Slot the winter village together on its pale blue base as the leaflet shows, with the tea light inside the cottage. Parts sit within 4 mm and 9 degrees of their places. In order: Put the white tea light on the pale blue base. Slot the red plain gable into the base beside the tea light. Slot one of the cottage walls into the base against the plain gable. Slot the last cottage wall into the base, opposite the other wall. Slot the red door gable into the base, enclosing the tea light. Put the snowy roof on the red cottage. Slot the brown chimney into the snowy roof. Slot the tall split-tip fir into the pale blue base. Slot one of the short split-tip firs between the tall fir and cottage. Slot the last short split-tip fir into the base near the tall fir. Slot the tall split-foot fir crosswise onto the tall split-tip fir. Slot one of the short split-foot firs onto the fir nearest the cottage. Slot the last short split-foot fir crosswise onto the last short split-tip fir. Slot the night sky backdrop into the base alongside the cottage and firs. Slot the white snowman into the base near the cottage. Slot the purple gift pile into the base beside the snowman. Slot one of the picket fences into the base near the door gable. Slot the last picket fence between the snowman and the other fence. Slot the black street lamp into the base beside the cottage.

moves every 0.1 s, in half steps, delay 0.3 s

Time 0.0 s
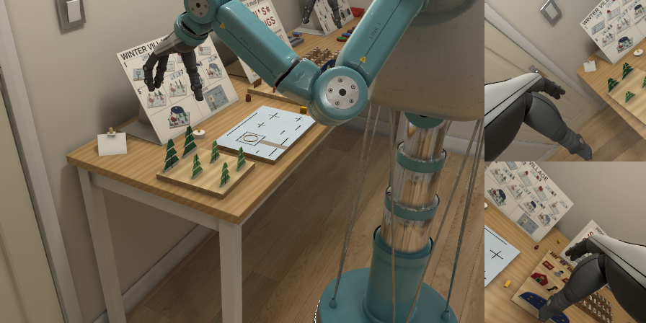C530 R562599645500600500416500555096t515488623i521606624m504606625e639595625 L464593486500600500584500445096t515512623i521394624m504394625e539581448

hold
R500504500 L500504500
R500512500e501512501 L500512500e501508493
R500524500e499524504 L500526500e500518489
R500536500e500536506 L500538500e499530487
R500546500e501542504 L499546501e501536490
R500556500e506546500 L500554500e503540492
R500554500e504546499 L500552500e503540494
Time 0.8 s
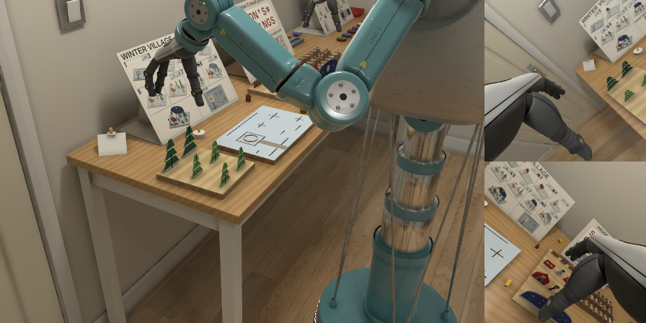C530 R562603645500600500416500555096t515488623i521606624m504606625e640598625 L464597486500600500584500446096t515512623i521394624m504394625e540583447

R500546500e500544503 L500546500500500500500e500540494
R500542500e497544506 L500542500e499540496
R500546500e499544504 L500546500e499540496
R500542500e499544504 L500542500e499540496
R500544500e499544504 L500544500e499540496
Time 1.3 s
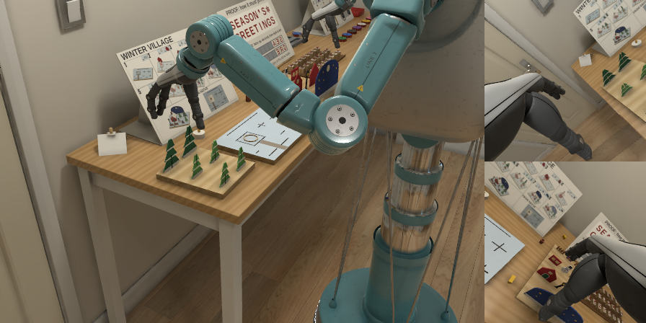C530 R562617645500600500416500555096t515488623i521606624m504606625e641610625 L464610486501600500584500445096t515512623i521394624m504394625e540594445

R500544500e499544504 L500544500e499540496
R500544500e499544504 L500544500e499540496
R500544500e499544504 L500542500e499540496
R500544500e497544506 L500544500e499540496
R500544500e497544506 L500544500e499540496
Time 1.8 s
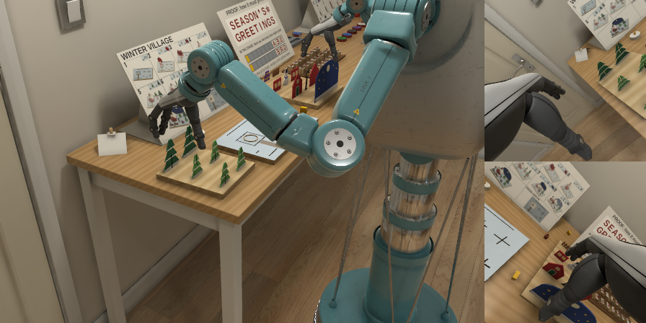C530 R562629645500600500416500555096t515488623i521606624m504606625e641622626 L464622486501600500584499446096t515512623i521394624m504394625e540605443

R500542500e497544506 L500542500e499540496
R500538500e496544507 L500538500e497538497
R500532500e491542508 L500532500e496536496
R500520500e493530510 L500522500e496526496
R500508500e496514507 Le499510496
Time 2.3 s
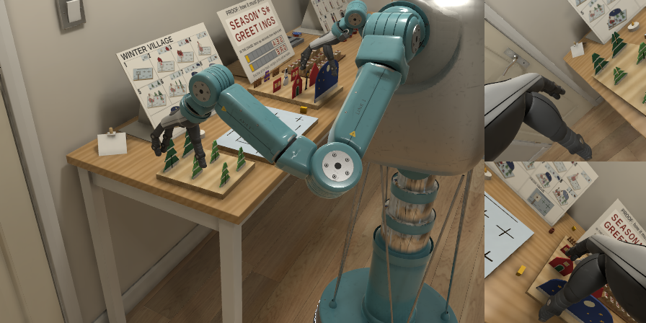C530 R562640645500600500416500554096t515488623i521606624m504606625e641634628 L464633486501600500584500446096t515512623i521394624m504394625e540615442

hold
L501500499
hold
hold
L500502525t500498501i500502501m500502500
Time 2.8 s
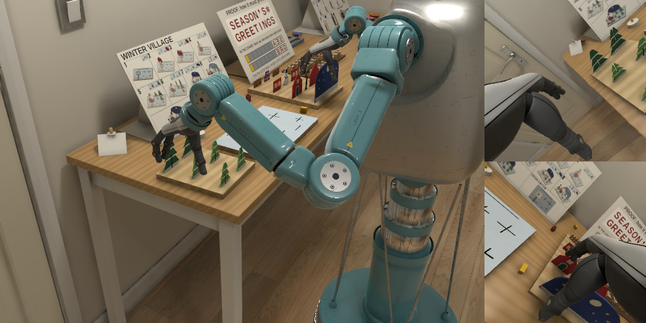C530 R562643645500600500416500555096t515488623i521606624m504606625e639640629 L464637486500600500584500446096t515512623i521394624m504394625e539621441

L500502554t500493501i500507501m500508500
L500502579t500489501i500511501m500512500
L501504595t500488500i500513500m500512500
L501502603t500488500i500511500m500512500
L501502606t500488500i500511500m500512500
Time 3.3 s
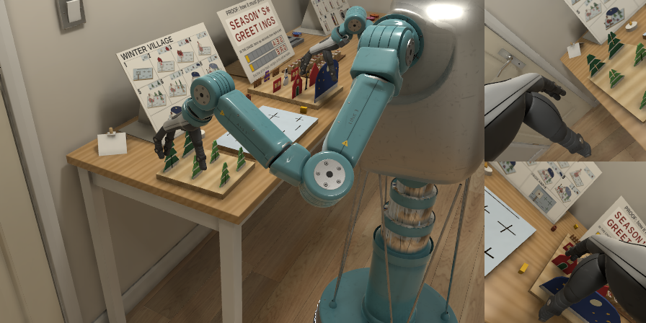C530 R562644645500600500416500555096t515488623i521606624m504606625e639640629 L464637494501600500584499446092t515507624i521400626m504399625e537620443

L501504606t500498500i500501500m500503500
L501504606t500490500i500506500m500502500
L499502605t500498500i500502500m500502500e466520585
L501502603t500496500i500504500m500505500
L502502605501500501500t500498500i500503500m500505500
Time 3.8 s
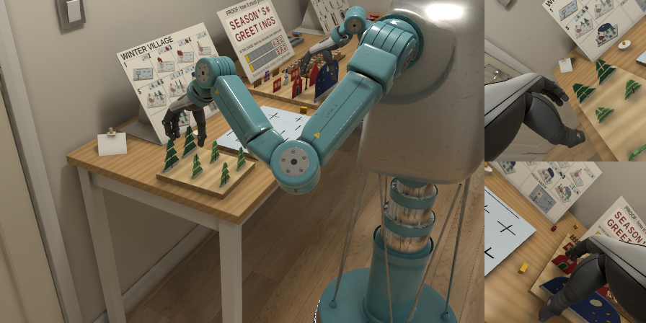C530 R562644645500600500416500555096t515488623i521606624m504606625e639640629 L464638521501600499584499446064t515493624i521414626m504414625e525621455

L501502606t500488499i500508499
L501504606t500499500i500502500
L499504605i500499500
L501502603
L501502603
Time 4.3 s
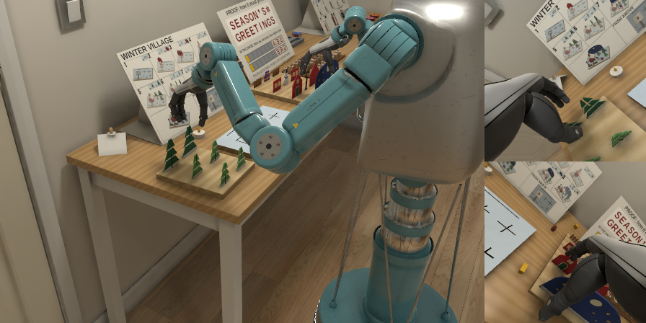C530 R562644645500600500416500555096t515488623i521606624m504606625e639640629 L464638550501600500584499446047t515482624i521422625m504419625e516625478

L502506605
L501512603
L501530595
L500552579
L500576551
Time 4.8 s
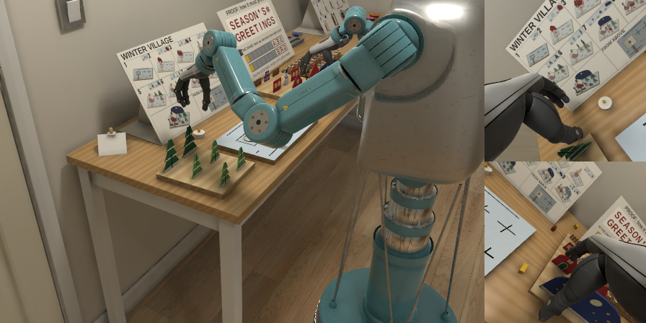C530 R562644645500600500416500555096t515488623i521606624m504606625e639640629 L464639578501600500584499446052t515487624i521420625m504419625e513622503

L500588525
R500500500 L500580508
L500558500
L501532499
L500512500
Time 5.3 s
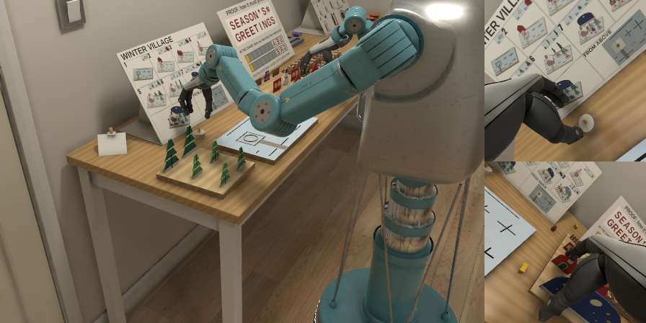C530 R562644645500600500416500555096t515488623i521606624m504606625e639640629 L464656593500600499584499446052t515487624i521420625m504420625e517622516

L500502500
hold
L499502499
L499518499
L499534499
L499542499
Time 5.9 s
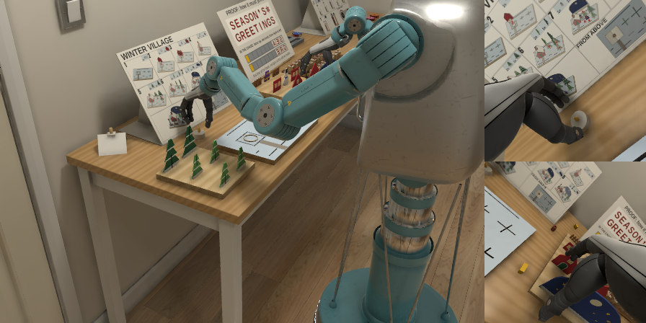C530 R562644645500600500416500555096t515488623i521606624m504606625e640640629 L464662593500600500584500446052t515487624i521420625m504420625e519624516

L500540500
L501526499
hold
hold
Lt500497500i500503500m500503500
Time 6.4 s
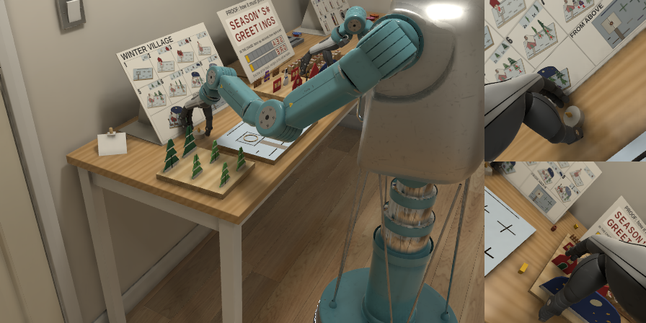C530 R562644645500600500416500555096t515488623i521606624m504606625e640640629 L464670593500600500584500446052t515487624i521420625m504420625e521626516

Lt500495500i500505500m500505500
Lt500495500i500505500m500505500
Lt500496500i500505500m500505500
Lt500496500i500505500m500505500
Lt500496500i500505500m500505500
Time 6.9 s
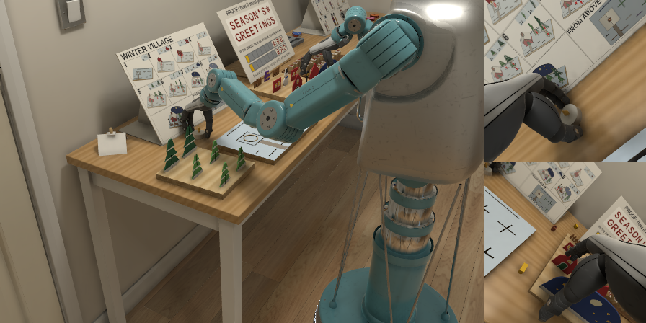C530 R562644645500600500416500555096t515488623i521606624m504606625e640640629 L464671592500600500584500446045t515483624i521423625m504423625e521626516

Lt500496500i500505500m500505500
Lt500496500i500505500m500505500
Lt500501500i500500499m500505500
Lt500498500i500502500m500501500
Lt500493499i500504499
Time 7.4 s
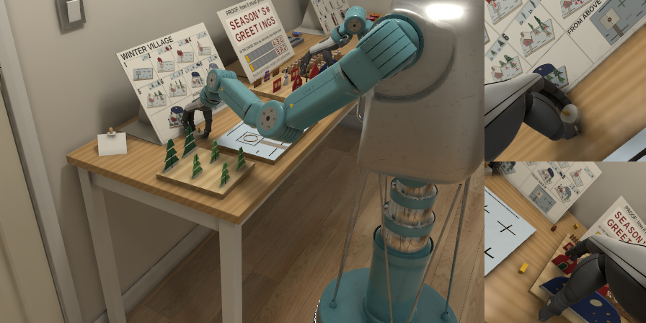C530 R562644645500600500416500555096t515488623i521606624m504606625e640640629 L464671592500600500584500446034t515479625i521430626m504431625e521626516

Lt500492498m500500499
Lt500492498i500504499m500502499
Lt500493499i500505499m500503499
hold
hold
L500480500
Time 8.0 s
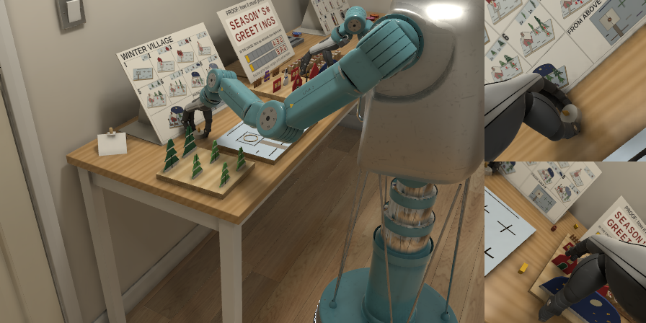C530 R562644645500600500416500555096t515488623i521606624m504606625e640640629 L464671592500600500584500446032t515478624i521431625m504431625e521626516

L504460499t501492499
L527452493
L555458485i499505499e500514466
L579474478500498500500i499506499e510526456
L593490472500496500500t501491498m500503499e523534458
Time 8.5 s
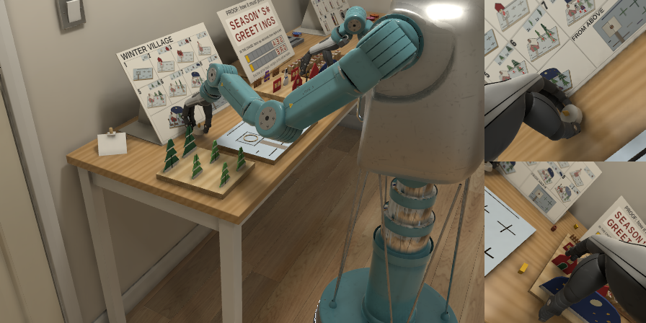C530 R562644645500600500416500555096t515488623i521606624m504606625e640640629 L465665592500600500584500446032t515478625i522431625m504432625e521626515

L601500471499496499500
L601500471499496499500
L596502472
L589504474499498499500
L565516481499498499500
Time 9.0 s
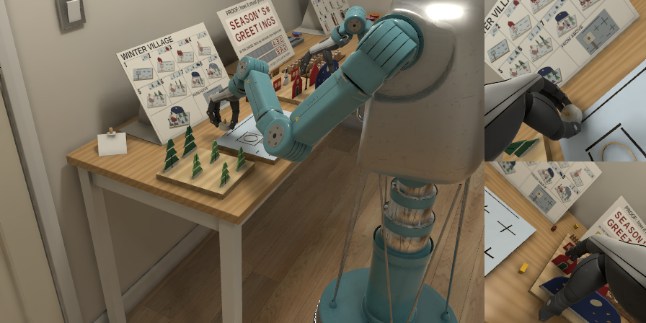C530 R562644645500600500416500555096t515488623i521606624m504606625e640640629 L487661586499600501585501448031t516478624i521431626m504432625e525633505

L540526489
L517520494
L504508499
hold
hold
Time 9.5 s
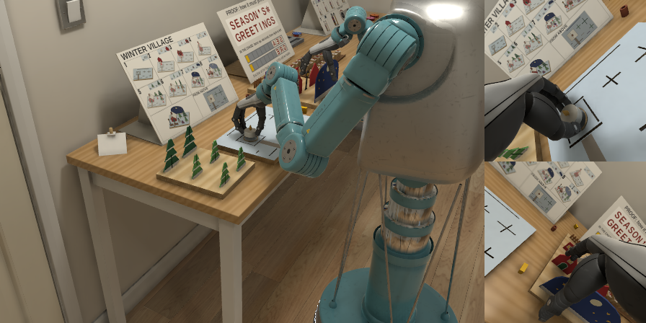C530 R562644645500600500416500555096t515488623i521606624m504606625e640640629 L504664581500600500586500449031t516478624i521431626m504432625e534640499

hold
L499502499504500499500
L499504499507500499500
L499506499t499492498
L497506500
L499508499
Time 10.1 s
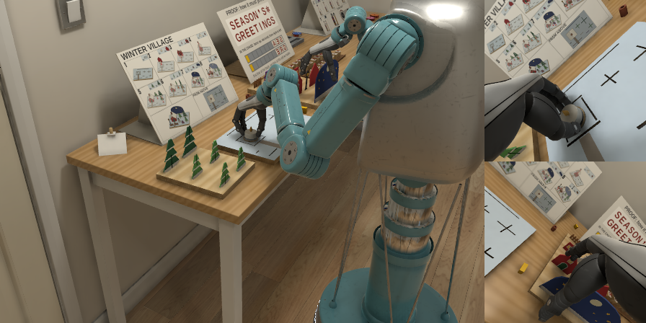C530 R562644645500600500416500555096t515488623i521606624m504606625e640640629 L504665581500600502586501449031t516478624i521431626m504432625e535640498

L500508500
hold
L500502500
hold
Lt501491499
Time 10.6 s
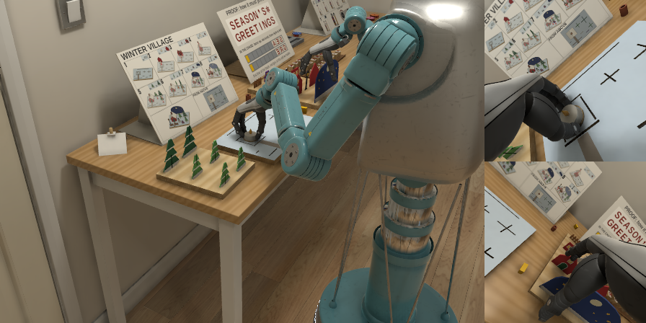C530 R562644645500600500416500555096t515488623i521606624m504606625e640640629 L504666581500600503586501449032t515478624i521431625m504432625e535641497

Lt501493499i500505499m500502499
Lt500498500i500502500m500501500
Lt500501500i500499500m500499500
Lt500501500i500499500m500499500
Lt500502500i500498500m500498500
Lt500502500i500497500m500497500
Lt500506500i500493500m500493500
Lt500507500i500491500m500490500
Lt500505500
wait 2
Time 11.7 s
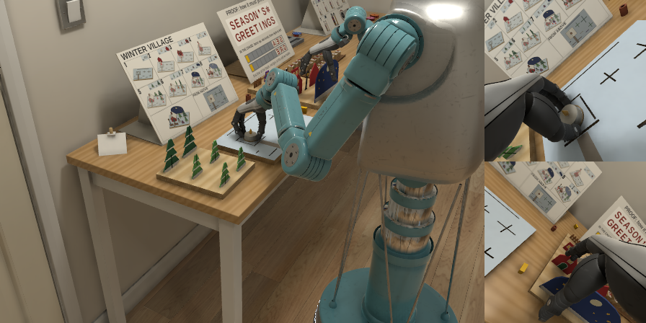C530 R562644645500600500416500555096t515488623i521606624m504606625e640640629 L504667581501600503586501449040t514482624i521426626m504427625e536641497

Lt501500500
R500496500t500502501i500498501m500497500 L499498496
R500478506t500508501i500492501m500492500 L490486479500502500500
R501458516t500511501i500489501m500488500 L479472456500506500500
R503452542501500501500t500512500i500488500m500488500 L468458436500510500500
R507460569503500503500t500512500i500489500m500488500 L462450422500512500500e464474426
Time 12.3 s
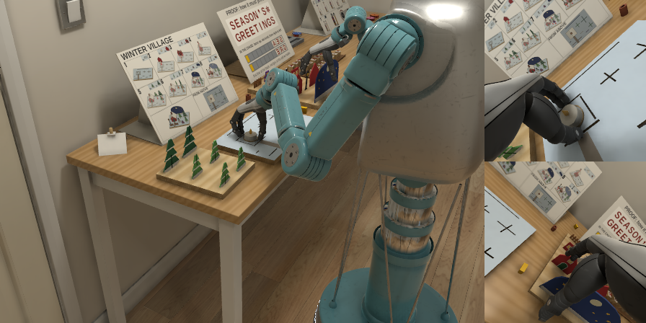C530 R562644645500600500416500555096t515488623i521605624m504606625e639640629 L504666580500600503586501449052t515487624i521420626m504420625e536641497

R508474588503500503500t500512500i500489500m500488500 L461446415499512501500
R509484595501500504500t500514500i500488500m500488500 L458446412497512500500
R509488598501500504500t500513500i500489500m500488500 L458446412499514499500
R509492598504500504500t500511500i500488500m500488500 L457446413499514499500
R509500598504502504500t500509500i500488500m500488500 L458446415499512501500
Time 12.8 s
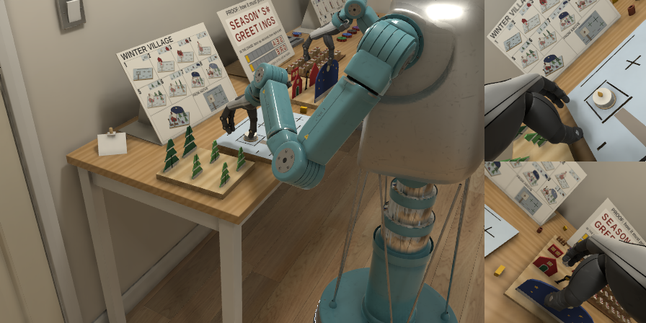C530 R563634659499600501416498554065t515507624i521586626m504587625e637635638 L496655563500600503581502442052t515487624i521420626m504420625e529636480

R509510595504502504500t500509500i500487500m500488500 L459446414499512501500
R508534576t500509500i500494500m500492500 L458446412499512499500
R507556555503500503500t500509500i500494500m500494500 L458446412499512499500
R503560531t500504500 L457444413499512499500
R501548513i500499500m500499500 L458444415497514500500
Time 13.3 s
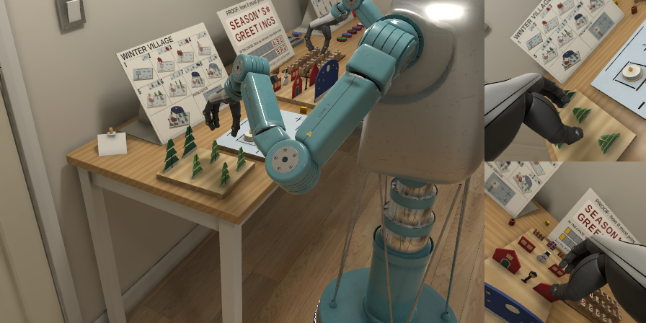C530 R565633685495600503417494555029t515523624i521567626m504568626e639629644 L485641540500600502574502432052t515487624i521420626m504420625e524623459

R500528503t500504499i500496499m500497499 L458446415499514501500
R500510500t500502500i500499500m500499500 L459446414500512500500e513466465
Rt500503499i500497499m500499499 L458446412499512499500
Rt500499500i500501500m500501500 L458446412497512500500
Rt500499500 L458446415497512500500
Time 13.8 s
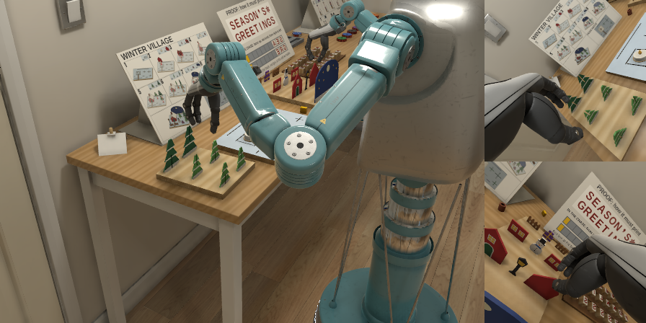C530 R566645693493600504417492555016t515531624i521562626m504562625e642631642 L474626516500600501565501424052t515487624i521420626m504420625e525607442

L461450421497512500500
L469458435499510501500
L479470453499506501500
L489484474
hold
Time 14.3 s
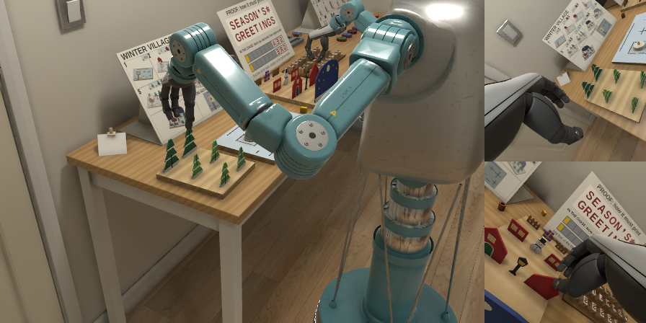C530 R566645693493600504417492555014t515532624i521561625m504562625e642632642 L463612493500600501555500417052t515487624i521420626m504420625e525599437

hold
hold
hold
R500512500
R501526501
R501534501
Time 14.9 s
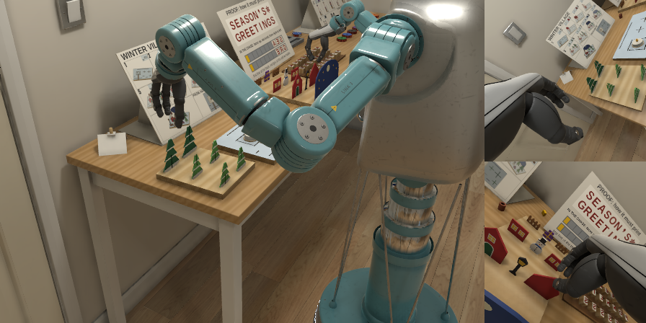C530 R566645693494600504417492555014t515532624i521561625m504562625e642632642 L460608487500600500553500415052t515487624i521420626m504420625e525596436

R501536501500502500500
R500534500
R500530500
R500518500
hold
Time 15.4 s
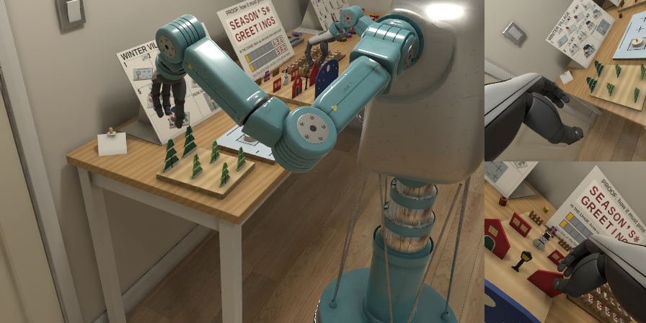C530 R566651693494600504417492555014t515532624i521561625m504562625e643633640 L460608487500600500553500415052t515487624i521420626m504420625e525596436

hold
Rt500502500i500498500m500498500
Rt500504500i500496500m500496500
Ri500495500m500496500
Rt500504500i500495500m500495500
Rt500503500i500495500m500495500
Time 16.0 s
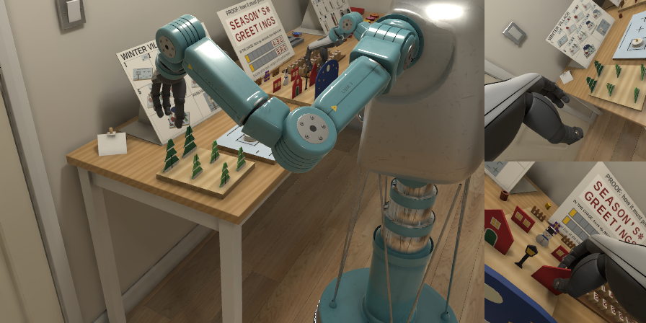C530 R566655693494600504417492555014t515532624i521561625m504561625e643634638 L460608487500600500553500415052t515487624i521420626m504420625e525596436

Rt500503500i500495500m500495500
Rt500503500i500495500m500495500
Rt500502499i500498499m500500499
Rt501508497i499495497m500499498
Rt501514495i499492496m500497498
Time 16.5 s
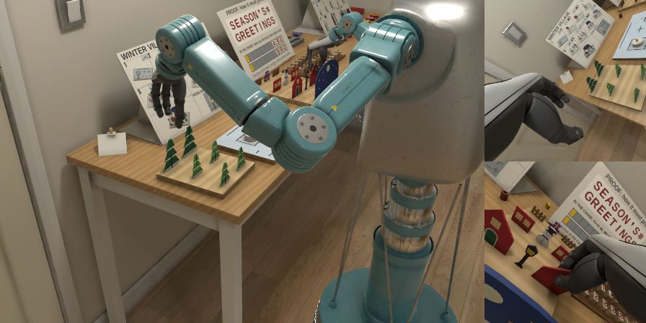C530 R566655693494600504417492555001t515537624i521554626m504554625e643634638 L460608487500600500553500415052t515487624i521420626m504420625e525596436

Rt501515495i499491496m500496498
hold
Ri499490496m501495498
hold
hold
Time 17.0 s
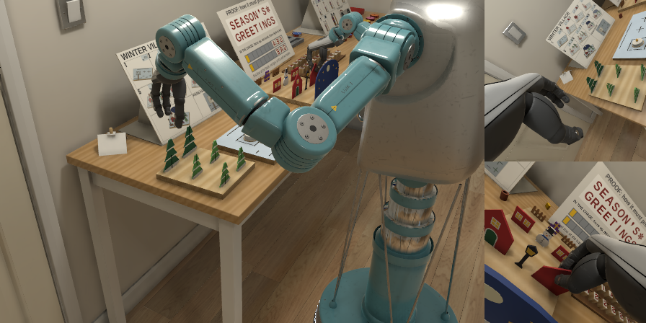C530 R566655693494600504417492555000t515540624i521552625m504553625e643634638 L460608487500600500553500415052t515487624i521420626m504420625e525596436

R500482500
R500462500
R500440500e487486518
R497424500
R482414490
R463416477500498500500
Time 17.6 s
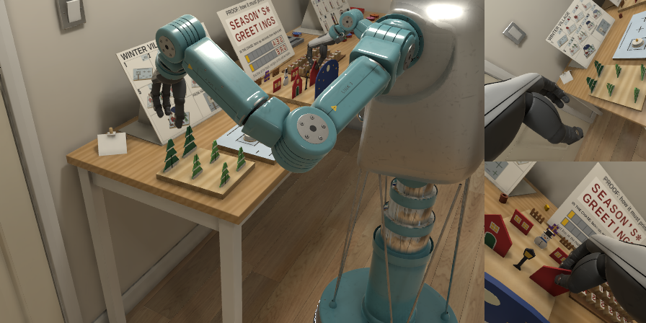C530 R566652693494600504417492555000t515540624i520552625m505553625e643633639 L460608487500600500553500415052t515487624i521420626m504420625e525596436

R437446461
R417480450
R407502443501498499500
R406510441
R410514437
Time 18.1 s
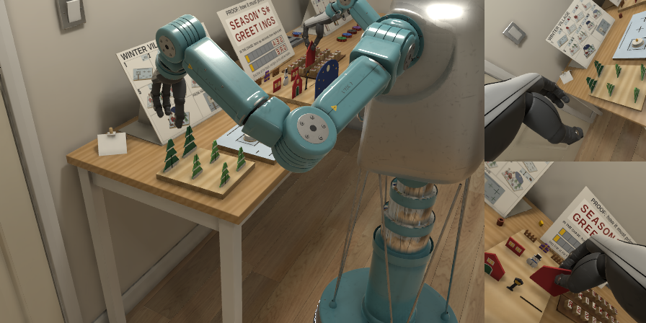C530 R559632688493600505417492555000t515540624i520552625m505553625e634628646 L461608487500600500553500415052t515487624i521420626m504420625e525596436

R413516432
R417516427500498500500
R421514423
R427514418501498501500
R431514413
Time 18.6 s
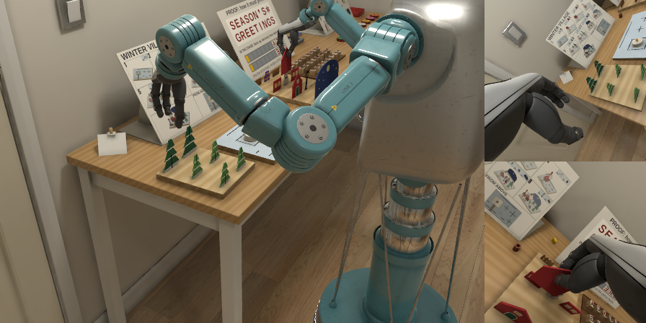C530 R535635672494600505416493554000t515540624i520552625m505553625e616629641 L460608487500600500553500415052t515487624i521420626m504420625e525596436

R435512409501498501500e458496474
R440514408e466482494
R448514405500498500500e467476504
R454514402e465474498
R460514399e462486479
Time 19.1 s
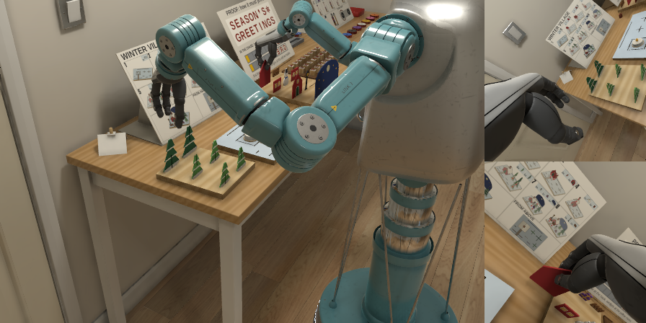C530 R516639649495600506415492553000t515540624i520552625m505553625e602629631 L460608487500600500553500415052t515487624i521420626m504420625e525596436

R464512398500498500500e461496457
R471514394
R475512392
R479514391500498500500e466496449
R481512390e463480469
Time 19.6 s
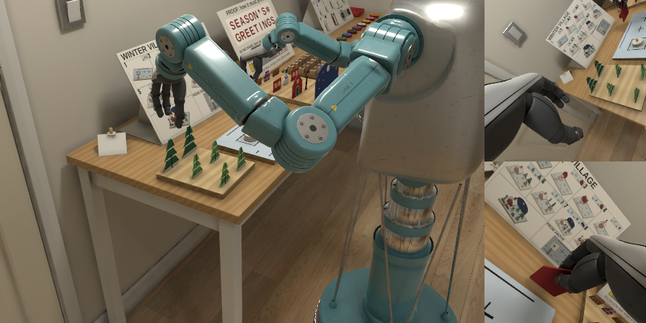C530 R504642623495600506415492552000t515540624i520552625m505553625e592624627 L460608487500600500553500415052t515487624i521420626m504420625e525596436

R482512394500498500500e459468479
R485516402500498500500e459464479
R491524428e472472483
R495530458e485484490
R497520483e494494497
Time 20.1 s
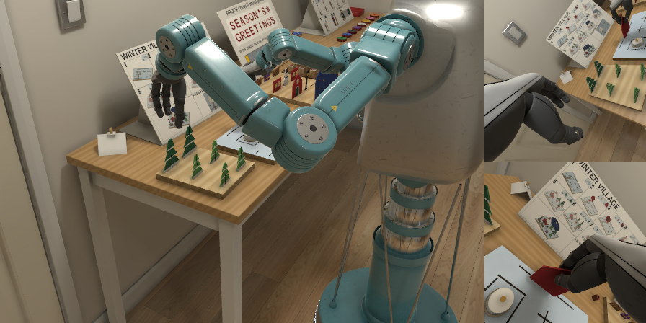C530 R498646594495600507414492551000t515540624i520552625m505553625e582621615 L460608487500600500553500415052t515487624i521420626m504420625e525596436

R499508496
hold
hold
R501500501
R501502501503500500500
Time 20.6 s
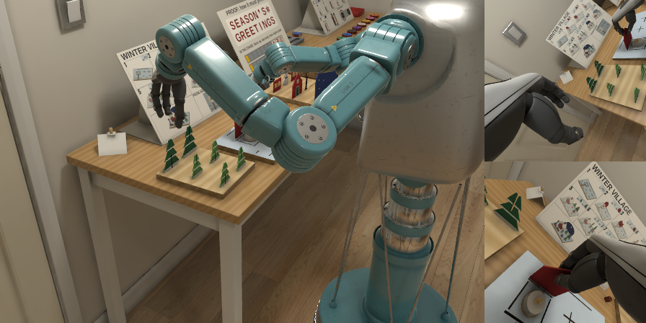C530 R496651583495600507414492550000t515540624i520552625m505553625e578617613 L460608487500600500553500415052t515487624i521420626m504420625e525596436

R503504503e497492506
R501504501503500500500e494488508
R501504501e494488508
R500506500e496490507
R500506500e496490507
R500506500e494492506
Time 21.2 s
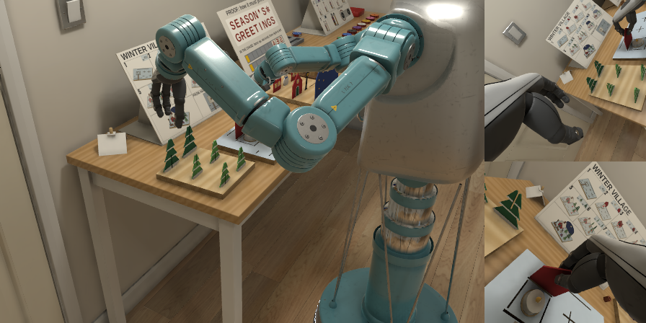C530 R497652584495599509414491550000t515540624i520552625m505553625e577616614 L460608487500600500553500415052t515487624i521420626m504420625e525596436

R500506500e496492507
R501508501497500500500e499494510
R503510503496500501500e503496514
R501510504494500503500e504496513
R501510501e503496511
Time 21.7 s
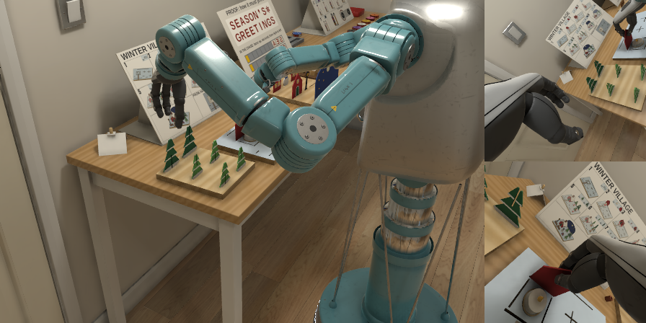C530 R497654584495599508414491550000t515540624i520552625m505553625e576614616 L460608487500600500553500415052t515487624i521420626m504420625e525596436

R501506501e500496506
hold
hold
hold
Rt501507498i500495498m500498499
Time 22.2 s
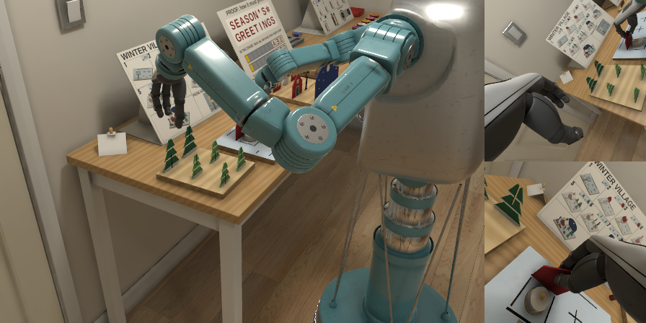C530 R497656584493600505414491550000t515540624i520552625m505553625e577613619 L460608487500600500553500415052t515487624i521420626m504420625e525596436

Rt499500500i500499500m500499500
Rt500499500i500501500m500501500
Rt500499500i500502500m500502500
Rt500498500i500502500m500503500
Rt500498500i500503500m500503500
Rt500495500i500506500m500505500
Rt500496500m500505500
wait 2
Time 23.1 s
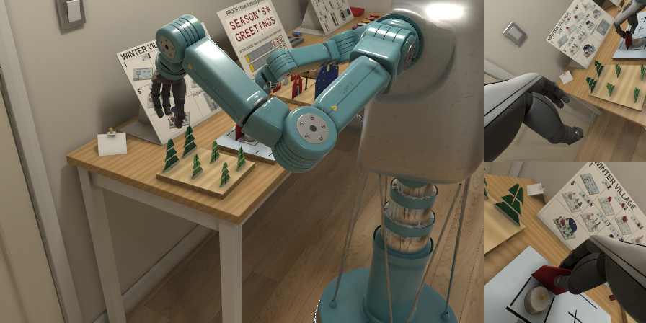C530 R497656584493600505414492550004t515536624i521555625m505556625e577613619 L460608487500600500553500415052t515487624i521420626m504420625e525596436

R500486500m499501500e494488506
R499460499e484462518
R501432507e479438530
R507412518e487436535
R515420541499502501500e504454547 L500500500
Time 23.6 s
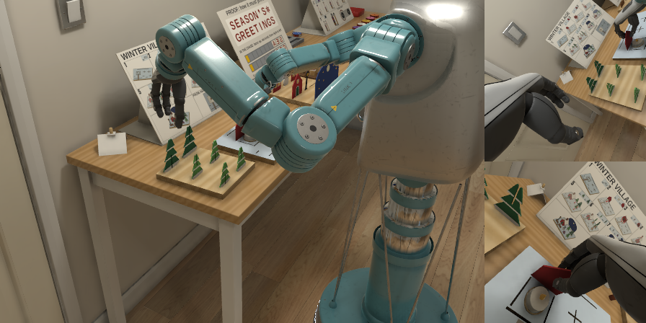C530 R497655584493600505414492550013t515533624i521561625m505561625e576612619 L460608487500600500553500415052t515487624i521420626m504420625e525596436

R525448571
R533482594
R536504602499502499500
R538516601
R538520601
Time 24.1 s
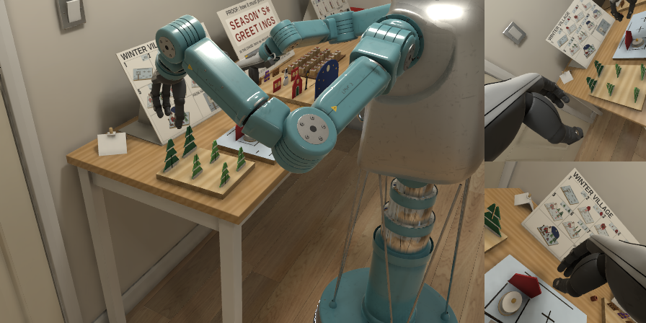C530 R500637593492600505414491551013t515533624i521561625m504562625e576600631 L460608487500600500553500415052t515487624i521420626m504420625e525596436

R538520601500502500500
R536520602
R536520602500502500500
R536520602
R538520601500502500500
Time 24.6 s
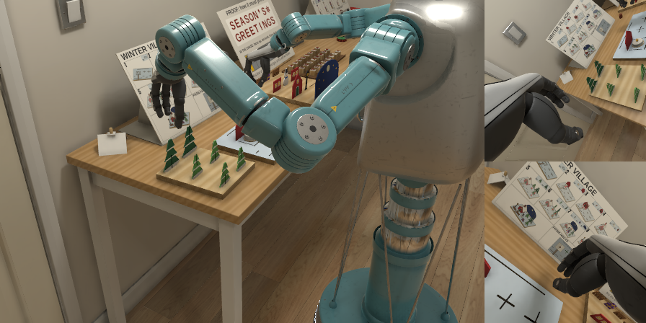C530 R510640620493600505415491552013t515533624i521561625m504562625e594602649 L460608487500600500553500415052t515487624i521420626m504420625e525596436

R538518601e565486531
R538520601500502500500
R536520602499502499500
R536520599499502499500
R535518598500502500500
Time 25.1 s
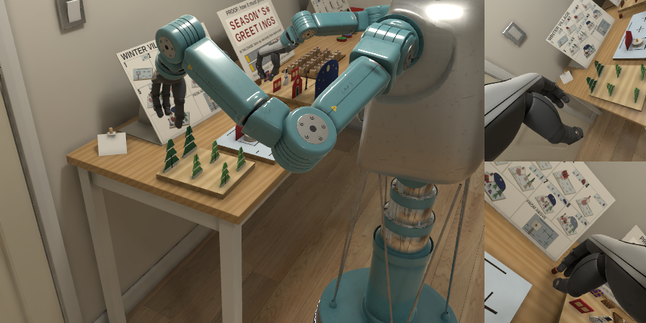C530 R520645647493600505416491553013t515533624i521561625m504562625e613601659 L460608487500600500553500415052t515487624i521420626m504420625e525596436

R529522581
R519532554500502500500
R510530527
hold
hold
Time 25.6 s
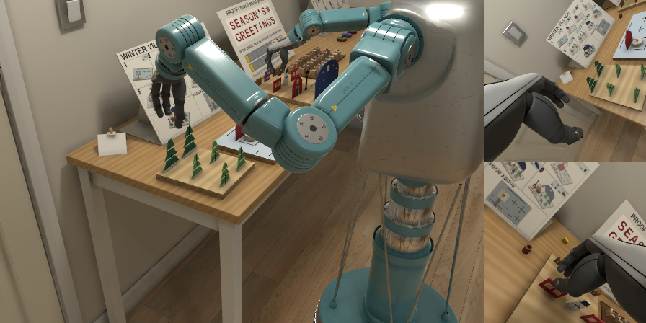C530 R529651672493600504416492554013t515533624i521561625m504562625e625599663 L460608487500600500553500415052t515487624i521420626m504420625e525596436

R501500499
hold
R500508500
R497522500e496504499
R499532499503500500500e493508496
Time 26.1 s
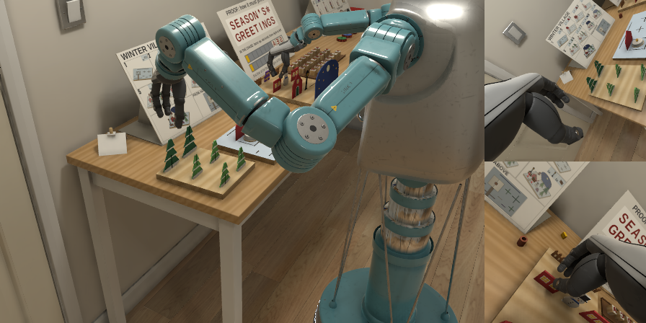C530 R530654676493600504417492555013t515533624i521561625m504562625e626600663 L460608487500600500553500415052t515487624i521420626m504420625e525596436

R497534500e494512494
R500526500500500500500
R500514500
hold
hold
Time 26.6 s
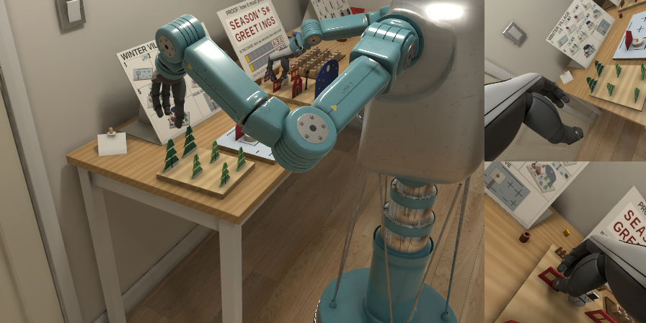C530 R530660676493600505417492555013t515533624i521561625m504562625e625601662 L460608487500600500553500415052t515487624i521420626m504420625e525596436

Rt500504500i501495500m500495500
hold
Rt500504500i500494500m500495500
Rt500504500i500494500m500495500
Rt500504500i500494500m500495500
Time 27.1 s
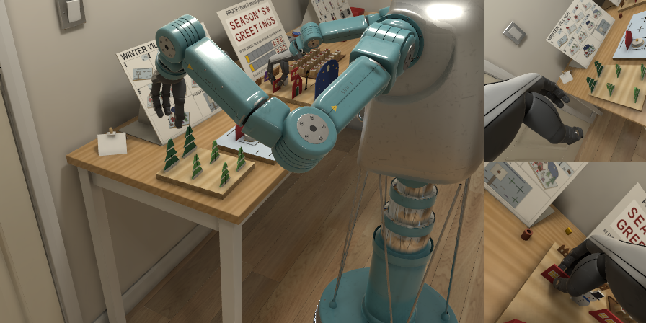C530 R530662676493600505417492555009t515534624i521558626m504559625e625602662 L460608487500600500553500415052t515487624i521420626m504420625e525596436

Rt500504500m500495500
Rt500503499i499496498m500500499
Rt501509497i499493497m501499499
Rt502515494i499491496m501497498
Rt502515494i499490496m501496498
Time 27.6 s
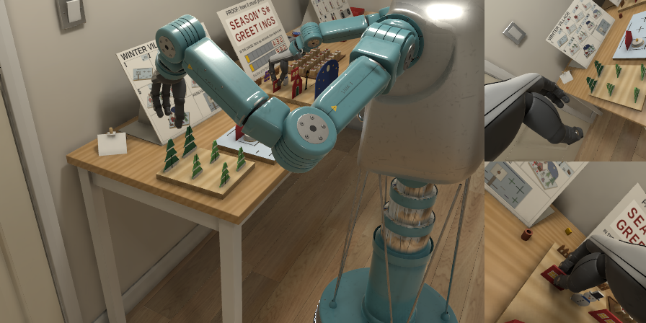C530 R530662676493600505417492555000t515537625i522552626m504553626e625602662 L460608487500600500553500415052t515487624i521420626m504420625e525596436

Rt501515494i499488495m500495497
R500490500m500495498
R500472500
R496460487500494500500
R492460463500484500500
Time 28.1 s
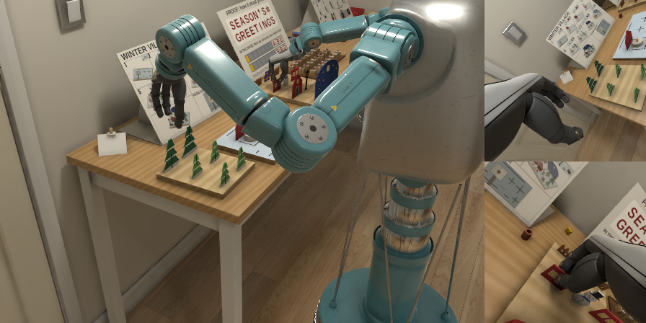C530 R530662676494600505417492555000t515539624i522552626m504553625e625602662 L460608487500600500553500415052t515487624i521420626m504420625e525596436

R485464439501474499500
R478470424501466499500
R475474415500460500500
R476474414501460501500e482488501
R476476414501460501500
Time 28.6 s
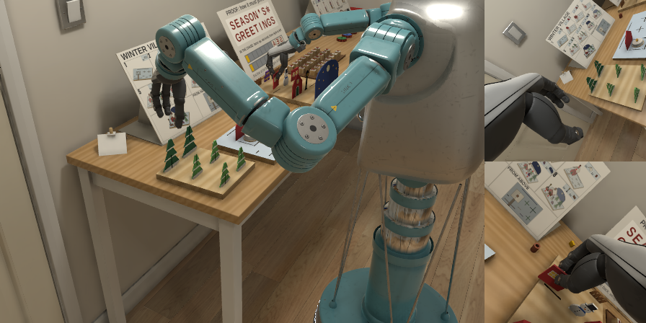C530 R527652667493600505410492543000t515539624i522551626m504553625e625599663 L460608487500600500553500415052t515487624i521420626m504420625e525596436

R476476414500460500500
R476476414501462499500
R476474414501462499500
R476476414500460500500
R476474414500460500500t502515495i498489496
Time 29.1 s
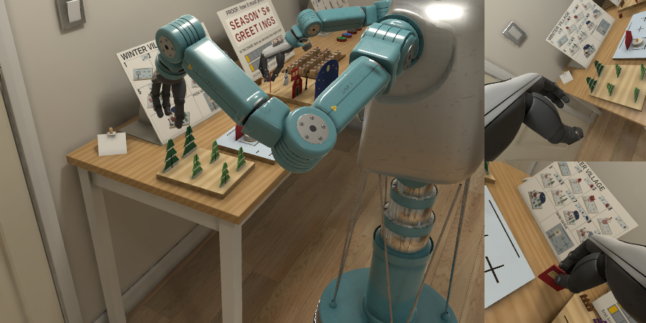C530 R521646644491600503401491507000t515539624i522551626m504553625e620597663 L460608487500600500553500415052t515487624i521420626m504420625e525596436

R476476414500460500500
R476474414500460500500e449484483
R476476414500462500500
R475474415503462500500
R476476414501460499500
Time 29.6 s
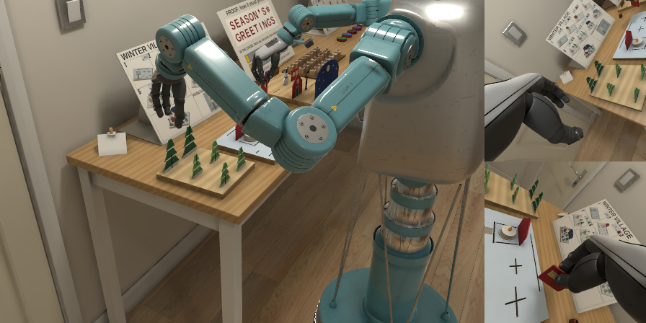C530 R515639620491600501405492471000t515539624i522551626m504553625e608596660 L460608487500600500553500415052t515487624i521420626m504420625e525596436

R476474414500460500500
R475474415500462500500
R475476415501462501500
R475482412501462501500
R476492414500462500500
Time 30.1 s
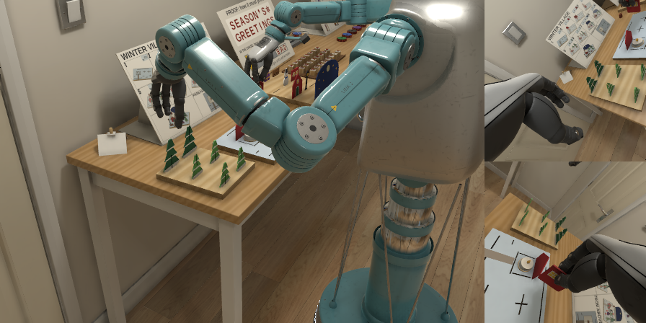C530 R509632597491600499421492439000t515539624i522551626m504553625e593592652 L460608487500600500553500415052t515487624i521420626m504420625e525596436

R479522425500466500500
R483562443501474501500t503515494e468526450
R490594465501484501500e486540463
R497606486
R500596497
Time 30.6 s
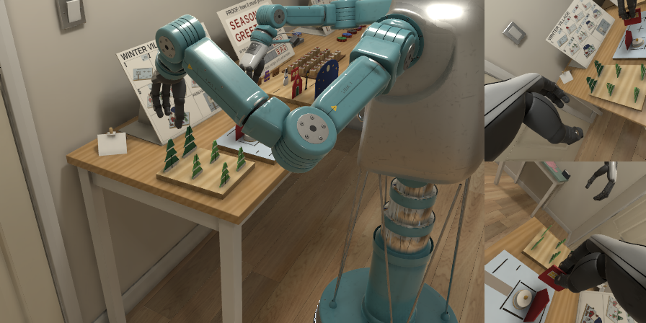C530 R503633575492600497446493416000t515539624i522551626m504553625e578592638 L460608487500600500553500415052t515487624i521420626m504420625e525596436

R501576501
R500548500
R500522500500500500500
hold
hold
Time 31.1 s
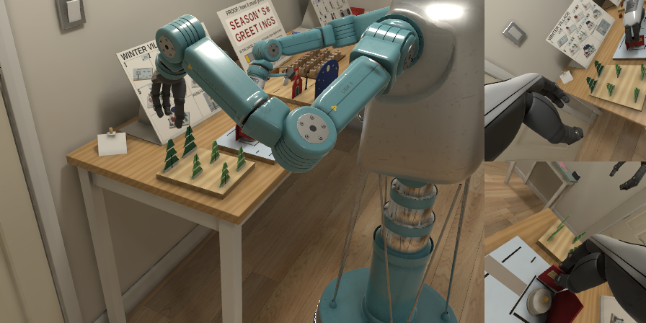C530 R502656572492600497450493414000t516539624i522551626m504553625e578603630 L460608487500600500553500415052t515487624i521420626m504420625e525596436

hold
R499500501
R494500503496504501500
R494500503493506501500
R494500503493508501500
R494500503494506503500
R497502500
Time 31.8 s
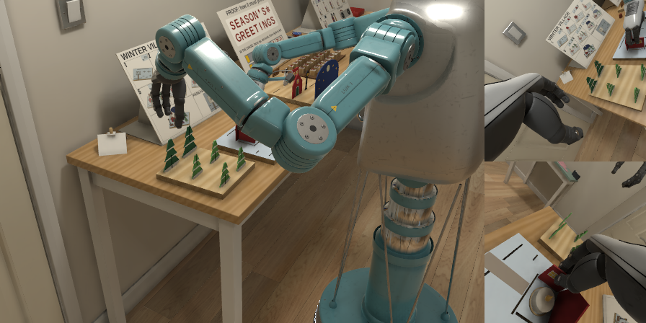C530 R501658572491600496449492414000t516539624i522551626m504553625e578605630 L460608487500600500553500415052t515487624i521420626m504420625e525596436

R500504500
R500506500
R500506500
R500508500
R499508499499500499500
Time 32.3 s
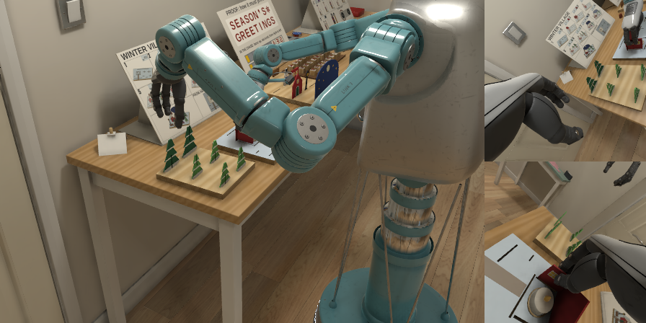C530 R500658573489599493446488417000t516539624i522551626m504553625e579607630 L460608487500600500553500415052t515487624i521420626m504420625e525596436

R497508500497500494500
R497510500496500493500
R497512503497500494500
hold
R499502501
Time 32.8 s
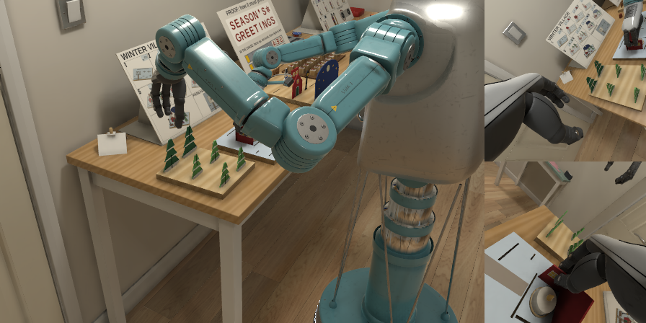C530 R500660573491599491445488417000t516539624i522551626m504553625e579608629 L460608487500600500553500415052t515487624i521420626m504420625e525596436

hold
hold
Rt502508498i499494498m500497499
Rt499500500i500499500m500499500
Rt500499500i500501500m500501500
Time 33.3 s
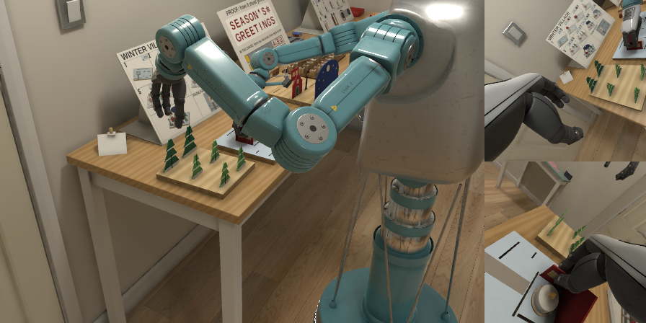C530 R500662573494599490445488417000t516539624i522551626m504553625e579608627 L460608487500600500553500415052t515487624i521420626m504420625e525596436

Rt500499500i500502500m500502500
Rt500499499i500506501m500503499
Rt500498500i500506501m500503500
Rt500494499i500513499m500506500
Ri500512500
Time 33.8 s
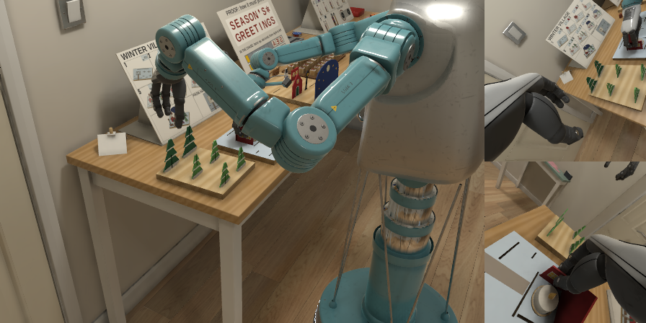C530 R500662573494599490445488417002t515536625i522551626m504554625e579608627 L460608487500600500553500415052t515487624i521420626m504420625e525596436

Rt500498500i500510500m500504500
Ri500501499
R500486500
R500460500t500501500
R503432506500502500500e497464525
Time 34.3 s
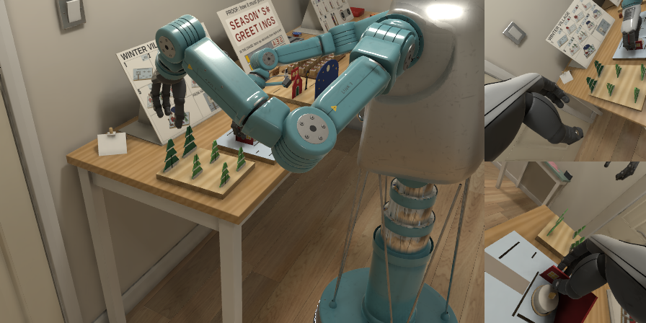C530 R500662573494599490445488417017t515531624i522564627m504561625e579608627 L460608487500600500553500415052t515487624i521420626m504420625e525596436

R507414516499506499500e501454538
R514416540499512499500
R525438568499522499500
R533466588500530500500
R538488598501534499500
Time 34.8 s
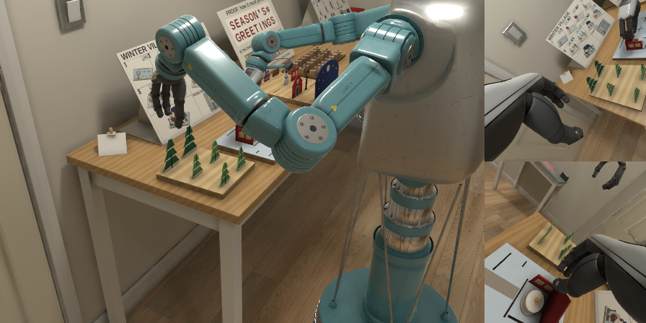C530 R501647575494599490442488419014t515532624i521561625m504561625e578602633 L460608487500600500553500415052t515487624i521420626m504420625e525596436

R539500599500534497500
R538506601500534497500e572492556
R539506602500534497500e573490549
R539504602501534499500e573492543
R539506599500534500500e572494536
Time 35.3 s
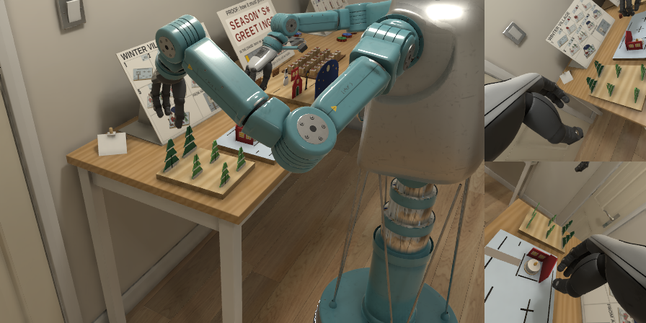C530 R510640600492599492422489439014t515532624i521561625m504561625e593597650 L460608487500600500553500415052t515487624i521420626m504420625e525596436

R538506601499534499500
R538504601500536497500
R539506602501536499500
R539506602501534499500
R538506601501534499500
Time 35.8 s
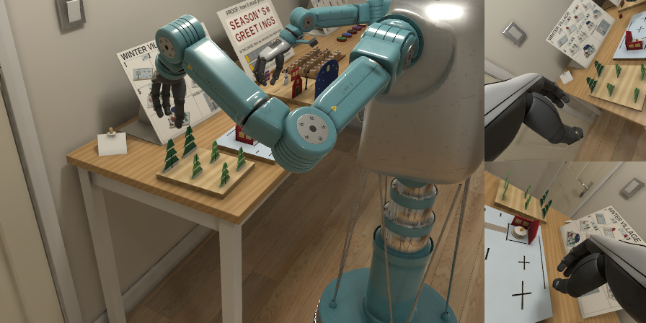C530 R520642627491599495406490466014t515532624i521561625m504561625e613595661 L460608487500600500553500415052t515487624i521420626m504420625e525596436

R538504601501534499500
R538504601501534499500
R538504601501536499500e542484506
R538504601500536500500e537484506
R539504602501534499500
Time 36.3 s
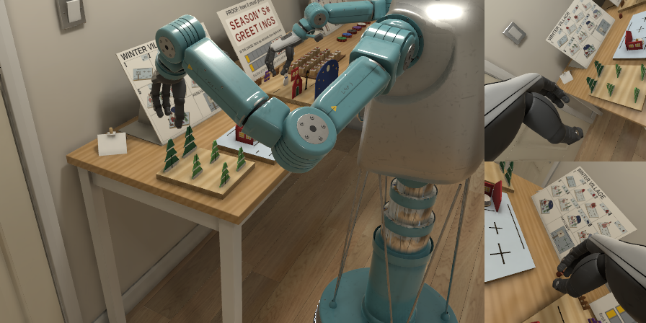C530 R530643654491600499400491498014t515532624i521561625m504561625e629594665 L460608487500600500553500415052t515487624i521420626m504420625e525596436

R539506602500534497500
R538504601501536499500
R538506601501536499500
R538512598501534499500
R533524591500530500500
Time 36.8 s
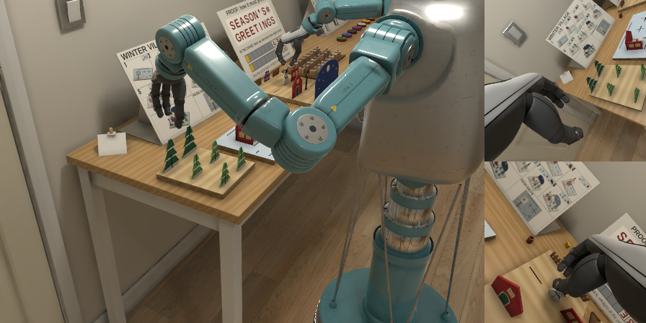C530 R540644682492600501405492530014t515532624i521561625m504561625e638591667 L460608487500600500553500415052t515487624i521420626m504420625e524596436

R525536568500524500500
R514546537501514499500
R506538514
hold
R500504500
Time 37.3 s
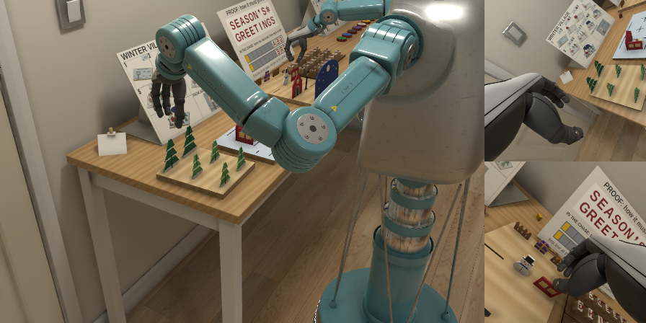C530 R548650704493600503416493554014t515532624i521561625m504561625e640592666 L460608487500600500553500415052t515487624i521420626m504420625e524596436

hold
hold
R499514499
R499530499501502501500e497504497
R500538500
R500532500
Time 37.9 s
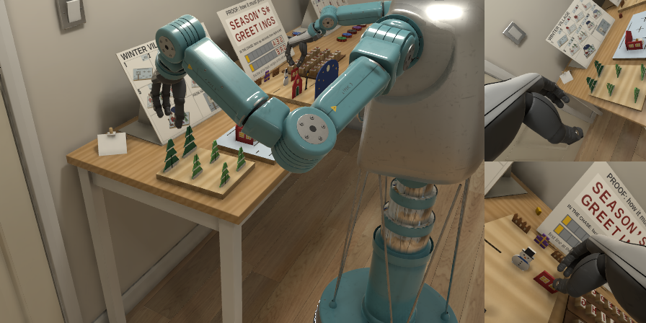C530 R549654705494600504417493555014t515532624i521561625m504561625e639594666 L460608487500600500553500415052t515487624i521420626m504420625e524596436

R501522499
hold
R500500500
Rt500502500i500499500m500497500
Rt500504500i500496500m500495500
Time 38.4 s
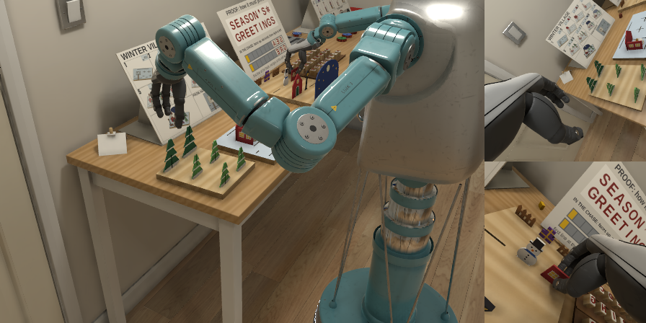C530 R549662705493600505417492555014t515532624i521561625m504561625e638596665 L460608487500600500553500415052t515487624i521420626m504420625e525596436

Rt500504500m500495500
Rt500504500i500496500m500495500
Rt500504500i500496500m500495500
Rt500504500i500496500m500495500
Rt500504500i500496500m500496500
Rt500499500i500496500m500500499
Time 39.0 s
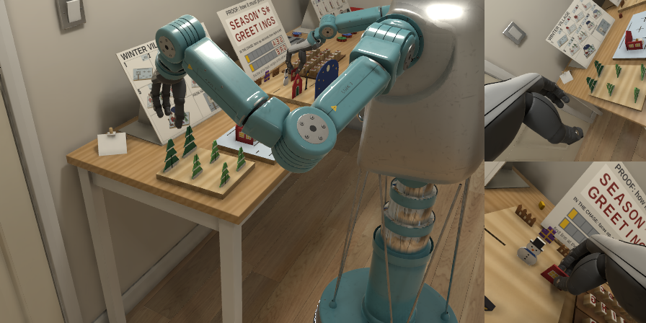C530 R549662705493600505417492555005t515536624i521557625m504556625e638596665 L460608487500600500553500415052t515487624i521420626m504420625e525596436

Rt500506498i499498499m500497498
Rt501512495i499495497m500496497
Rt502517493i499493496m500494497
Rt502515494
Rt501514495i499492497
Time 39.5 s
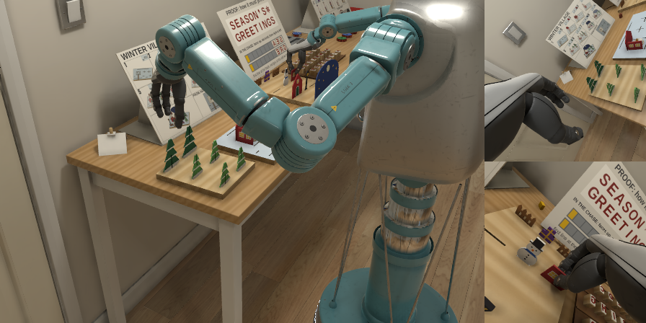C530 R549662705493600505417492555000t515537625i521553625m504553625e638596665 L460608487500600500553500415052t515487624i521420626m504420625e525596436

hold
hold
R500482500
R500462500
R500440500
R500424497
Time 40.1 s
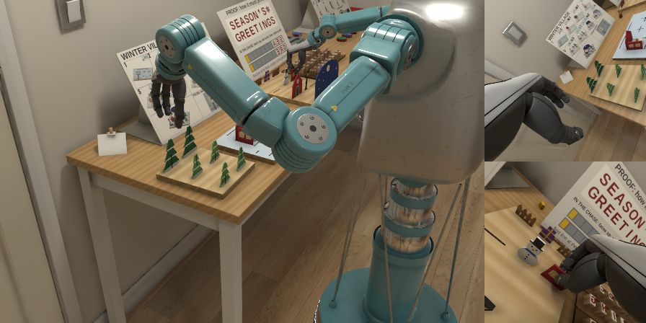C530 R549662704493600505417492555000t515540624i520553625m504553625e638596665 L460608487500600500553500415052t515487624i521420626m504420625e525596436

R494412483500492500500
R487412465500484500500
R478434438500474500500
R472464415500468500500
R468486405500464500500
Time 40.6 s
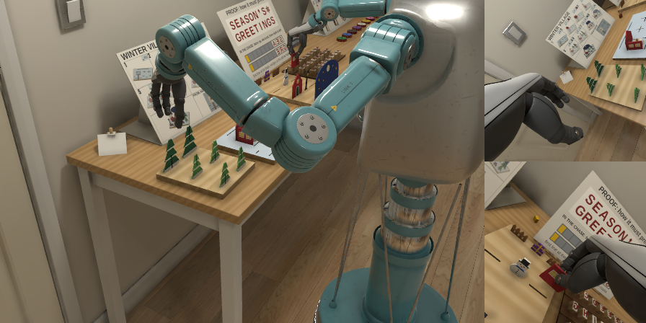C530 R548643702493600505415491552000t515540624i520553625m504552625e641590667 L460608487500600500553500415052t515487624i521420626m504420625e525596436

R467496404500462500500e487498501
R467500404501460499500
R467498404501462501500
R467498404501462501500
R468500405500462500500
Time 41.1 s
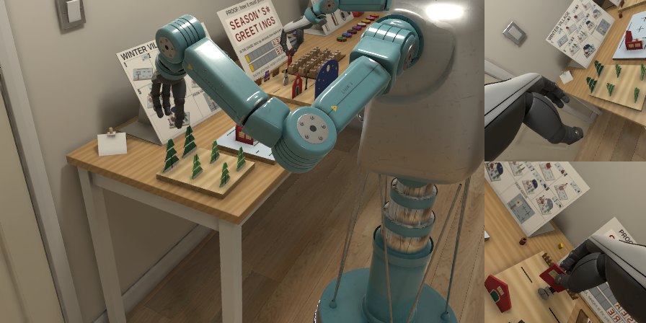C530 R540636679492600503403491524000t515540624i520553625m504552625e640588667 L460608487500600500553500415052t515487624i521420626m504420625e525596436

R468500405500462500500
R468500405500462500500
R468498405500462500500e452504494
R467498404500462500500e448502493
R467498404501462501500
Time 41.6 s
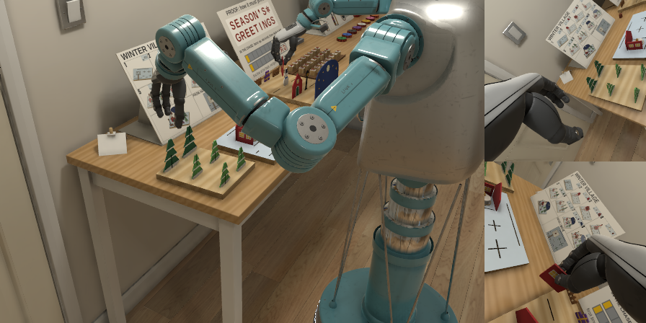C530 R532636653490600502401491489000t515540624i520553625m504552625e632590667 L460608487500600500553500415052t515487624i521420626m504420625e525596436

R468500405501462501500
R468498405500462500500
R468500405501462499500
R468500405501462501500
R468498405501462501500
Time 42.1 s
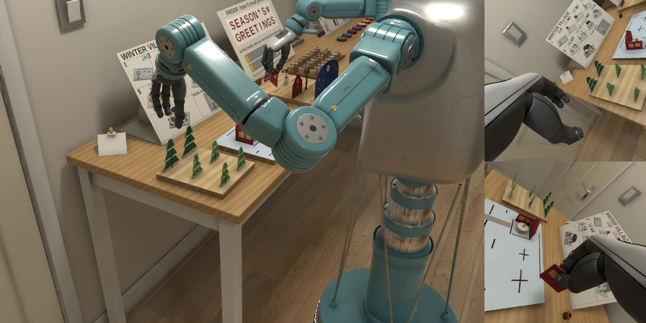C530 R523635628490599500411491455000t515540624i520553625m504552625e618592664 L460608487500600500553500415052t515487624i521420626m504420625e525596436

R468500405501462501500e427500463
R467504404501462501500
R468522408500464500500
R472544418500468500500
R482572445501478501500
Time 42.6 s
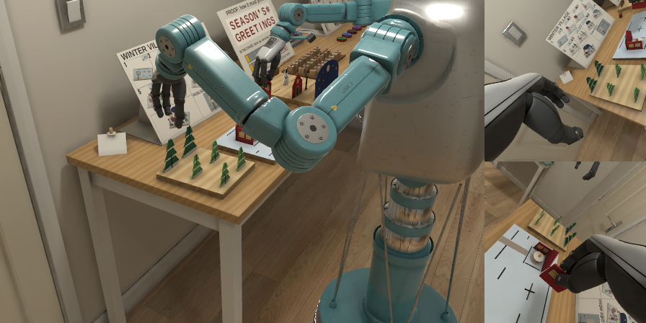C530 R515635602490599498433492427000t515540624i520553625m504552625e600594656 L460608487500600500553500415052t515487624i521420626m504420625e525596436

R490588470501488501500
R497582489
R500560497
R500532500
R500510500
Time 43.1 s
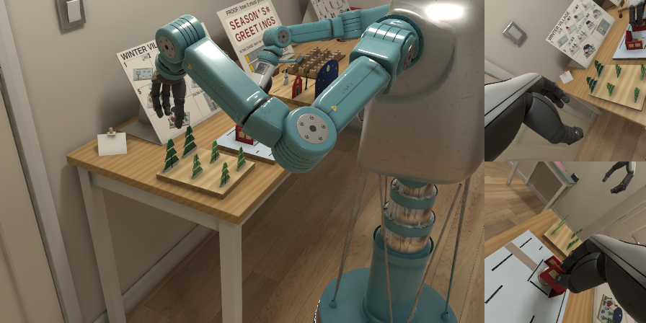C530 R510651586491600496450492414000t515540624i520553625m504552625e587602643 L460608487500600500553500415052t515487624i521420626m504420625e525596436

Rt500513495m501495498
hold
R500500500500498500500
R497502503499494499500
R497504506497488500500
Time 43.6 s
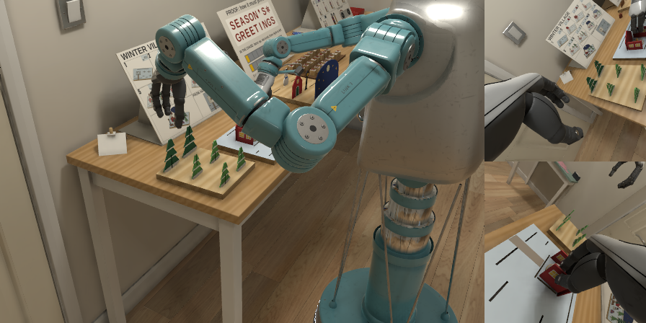C530 R510657586490599496450492414000t515540624i520553625m504553625e588606641 L460608487500600500553500415052t515487624i521420626m504420625e525596436

R497504506497490500500
R499504501
R500506500
R500508500e499496501
R500508500
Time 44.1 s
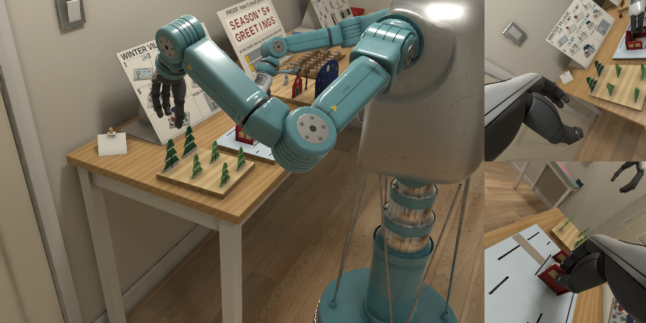C530 R509658587491599494455491411000t515540624i520553625m504553625e587606640 L460608487500600500553500415052t515487624i521420626m504420625e525596436

R500506500
R500508500497500497500
R497510500497500494500
R500500500500500500500
R503498500500500500500
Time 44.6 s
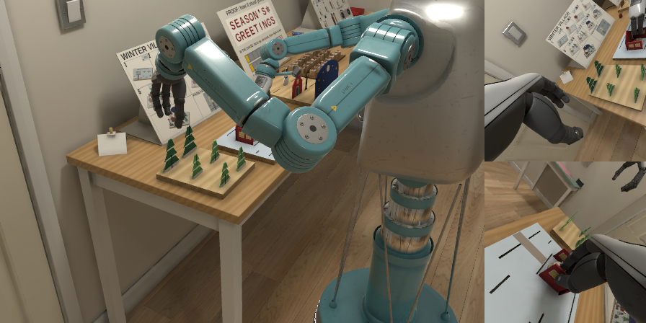C530 R509660587491599494455491411000t515540624i520553625m504553625e587606640 L460608487500600500553500415052t515487624i521420626m504420625e525596436

hold
hold
hold
hold
R500494500500500497500
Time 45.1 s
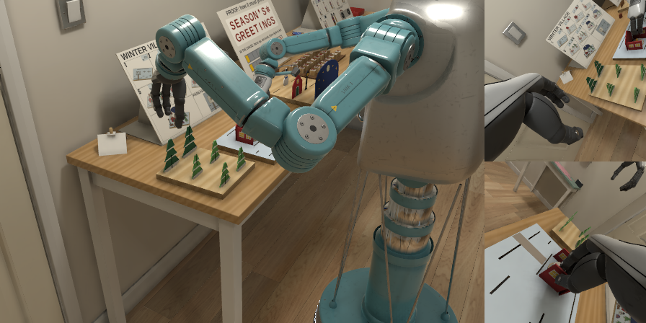C530 R509659587493599493455490411000t515540624i520553625m504553625e586606639 L460608487500600500553500415052t515487624i521420626m504420625e525596436

R500488500
hold
hold
hold
R500498500499500501500
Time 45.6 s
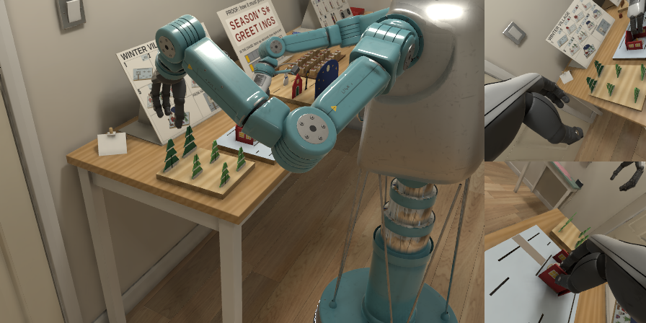C530 R509658587494600493455491411000t515540624i520553625m504553625e586606639 L460608487500600500553500415052t515487624i521420626m504420625e525596436

R500498500499502507500
R501500499500506514500
R503502500
R503504500
R500506500
R500508500
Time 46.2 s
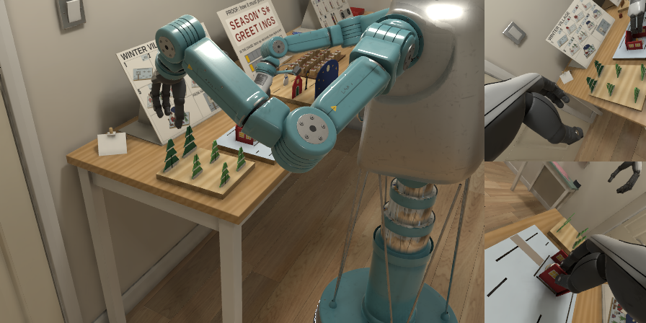C530 R509658587489599493454488412000t515540624i520553625m504553625e588606641 L460608487500600500553500415052t515487624i521420626m504420625e525596436

R500506500
R500506500
R497508500499500499500
R496510501496500496500
R496510501496500493500
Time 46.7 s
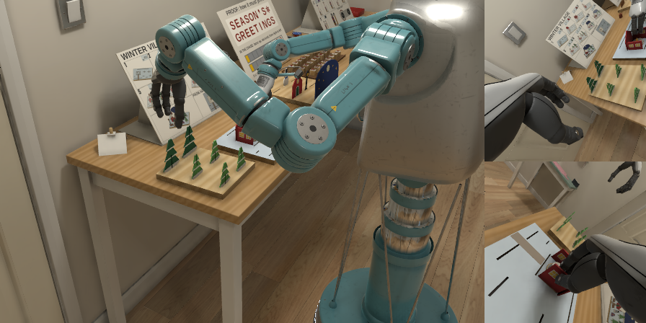C530 R509659587487599493453487413000t515540624i520553625m504553625e589607641 L460608487500600500553500415052t515487624i521420626m504420625e525596436

R497512503497500494500
hold
hold
hold
Rt500506498i500496498m500497498
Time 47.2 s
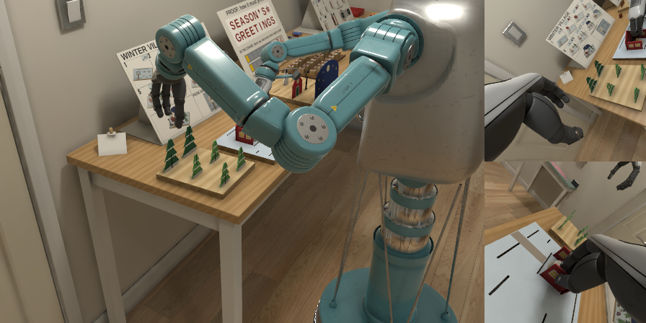C530 R508662587491599490453487413000t515540624i520553625m504553625e588609639 L460608487500600500553500415052t515487624i521420626m504420625e525596436

Rt501500500i500499500m500499500
Rt500499500i500501500m500501500
Rt500499500i500502500m500502500
Rt500499500i500502500m500503500
Rt500498500i500503500m500503500
Rt500495500i500505500m500507500
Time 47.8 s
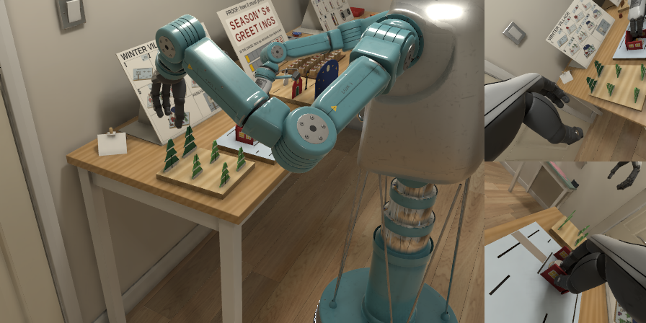C530 R509662587491599490453487413001t515538624i521554625m504554626e588609639 L460608487500600500553500415052t515487624i521420626m504420625e525596436

Rt500496500i500505500
hold
Rm500501500
R501486501500502500500t500499500
R504458507500504500500
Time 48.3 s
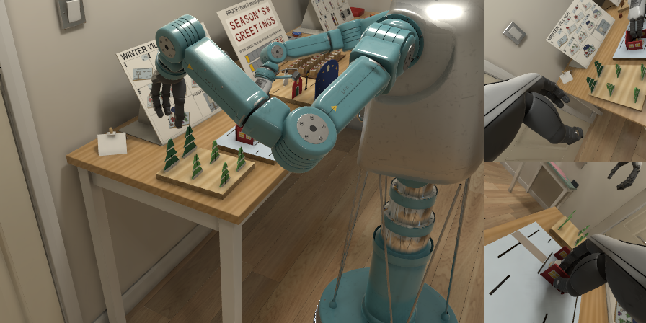C530 R509662587491599490453487413012t515533624i521560625m504561626e588609639 L460608487500600500553500415052t515487624i521420626m504420625e525596436

R510438521500512500500
R520432540499524499500
R528444554499534499500e549464558
R532464561499538499500
R534482562500538497500
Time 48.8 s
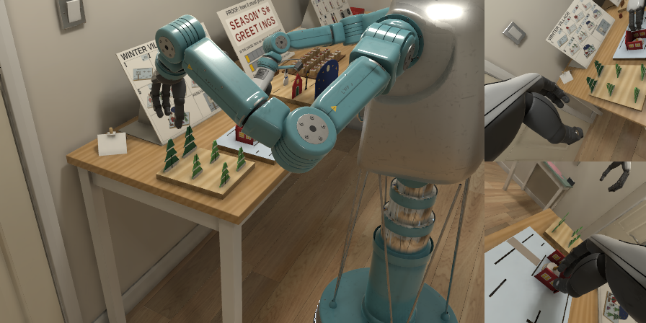C530 R510653590491599491447487416013t515533624i521561625m504562626e589605643 L460608487500600500553500415052t515487624i521420626m504420625e525596436

R534492562500538497500
R532496561499540499500
R532496561499540499500
R532494564499538499500
R534496562500538497500
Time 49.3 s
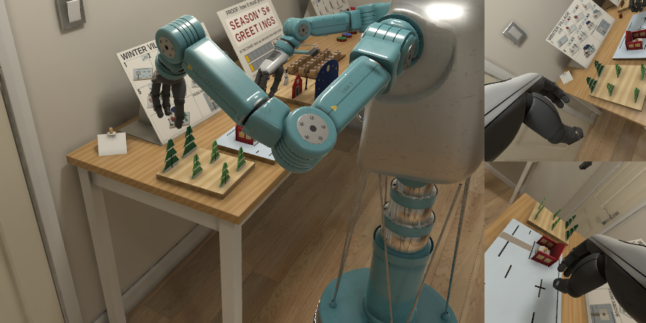C530 R518645607489599494421488439014t515533624i521561625m504562626e604599656 L460608487500600500553500415052t515487624i521420626m504420625e525596436

R534496562500540497500
R531494562500540497500
R531496562500538497500
R532496561499538499500
R534496562500538500500e542488509
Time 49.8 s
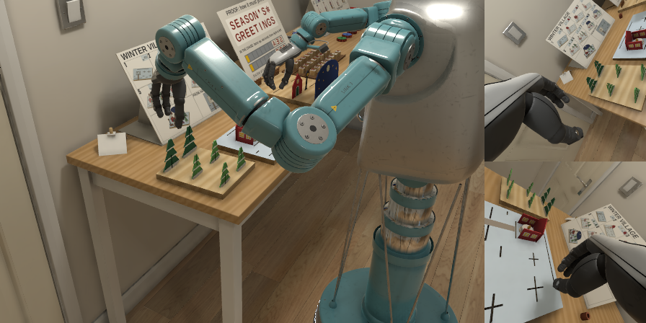C530 R527644624489599497405489472014t515533624i521561625m504562626e619598662 L460608487500600500553500415052t515487624i521420626m504420625e525596436

R534496562501540499500
R531494562500540497500
R531494562500538497500
R532496564500538497500
R534496562499540499500
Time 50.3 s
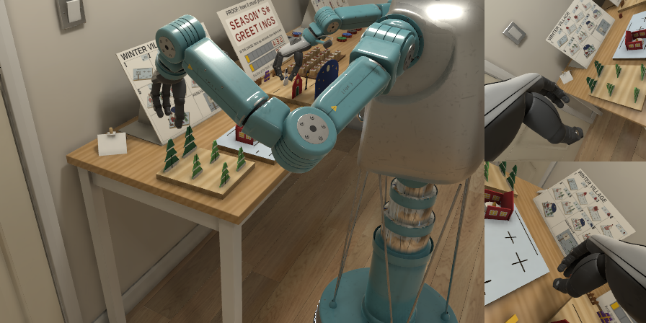C530 R536643640490599501401490508014t515533624i521561625m504562626e632596665 L460608487500600500553500415052t515487624i521420626m504420625e525596436

R532496561499540499500
R529496561501538499500
R525504551501532499500
R520518537501522499500
R513522521501512499500
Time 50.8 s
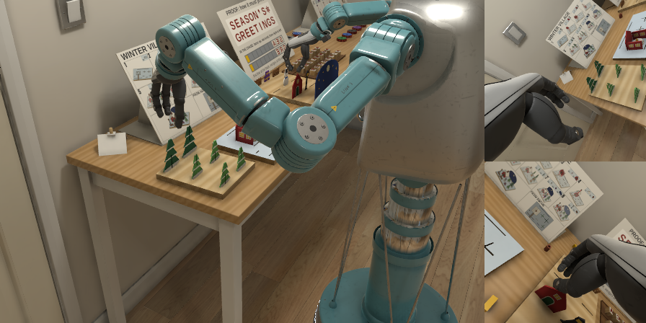C530 R544641657492600503410491542014t515533624i521561625m504562626e640594666 L460608487500600500553500415052t515487624i521420626m504420625e525596436

R506514509
R500504500500502500500
R499500499
hold
R500506500
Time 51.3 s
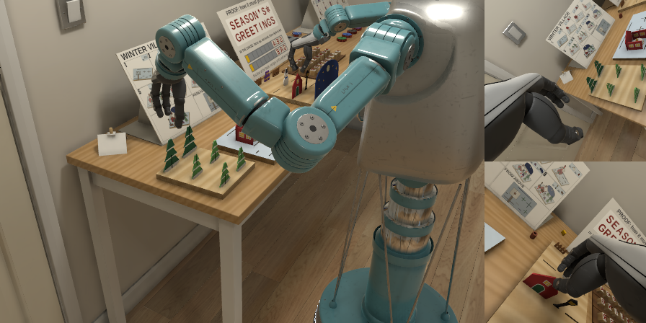C530 R548645664493600505417492555014t515533624i521561625m504562626e643594665 L460608487500600500553500415052t515487624i521420626m504420625e525596436

R497518500
R497528500499500499500e494504500
R497534500
R499534499
R501534499
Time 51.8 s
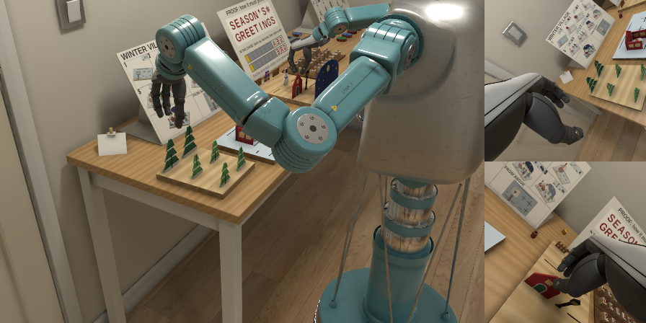C530 R547647664493600504417492555014t515533624i521561625m504562626e643595665 L460608487500600500553500415052t515487624i521420626m504420625e525596436

R500524500
R500512500
hold
hold
Rt500504501i501496501m500494500
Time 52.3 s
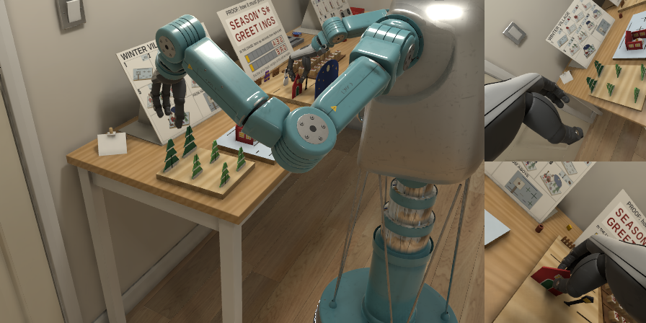C530 R547655664494600504417493555014t515533624i521561625m504562626e642598665 L460608487500600500553500415052t515487624i521420626m504420625e524596436

hold
Rt500505500i500495500m500494500
Rt500506499i500493499m500494499
Rt500506500i500493500m500495500
Rt500503500m500498500
Rt501506498i499497498m500498499
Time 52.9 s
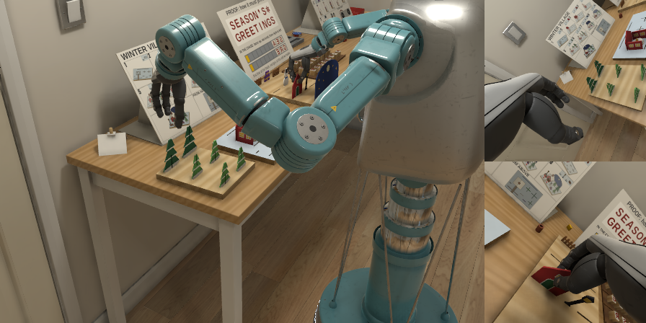C530 R547655664494600504417493555005t515536625i521557626m504556626e642598665 L460608487500600500553500415052t515487624i521420626m504420625e524596436

Rt501512495i499494496m500497497
Rt502516493i499492495m501495497
hold
Ri499490496m500494497
hold
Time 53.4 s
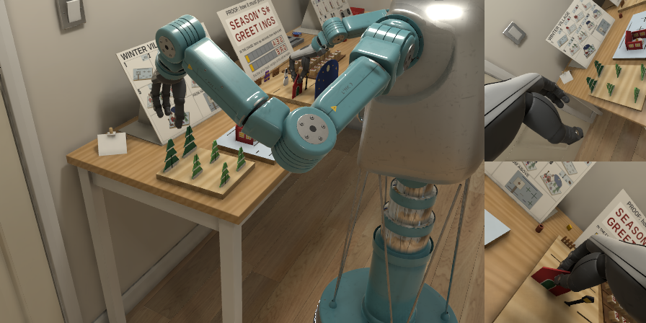C530 R547655664494600504417493555000t515539625i521553625m504553626e642598665 L460608487500600500553500415052t515487624i521420626m504420625e524596436

hold
R500482500
R497466497
R490460479
R480464455
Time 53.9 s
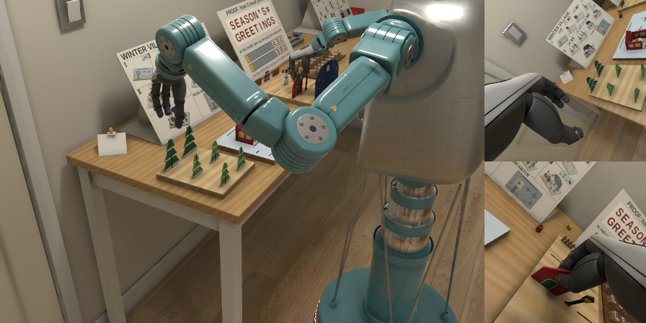C530 R547655664494600504417493555000t515540624i521553625m503553625e642598665 L460608487500600500553500415052t515487624i521420626m504420625e524596436

R469468429501498499500
R462474411
R460478402501498499500e424518488
R458478404e417514484
R458478404500498500500e412516477
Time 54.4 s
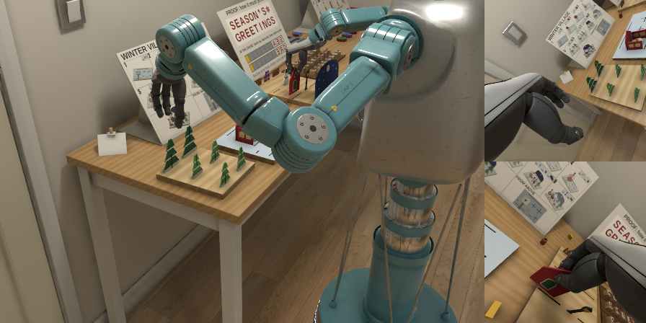C530 R542645653494600505417493555000t515540624i521553625m503553625e636598665 L460608487500600500553500415052t515487624i521420626m504420625e524596436

R458480404500498500500e408518470
R460480402501498499500e407514463
R460478402503498500500e407508454
R458478404e410504449
R460478405500498500500
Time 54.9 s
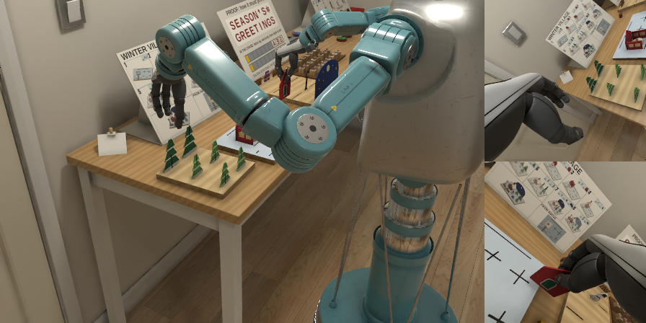C530 R532640627494600505416492553000t515540624i521553625m503553625e614603659 L460608487500600500553500415052t515487624i521420626m504420625e525596436

R458478404500496500500
R460478402e418490432
R460478402501498499500e420468433
R461484404501498499500e424452435
R462504408e437462433
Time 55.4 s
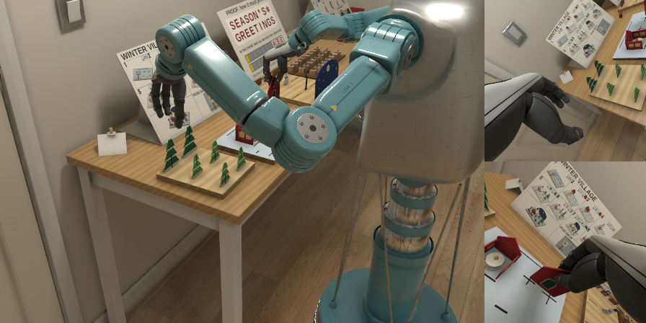C530 R521634601494600506415492551000t515540624i521553625m503553625e590604645 L460608487500600500553500415052t515487624i521420626m504420625e525596436

R465530416500498500500e455488432
R475560443e476510450
R489582472t501515495e496528473
R497578491e509534489
R499556499e510526496
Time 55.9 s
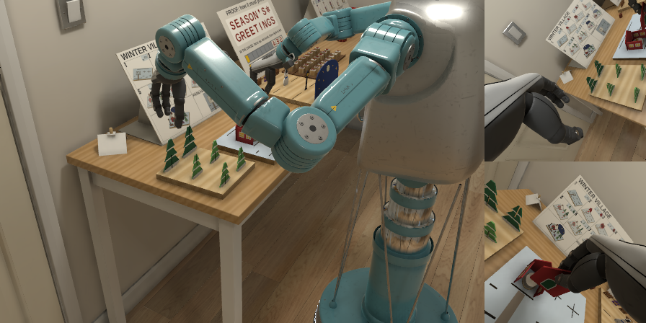C530 R511635577495600507414492550000t515540624i521553625m503553625e572596626 L460608487500600500553500415052t515487624i521420626m504420625e525596436

R500530500
R501512501
hold
hold
hold
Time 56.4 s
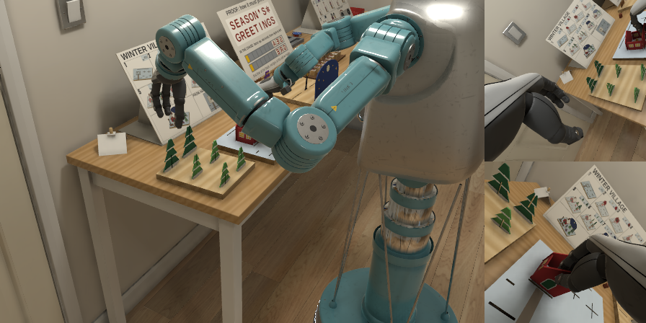C530 R510650575495600507414492550000t515540624i521553625m503553625e573602622 L460608487500600500553500415052t515487624i521420626m504420625e525596436

R500504500501498499500
R501508501503496500500
R501510501
R500508503
R499506501
R500506500
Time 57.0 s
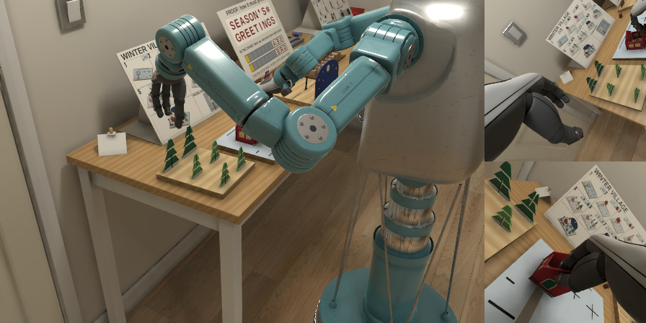C530 R510651575495600508413492549000t515540624i521553625m503553625e573603622 L460608487500600500553500415052t515487624i521420626m504420625e525596436

R501508501497500500500
R503512503496500501500
R500500500500500500500
R500500500500500500500
hold
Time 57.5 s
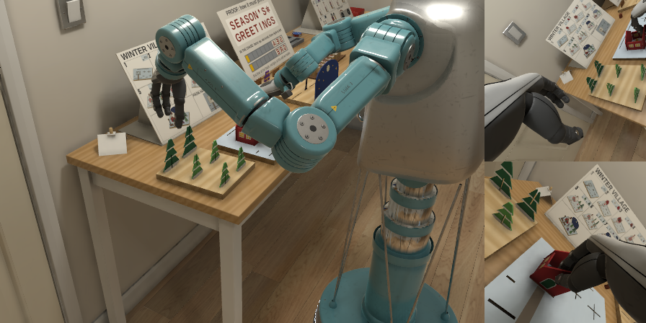C530 R510653575494600507413491548000t515540624i521553625m503553625e574604622 L460608487500600500553500415052t515487624i521420626m504420625e525596436

hold
hold
hold
R500498500
R501492501499500499500
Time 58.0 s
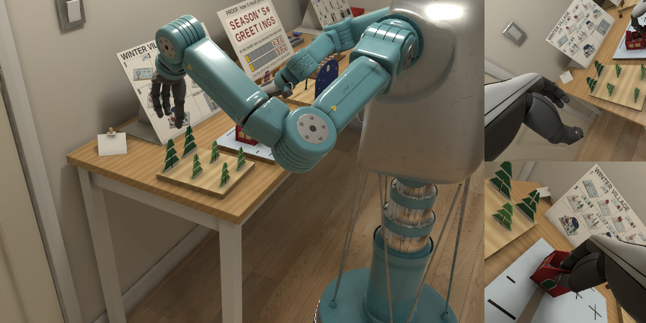C530 R510653575494600507413491548000t515540624i521553625m503553625e574604623 L460608487500600500553500415052t515487624i521420626m504420625e525596436

R501486501
R500490500
hold
hold
hold
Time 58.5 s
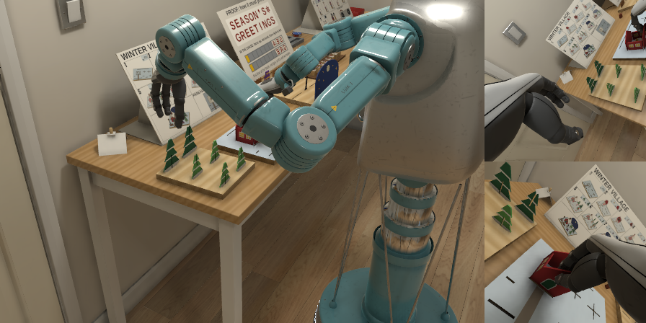C530 R511651575494600506413492548000t515540624i521553625m503553625e574603623 L460608487500600500553500415052t515487624i521420626m504420625e525596436

hold
R499502499504500499500
R499506499
R499506499
R500508500
R500508500
R501508501
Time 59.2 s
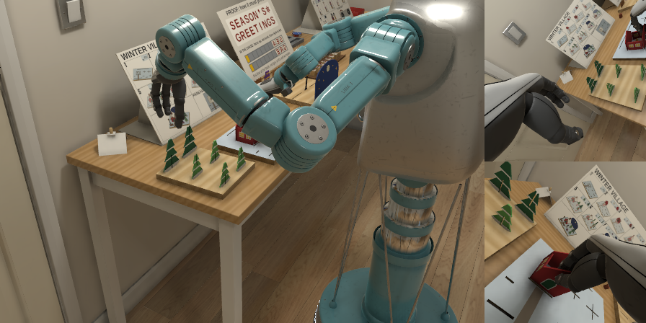C530 R510651575495600508413492548000t515540624i521553625m503553625e573603622 L460608487500600500553500415052t515487624i521420626m504420625e525596436

R501510501496500501500
R500500500500500500500
R500498500500500500500
hold
hold
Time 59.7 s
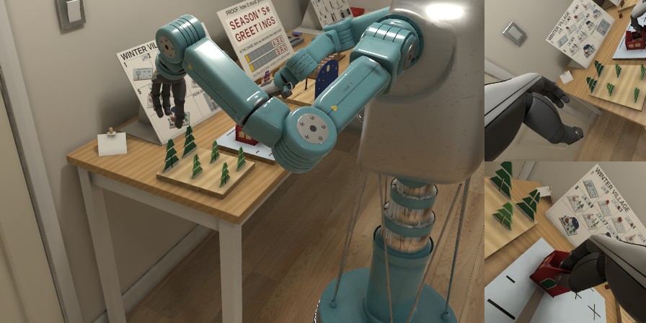C530 R510653575494600507413492548000t515540624i521553625m503553625e574604623 L460608487500600500553500415052t515487624i521420626m504420625e525596436

hold
hold
R500494500497500500500
R501488501
R501490501
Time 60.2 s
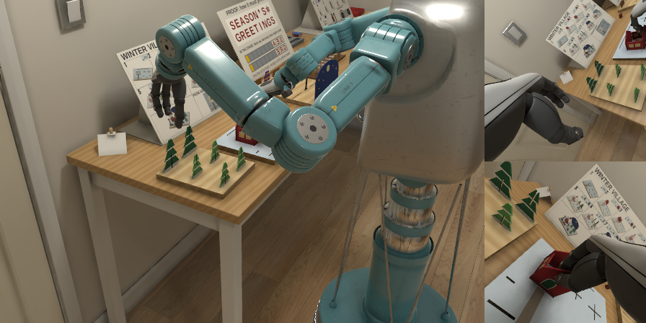C530 R510652575494600507413492548000t515540624i521553625m503553625e574604623 L460608487500600500553500415052t515487624i521420626m504420625e525596436

Rt500515494
hold
hold
R499502499503500500500
R499504499506500497500
R499504499
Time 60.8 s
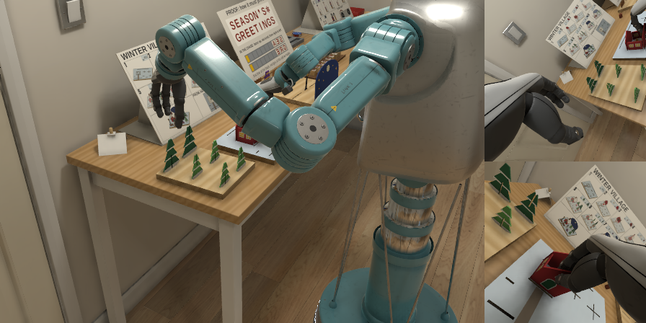C530 R510651576494600506413492549000t514540624i521553625m503553625e574604623 L460608487500600500553500415052t515487624i521420626m504420625e525596436

R500506497
R501508499
R500508500
R500508500
R501510501497502500500
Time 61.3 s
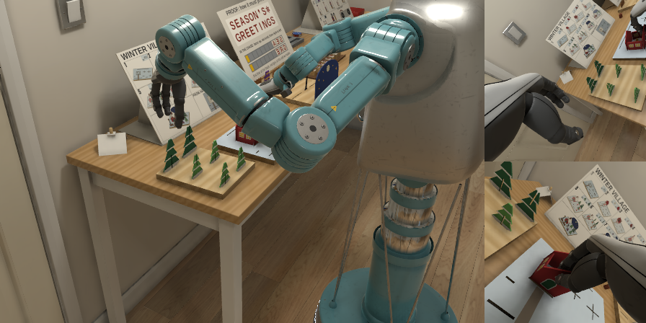C530 R510652575495600508413492548000t514540624i521553625m503553625e573604622 L460608487500600500553500415052t515487624i521420626m504420625e525596436

R503510503494502503500
R501510504
R500508503497500503500
hold
hold
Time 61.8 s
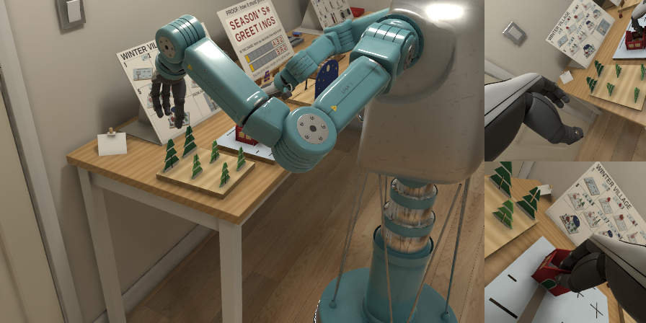C530 R511654576494600506413492549000t514540624i521553625m503553625e574605622 L460608487500600500553500415052t515487624i521420626m504420625e525596436

Rt501511496i499493497m501495498
Rt500504499i500498499m500498499
Rt500499500i500501500m500501500
Rt500499500i500501500m500501500
Rt500498500i500502500m500502500
Rt500498500i500502500m500503500
Rt500494500i500506500m500507500
Rt501495500
hold
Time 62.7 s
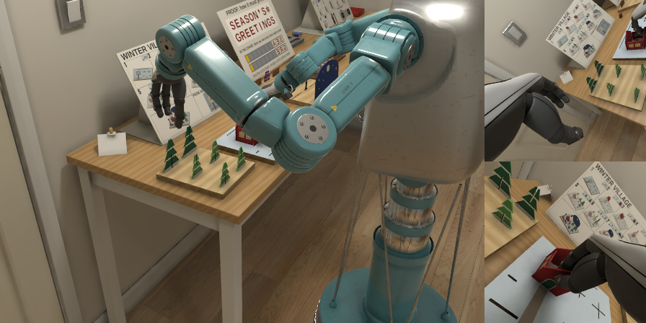C530 R511655576494600505413492549002t514538624i521555625m503555625e575606623 L460608487500600500553500415052t515487624i521420626m504420625e525596436

Rm501501500
hold
hold
hold
hold
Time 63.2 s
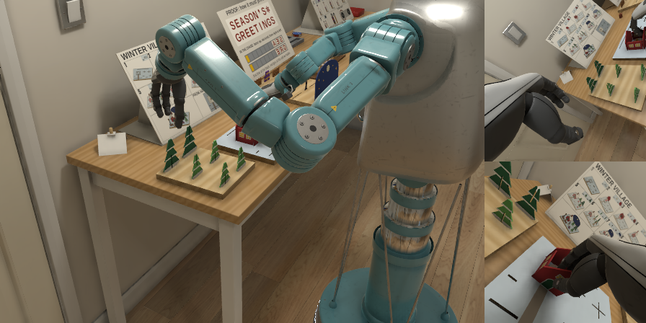C530 R511655576494600505413492549013t515533624i521561625m504561625e575606623 L460608487500600500553500415052t515487624i521420626m504420625e525596436

R500474500
R501444501
R503420511e489458517
R506412525500502500500t500497500i500503500m500503500e494452525
R511422551499506499500t500496500i500505500m500504500e508460540
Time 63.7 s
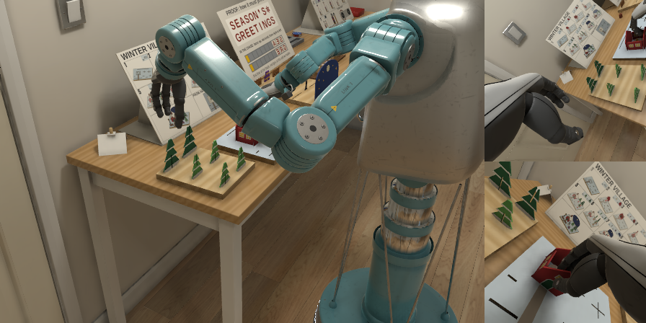C530 R511653576494600505413492549014t515532624i521561625m504561625e575605623 L460608487500600500553500415052t515487624i521420626m504420625e525596436

R518444578499510499500e525474557
R524470595499514499500e539486565
R525490602500514497500e549494567
R525498605500514497500e555496564
R525500605499514499500e559496560
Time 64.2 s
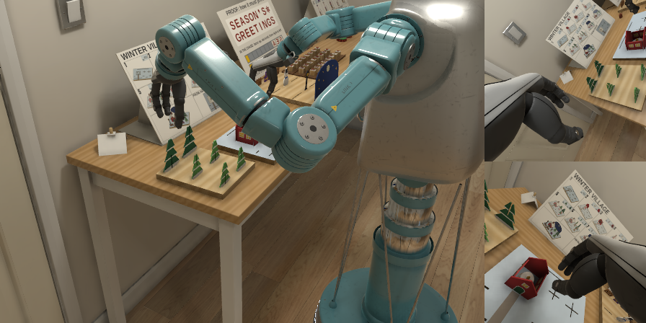C530 R513634586494600505415492553021t515529624i521565625m504565625e576596633 L460608487500600500553500415052t515487624i521420626m504420625e525596436

R525500602499514499500e560494555
R524498595499512499500e558496547
R519498576500510500500e546494536
R514500557500508500500
R507500530
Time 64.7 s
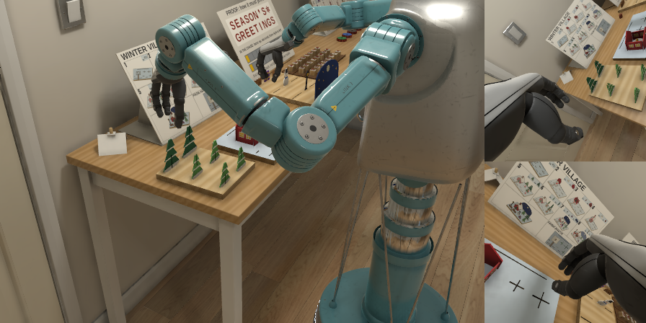C530 R520632614496600504423494563022t515529624i521566625m504565625e591594649 L460608487500600500553500415052t515487624i521420626m504420625e525596436

hold
hold
hold
B501501502
B502503510
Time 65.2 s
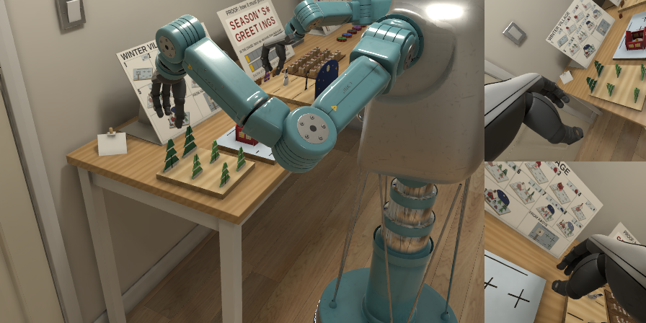C530 R523632626496600504426495567022t515529624i521566625m504565625e599593655 L460608487500600500553500415052t515487624i521420626m504420625e525596436

B504506520
R499500499 B507509531
B509512541
B510515550
B512518557
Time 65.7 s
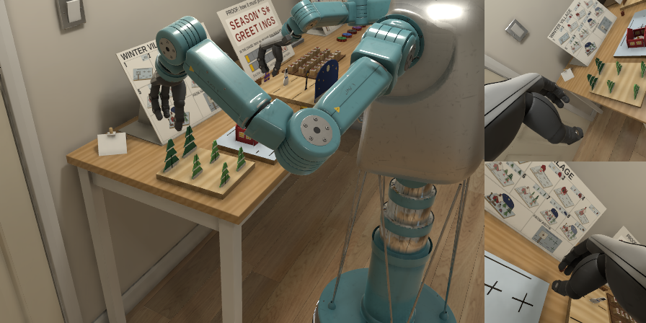C530 R518632623496600504424495565022t515529624i521566625m504565625e593593654 L461608482500600500556500417052t515487624i521420626m504420625e526596433

B513520563
B514521569
B515522574
B515523576
B515524577
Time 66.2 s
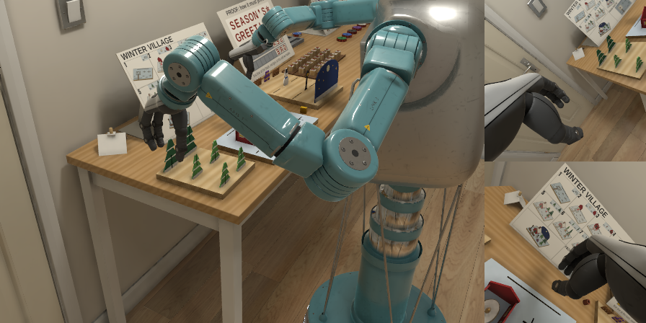C530 R493632597495600503413495549022t515529624i521566625m504565625e560593642 L464608447499600500571500430052t515487624i521420626m504420625e538596412

B515524577
B515523575
B515521571
B514520567
B512518561
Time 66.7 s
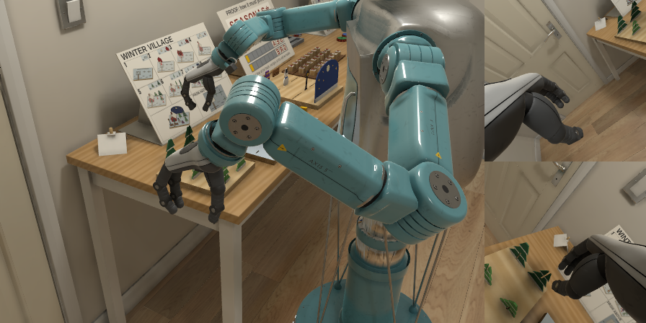C530 R466632550495600501402495521022t515529624i521566625m504565625e517593613 L483608398499600500589501454052t515487624i521420626m504420625e564596387

B511516554
R501500501500500500500 B510514545
B508511536
B505508526
B503504516
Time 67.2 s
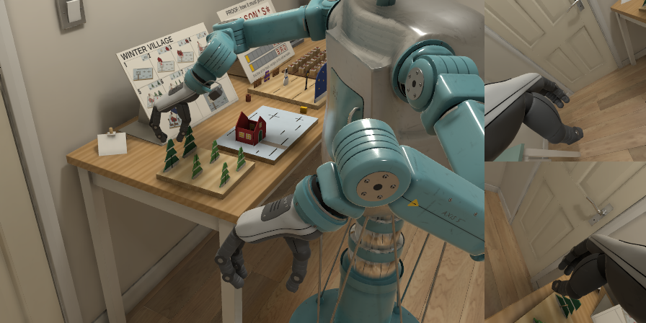C530 R455632506495600500400495497022t515529624i521566625m504565625e489593580 L509608363499600500597501477052t515487624i521420626m504420625e590596372

hold
hold
hold
hold
hold
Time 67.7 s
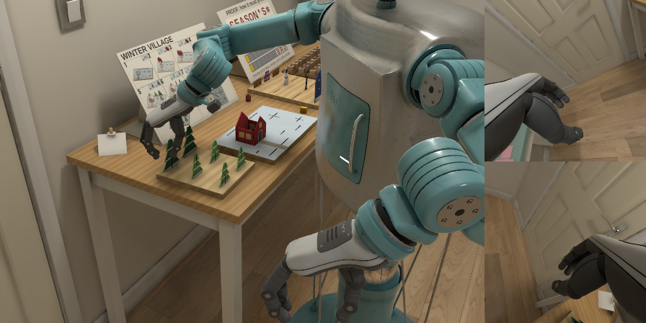C530 R454632490495600500401495488022t515529624i521566625m504565625e481593567 L520608353499600500599500486052t515487624i521420626m504420625e600596369

hold
R499500504
R486504523500504500500
R471510545500508500500
R457516568499510499500
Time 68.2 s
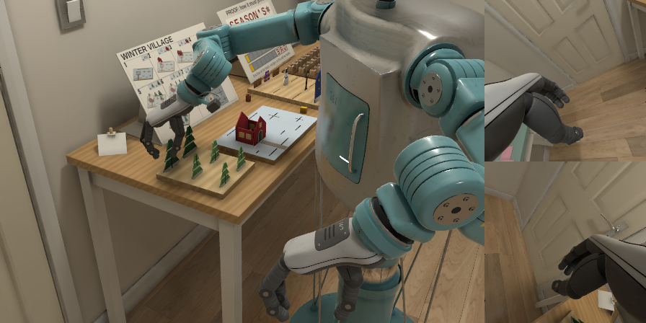C530 R454632491495600500401495488022t515529624i521566625m504565625e481593567 L519608353500600500599500486052t515487624i521420626m504420625e600596369

R447518583500512497500
R443518590500514497500e519492565
R444518592500514500500e521490561
R444518592500514500500e524494555
R444520592499514499500e522496548
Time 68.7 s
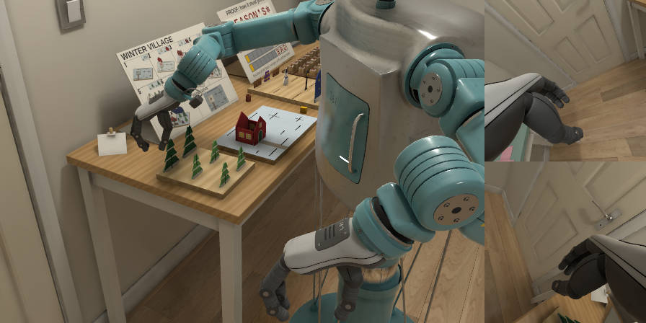C530 R444636507496600500400496496022t515529624i521566625m504565625e484594578 L519608353500600500599500486052t515487624i521420626m504420625e600596369

R443520590499514499500e521494541
R443520590501514499500
R444518592501516499500
R444518592499516499500
R443518590500514500500
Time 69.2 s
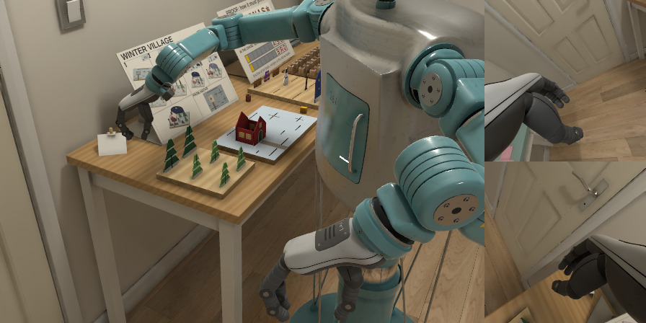C530 R428641531497600500400497509022t515529624i521566625m504565625e489592592 L519608353500600500599500486052t515487624i521420626m504420625e600596369

R444518592500514500500
R443518590500514500500
R443518590500514500500e497494500
R444520589500514500500
R447518583500514500500
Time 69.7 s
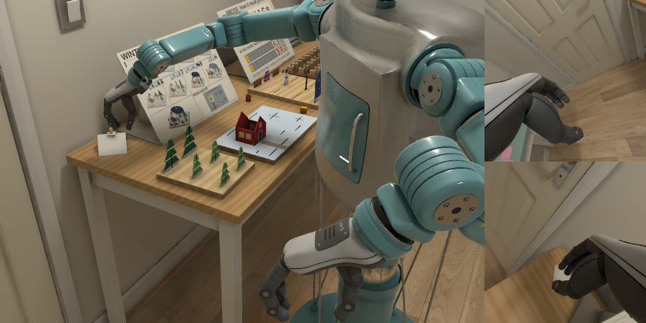C530 R413646555499600500403499523022t515529624i521566625m504565625e493592598 L519608353500600500599500486052t515487624i521420626m504420625e600596369

R463526559500510500500
R479532532
R493524513501502501500
hold
R500500500
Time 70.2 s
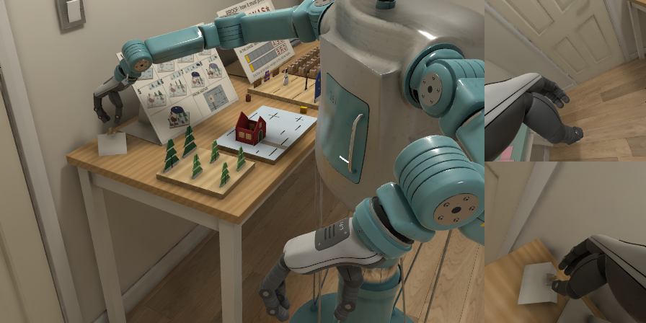C530 R401652575500600500406501533022t515529624i521566625m504565625e491592595 L519608353500600500599500486052t515487624i521420626m504420625e600596369

hold
R499502499
R494510497
R493520496
R494526497
R499524499
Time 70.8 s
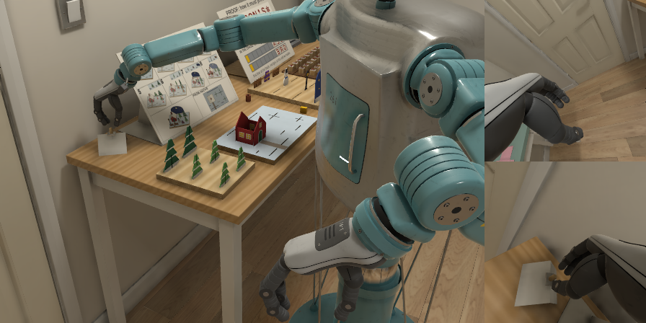C530 R400654576500600500406500534022t515529624i521566625m504565625e491594594 L519608353500600500599500486052t515487624i521420626m504420625e600596369

R500514500
hold
hold
Rt500503500i500498500m500497500
Rt500505500i500496500m500495500
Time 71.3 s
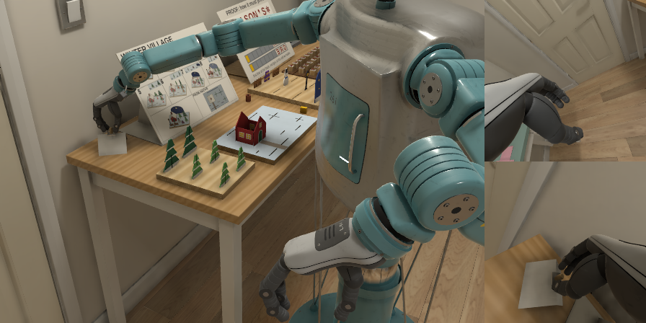C530 R399659575500600500406500534022t515529624i521566625m504565625e490596591 L519608353500600500599500486052t515487624i521420626m504420625e600596369

Rm500495500
Rt500504500i500496500m500495500
Rt500504500i500496500m500495500
Rt500504500i500496500m500495500
Rt500504500i500496500m500495500
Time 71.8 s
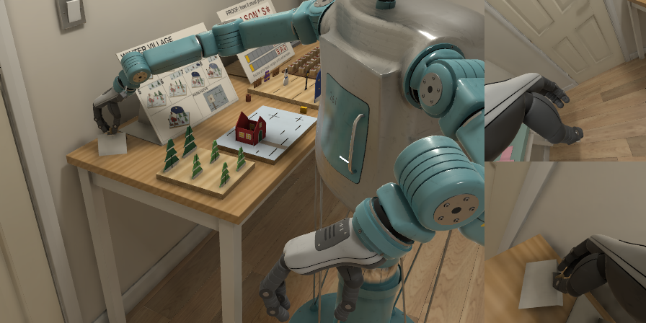C530 R399659575500600500406500534013t515533624i521562625m504561625e490596591 L519608353500600500599500486052t515487624i521420626m504420625e600596369

Rt500504500i500496500m500495500
Rt500499500i500495500m500495500
R500502500t500502499i500499499m500499499
Rt500507498i500498499m500499499
Rt501509498m500500499
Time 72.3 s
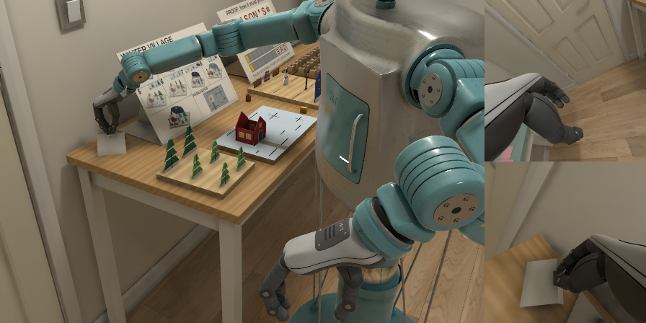C530 R399659575500600500406500534003t515537625i521557626m504554626e490596591 L519608353500600500599500486052t515487624i521420626m504420625e600596369

Ri500497499m500498499
Rt500506498i500496499
Rt500505499
Rt500504499i499497499
hold
R500498500
R501480499i500497499
R509458494499502499500
R531444480500508497500
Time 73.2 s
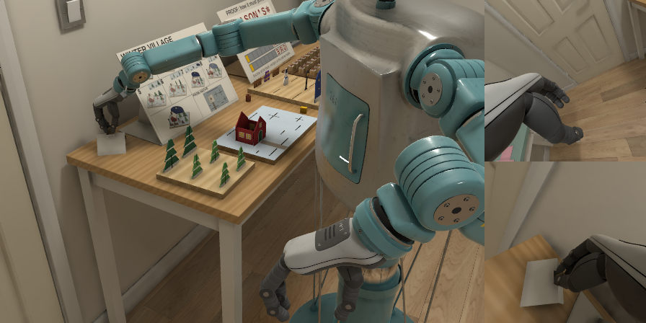C530 R399659575500600500406500534002t515538625i521557625m504553625e490596591 L519608353500600500599500486052t515487624i521420626m504420625e600596369

R554438466500514494500
R565434458500516494500e513470530
R571432455500518494500t500505498i500496499e508470523
R572432454500518494500t500507498i500495499m500497499e503474514
R571434452499518493500
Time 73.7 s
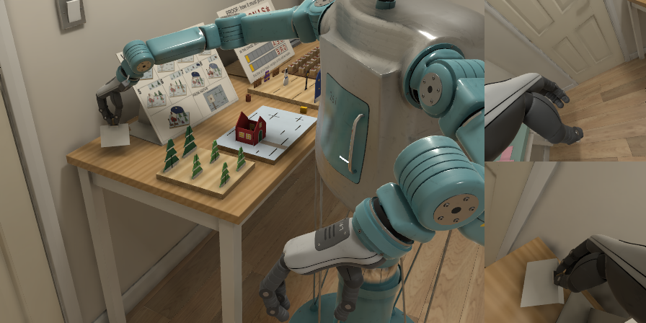C530 R405649571501600500408501539002t515538625i521557625m504553625e492592597 L519608353500600500599500486052t515487624i521420626m504420625e600596369

R568436455500518492500i499495498
R565438458501518493500
R555450465500514494500
R540464475500510494500
R520482486
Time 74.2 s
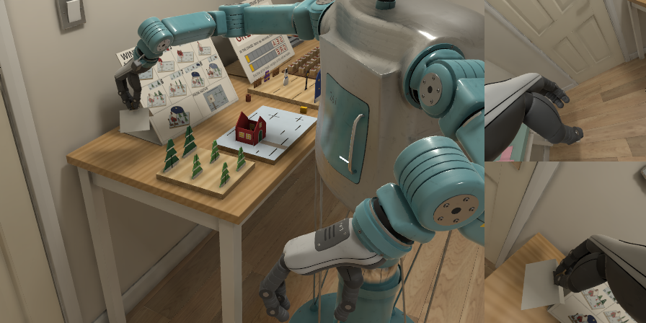C530 R424631560506600499415505553001t515539624i521556626m504553626e493586600 L519608353500600500599500486052t515487624i521420626m504420625e600596369

R506492494t500506498i500496499
Rt500505498i500497499m500498499
hold
B499500499
B491502490
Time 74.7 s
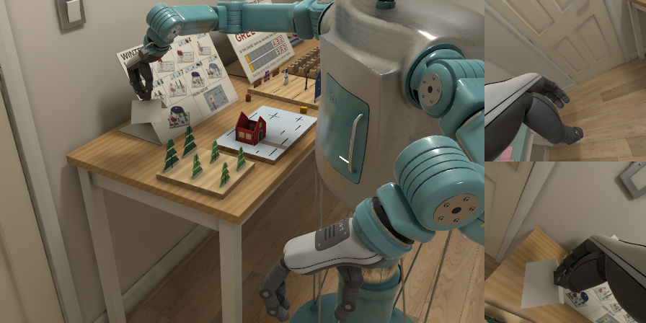C530 R433623554508600499420507559001t515538625i521556625m504553626e492584599 L519608353500600500599500486052t515487624i521420626m504420625e600596369

B478505475
B464508460
B453511448
B447513441
R501500499 B448514441
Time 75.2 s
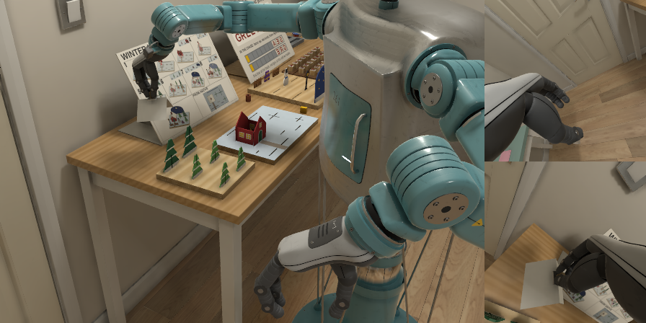C530 R439623560509600499422508562001t515538624i521556625m504553626e499584602 L518608356500600500598500482052t515487624i521420626m504420625e599596369

B453512447
B463509459
B477505474
B492502490
hold
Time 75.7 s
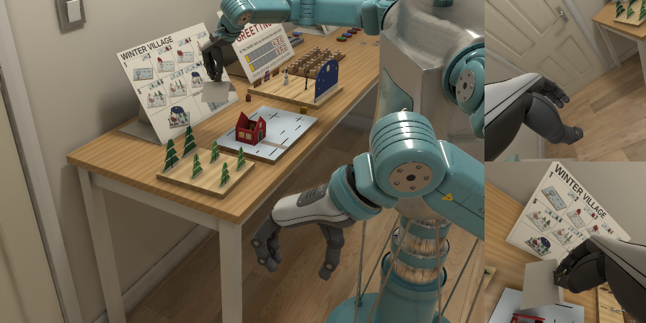C530 R483623589508600497437507577001t515538624i521556625m504553626e550584618 L518608373500600500592500462052t515487624i521420626m504420625e599596369

hold
hold
hold
hold
hold
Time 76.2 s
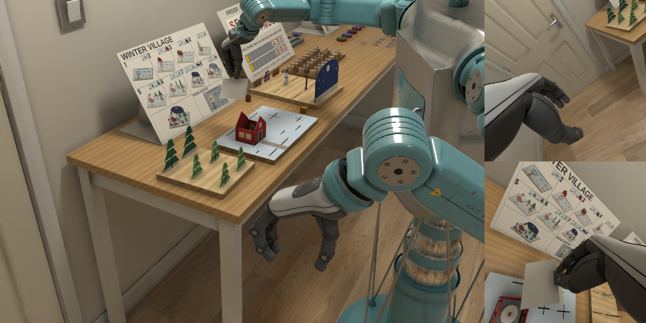C530 R492623594508600497440508580001t515538624i521556625m504553626e562584620 L517608377500600500591500458052t515487624i521420626m504420625e599596369

R504478496500502500500
R511458486500504500500
R530464462500510497500e486480491
R546488441499514496500e485474490
R546528444499514496500e489478491
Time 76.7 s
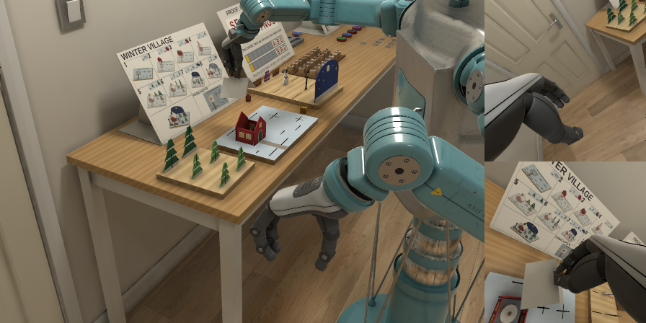C530 R493621594508600496441508580001t515538624i521556625m504553626e561583620 L517608377500600500591500457052t515487624i521420626m504420625e598596369

R537562455499512496500i499495498m501498499e490486493
R523584472t501505499i499496499e493500496
R510586487500504497500e497518497
R503572497i500496499
R503552500
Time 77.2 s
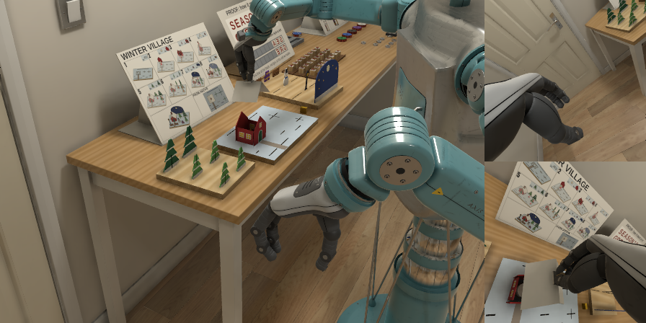C530 R503623582510599495450509586001t515538624i521556625m504553626e559578618 L517608377500600500591500457052t515487624i521420626m504420625e599596369

R501528501t500506498
R500510500
hold
hold
hold
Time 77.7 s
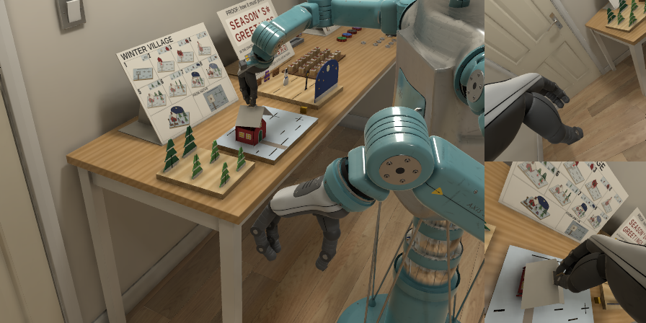C530 R504639580511599495451510587001t515538625i521556626m504553626e558583617 L517608377500600500591500457052t515487624i521420626m504420625e599596369

R500502497501506504500
R501504496504510507500
R501506496
R500506497501502501500
R500506500
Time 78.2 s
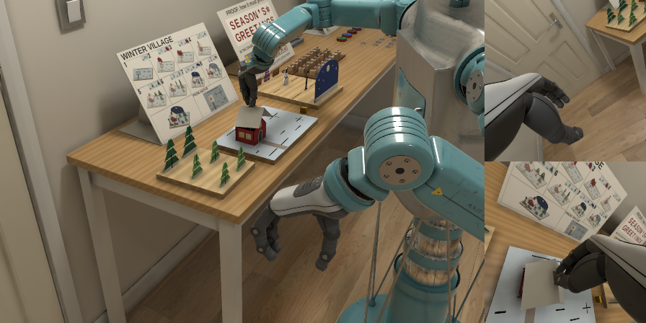C530 R504640580509599495454508588001t515538624i521556626m504553626e558583617 L517608377500600500591500457052t515487624i521420626m504420625e599596369

R500508500
R499506501
R496504501
R493500504
R491500506
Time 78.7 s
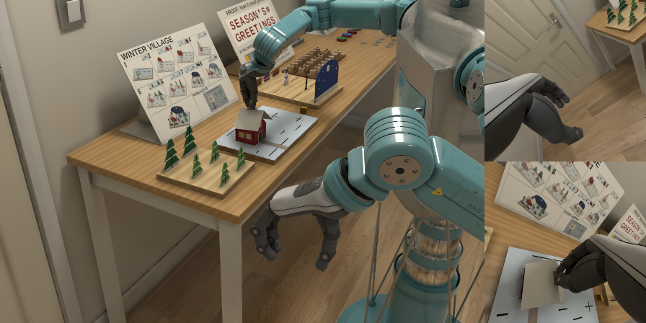C530 R504642580507600496455507589001t515538624i521556626m504553626e557584616 L517608377500600500591500457052t515487624i521420626m504420625e599596369

R491498506
R493500504501500501500
R496500501503500503500
R500502500504500507500
R504504499507500513500
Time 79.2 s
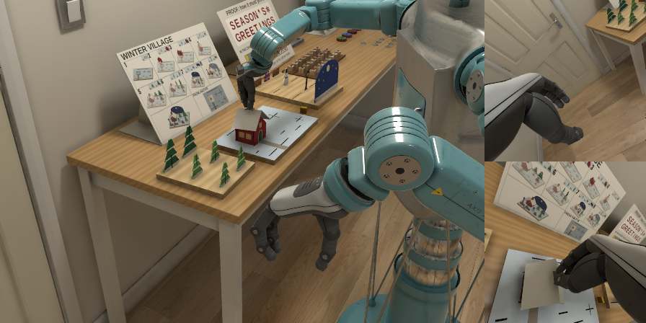C530 R503642581507600496455507589001t515538624i521556626m504553626e557584616 L517608377500600500591500457052t515487624i521420626m504420625e599596369

R507506496508500514500
R509506494507500510500
R509506494503500506500
R507506496
R506506497
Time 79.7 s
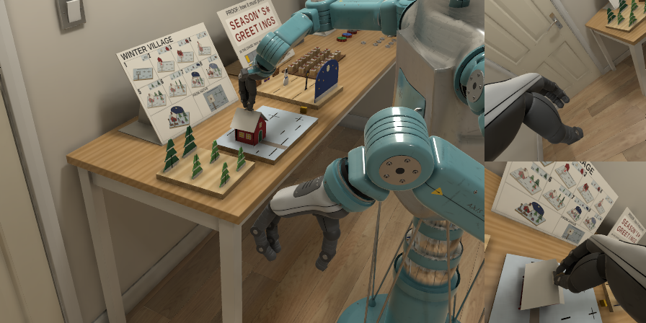C530 R503643580499600502455498589001t515538624i521556626m504553626e557586616 L517608377500600500591500457052t515487624i521420626m504420625e599596369

R503506500
R500506500
hold
hold
hold
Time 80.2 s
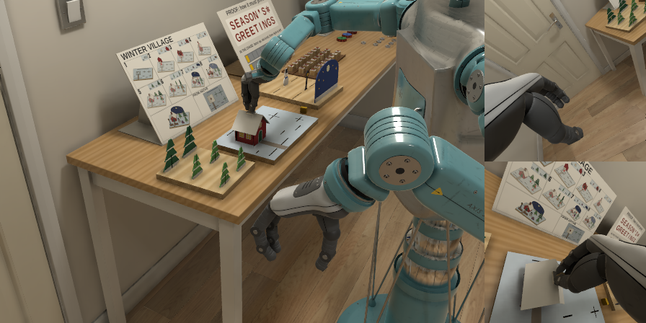C530 R504644580497600502455497589001t515538624i521556626m504553626e558587616 L517608377500600500591500457052t515487624i521420626m504420625e599596369

Rt500503499i500497499m500499500
Rt500501500i500499500m500499500
Rt500499500i500501500m500501500
Rt500498500i500502500m500502500
Rt500498500i500503500m500503500
R500500500501500501500t500497500i500503500m500503500
Rt500492500i500509500m500511500
Ri500507500
Ri500504500
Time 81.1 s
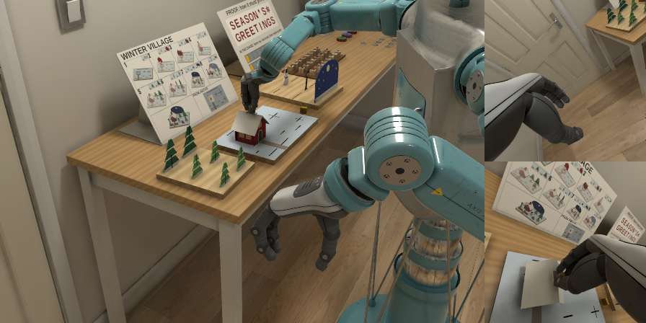C530 R504645580497600502455497589006t515536625i521559626m504555626e558587616 L517608377500600500591500457052t515487624i521420626m504420625e599596369

hold
hold
hold
R500486503
R500458508e504478507
R500446531e518466521
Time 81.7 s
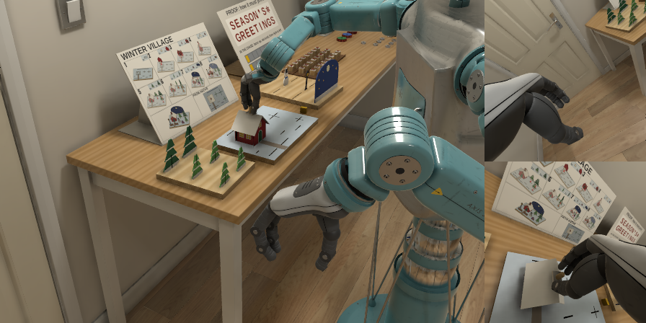C530 R504645580496600503455496589022t515528625i521566626m504566626e557587615 L517608377500600500591500457052t515487624i521420626m504420625e599596369

R500456565499500499500
R501482592
R499512605
R499532607499500499500t500495500i500504500m500504500
R499538607
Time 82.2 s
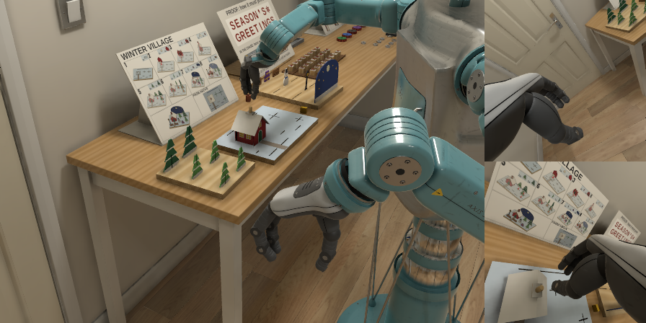C530 R504635589497600502455497589022t515528625i521566626m504566626e562582620 L517608377500600500591500457052t515487624i521420626m504420625e599596369

R499540607
R499540607500500500500t500499500
R499538607
R499538607500500500500e524496510
R499538607
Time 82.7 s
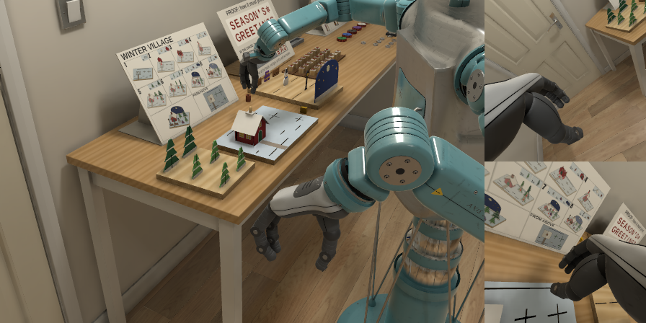C530 R504644618498600501455498589031t515524625i521569626m504570626e578582630 L517608377500600500591500457052t515487624i521420626m504420625e599596369

R498538606500500500500
R499540605
R498538603500500500500
R500540585
R500542554500500500500
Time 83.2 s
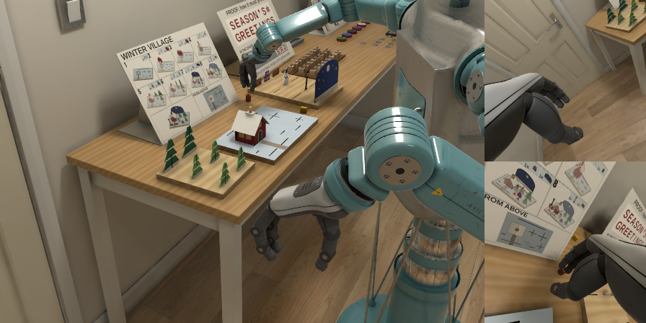C530 R503654646499600501455499589031t515524625i521569626m504570626e584582632 L517608377500600500591500457052t515487624i521420626m504420625e599596369

R498534527
R499518510
hold
hold
hold
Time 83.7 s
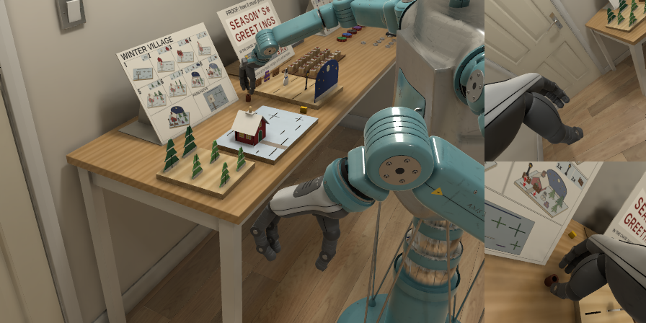C530 R503664663500600500455500589031t515524625i521569626m504570626e581586631 L517608377500600500591500457052t515487624i521420626m504420625e599596369

hold
hold
R499500499
R497500497
hold
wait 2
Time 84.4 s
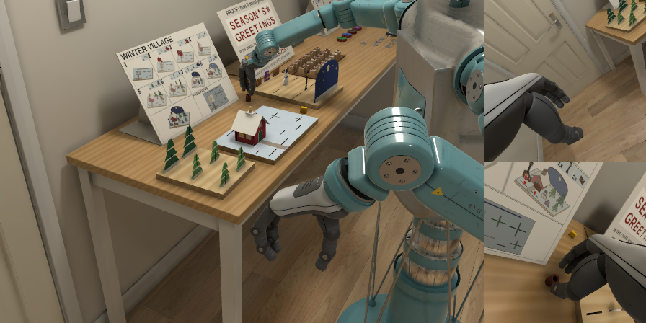C530 R503664662500600500455499589031t515524625i521569626m504570626e581586630 L517608377500600500591500457052t515487624i521420626m504420625e599596369

R500512503499502499500
R500526503
R500530500
R500526500
hold
R501504501
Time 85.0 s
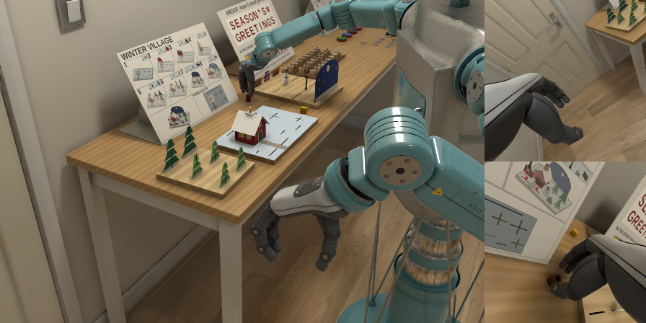C530 R503667663500600500456500590031t515524625i521569626m504570626e579587630 L517608377500600500591500457052t515487624i521420626m504420625e599596369

hold
Rt500506500i500493500m500494500
hold
Rt500506500i500493500m500494500
Rt500505500i500493500m500494500
Rt500504500i500493500m500494500
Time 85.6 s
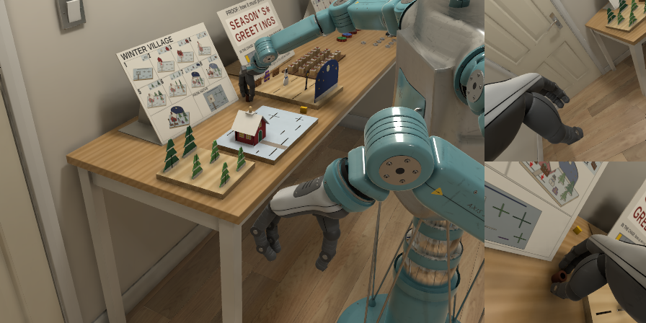C530 R503670663500600500456500590028t515525625i521568626m504569626e578589629 L517608377500600500591500457052t515487624i521420626m504420625e599596369

Rt500500499i500497499m500494499
Rt500500499m500493499
hold
Rt500503499i499497499m500500499
Rt501508499i499495499m500500499
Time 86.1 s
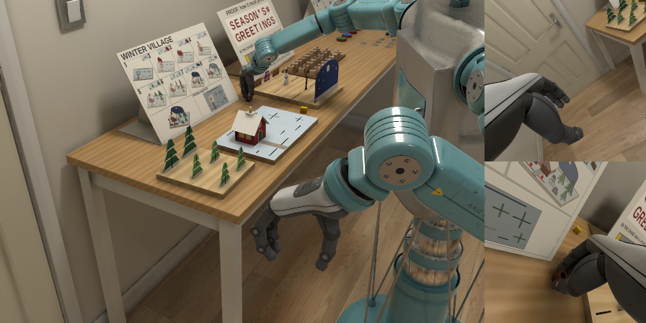C530 R503670663500600500456500590014t515530625i522559626m504559626e578589629 L517608377500600500591500457052t515487624i521420626m504420625e599596369

Rt500507499i500496499m500501499
Ri500496499m500499500
Ri500495498m500498499
hold
Rt501506499
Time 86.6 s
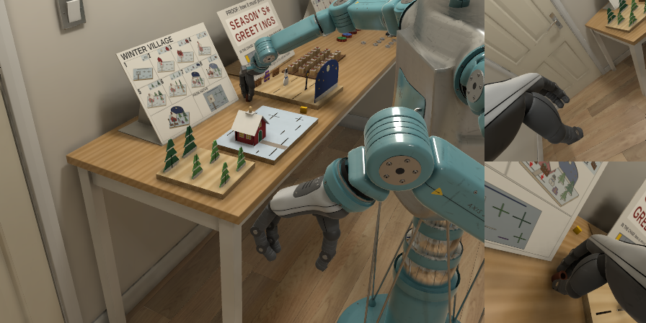C530 R503670663500600500456500590013t515530624i521559626m504557625e578589629 L517608377500600500591500457052t515487624i521420626m504420625e599596369

Rt501507498
hold
R500490497
R500470492500498500500
R500456469500494500500i499495499
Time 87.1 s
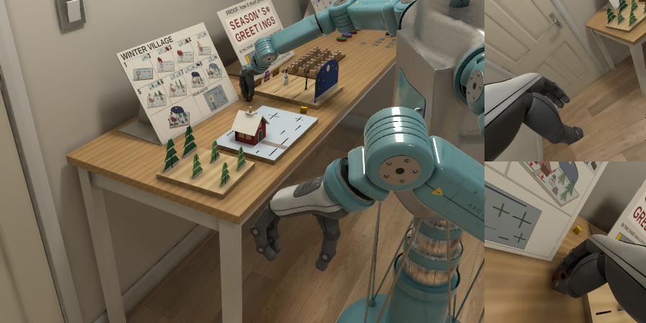C530 R503670663500600500456500590012t515530625i521558625m504557625e578589629 L517608377500600500591500457052t515487624i521420626m504420625e599596369

R499454434500486500500t501507498e525470514
R499458408500482500500t501508498i499494498
R501460398500480500500
R501460395499478499500
R501460395499478499500
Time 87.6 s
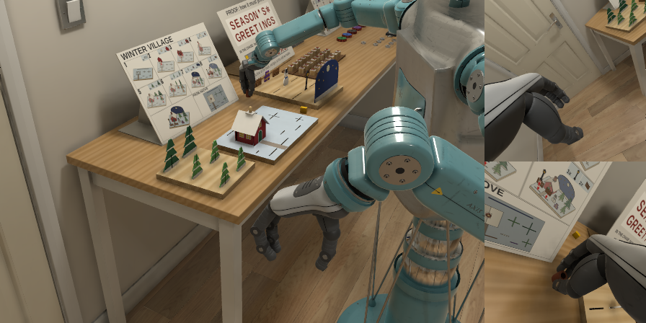C530 R503662655500600500451500587012t515531624i521559626m504557625e582585631 L517608377500600500591500457052t515487624i521420626m504420625e599596369

R499460394499480499500
R499460394499480499500
R499460394499478499500
R501462395499478499500e480492494
R501460395499478499500e470490490
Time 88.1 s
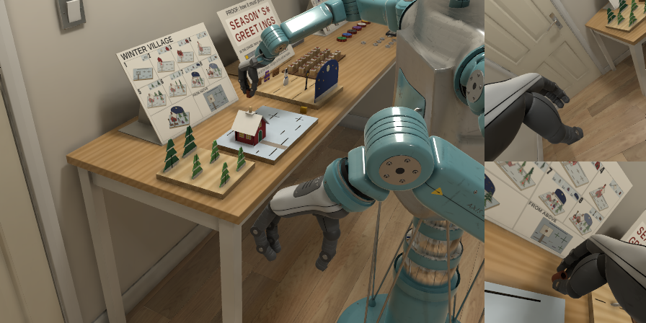C530 R503651628500600500436500576012t515531624i521558625m504557625e585581633 L517608377500600500591500457052t515487624i521420626m504420625e599596369

R501460395500480500500e465492487
R501462395500480500500
R501462398499480499500
R499474414499482499500
R499498439499488499500
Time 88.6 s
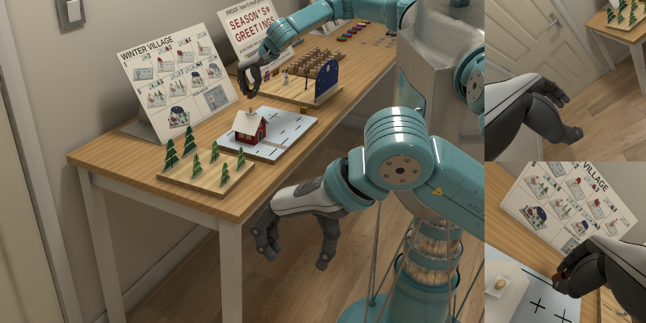C530 R503641600500600500422500562012t515531624i521558625m504557625e579580630 L517608377500600500591500457052t515487624i521420626m504420625e599596369

R500512466500494500500
R501510487
hold
R500500500
hold
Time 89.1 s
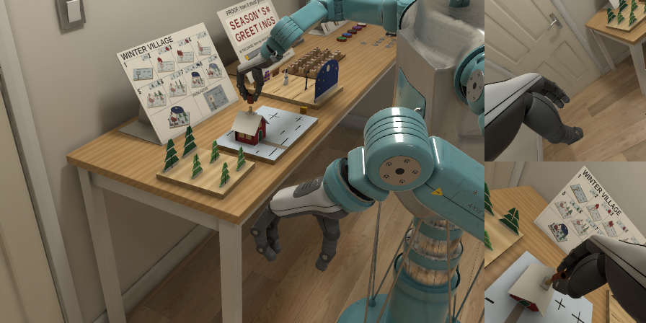C530 R504636580500600500414500552012t515531624i521558625m504557625e570581626 L517608377500600500591500457052t515487624i521420626m504420625e599596369

R499502501
R499508501497498500500
R500510503
R500510503
R499508501
R500508500
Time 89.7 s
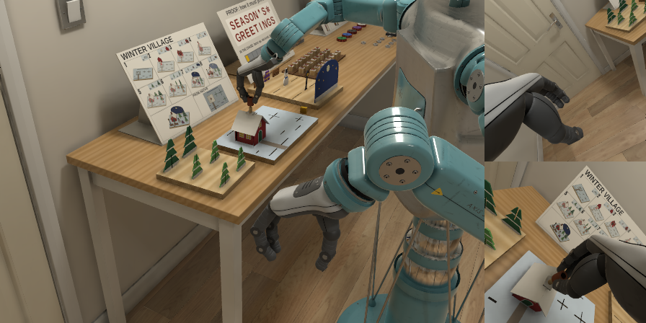C530 R503638580500600499414501551012t515531624i521558625m504557625e570581626 L517608377500600500591500457052t515487624i521420626m504420625e599596369

R500508500
R500508500
R500508500
R500508500
R500508500
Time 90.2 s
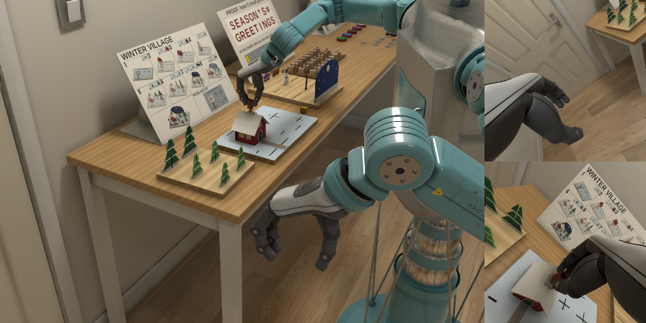C530 R503640581500600499414501551012t515531624i521558625m504557625e570582626 L517608377500600500591500457052t515487624i521420626m504420625e599596369

R500510500
R500510500
R500510500t500508498
R500508500
hold
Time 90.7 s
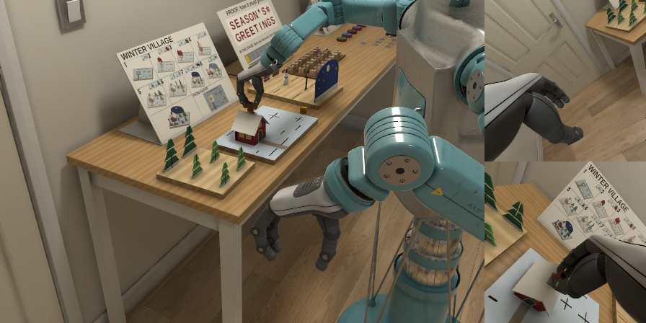C530 R503642581500600499414501551012t515531624i521558625m504557625e570583626 L517608377500600500591500457052t515487624i521420626m504420625e599596369

hold
Rt500507498
Rt500503500i500498500m500499500
Rt500499500i500501500m500501500
Ri500501500
Rt500499500i500502500m500502500
Rt500498500i500502500m500503500
Rt500496500i500504500m500504500
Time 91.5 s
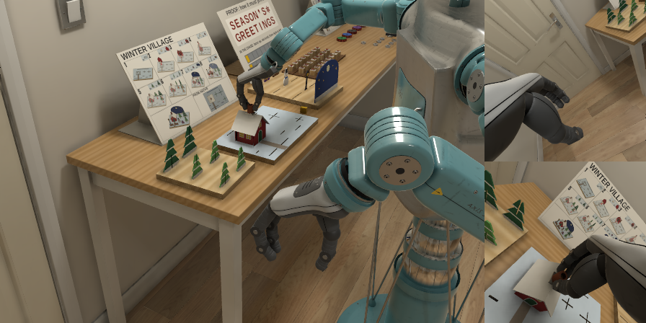C530 R503644581500600499414501551014t514529624i521559626m504558625e570583625 L517608377500600500591500457052t515487624i521420626m504420625e599596369

Rt501493500i500509500m500510500
Rt501495500m500509500
Rt501498500
hold
hold
hold
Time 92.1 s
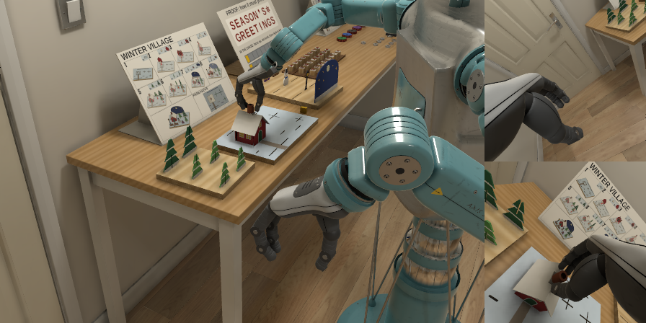C530 R503644581500600499414501551029t514523624i521568626m504567625e570583625 L517608377500600500591500457052t515487624i521420626m504420625e599596369

hold
R493476496t500505500i500495500m500496500
R482456490499500501500i500494500m500495500e486480494
R455464474494500506500t500505500i500494500m500495500
R428486461491500508500t500504500i500495500m500495500
R414502456490498513500t500504500
R411512453490498513500i500497499m500499500
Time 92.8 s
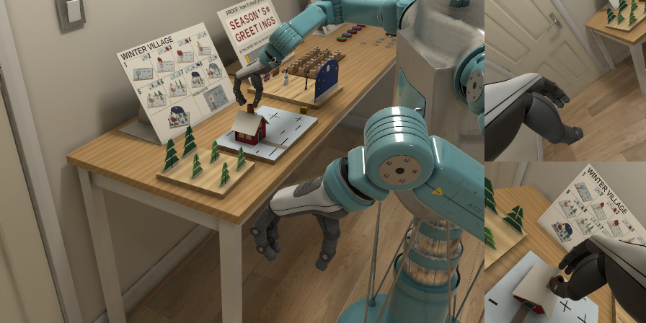C530 R502639580500600499414500551025t515527624i521566626m504566625e569582625 L517608377500600500591500457052t515487624i521420626m504420625e599596369

R411516453490498513500t501507498i500495498m500498499e449516452
R413518451490498513500t500501500i500500499m500499500e452514449
R414518453489498514500i500502500e456518447
R418518457490500513500i500503501e461518449
R432514466491500511500
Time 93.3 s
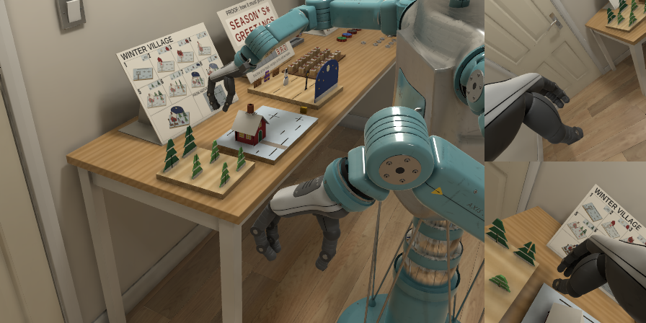C530 R480639568491599490413497550013t515533624i521559625m504562625e556584614 L517608377500600500591500458052t515487624i521420626m504420625e599596369

R452510474494498508500
R476504487
R493502496
hold
hold
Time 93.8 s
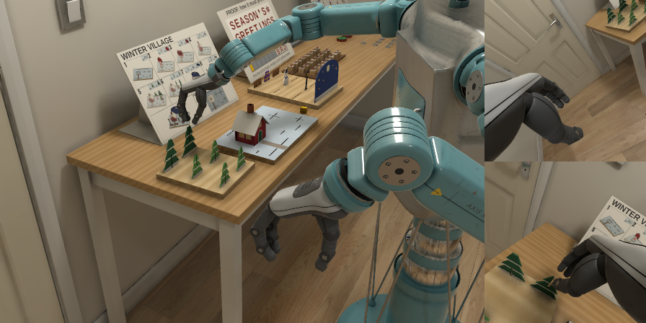C530 R461643557482597482413493549014t515532624i521561625m504561625e546588602 L517608377500600500591500457052t515487624i521420626m504420625e598596369

R499518501499500501500
R497536503
R497550503
R497556500500500503500
R499554499
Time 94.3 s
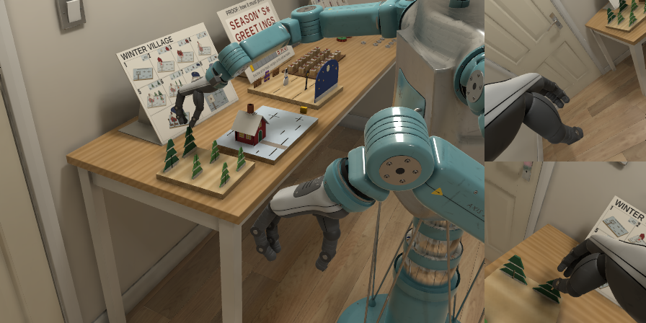C530 R460646556481596481413493549014t515532624i521561625m504561625e546589601 L517608377500600500591500457052t515487624i521420626m504420625e599596369

R500548500
R501528501
R500510500
hold
Rt500503500i500498500m500497500
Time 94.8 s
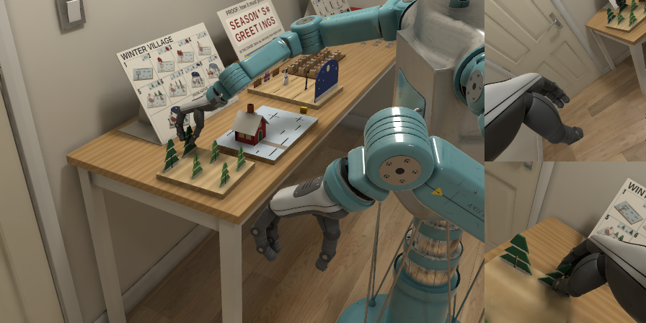C530 R459659557480596481413492549014t515532624i521561625m504561625e546596598 L517608377500600500591500457052t515487624i521420626m504420625e599596369

Rt500505500i500495500m500495500
Rt500505500m500495500
Rt500505500i500495500m500495500
Rt500504500i500495500m500495500
Rt500504500i500495500m500495500
Rt500502499i500498499m500499499
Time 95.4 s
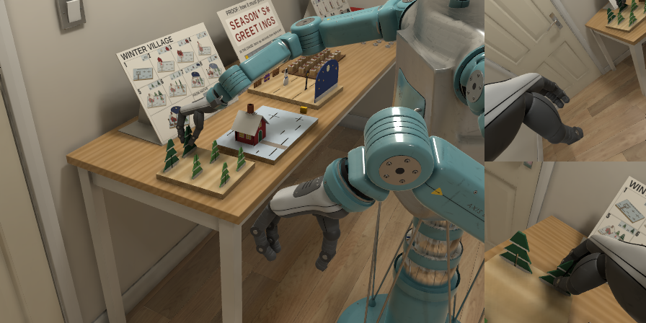C530 R459659557480596481413492549006t515536624i521558625m504557625e546597598 L517608377500600500591500457052t515487624i521420626m504420625e599596369

Rt501508497i500496498m501498498
Rt501515494i499493496m501497497
Rt502516494i499492496m500495497
Ri499491497m500495498
Rt501514495i500491497
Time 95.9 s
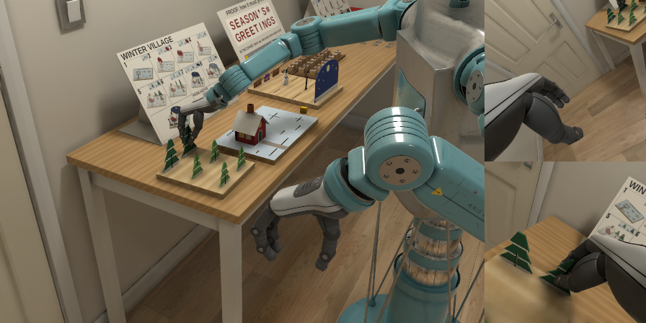C530 R459659557480596481413492549000t515539624i521554625m504554625e546597598 L517608377500600500591500457052t515487624i521420626m504420625e599596369

hold
hold
R500484500e497484503
R501466501
R506448511
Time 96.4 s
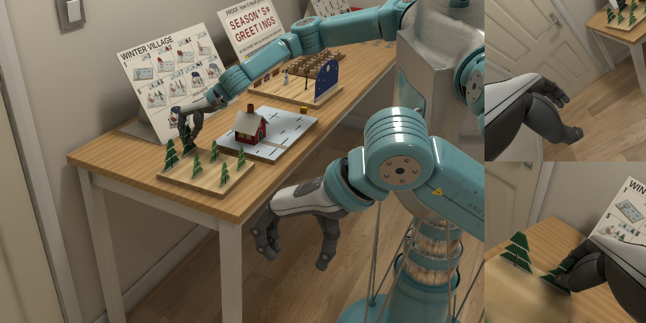C530 R459659557480596481413492549000t515540624i521553625m504554625e546597598 L517608377500600500591500457052t515487624i521420626m504420625e599596369

R513444524
R528458551501502499500
R543478578
R550494591
R553498591501500499500e563482567
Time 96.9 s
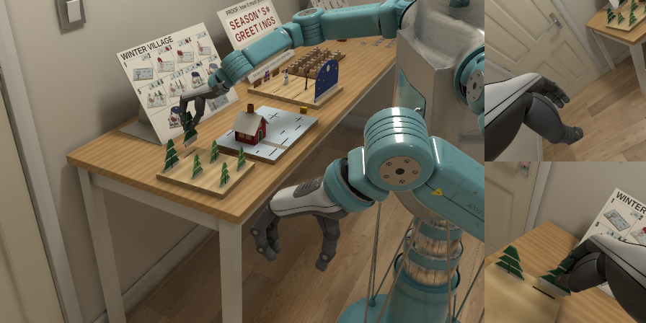C530 R461648560480596481413491549000t515540624i522553625m504554625e547592602 L517608377500600500591500457052t515487624i521420626m504420625e599596369

R557498589e568478563
R562498585501502499500
R567500582
R569498578501500499500
R573498574501500499500
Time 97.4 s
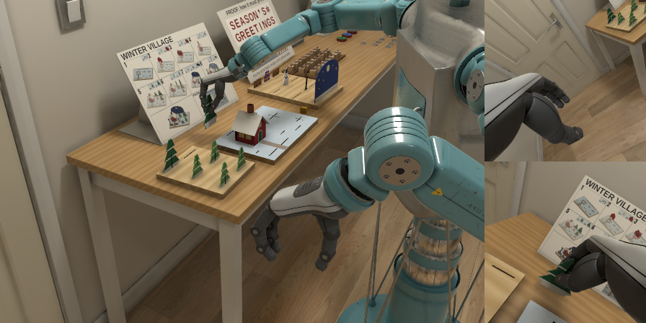C530 R475646584480596483414491550000t515540624i522553625m504554625e563587620 L517608377500600500591500457052t515487624i521420626m504420625e599596369

R577500570501502499500
R584498566503502497500
R587498560
R590498554
R592502547501502499500
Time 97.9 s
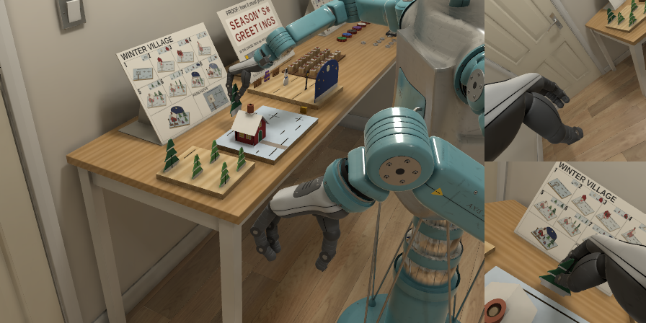C530 R495646604480597484415491551000t515540624i522553625m504554625e585583632 L517608377500600500591500457052t515487624i521420626m504420625e599596369

R589512542
R578526536
R551540523500500497500e534494500
R524544510t502514495m500494497
R506528503
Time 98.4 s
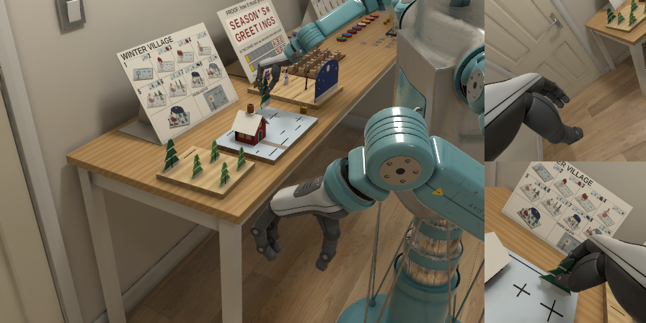C530 R518647617481597486415491552000t515540624i522553625m504554625e609574637 L517608377500600500591500457052t515487624i521420626m504420625e599596369

hold
hold
hold
R500502500
R500506500501498504500
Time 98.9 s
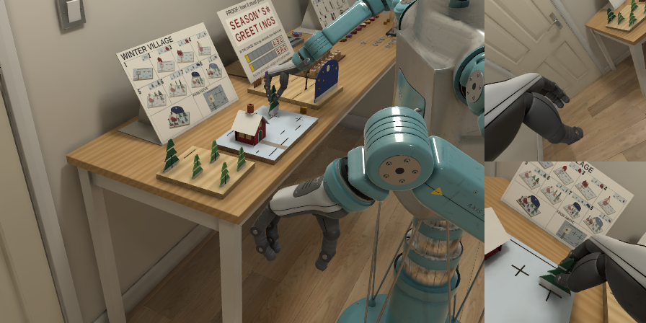C530 R523654620482597486415492552000t516540624i522553625m504553625e612574637 L517608377500600500591500457052t515487624i521420626m504420625e598596369

R501510501501496507500
R501510501501496507500
R501508501
R500508500
R500508500
R500508500497500500500
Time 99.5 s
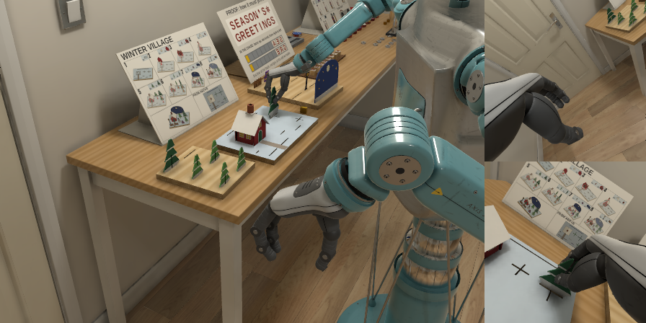C530 R523656620479597487414488550000t516540624i522553625m504553625e613574637 L517608377500600500591500457052t515487624i521420626m504420625e599596369

R501508501496500501500
R501510504494500503500
R501510504496500504500
R501508501497500503500
hold
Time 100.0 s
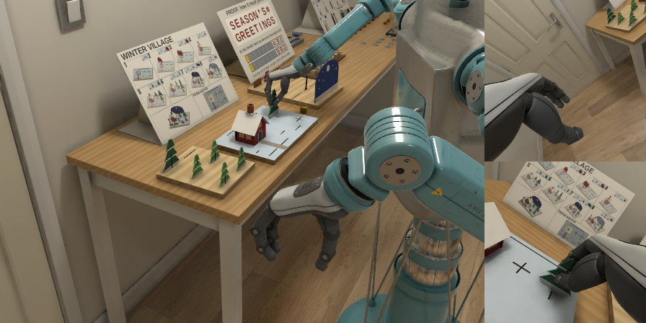C530 R523658620478596485414488550000t516540624i522553625m504553625e612575637 L517608377500600500591500457052t515487624i521420626m504420625e599596369

hold
Rt501510496i499494497m501496498
Rt500503499i500498499m500499499
Rt500499500i500501500m500501500
Rt500499500i500501500m500501500
Rt500498500i500502500m500502500
Rt500498500i500503500m500503500
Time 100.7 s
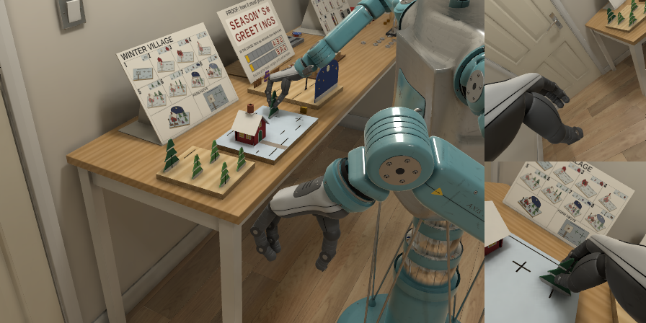C530 R524659620476596483414488550000t516539624i522554625m504554625e612575637 L517608377500600500591500457052t515487624i521420626m504420625e599596369

Rt500494500i500506500m500506500
Rt500495500
hold
hold
R500494500
R500470500
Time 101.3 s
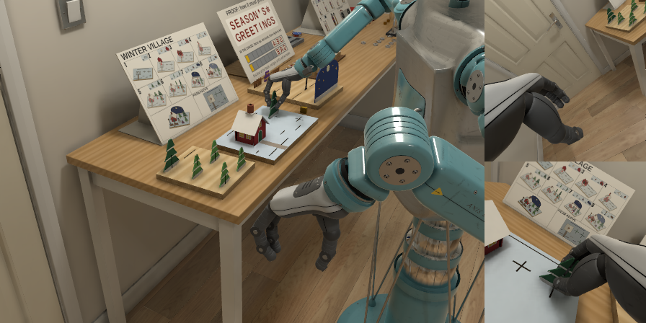C530 R524660620476596483414488550012t515533624i522560625m504560625e612575637 L517608377500600500591500457052t515487624i521420626m504420625e599596369

R500442500
R500416500
R497402497
R490400484
R479412467e504498499
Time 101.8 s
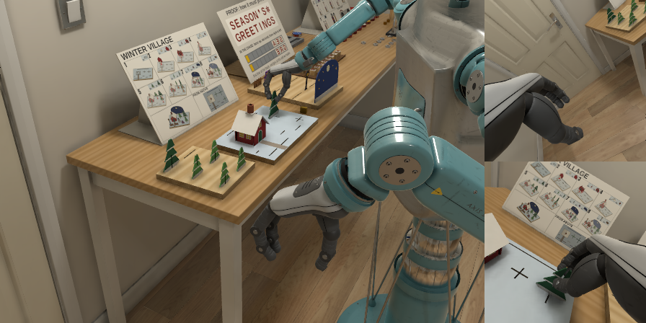C530 R524651620476596483415488550013t515533624i522561625m504561625e615573636 L517608377500600500591500457052t515487624i521420626m504420625e598596369

R464444440499500499500
R451476419
R444502409
R441512409500498500500
R443518408499498499500
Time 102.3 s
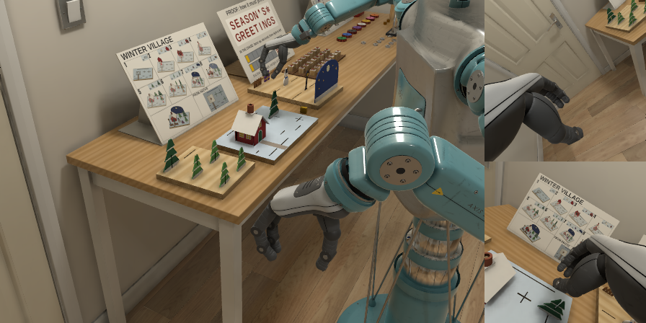C530 R518630611477596483414489551013t515533624i522561625m504561625e618570636 L517608377500600500591500457052t515487624i521420626m504420625e599596369

R444518409
R444518409
R444518409501500499500e393536460
R445518408e396530451
R444518409
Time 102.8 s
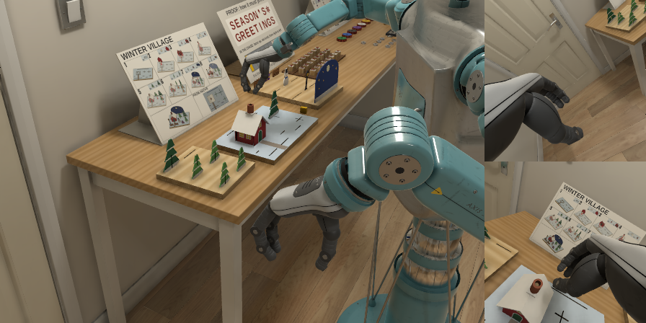C530 R503634587478596482414490550013t515533624i522561625m504561625e591581634 L517608377500600500591500457052t515487624i521420626m504420625e598596369

R444520409499500499500
R444518409
R445518408
R445518408500498500500e430518420
R444518409
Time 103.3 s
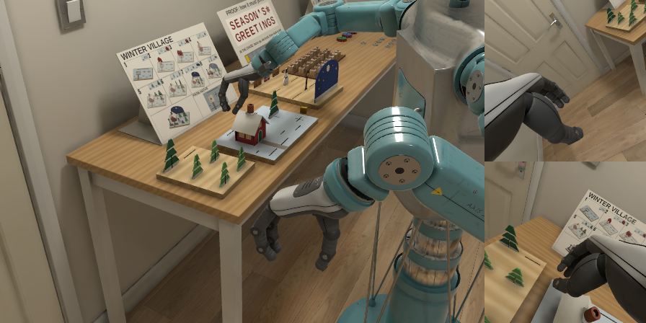C530 R488639562480596482414491550013t515533624i522561625m504561625e564590620 L517608377500600500591500457052t515487624i521420626m504420625e599596369

R444516409
R447518412499500499500
R451520419
R466528443e475508438
R482532467
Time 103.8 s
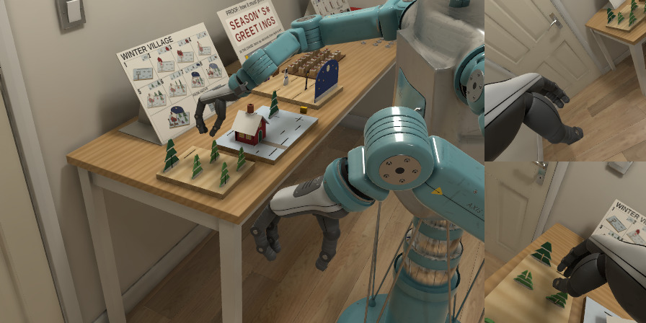C530 R474644538481596482413492549013t515533624i522561625m504561625e546595598 L517608377500600500591500458052t515487624i521420626m504420625e599596369

R492520489
hold
hold
hold
hold
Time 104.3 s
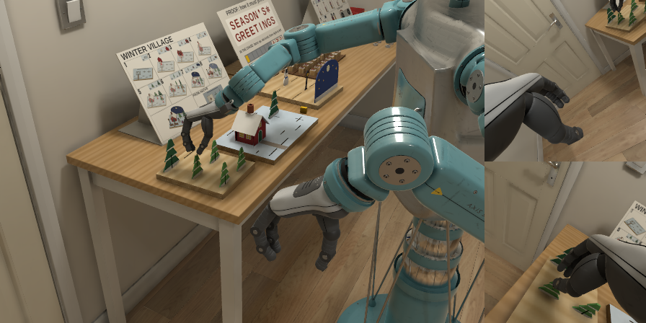C530 R467649527481596481413493549013t515533624i522561625m504561625e540598583 L517608377500600500591500457052t515487624i521420626m504420625e599596369

hold
R501502501
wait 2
R500502500
R500514500
R500528500
R500538500500498500500
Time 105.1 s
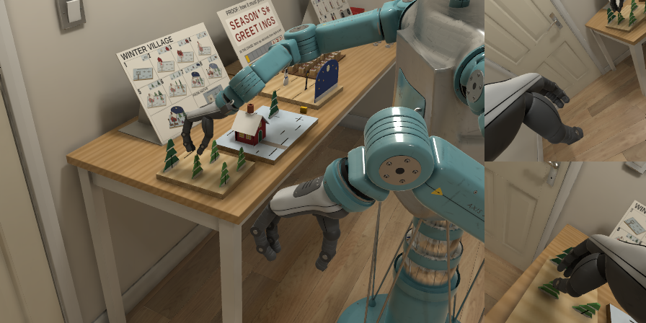C530 R467650527481596481413493549013t515533624i522561625m504561625e540598584 L517608377500600500591500457052t515487624i521420626m504420625e599596369

R499542499
R500542500
R500536500
R500522500
hold
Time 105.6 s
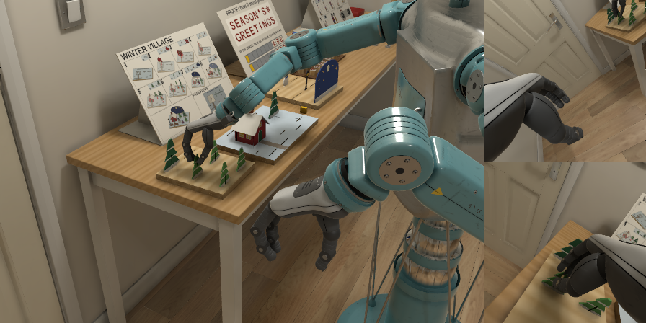C530 R467658527481596481413493549013t515533624i522561625m504561625e541602583 L517608377500600500591500457052t515487624i521420626m504420625e599596369

hold
Rt500502500i500498500m500498500
Rt500504500i500496500m500496500
Rm500496500
Rt500504500i500496500m500495500
Rt500504500i500496500m500495500
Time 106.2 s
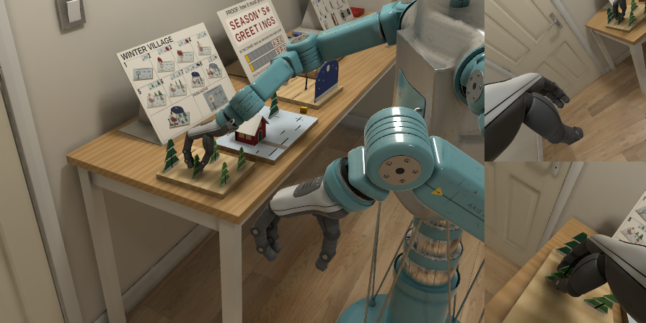C530 R467662527481596481413493549011t515534624i522560625m504560625e542605581 L517608377500600500591500457052t515487624i521420626m504420625e599596369

Ri500496500m500495500
Rt499504500i500495500m500496500
Rt500502499i499499499m500499499
R500502500t501508497i499496498m501498498
Rt501514495i499493497m501496498
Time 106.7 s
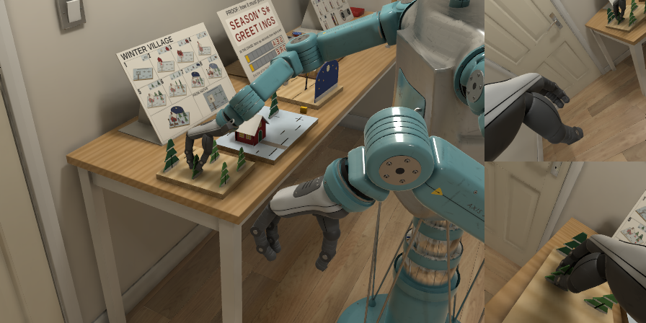C530 R467662527481596481413493549001t516538624i522554625m504553626e542605582 L517608377500600500591500457052t515487624i521420626m504420625e599596369

Rt501515495i499492497m501495498
Rt501514495i499491497
Ri499491496m500494497
hold
hold
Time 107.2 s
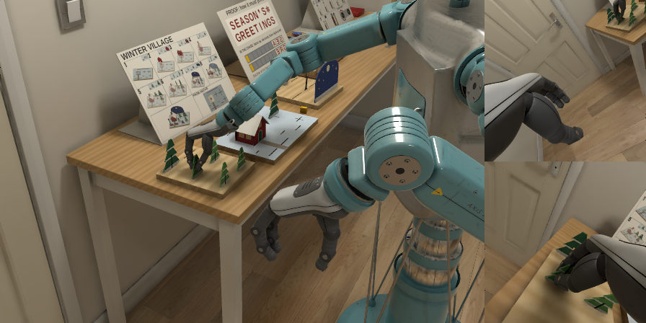C530 R467662527481596481413493549000t516540624i521553625m505553625e542605582 L517608377500600500591500457052t515487624i521420626m504420625e599596369

R500482500
R500466506
R496458527e498474527
R493462552501502499500e504470541
R490470581e512474555
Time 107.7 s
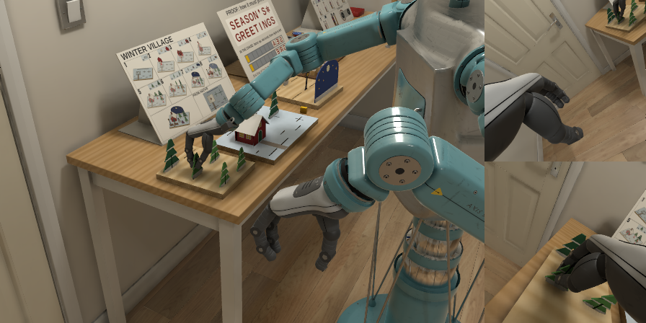C530 R467660527481596481413493549000t515540624i520553625m504553625e542604582 L517608377500600500591500457052t515487624i521420626m504420625e599596369

R488476599501500499500e522478565
R492478606501500499500e528478568
R501476606503502500500e534478568
R512476606503502500500e541478570
R523478603503502497500
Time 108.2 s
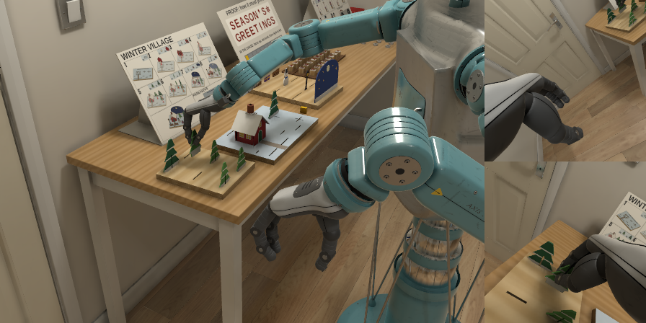C530 R465651546482597482413493549000t515540624i520553625m504553625e544598594 L517608377500600500591500457052t515487624i521420626m504420625e599596369

R536478599
R546478595
R557478589501500499500
R567478582
R577478573503502497500
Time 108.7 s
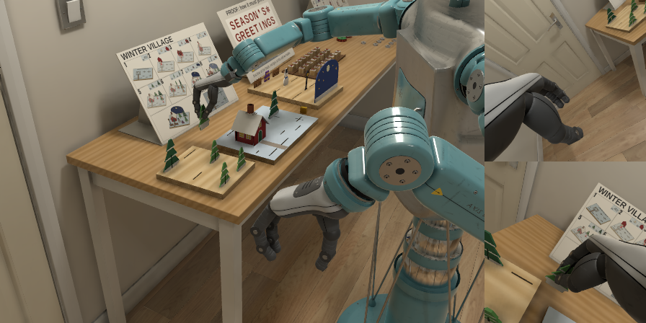C530 R471645573482597484414492550000t515540624i520553625m504553625e556592612 L517608377500600500591500457052t515487624i521420626m504420625e599596369

R586478564
R592480556501502499500
R594486547501500499500
R595504542503500497500
R587528537
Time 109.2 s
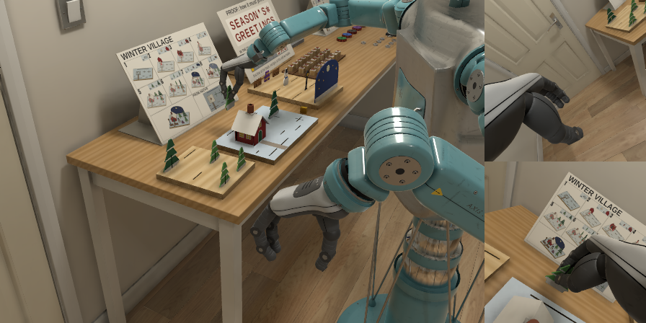C530 R491639593483598486414492551000t515540624i520553625m504553625e577586629 L517608377500600500591500457052t515487624i521420626m504420625e599596369

R559562526
R531584514
R511580506
R503560500
R501532499
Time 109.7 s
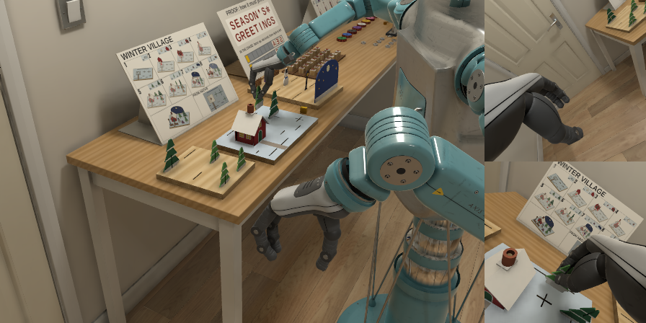C530 R511647603484598488414492551000t515540624i520553625m504553625e598579636 L517608377500600500591500457052t515487624i521420626m504420625e599596369

R500510500
hold
hold
R500502500501498501500
R503506500503494503500
R504510499503492503500
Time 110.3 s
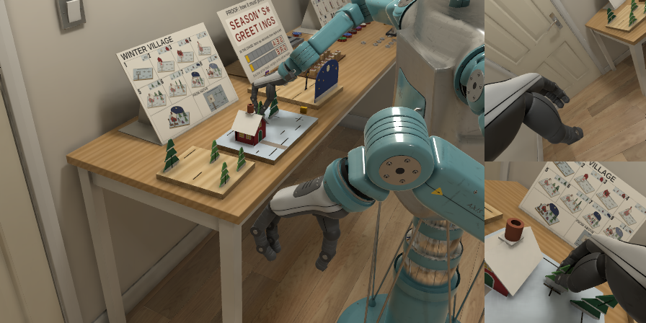C530 R512657603484598488414492551000t515540624i520553625m504553625e596583635 L517608377500600500591500457052t515487624i521420626m504420625e599596369

R503510500
R500508500
R500506500
R499508501499500501500
R500510503496500504500
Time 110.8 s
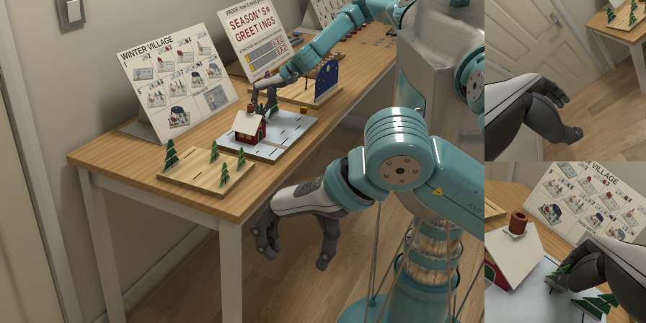C530 R512659603483598488412490547000t515540624i520553625m504553625e597583635 L517608377500600500591500457052t515487624i521420626m504420625e599596369

R503510503493500504500
R503510506493500504500
R503508503494500503500
hold
hold
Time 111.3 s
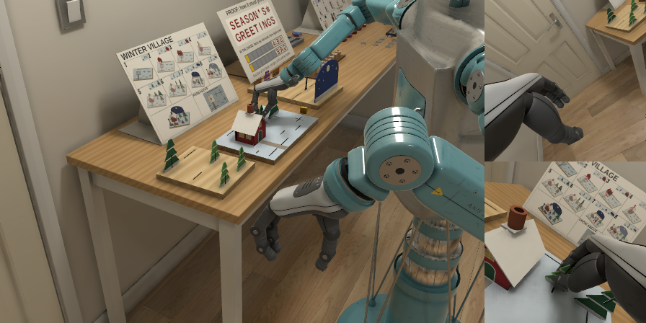C530 R513662603480597485413490548000t515540624i520553625m504553625e597583635 L517608377500600500591500457052t515487624i521420626m504420625e599596369

Rt500512496i500493498m500495498
Rt500505498i500497499m500498499
Rt500499500i500500499m500501500
Rt500499500i500501500
Rt500499500i500502500m500502500
Rt500498500i500502500m500502500
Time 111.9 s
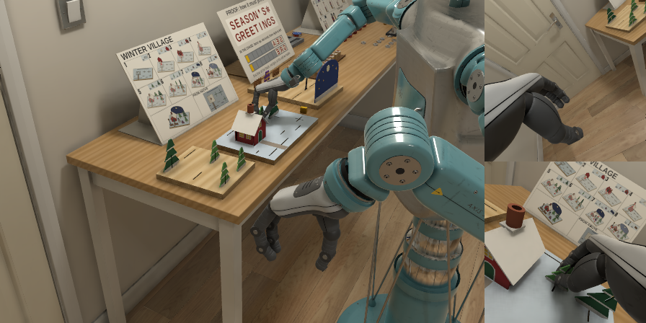C530 R513662604480596483413490548000t515540624i521554625m504553625e598583635 L517608377500600500591500457052t515487624i521420626m504420625e599596369

Rt500495500i500505500m500505500
Rt500495500i500505500m500506500
hold
Rt500498500
R499498501
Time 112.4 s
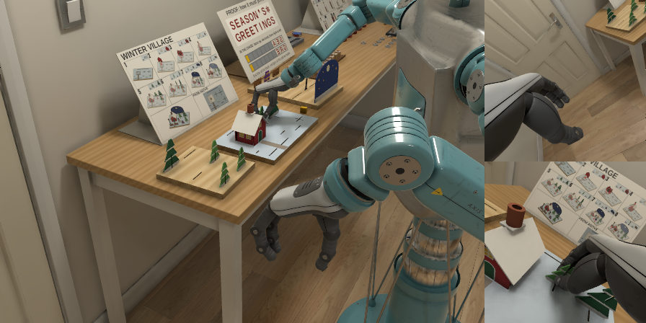C530 R513662604480596483413490548005t515536624i521557625m504556625e597583635 L517608377500600500591500457052t515487624i521420626m504420625e599596369

R499478501
R499452501
R500426500
R501408499
R497400489
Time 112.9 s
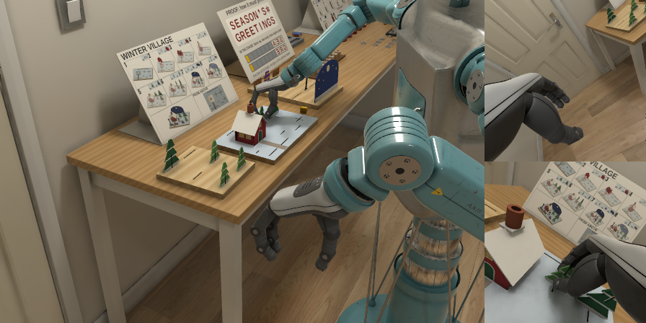C530 R513661604480596483413490548013t515533624i521561625m504561625e598582635 L517608377500600500591500457052t515487624i521420626m504420625e599596369

R493404473
R486430446
R479460419499500499500
R474488402e415530485
R474506399e404530477
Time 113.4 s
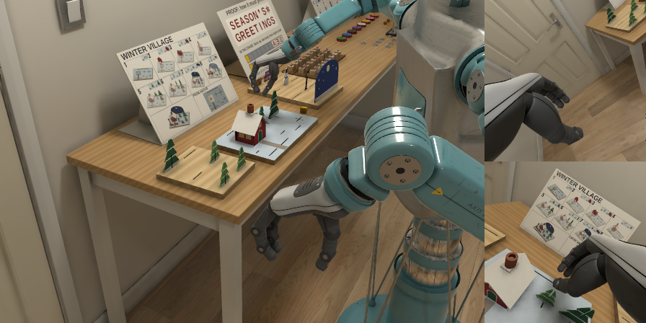C530 R512637601479596483413490548013t515533624i521561625m504561625e603576636 L517608377500600500591500457052t515487624i521420626m504420625e599596369

R475514398499500501500
R475518398497502500500
R474516397
R474516397
R475516398499500499500
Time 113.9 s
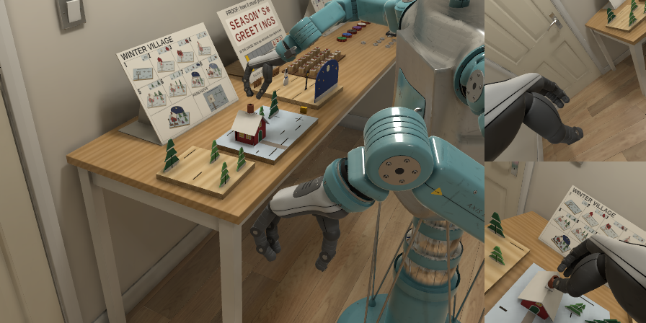C530 R506634577480596482413491548013t515533624i521561625m504561625e582583631 L517608377500600500591500457052t515487624i521420626m504420625e599596369

R477516399e418528426
R478526407e431526425
R479538416e447530429
R486548443
R492546472
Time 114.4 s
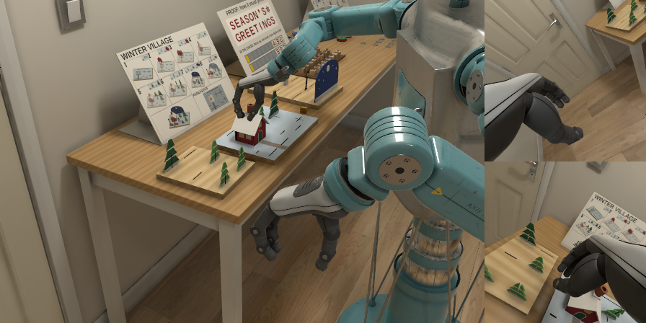C530 R500638549481596481413492549013t515533624i521561625m504561625e558593614 L517608377500600500591500457052t515487624i521420626m504420625e599596369

R497532491
hold
hold
R501500501
R501502501
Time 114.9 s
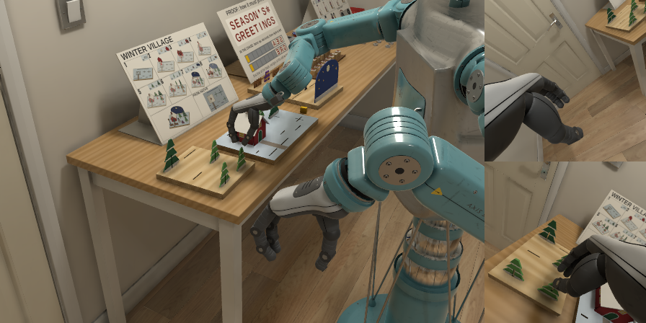C530 R496649536481596481413492549013t515533624i521561625m504561625e551600603 L517608377500600500591500457052t515487624i521420626m504420625e599596369

R501512501499500499500
R500528500
R501540499
R501544499
R503544500
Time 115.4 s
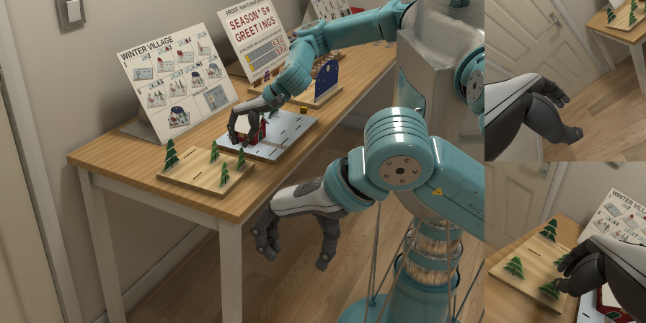C530 R497651537481596481413493549013t515533624i521561625m504561625e551601603 L517608377500600500591500457052t515487624i521420626m504420625e599596369

R500540500e503512494
R500526500
R500510500
hold
Rt500501500m500498500
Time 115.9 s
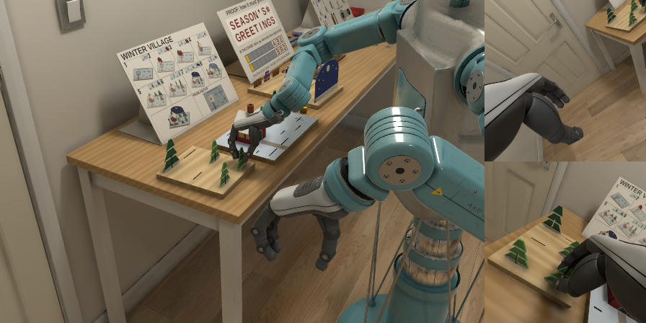C530 R497662536481596481413493549013t515533624i521561625m504561625e553606602 L517608377500600500591500457052t515487624i521420626m504420625e599596369

Rt500504500i501496500m500495500
Rm500495500
Rt500504500i500496500m500495500
Rt500504500i500496500m500495500
Ri500496500m500495500
Rt500504500i500496500m500496500
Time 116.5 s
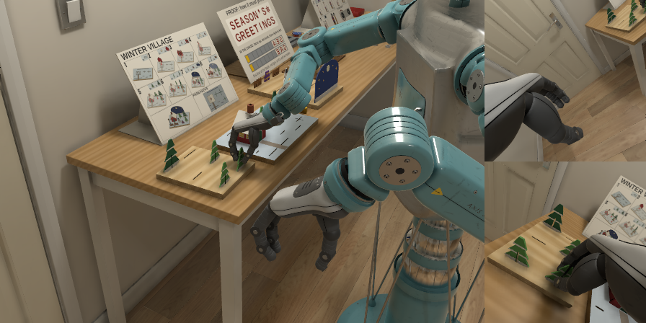C530 R497662536481596481413493549007t515536624i521558625m504557625e553606601 L517608377500600500591500457052t515487624i521420626m504420625e599596369

Rt499500500i500497500m500499499
Rt500506498i499498499m500498498
Rt501512495i499495497m500496497
Rt502516494i499492496m501494497
hold
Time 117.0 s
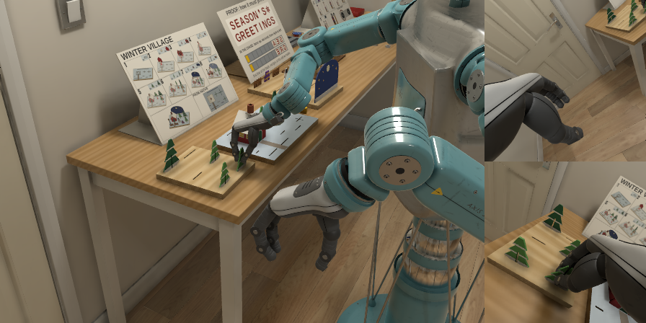C530 R497662536481596481413493549000t515538625i521553626m504553626e553606601 L517608377500600500591500457052t515487624i521420626m504420625e599596369

hold
R500482500
R500462500
R500442500
R500426500
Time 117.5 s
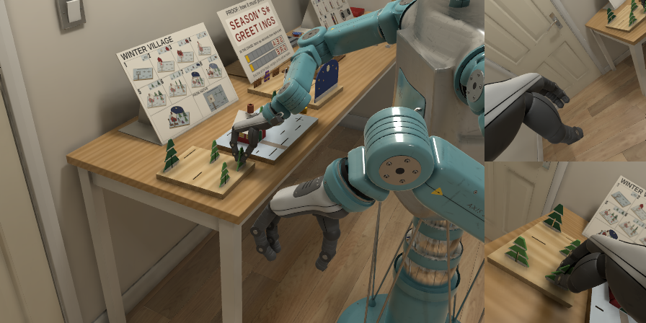C530 R497662537481596481413493549000t515540624i521553625m505553625e553606601 L517608377500600500591500457052t515487624i521420626m504420625e599596369

R499408501e486454508
R501400507e486448511
R515408527501500499500e503452528
R532430550e527460550
R546470572501502499500
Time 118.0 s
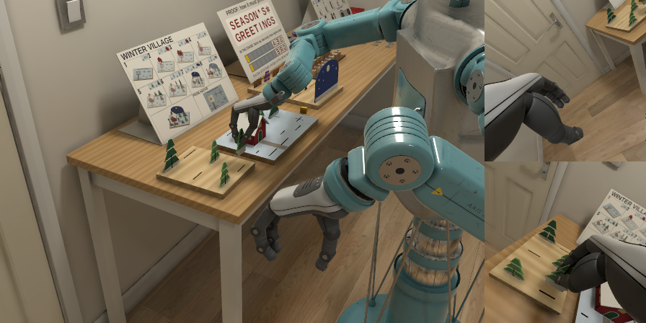C530 R497645537481596480413493549000t515540624i521553625m505553625e551599603 L517608377500600500591500457052t515487624i521420626m504420625e599596369

R553510585503502497500
R553530588503502497500
R553534588
R555536587501502499500
R556536588503502497500
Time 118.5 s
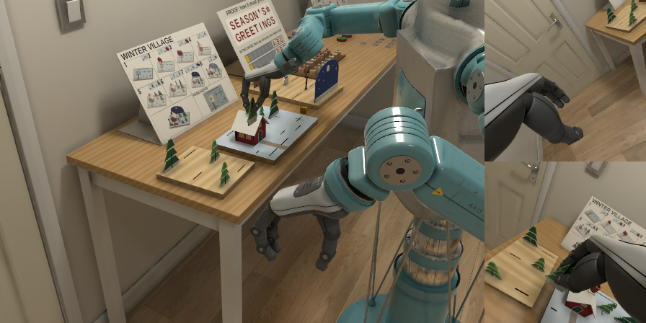C530 R506632551482597482414493550000t515540624i521553625m505553625e560591617 L517608377500600500591500457052t515487624i521420626m504420625e599596369

R555536587
R555536587503500497500
R555536587
R555536587503502500500
R556536588503502500500
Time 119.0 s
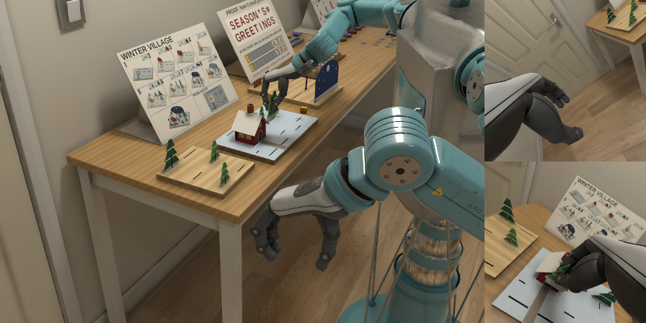C530 R520642575483597484414493551000t515540624i521553625m505553625e587586633 L517608377500600500591500457052t515487624i521420626m504420625e599596369

R556536588
R553534585501502499500e572456496
R550532579503502497500
R539526565
R531520548
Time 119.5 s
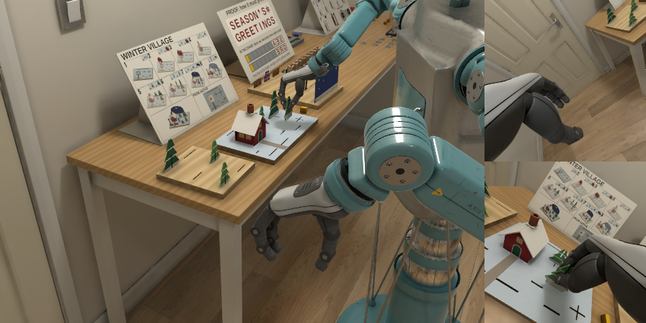C530 R535651598483598486414492551000t515540624i521553625m505553625e611572637 L517608377500600500591500457052t515487624i521420626m504420625e599596369

R517510526
hold
hold
hold
hold
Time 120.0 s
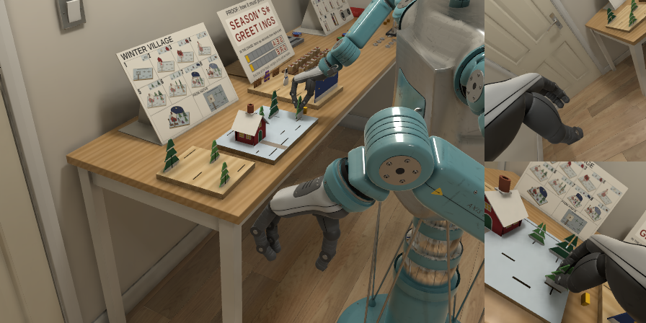C530 R544657613484598487415493552000t515540624i521553625m505553625e621566635 L517608377500600500591500457052t515487624i521420626m504420625e599596369

hold
R497500500
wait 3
R500502500501498501500
R500506503503492503500
R500506503501490501500
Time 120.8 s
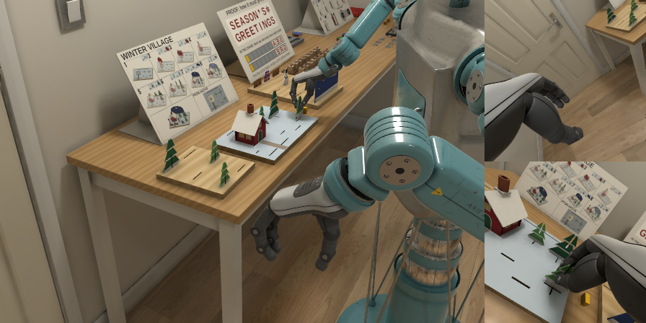C530 R544657613484598488415493552000t515540624i521553625m505553625e621566635 L517608377500600500591500457052t515487624i521420626m504420625e599596369

R501506501
R500504500
R500506500
R500506500
R500506500
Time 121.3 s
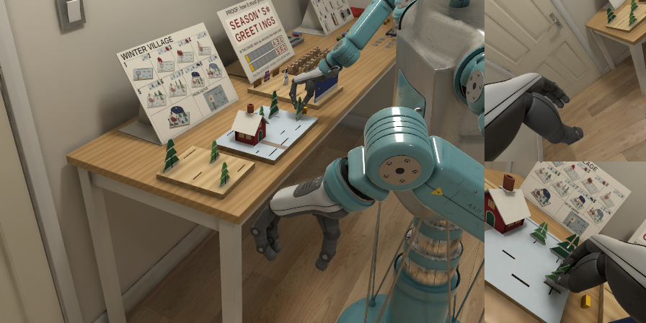C530 R544659614484598488412491547000t515540624i521553625m505553625e621566635 L517608377500600500591500457052t515487624i521420626m504420625e599596369

R499508501499500501500
R501510504494500503500
R504510504491500506500
R503510503493500504500
R501508501494500503500
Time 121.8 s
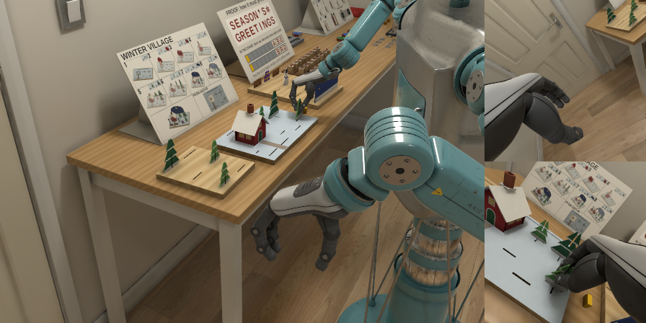C530 R544660614483598487412491547000t515540624i521553625m505553625e620567635 L517608377500600500591500457052t515487624i521420626m504420625e599596369

R500504500
hold
hold
Rt500507498i500496499m500497499
Rt499500500i500499500m500499500
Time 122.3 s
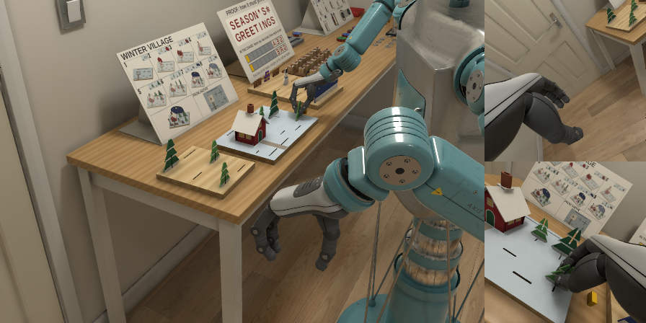C530 R544662614480596482413491548000t516540624i521553625m505553625e621568635 L517608377500600500591500457052t515487624i521420626m504420625e599596369

Rt500499500i500501500m500501500
Rt500499500i500502500m500502500
Rt500498500i500502500m500503500
Rt500497500i500503500m500503500
Rt500495500i500505500m500506500
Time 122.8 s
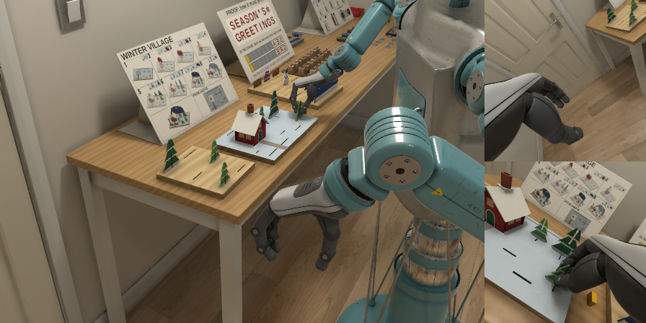C530 R544662614480596482413491548000t515538624i521554625m505553626e621568635 L517608377500600500591500457052t515487624i521420626m504420625e599596369

hold
R500500500
hold
R500486500i500501500
R500460500
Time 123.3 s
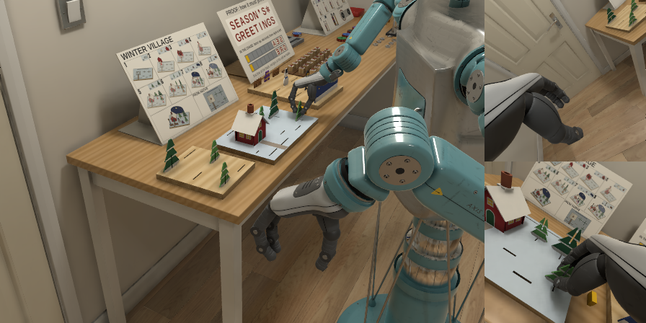C530 R544662614481596482413491548011t515534624i521560625m505560625e621568635 L517608377500600500591500457052t515487624i521420626m504420625e599596369

R496434496
R487416490
R470420476
R448442459
R439468453
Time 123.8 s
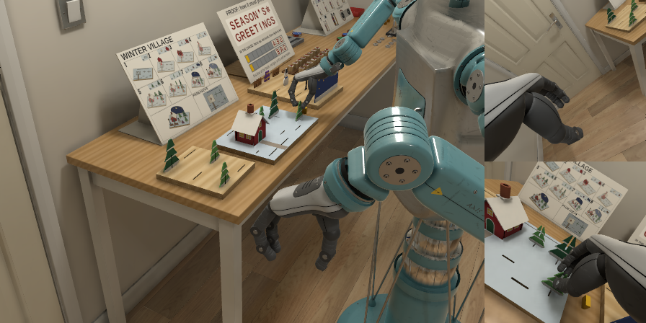C530 R544655614480596482413491548013t515533624i521561625m505561626e625563634 L517608377500600500591500457052t515487624i521420626m504420625e599596369

R446490460
R465500473
hold
hold
hold
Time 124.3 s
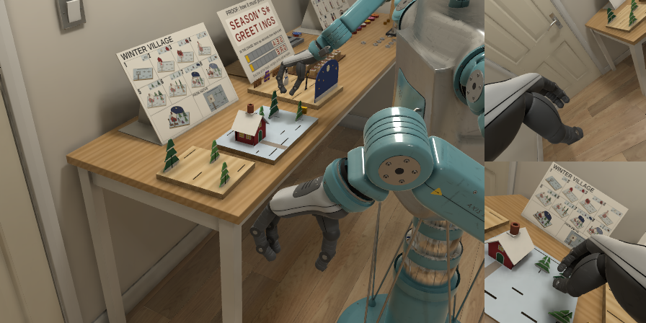C530 R532642605481596482413492548013t515533624i521561625m505561626e618563635 L517608377500600500591500457052t515487624i521420626m504420625e599596369

hold
hold
R500502500
hold
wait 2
Rt500498501i500502501m499500499
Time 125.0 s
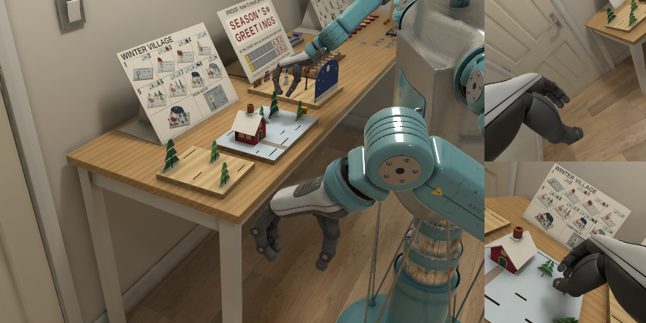C530 R530642603480596482413491548013t515533624i521561625m505561626e616565636 L517608377500600500591500457052t515487624i521420626m504420625e599596369

Rt499489502i499513503m500492493
Rt499474502i497529502m501482476
Rt500463499i496537498m502485462
Rt501466497i496530496m501493462
Ri497517496m501499478
Ri498506498m500499491
Rm500500495
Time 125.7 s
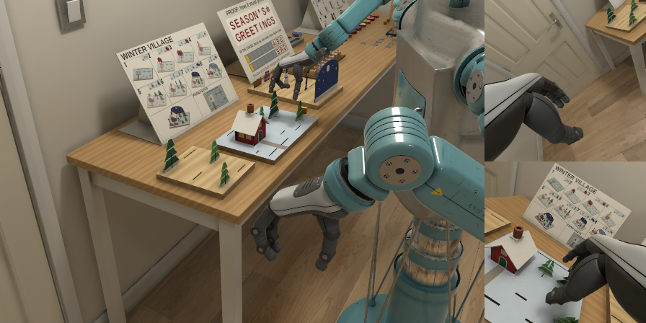C530 R530642603481596482413491548051t515502626i518595627m506543592e616565636 L517608377500600500591500457052t515487624i521420626m504420625e599596369

hold
R496486499t500510501i500495501
R489462491t500515501i500490501m500500499
R469454474t500515501i500486501
R441468454t500512500i500486501
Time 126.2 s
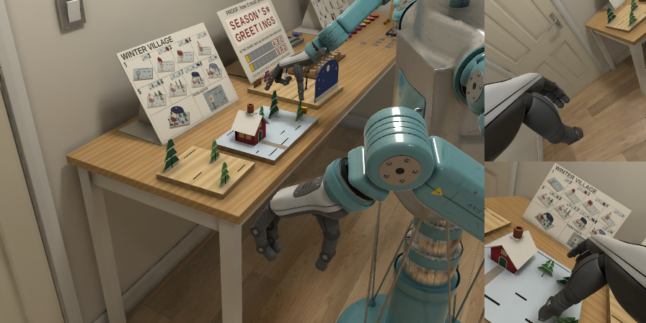C530 R530642603481596482413491548071t515488623i515605624m506543575e616565636 L517608377500600500591500457052t515487624i521420626m504420625e599596369

R418488440500500497500t500513500i500486500
R411500433t500513500i500487500
R411504430499500499500t500512500i500489500
R411504430499500499500t500510500i500488500
R410506432499500499500t500509500i500488500e391564456
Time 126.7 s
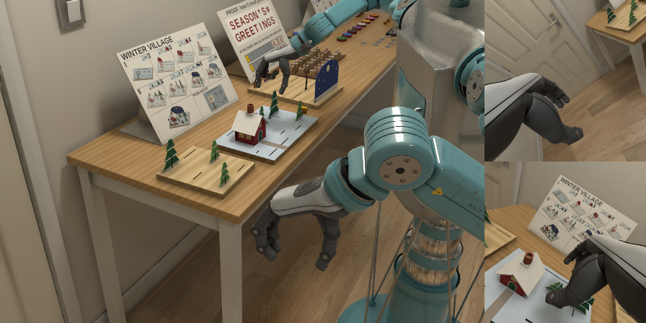C530 R517635593482597482413493548037t516511624i515583625m506543574e605573637 L517608377500600500591500457052t515487624i521420626m504420625e599596369

R410506432t500509500i500488500e396550446
R410506432500500500500t500510500i500495500e401540440
R411508430499500499500t500504500i500494500
R411508430t500504500
R411506433t500502499i500496499
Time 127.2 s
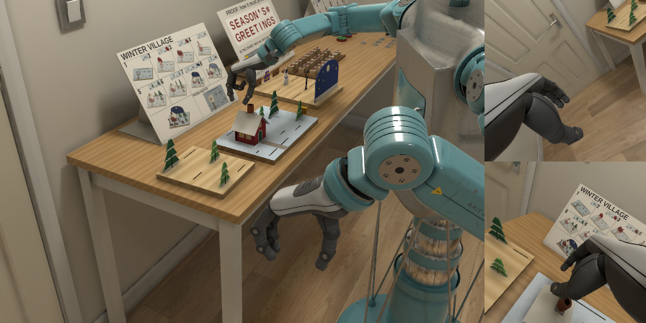C530 R493636574484597481412495548013t515526625i515566626m506543574e576593627 L517608377500600500591500458052t515487624i521420626m504420625e599596369

R411506433500500500500t500508498i501491498m500500498
R411506433t500501500i499500500m500501500
R411506433497500500500i500502501
R413506434m500500501e443488405
R428514447e455486418
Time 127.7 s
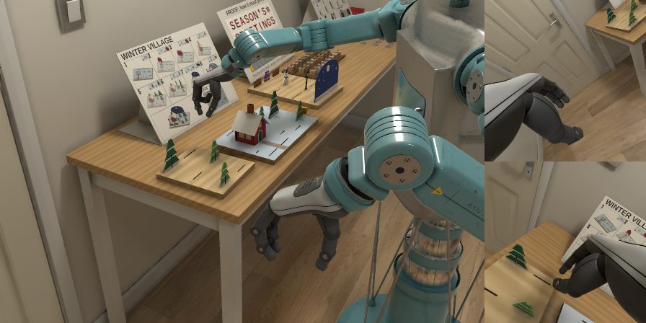C530 R469638556486597480412497548001t516534624i516557624m506543573e553600606 L517608377500600500591500458052t515487624i521420626m504420625e599596369

R452526466e475498440
R475528483
R490516496499500501500
hold
hold
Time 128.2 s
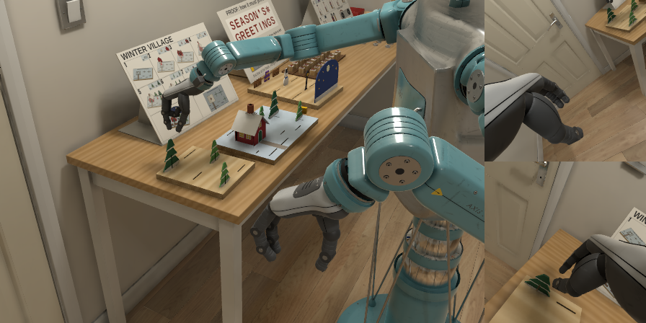C530 R452642541487597479412498548005t516532624i516561626m506544574e540598584 L517608377500600500591500458052t515487624i521420626m504420625e599596369

hold
R499518501
R497538503
R499552501
R500556500
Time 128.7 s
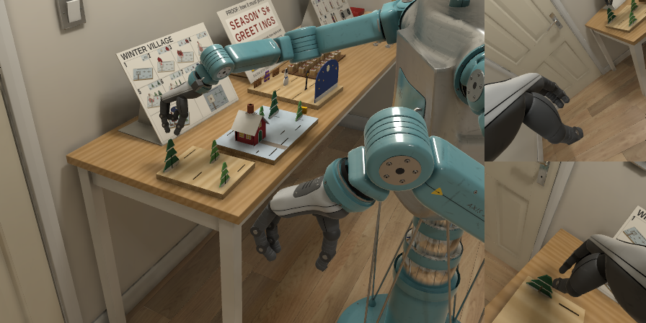C530 R451643541486597478412498548005t516532624i516561626m506544574e540599582 L517608377500600500591500457052t515487624i521420626m504420625e599596369

R500554500
R500548500
R500530500
hold
hold
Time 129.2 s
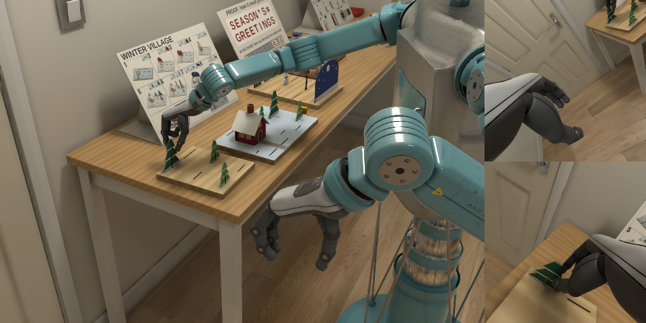C530 R451657542486597478412498548005t516532624i516561626m506544574e541604579 L517608377500600500591500457052t515487624i521420626m504420625e599596369

Rt500503500i500497500
Rt499505500i500494500
Rt499505500
Rt500505500i501494500
Rt500505500i501494500
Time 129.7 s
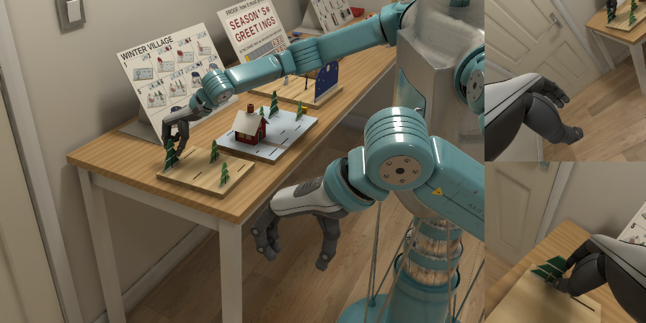C530 R451659542486597478412498548003t516533624i516560626m506544574e542606578 L517608377500600500591500457052t515487624i521420626m504420625e599596369

Rt500505500
Rt500502499
Rt501506498i501494498m500500499
Rt501510496i501491497m500500497
hold
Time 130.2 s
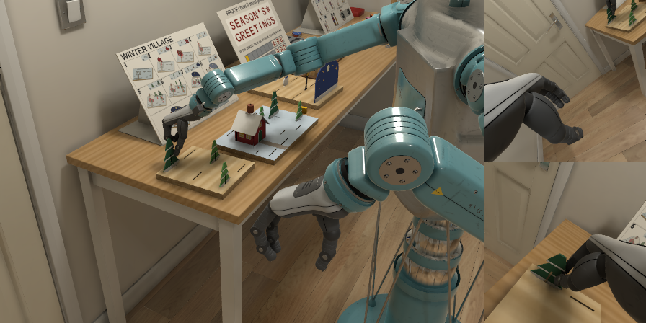C530 R451659542486597478412498548000t515538625i517553626m506544574e542606578 L517608377500600500591500457052t515487624i521420626m504420625e599596369

Ri501493498m500500497
Rt501510497m500500497
Rm500500497
hold
Rm500500497
hold
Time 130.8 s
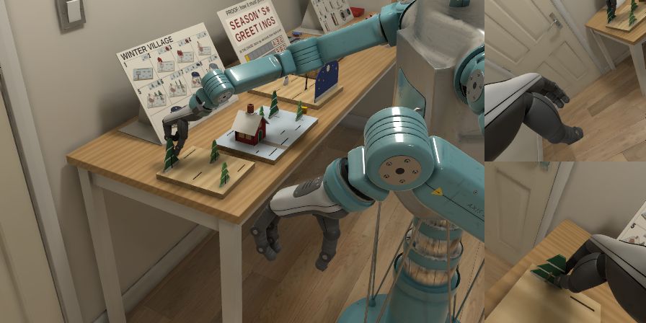C530 R451659542486597478412498548000t515538625i517551626m506544570e542606578 L517608377500600500591500457052t515487624i521420626m504420625e599596369

Rm500500497
R500492500
R500476500m500500497
R500456506500498500500
R503440514500494500500
R505442531500484500500m500501499e504472550
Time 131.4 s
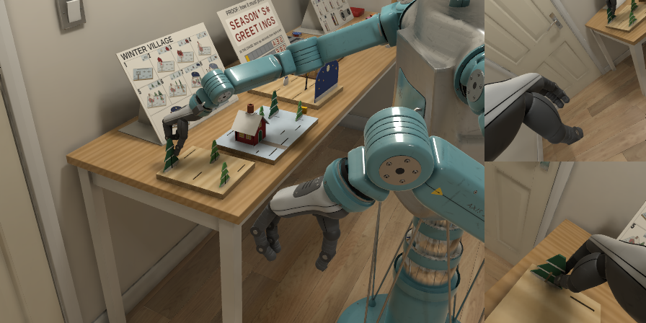C530 R451659541486597478412498548000t515538625i517551626m506544565e542606579 L517608377500600500591500457052t515487624i521420626m504420625e599596369

R510458550500472500500
R512474561499464499500
R514480565499462499500
R517484565500462500500
R521484567500462500500
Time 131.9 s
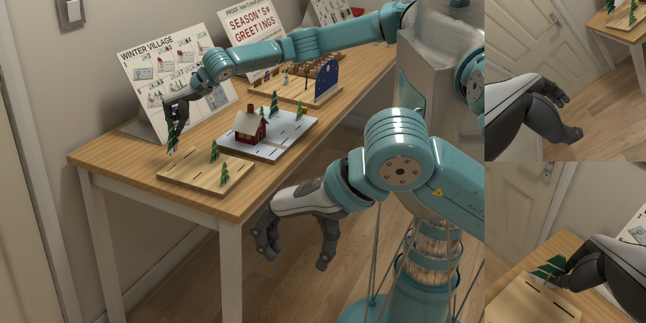C530 R452646548488597477407498537000t515538625i517551626m506544563e543600589 L517608377500600500591500457052t515487624i521420626m504420625e599596369

R526484567500462500500
R532484567500464500500
R541486567500464497500
R548484568500462497500
R555484570500462500500
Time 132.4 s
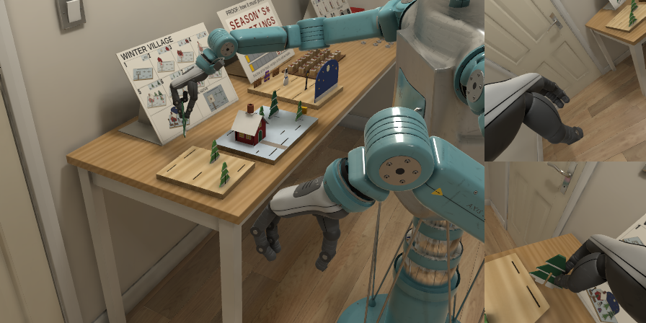C530 R457641565497597475400498503000t515538625i517551626m506545563e551597604 L517608377500600500591500457052t515487624i521420626m504420625e599596369

R560484570500462500500
R567486568501462499500
R570484568500462497500
R576484568499462499500e541482536
R579486568499462499500
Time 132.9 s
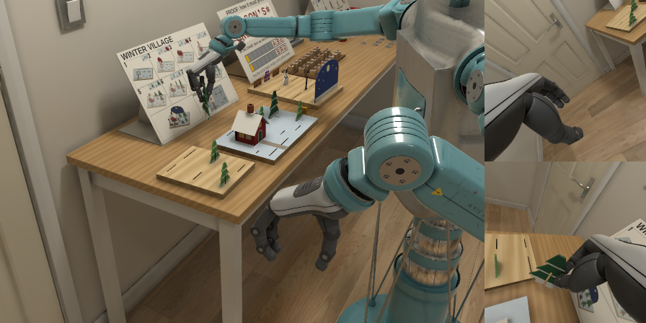C530 R471637583506597476405498470000t515538625i517551626m506545563e561595616 L517608377500600500591500457052t515487624i521420626m504420625e599596369

R583488567501464499500
R584488566501466499500
R586486564500466497500
R587488563500466497500
R587488560500466497500
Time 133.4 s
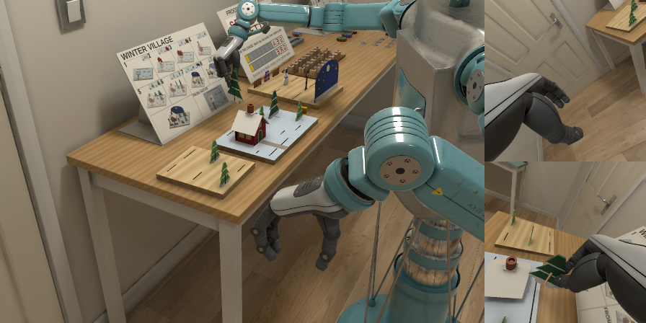C530 R491633602513597479420498440000t515538625i517551626m506545563e573591626 L517608377500600500591500457052t515487624i521420626m504420625e599596369

R585488557500468497500
R570500548501474496500
R548516534503482497500
R525522517500490497500
R510514507t502510497i501493498
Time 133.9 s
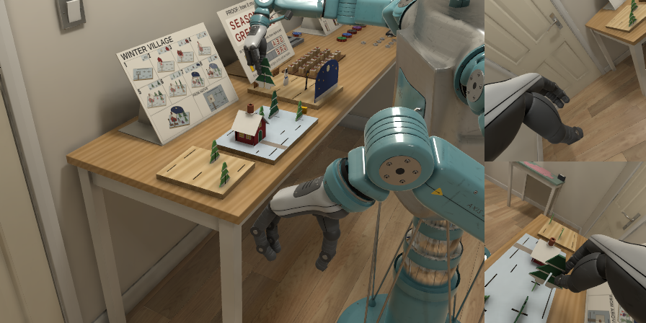C530 R514629618519597484442498419000t515538625i517551626m506545563e584586632 L517608377500600500591500457052t515487624i521420626m504420625e599596369

hold
hold
hold
R501502499500506503500
R504504496500512506500
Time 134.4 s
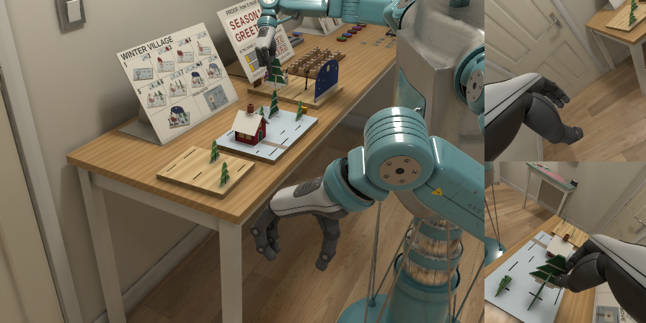C530 R520632623521597486449499414000t515539624i517552626m506545563e587586633 L517608377500600500591500457052t515487624i521420626m504420625e599596369

R506506494500514506500
R504506496499512504500
R501510499499508504500
R500516500
R500522500
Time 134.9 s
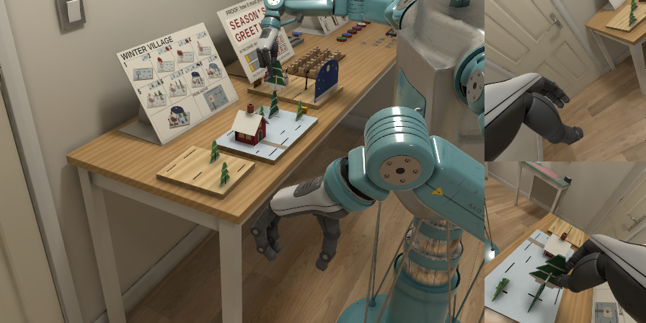C530 R521633622517597484442497418000t515539624i517552626m506545563e591584634 L517608377500600500591500457052t515487624i521420626m504420625e599596369

R499528501
R499530501
R499530501
R499530501
R499528501
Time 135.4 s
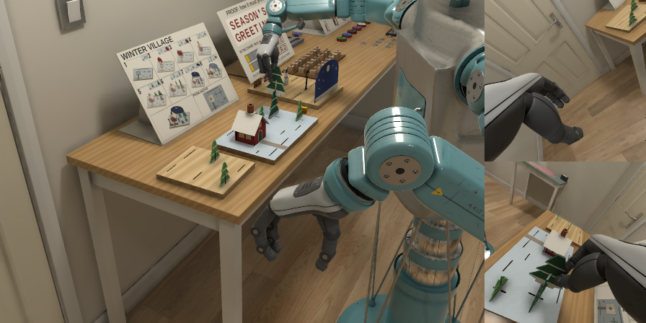C530 R521639622515597483440496420000t515539624i517552626m506545563e593584634 L517608377500600500591500457052t515487624i521420626m504420625e599596369

R500518500
hold
hold
R500500500
R499500501
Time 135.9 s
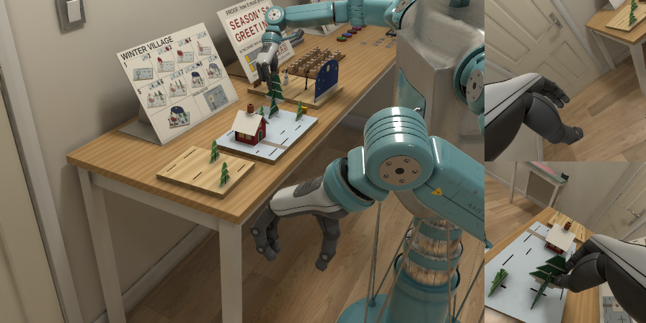C530 R521645622515597483440496420000t515539624i517552626m506545563e592587634 L517608377500600500591500457052t515487624i521420626m504420625e599596369

R496504504497500494500
R491506506494500491500
R491510503494500491500
R496510501
R500510500
R501510499
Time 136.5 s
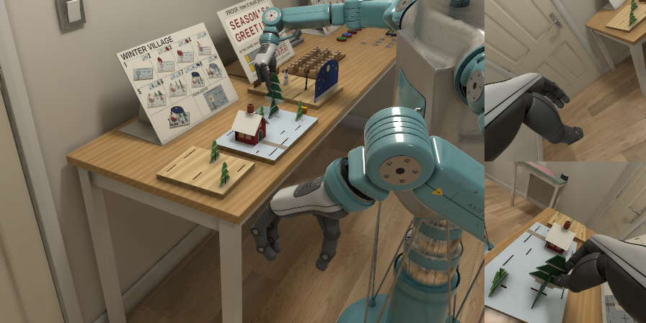C530 R520646623519596481440496420000t515539624i517552626m506545563e589589633 L517608377500600500591500457052t515487624i521420626m504420625e599596369

R500510500
R500512500e497496500
R500512500
R499510501
R500510500
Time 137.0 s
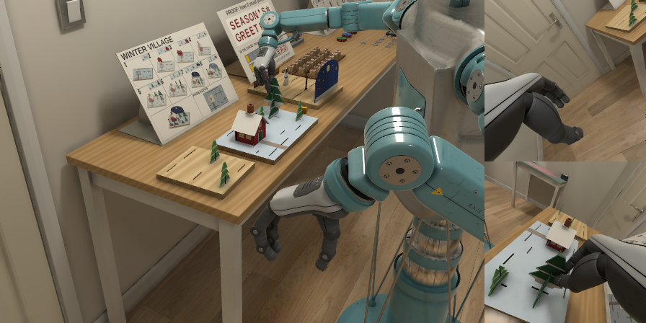C530 R520649623520596480440496420000t515539624i517552626m506545563e587591632 L517608377500600500591500457052t515487624i521420626m504420625e599596369

R500510500t503510497i501494498
R500510500
R500512500
R500512500
R500512500
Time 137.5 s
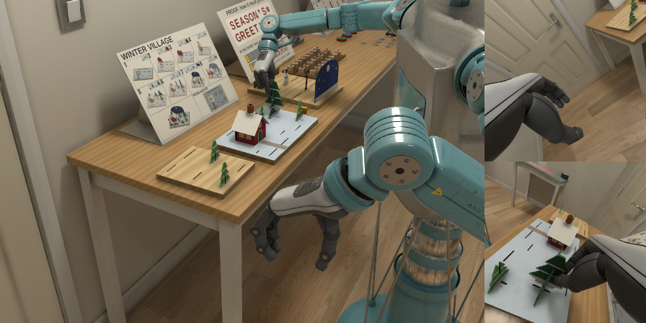C530 R520652623520596481440496420000t515539625i517551626m506545563e586591631 L517608377500600500591500457052t515487624i521420626m504420625e599596369

R500510500
R499510499
R500508500
R500504500
hold
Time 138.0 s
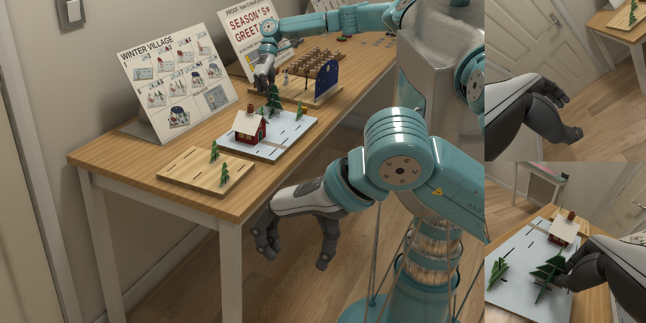C530 R520655623520596481440496420000t515538625i517551626m506545563e586593631 L517608377500600500591500457052t515487624i521420626m504420625e599596369

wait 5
R500500500499498499500
R497504500497498497500
R496506501499498496500
R497508500
R500508500
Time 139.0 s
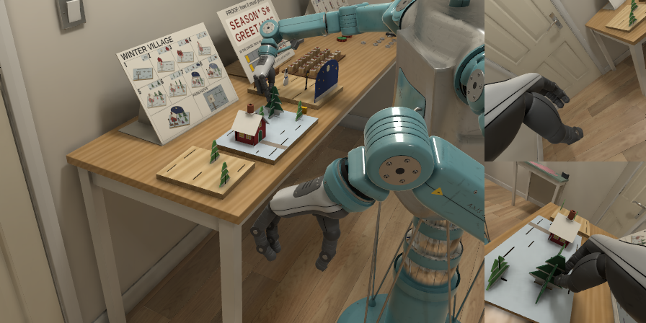C530 R520655623521596480441496420000t515538625i517551626m506545563e585593630 L517608377500600500591500457052t515487624i521420626m504420625e599596369

R500508500
R500508500
R501508499500500503500
R503508497501500504500
R503508500504500504500
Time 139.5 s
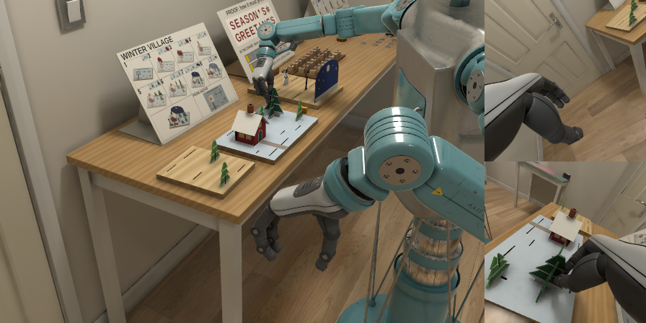C530 R519657623523595480441497419000t515538625i517551626m506545563e582595629 L517608377500600500591500457052t515487624i521420626m504420625e599596369

R501506499
hold
hold
hold
Rt501505498i501497499
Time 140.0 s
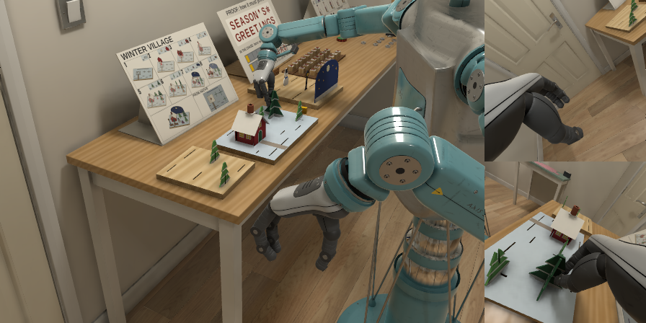C530 R519659623520596482441497419000t515538625i517551626m506545563e584595629 L517608377500600500591500457052t515487624i521420626m504420625e599596369

Rt500499500i500501500
hold
Rt500499500i499502501
Rt500499500i499504501
Rt500498500i499505501
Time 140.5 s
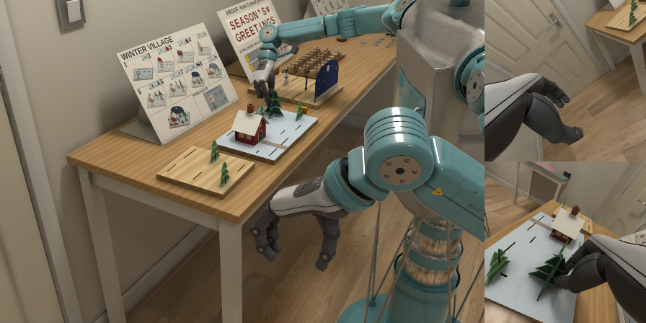C530 R519659623520596482441497419000t515536625i517551625m506545563e584595629 L517608377500600500591500457052t515487624i521420626m504420625e599596369

Rt500493500i498513501m500499504
Rt501496499i499510500
Rt500499499i499505499m500499508
Ri500500499m500500505
Rt500501500m500501504
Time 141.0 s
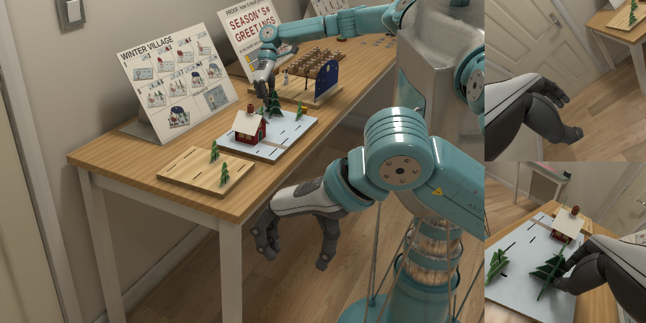C530 R520659623520596482441497419005t515532625i515560627m506544565e584595629 L517608377500600500591500457052t515487624i521420626m504420625e599596369

Rm500500502
R500486500m500500502
R500462500m500500502
R501432501m500500502
R500410500m500500502
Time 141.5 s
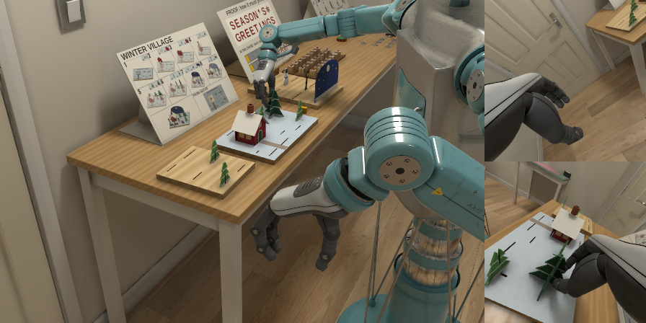C530 R520659623520596482441497419006t515532624i515562626m506544572e584595629 L517608377500600500591500457052t515487624i521420626m504420625e599596369

R499400493499502501500
R493402479499508501500
R486422457499518499500
R479452433499528499500
R476484416499534499500
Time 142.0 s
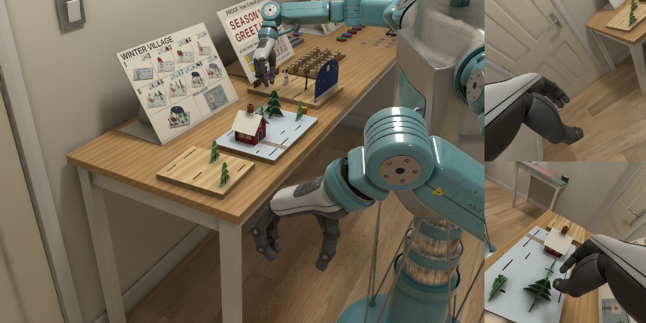C530 R519638622519596481440496420005t515532624i515562626m506544574e588588633 L517608377500600500591500457052t515487624i521420626m504420625e599596369

R474504411500538500500
R472514409500538500500
R472518409500538500500
R472518409499538501500
R472516409499536501500
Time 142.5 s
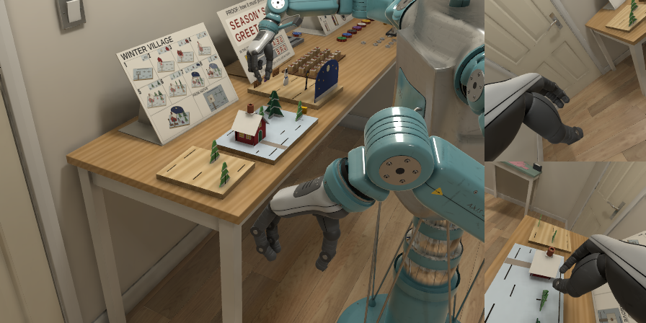C530 R513630602515596477420498439005t515532624i515562626m506544574e594582635 L517608377500600500591500457052t515487624i521420626m504420625e599596369

R472516409499536501500e468520490
R472516409500538500500
R474516408500538500500
R474516411500538500500
R472516412499538501500
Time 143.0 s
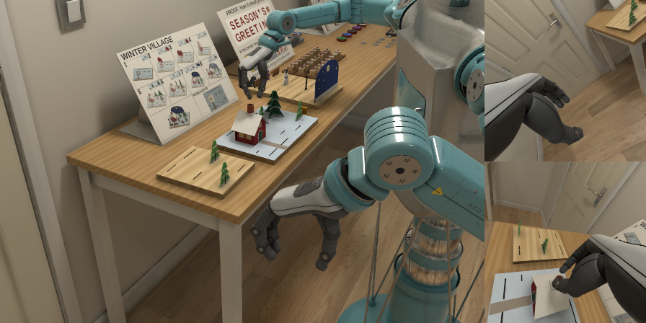C530 R506635578506596474405498469005t515532624i515562626m506544574e590586634 L517608377500600500591500457052t515487624i521420626m504420625e599596369

R471516411499538501500
R472516409500538500500
R472514409501538501500
R472514409501538501500
R472516409500538500500e426542402
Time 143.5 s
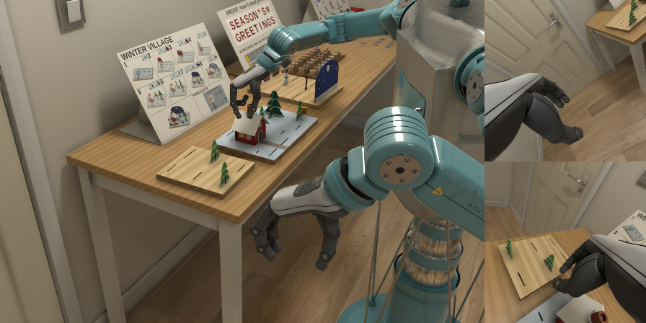C530 R499639554498596473400498503005t515532624i515562626m506544574e574598624 L517608377500600500591500457052t515487624i521420626m504420625e599596369

R474518411501536499500e433532398
R474516414503534500500e441526392
R479520428501530501500e461522406
R486528452500520500500
R494528475500510500500
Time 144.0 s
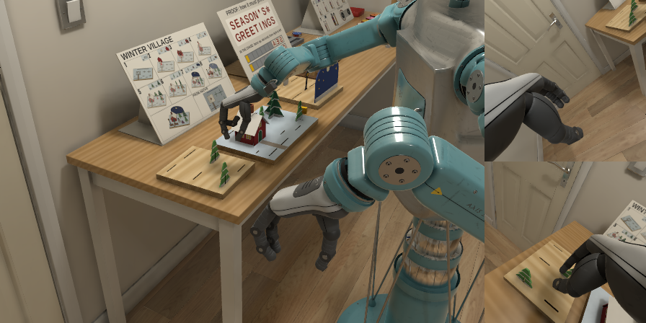C530 R491643530489596476407499536005t515532624i515562626m506544574e555611600 L517608377500600500591500457052t515487624i521420626m504420625e599596369

R499516493
hold
hold
R500500500
R499510499
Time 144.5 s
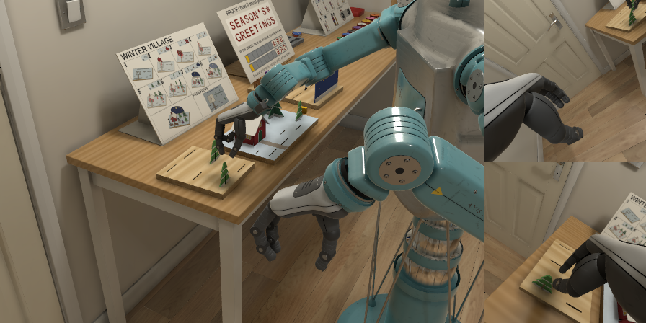C530 R488649521486596478412498548005t515532624i515562626m506544574e549615585 L517608377500600500591500457052t515487624i521420626m504420625e599596369

R499524499
R499538499
R499544499
R499546499
R500546500
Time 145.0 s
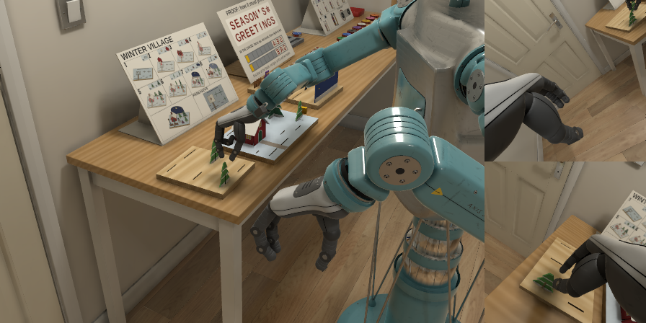C530 R488652521486597478412498548005t515532624i515562626m506544574e550616584 L517608377500600500591500457052t515487624i521420626m504420625e599596369

R500534500500500500500
R500516500
hold
hold
Rt500504500i501494500
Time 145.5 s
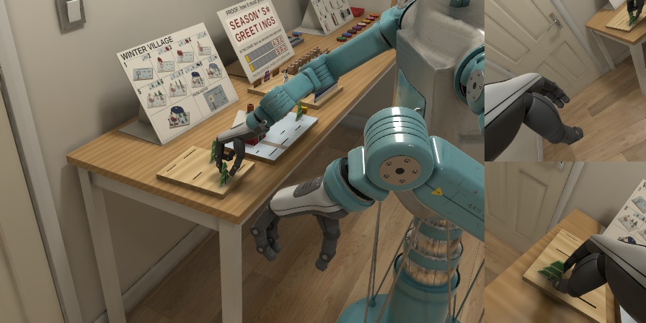C530 R488663520486597478412498548005t515532624i515562626m506544574e553621583 L517608377500600500591500457052t515487624i521420626m504420625e599596369

hold
Rt500504500i501494500
Rt500504500i501494500
Rt500504500i501494499
Rt500504500
Rt500501499i500497499
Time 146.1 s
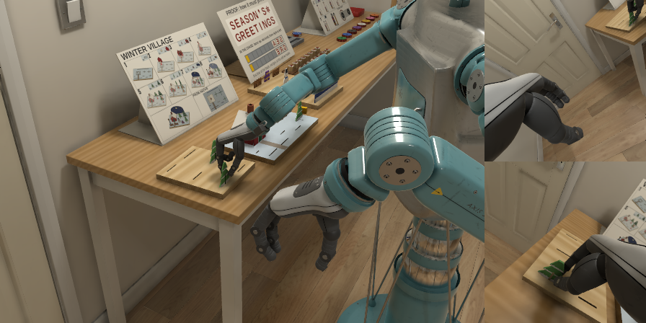C530 R488663521486597478412498548000t515536624i516556626m506544574e553621583 L517608377500600500591500457052t515487624i521420626m504420625e599596369

Rt500505498i500494498m500500499
Rt500508497i501490497m500500497
Rt501508497
Rm500500497
R500492500m500500497
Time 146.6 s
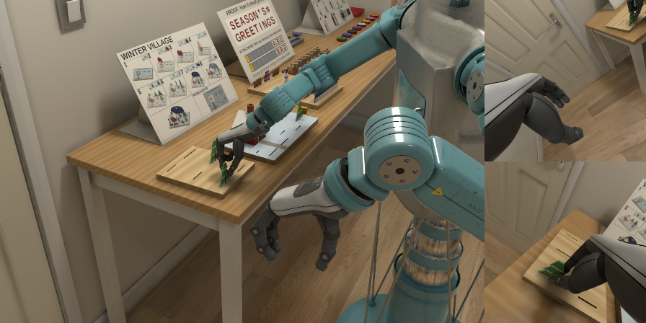C530 R488663521486597478412498548000t515538624i516552626m506544574e553621583 L517608377500600500591500457052t515487624i521420626m504420625e599596369

R500474500t501509497m500500497e490486504
R504460510500494500500m500500497e491478520
R507456527500486500500
R511454548500476500500m500500497
R515458564500468500500
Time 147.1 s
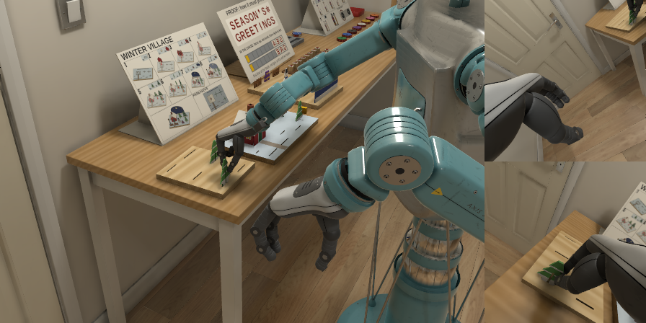C530 R488659521486596478412498547000t515538624i517551626m506544569e552619584 L517608377500600500591500457052t515487624i521420626m504420625e599596369

R517460571501464499500m500500497
R517462574500462497500
R517460574499462499500
R517460574500462500500m500501498e548444579
R518460572500462500500e549442570
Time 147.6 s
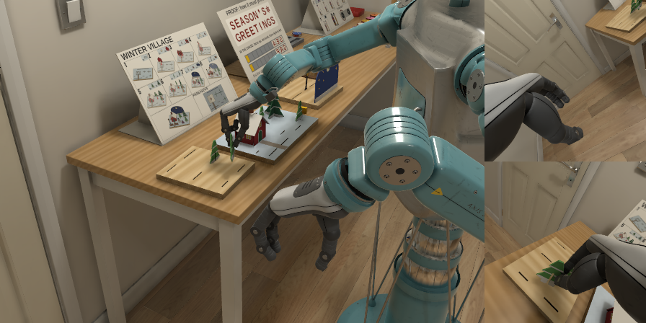C530 R492648535492597476403498523000t515538624i517551626m506544565e557612602 L517608377500600500591500457052t515487624i521420626m504420625e599596369

R517462571499462499500e551444560
R515460572499464499500
R517462574500464500500
R518460572500462500500
R518462572500462500500
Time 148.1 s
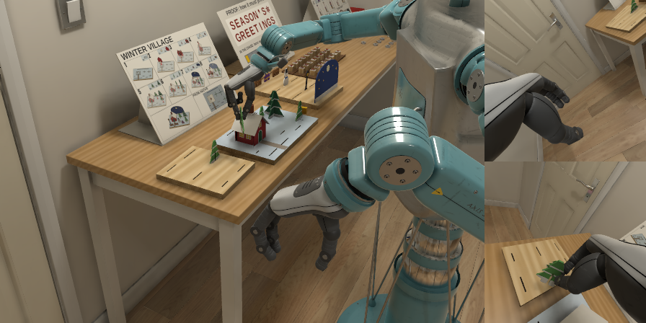C530 R497637555502597474401498488000t515538624i517551626m506545562e570598622 L517608377500600500591500457052t515487624i521420626m504420625e599596369

R515460572500462500500
R517460571500462500500
R518460569500462500500
R519462571501462499500
R517462571501460499500
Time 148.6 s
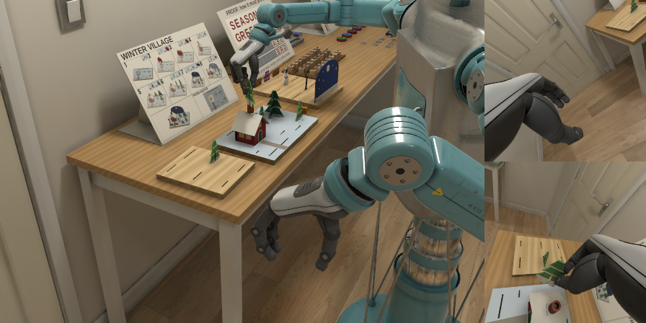C530 R501627574509597476410498456000t515538624i517551626m506545562e581587630 L517608377500600500591500457052t515487624i521420626m504420625e599596369

R517462571500460500500
R518470569499462499500
R519484571500462497500
R515516561501466499500
R511562545501474499500
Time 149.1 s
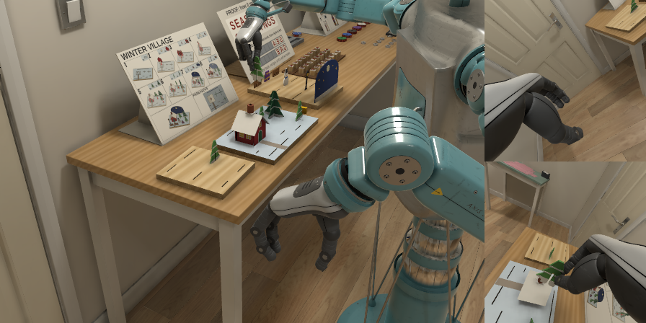C530 R506616593516597481431497428000t515538624i517551626m506545562e582584631 L517608377500600500591500457052t515487624i521420626m504420625e599596369

R506594525501484499500
R503604511
R501592501e503520497
R501572499503500500500
R500544500
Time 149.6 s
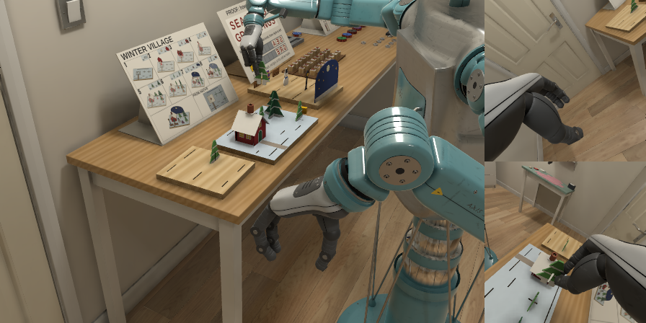C530 R509629606521597484449497414000t515538624i517551626m506545562e578587629 L517608377500600500591500457052t515487624i521420626m504420625e599596369

hold
R500504500
hold
hold
R503500500499506501500
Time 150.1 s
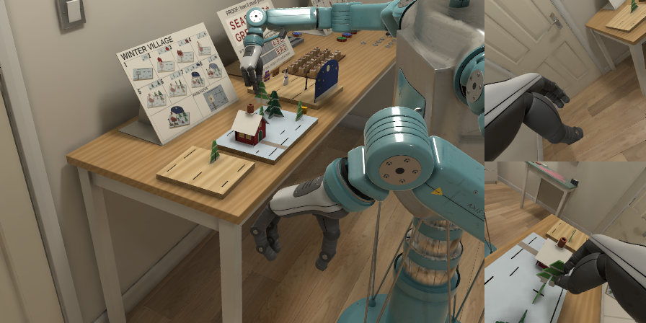C530 R509642606521597486450498414000t515538624i517551626m506545562e578591628 L517608377500600500591500457052t515487624i521420626m504420625e599596369

R504502499496510504500
R506502497496510507500
R506504497497510506500
R506504497497510506500
R506506497496510504500
R504510499497506503500
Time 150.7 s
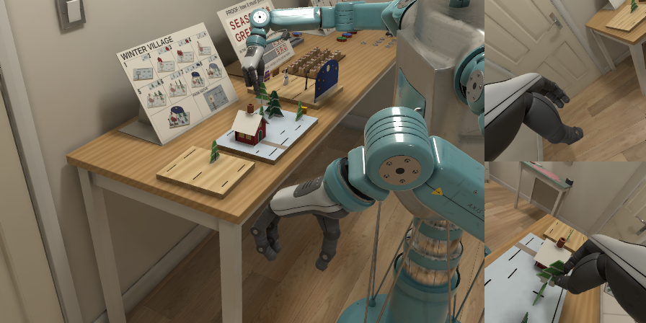C530 R510642605517597483445495417000t515538624i517551626m506545562e582591630 L517608377500600500591500457052t515487624i521420626m504420625e599596369

R500514500
R499516501499500501500
R499520501
R499520501
R499520501
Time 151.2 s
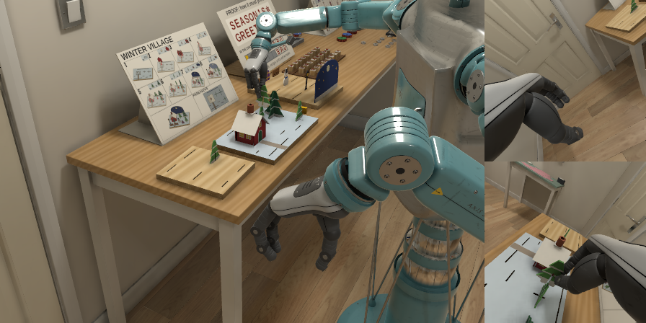C530 R511644605513597480440491420000t515538624i517551626m506545562e586590631 L517608377500600500591500457052t515487624i521420626m504420625e599596369

R499518499
R499518499
R500512500
hold
hold
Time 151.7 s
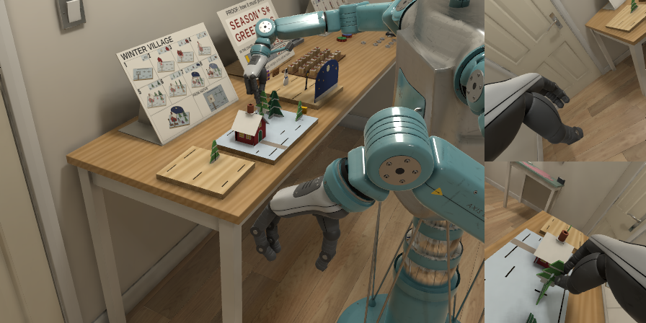C530 R510650605513597479440491421000t515538624i517551626m506545562e585593631 L517608377500600500591500457052t515487624i521420626m504420625e599596369

hold
R497502503500500497500
R494504506497500491500
R491506506494500489500
R494508503
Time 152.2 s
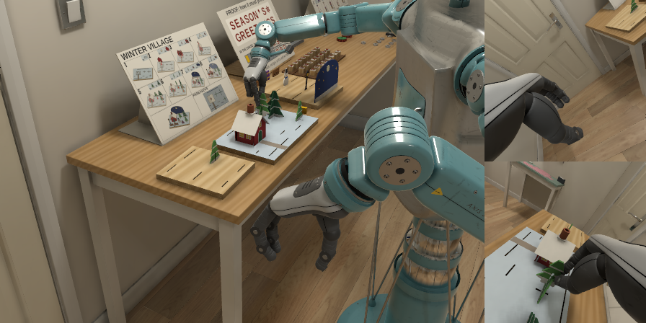C530 R510651605513597479440491421000t515538624i517551626m506545562e585593630 L517608377500600500591500457052t515487624i521420626m504420625e599596369

R497510500
R500510500
R500512500
R500512500
R500510500
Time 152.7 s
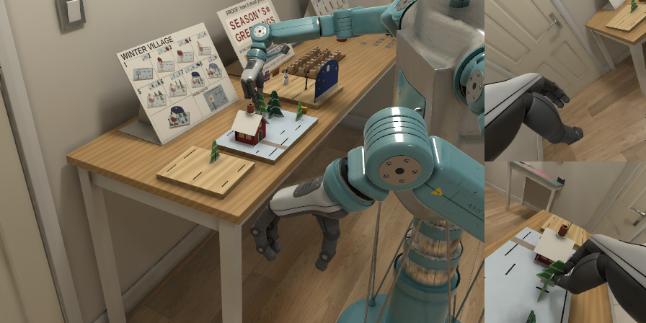C530 R509653606518596477439492421000t515538624i517551626m506545562e581596628 L517608377500600500591500457052t515487624i521420626m504420625e599596369

R500510500
R500510500
R500510500500502500500
R501510501
R501510501
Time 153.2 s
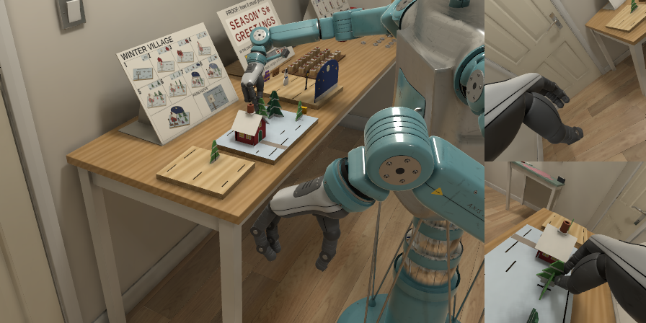C530 R509656606518596477440492421000t515538624i517551626m506545562e580597628 L517608377500600500591500457052t515487624i521420626m504420625e599596369

R500510500t502509497i501493497
hold
hold
hold
R500502500
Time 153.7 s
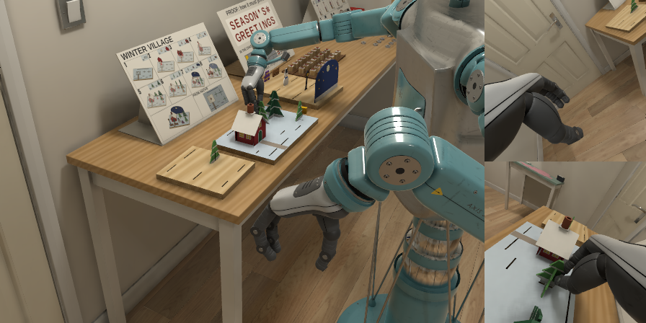C530 R509659606518596477439492421000t515538624i517551625m506545562e580598627 L517608377500600500591500457052t515487624i521420626m504420625e599596369

R500504500497498500500
R500506500496498499500
R499508501
R499508501
R500508500
R500508500
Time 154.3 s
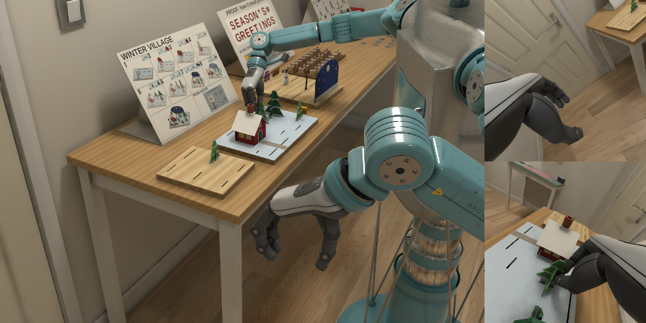C530 R509659606518595475439491421000t515539624i517552625m506545562e579599626 L517608377500600500591500457052t515487624i521420626m504420625e599596369

R501508499501500501500
R501508499501500504500
R501508499503500506500
R501508499
hold
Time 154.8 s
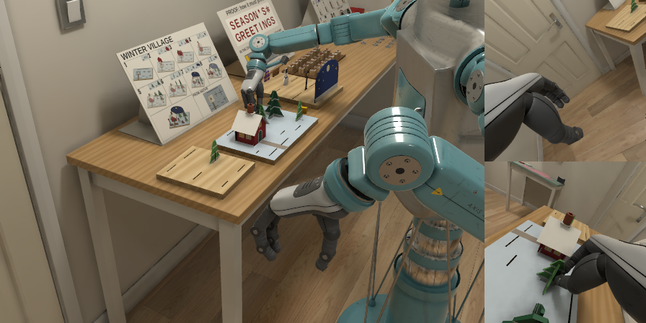C530 R509662606518595475439491421000t515539623i517552625m506545562e579600626 L517608377500600500591500457052t515487624i521420626m504420625e599596369

hold
hold
Rt501505499i501495499
Rt500501500i500499500
Rt500499500i500500499
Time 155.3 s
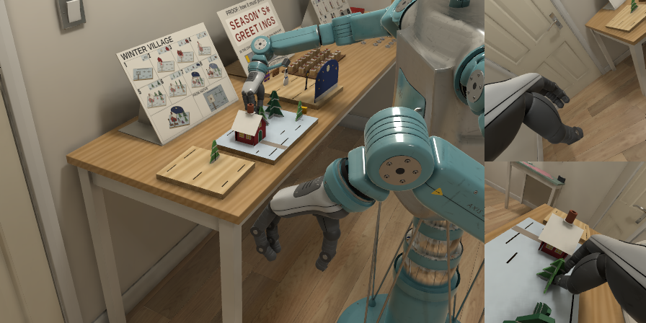C530 R509663606516596476440490421000t515539623i517552625m506545562e580600626 L517608377500600500591500457052t515487624i521420626m504420625e599596369

Rt500498500i500501500
Rt500498500i499503500
Rt500498499i499506500
Rt500496500i498514501m500499503
Rt500494500i498517500m500499507
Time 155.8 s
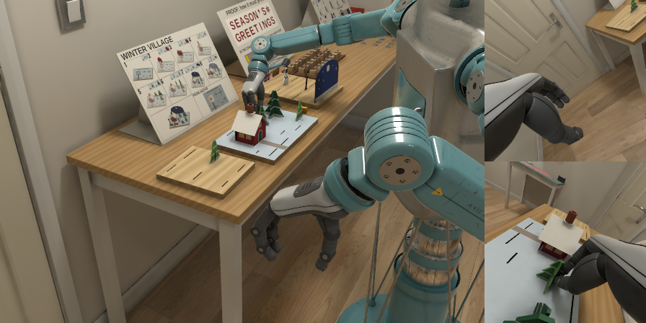C530 R509663606516596476440491421000t515536624i517551625m506545562e580600626 L517608377500600500591500457052t515487624i521420626m504420625e599596369

Rt500496501i499510500m500499506
Rt500500501i500501499m500500503
R500492500i500496499m500500502
R500468500m500500502
R497442500i500498500m500500502
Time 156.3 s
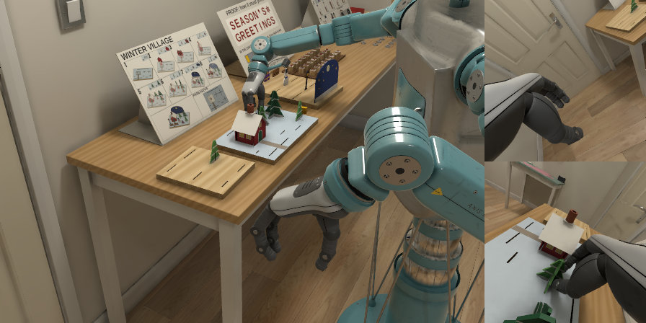C530 R510663606516596476440491421009t515530624i515565626m506544568e580600626 L517608377500600500591500457052t515487624i521420626m504420625e599596369

R490420496500504500500m500500502
R473414487500510500500m500500502
R448432473501520499500m500500502e482478498
R427456460501528499500m500500502e466490488
R414482453501534499500m500500502
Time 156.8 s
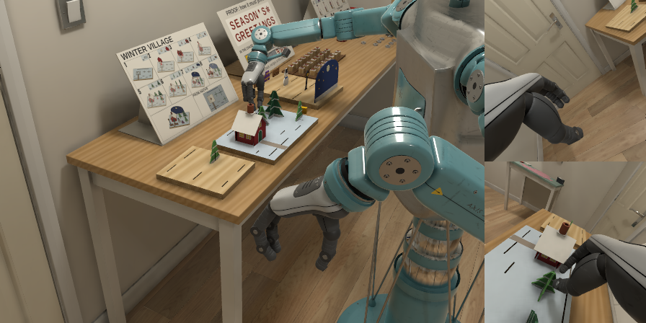C530 R509652605516596476439491422005t515532625i515562626m507543571e582596629 L517608377500600500591500457052t515487624i521420626m504420625e599596369

R411500450500536500500
R414506450500536500500
R423508450501538499500
R431508447503538500500
R441508446501536501500
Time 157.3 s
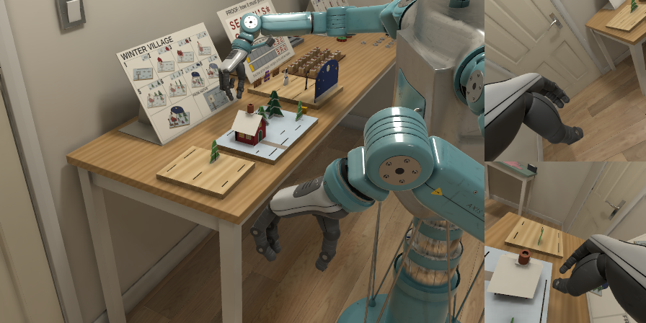C530 R490642595511596474421492439005t515532625i515561626m507543574e573594625 L517608377500600500591500457052t515487624i521420626m504420625e599596369

R451508445503536500500
R461510446501538499500
R471508445501538499500e482496484
R485508445501536499500e485496487
R496508448500536500500e490500490
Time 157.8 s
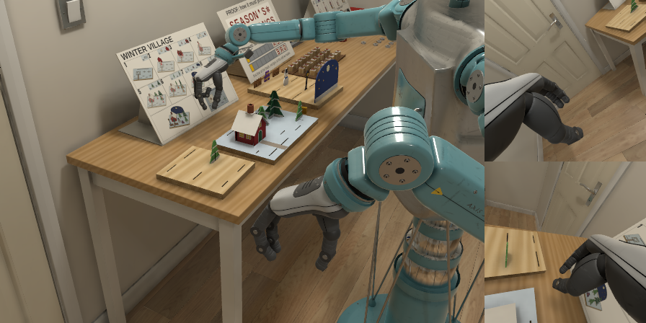C530 R472644581503596473405495469005t515532625i515561626m507543574e563596617 L517608377500600500591500457052t515487624i521420626m504420625e599596369

R507510451499538499500
R516508453500538497500
R521508453500538497500
R527506453500538500500
R531506458500536500500
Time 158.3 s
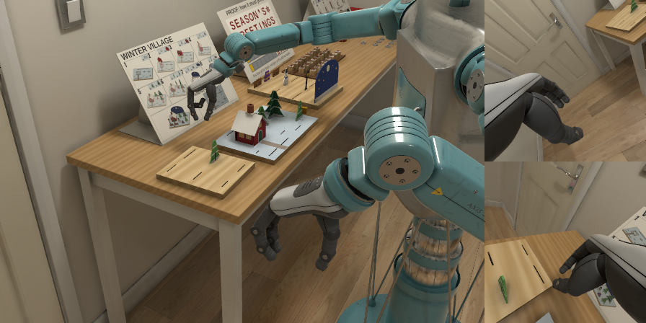C530 R469646567496596474400496502005t515532625i515561626m507543574e559596614 L517608377500600500591500457052t515487624i521420626m504420625e599596369

R533506462500534497500
R530506465500530497500
R527504470499526499500
R521504479500520500500
R511502489
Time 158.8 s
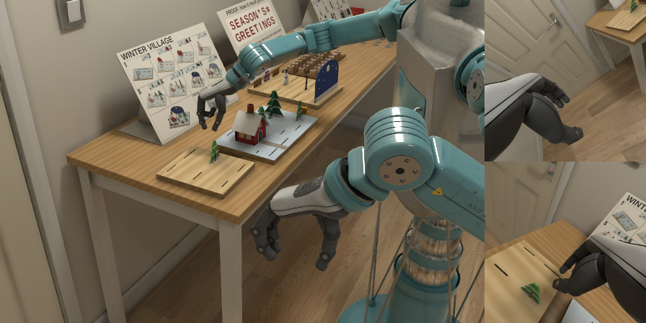C530 R476648555489597477406497535005t515532625i515561626m507543574e557602610 L517608377500600500591500457052t515487624i521420626m504420625e599596369

hold
hold
R500516500500500497500
R501534499
R501546499e501512496
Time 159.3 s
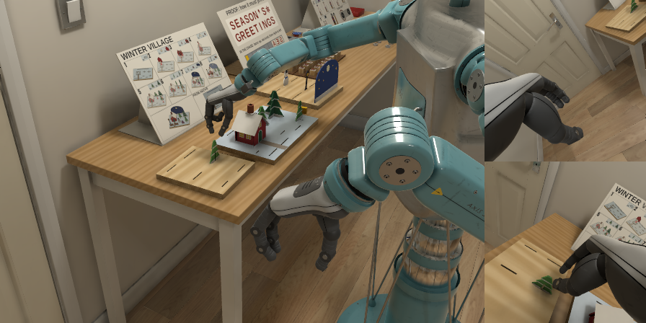C530 R480649551486597478412498548005t515532625i515561626m507543574e556604606 L517608377500600500591500457052t515487624i521420626m504420625e599596369

R500546500
R499546501
R500542500
R500524500
hold
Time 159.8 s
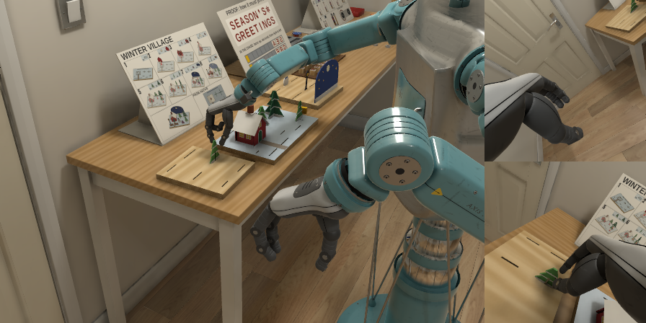C530 R480657550487597478412499548005t515532625i515561626m507543574e556607605 L517608377500600500591500457052t515487624i521420626m504420625e599596369

R500500500
Rt500504500i500496500
Rt500507500i501494500
Ri501494500
Rt500506500i501494500
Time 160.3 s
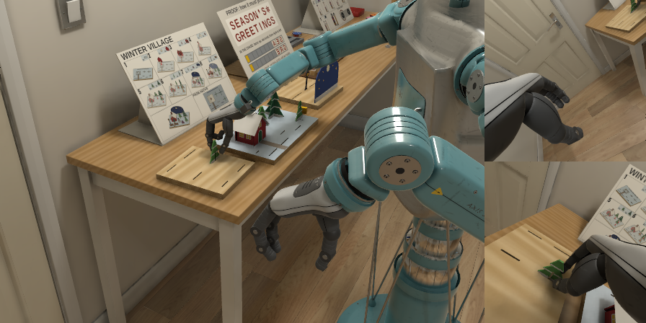C530 R480663550487597478412499548005t515532625i515561626m507543574e557609604 L517608377500600500591500457052t515487624i521420626m504420625e599596369

Rt500505500i500495500
Rt501506498i501494498m500500499
Rt501509496i502490496m500500497
R500502500t501511496
Rt501511496i501494497m500500497
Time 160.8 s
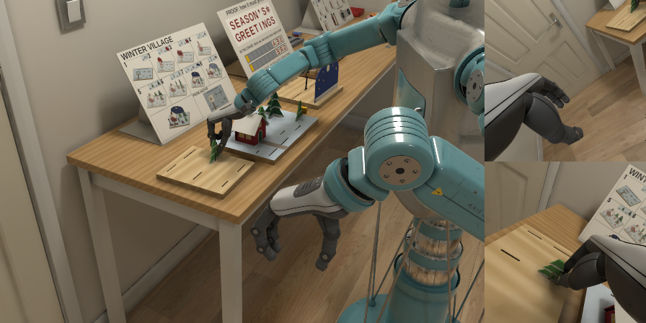C530 R480662551487597478412499548000t515539625i516554626m507543574e557609604 L517608377500600500591500457052t515487624i521420626m504420625e599596369

Ri501496498m500500497
Rm500500497
R500490500
R500474500i500495498m500500497
R500450500
R500430500m500500497
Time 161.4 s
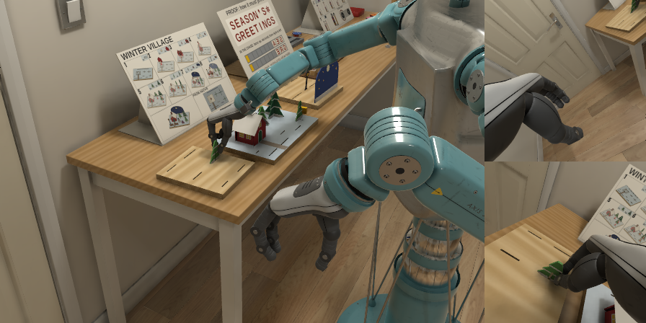C530 R480663551487597478412499548000t515538625i517551625m507543569e557609604 L517608377500600500591500457052t515487624i521420626m504420625e599596369

R499412501e487460513
R501400501i501496498m500501498e484452513
R510396513499492499500
R527406530499480499500
R539432545500470500500m500501499
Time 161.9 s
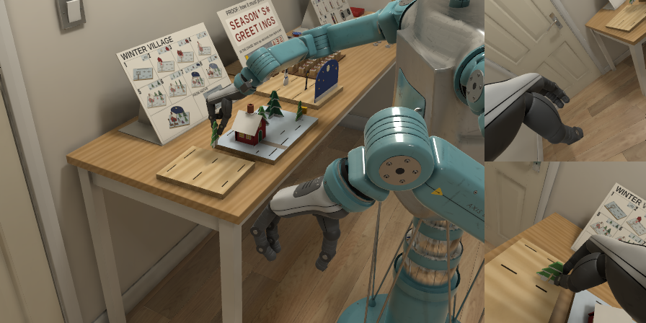C530 R480645551486597478412498548000t515538625i517551625m507543565e555604606 L517608377500600500591500457052t515487624i521420626m504420625e599596369

R548462554500464500500
R551484557500462500500
R552494558499460499500
R553500557500460497500
R553500557500460500500
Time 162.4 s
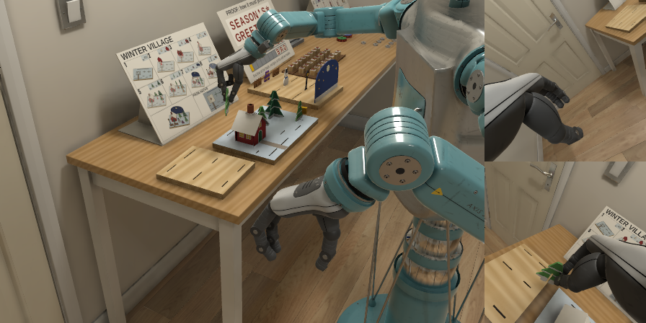C530 R489627561492597476404498526000t515538625i517551625m507545563e563593619 L517608377500600500591500457052t515487624i521420626m504420625e599596369

R552502558500462500500
R552500558499462499500
R552500558499462499500
R551500557500462500500
R551502557500460500500
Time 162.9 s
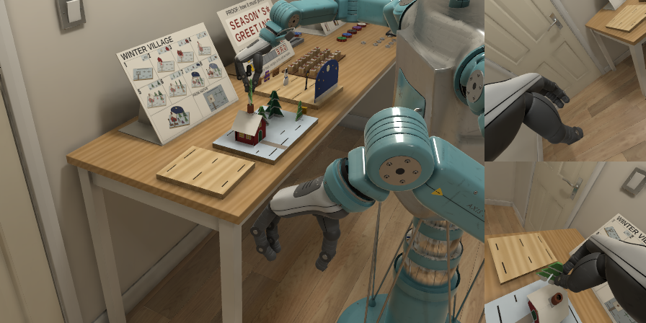C530 R504627576501597475400499491000t515538625i517551625m507545563e585584632 L517608377500600500591500457052t515487624i521420626m504420625e598596369

R552500558499460499500
R553500557499460499500t502512496
R553500554500460500500
R553500554500460500500
R552500555500460500500
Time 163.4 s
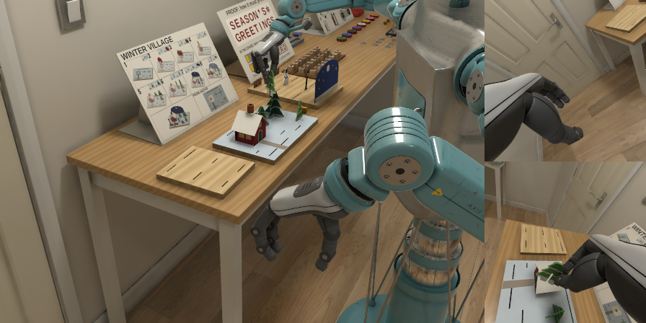C530 R518627592510597476410499457000t515538625i517551625m507545563e601576636 L517608377500600500591500457052t515487624i521420626m504420625e599596369

R552502555500460500500
R552508555501460499500
R551526554501462499500
R545552548501466499500
R535566536499474499500
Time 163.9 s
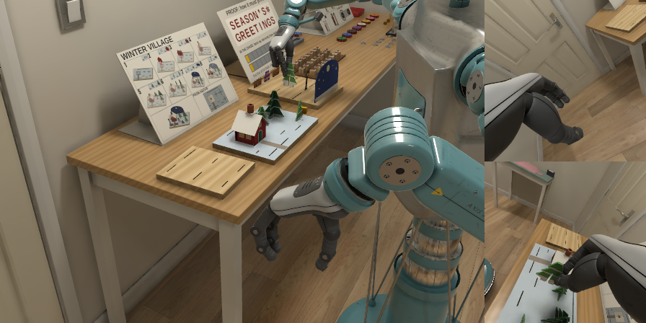C530 R532627607517597481431498428000t515538625i517551625m507545563e608571637 L517608377500600500591500457052t515487624i521420626m504420625e599596369

R520562520500486500500
R507544507501494499500
R501520501
hold
Rt503512496i500497498
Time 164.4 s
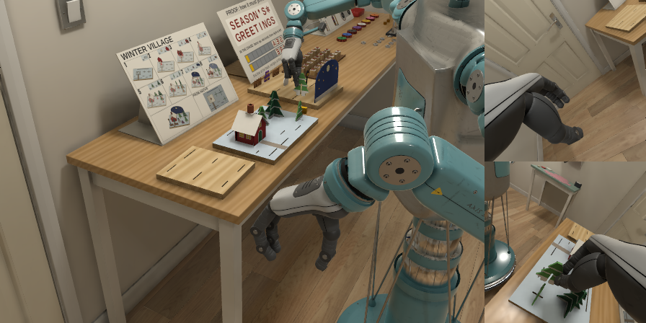C530 R541640616521597485449498414000t515538625i517551625m507545563e607572637 L517608377500600500591500457052t515487624i521420626m504420625e599596369

hold
R501502499501504501500
R501502496503508503500
R503504497504510501500
R503504497504512501500
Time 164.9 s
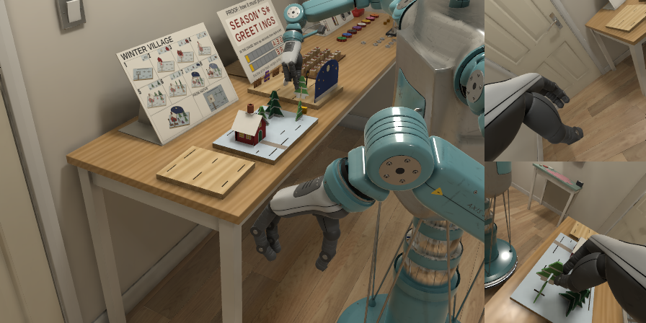C530 R541642616521597486449499414000t515538625i517551625m507545563e606573637 L517608377500600500591500457052t515487624i521420626m504420625e599596369

R503504497504512501500
R501504496504512501500
R501506496503510503500
R500512500
R499516501
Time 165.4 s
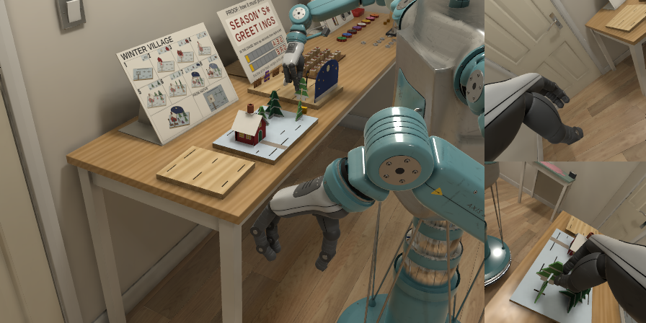C530 R542643616519597487441501419000t515538625i517551625m507545563e609571637 L517608377500600500591500457052t515487624i521420626m504420625e599596369

R499518501
R500518500
R500520500
R500520500
R499520501
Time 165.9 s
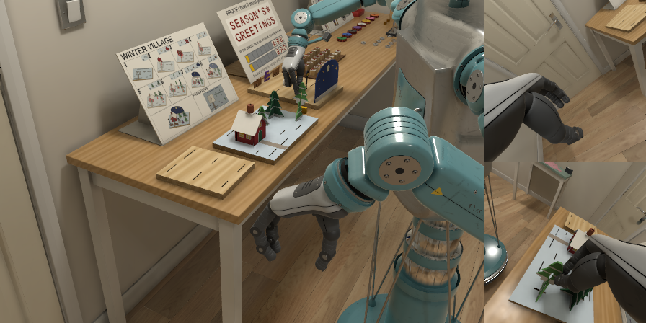C530 R542646615517598487438501422000t515538625i517551625m507545563e610570637 L517608377500600500591500457052t515487624i521420626m504420625e599596369

R499514501
hold
R500502500
hold
hold
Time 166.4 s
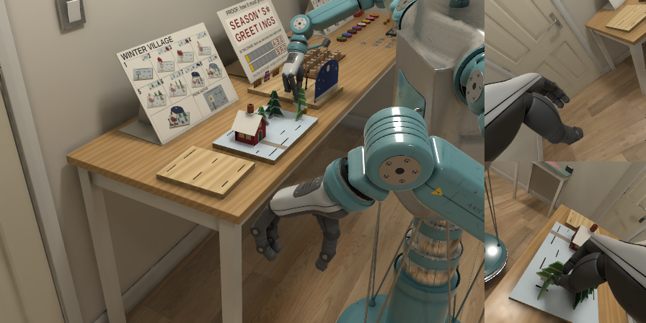C530 R541651616517598487438501422000t515538625i517551625m507545563e608572637 L517608377500600500591500457052t515487624i521420626m504420625e599596369

R497502500499498496500
R494504503494496491500
R491506506493494490500
R494508503
R497510500
R500512500
R500512500
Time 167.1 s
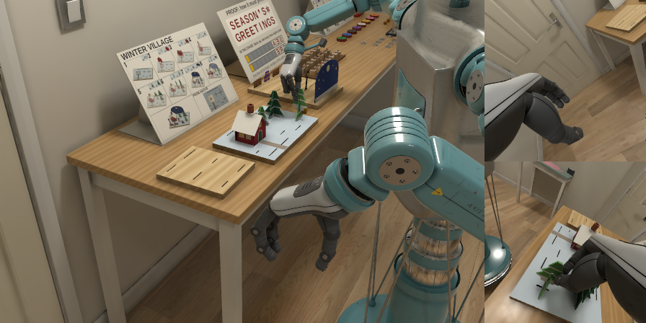C530 R541652616522596485440501420000t515538625i517551625m507545563e605575637 L517608377500600500591500457052t515487624i521420626m504420625e599596369

R500512500
R500510500
R501510501
R503510500
R501510499
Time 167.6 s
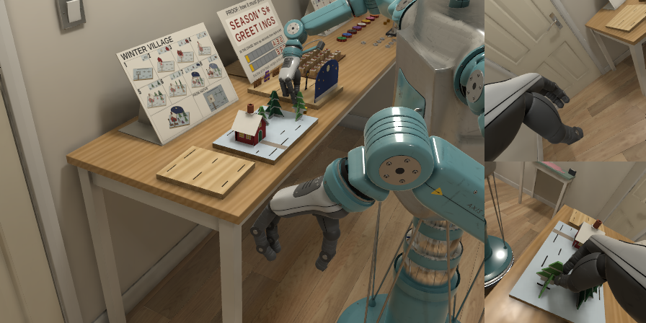C530 R540655616523596485441501420000t515538625i517551625m507545563e603577636 L517608377500600500591500457052t515487624i521420626m504420625e599596369

R500510500
R500510500501500501500
R500510500
hold
hold
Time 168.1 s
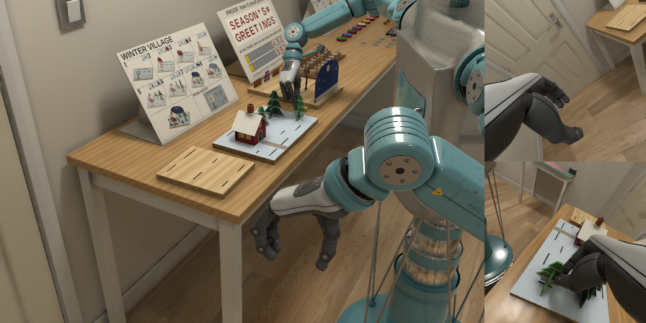C530 R541657616523596485441501420000t515538625i517551625m507545563e603578636 L517608377500600500591500457052t515487624i521420626m504420625e599596369

hold
R500500500499500499500
R500504503497500497500
R497506503496500496500
R499506501
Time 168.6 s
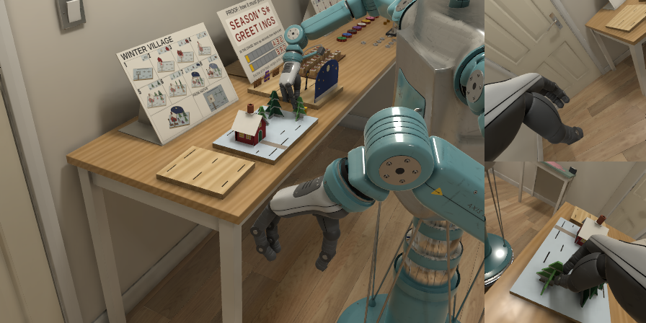C530 R541659616522596485441502420000t515538625i517551625m507545563e602578636 L517608377500600500591500457052t515487624i521420626m504420625e599596369

R500506500499500499500
R500508500
R500508500
R501508499503500503500
R503508500503500506500
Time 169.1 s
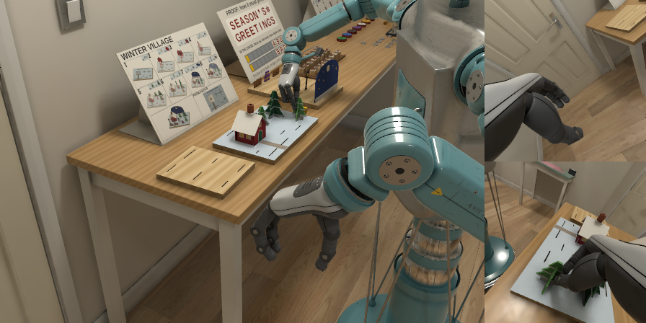C530 R540660616525595483441501420000t515538625i517551625m507545563e601580636 L517608377500600500591500457052t515487624i521420626m504420625e599596369

R503508500
R501508499501500501500
R501506499501500501500
R500502500
hold
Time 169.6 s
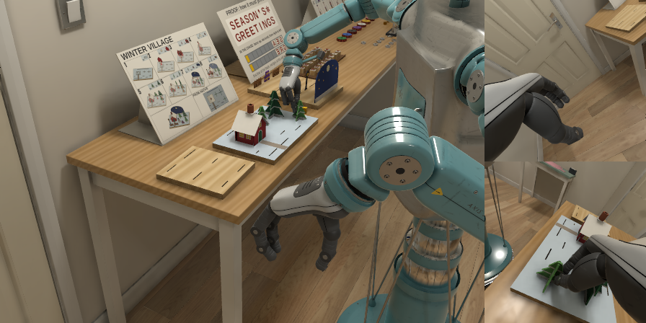C530 R541662616522596484441501420000t515538625i517551625m507545563e601580636 L517608377500600500591500457052t515487624i521420626m504420625e599596369

R500502500
Rt501508498i500497499
Rt500502500i500499500
Rt500499500i500501500
Rt500499500i499502501
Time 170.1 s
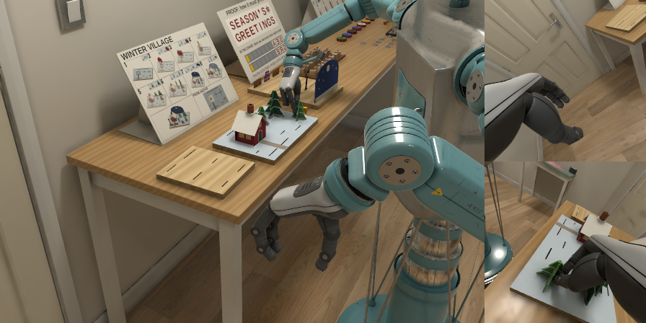C530 R541663616522596485441501420000t515538625i517551625m507545563e601580636 L517608377500600500591500457052t515487624i521420626m504420625e599596369

Rt500498500
Rt500498499i499504501
Rt501494499i499509500m500499503
Rt500494500i499509500m500499506
Rt500497500m500498505
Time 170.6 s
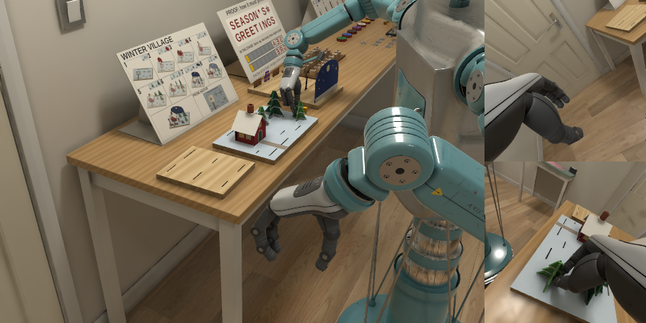C530 R541663616522596485441501420000t515536625i516553626m507545563e601580636 L517608377500600500591500457052t515487624i521420626m504420625e599596369

Rt500501500i500503500m500498504
Rm500499504
hold
Ri500500499
Rm499500502
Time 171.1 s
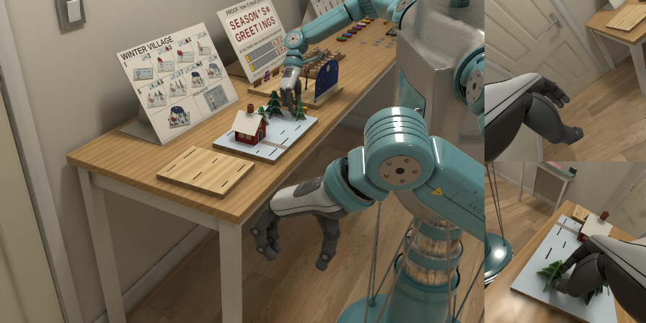C530 R541663616522596485441501420006t515531625i516562626m507543570e601580636 L517608377500600500591500457052t515487624i521420626m504420625e599596369

Rm499501502
R500492500
R503466503
R506438509
R513416518
R520414528
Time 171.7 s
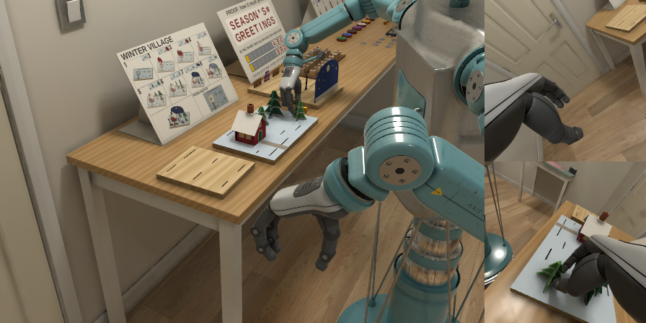C530 R541662616522596485441501420005t515532624i516562625m506543574e601580636 L517608377500600500591500457052t515487624i521420626m504420625e599596369

R522432534
R520456528
R510480516
R503496506e504508501
Re503508500
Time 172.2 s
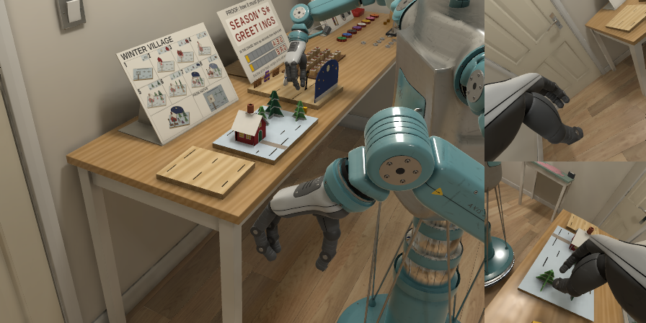C530 R545642623521597485441501420005t515532624i516562625m506544574e609570637 L517608377500600500591500457052t515487624i521420626m504420625e599596369

hold
hold
Rt499493501i499508502m500500507
Rt499479503i500522503m499506526
Rt500465501i501532501m498531545
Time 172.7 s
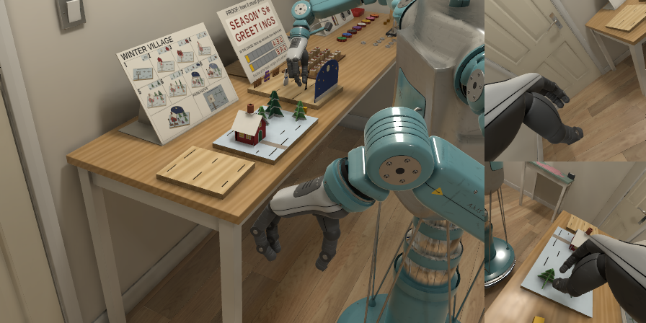C530 R546641624522596485441501420005t515532624i516562625m506544574e611570637 L517608377500600500591500457052t515487624i521420626m504420625e599596369

Rt501465498i504531498m497555541
Rt501475496i506522496m498550523
Rm501531506
Rm501515500
hold
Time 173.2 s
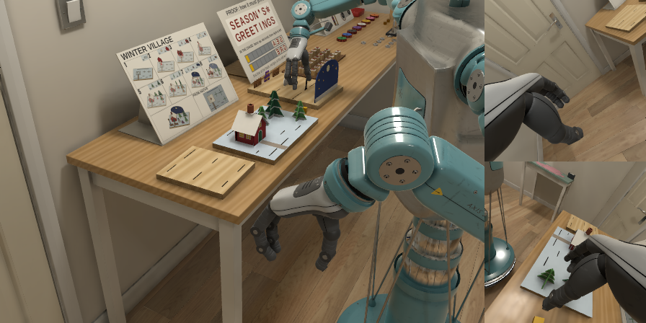C530 R546641624522596485441501420080t515496625i518598626m503583624e611570637 L517608377500600500591500457052t515487624i521420626m504420625e599596369

Ri500501500
hold
hold
hold
R507498510501510501500t500508501i500496501m500496499
R514496520504520501500t500514501i500491501m500491499
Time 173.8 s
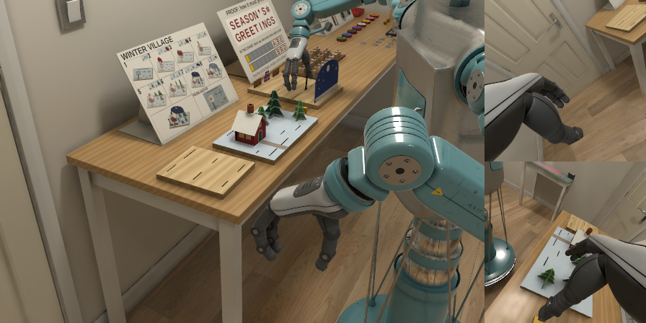C530 R546641624522596485441501420096t516488623i521606624m504606626e611570637 L517608377500600500591500457052t515487624i521420626m504420625e599596369

R521494527504528501500t500515501i500488501m500488500
R525494531506534503500t499513500i500488500m500487500
R527494536507536504500t499513500i500488500m500487500
R527494536507536504500t500514500i500488500m500488500
R527494536506538503500t500514500i500488500m500488500
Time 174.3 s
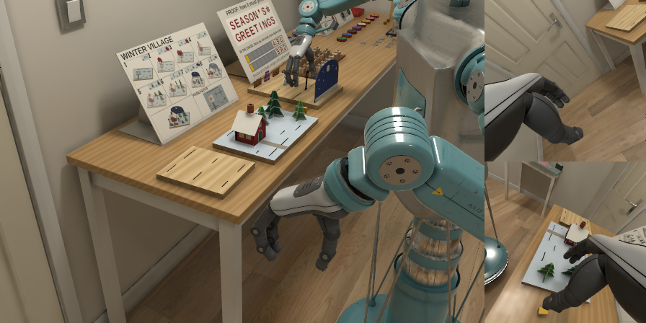C530 R549640628518597484429502430078t516502624i521595626m504595625e615566636 L517608377500600500591500457052t515487624i521420626m504420625e599596369

R527494536506538503500t500511500i500488500m500488500
R527492538507536504500t500509500i500488500m500488500
R527492536507536504500t500509500i500488500m500488500e543486483
R527494536508538503500t500509500i500488500m500488500e544490482
R527494536508538503500t500501500i500498500m500499500e543492480
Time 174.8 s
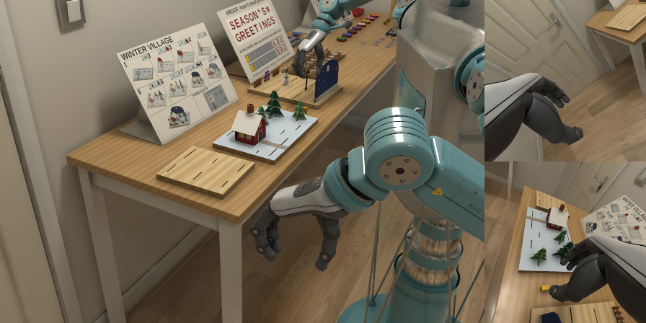C530 R556639638510598485409503459039t515521624i521575626m504576625e627558633 L517608377500600500591500457052t515487624i521420626m504420625e599596369

R527494536507536504500t501506498i500495498m500498499e538492482
R527494536507536504500t500503500i500497500m500497500e533486482
R527494536506538503500t500502500i500497500m500498500
R527494536506538503500t500504499i500496499m500498500
R525494534508536503500t500499500i499500500m500501500
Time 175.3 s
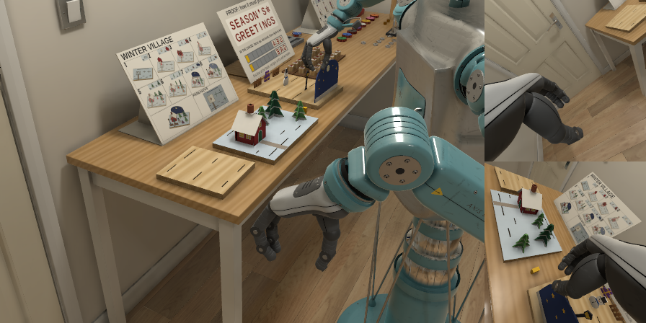C530 R562637648502599490400501492019t515531624i521563625m504566625e639555628 L517608377500600500591500457052t515487624i521420626m504420625e599596369

R527494536508536503500t500502500i500498500m500499500
R525494534507536504500t500499501i500501501
R525494534507538504500t500501500i500499500
R525494534506536503500t500505499i500497499m500497500
R524494533506534503500t500499500i500501500m500499500
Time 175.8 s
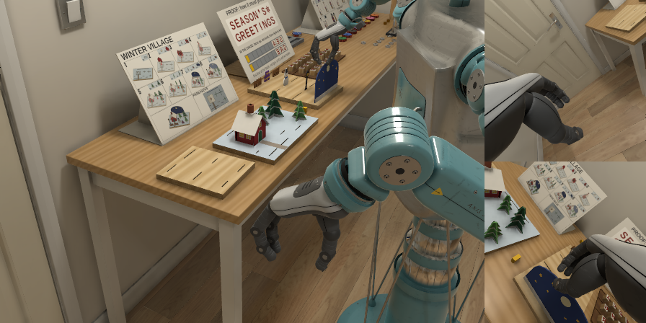C530 R569635658496600497403497526014t515533624i521560625m504563625e643548623 L517608377500600500591500457052t515487624i521420626m504420625e599596369

R518494527507528501500
R513496518504520501500
R507498510503510500500
hold
hold
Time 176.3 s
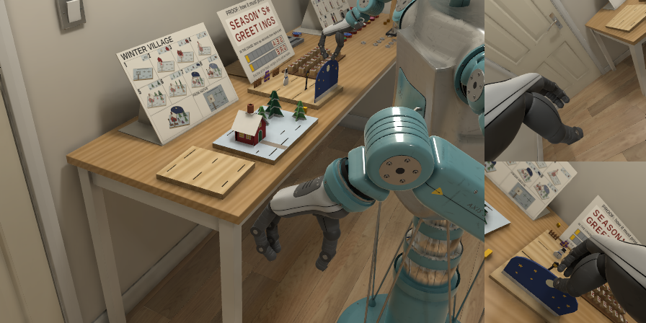C530 R575634666494600504416493553013t515533624i521561625m504562625e640539620 L517608377500600500591500457052t515487624i521420626m504420625e599596369

hold
R497514500
R497528500499500501500
R497534500
R499534501
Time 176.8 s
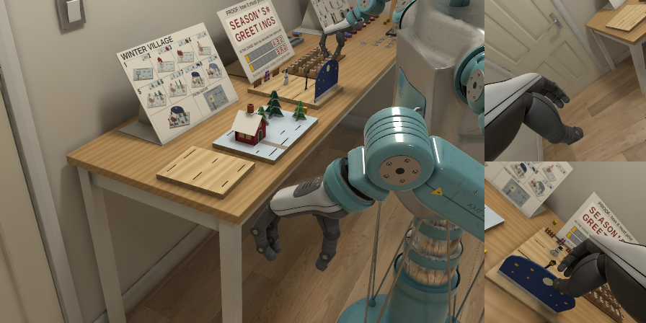C530 R575634667494600505417492555014t515532624i521561625m504562625e639538620 L517608377500600500591500457052t515487624i521420626m504420625e599596369

R497534500
R499532499
R500520500
hold
hold
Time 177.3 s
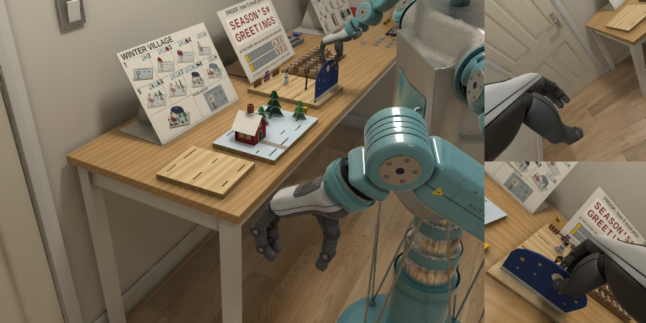C530 R574643667493600504417492555014t515532624i521561625m504562625e638543624 L517608377500600500591500457052t515487624i521420626m504420625e599596369

Rt500502500i500498500m500498500
Rt500504500i500496500m500496500
Ri500495500m500496500
Rt500504500i500495500m500496500
Rt500504500i500495500m500496500
Ri500495500m500495500
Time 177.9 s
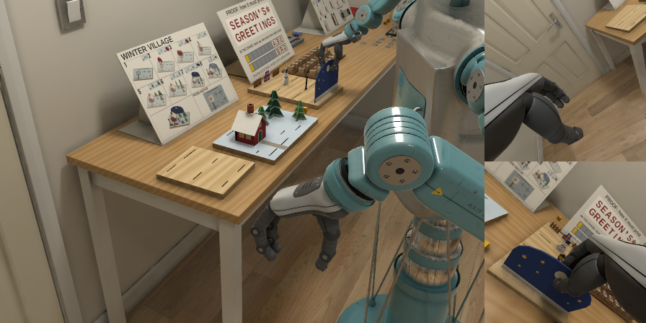C530 R575644667493600504417492555011t515534624i521560625m504560625e637545625 L517608377500600500591500457052t515487624i521420626m504420625e599596369

Rt500504500i500495500m500495500
Rt500501500i500499500m501500500
Rt500507498i500496498m500500499
Rt501513495i499493496m500498498
Rt501515494i499490496m500496498
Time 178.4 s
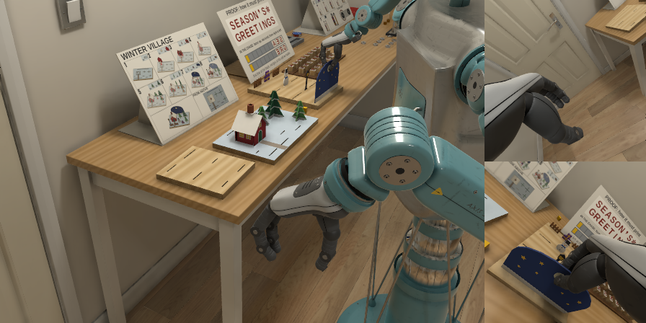C530 R575644667493600504417492555001t515538625i521553626m504554625e637545625 L517608377500600500591500457052t515487624i521420626m504420625e599596369

Ri499490496
Ri499489496m500495498
hold
hold
hold
hold
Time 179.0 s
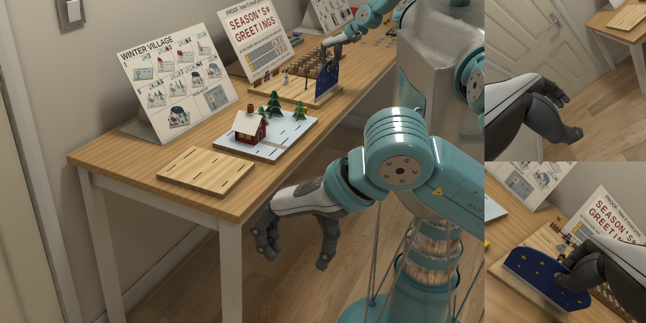C530 R575644667493600504417492555000t515540624i521553625m504553625e637545625 L517608377500600500591500457052t515487624i521420626m504420625e599596369

Re489492500
hold
Re484490501
Re480486503
Re475484503
Re469482503
R500488500
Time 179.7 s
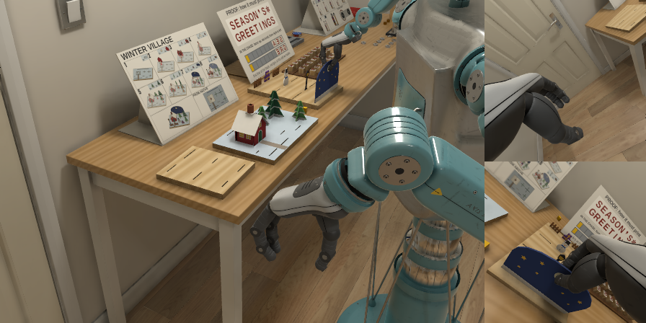C530 R574644667493600504417492555000t515540624i520552625m503553625e635544625 L517608377500600500591500457052t515487624i521420626m504420625e599596369

R500470500
R500454500
R500448500e581522474
R500446500e589538471
R500430500e572526468
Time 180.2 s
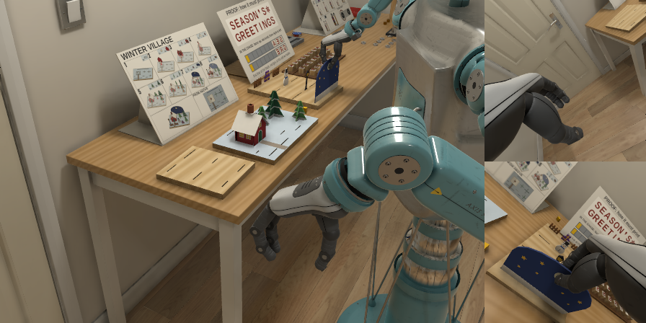C530 R574642667493600504417492555000t515540624i520552625m503553625e632539624 L517608377500600500591500457052t515487624i521420626m504420625e599596369

R499408496e551504466
R485402484500498500500
R465410470
R441438457
R423472442501498499500e439436498
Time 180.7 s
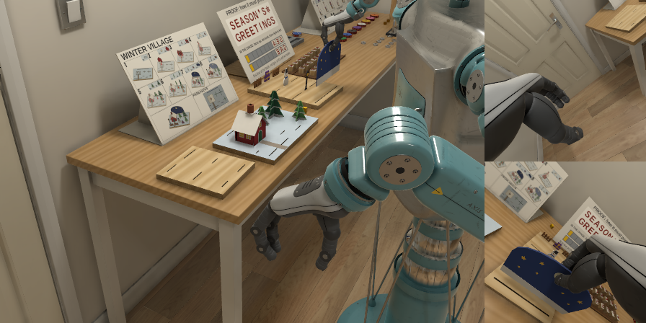C530 R574624667493600504417492555000t515540624i520552625m503553625e650543616 L517608377500600500591500458052t515487624i521420626m504420625e599596369

R416496432e443466514
R414506430500498500500e463512531
R414508433e466534542
R414508433501498501500e454536548
R413508432
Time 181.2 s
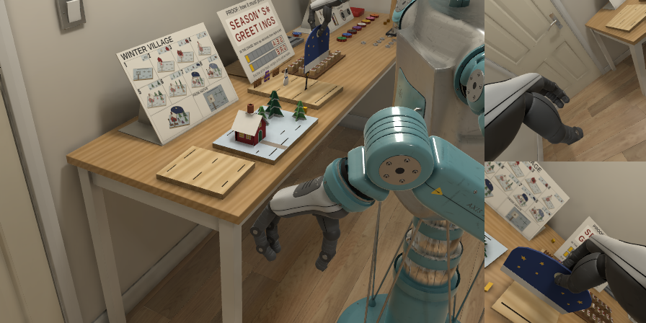C530 R559610654495600505416493554000t515540624i520552625m503553625e642531614 L517608377500600500591500458052t515487624i521420626m504420625e599596369

R413508432501498501500
R414508433
R414508433500498500500
R417508433501498499500
R421508437503498500500
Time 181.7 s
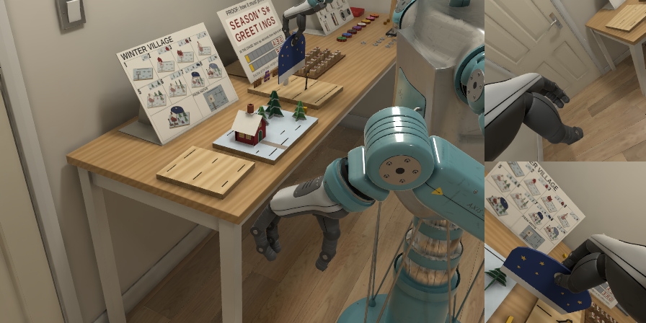C530 R536612636494600506415492553000t515540624i520552625m503553625e628541626 L517608377500600500591500457052t515487624i521420626m504420625e599596369

R427508443
R434508450e402672501
R437510450500498500500e398648477
R435524446
R434546444503498500500
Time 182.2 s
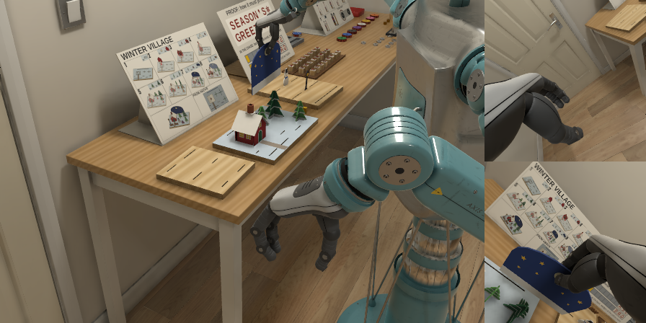C530 R514614619494600507415491551000t515540624i520552625m503553625e604569636 L517608377500600500591500457052t515487624i521420626m504420625e599596369

R449570457
R469588474
R489586489e504542484
R499568496
R500540500
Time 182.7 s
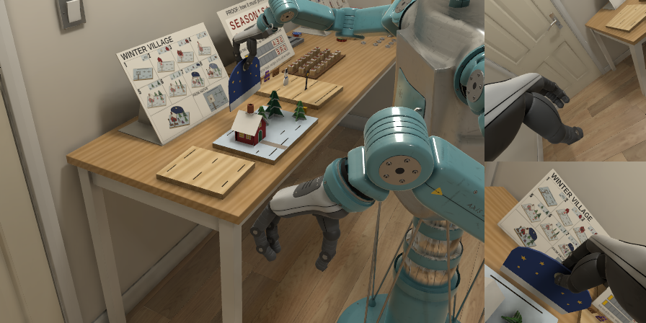C530 R498624606495600508414491550000t515540624i520552625m503553625e582598628 L517608377500600500591500458052t515487624i521420626m504420625e599596369

hold
R500502500
hold
hold
R501502501
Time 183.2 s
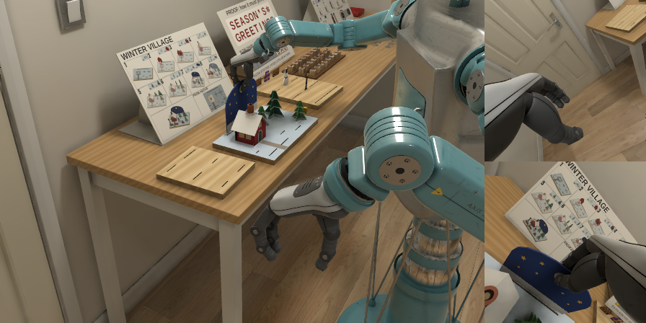C530 R497639605494600508414491550000t515540624i520552625m503553625e583605625 L517608377500600500591500457052t515487624i521420626m504420625e599596369

R504506501501500501500
R504508501
R503508503
R501508501
R500508500
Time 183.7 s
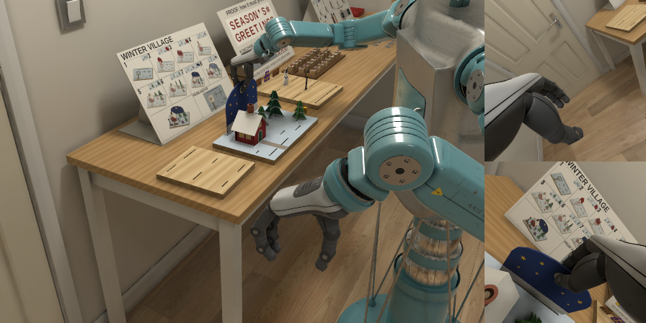C530 R497639605494599509414490550000t515540624i520552625m503553625e584605626 L517608377500600500591500457052t515487624i521420626m504420625e599596369

R500510500
R500510500499500501500
R501508501
R501508504496500501500
R501512507494502500500
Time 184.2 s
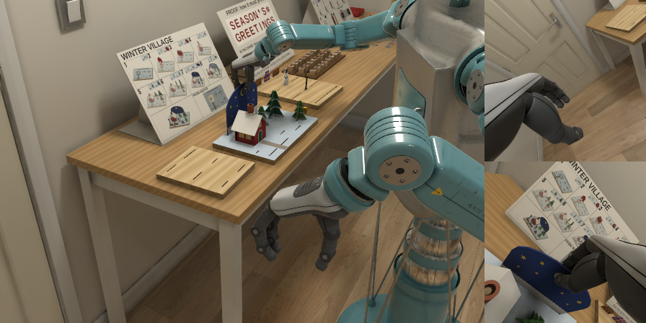C530 R497642605494599509414490550000t515540624i520552625m503553625e585605626 L517608377500600500591500457052t515487624i521420626m504420625e599596369

R503514509494502500500
R499498499500500500500
R499492493
hold
hold
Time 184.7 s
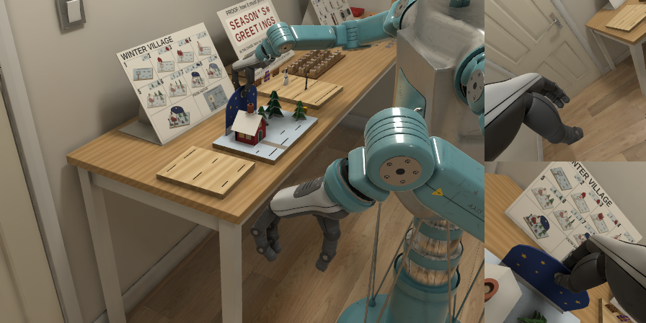C530 R497643606492600505415491551000t515540624i520552625m503553625e587605627 L517608377500600500591500457052t515487624i521420626m504420625e599596369

hold
hold
R499492499
R500484500
R500486500
hold
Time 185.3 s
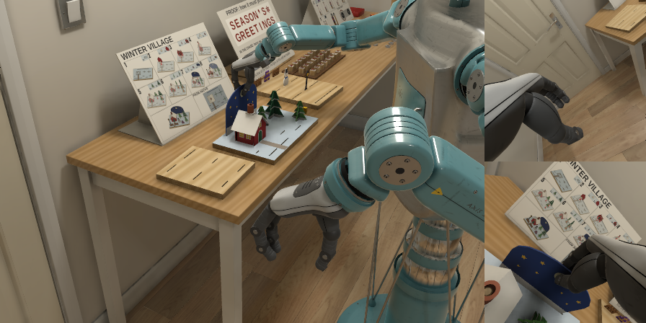C530 R497642605492600506415490551000t515540624i520552625m503553625e586605626 L517608377500600500591500457052t515487624i521420626m504420625e599596369

hold
hold
R500498500501500499500
R499494499507500499500
R499494499507502499500
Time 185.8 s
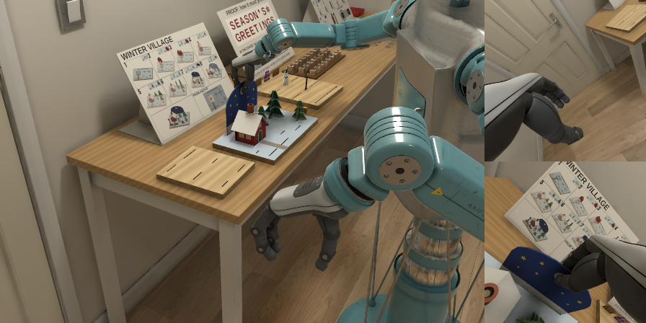C530 R497640605492600506415490551000t515540624i520552625m503553625e585605626 L517608377500600500591500457052t515487624i521420626m504420625e599596369

R501500499
R500504500
R500506500
R500508500
R501508499
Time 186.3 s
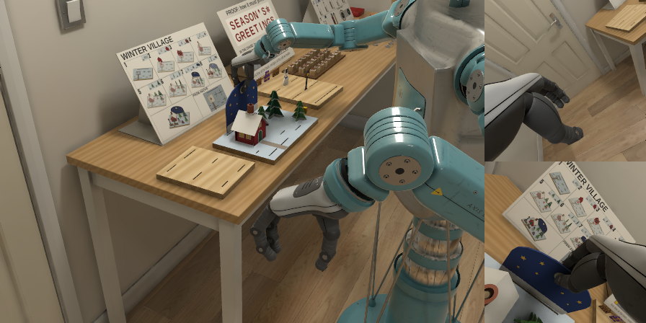C530 R497640605493599510415489551000t515540624i520552625m503553625e584605625 L517608377500600500591500457052t515487624i521420626m504420625e599596369

R500510500
R500510500
R501510501499500501500
R501508504496500501500
R501506507494500503500
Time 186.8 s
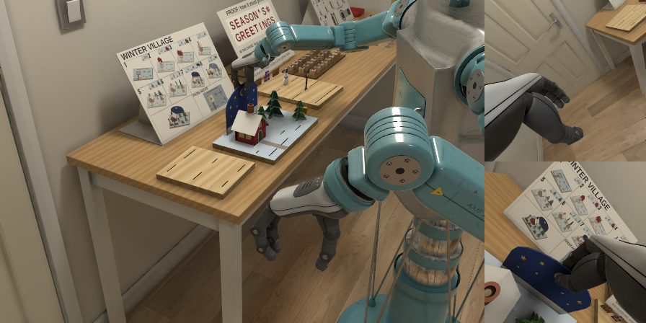C530 R497642605493599510415489551000t515540624i520552625m503553625e584606625 L517608377500600500591500457052t515487624i521420626m504420625e599596369

R501508507494500503500
R503506506496500501500
hold
hold
hold
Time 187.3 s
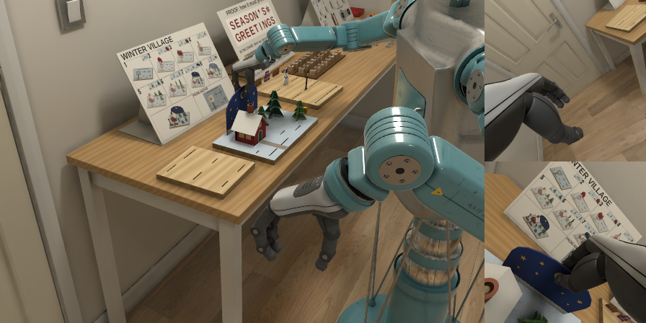C530 R497644606492599506415490552000t515540624i520552625m503553625e587606626 L517608377500600500591500457052t515487624i521420626m504420625e599596369

hold
hold
R500502500
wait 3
Rt501507498i500494498m500498499
Rt500499500i500499500m500499500
Ri500501500m500501500
Rt500499500i500502500m500502500
Rt500499500i500503500m500503500
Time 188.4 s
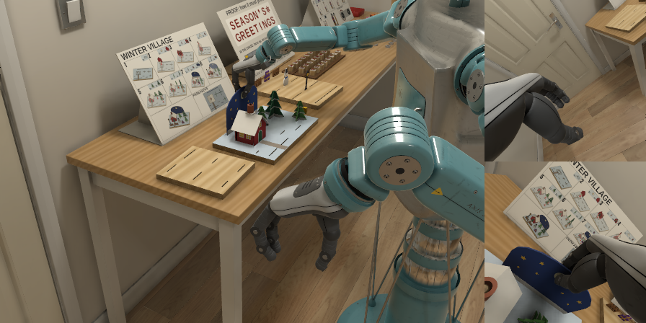C530 R498644606492600505415490552000t515539624i521553626m503554625e587605627 L517608377500600500591500457052t515487624i521420626m504420625e599596369

Rt500498500i500503500m500503500
Rt500495500i500507500m500506500
hold
Rm501503500
hold
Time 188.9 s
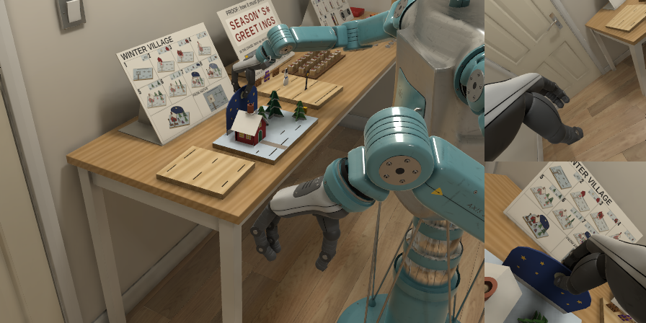C530 R498644606492600505415490552005t515536624i521556626m503557625e587605627 L517608377500600500591500457052t515487624i521420626m504420625e599596369

R501488501
R501466501
R501440504
R503420511
R508430531499500499500
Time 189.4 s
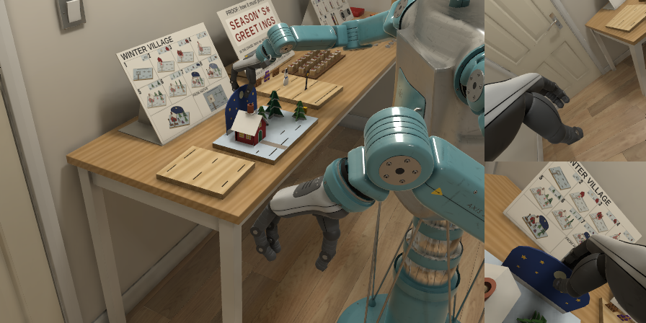C530 R498643607491599505415490552014t515533624i521562626m504561625e587605627 L517608377500600500591500457052t515487624i521420626m504420625e599596369

R515460561499502499500
R519494579499504499500
R521520584499504499500
R518530572499502499500
R514526554499502499500
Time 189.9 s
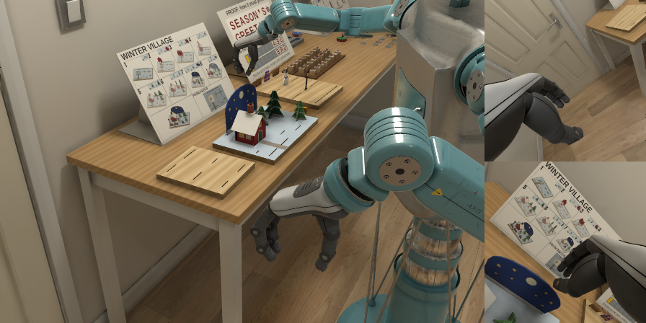C530 R500628616492600505416491553014t515532624i521562626m504561625e589597631 L517608377500600500591500457052t515487624i521420626m504420625e599596369

R508516534
hold
hold
hold
B499498500
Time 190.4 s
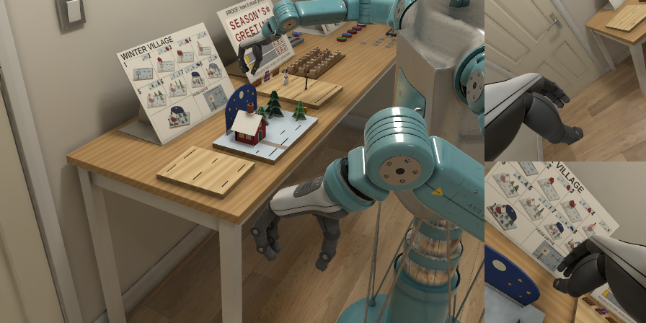C530 R504634630493600504416493554014t515532624i521562626m504561625e598587635 L517608377500600500591500457052t515487624i521420626m504420625e599596369

B494490500
R501502501 B488480500
R504502504500500500500 B482470500
B478461500
B474454500
B470450500
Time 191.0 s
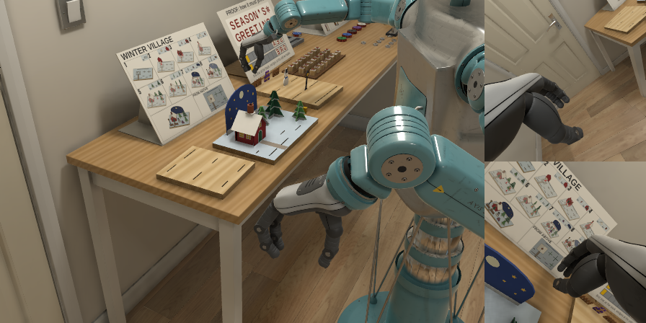C530 R506634634493600504416492554014t515532624i521562626m504561625e601586639 L519608380500600500591500457052t515487624i521420626m504420625e601596373

B468447501
B468446501
B470447500
B472450500
B474455500
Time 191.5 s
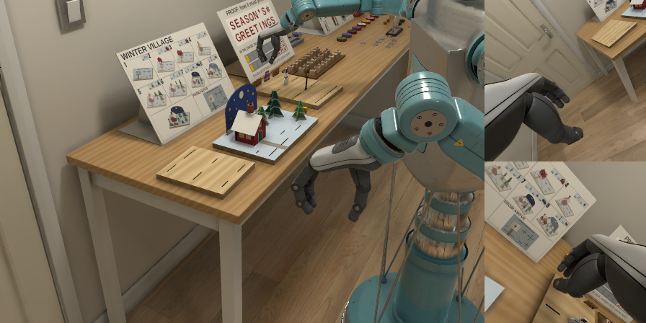C530 R521634660494600504416492554014t515532624i521562626m504561625e616586665 L535608406500600500591500458052t515487624i521420626m504420625e617596398

B478463500
B483472500
R497500497 B489481500
B495491500
hold
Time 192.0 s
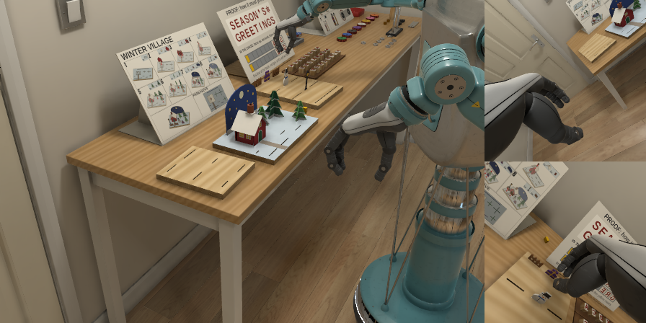C530 R537634687493600504416492554014t515532624i521562626m504561625e631586691 L551608433499600500591500458052t515487624i521420626m504420625e632596425

hold
R499518496 B500500500
R497538494
R496552493
R494556491
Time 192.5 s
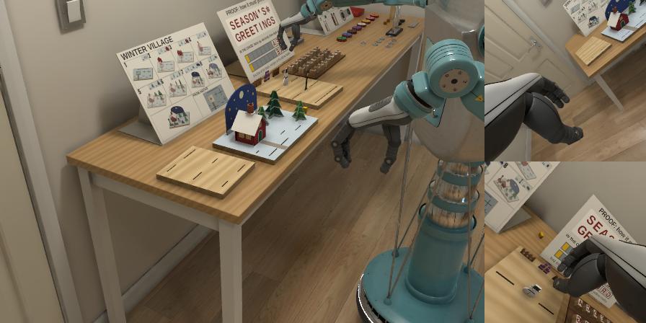C530 R539634691494600504416492554014t515532624i521562626m504561625e634586696 L553608437500600500591500458052t515487624i521420626m504420625e635596430

R496550490501502499500
R496538493
R497520497
hold
R501500499
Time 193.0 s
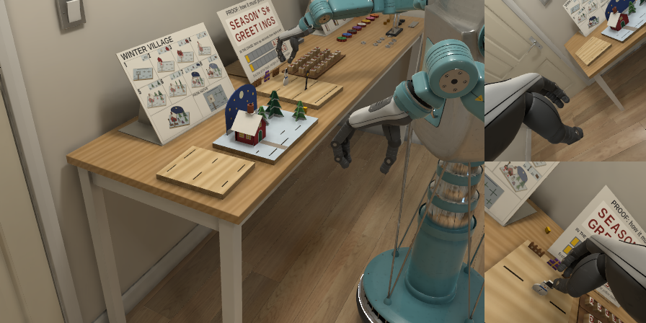C530 R539646689494600504417493555014t515532624i521562626m504561625e633595694 L554608438500600500591500458052t515487624i521420626m504420625e635596430

hold
R501502501
R503512506
R506524509500500503500
R504534507
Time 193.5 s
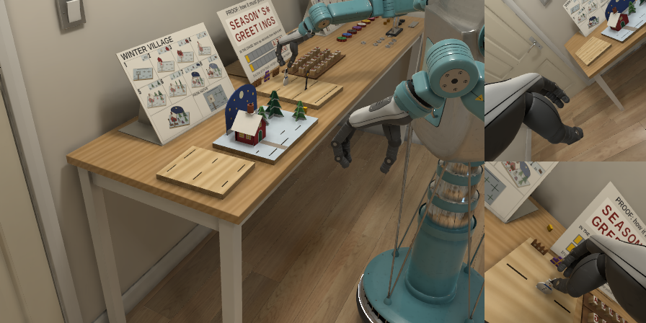C530 R538649689494600504417493555014t515532624i521562626m504561625e632597694 L554608438500600500591500458052t515487624i521420626m504420625e635596430

R503538506
R501538501
R500532500
R499518499
R500506500
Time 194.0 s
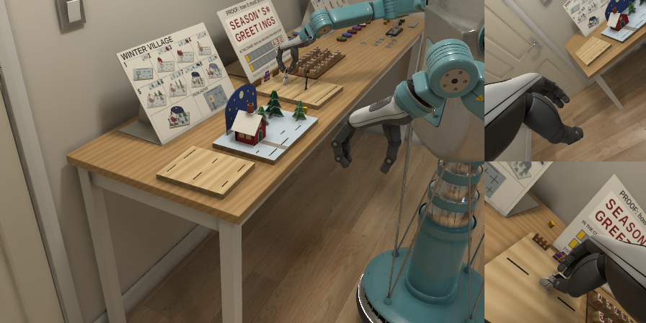C530 R539655690493600504417492555014t515532624i521562626m504561625e634598693 L554608438500600500591500458052t515487624i521420626m504420625e635596430

hold
Rt500502500i500496499m500498500
Rt500504500i500494499m500495500
Rt500504500i500494500
Rt500504500m500495500
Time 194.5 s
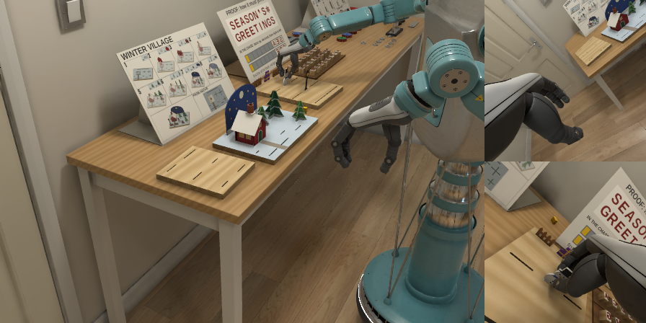C530 R539660690493600504417492555014t515533624i521562626m504561625e634601692 L554608438500600500591500458052t515487624i521420626m504420625e635596430

Rt500504500i500495500m500495500
Rt500504500i500495500m500495500
Rt500502500m500496500
Rt501505498i500497498m500499499
Rt501511496i500494497m500498498
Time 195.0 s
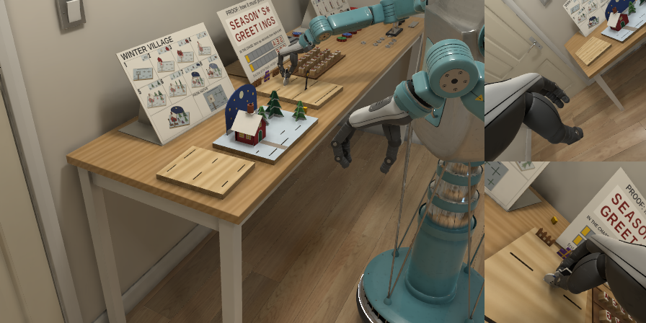C530 R539660690493600504417492555001t515538624i521554626m504554625e634601692 L554608438500600500591500458052t515487624i521420626m504420625e635596430

Rt502516494i499491496m500497497
Ri499491496m500496497
R500498500i499490496m500495498
R500482500
R500464497
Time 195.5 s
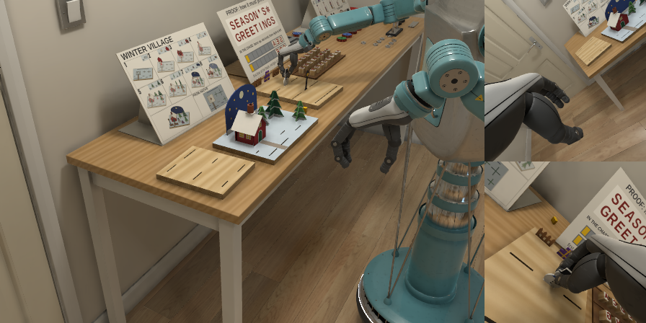C530 R539660690493600504417492555000t515539624i521552625m504553625e634601692 L554608438500600500591500458052t515487624i521420626m504420625e635596430

R499446484
R496438465
R492450432
R489468404500498500500
R488480391
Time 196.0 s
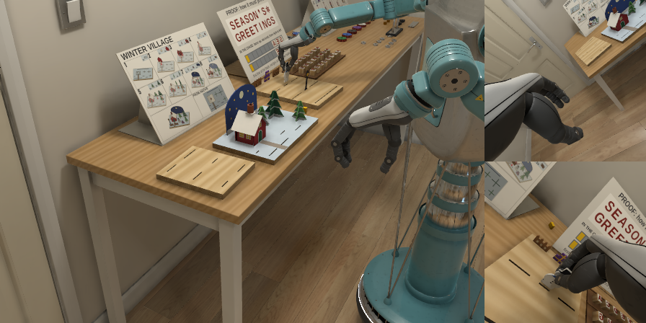C530 R539651688493600505417491555000t515539624i521552625m504553625e634598693 L554608438500600500591500458052t515487624i521420626m504420625e635596430

R486484390501498499500
R485484388e435548454
R487484387500498500500
R487484387
R488484388499498499500
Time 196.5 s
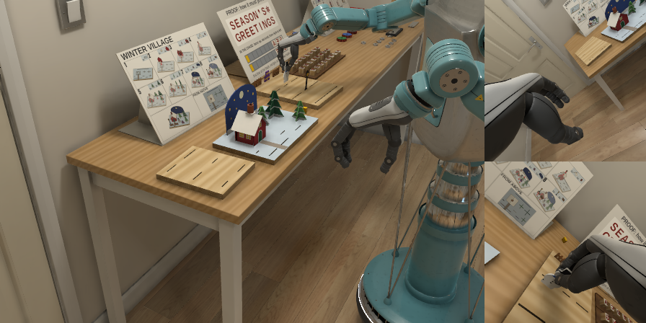C530 R536644662493600505416491554000t515539624i521552625m504553625e624607687 L554608438500600500591500458052t515487624i521420626m504420625e635596430

R488484388
R486484390500498500500
R485484388500496500500
R488484388e437506419
R488486388e440496416
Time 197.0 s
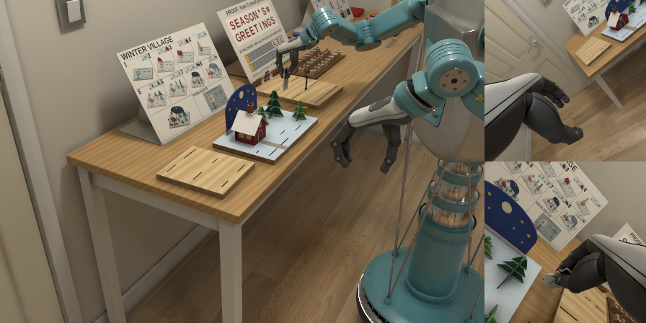C530 R533639632493600505415492553000t515539624i521552625m504553625e606618670 L554608438500600500591500458052t515487624i521420626m504420625e635596430

R488488388500498500500e437474428
R488504391e447472432
R488528402500498500500e466492432
R490562431
R496586462
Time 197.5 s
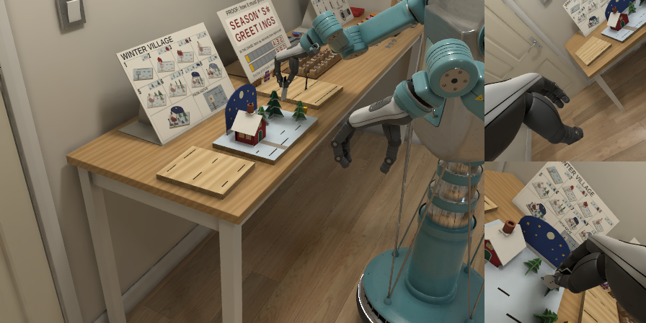C530 R530636602493600505414491551000t515539624i521552625m504553625e589618649 L554608438500600500591500458052t515487624i521420626m504420625e635596430

R500582486
R500562497
R500534500
hold
hold
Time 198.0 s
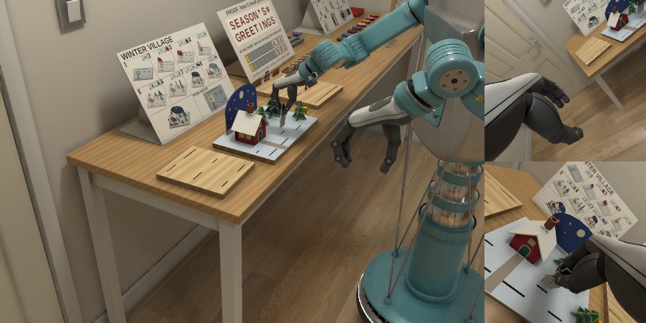C530 R529653589493600505414492550000t515539624i521552625m504553625e587621637 L554608438500600500591500458052t515487624i521420626m504420625e635596430

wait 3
R500500503
Rt501514495m501495497
hold
hold
R501502501
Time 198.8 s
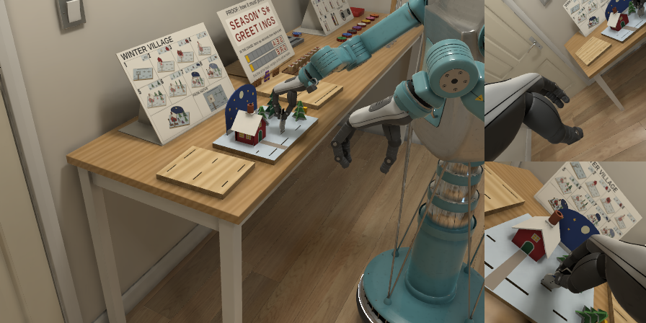C530 R528655589493600505414492550000t515539624i521552625m504553625e589623638 L554608438500600500591500458052t515487624i521420626m504420625e635596430

R504504504501500501500
R506506506
hold
R499504501
R499506501
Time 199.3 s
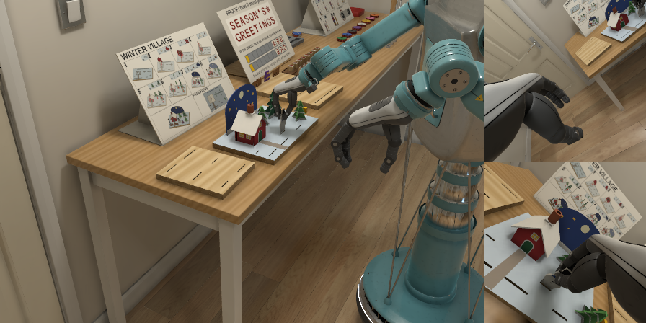C530 R529656590493600505414491550000t515539624i521552625m505553625e589623638 L554608438500600500591500458052t515487624i521420626m504420625e635596430

R500508500
R500508500
R500506500
R500508500
R500510500
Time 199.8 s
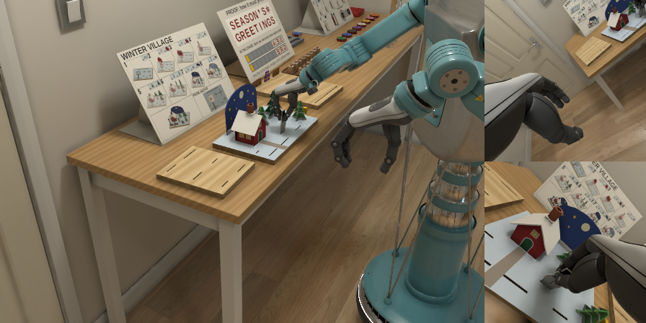C530 R529657591492600505414491550000t515539624i521552625m505553625e590624639 L554608438500600500591500458052t515487624i521420626m504420625e635596430

R500510500
R500506500
hold
hold
Rt500509497i500494498m500497499
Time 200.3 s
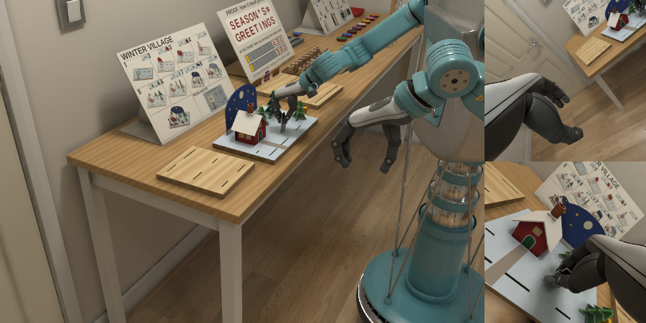C530 R529660590492600505414491550000t515539624i521552625m505553625e590625639 L554608438500600500591500458052t515487624i521420626m504420625e635596430

Rt500501500i500499500m500499500
R500502500t500499500i500501500m500501500
Rt500499500i500501500m500501500
Rt500498500i500502500m500502500
Rt500498500i500503500m500503500
R500500500t500494500i500507500m500506500
Rt500496500m500506500
hold
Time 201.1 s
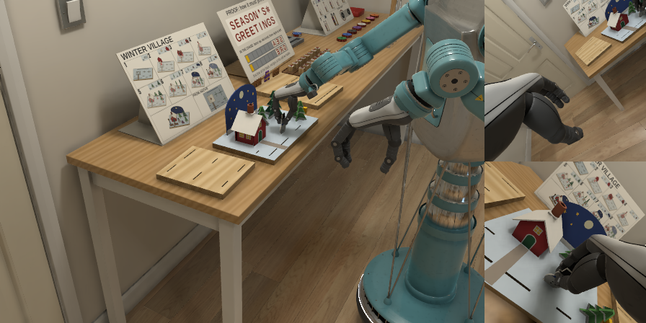C530 R529660590492600505414491550002t515537624i521554626m504554625e591625639 L554608438500600500591500458052t515487624i521420626m504420625e635596430

hold
R500488500e493492504
R500462500e487482504
R500436506e483476506
R498412518e480470514
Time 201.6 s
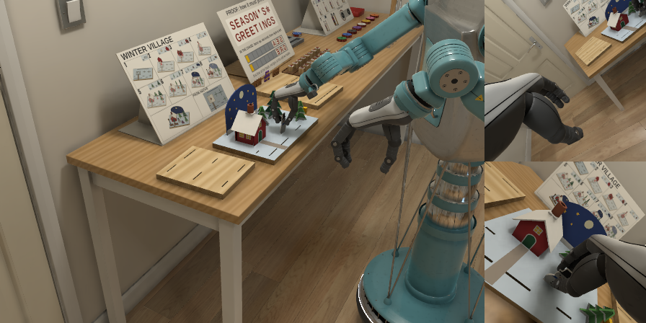C530 R529660590492600505414491550013t515533624i521561626m504561625e591625639 L554608438500600500591500458052t515487624i521420626m504420625e635596430

R498414541e484468530
R495438572e500474557
R494468599500502500500e519482576
R492492612e535488584
R494504613e543488584
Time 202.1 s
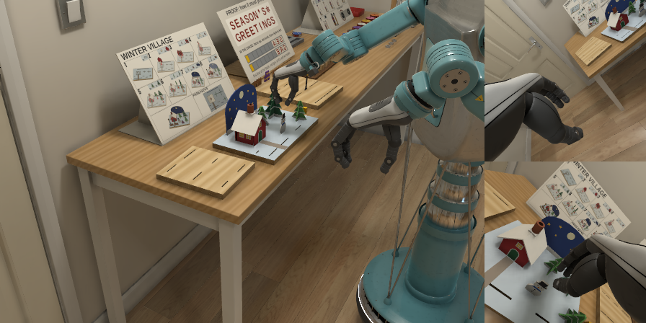C530 R529643595492600505414491550014t515532624i521561626m504561625e586618642 L554608438500600500591500458052t515487624i521420626m504420625e635596430

R494510613500502500500e548486579
R494510613e550482574
R492510615500502500500e552478570
R492508615e551474563
R494508613500502500500e549472555
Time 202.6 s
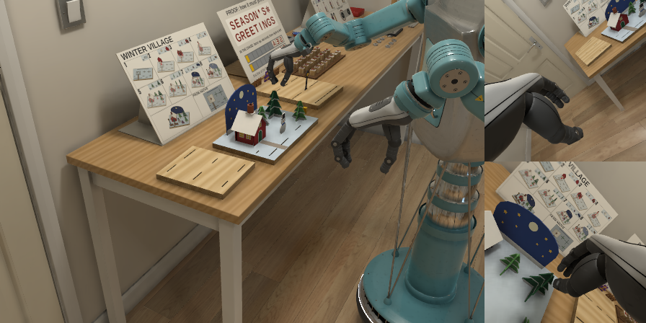C530 R527640623492600505415491551014t515532624i521561626m504561625e595614664 L554608438500600500591500458052t515487624i521420626m504420625e635596430

R494508613500502500500e548470548
R494510613500502500500e545470543
R494510613
R492508612500502500500
R492508612
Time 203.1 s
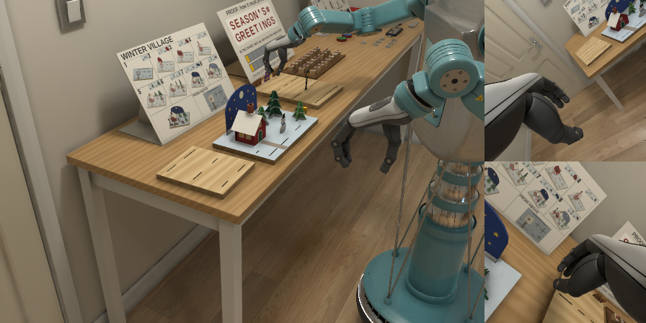C530 R525642653493600505415491553014t515532624i521561626m504561625e609607680 L554608438500600500591500458052t515487624i521420626m504420625e635596430

R494508613500502500500
R494514610
R494524605500502500500
R495536586
R497546551
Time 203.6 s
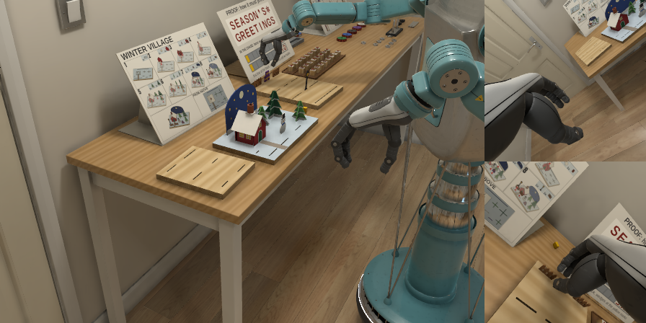C530 R523645684493600505416492554014t515532624i521561626m504561625e618601688 L554608438500600500591500458052t515487624i521420626m504420625e635596430

R498544521
R500526506
hold
hold
hold
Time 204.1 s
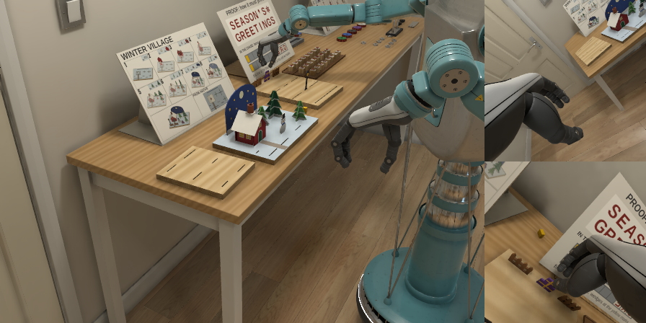C530 R521654702494600504416492554014t515532624i521561626m504561625e618602688 L554608438500600500591500458052t515487624i521420626m504420625e635596430

hold
R500518500
R500536500499502501500
R499546499
R500544500e493512493
R500528500
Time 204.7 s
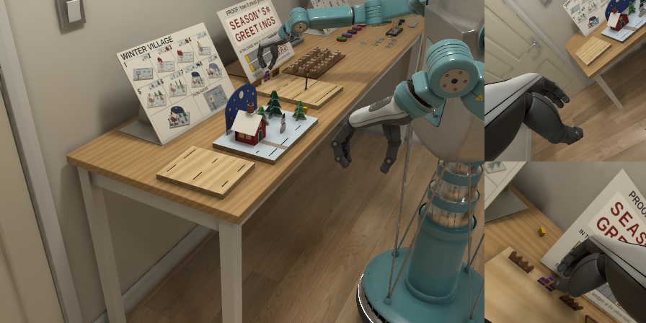C530 R521656702493600505417492554014t515532624i521561626m504561625e618603687 L554608438500600500591500458052t515487624i521420626m504420625e635596430

hold
hold
Rt500503500i500496500m500497500
Rt500505500i500494500m500495500
Ri500494500
Rt500504500i500493500m500495500
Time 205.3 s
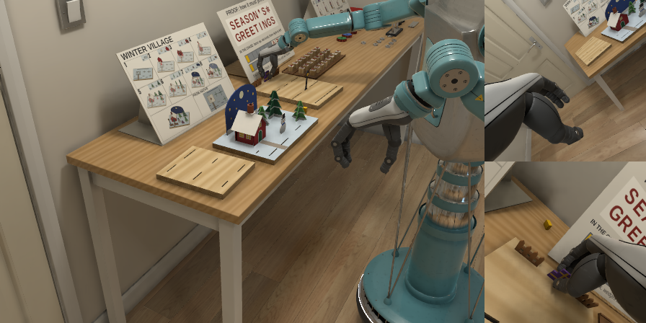C530 R521665702493600504417492555014t515532624i521561626m504561625e617605686 L554608438500600500591500458052t515487624i521420626m504420625e635596430

Rt500504500i500494499m500495500
Rt500504500m500495500
Rt501503499i500496498m500500499
Rt501509496i499493497m500499498
Rt502515494i499489496m500497498
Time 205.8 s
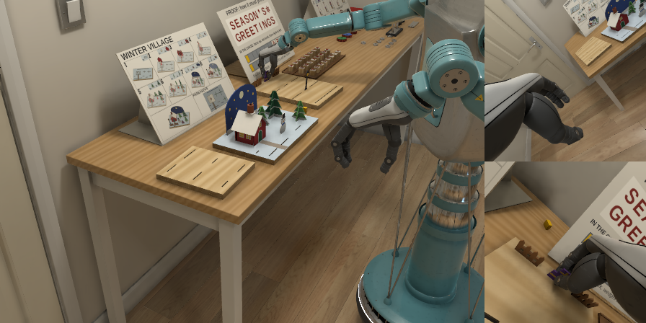C530 R521665702493600504417492555001t515538625i521553626m504554625e617605686 L554608438500600500591500458052t515487624i521420626m504420625e635596430

Rt502515494i498488496m500496498
hold
hold
R500482500
R501464496
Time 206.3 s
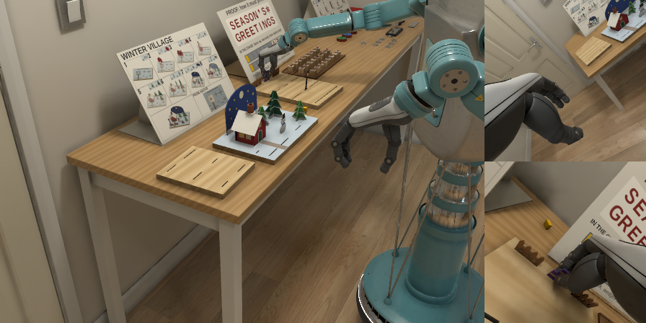C530 R521665702493600504417492555000t515539624i521552626m504553625e617605686 L554608438500600500591500458052t515487624i521420626m504420625e635596430

R504458470
R510464439501498499500
R516470414
R519476397501498499500
R520478390
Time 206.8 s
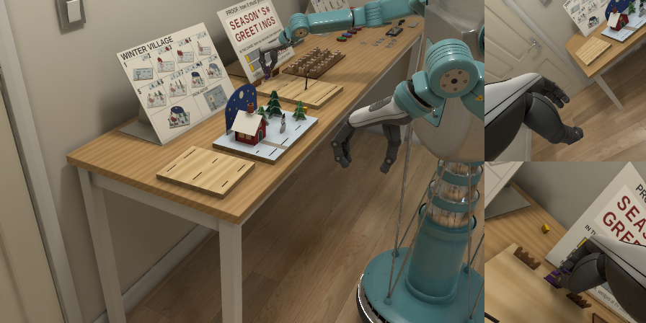C530 R522659699493600504417492555000t514539624i520551626m504553624e618603687 L554608438500600500591500458052t515487624i521420626m504420625e635596430

R520480387501498496500
R519480388e475518480
R519480388501498499500e468520476
R519478388501498499500e463524469
R519480388503498497500e458530460
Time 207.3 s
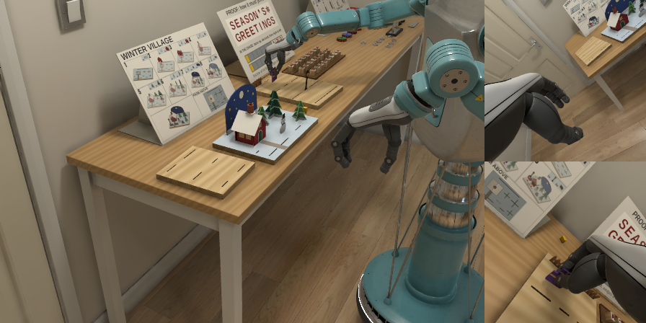C530 R527652673494600506416492554000t514539624i520551626m504553624e618605686 L554608438500600500591500458052t515487624i521420626m504420625e635596430

R519478388e452530452
R519480388503498497500e448530445
R520478390e445526439
R519478391501498499500
R518482404501498499500
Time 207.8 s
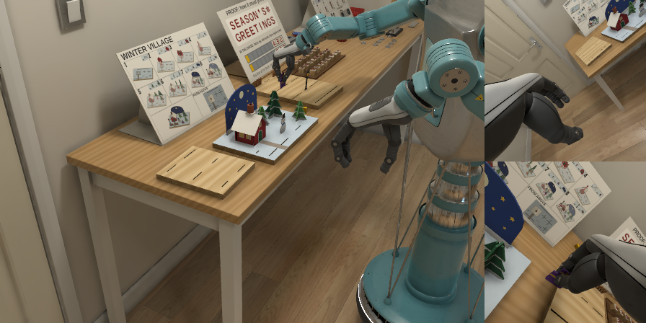C530 R532646643495600508415491552000t514539624i520551626m504553624e609612677 L554608438500600500591500458052t515487624i521420626m504420625e635596430

R515484415e452504443
R513490417500498497500e438456466
R515504410e425426467
R516526411503500497500e432432457
R513560436e463476460
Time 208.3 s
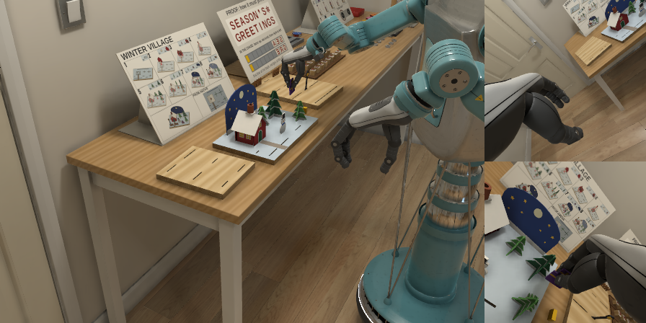C530 R538641617495599510414491551000t514539624i520551626m504553624e595617661 L554608438500600500591500458052t515487624i521420626m504420625e635596430

R507584465e496516473
R503582486e510530487
R501560496
R501532499t501514495m500497499
hold
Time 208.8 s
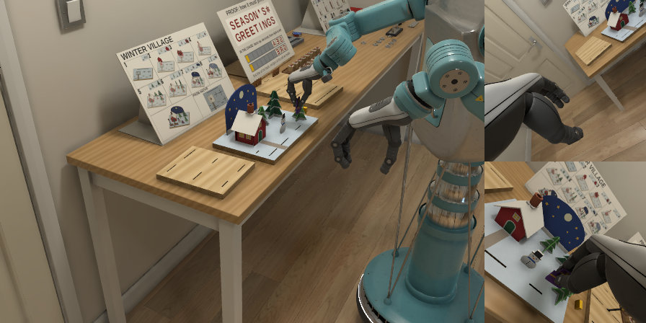C530 R541652598497599511414491551000t514539624i520551626m504553624e583607651 L554608438500600500591500458052t515487624i521420626m504420625e635596430

hold
hold
R500500500500502503500
R501502501499506507500
R501504501499508510500
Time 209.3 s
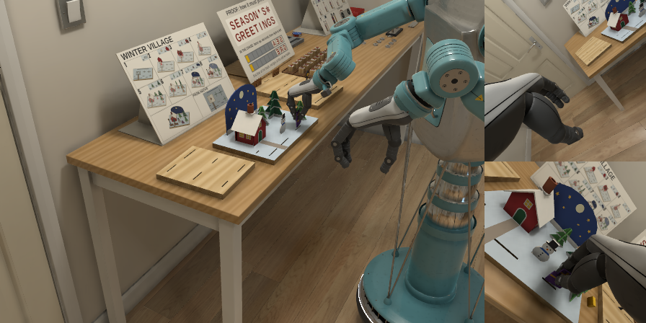C530 R541660598497599511414492550000t514539624i520551626m504554625e585611650 L554608438500600500591500458052t515487624i521420626m504420625e635596430

R501506501500510511500
R501504499
R501504499501504504500
R500504500
R500506500500500500500
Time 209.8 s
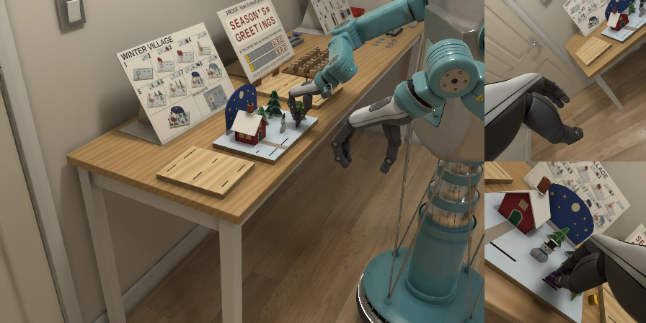C530 R541661598491599510418487555000t514539624i520551626m504554625e585612650 L554608438500600500591500458052t515487624i521420626m504420625e635596430

R500508500
R499508501
R500508503497500500500
R503508503493500504500
R503510503491500506500
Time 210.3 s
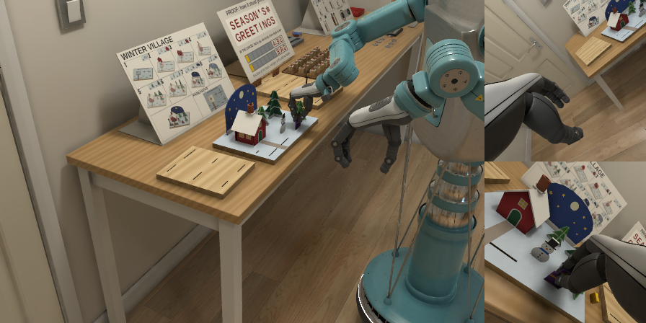C530 R541662598490599511419485556000t514539624i520551626m504554625e586613649 L554608438500600500591500458052t515487624i521420626m504420625e635596430

R501510504491500506500
R500508503
hold
R500500500
hold
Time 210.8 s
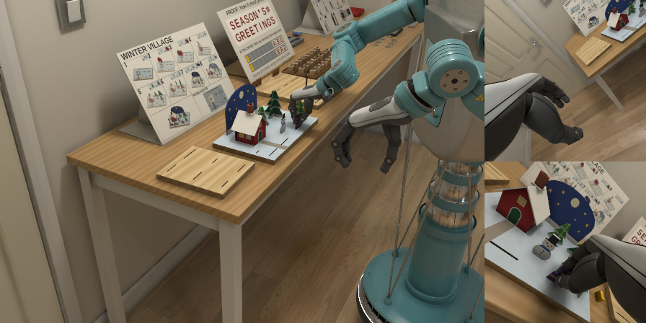C530 R542664598487599506419486557000t514539624i520551626m504554625e588615651 L554608438500600500591500458052t515487624i521420626m504420625e635596430

Rt503514495i500490496
Rt501507498i500495498m500499499
Rt500499500i499500500m500501500
Ri499501500
Rt500498500i500501500m500502500
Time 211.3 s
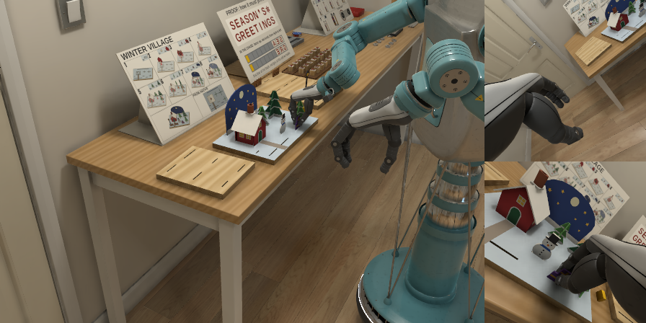C530 R542665598486599505419486557000t514539624i520551626m504554625e588615652 L554608438500600500591500458052t515487624i521420626m504420625e635596430

Rt500498500i500502500m500502500
Rt500497500i500503500m500504500
Rt501494500i500511500m500505500
Rt501496500i501508499
Rt501499500
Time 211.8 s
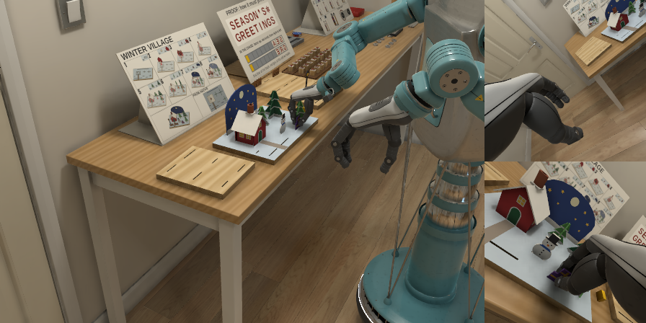C530 R542665598486599505419486557004t513536624i520554626m504556625e588615652 L554608438500600500591500458052t515487624i521420626m504420625e635596430

Ri501501500m500501500
R500482500
R500456500t501500500
R497428508e486466514
R493410521e484454524
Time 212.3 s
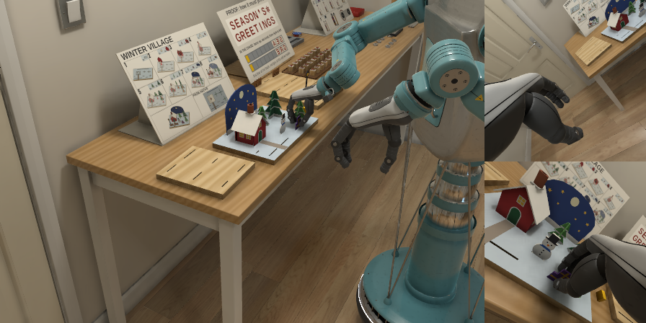C530 R542665598486599505419486557014t514532624i521562625m504561625e588615652 L554608438500600500591500458052t515487624i521420626m504420625e635596430

R486416545e496452541
R476440575500500497500
R468468596
R465488604500498497500
R464498606500498497500
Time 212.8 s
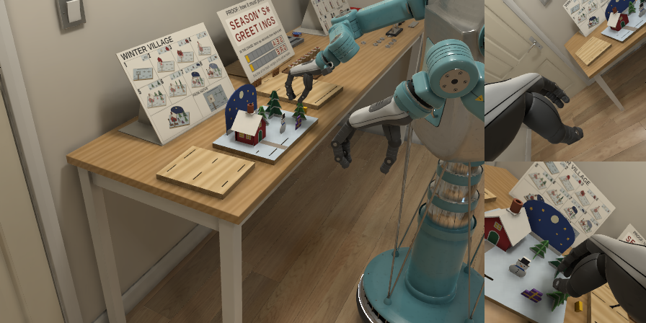C530 R539645605486599505419486557014t515532624i521562626m504561625e586606657 L554608438500600500591500458052t515487624i521420626m504420625e635596430

R465500607e548468562
R465500607500500497500e545466554
R467500606e542470545
R464500606499498499500
R465502607
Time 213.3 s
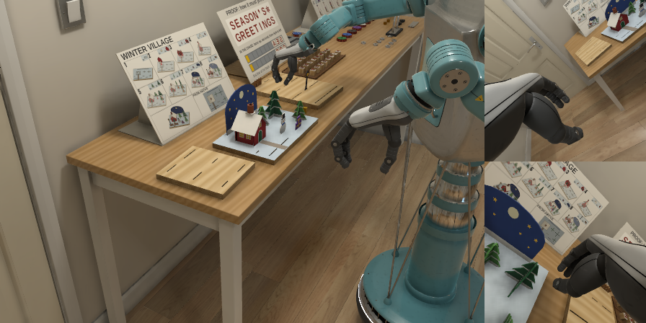C530 R530643633489599505418488556014t515532624i521562626m504561625e597598676 L554608438500600500591500458052t515487624i521420626m504420625e635596430

R465500607500500497500
R465500607
R464502606
R465508604501498499500
R470528595
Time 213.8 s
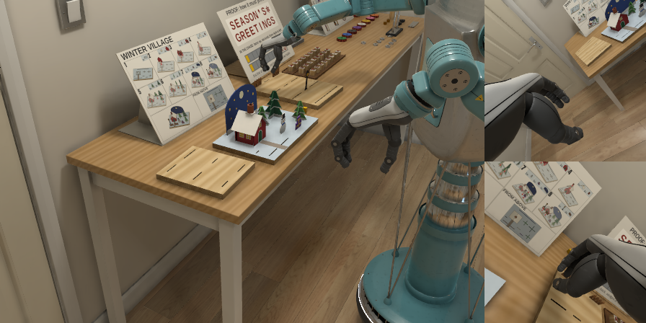C530 R521643661492600504417491556014t515532624i521562626m504561625e606592685 L554608438500600500591500458052t515487624i521420626m504420625e635596430

R476554578e490508493
R483566551500500500500
R490562524
R497544506
R500520500
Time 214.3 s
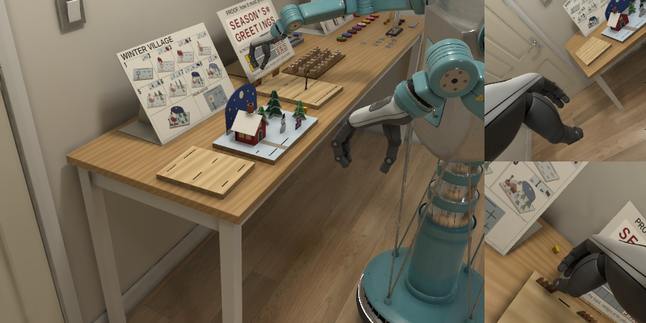C530 R513651686493600504417492555014t515532624i521562626m504561625e607591686 L554608438500600500591500458052t515487624i521420626m504420625e635596430

hold
hold
R501502499
R501514499
R501528499
R500534497
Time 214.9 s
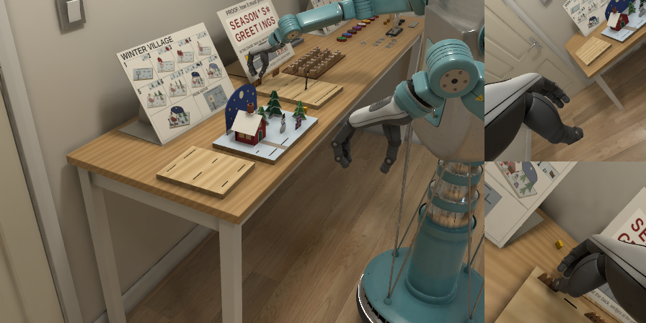C530 R512658688493600504417492555014t515532624i521562626m504561625e606594684 L554608438500600500591500458052t515487624i521420626m504420625e635596430

R500530500
R501518501
hold
hold
R499500499t500502500i500496499m500498500
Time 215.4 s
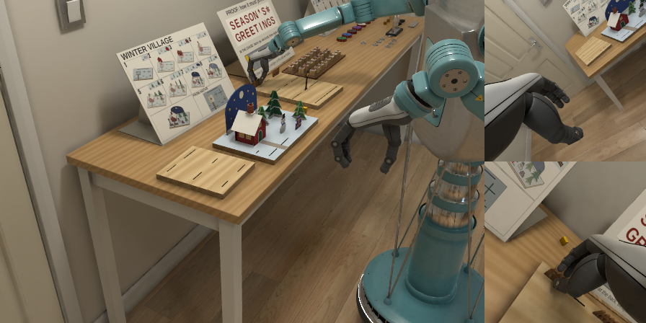C530 R512664687493600504417492555014t515532624i521562626m504561625e605597683 L554608438500600500591500458052t515487624i521420626m504420625e635596430

Rt500504500i500494499m500495500
Ri500495500
Rt500504500i500496500m500495500
Rt500503500i500496500m500495500
Rt500503500i500495500m500495500
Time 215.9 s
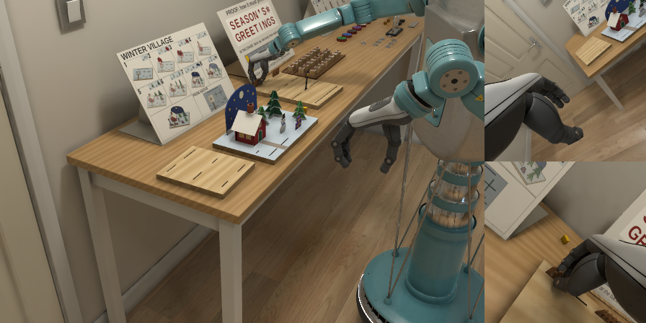C530 R512665687493600504417492555008t515535624i521557625m504558625e605598682 L554608438500600500591500458052t515487624i521420626m504420625e635596430

Rt500504500i500496500m500496500
Rt500503499i500499499m500499499
Rt501509496i500496497m501498498
Rt501515494i499493496m501496497
Ri499492497
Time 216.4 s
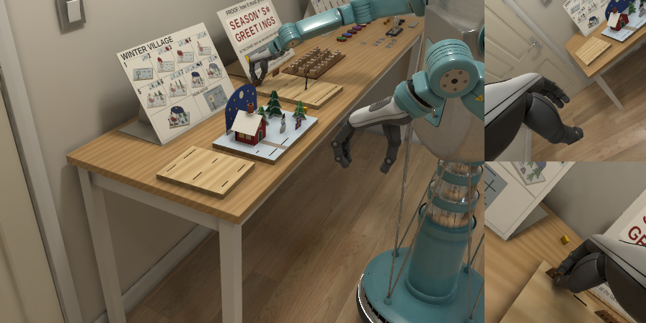C530 R512665687493600504417492555000t515537625i521553626m504553626e605598682 L554608438500600500591500458052t515487624i521420626m504420625e635596430

hold
Rm500495498
hold
hold
R500482500
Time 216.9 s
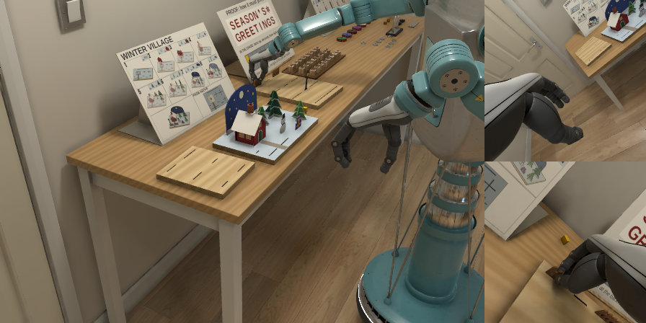C530 R512665687493600504417492555000t515540623i520553625m504553625e605598682 L554608438500600500591500458052t515487624i521420626m504420625e635596430

R500462500
R500436500
R501420501
R500402497
R500396492e501458513
R500404466500500497500
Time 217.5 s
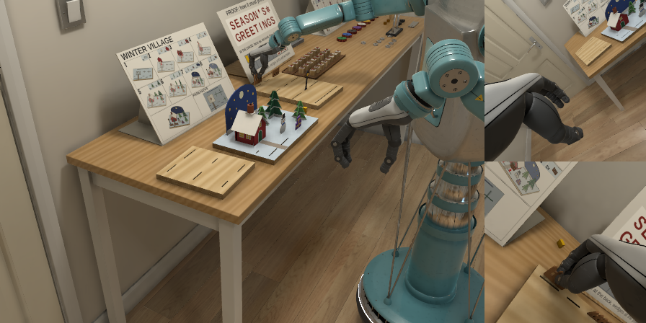C530 R512658687493600504417492555000t515540623i520553625m504553625e606595684 L554608438500600500591500458052t515487624i521420626m504420625e635596430

R503422438
R505454411501498499500
R505484394
R506502387501498499500
R506508387
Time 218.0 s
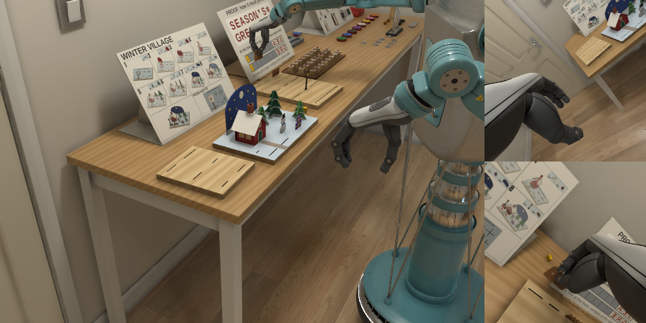C530 R512633680494600504417492555000t515540623i520553625m504553625e606586686 L554608438500600500591500458052t515487624i521420626m504420625e635596430

R506508387501498499500e455510463
R506508387e451508456
R505508388501500499500e449512449
R506510387e448516442
R505508385501498499500e448516436
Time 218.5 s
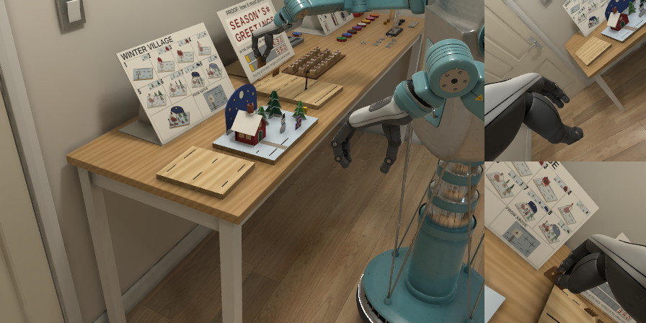C530 R514632651494600506416492553000t515540623i520553625m504553625e597589679 L554608438500600500591500458052t515487624i521420626m504420625e635596430

R506508387e451514430
R506506387501498499500e454512425
R506508387501498499500e457510419
R506510387
R505508388501498499500
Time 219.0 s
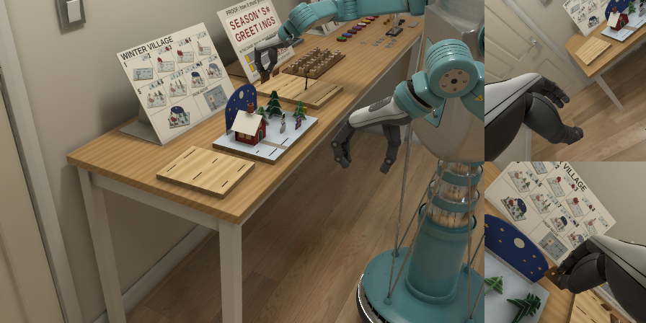C530 R516634621495600507415492553000t515540623i520553625m504553625e584593663 L554608438500600500591500458052t515487624i521420626m504420625e635596430

R506508387
R506508387
R506508387500498500500e482498399
R506512390503498500500e489494398
R506530395e501504398
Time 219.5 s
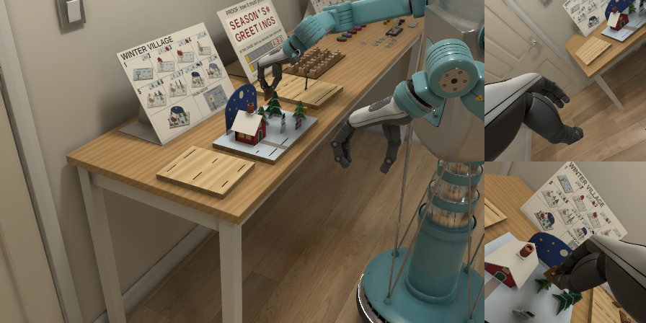C530 R518636591496600508414492551000t515540623i520553625m504553625e574596640 L554608438500600500591500458052t515487624i521420626m504420625e635596430

R506552407500498500500e508508408
R505576436e512514435
R502590467e516528459
R500582489e517534477
R500562497e513528487
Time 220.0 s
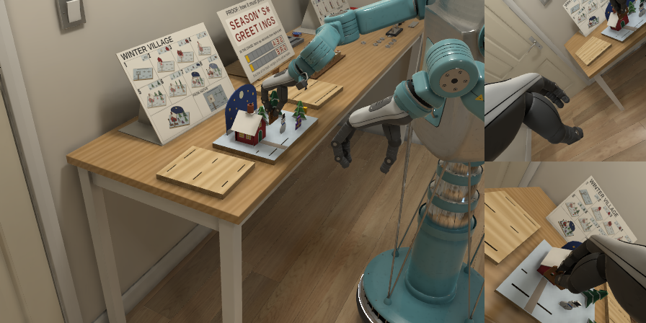C530 R520643563497599510414492550000t515540623i520553625m504553625e573596613 L554608438500600500591500458052t515487624i521420626m504420625e635596430

R500534500
hold
R500500500m500495497
Rt502512495
hold
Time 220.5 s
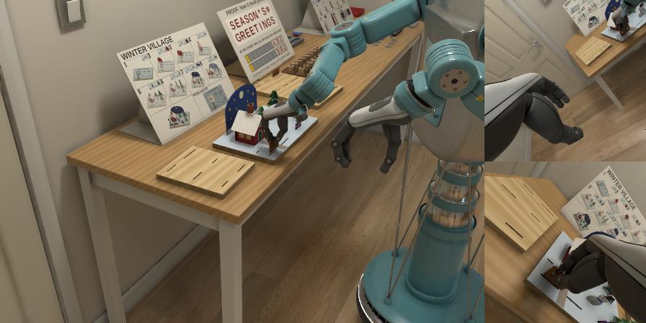C530 R520661558497599510414492550000t515540623i520553625m504553625e576602606 L554608438500600500591500458052t515487624i521420626m504420625e635596430

R499502501503496503500
R499506501504492504500
R500508503
R500508503501498501500
R499506501
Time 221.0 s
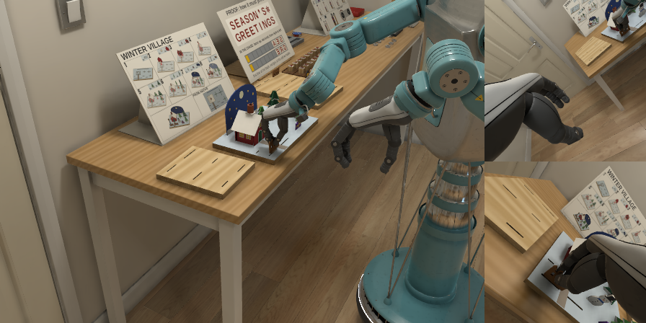C530 R520661558495599510413491549000t516540623i520553625m504552624e576603606 L554608438500600500591500458052t515487624i521420626m504420625e635596430

R500508500
R501510501496500501500
R501512501493500504500
R500500500501500499500
hold
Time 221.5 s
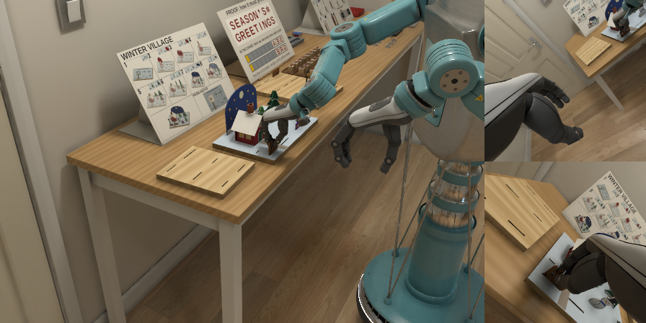C530 R520663559494599511412489546000t516540623i520553625m504552624e577604607 L554608438500600500591500458052t515487624i521420626m504420625e635596430

hold
Rt501511496i500491496m501496498
hold
hold
R499492499
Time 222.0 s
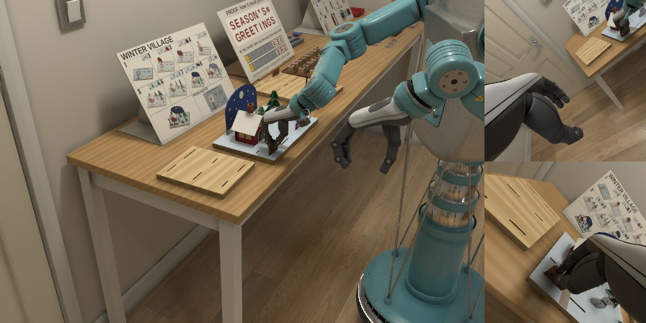C530 R520663559494599511412489546000t516540623i520553625m504552624e577604607 L554608438500600500591500458052t515487624i521420626m504420625e635596430

R500486500
hold
hold
R500500500
hold
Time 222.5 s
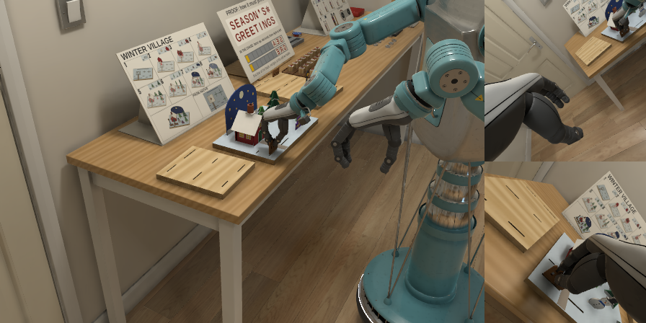C530 R520662559494599511412489546000t516539623i521553625m505552625e576603607 L554608438500600500591500458052t515487624i521420626m504420625e635596430

hold
R499502499503500500500
R499504499506500500500
R499506499
R500506500
R501506499
R500508500
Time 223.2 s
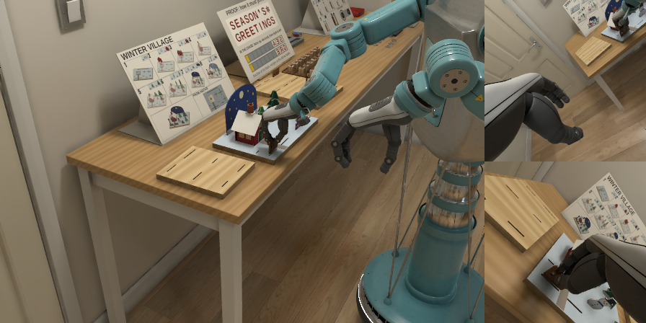C530 R520662559494599513412488546000t516539623i521553625m505552625e577603606 L554608438500600500591500458052t515487624i521420626m504420625e635596430

R501508501497498503500
R501510501493498504500
R501510501493500504500
R500510503494502503500
hold
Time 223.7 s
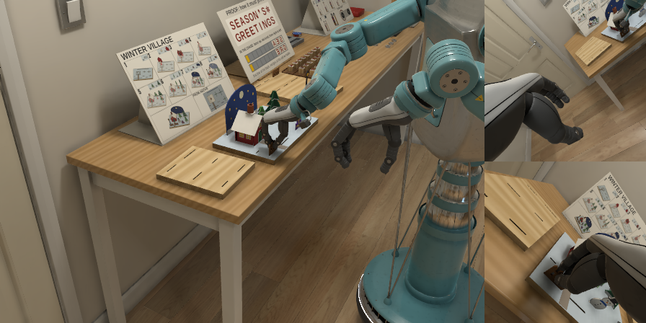C530 R520664559492599512412488545000t516539623i521553625m505552625e577604606 L554608438500600500591500458052t515487624i521420626m504420625e635596430

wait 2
Rt500506498i500496498m500498499
Rt499500500i500499500m500499500
Rt500499500i500501500m500501500
Rt500499500i500502500m500502500
Rt500498500i500502500m500503500
Rt500497500i500503500m500503500
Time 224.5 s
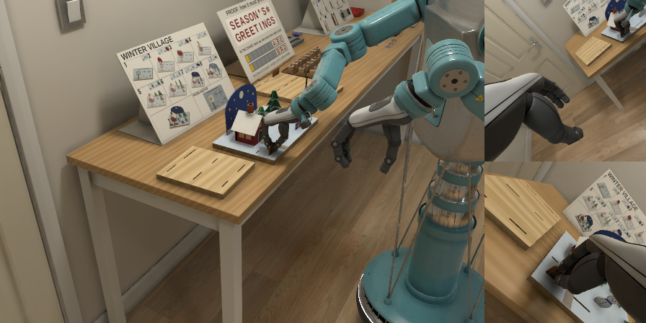C530 R520665559491599509412488546000t516539623i521553625m505553625e577606608 L554608438500600500591500458052t515487624i521420626m504420625e635596430

Rt500497500i500503500m500503500
Ri500504500m500505500
Rt500498500i500504500
Rt500498501
R500486500
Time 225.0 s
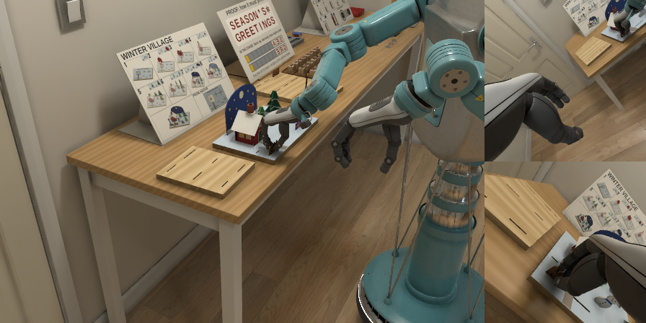C530 R520665559491599509412488546006t515535623i521557625m505557625e577606608 L554608438500600500591500458052t515487624i521420626m504420625e635596430

R500458500
R499428501m500501500
R500406503e479454518
R501398513e479448527
R503398528e480452539
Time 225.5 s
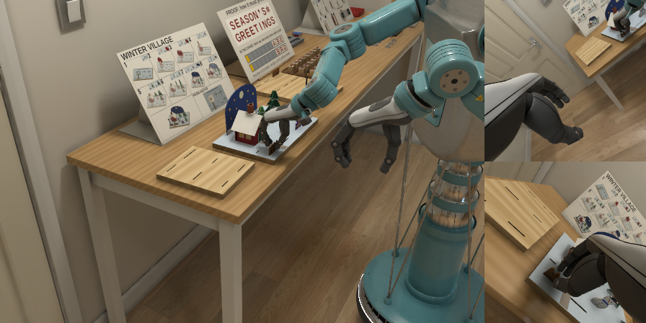C530 R520662559491599509412488546013t515533624i521561625m505561625e576604609 L554608438500600500591500458052t515487624i521420626m504420625e635596430

R504420555e486464562
R505454585499502499500e494482585
R506484603e505496602
R508504610e514504605
R508512610e522506602
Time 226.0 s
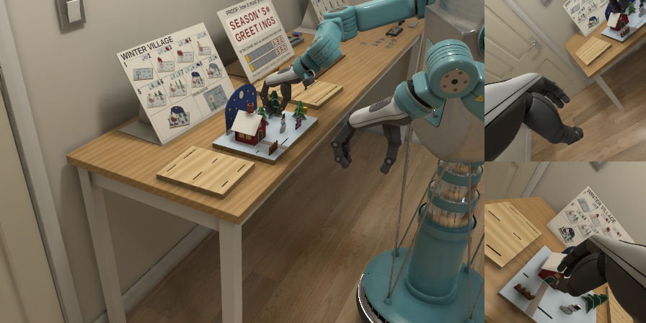C530 R520637565490599508412488546013t515533624i521561625m504562625e571593619 L554608438500600500591500458052t515487624i521420626m504420625e635596430

R508512610499502499500e531504599
R508512610499504499500e536500596
R509512612
R508512610
R508510610499502499500
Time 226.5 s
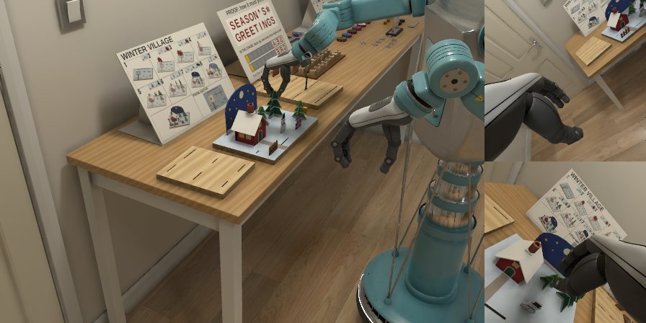C530 R522636594491599507413489548013t515533624i521561625m504562625e576593647 L554608438500600500591500458052t515487624i521420626m504420625e635596430

R508512610499504499500e556490577
R508512610e559486571
R508512610500502500500e563484567
R508510610e566484561
R508510610499502499500e565484554
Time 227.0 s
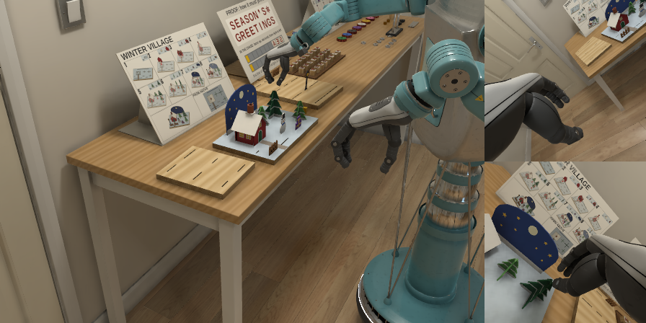C530 R524640623492599506414490550013t515533624i521561625m504562625e589592670 L554608438500600500591500458052t515487624i521420626m504420625e635596430

R508510610e563484547
R509512612500502500500e562482540
R509512612500502500500
R509512612
R508510610497502500500
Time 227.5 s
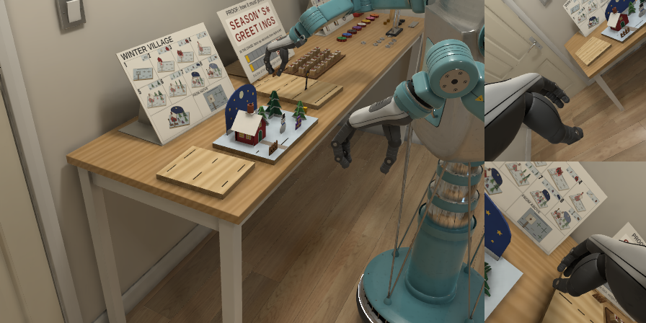C530 R526643653493600506415491551013t515533624i521561625m504562625e606588686 L554608438500600500591500458052t515487624i521420626m504420625e635596430

R506510609
R508510610500504500500
R508512610
R508512610500502500500
R508516608
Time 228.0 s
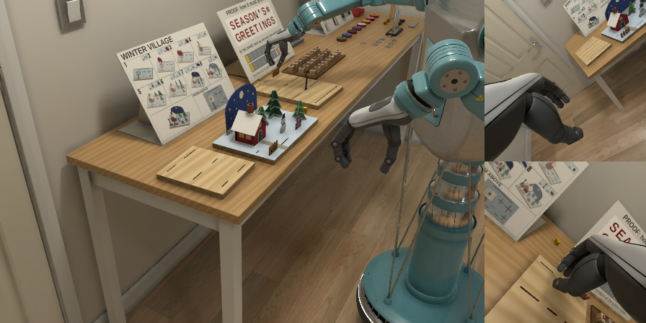C530 R528646682493600504415492552013t515533624i521561625m504562625e620584693 L554608438500600500591500458052t515487624i521420626m504420625e635596430

R508528599500502500500
R507540575
R504548541
R501540516
R500520503
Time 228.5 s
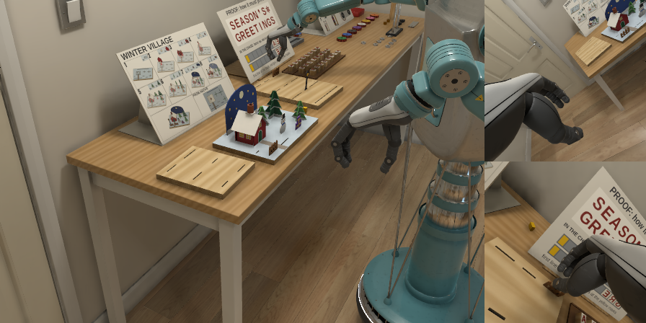C530 R530650711494600504416492554013t515533624i521561625m504562625e624584694 L554608438500600500591500458052t515487624i521420626m504420625e635596430

hold
R500500500
hold
R500508500
R501522499499502501500e493500499
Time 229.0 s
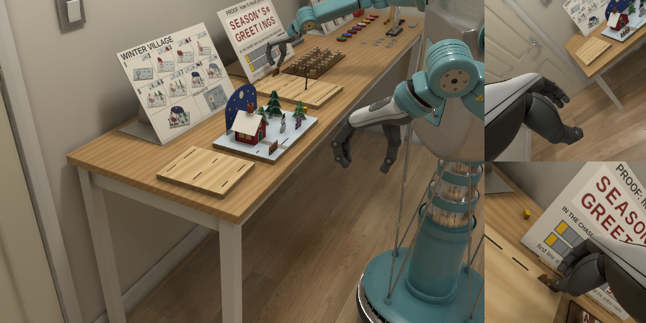C530 R531658716494600504416492554014t515533624i521561625m504562625e622586693 L554608438500600500591500458052t515487624i521420626m504420625e635596430

R503532500
R501532501
R503526500
R500512500
hold
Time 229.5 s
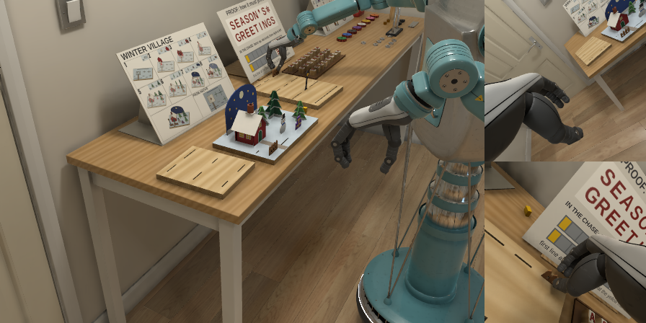C530 R531663716493600504417492555014t515533624i521561625m504562625e621587693 L554608438500600500591500458052t515487624i521420626m504420625e635596430

hold
Rt500505500i500497501m500496501
hold
Rt500505500i500495500m500495500
Rt500505500i500493500m500494500
Rt500505500i500494500m500494500
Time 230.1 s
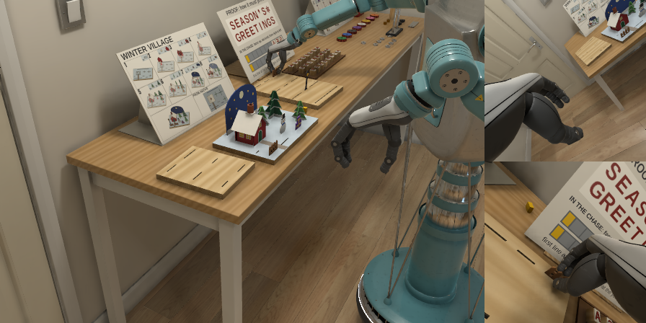C530 R531665716493600504417492555012t515533625i521560625m504561625e620588692 L554608438500600500591500458052t515487624i521420626m504420625e635596430

Ri500495500m500494500
Rt500506498i499496498m500499499
Rt501512495i499493496m500498497
Rt502517493i499491495m500496496
Rt502515494
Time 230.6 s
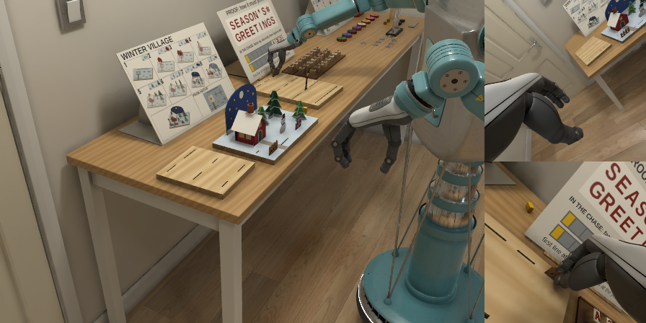C530 R531665716493600504417492555000t515539625i521554626m504554627e620588693 L554608438500600500591500458052t515487624i521420626m504420625e635596430

Rt501515494i499489496m500494498
R500490500
R500474500
R500452497
R500432497
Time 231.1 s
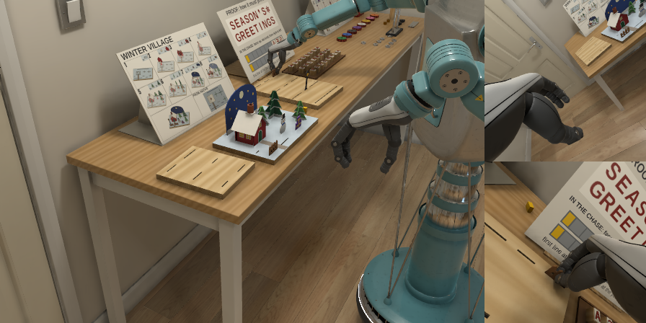C530 R531665716493600504417492555000t515541624i521553625m504554625e620588693 L554608438500600500591500458052t515487624i521420626m504420625e635596430

R500426477
R499434442
R498450412501498499500
R498468398
R498480393
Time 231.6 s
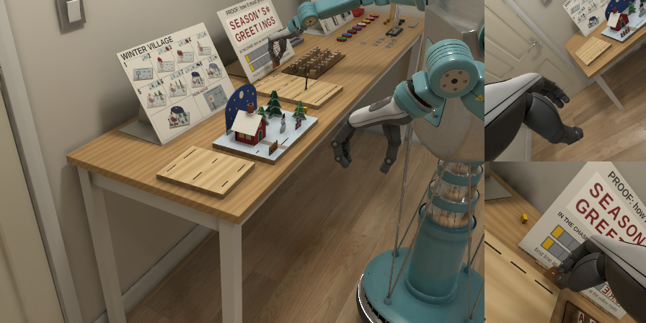C530 R531652714493600504417492555000t515540624i521553626m504553625e624583695 L554608438500600500591500458052t515487624i521420626m504420625e635596430

R496486391500498497500
R496486391
R495484390501498499500e462504487
R498486390
R498486390
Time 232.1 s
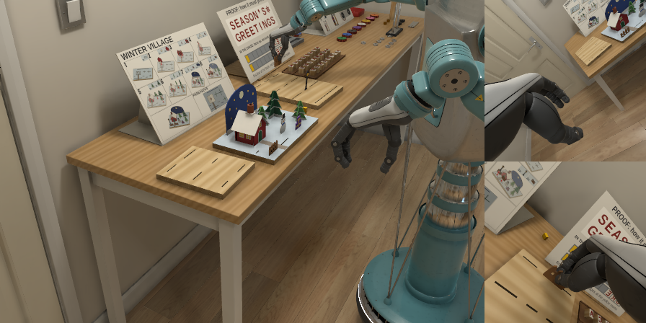C530 R531643688494600505416492554000t515540624i521553626m504553625e623582694 L554608438500600500591500458052t515487624i521420626m504420625e635596430

R498486390
R496484391501498499500
R496486391
R498486390501498499500e430510452
R498486390e428506444
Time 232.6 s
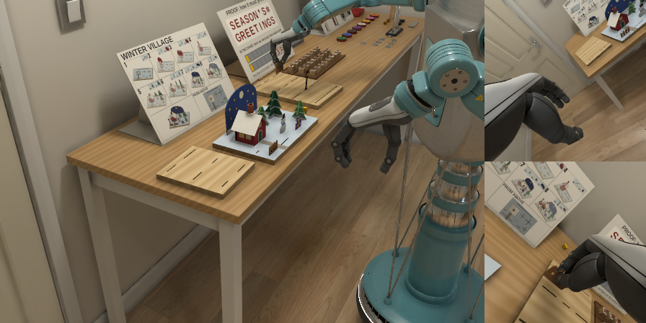C530 R530639659494600506416492553000t515540624i521553626m504553625e611585689 L554608438500600500591500458052t515487624i521420626m504420625e635596430

R498486390501498499500e430508437
R498486393e431510430
R498484393e434508422
R498484390501498499500e437506413
R498484390e443502411
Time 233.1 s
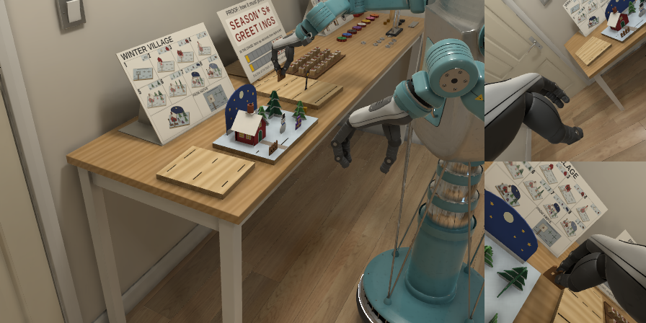C530 R530635630495600507415492552000t515540624i521553626m504553625e593589676 L554608438500600500591500458052t515487624i521420626m504420625e635596430

R498486390501498499500e447490406
R498486390e451464405
R498494393e457448405
R498510395500498500500e467450404
R498540412e479478414
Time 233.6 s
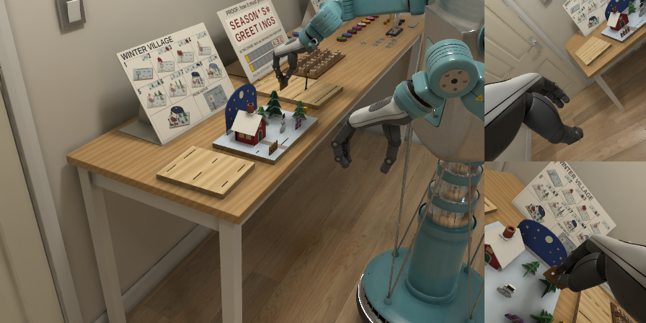C530 R529631600496600508414492551000t515540624i521553626m504553625e577589653 L554608438500600500591500458052t515487624i521420626m504420625e635596430

R499572442e492518438
R500596472500500500500e502546462
R499604490e507556479
R500592497e509550489
R501574499e510544493
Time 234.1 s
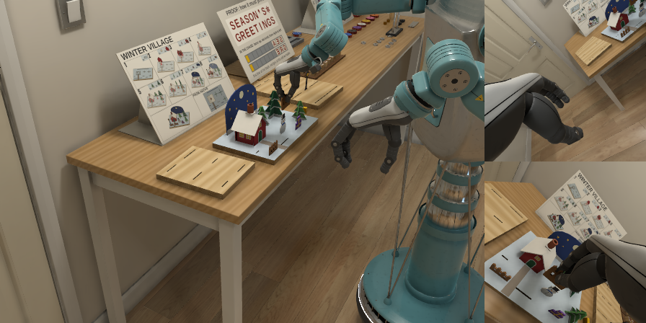C530 R529638576496599509414492550000t515540624i521553626m504553625e570582630 L554608438500600500591500458052t515487624i521420626m504420625e635596430

R500546500e509534497
R500520503
hold
hold
hold
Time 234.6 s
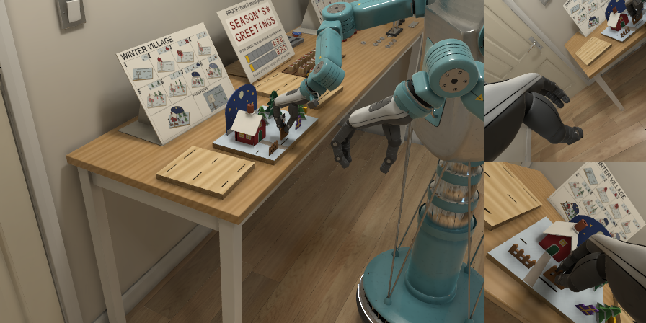C530 R529659575496599509414492550000t515540624i521553626m504553625e572595626 L554608438500600500591500458052t515487624i521420626m504420625e635596430

R501502499501498501500
R504506499504498507500
R506508497506498509500
R503506500
R500506500
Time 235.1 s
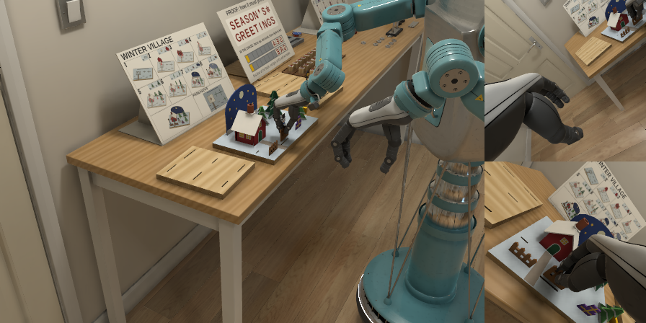C530 R529660575495599510414490549000t515540624i521553626m504553625e572595626 L554608438500600500591500458052t515487624i521420626m504420625e635596430

R500506500
R501508499
R500508500
R500508500
R501508501496500501500
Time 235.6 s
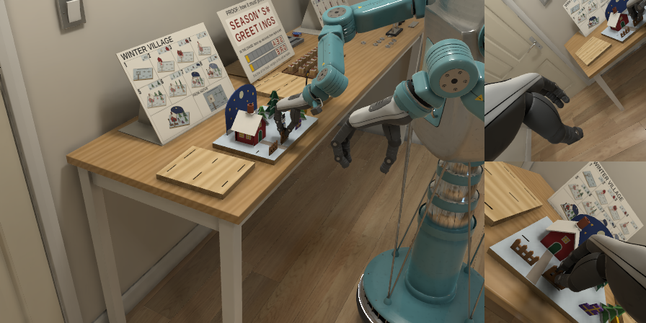C530 R530662575491599512414487549000t515540624i521553626m504553625e572596625 L554608438500600500591500458052t515487624i521420626m504420625e635596430

R503510503493500504500
R501510504493500504500
R500508503
R500504500499500501500
hold
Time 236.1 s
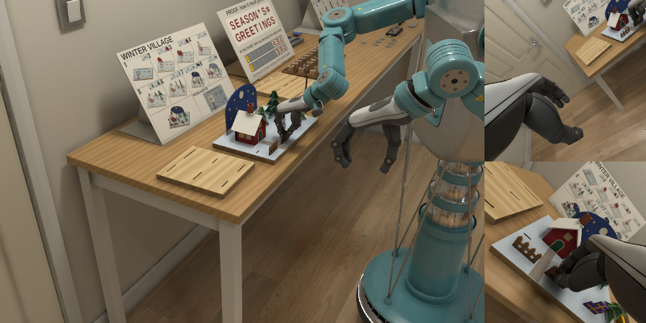C530 R530664575490599509414487549000t515540624i521553626m504553626e573598626 L554608438500600500591500458052t515487624i521420626m504420625e635596430

hold
Rt500513495i500491496
Rt500505499i500496499m500498499
Rt500499500i500501500m500501500
Ri499501500
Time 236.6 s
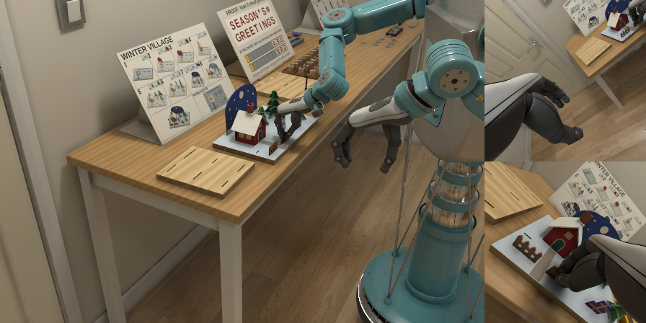C530 R530665575489599508414486549000t515540624i521553626m504553626e573599627 L554608438500600500591500458052t515487624i521420626m504420625e635596430

Rt500499500i499502500m500502500
Rt500498500i500502500m500502500
Rt500496500i500505500m500505500
Rt500494500i500506500m500506500
Rt500496500i500505500
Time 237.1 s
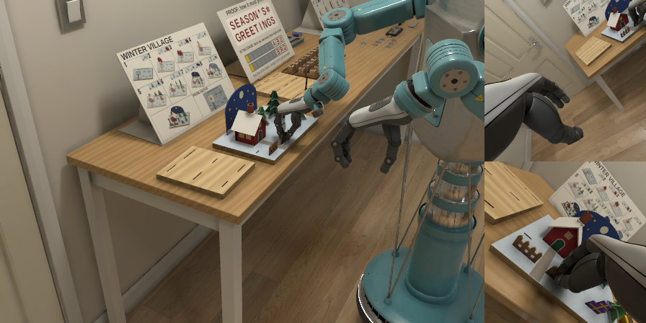C530 R530665575489599508414487549002t515538624i520555626m504555626e573599627 L554608438500600500591500458052t515487624i521420626m504420625e635596430

hold
R500498500i501501500
R500478500
R500452500
R503426509e490458521
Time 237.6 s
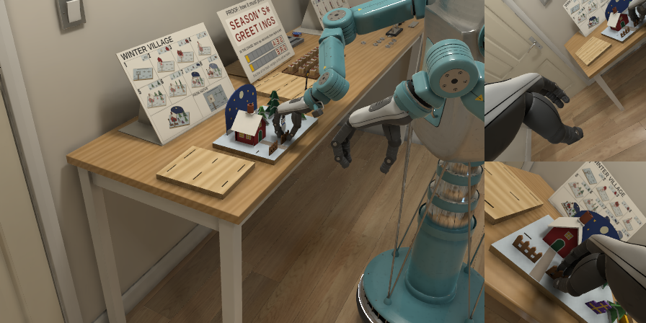C530 R530665575489599508414487549014t515533624i520561626m504562626e573599627 L554608438500600500591500458052t515487624i521420626m504420625e635596430

R504412521499500501500e490448535
R511420548496500501500
R519442574494502500500
R525466593494502500500
R528486602493502501500e538484606
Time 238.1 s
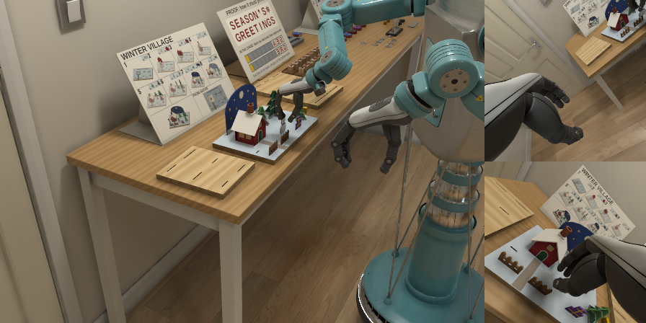C530 R531649578488599506414486549014t515533624i521562626m504562626e571591632 L554608438500600500591500458052t515487624i521420626m504420625e635596430

R528498605494502503500e549486609
R528500605494502503500e559490605
R529502606493502501500e570490602
R529500606493502501500e581488599
R529500603493502501500e590486591
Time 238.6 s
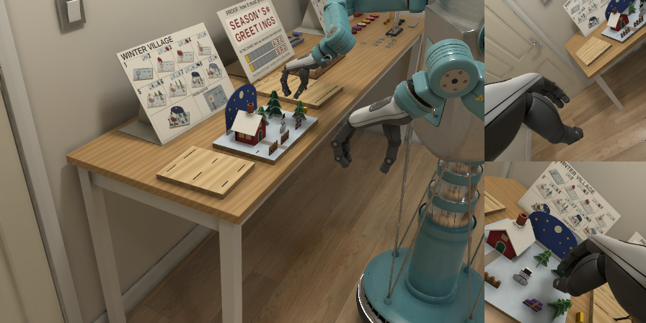C530 R537642604486599501415488551014t515533624i521562626m504562626e579585658 L554608438500600500591500458052t515487624i521420626m504420625e635596430

R529500603491502503500e601488583
R528500605491502503500e610486574
R529500606493502501500e614480564
R528500605494502503500
R528498605493502504500
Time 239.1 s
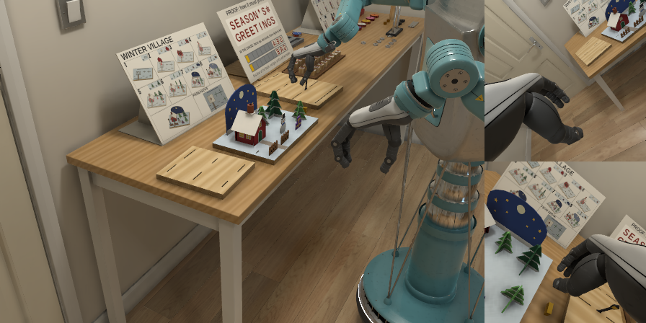C530 R545642631484598493416490553014t515533624i521562626m504562626e601582684 L554608438500600500591500458052t515487624i521420626m504420625e635596430

R529498606491502503500
R529500606493502501500
R528500602493502501500
R526500598493502504500
R521510575
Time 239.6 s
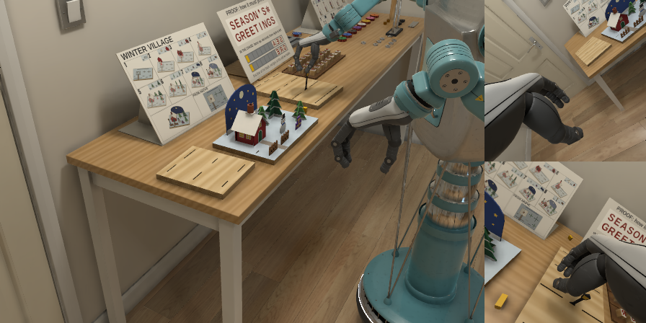C530 R552642659481597487417492555014t515533624i521562626m504562626e633578697 L554608438500600500591500458052t515487624i521420626m504420625e635596430

R512524547497500500500
R504524521
hold
R501502501
hold
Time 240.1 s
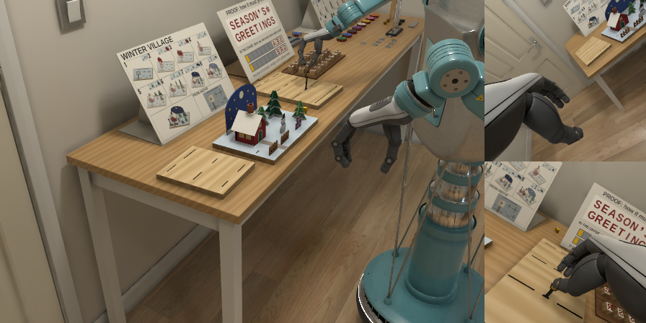C530 R557645679480596483418493556014t515533624i521562626m504562626e651574698 L554608438500600500591500458052t515487624i521420626m504420625e635596430

hold
R500512500
R500526500500502503500
R500534500
R500534500
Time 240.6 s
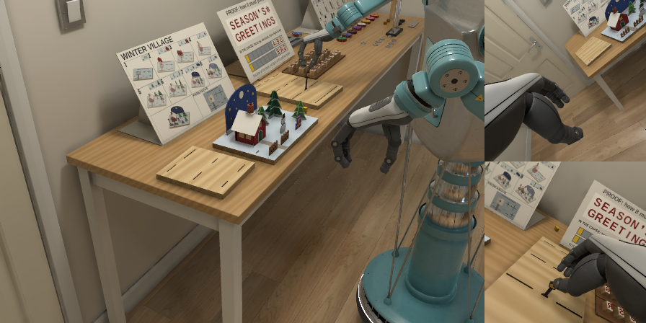C530 R557646679480596483418493556014t515533624i521562626m504562626e651574698 L554608438500600500591500458052t515487624i521420626m504420625e635596430

R501524499
hold
hold
Rt500502500i500497500m500497500
Rt500505500i500494500m500494500
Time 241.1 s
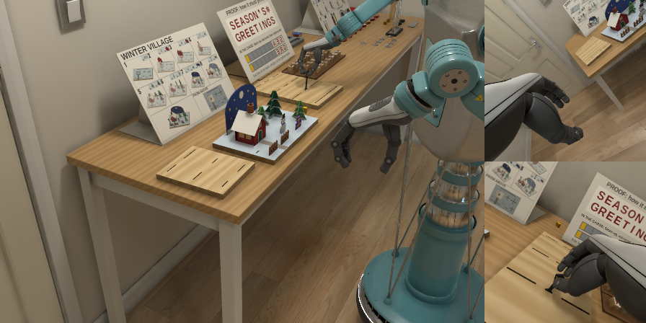C530 R557653679479596483418492557014t515533624i521562626m504562626e648576698 L554608438500600500591500458052t515487624i521420626m504420625e635596430

Rt500505500i500494500
Rt500505500i500493500m500494500
Rt500505500i500494500m500494500
Rt500505500i500495499
Rt501504498i499495498m500498498
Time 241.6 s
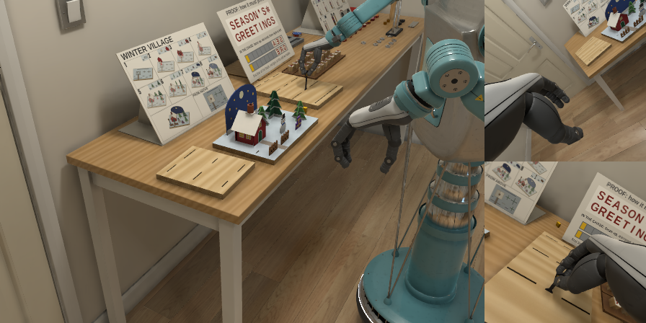C530 R557653679479596483418492557004t515537625i521556626m504556626e648576698 L554608438500600500591500458052t515487624i521420626m504420625e635596430

Rt501511496i499493497m501497498
Rt502517493i499490496m501496497
Ri499490496
Ri499489496m500494497
hold
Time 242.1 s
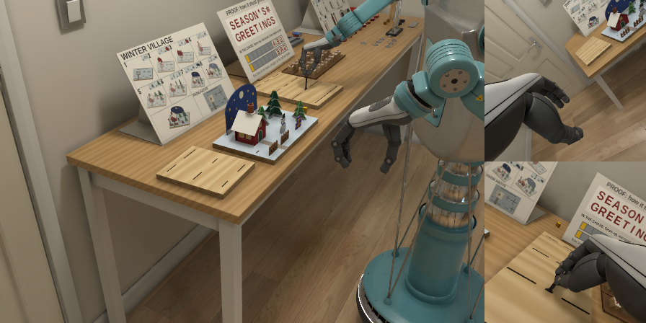C530 R557653679479596483418492557000t515539624i521552626m504553626e648576698 L554608438500600500591500458052t515487624i521420626m504420625e635596430

hold
R500482500i498489495
R497464497
R489458474
R478462446
R467466421
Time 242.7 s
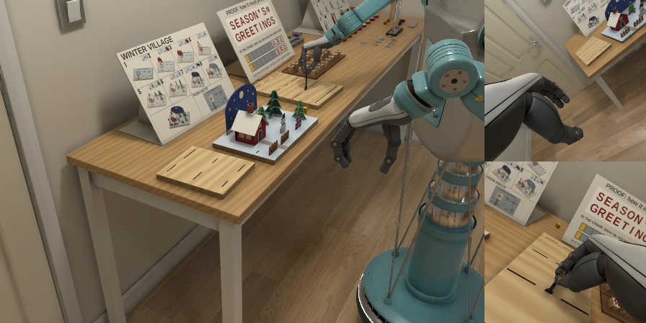C530 R557651679479596483418492557000t515540624i521552626m504553625e648575698 L554608438500600500591500458052t515487624i521420626m504420625e635596430

R460472405500498500500
R458474398
R458474398500498500500e400510484
R457474399e395504477
R457474399500498500500e391498467
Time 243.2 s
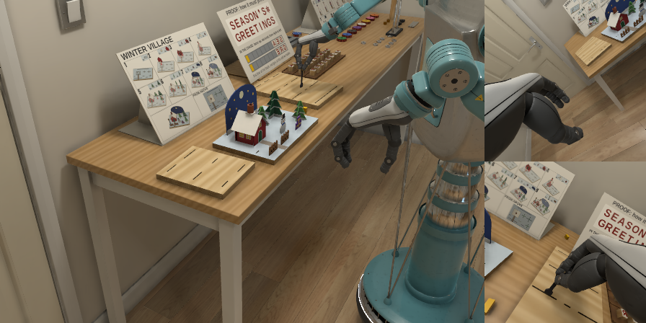C530 R550642661479596483418492556000t515540624i520552626m504553625e639577698 L554608438500600500591500458052t515487624i521420626m504420625e635596430

R458476398e391504456
R458474398500498500500e394500447
R458476398
R457474399
R458474398500498500500
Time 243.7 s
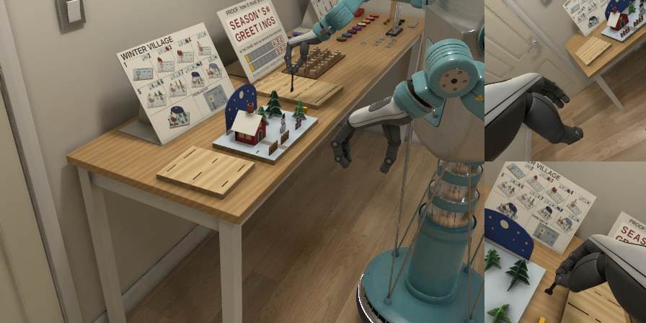C530 R539635633479596482417492555000t515540624i520552626m504553625e612578690 L554608438500600500591500458052t515487624i521420626m504420625e635596430

R458474398e420490419
R458474398501498501500e427486415
R457474399501498501500e434488408
R458476401e444492409
R458474401e452490406
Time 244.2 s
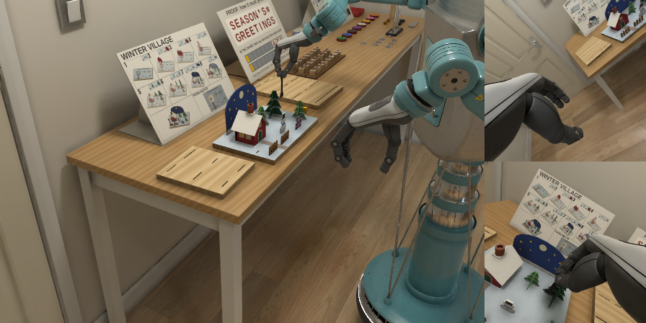C530 R527628606479596482416492554000t515540624i520552626m504553625e587577671 L554608438500600500591500458052t515487624i521420626m504420625e635596430

R458472398499498501500e460488402
R458476398e468490399
R458488398500498500500e475496395
R461506404e484506398
R471546428500498503500e491526419
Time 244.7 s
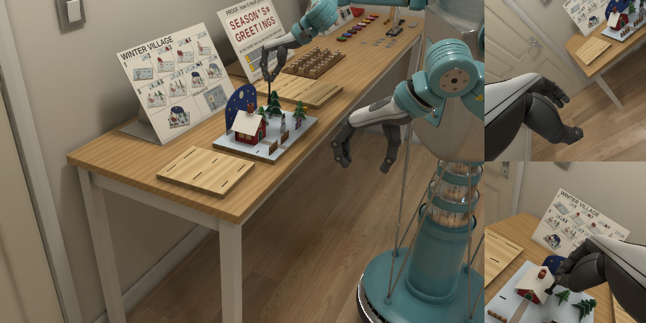C530 R516621579480596482416492553000t515540624i520552626m504553625e573574646 L554608438500600500591500458052t515487624i521420626m504420625e635596430

R480582455
R490604482t501516494m500495498
R496606496
R499588501
R500562503e504528493
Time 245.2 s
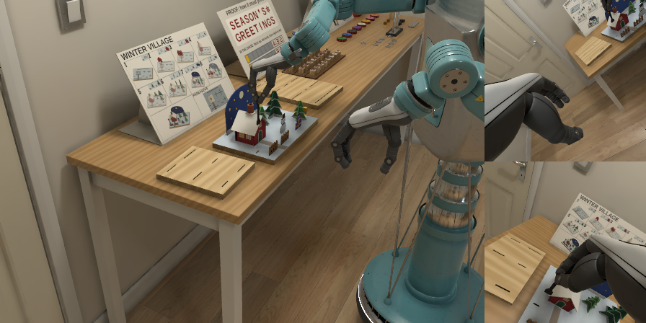C530 R509632560480596483415492552000t515540624i520552626m504553625e569578623 L554608438500600500591500458052t515487624i521420626m504420625e635596430

R501534501
hold
hold
hold
R500502503500504500500
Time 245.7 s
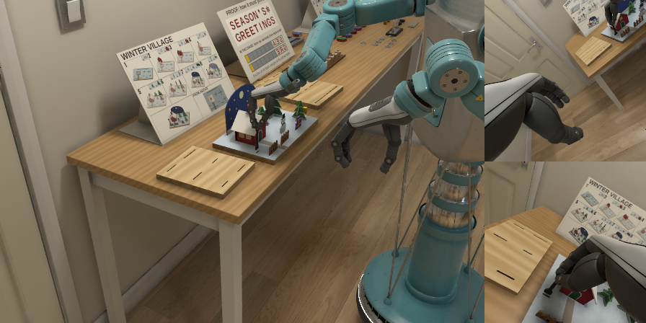C530 R508649560479596482415491552000t514540624i520552626m503553626e570589620 L554608438500600500591500458052t515487624i521420626m504420625e635596430

R503506503501510499500
R504508501501512499500
R503508500
R500506500
R499506501
R500506500
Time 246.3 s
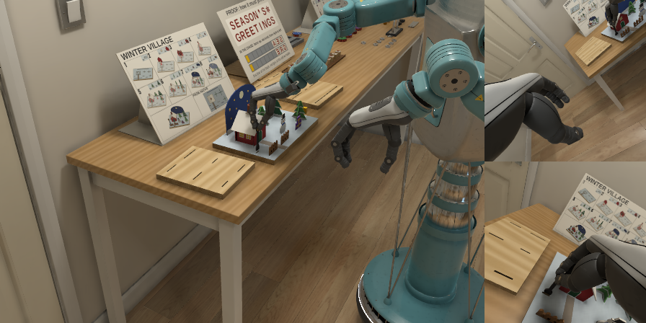C530 R509650560479596484418491557000t514540624i520552626m503553626e571590618 L554608438500600500591500458052t515487624i521420626m504420625e635596430

R500506500
R500506500
R500508500
R500510500
R500510500
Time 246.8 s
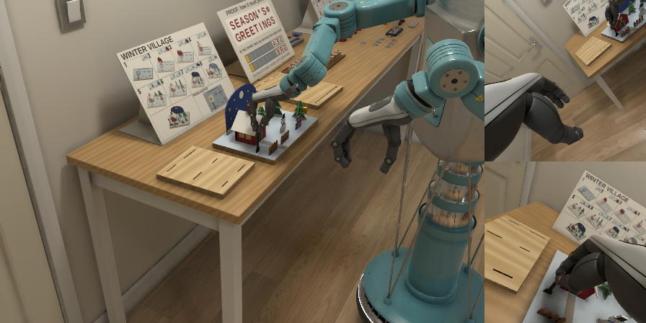C530 R509651560479596484419491557000t514540624i520552625m503553626e571591617 L554608438500600500591500458052t515487624i521420626m504420625e635596430

R500508500
hold
hold
Rt501509497i500494498m501497498
Rt500501500i500499500m500499500
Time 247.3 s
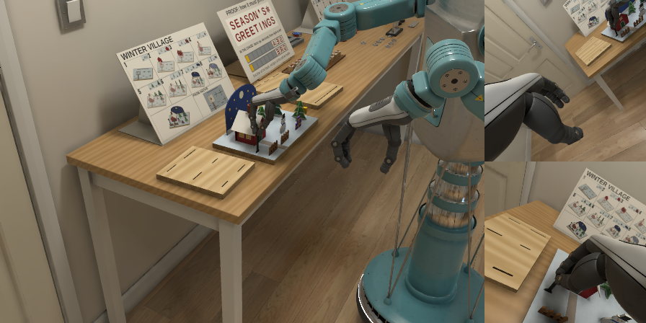C530 R509653560479596484419491557000t514540624i520552625m503553626e571592617 L554608438500600500591500458052t515487624i521420626m504420625e635596430

Rt500499500i500501500m500501500
Rt500498500i500501500m500502500
Rt500498500i500502500m500502500
Rt500498500i500503500m500503500
Rt500494500i500508500m500507500
Rt501496500i500507500
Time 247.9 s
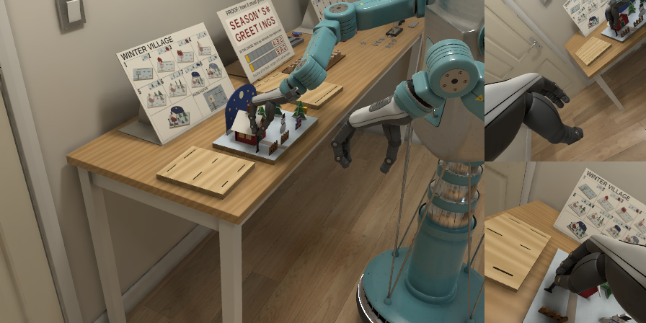C530 R509654560479596484419491557002t514537624i521554626m503555626e571592617 L554608438500600500591500458052t515487624i521420626m504420625e635596430

Rm500504500
hold
R501488501t500496500i500503500m501503500
R501462504t500491500i500508500m501508500
R506438514500498500500t500486500i501513500m500513500
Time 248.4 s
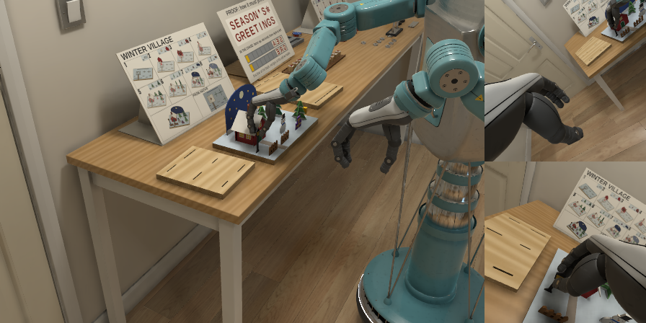C530 R509654560479596484419491557014t515533624i521562626m503562626e571592617 L554608438500600500591500458052t515487624i521420626m504420625e635596430

R510420530501492499500t500483500i501516500m500515500e491450551
R518418550504488499500t500482500i500518500m500517500e495444572
R525428568506484497500t500482500i500518500m500518500e504448592
R531440582506482497500t500486499i500514499m500514499e515458606
R532446589504480496500e525462608
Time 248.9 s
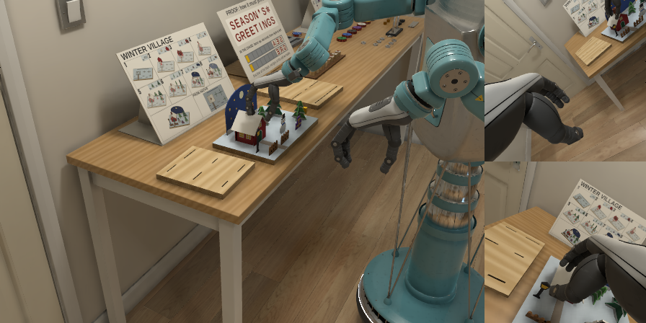C530 R510640565479597484416491554046t515517625i521577626m504577626e570586624 L554608438500600500591500458052t515487624i521420626m504420625e635596430

R533450591504478496500t500496500e535464606
R533452591506478497500
R533452591507480496500
R533452591507480496500
R533454588504478496500
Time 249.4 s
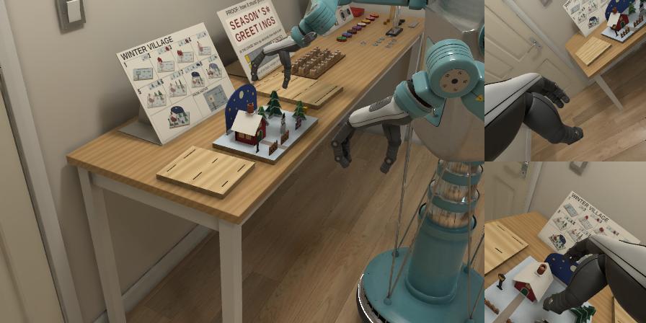C530 R519624587484598485408490538079t515500624i521594625m504594625e574574650 L554608438500600500591500458052t515487624i521420626m504420625e635596430

R532454586504480496500e572476581
R528458577504482496500e566478564
R522468560503486497500
R515480538501492499500
R507490518501496499500
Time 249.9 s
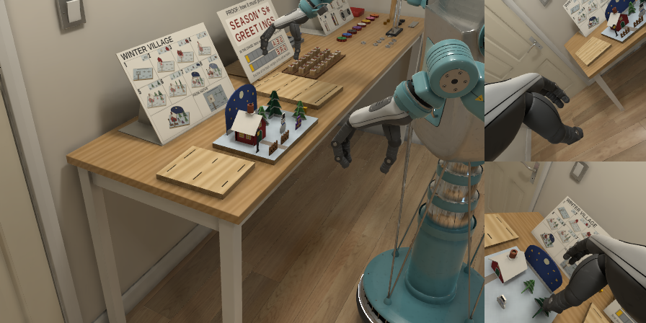C530 R528612611488599488402491520080t515499625i521594625m504594625e591568675 L554608438500600500591500458052t515487624i521420626m504420625e635596430

hold
hold
hold
hold
hold
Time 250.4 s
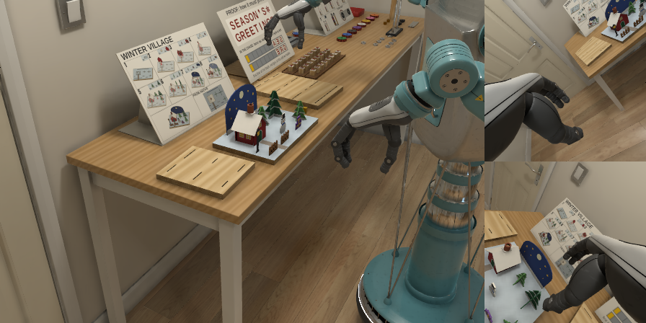C530 R530608617490599488401492514080t515499625i521594625m504594625e599566682 L554608438500600500591500458052t515487624i521420626m504420625e635596430

hold
hold
hold
hold
hold
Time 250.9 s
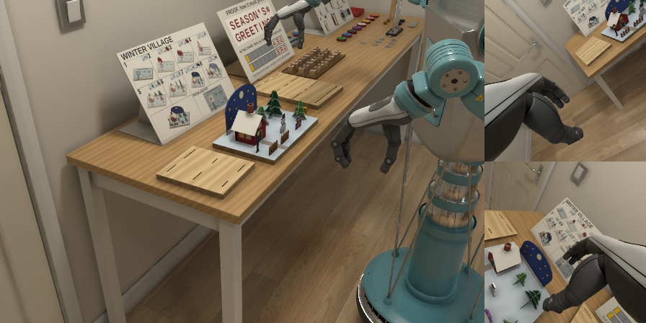C530 R530608617490599488401492514080t515499625i521594625m504594625e599566682 L554608438500600500591500458052t515487624i521420626m504420625e635596430

hold
hold
hold
hold
hold
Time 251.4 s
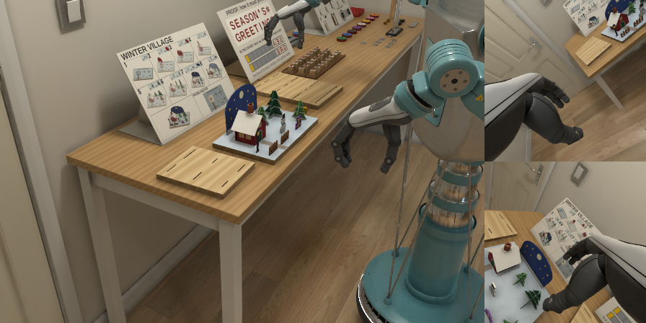C530 R530608617490599488401492514080t515499625i521594625m504594625e599566682 L554608438500600500591500458052t515487624i521420626m504420625e635596430

done
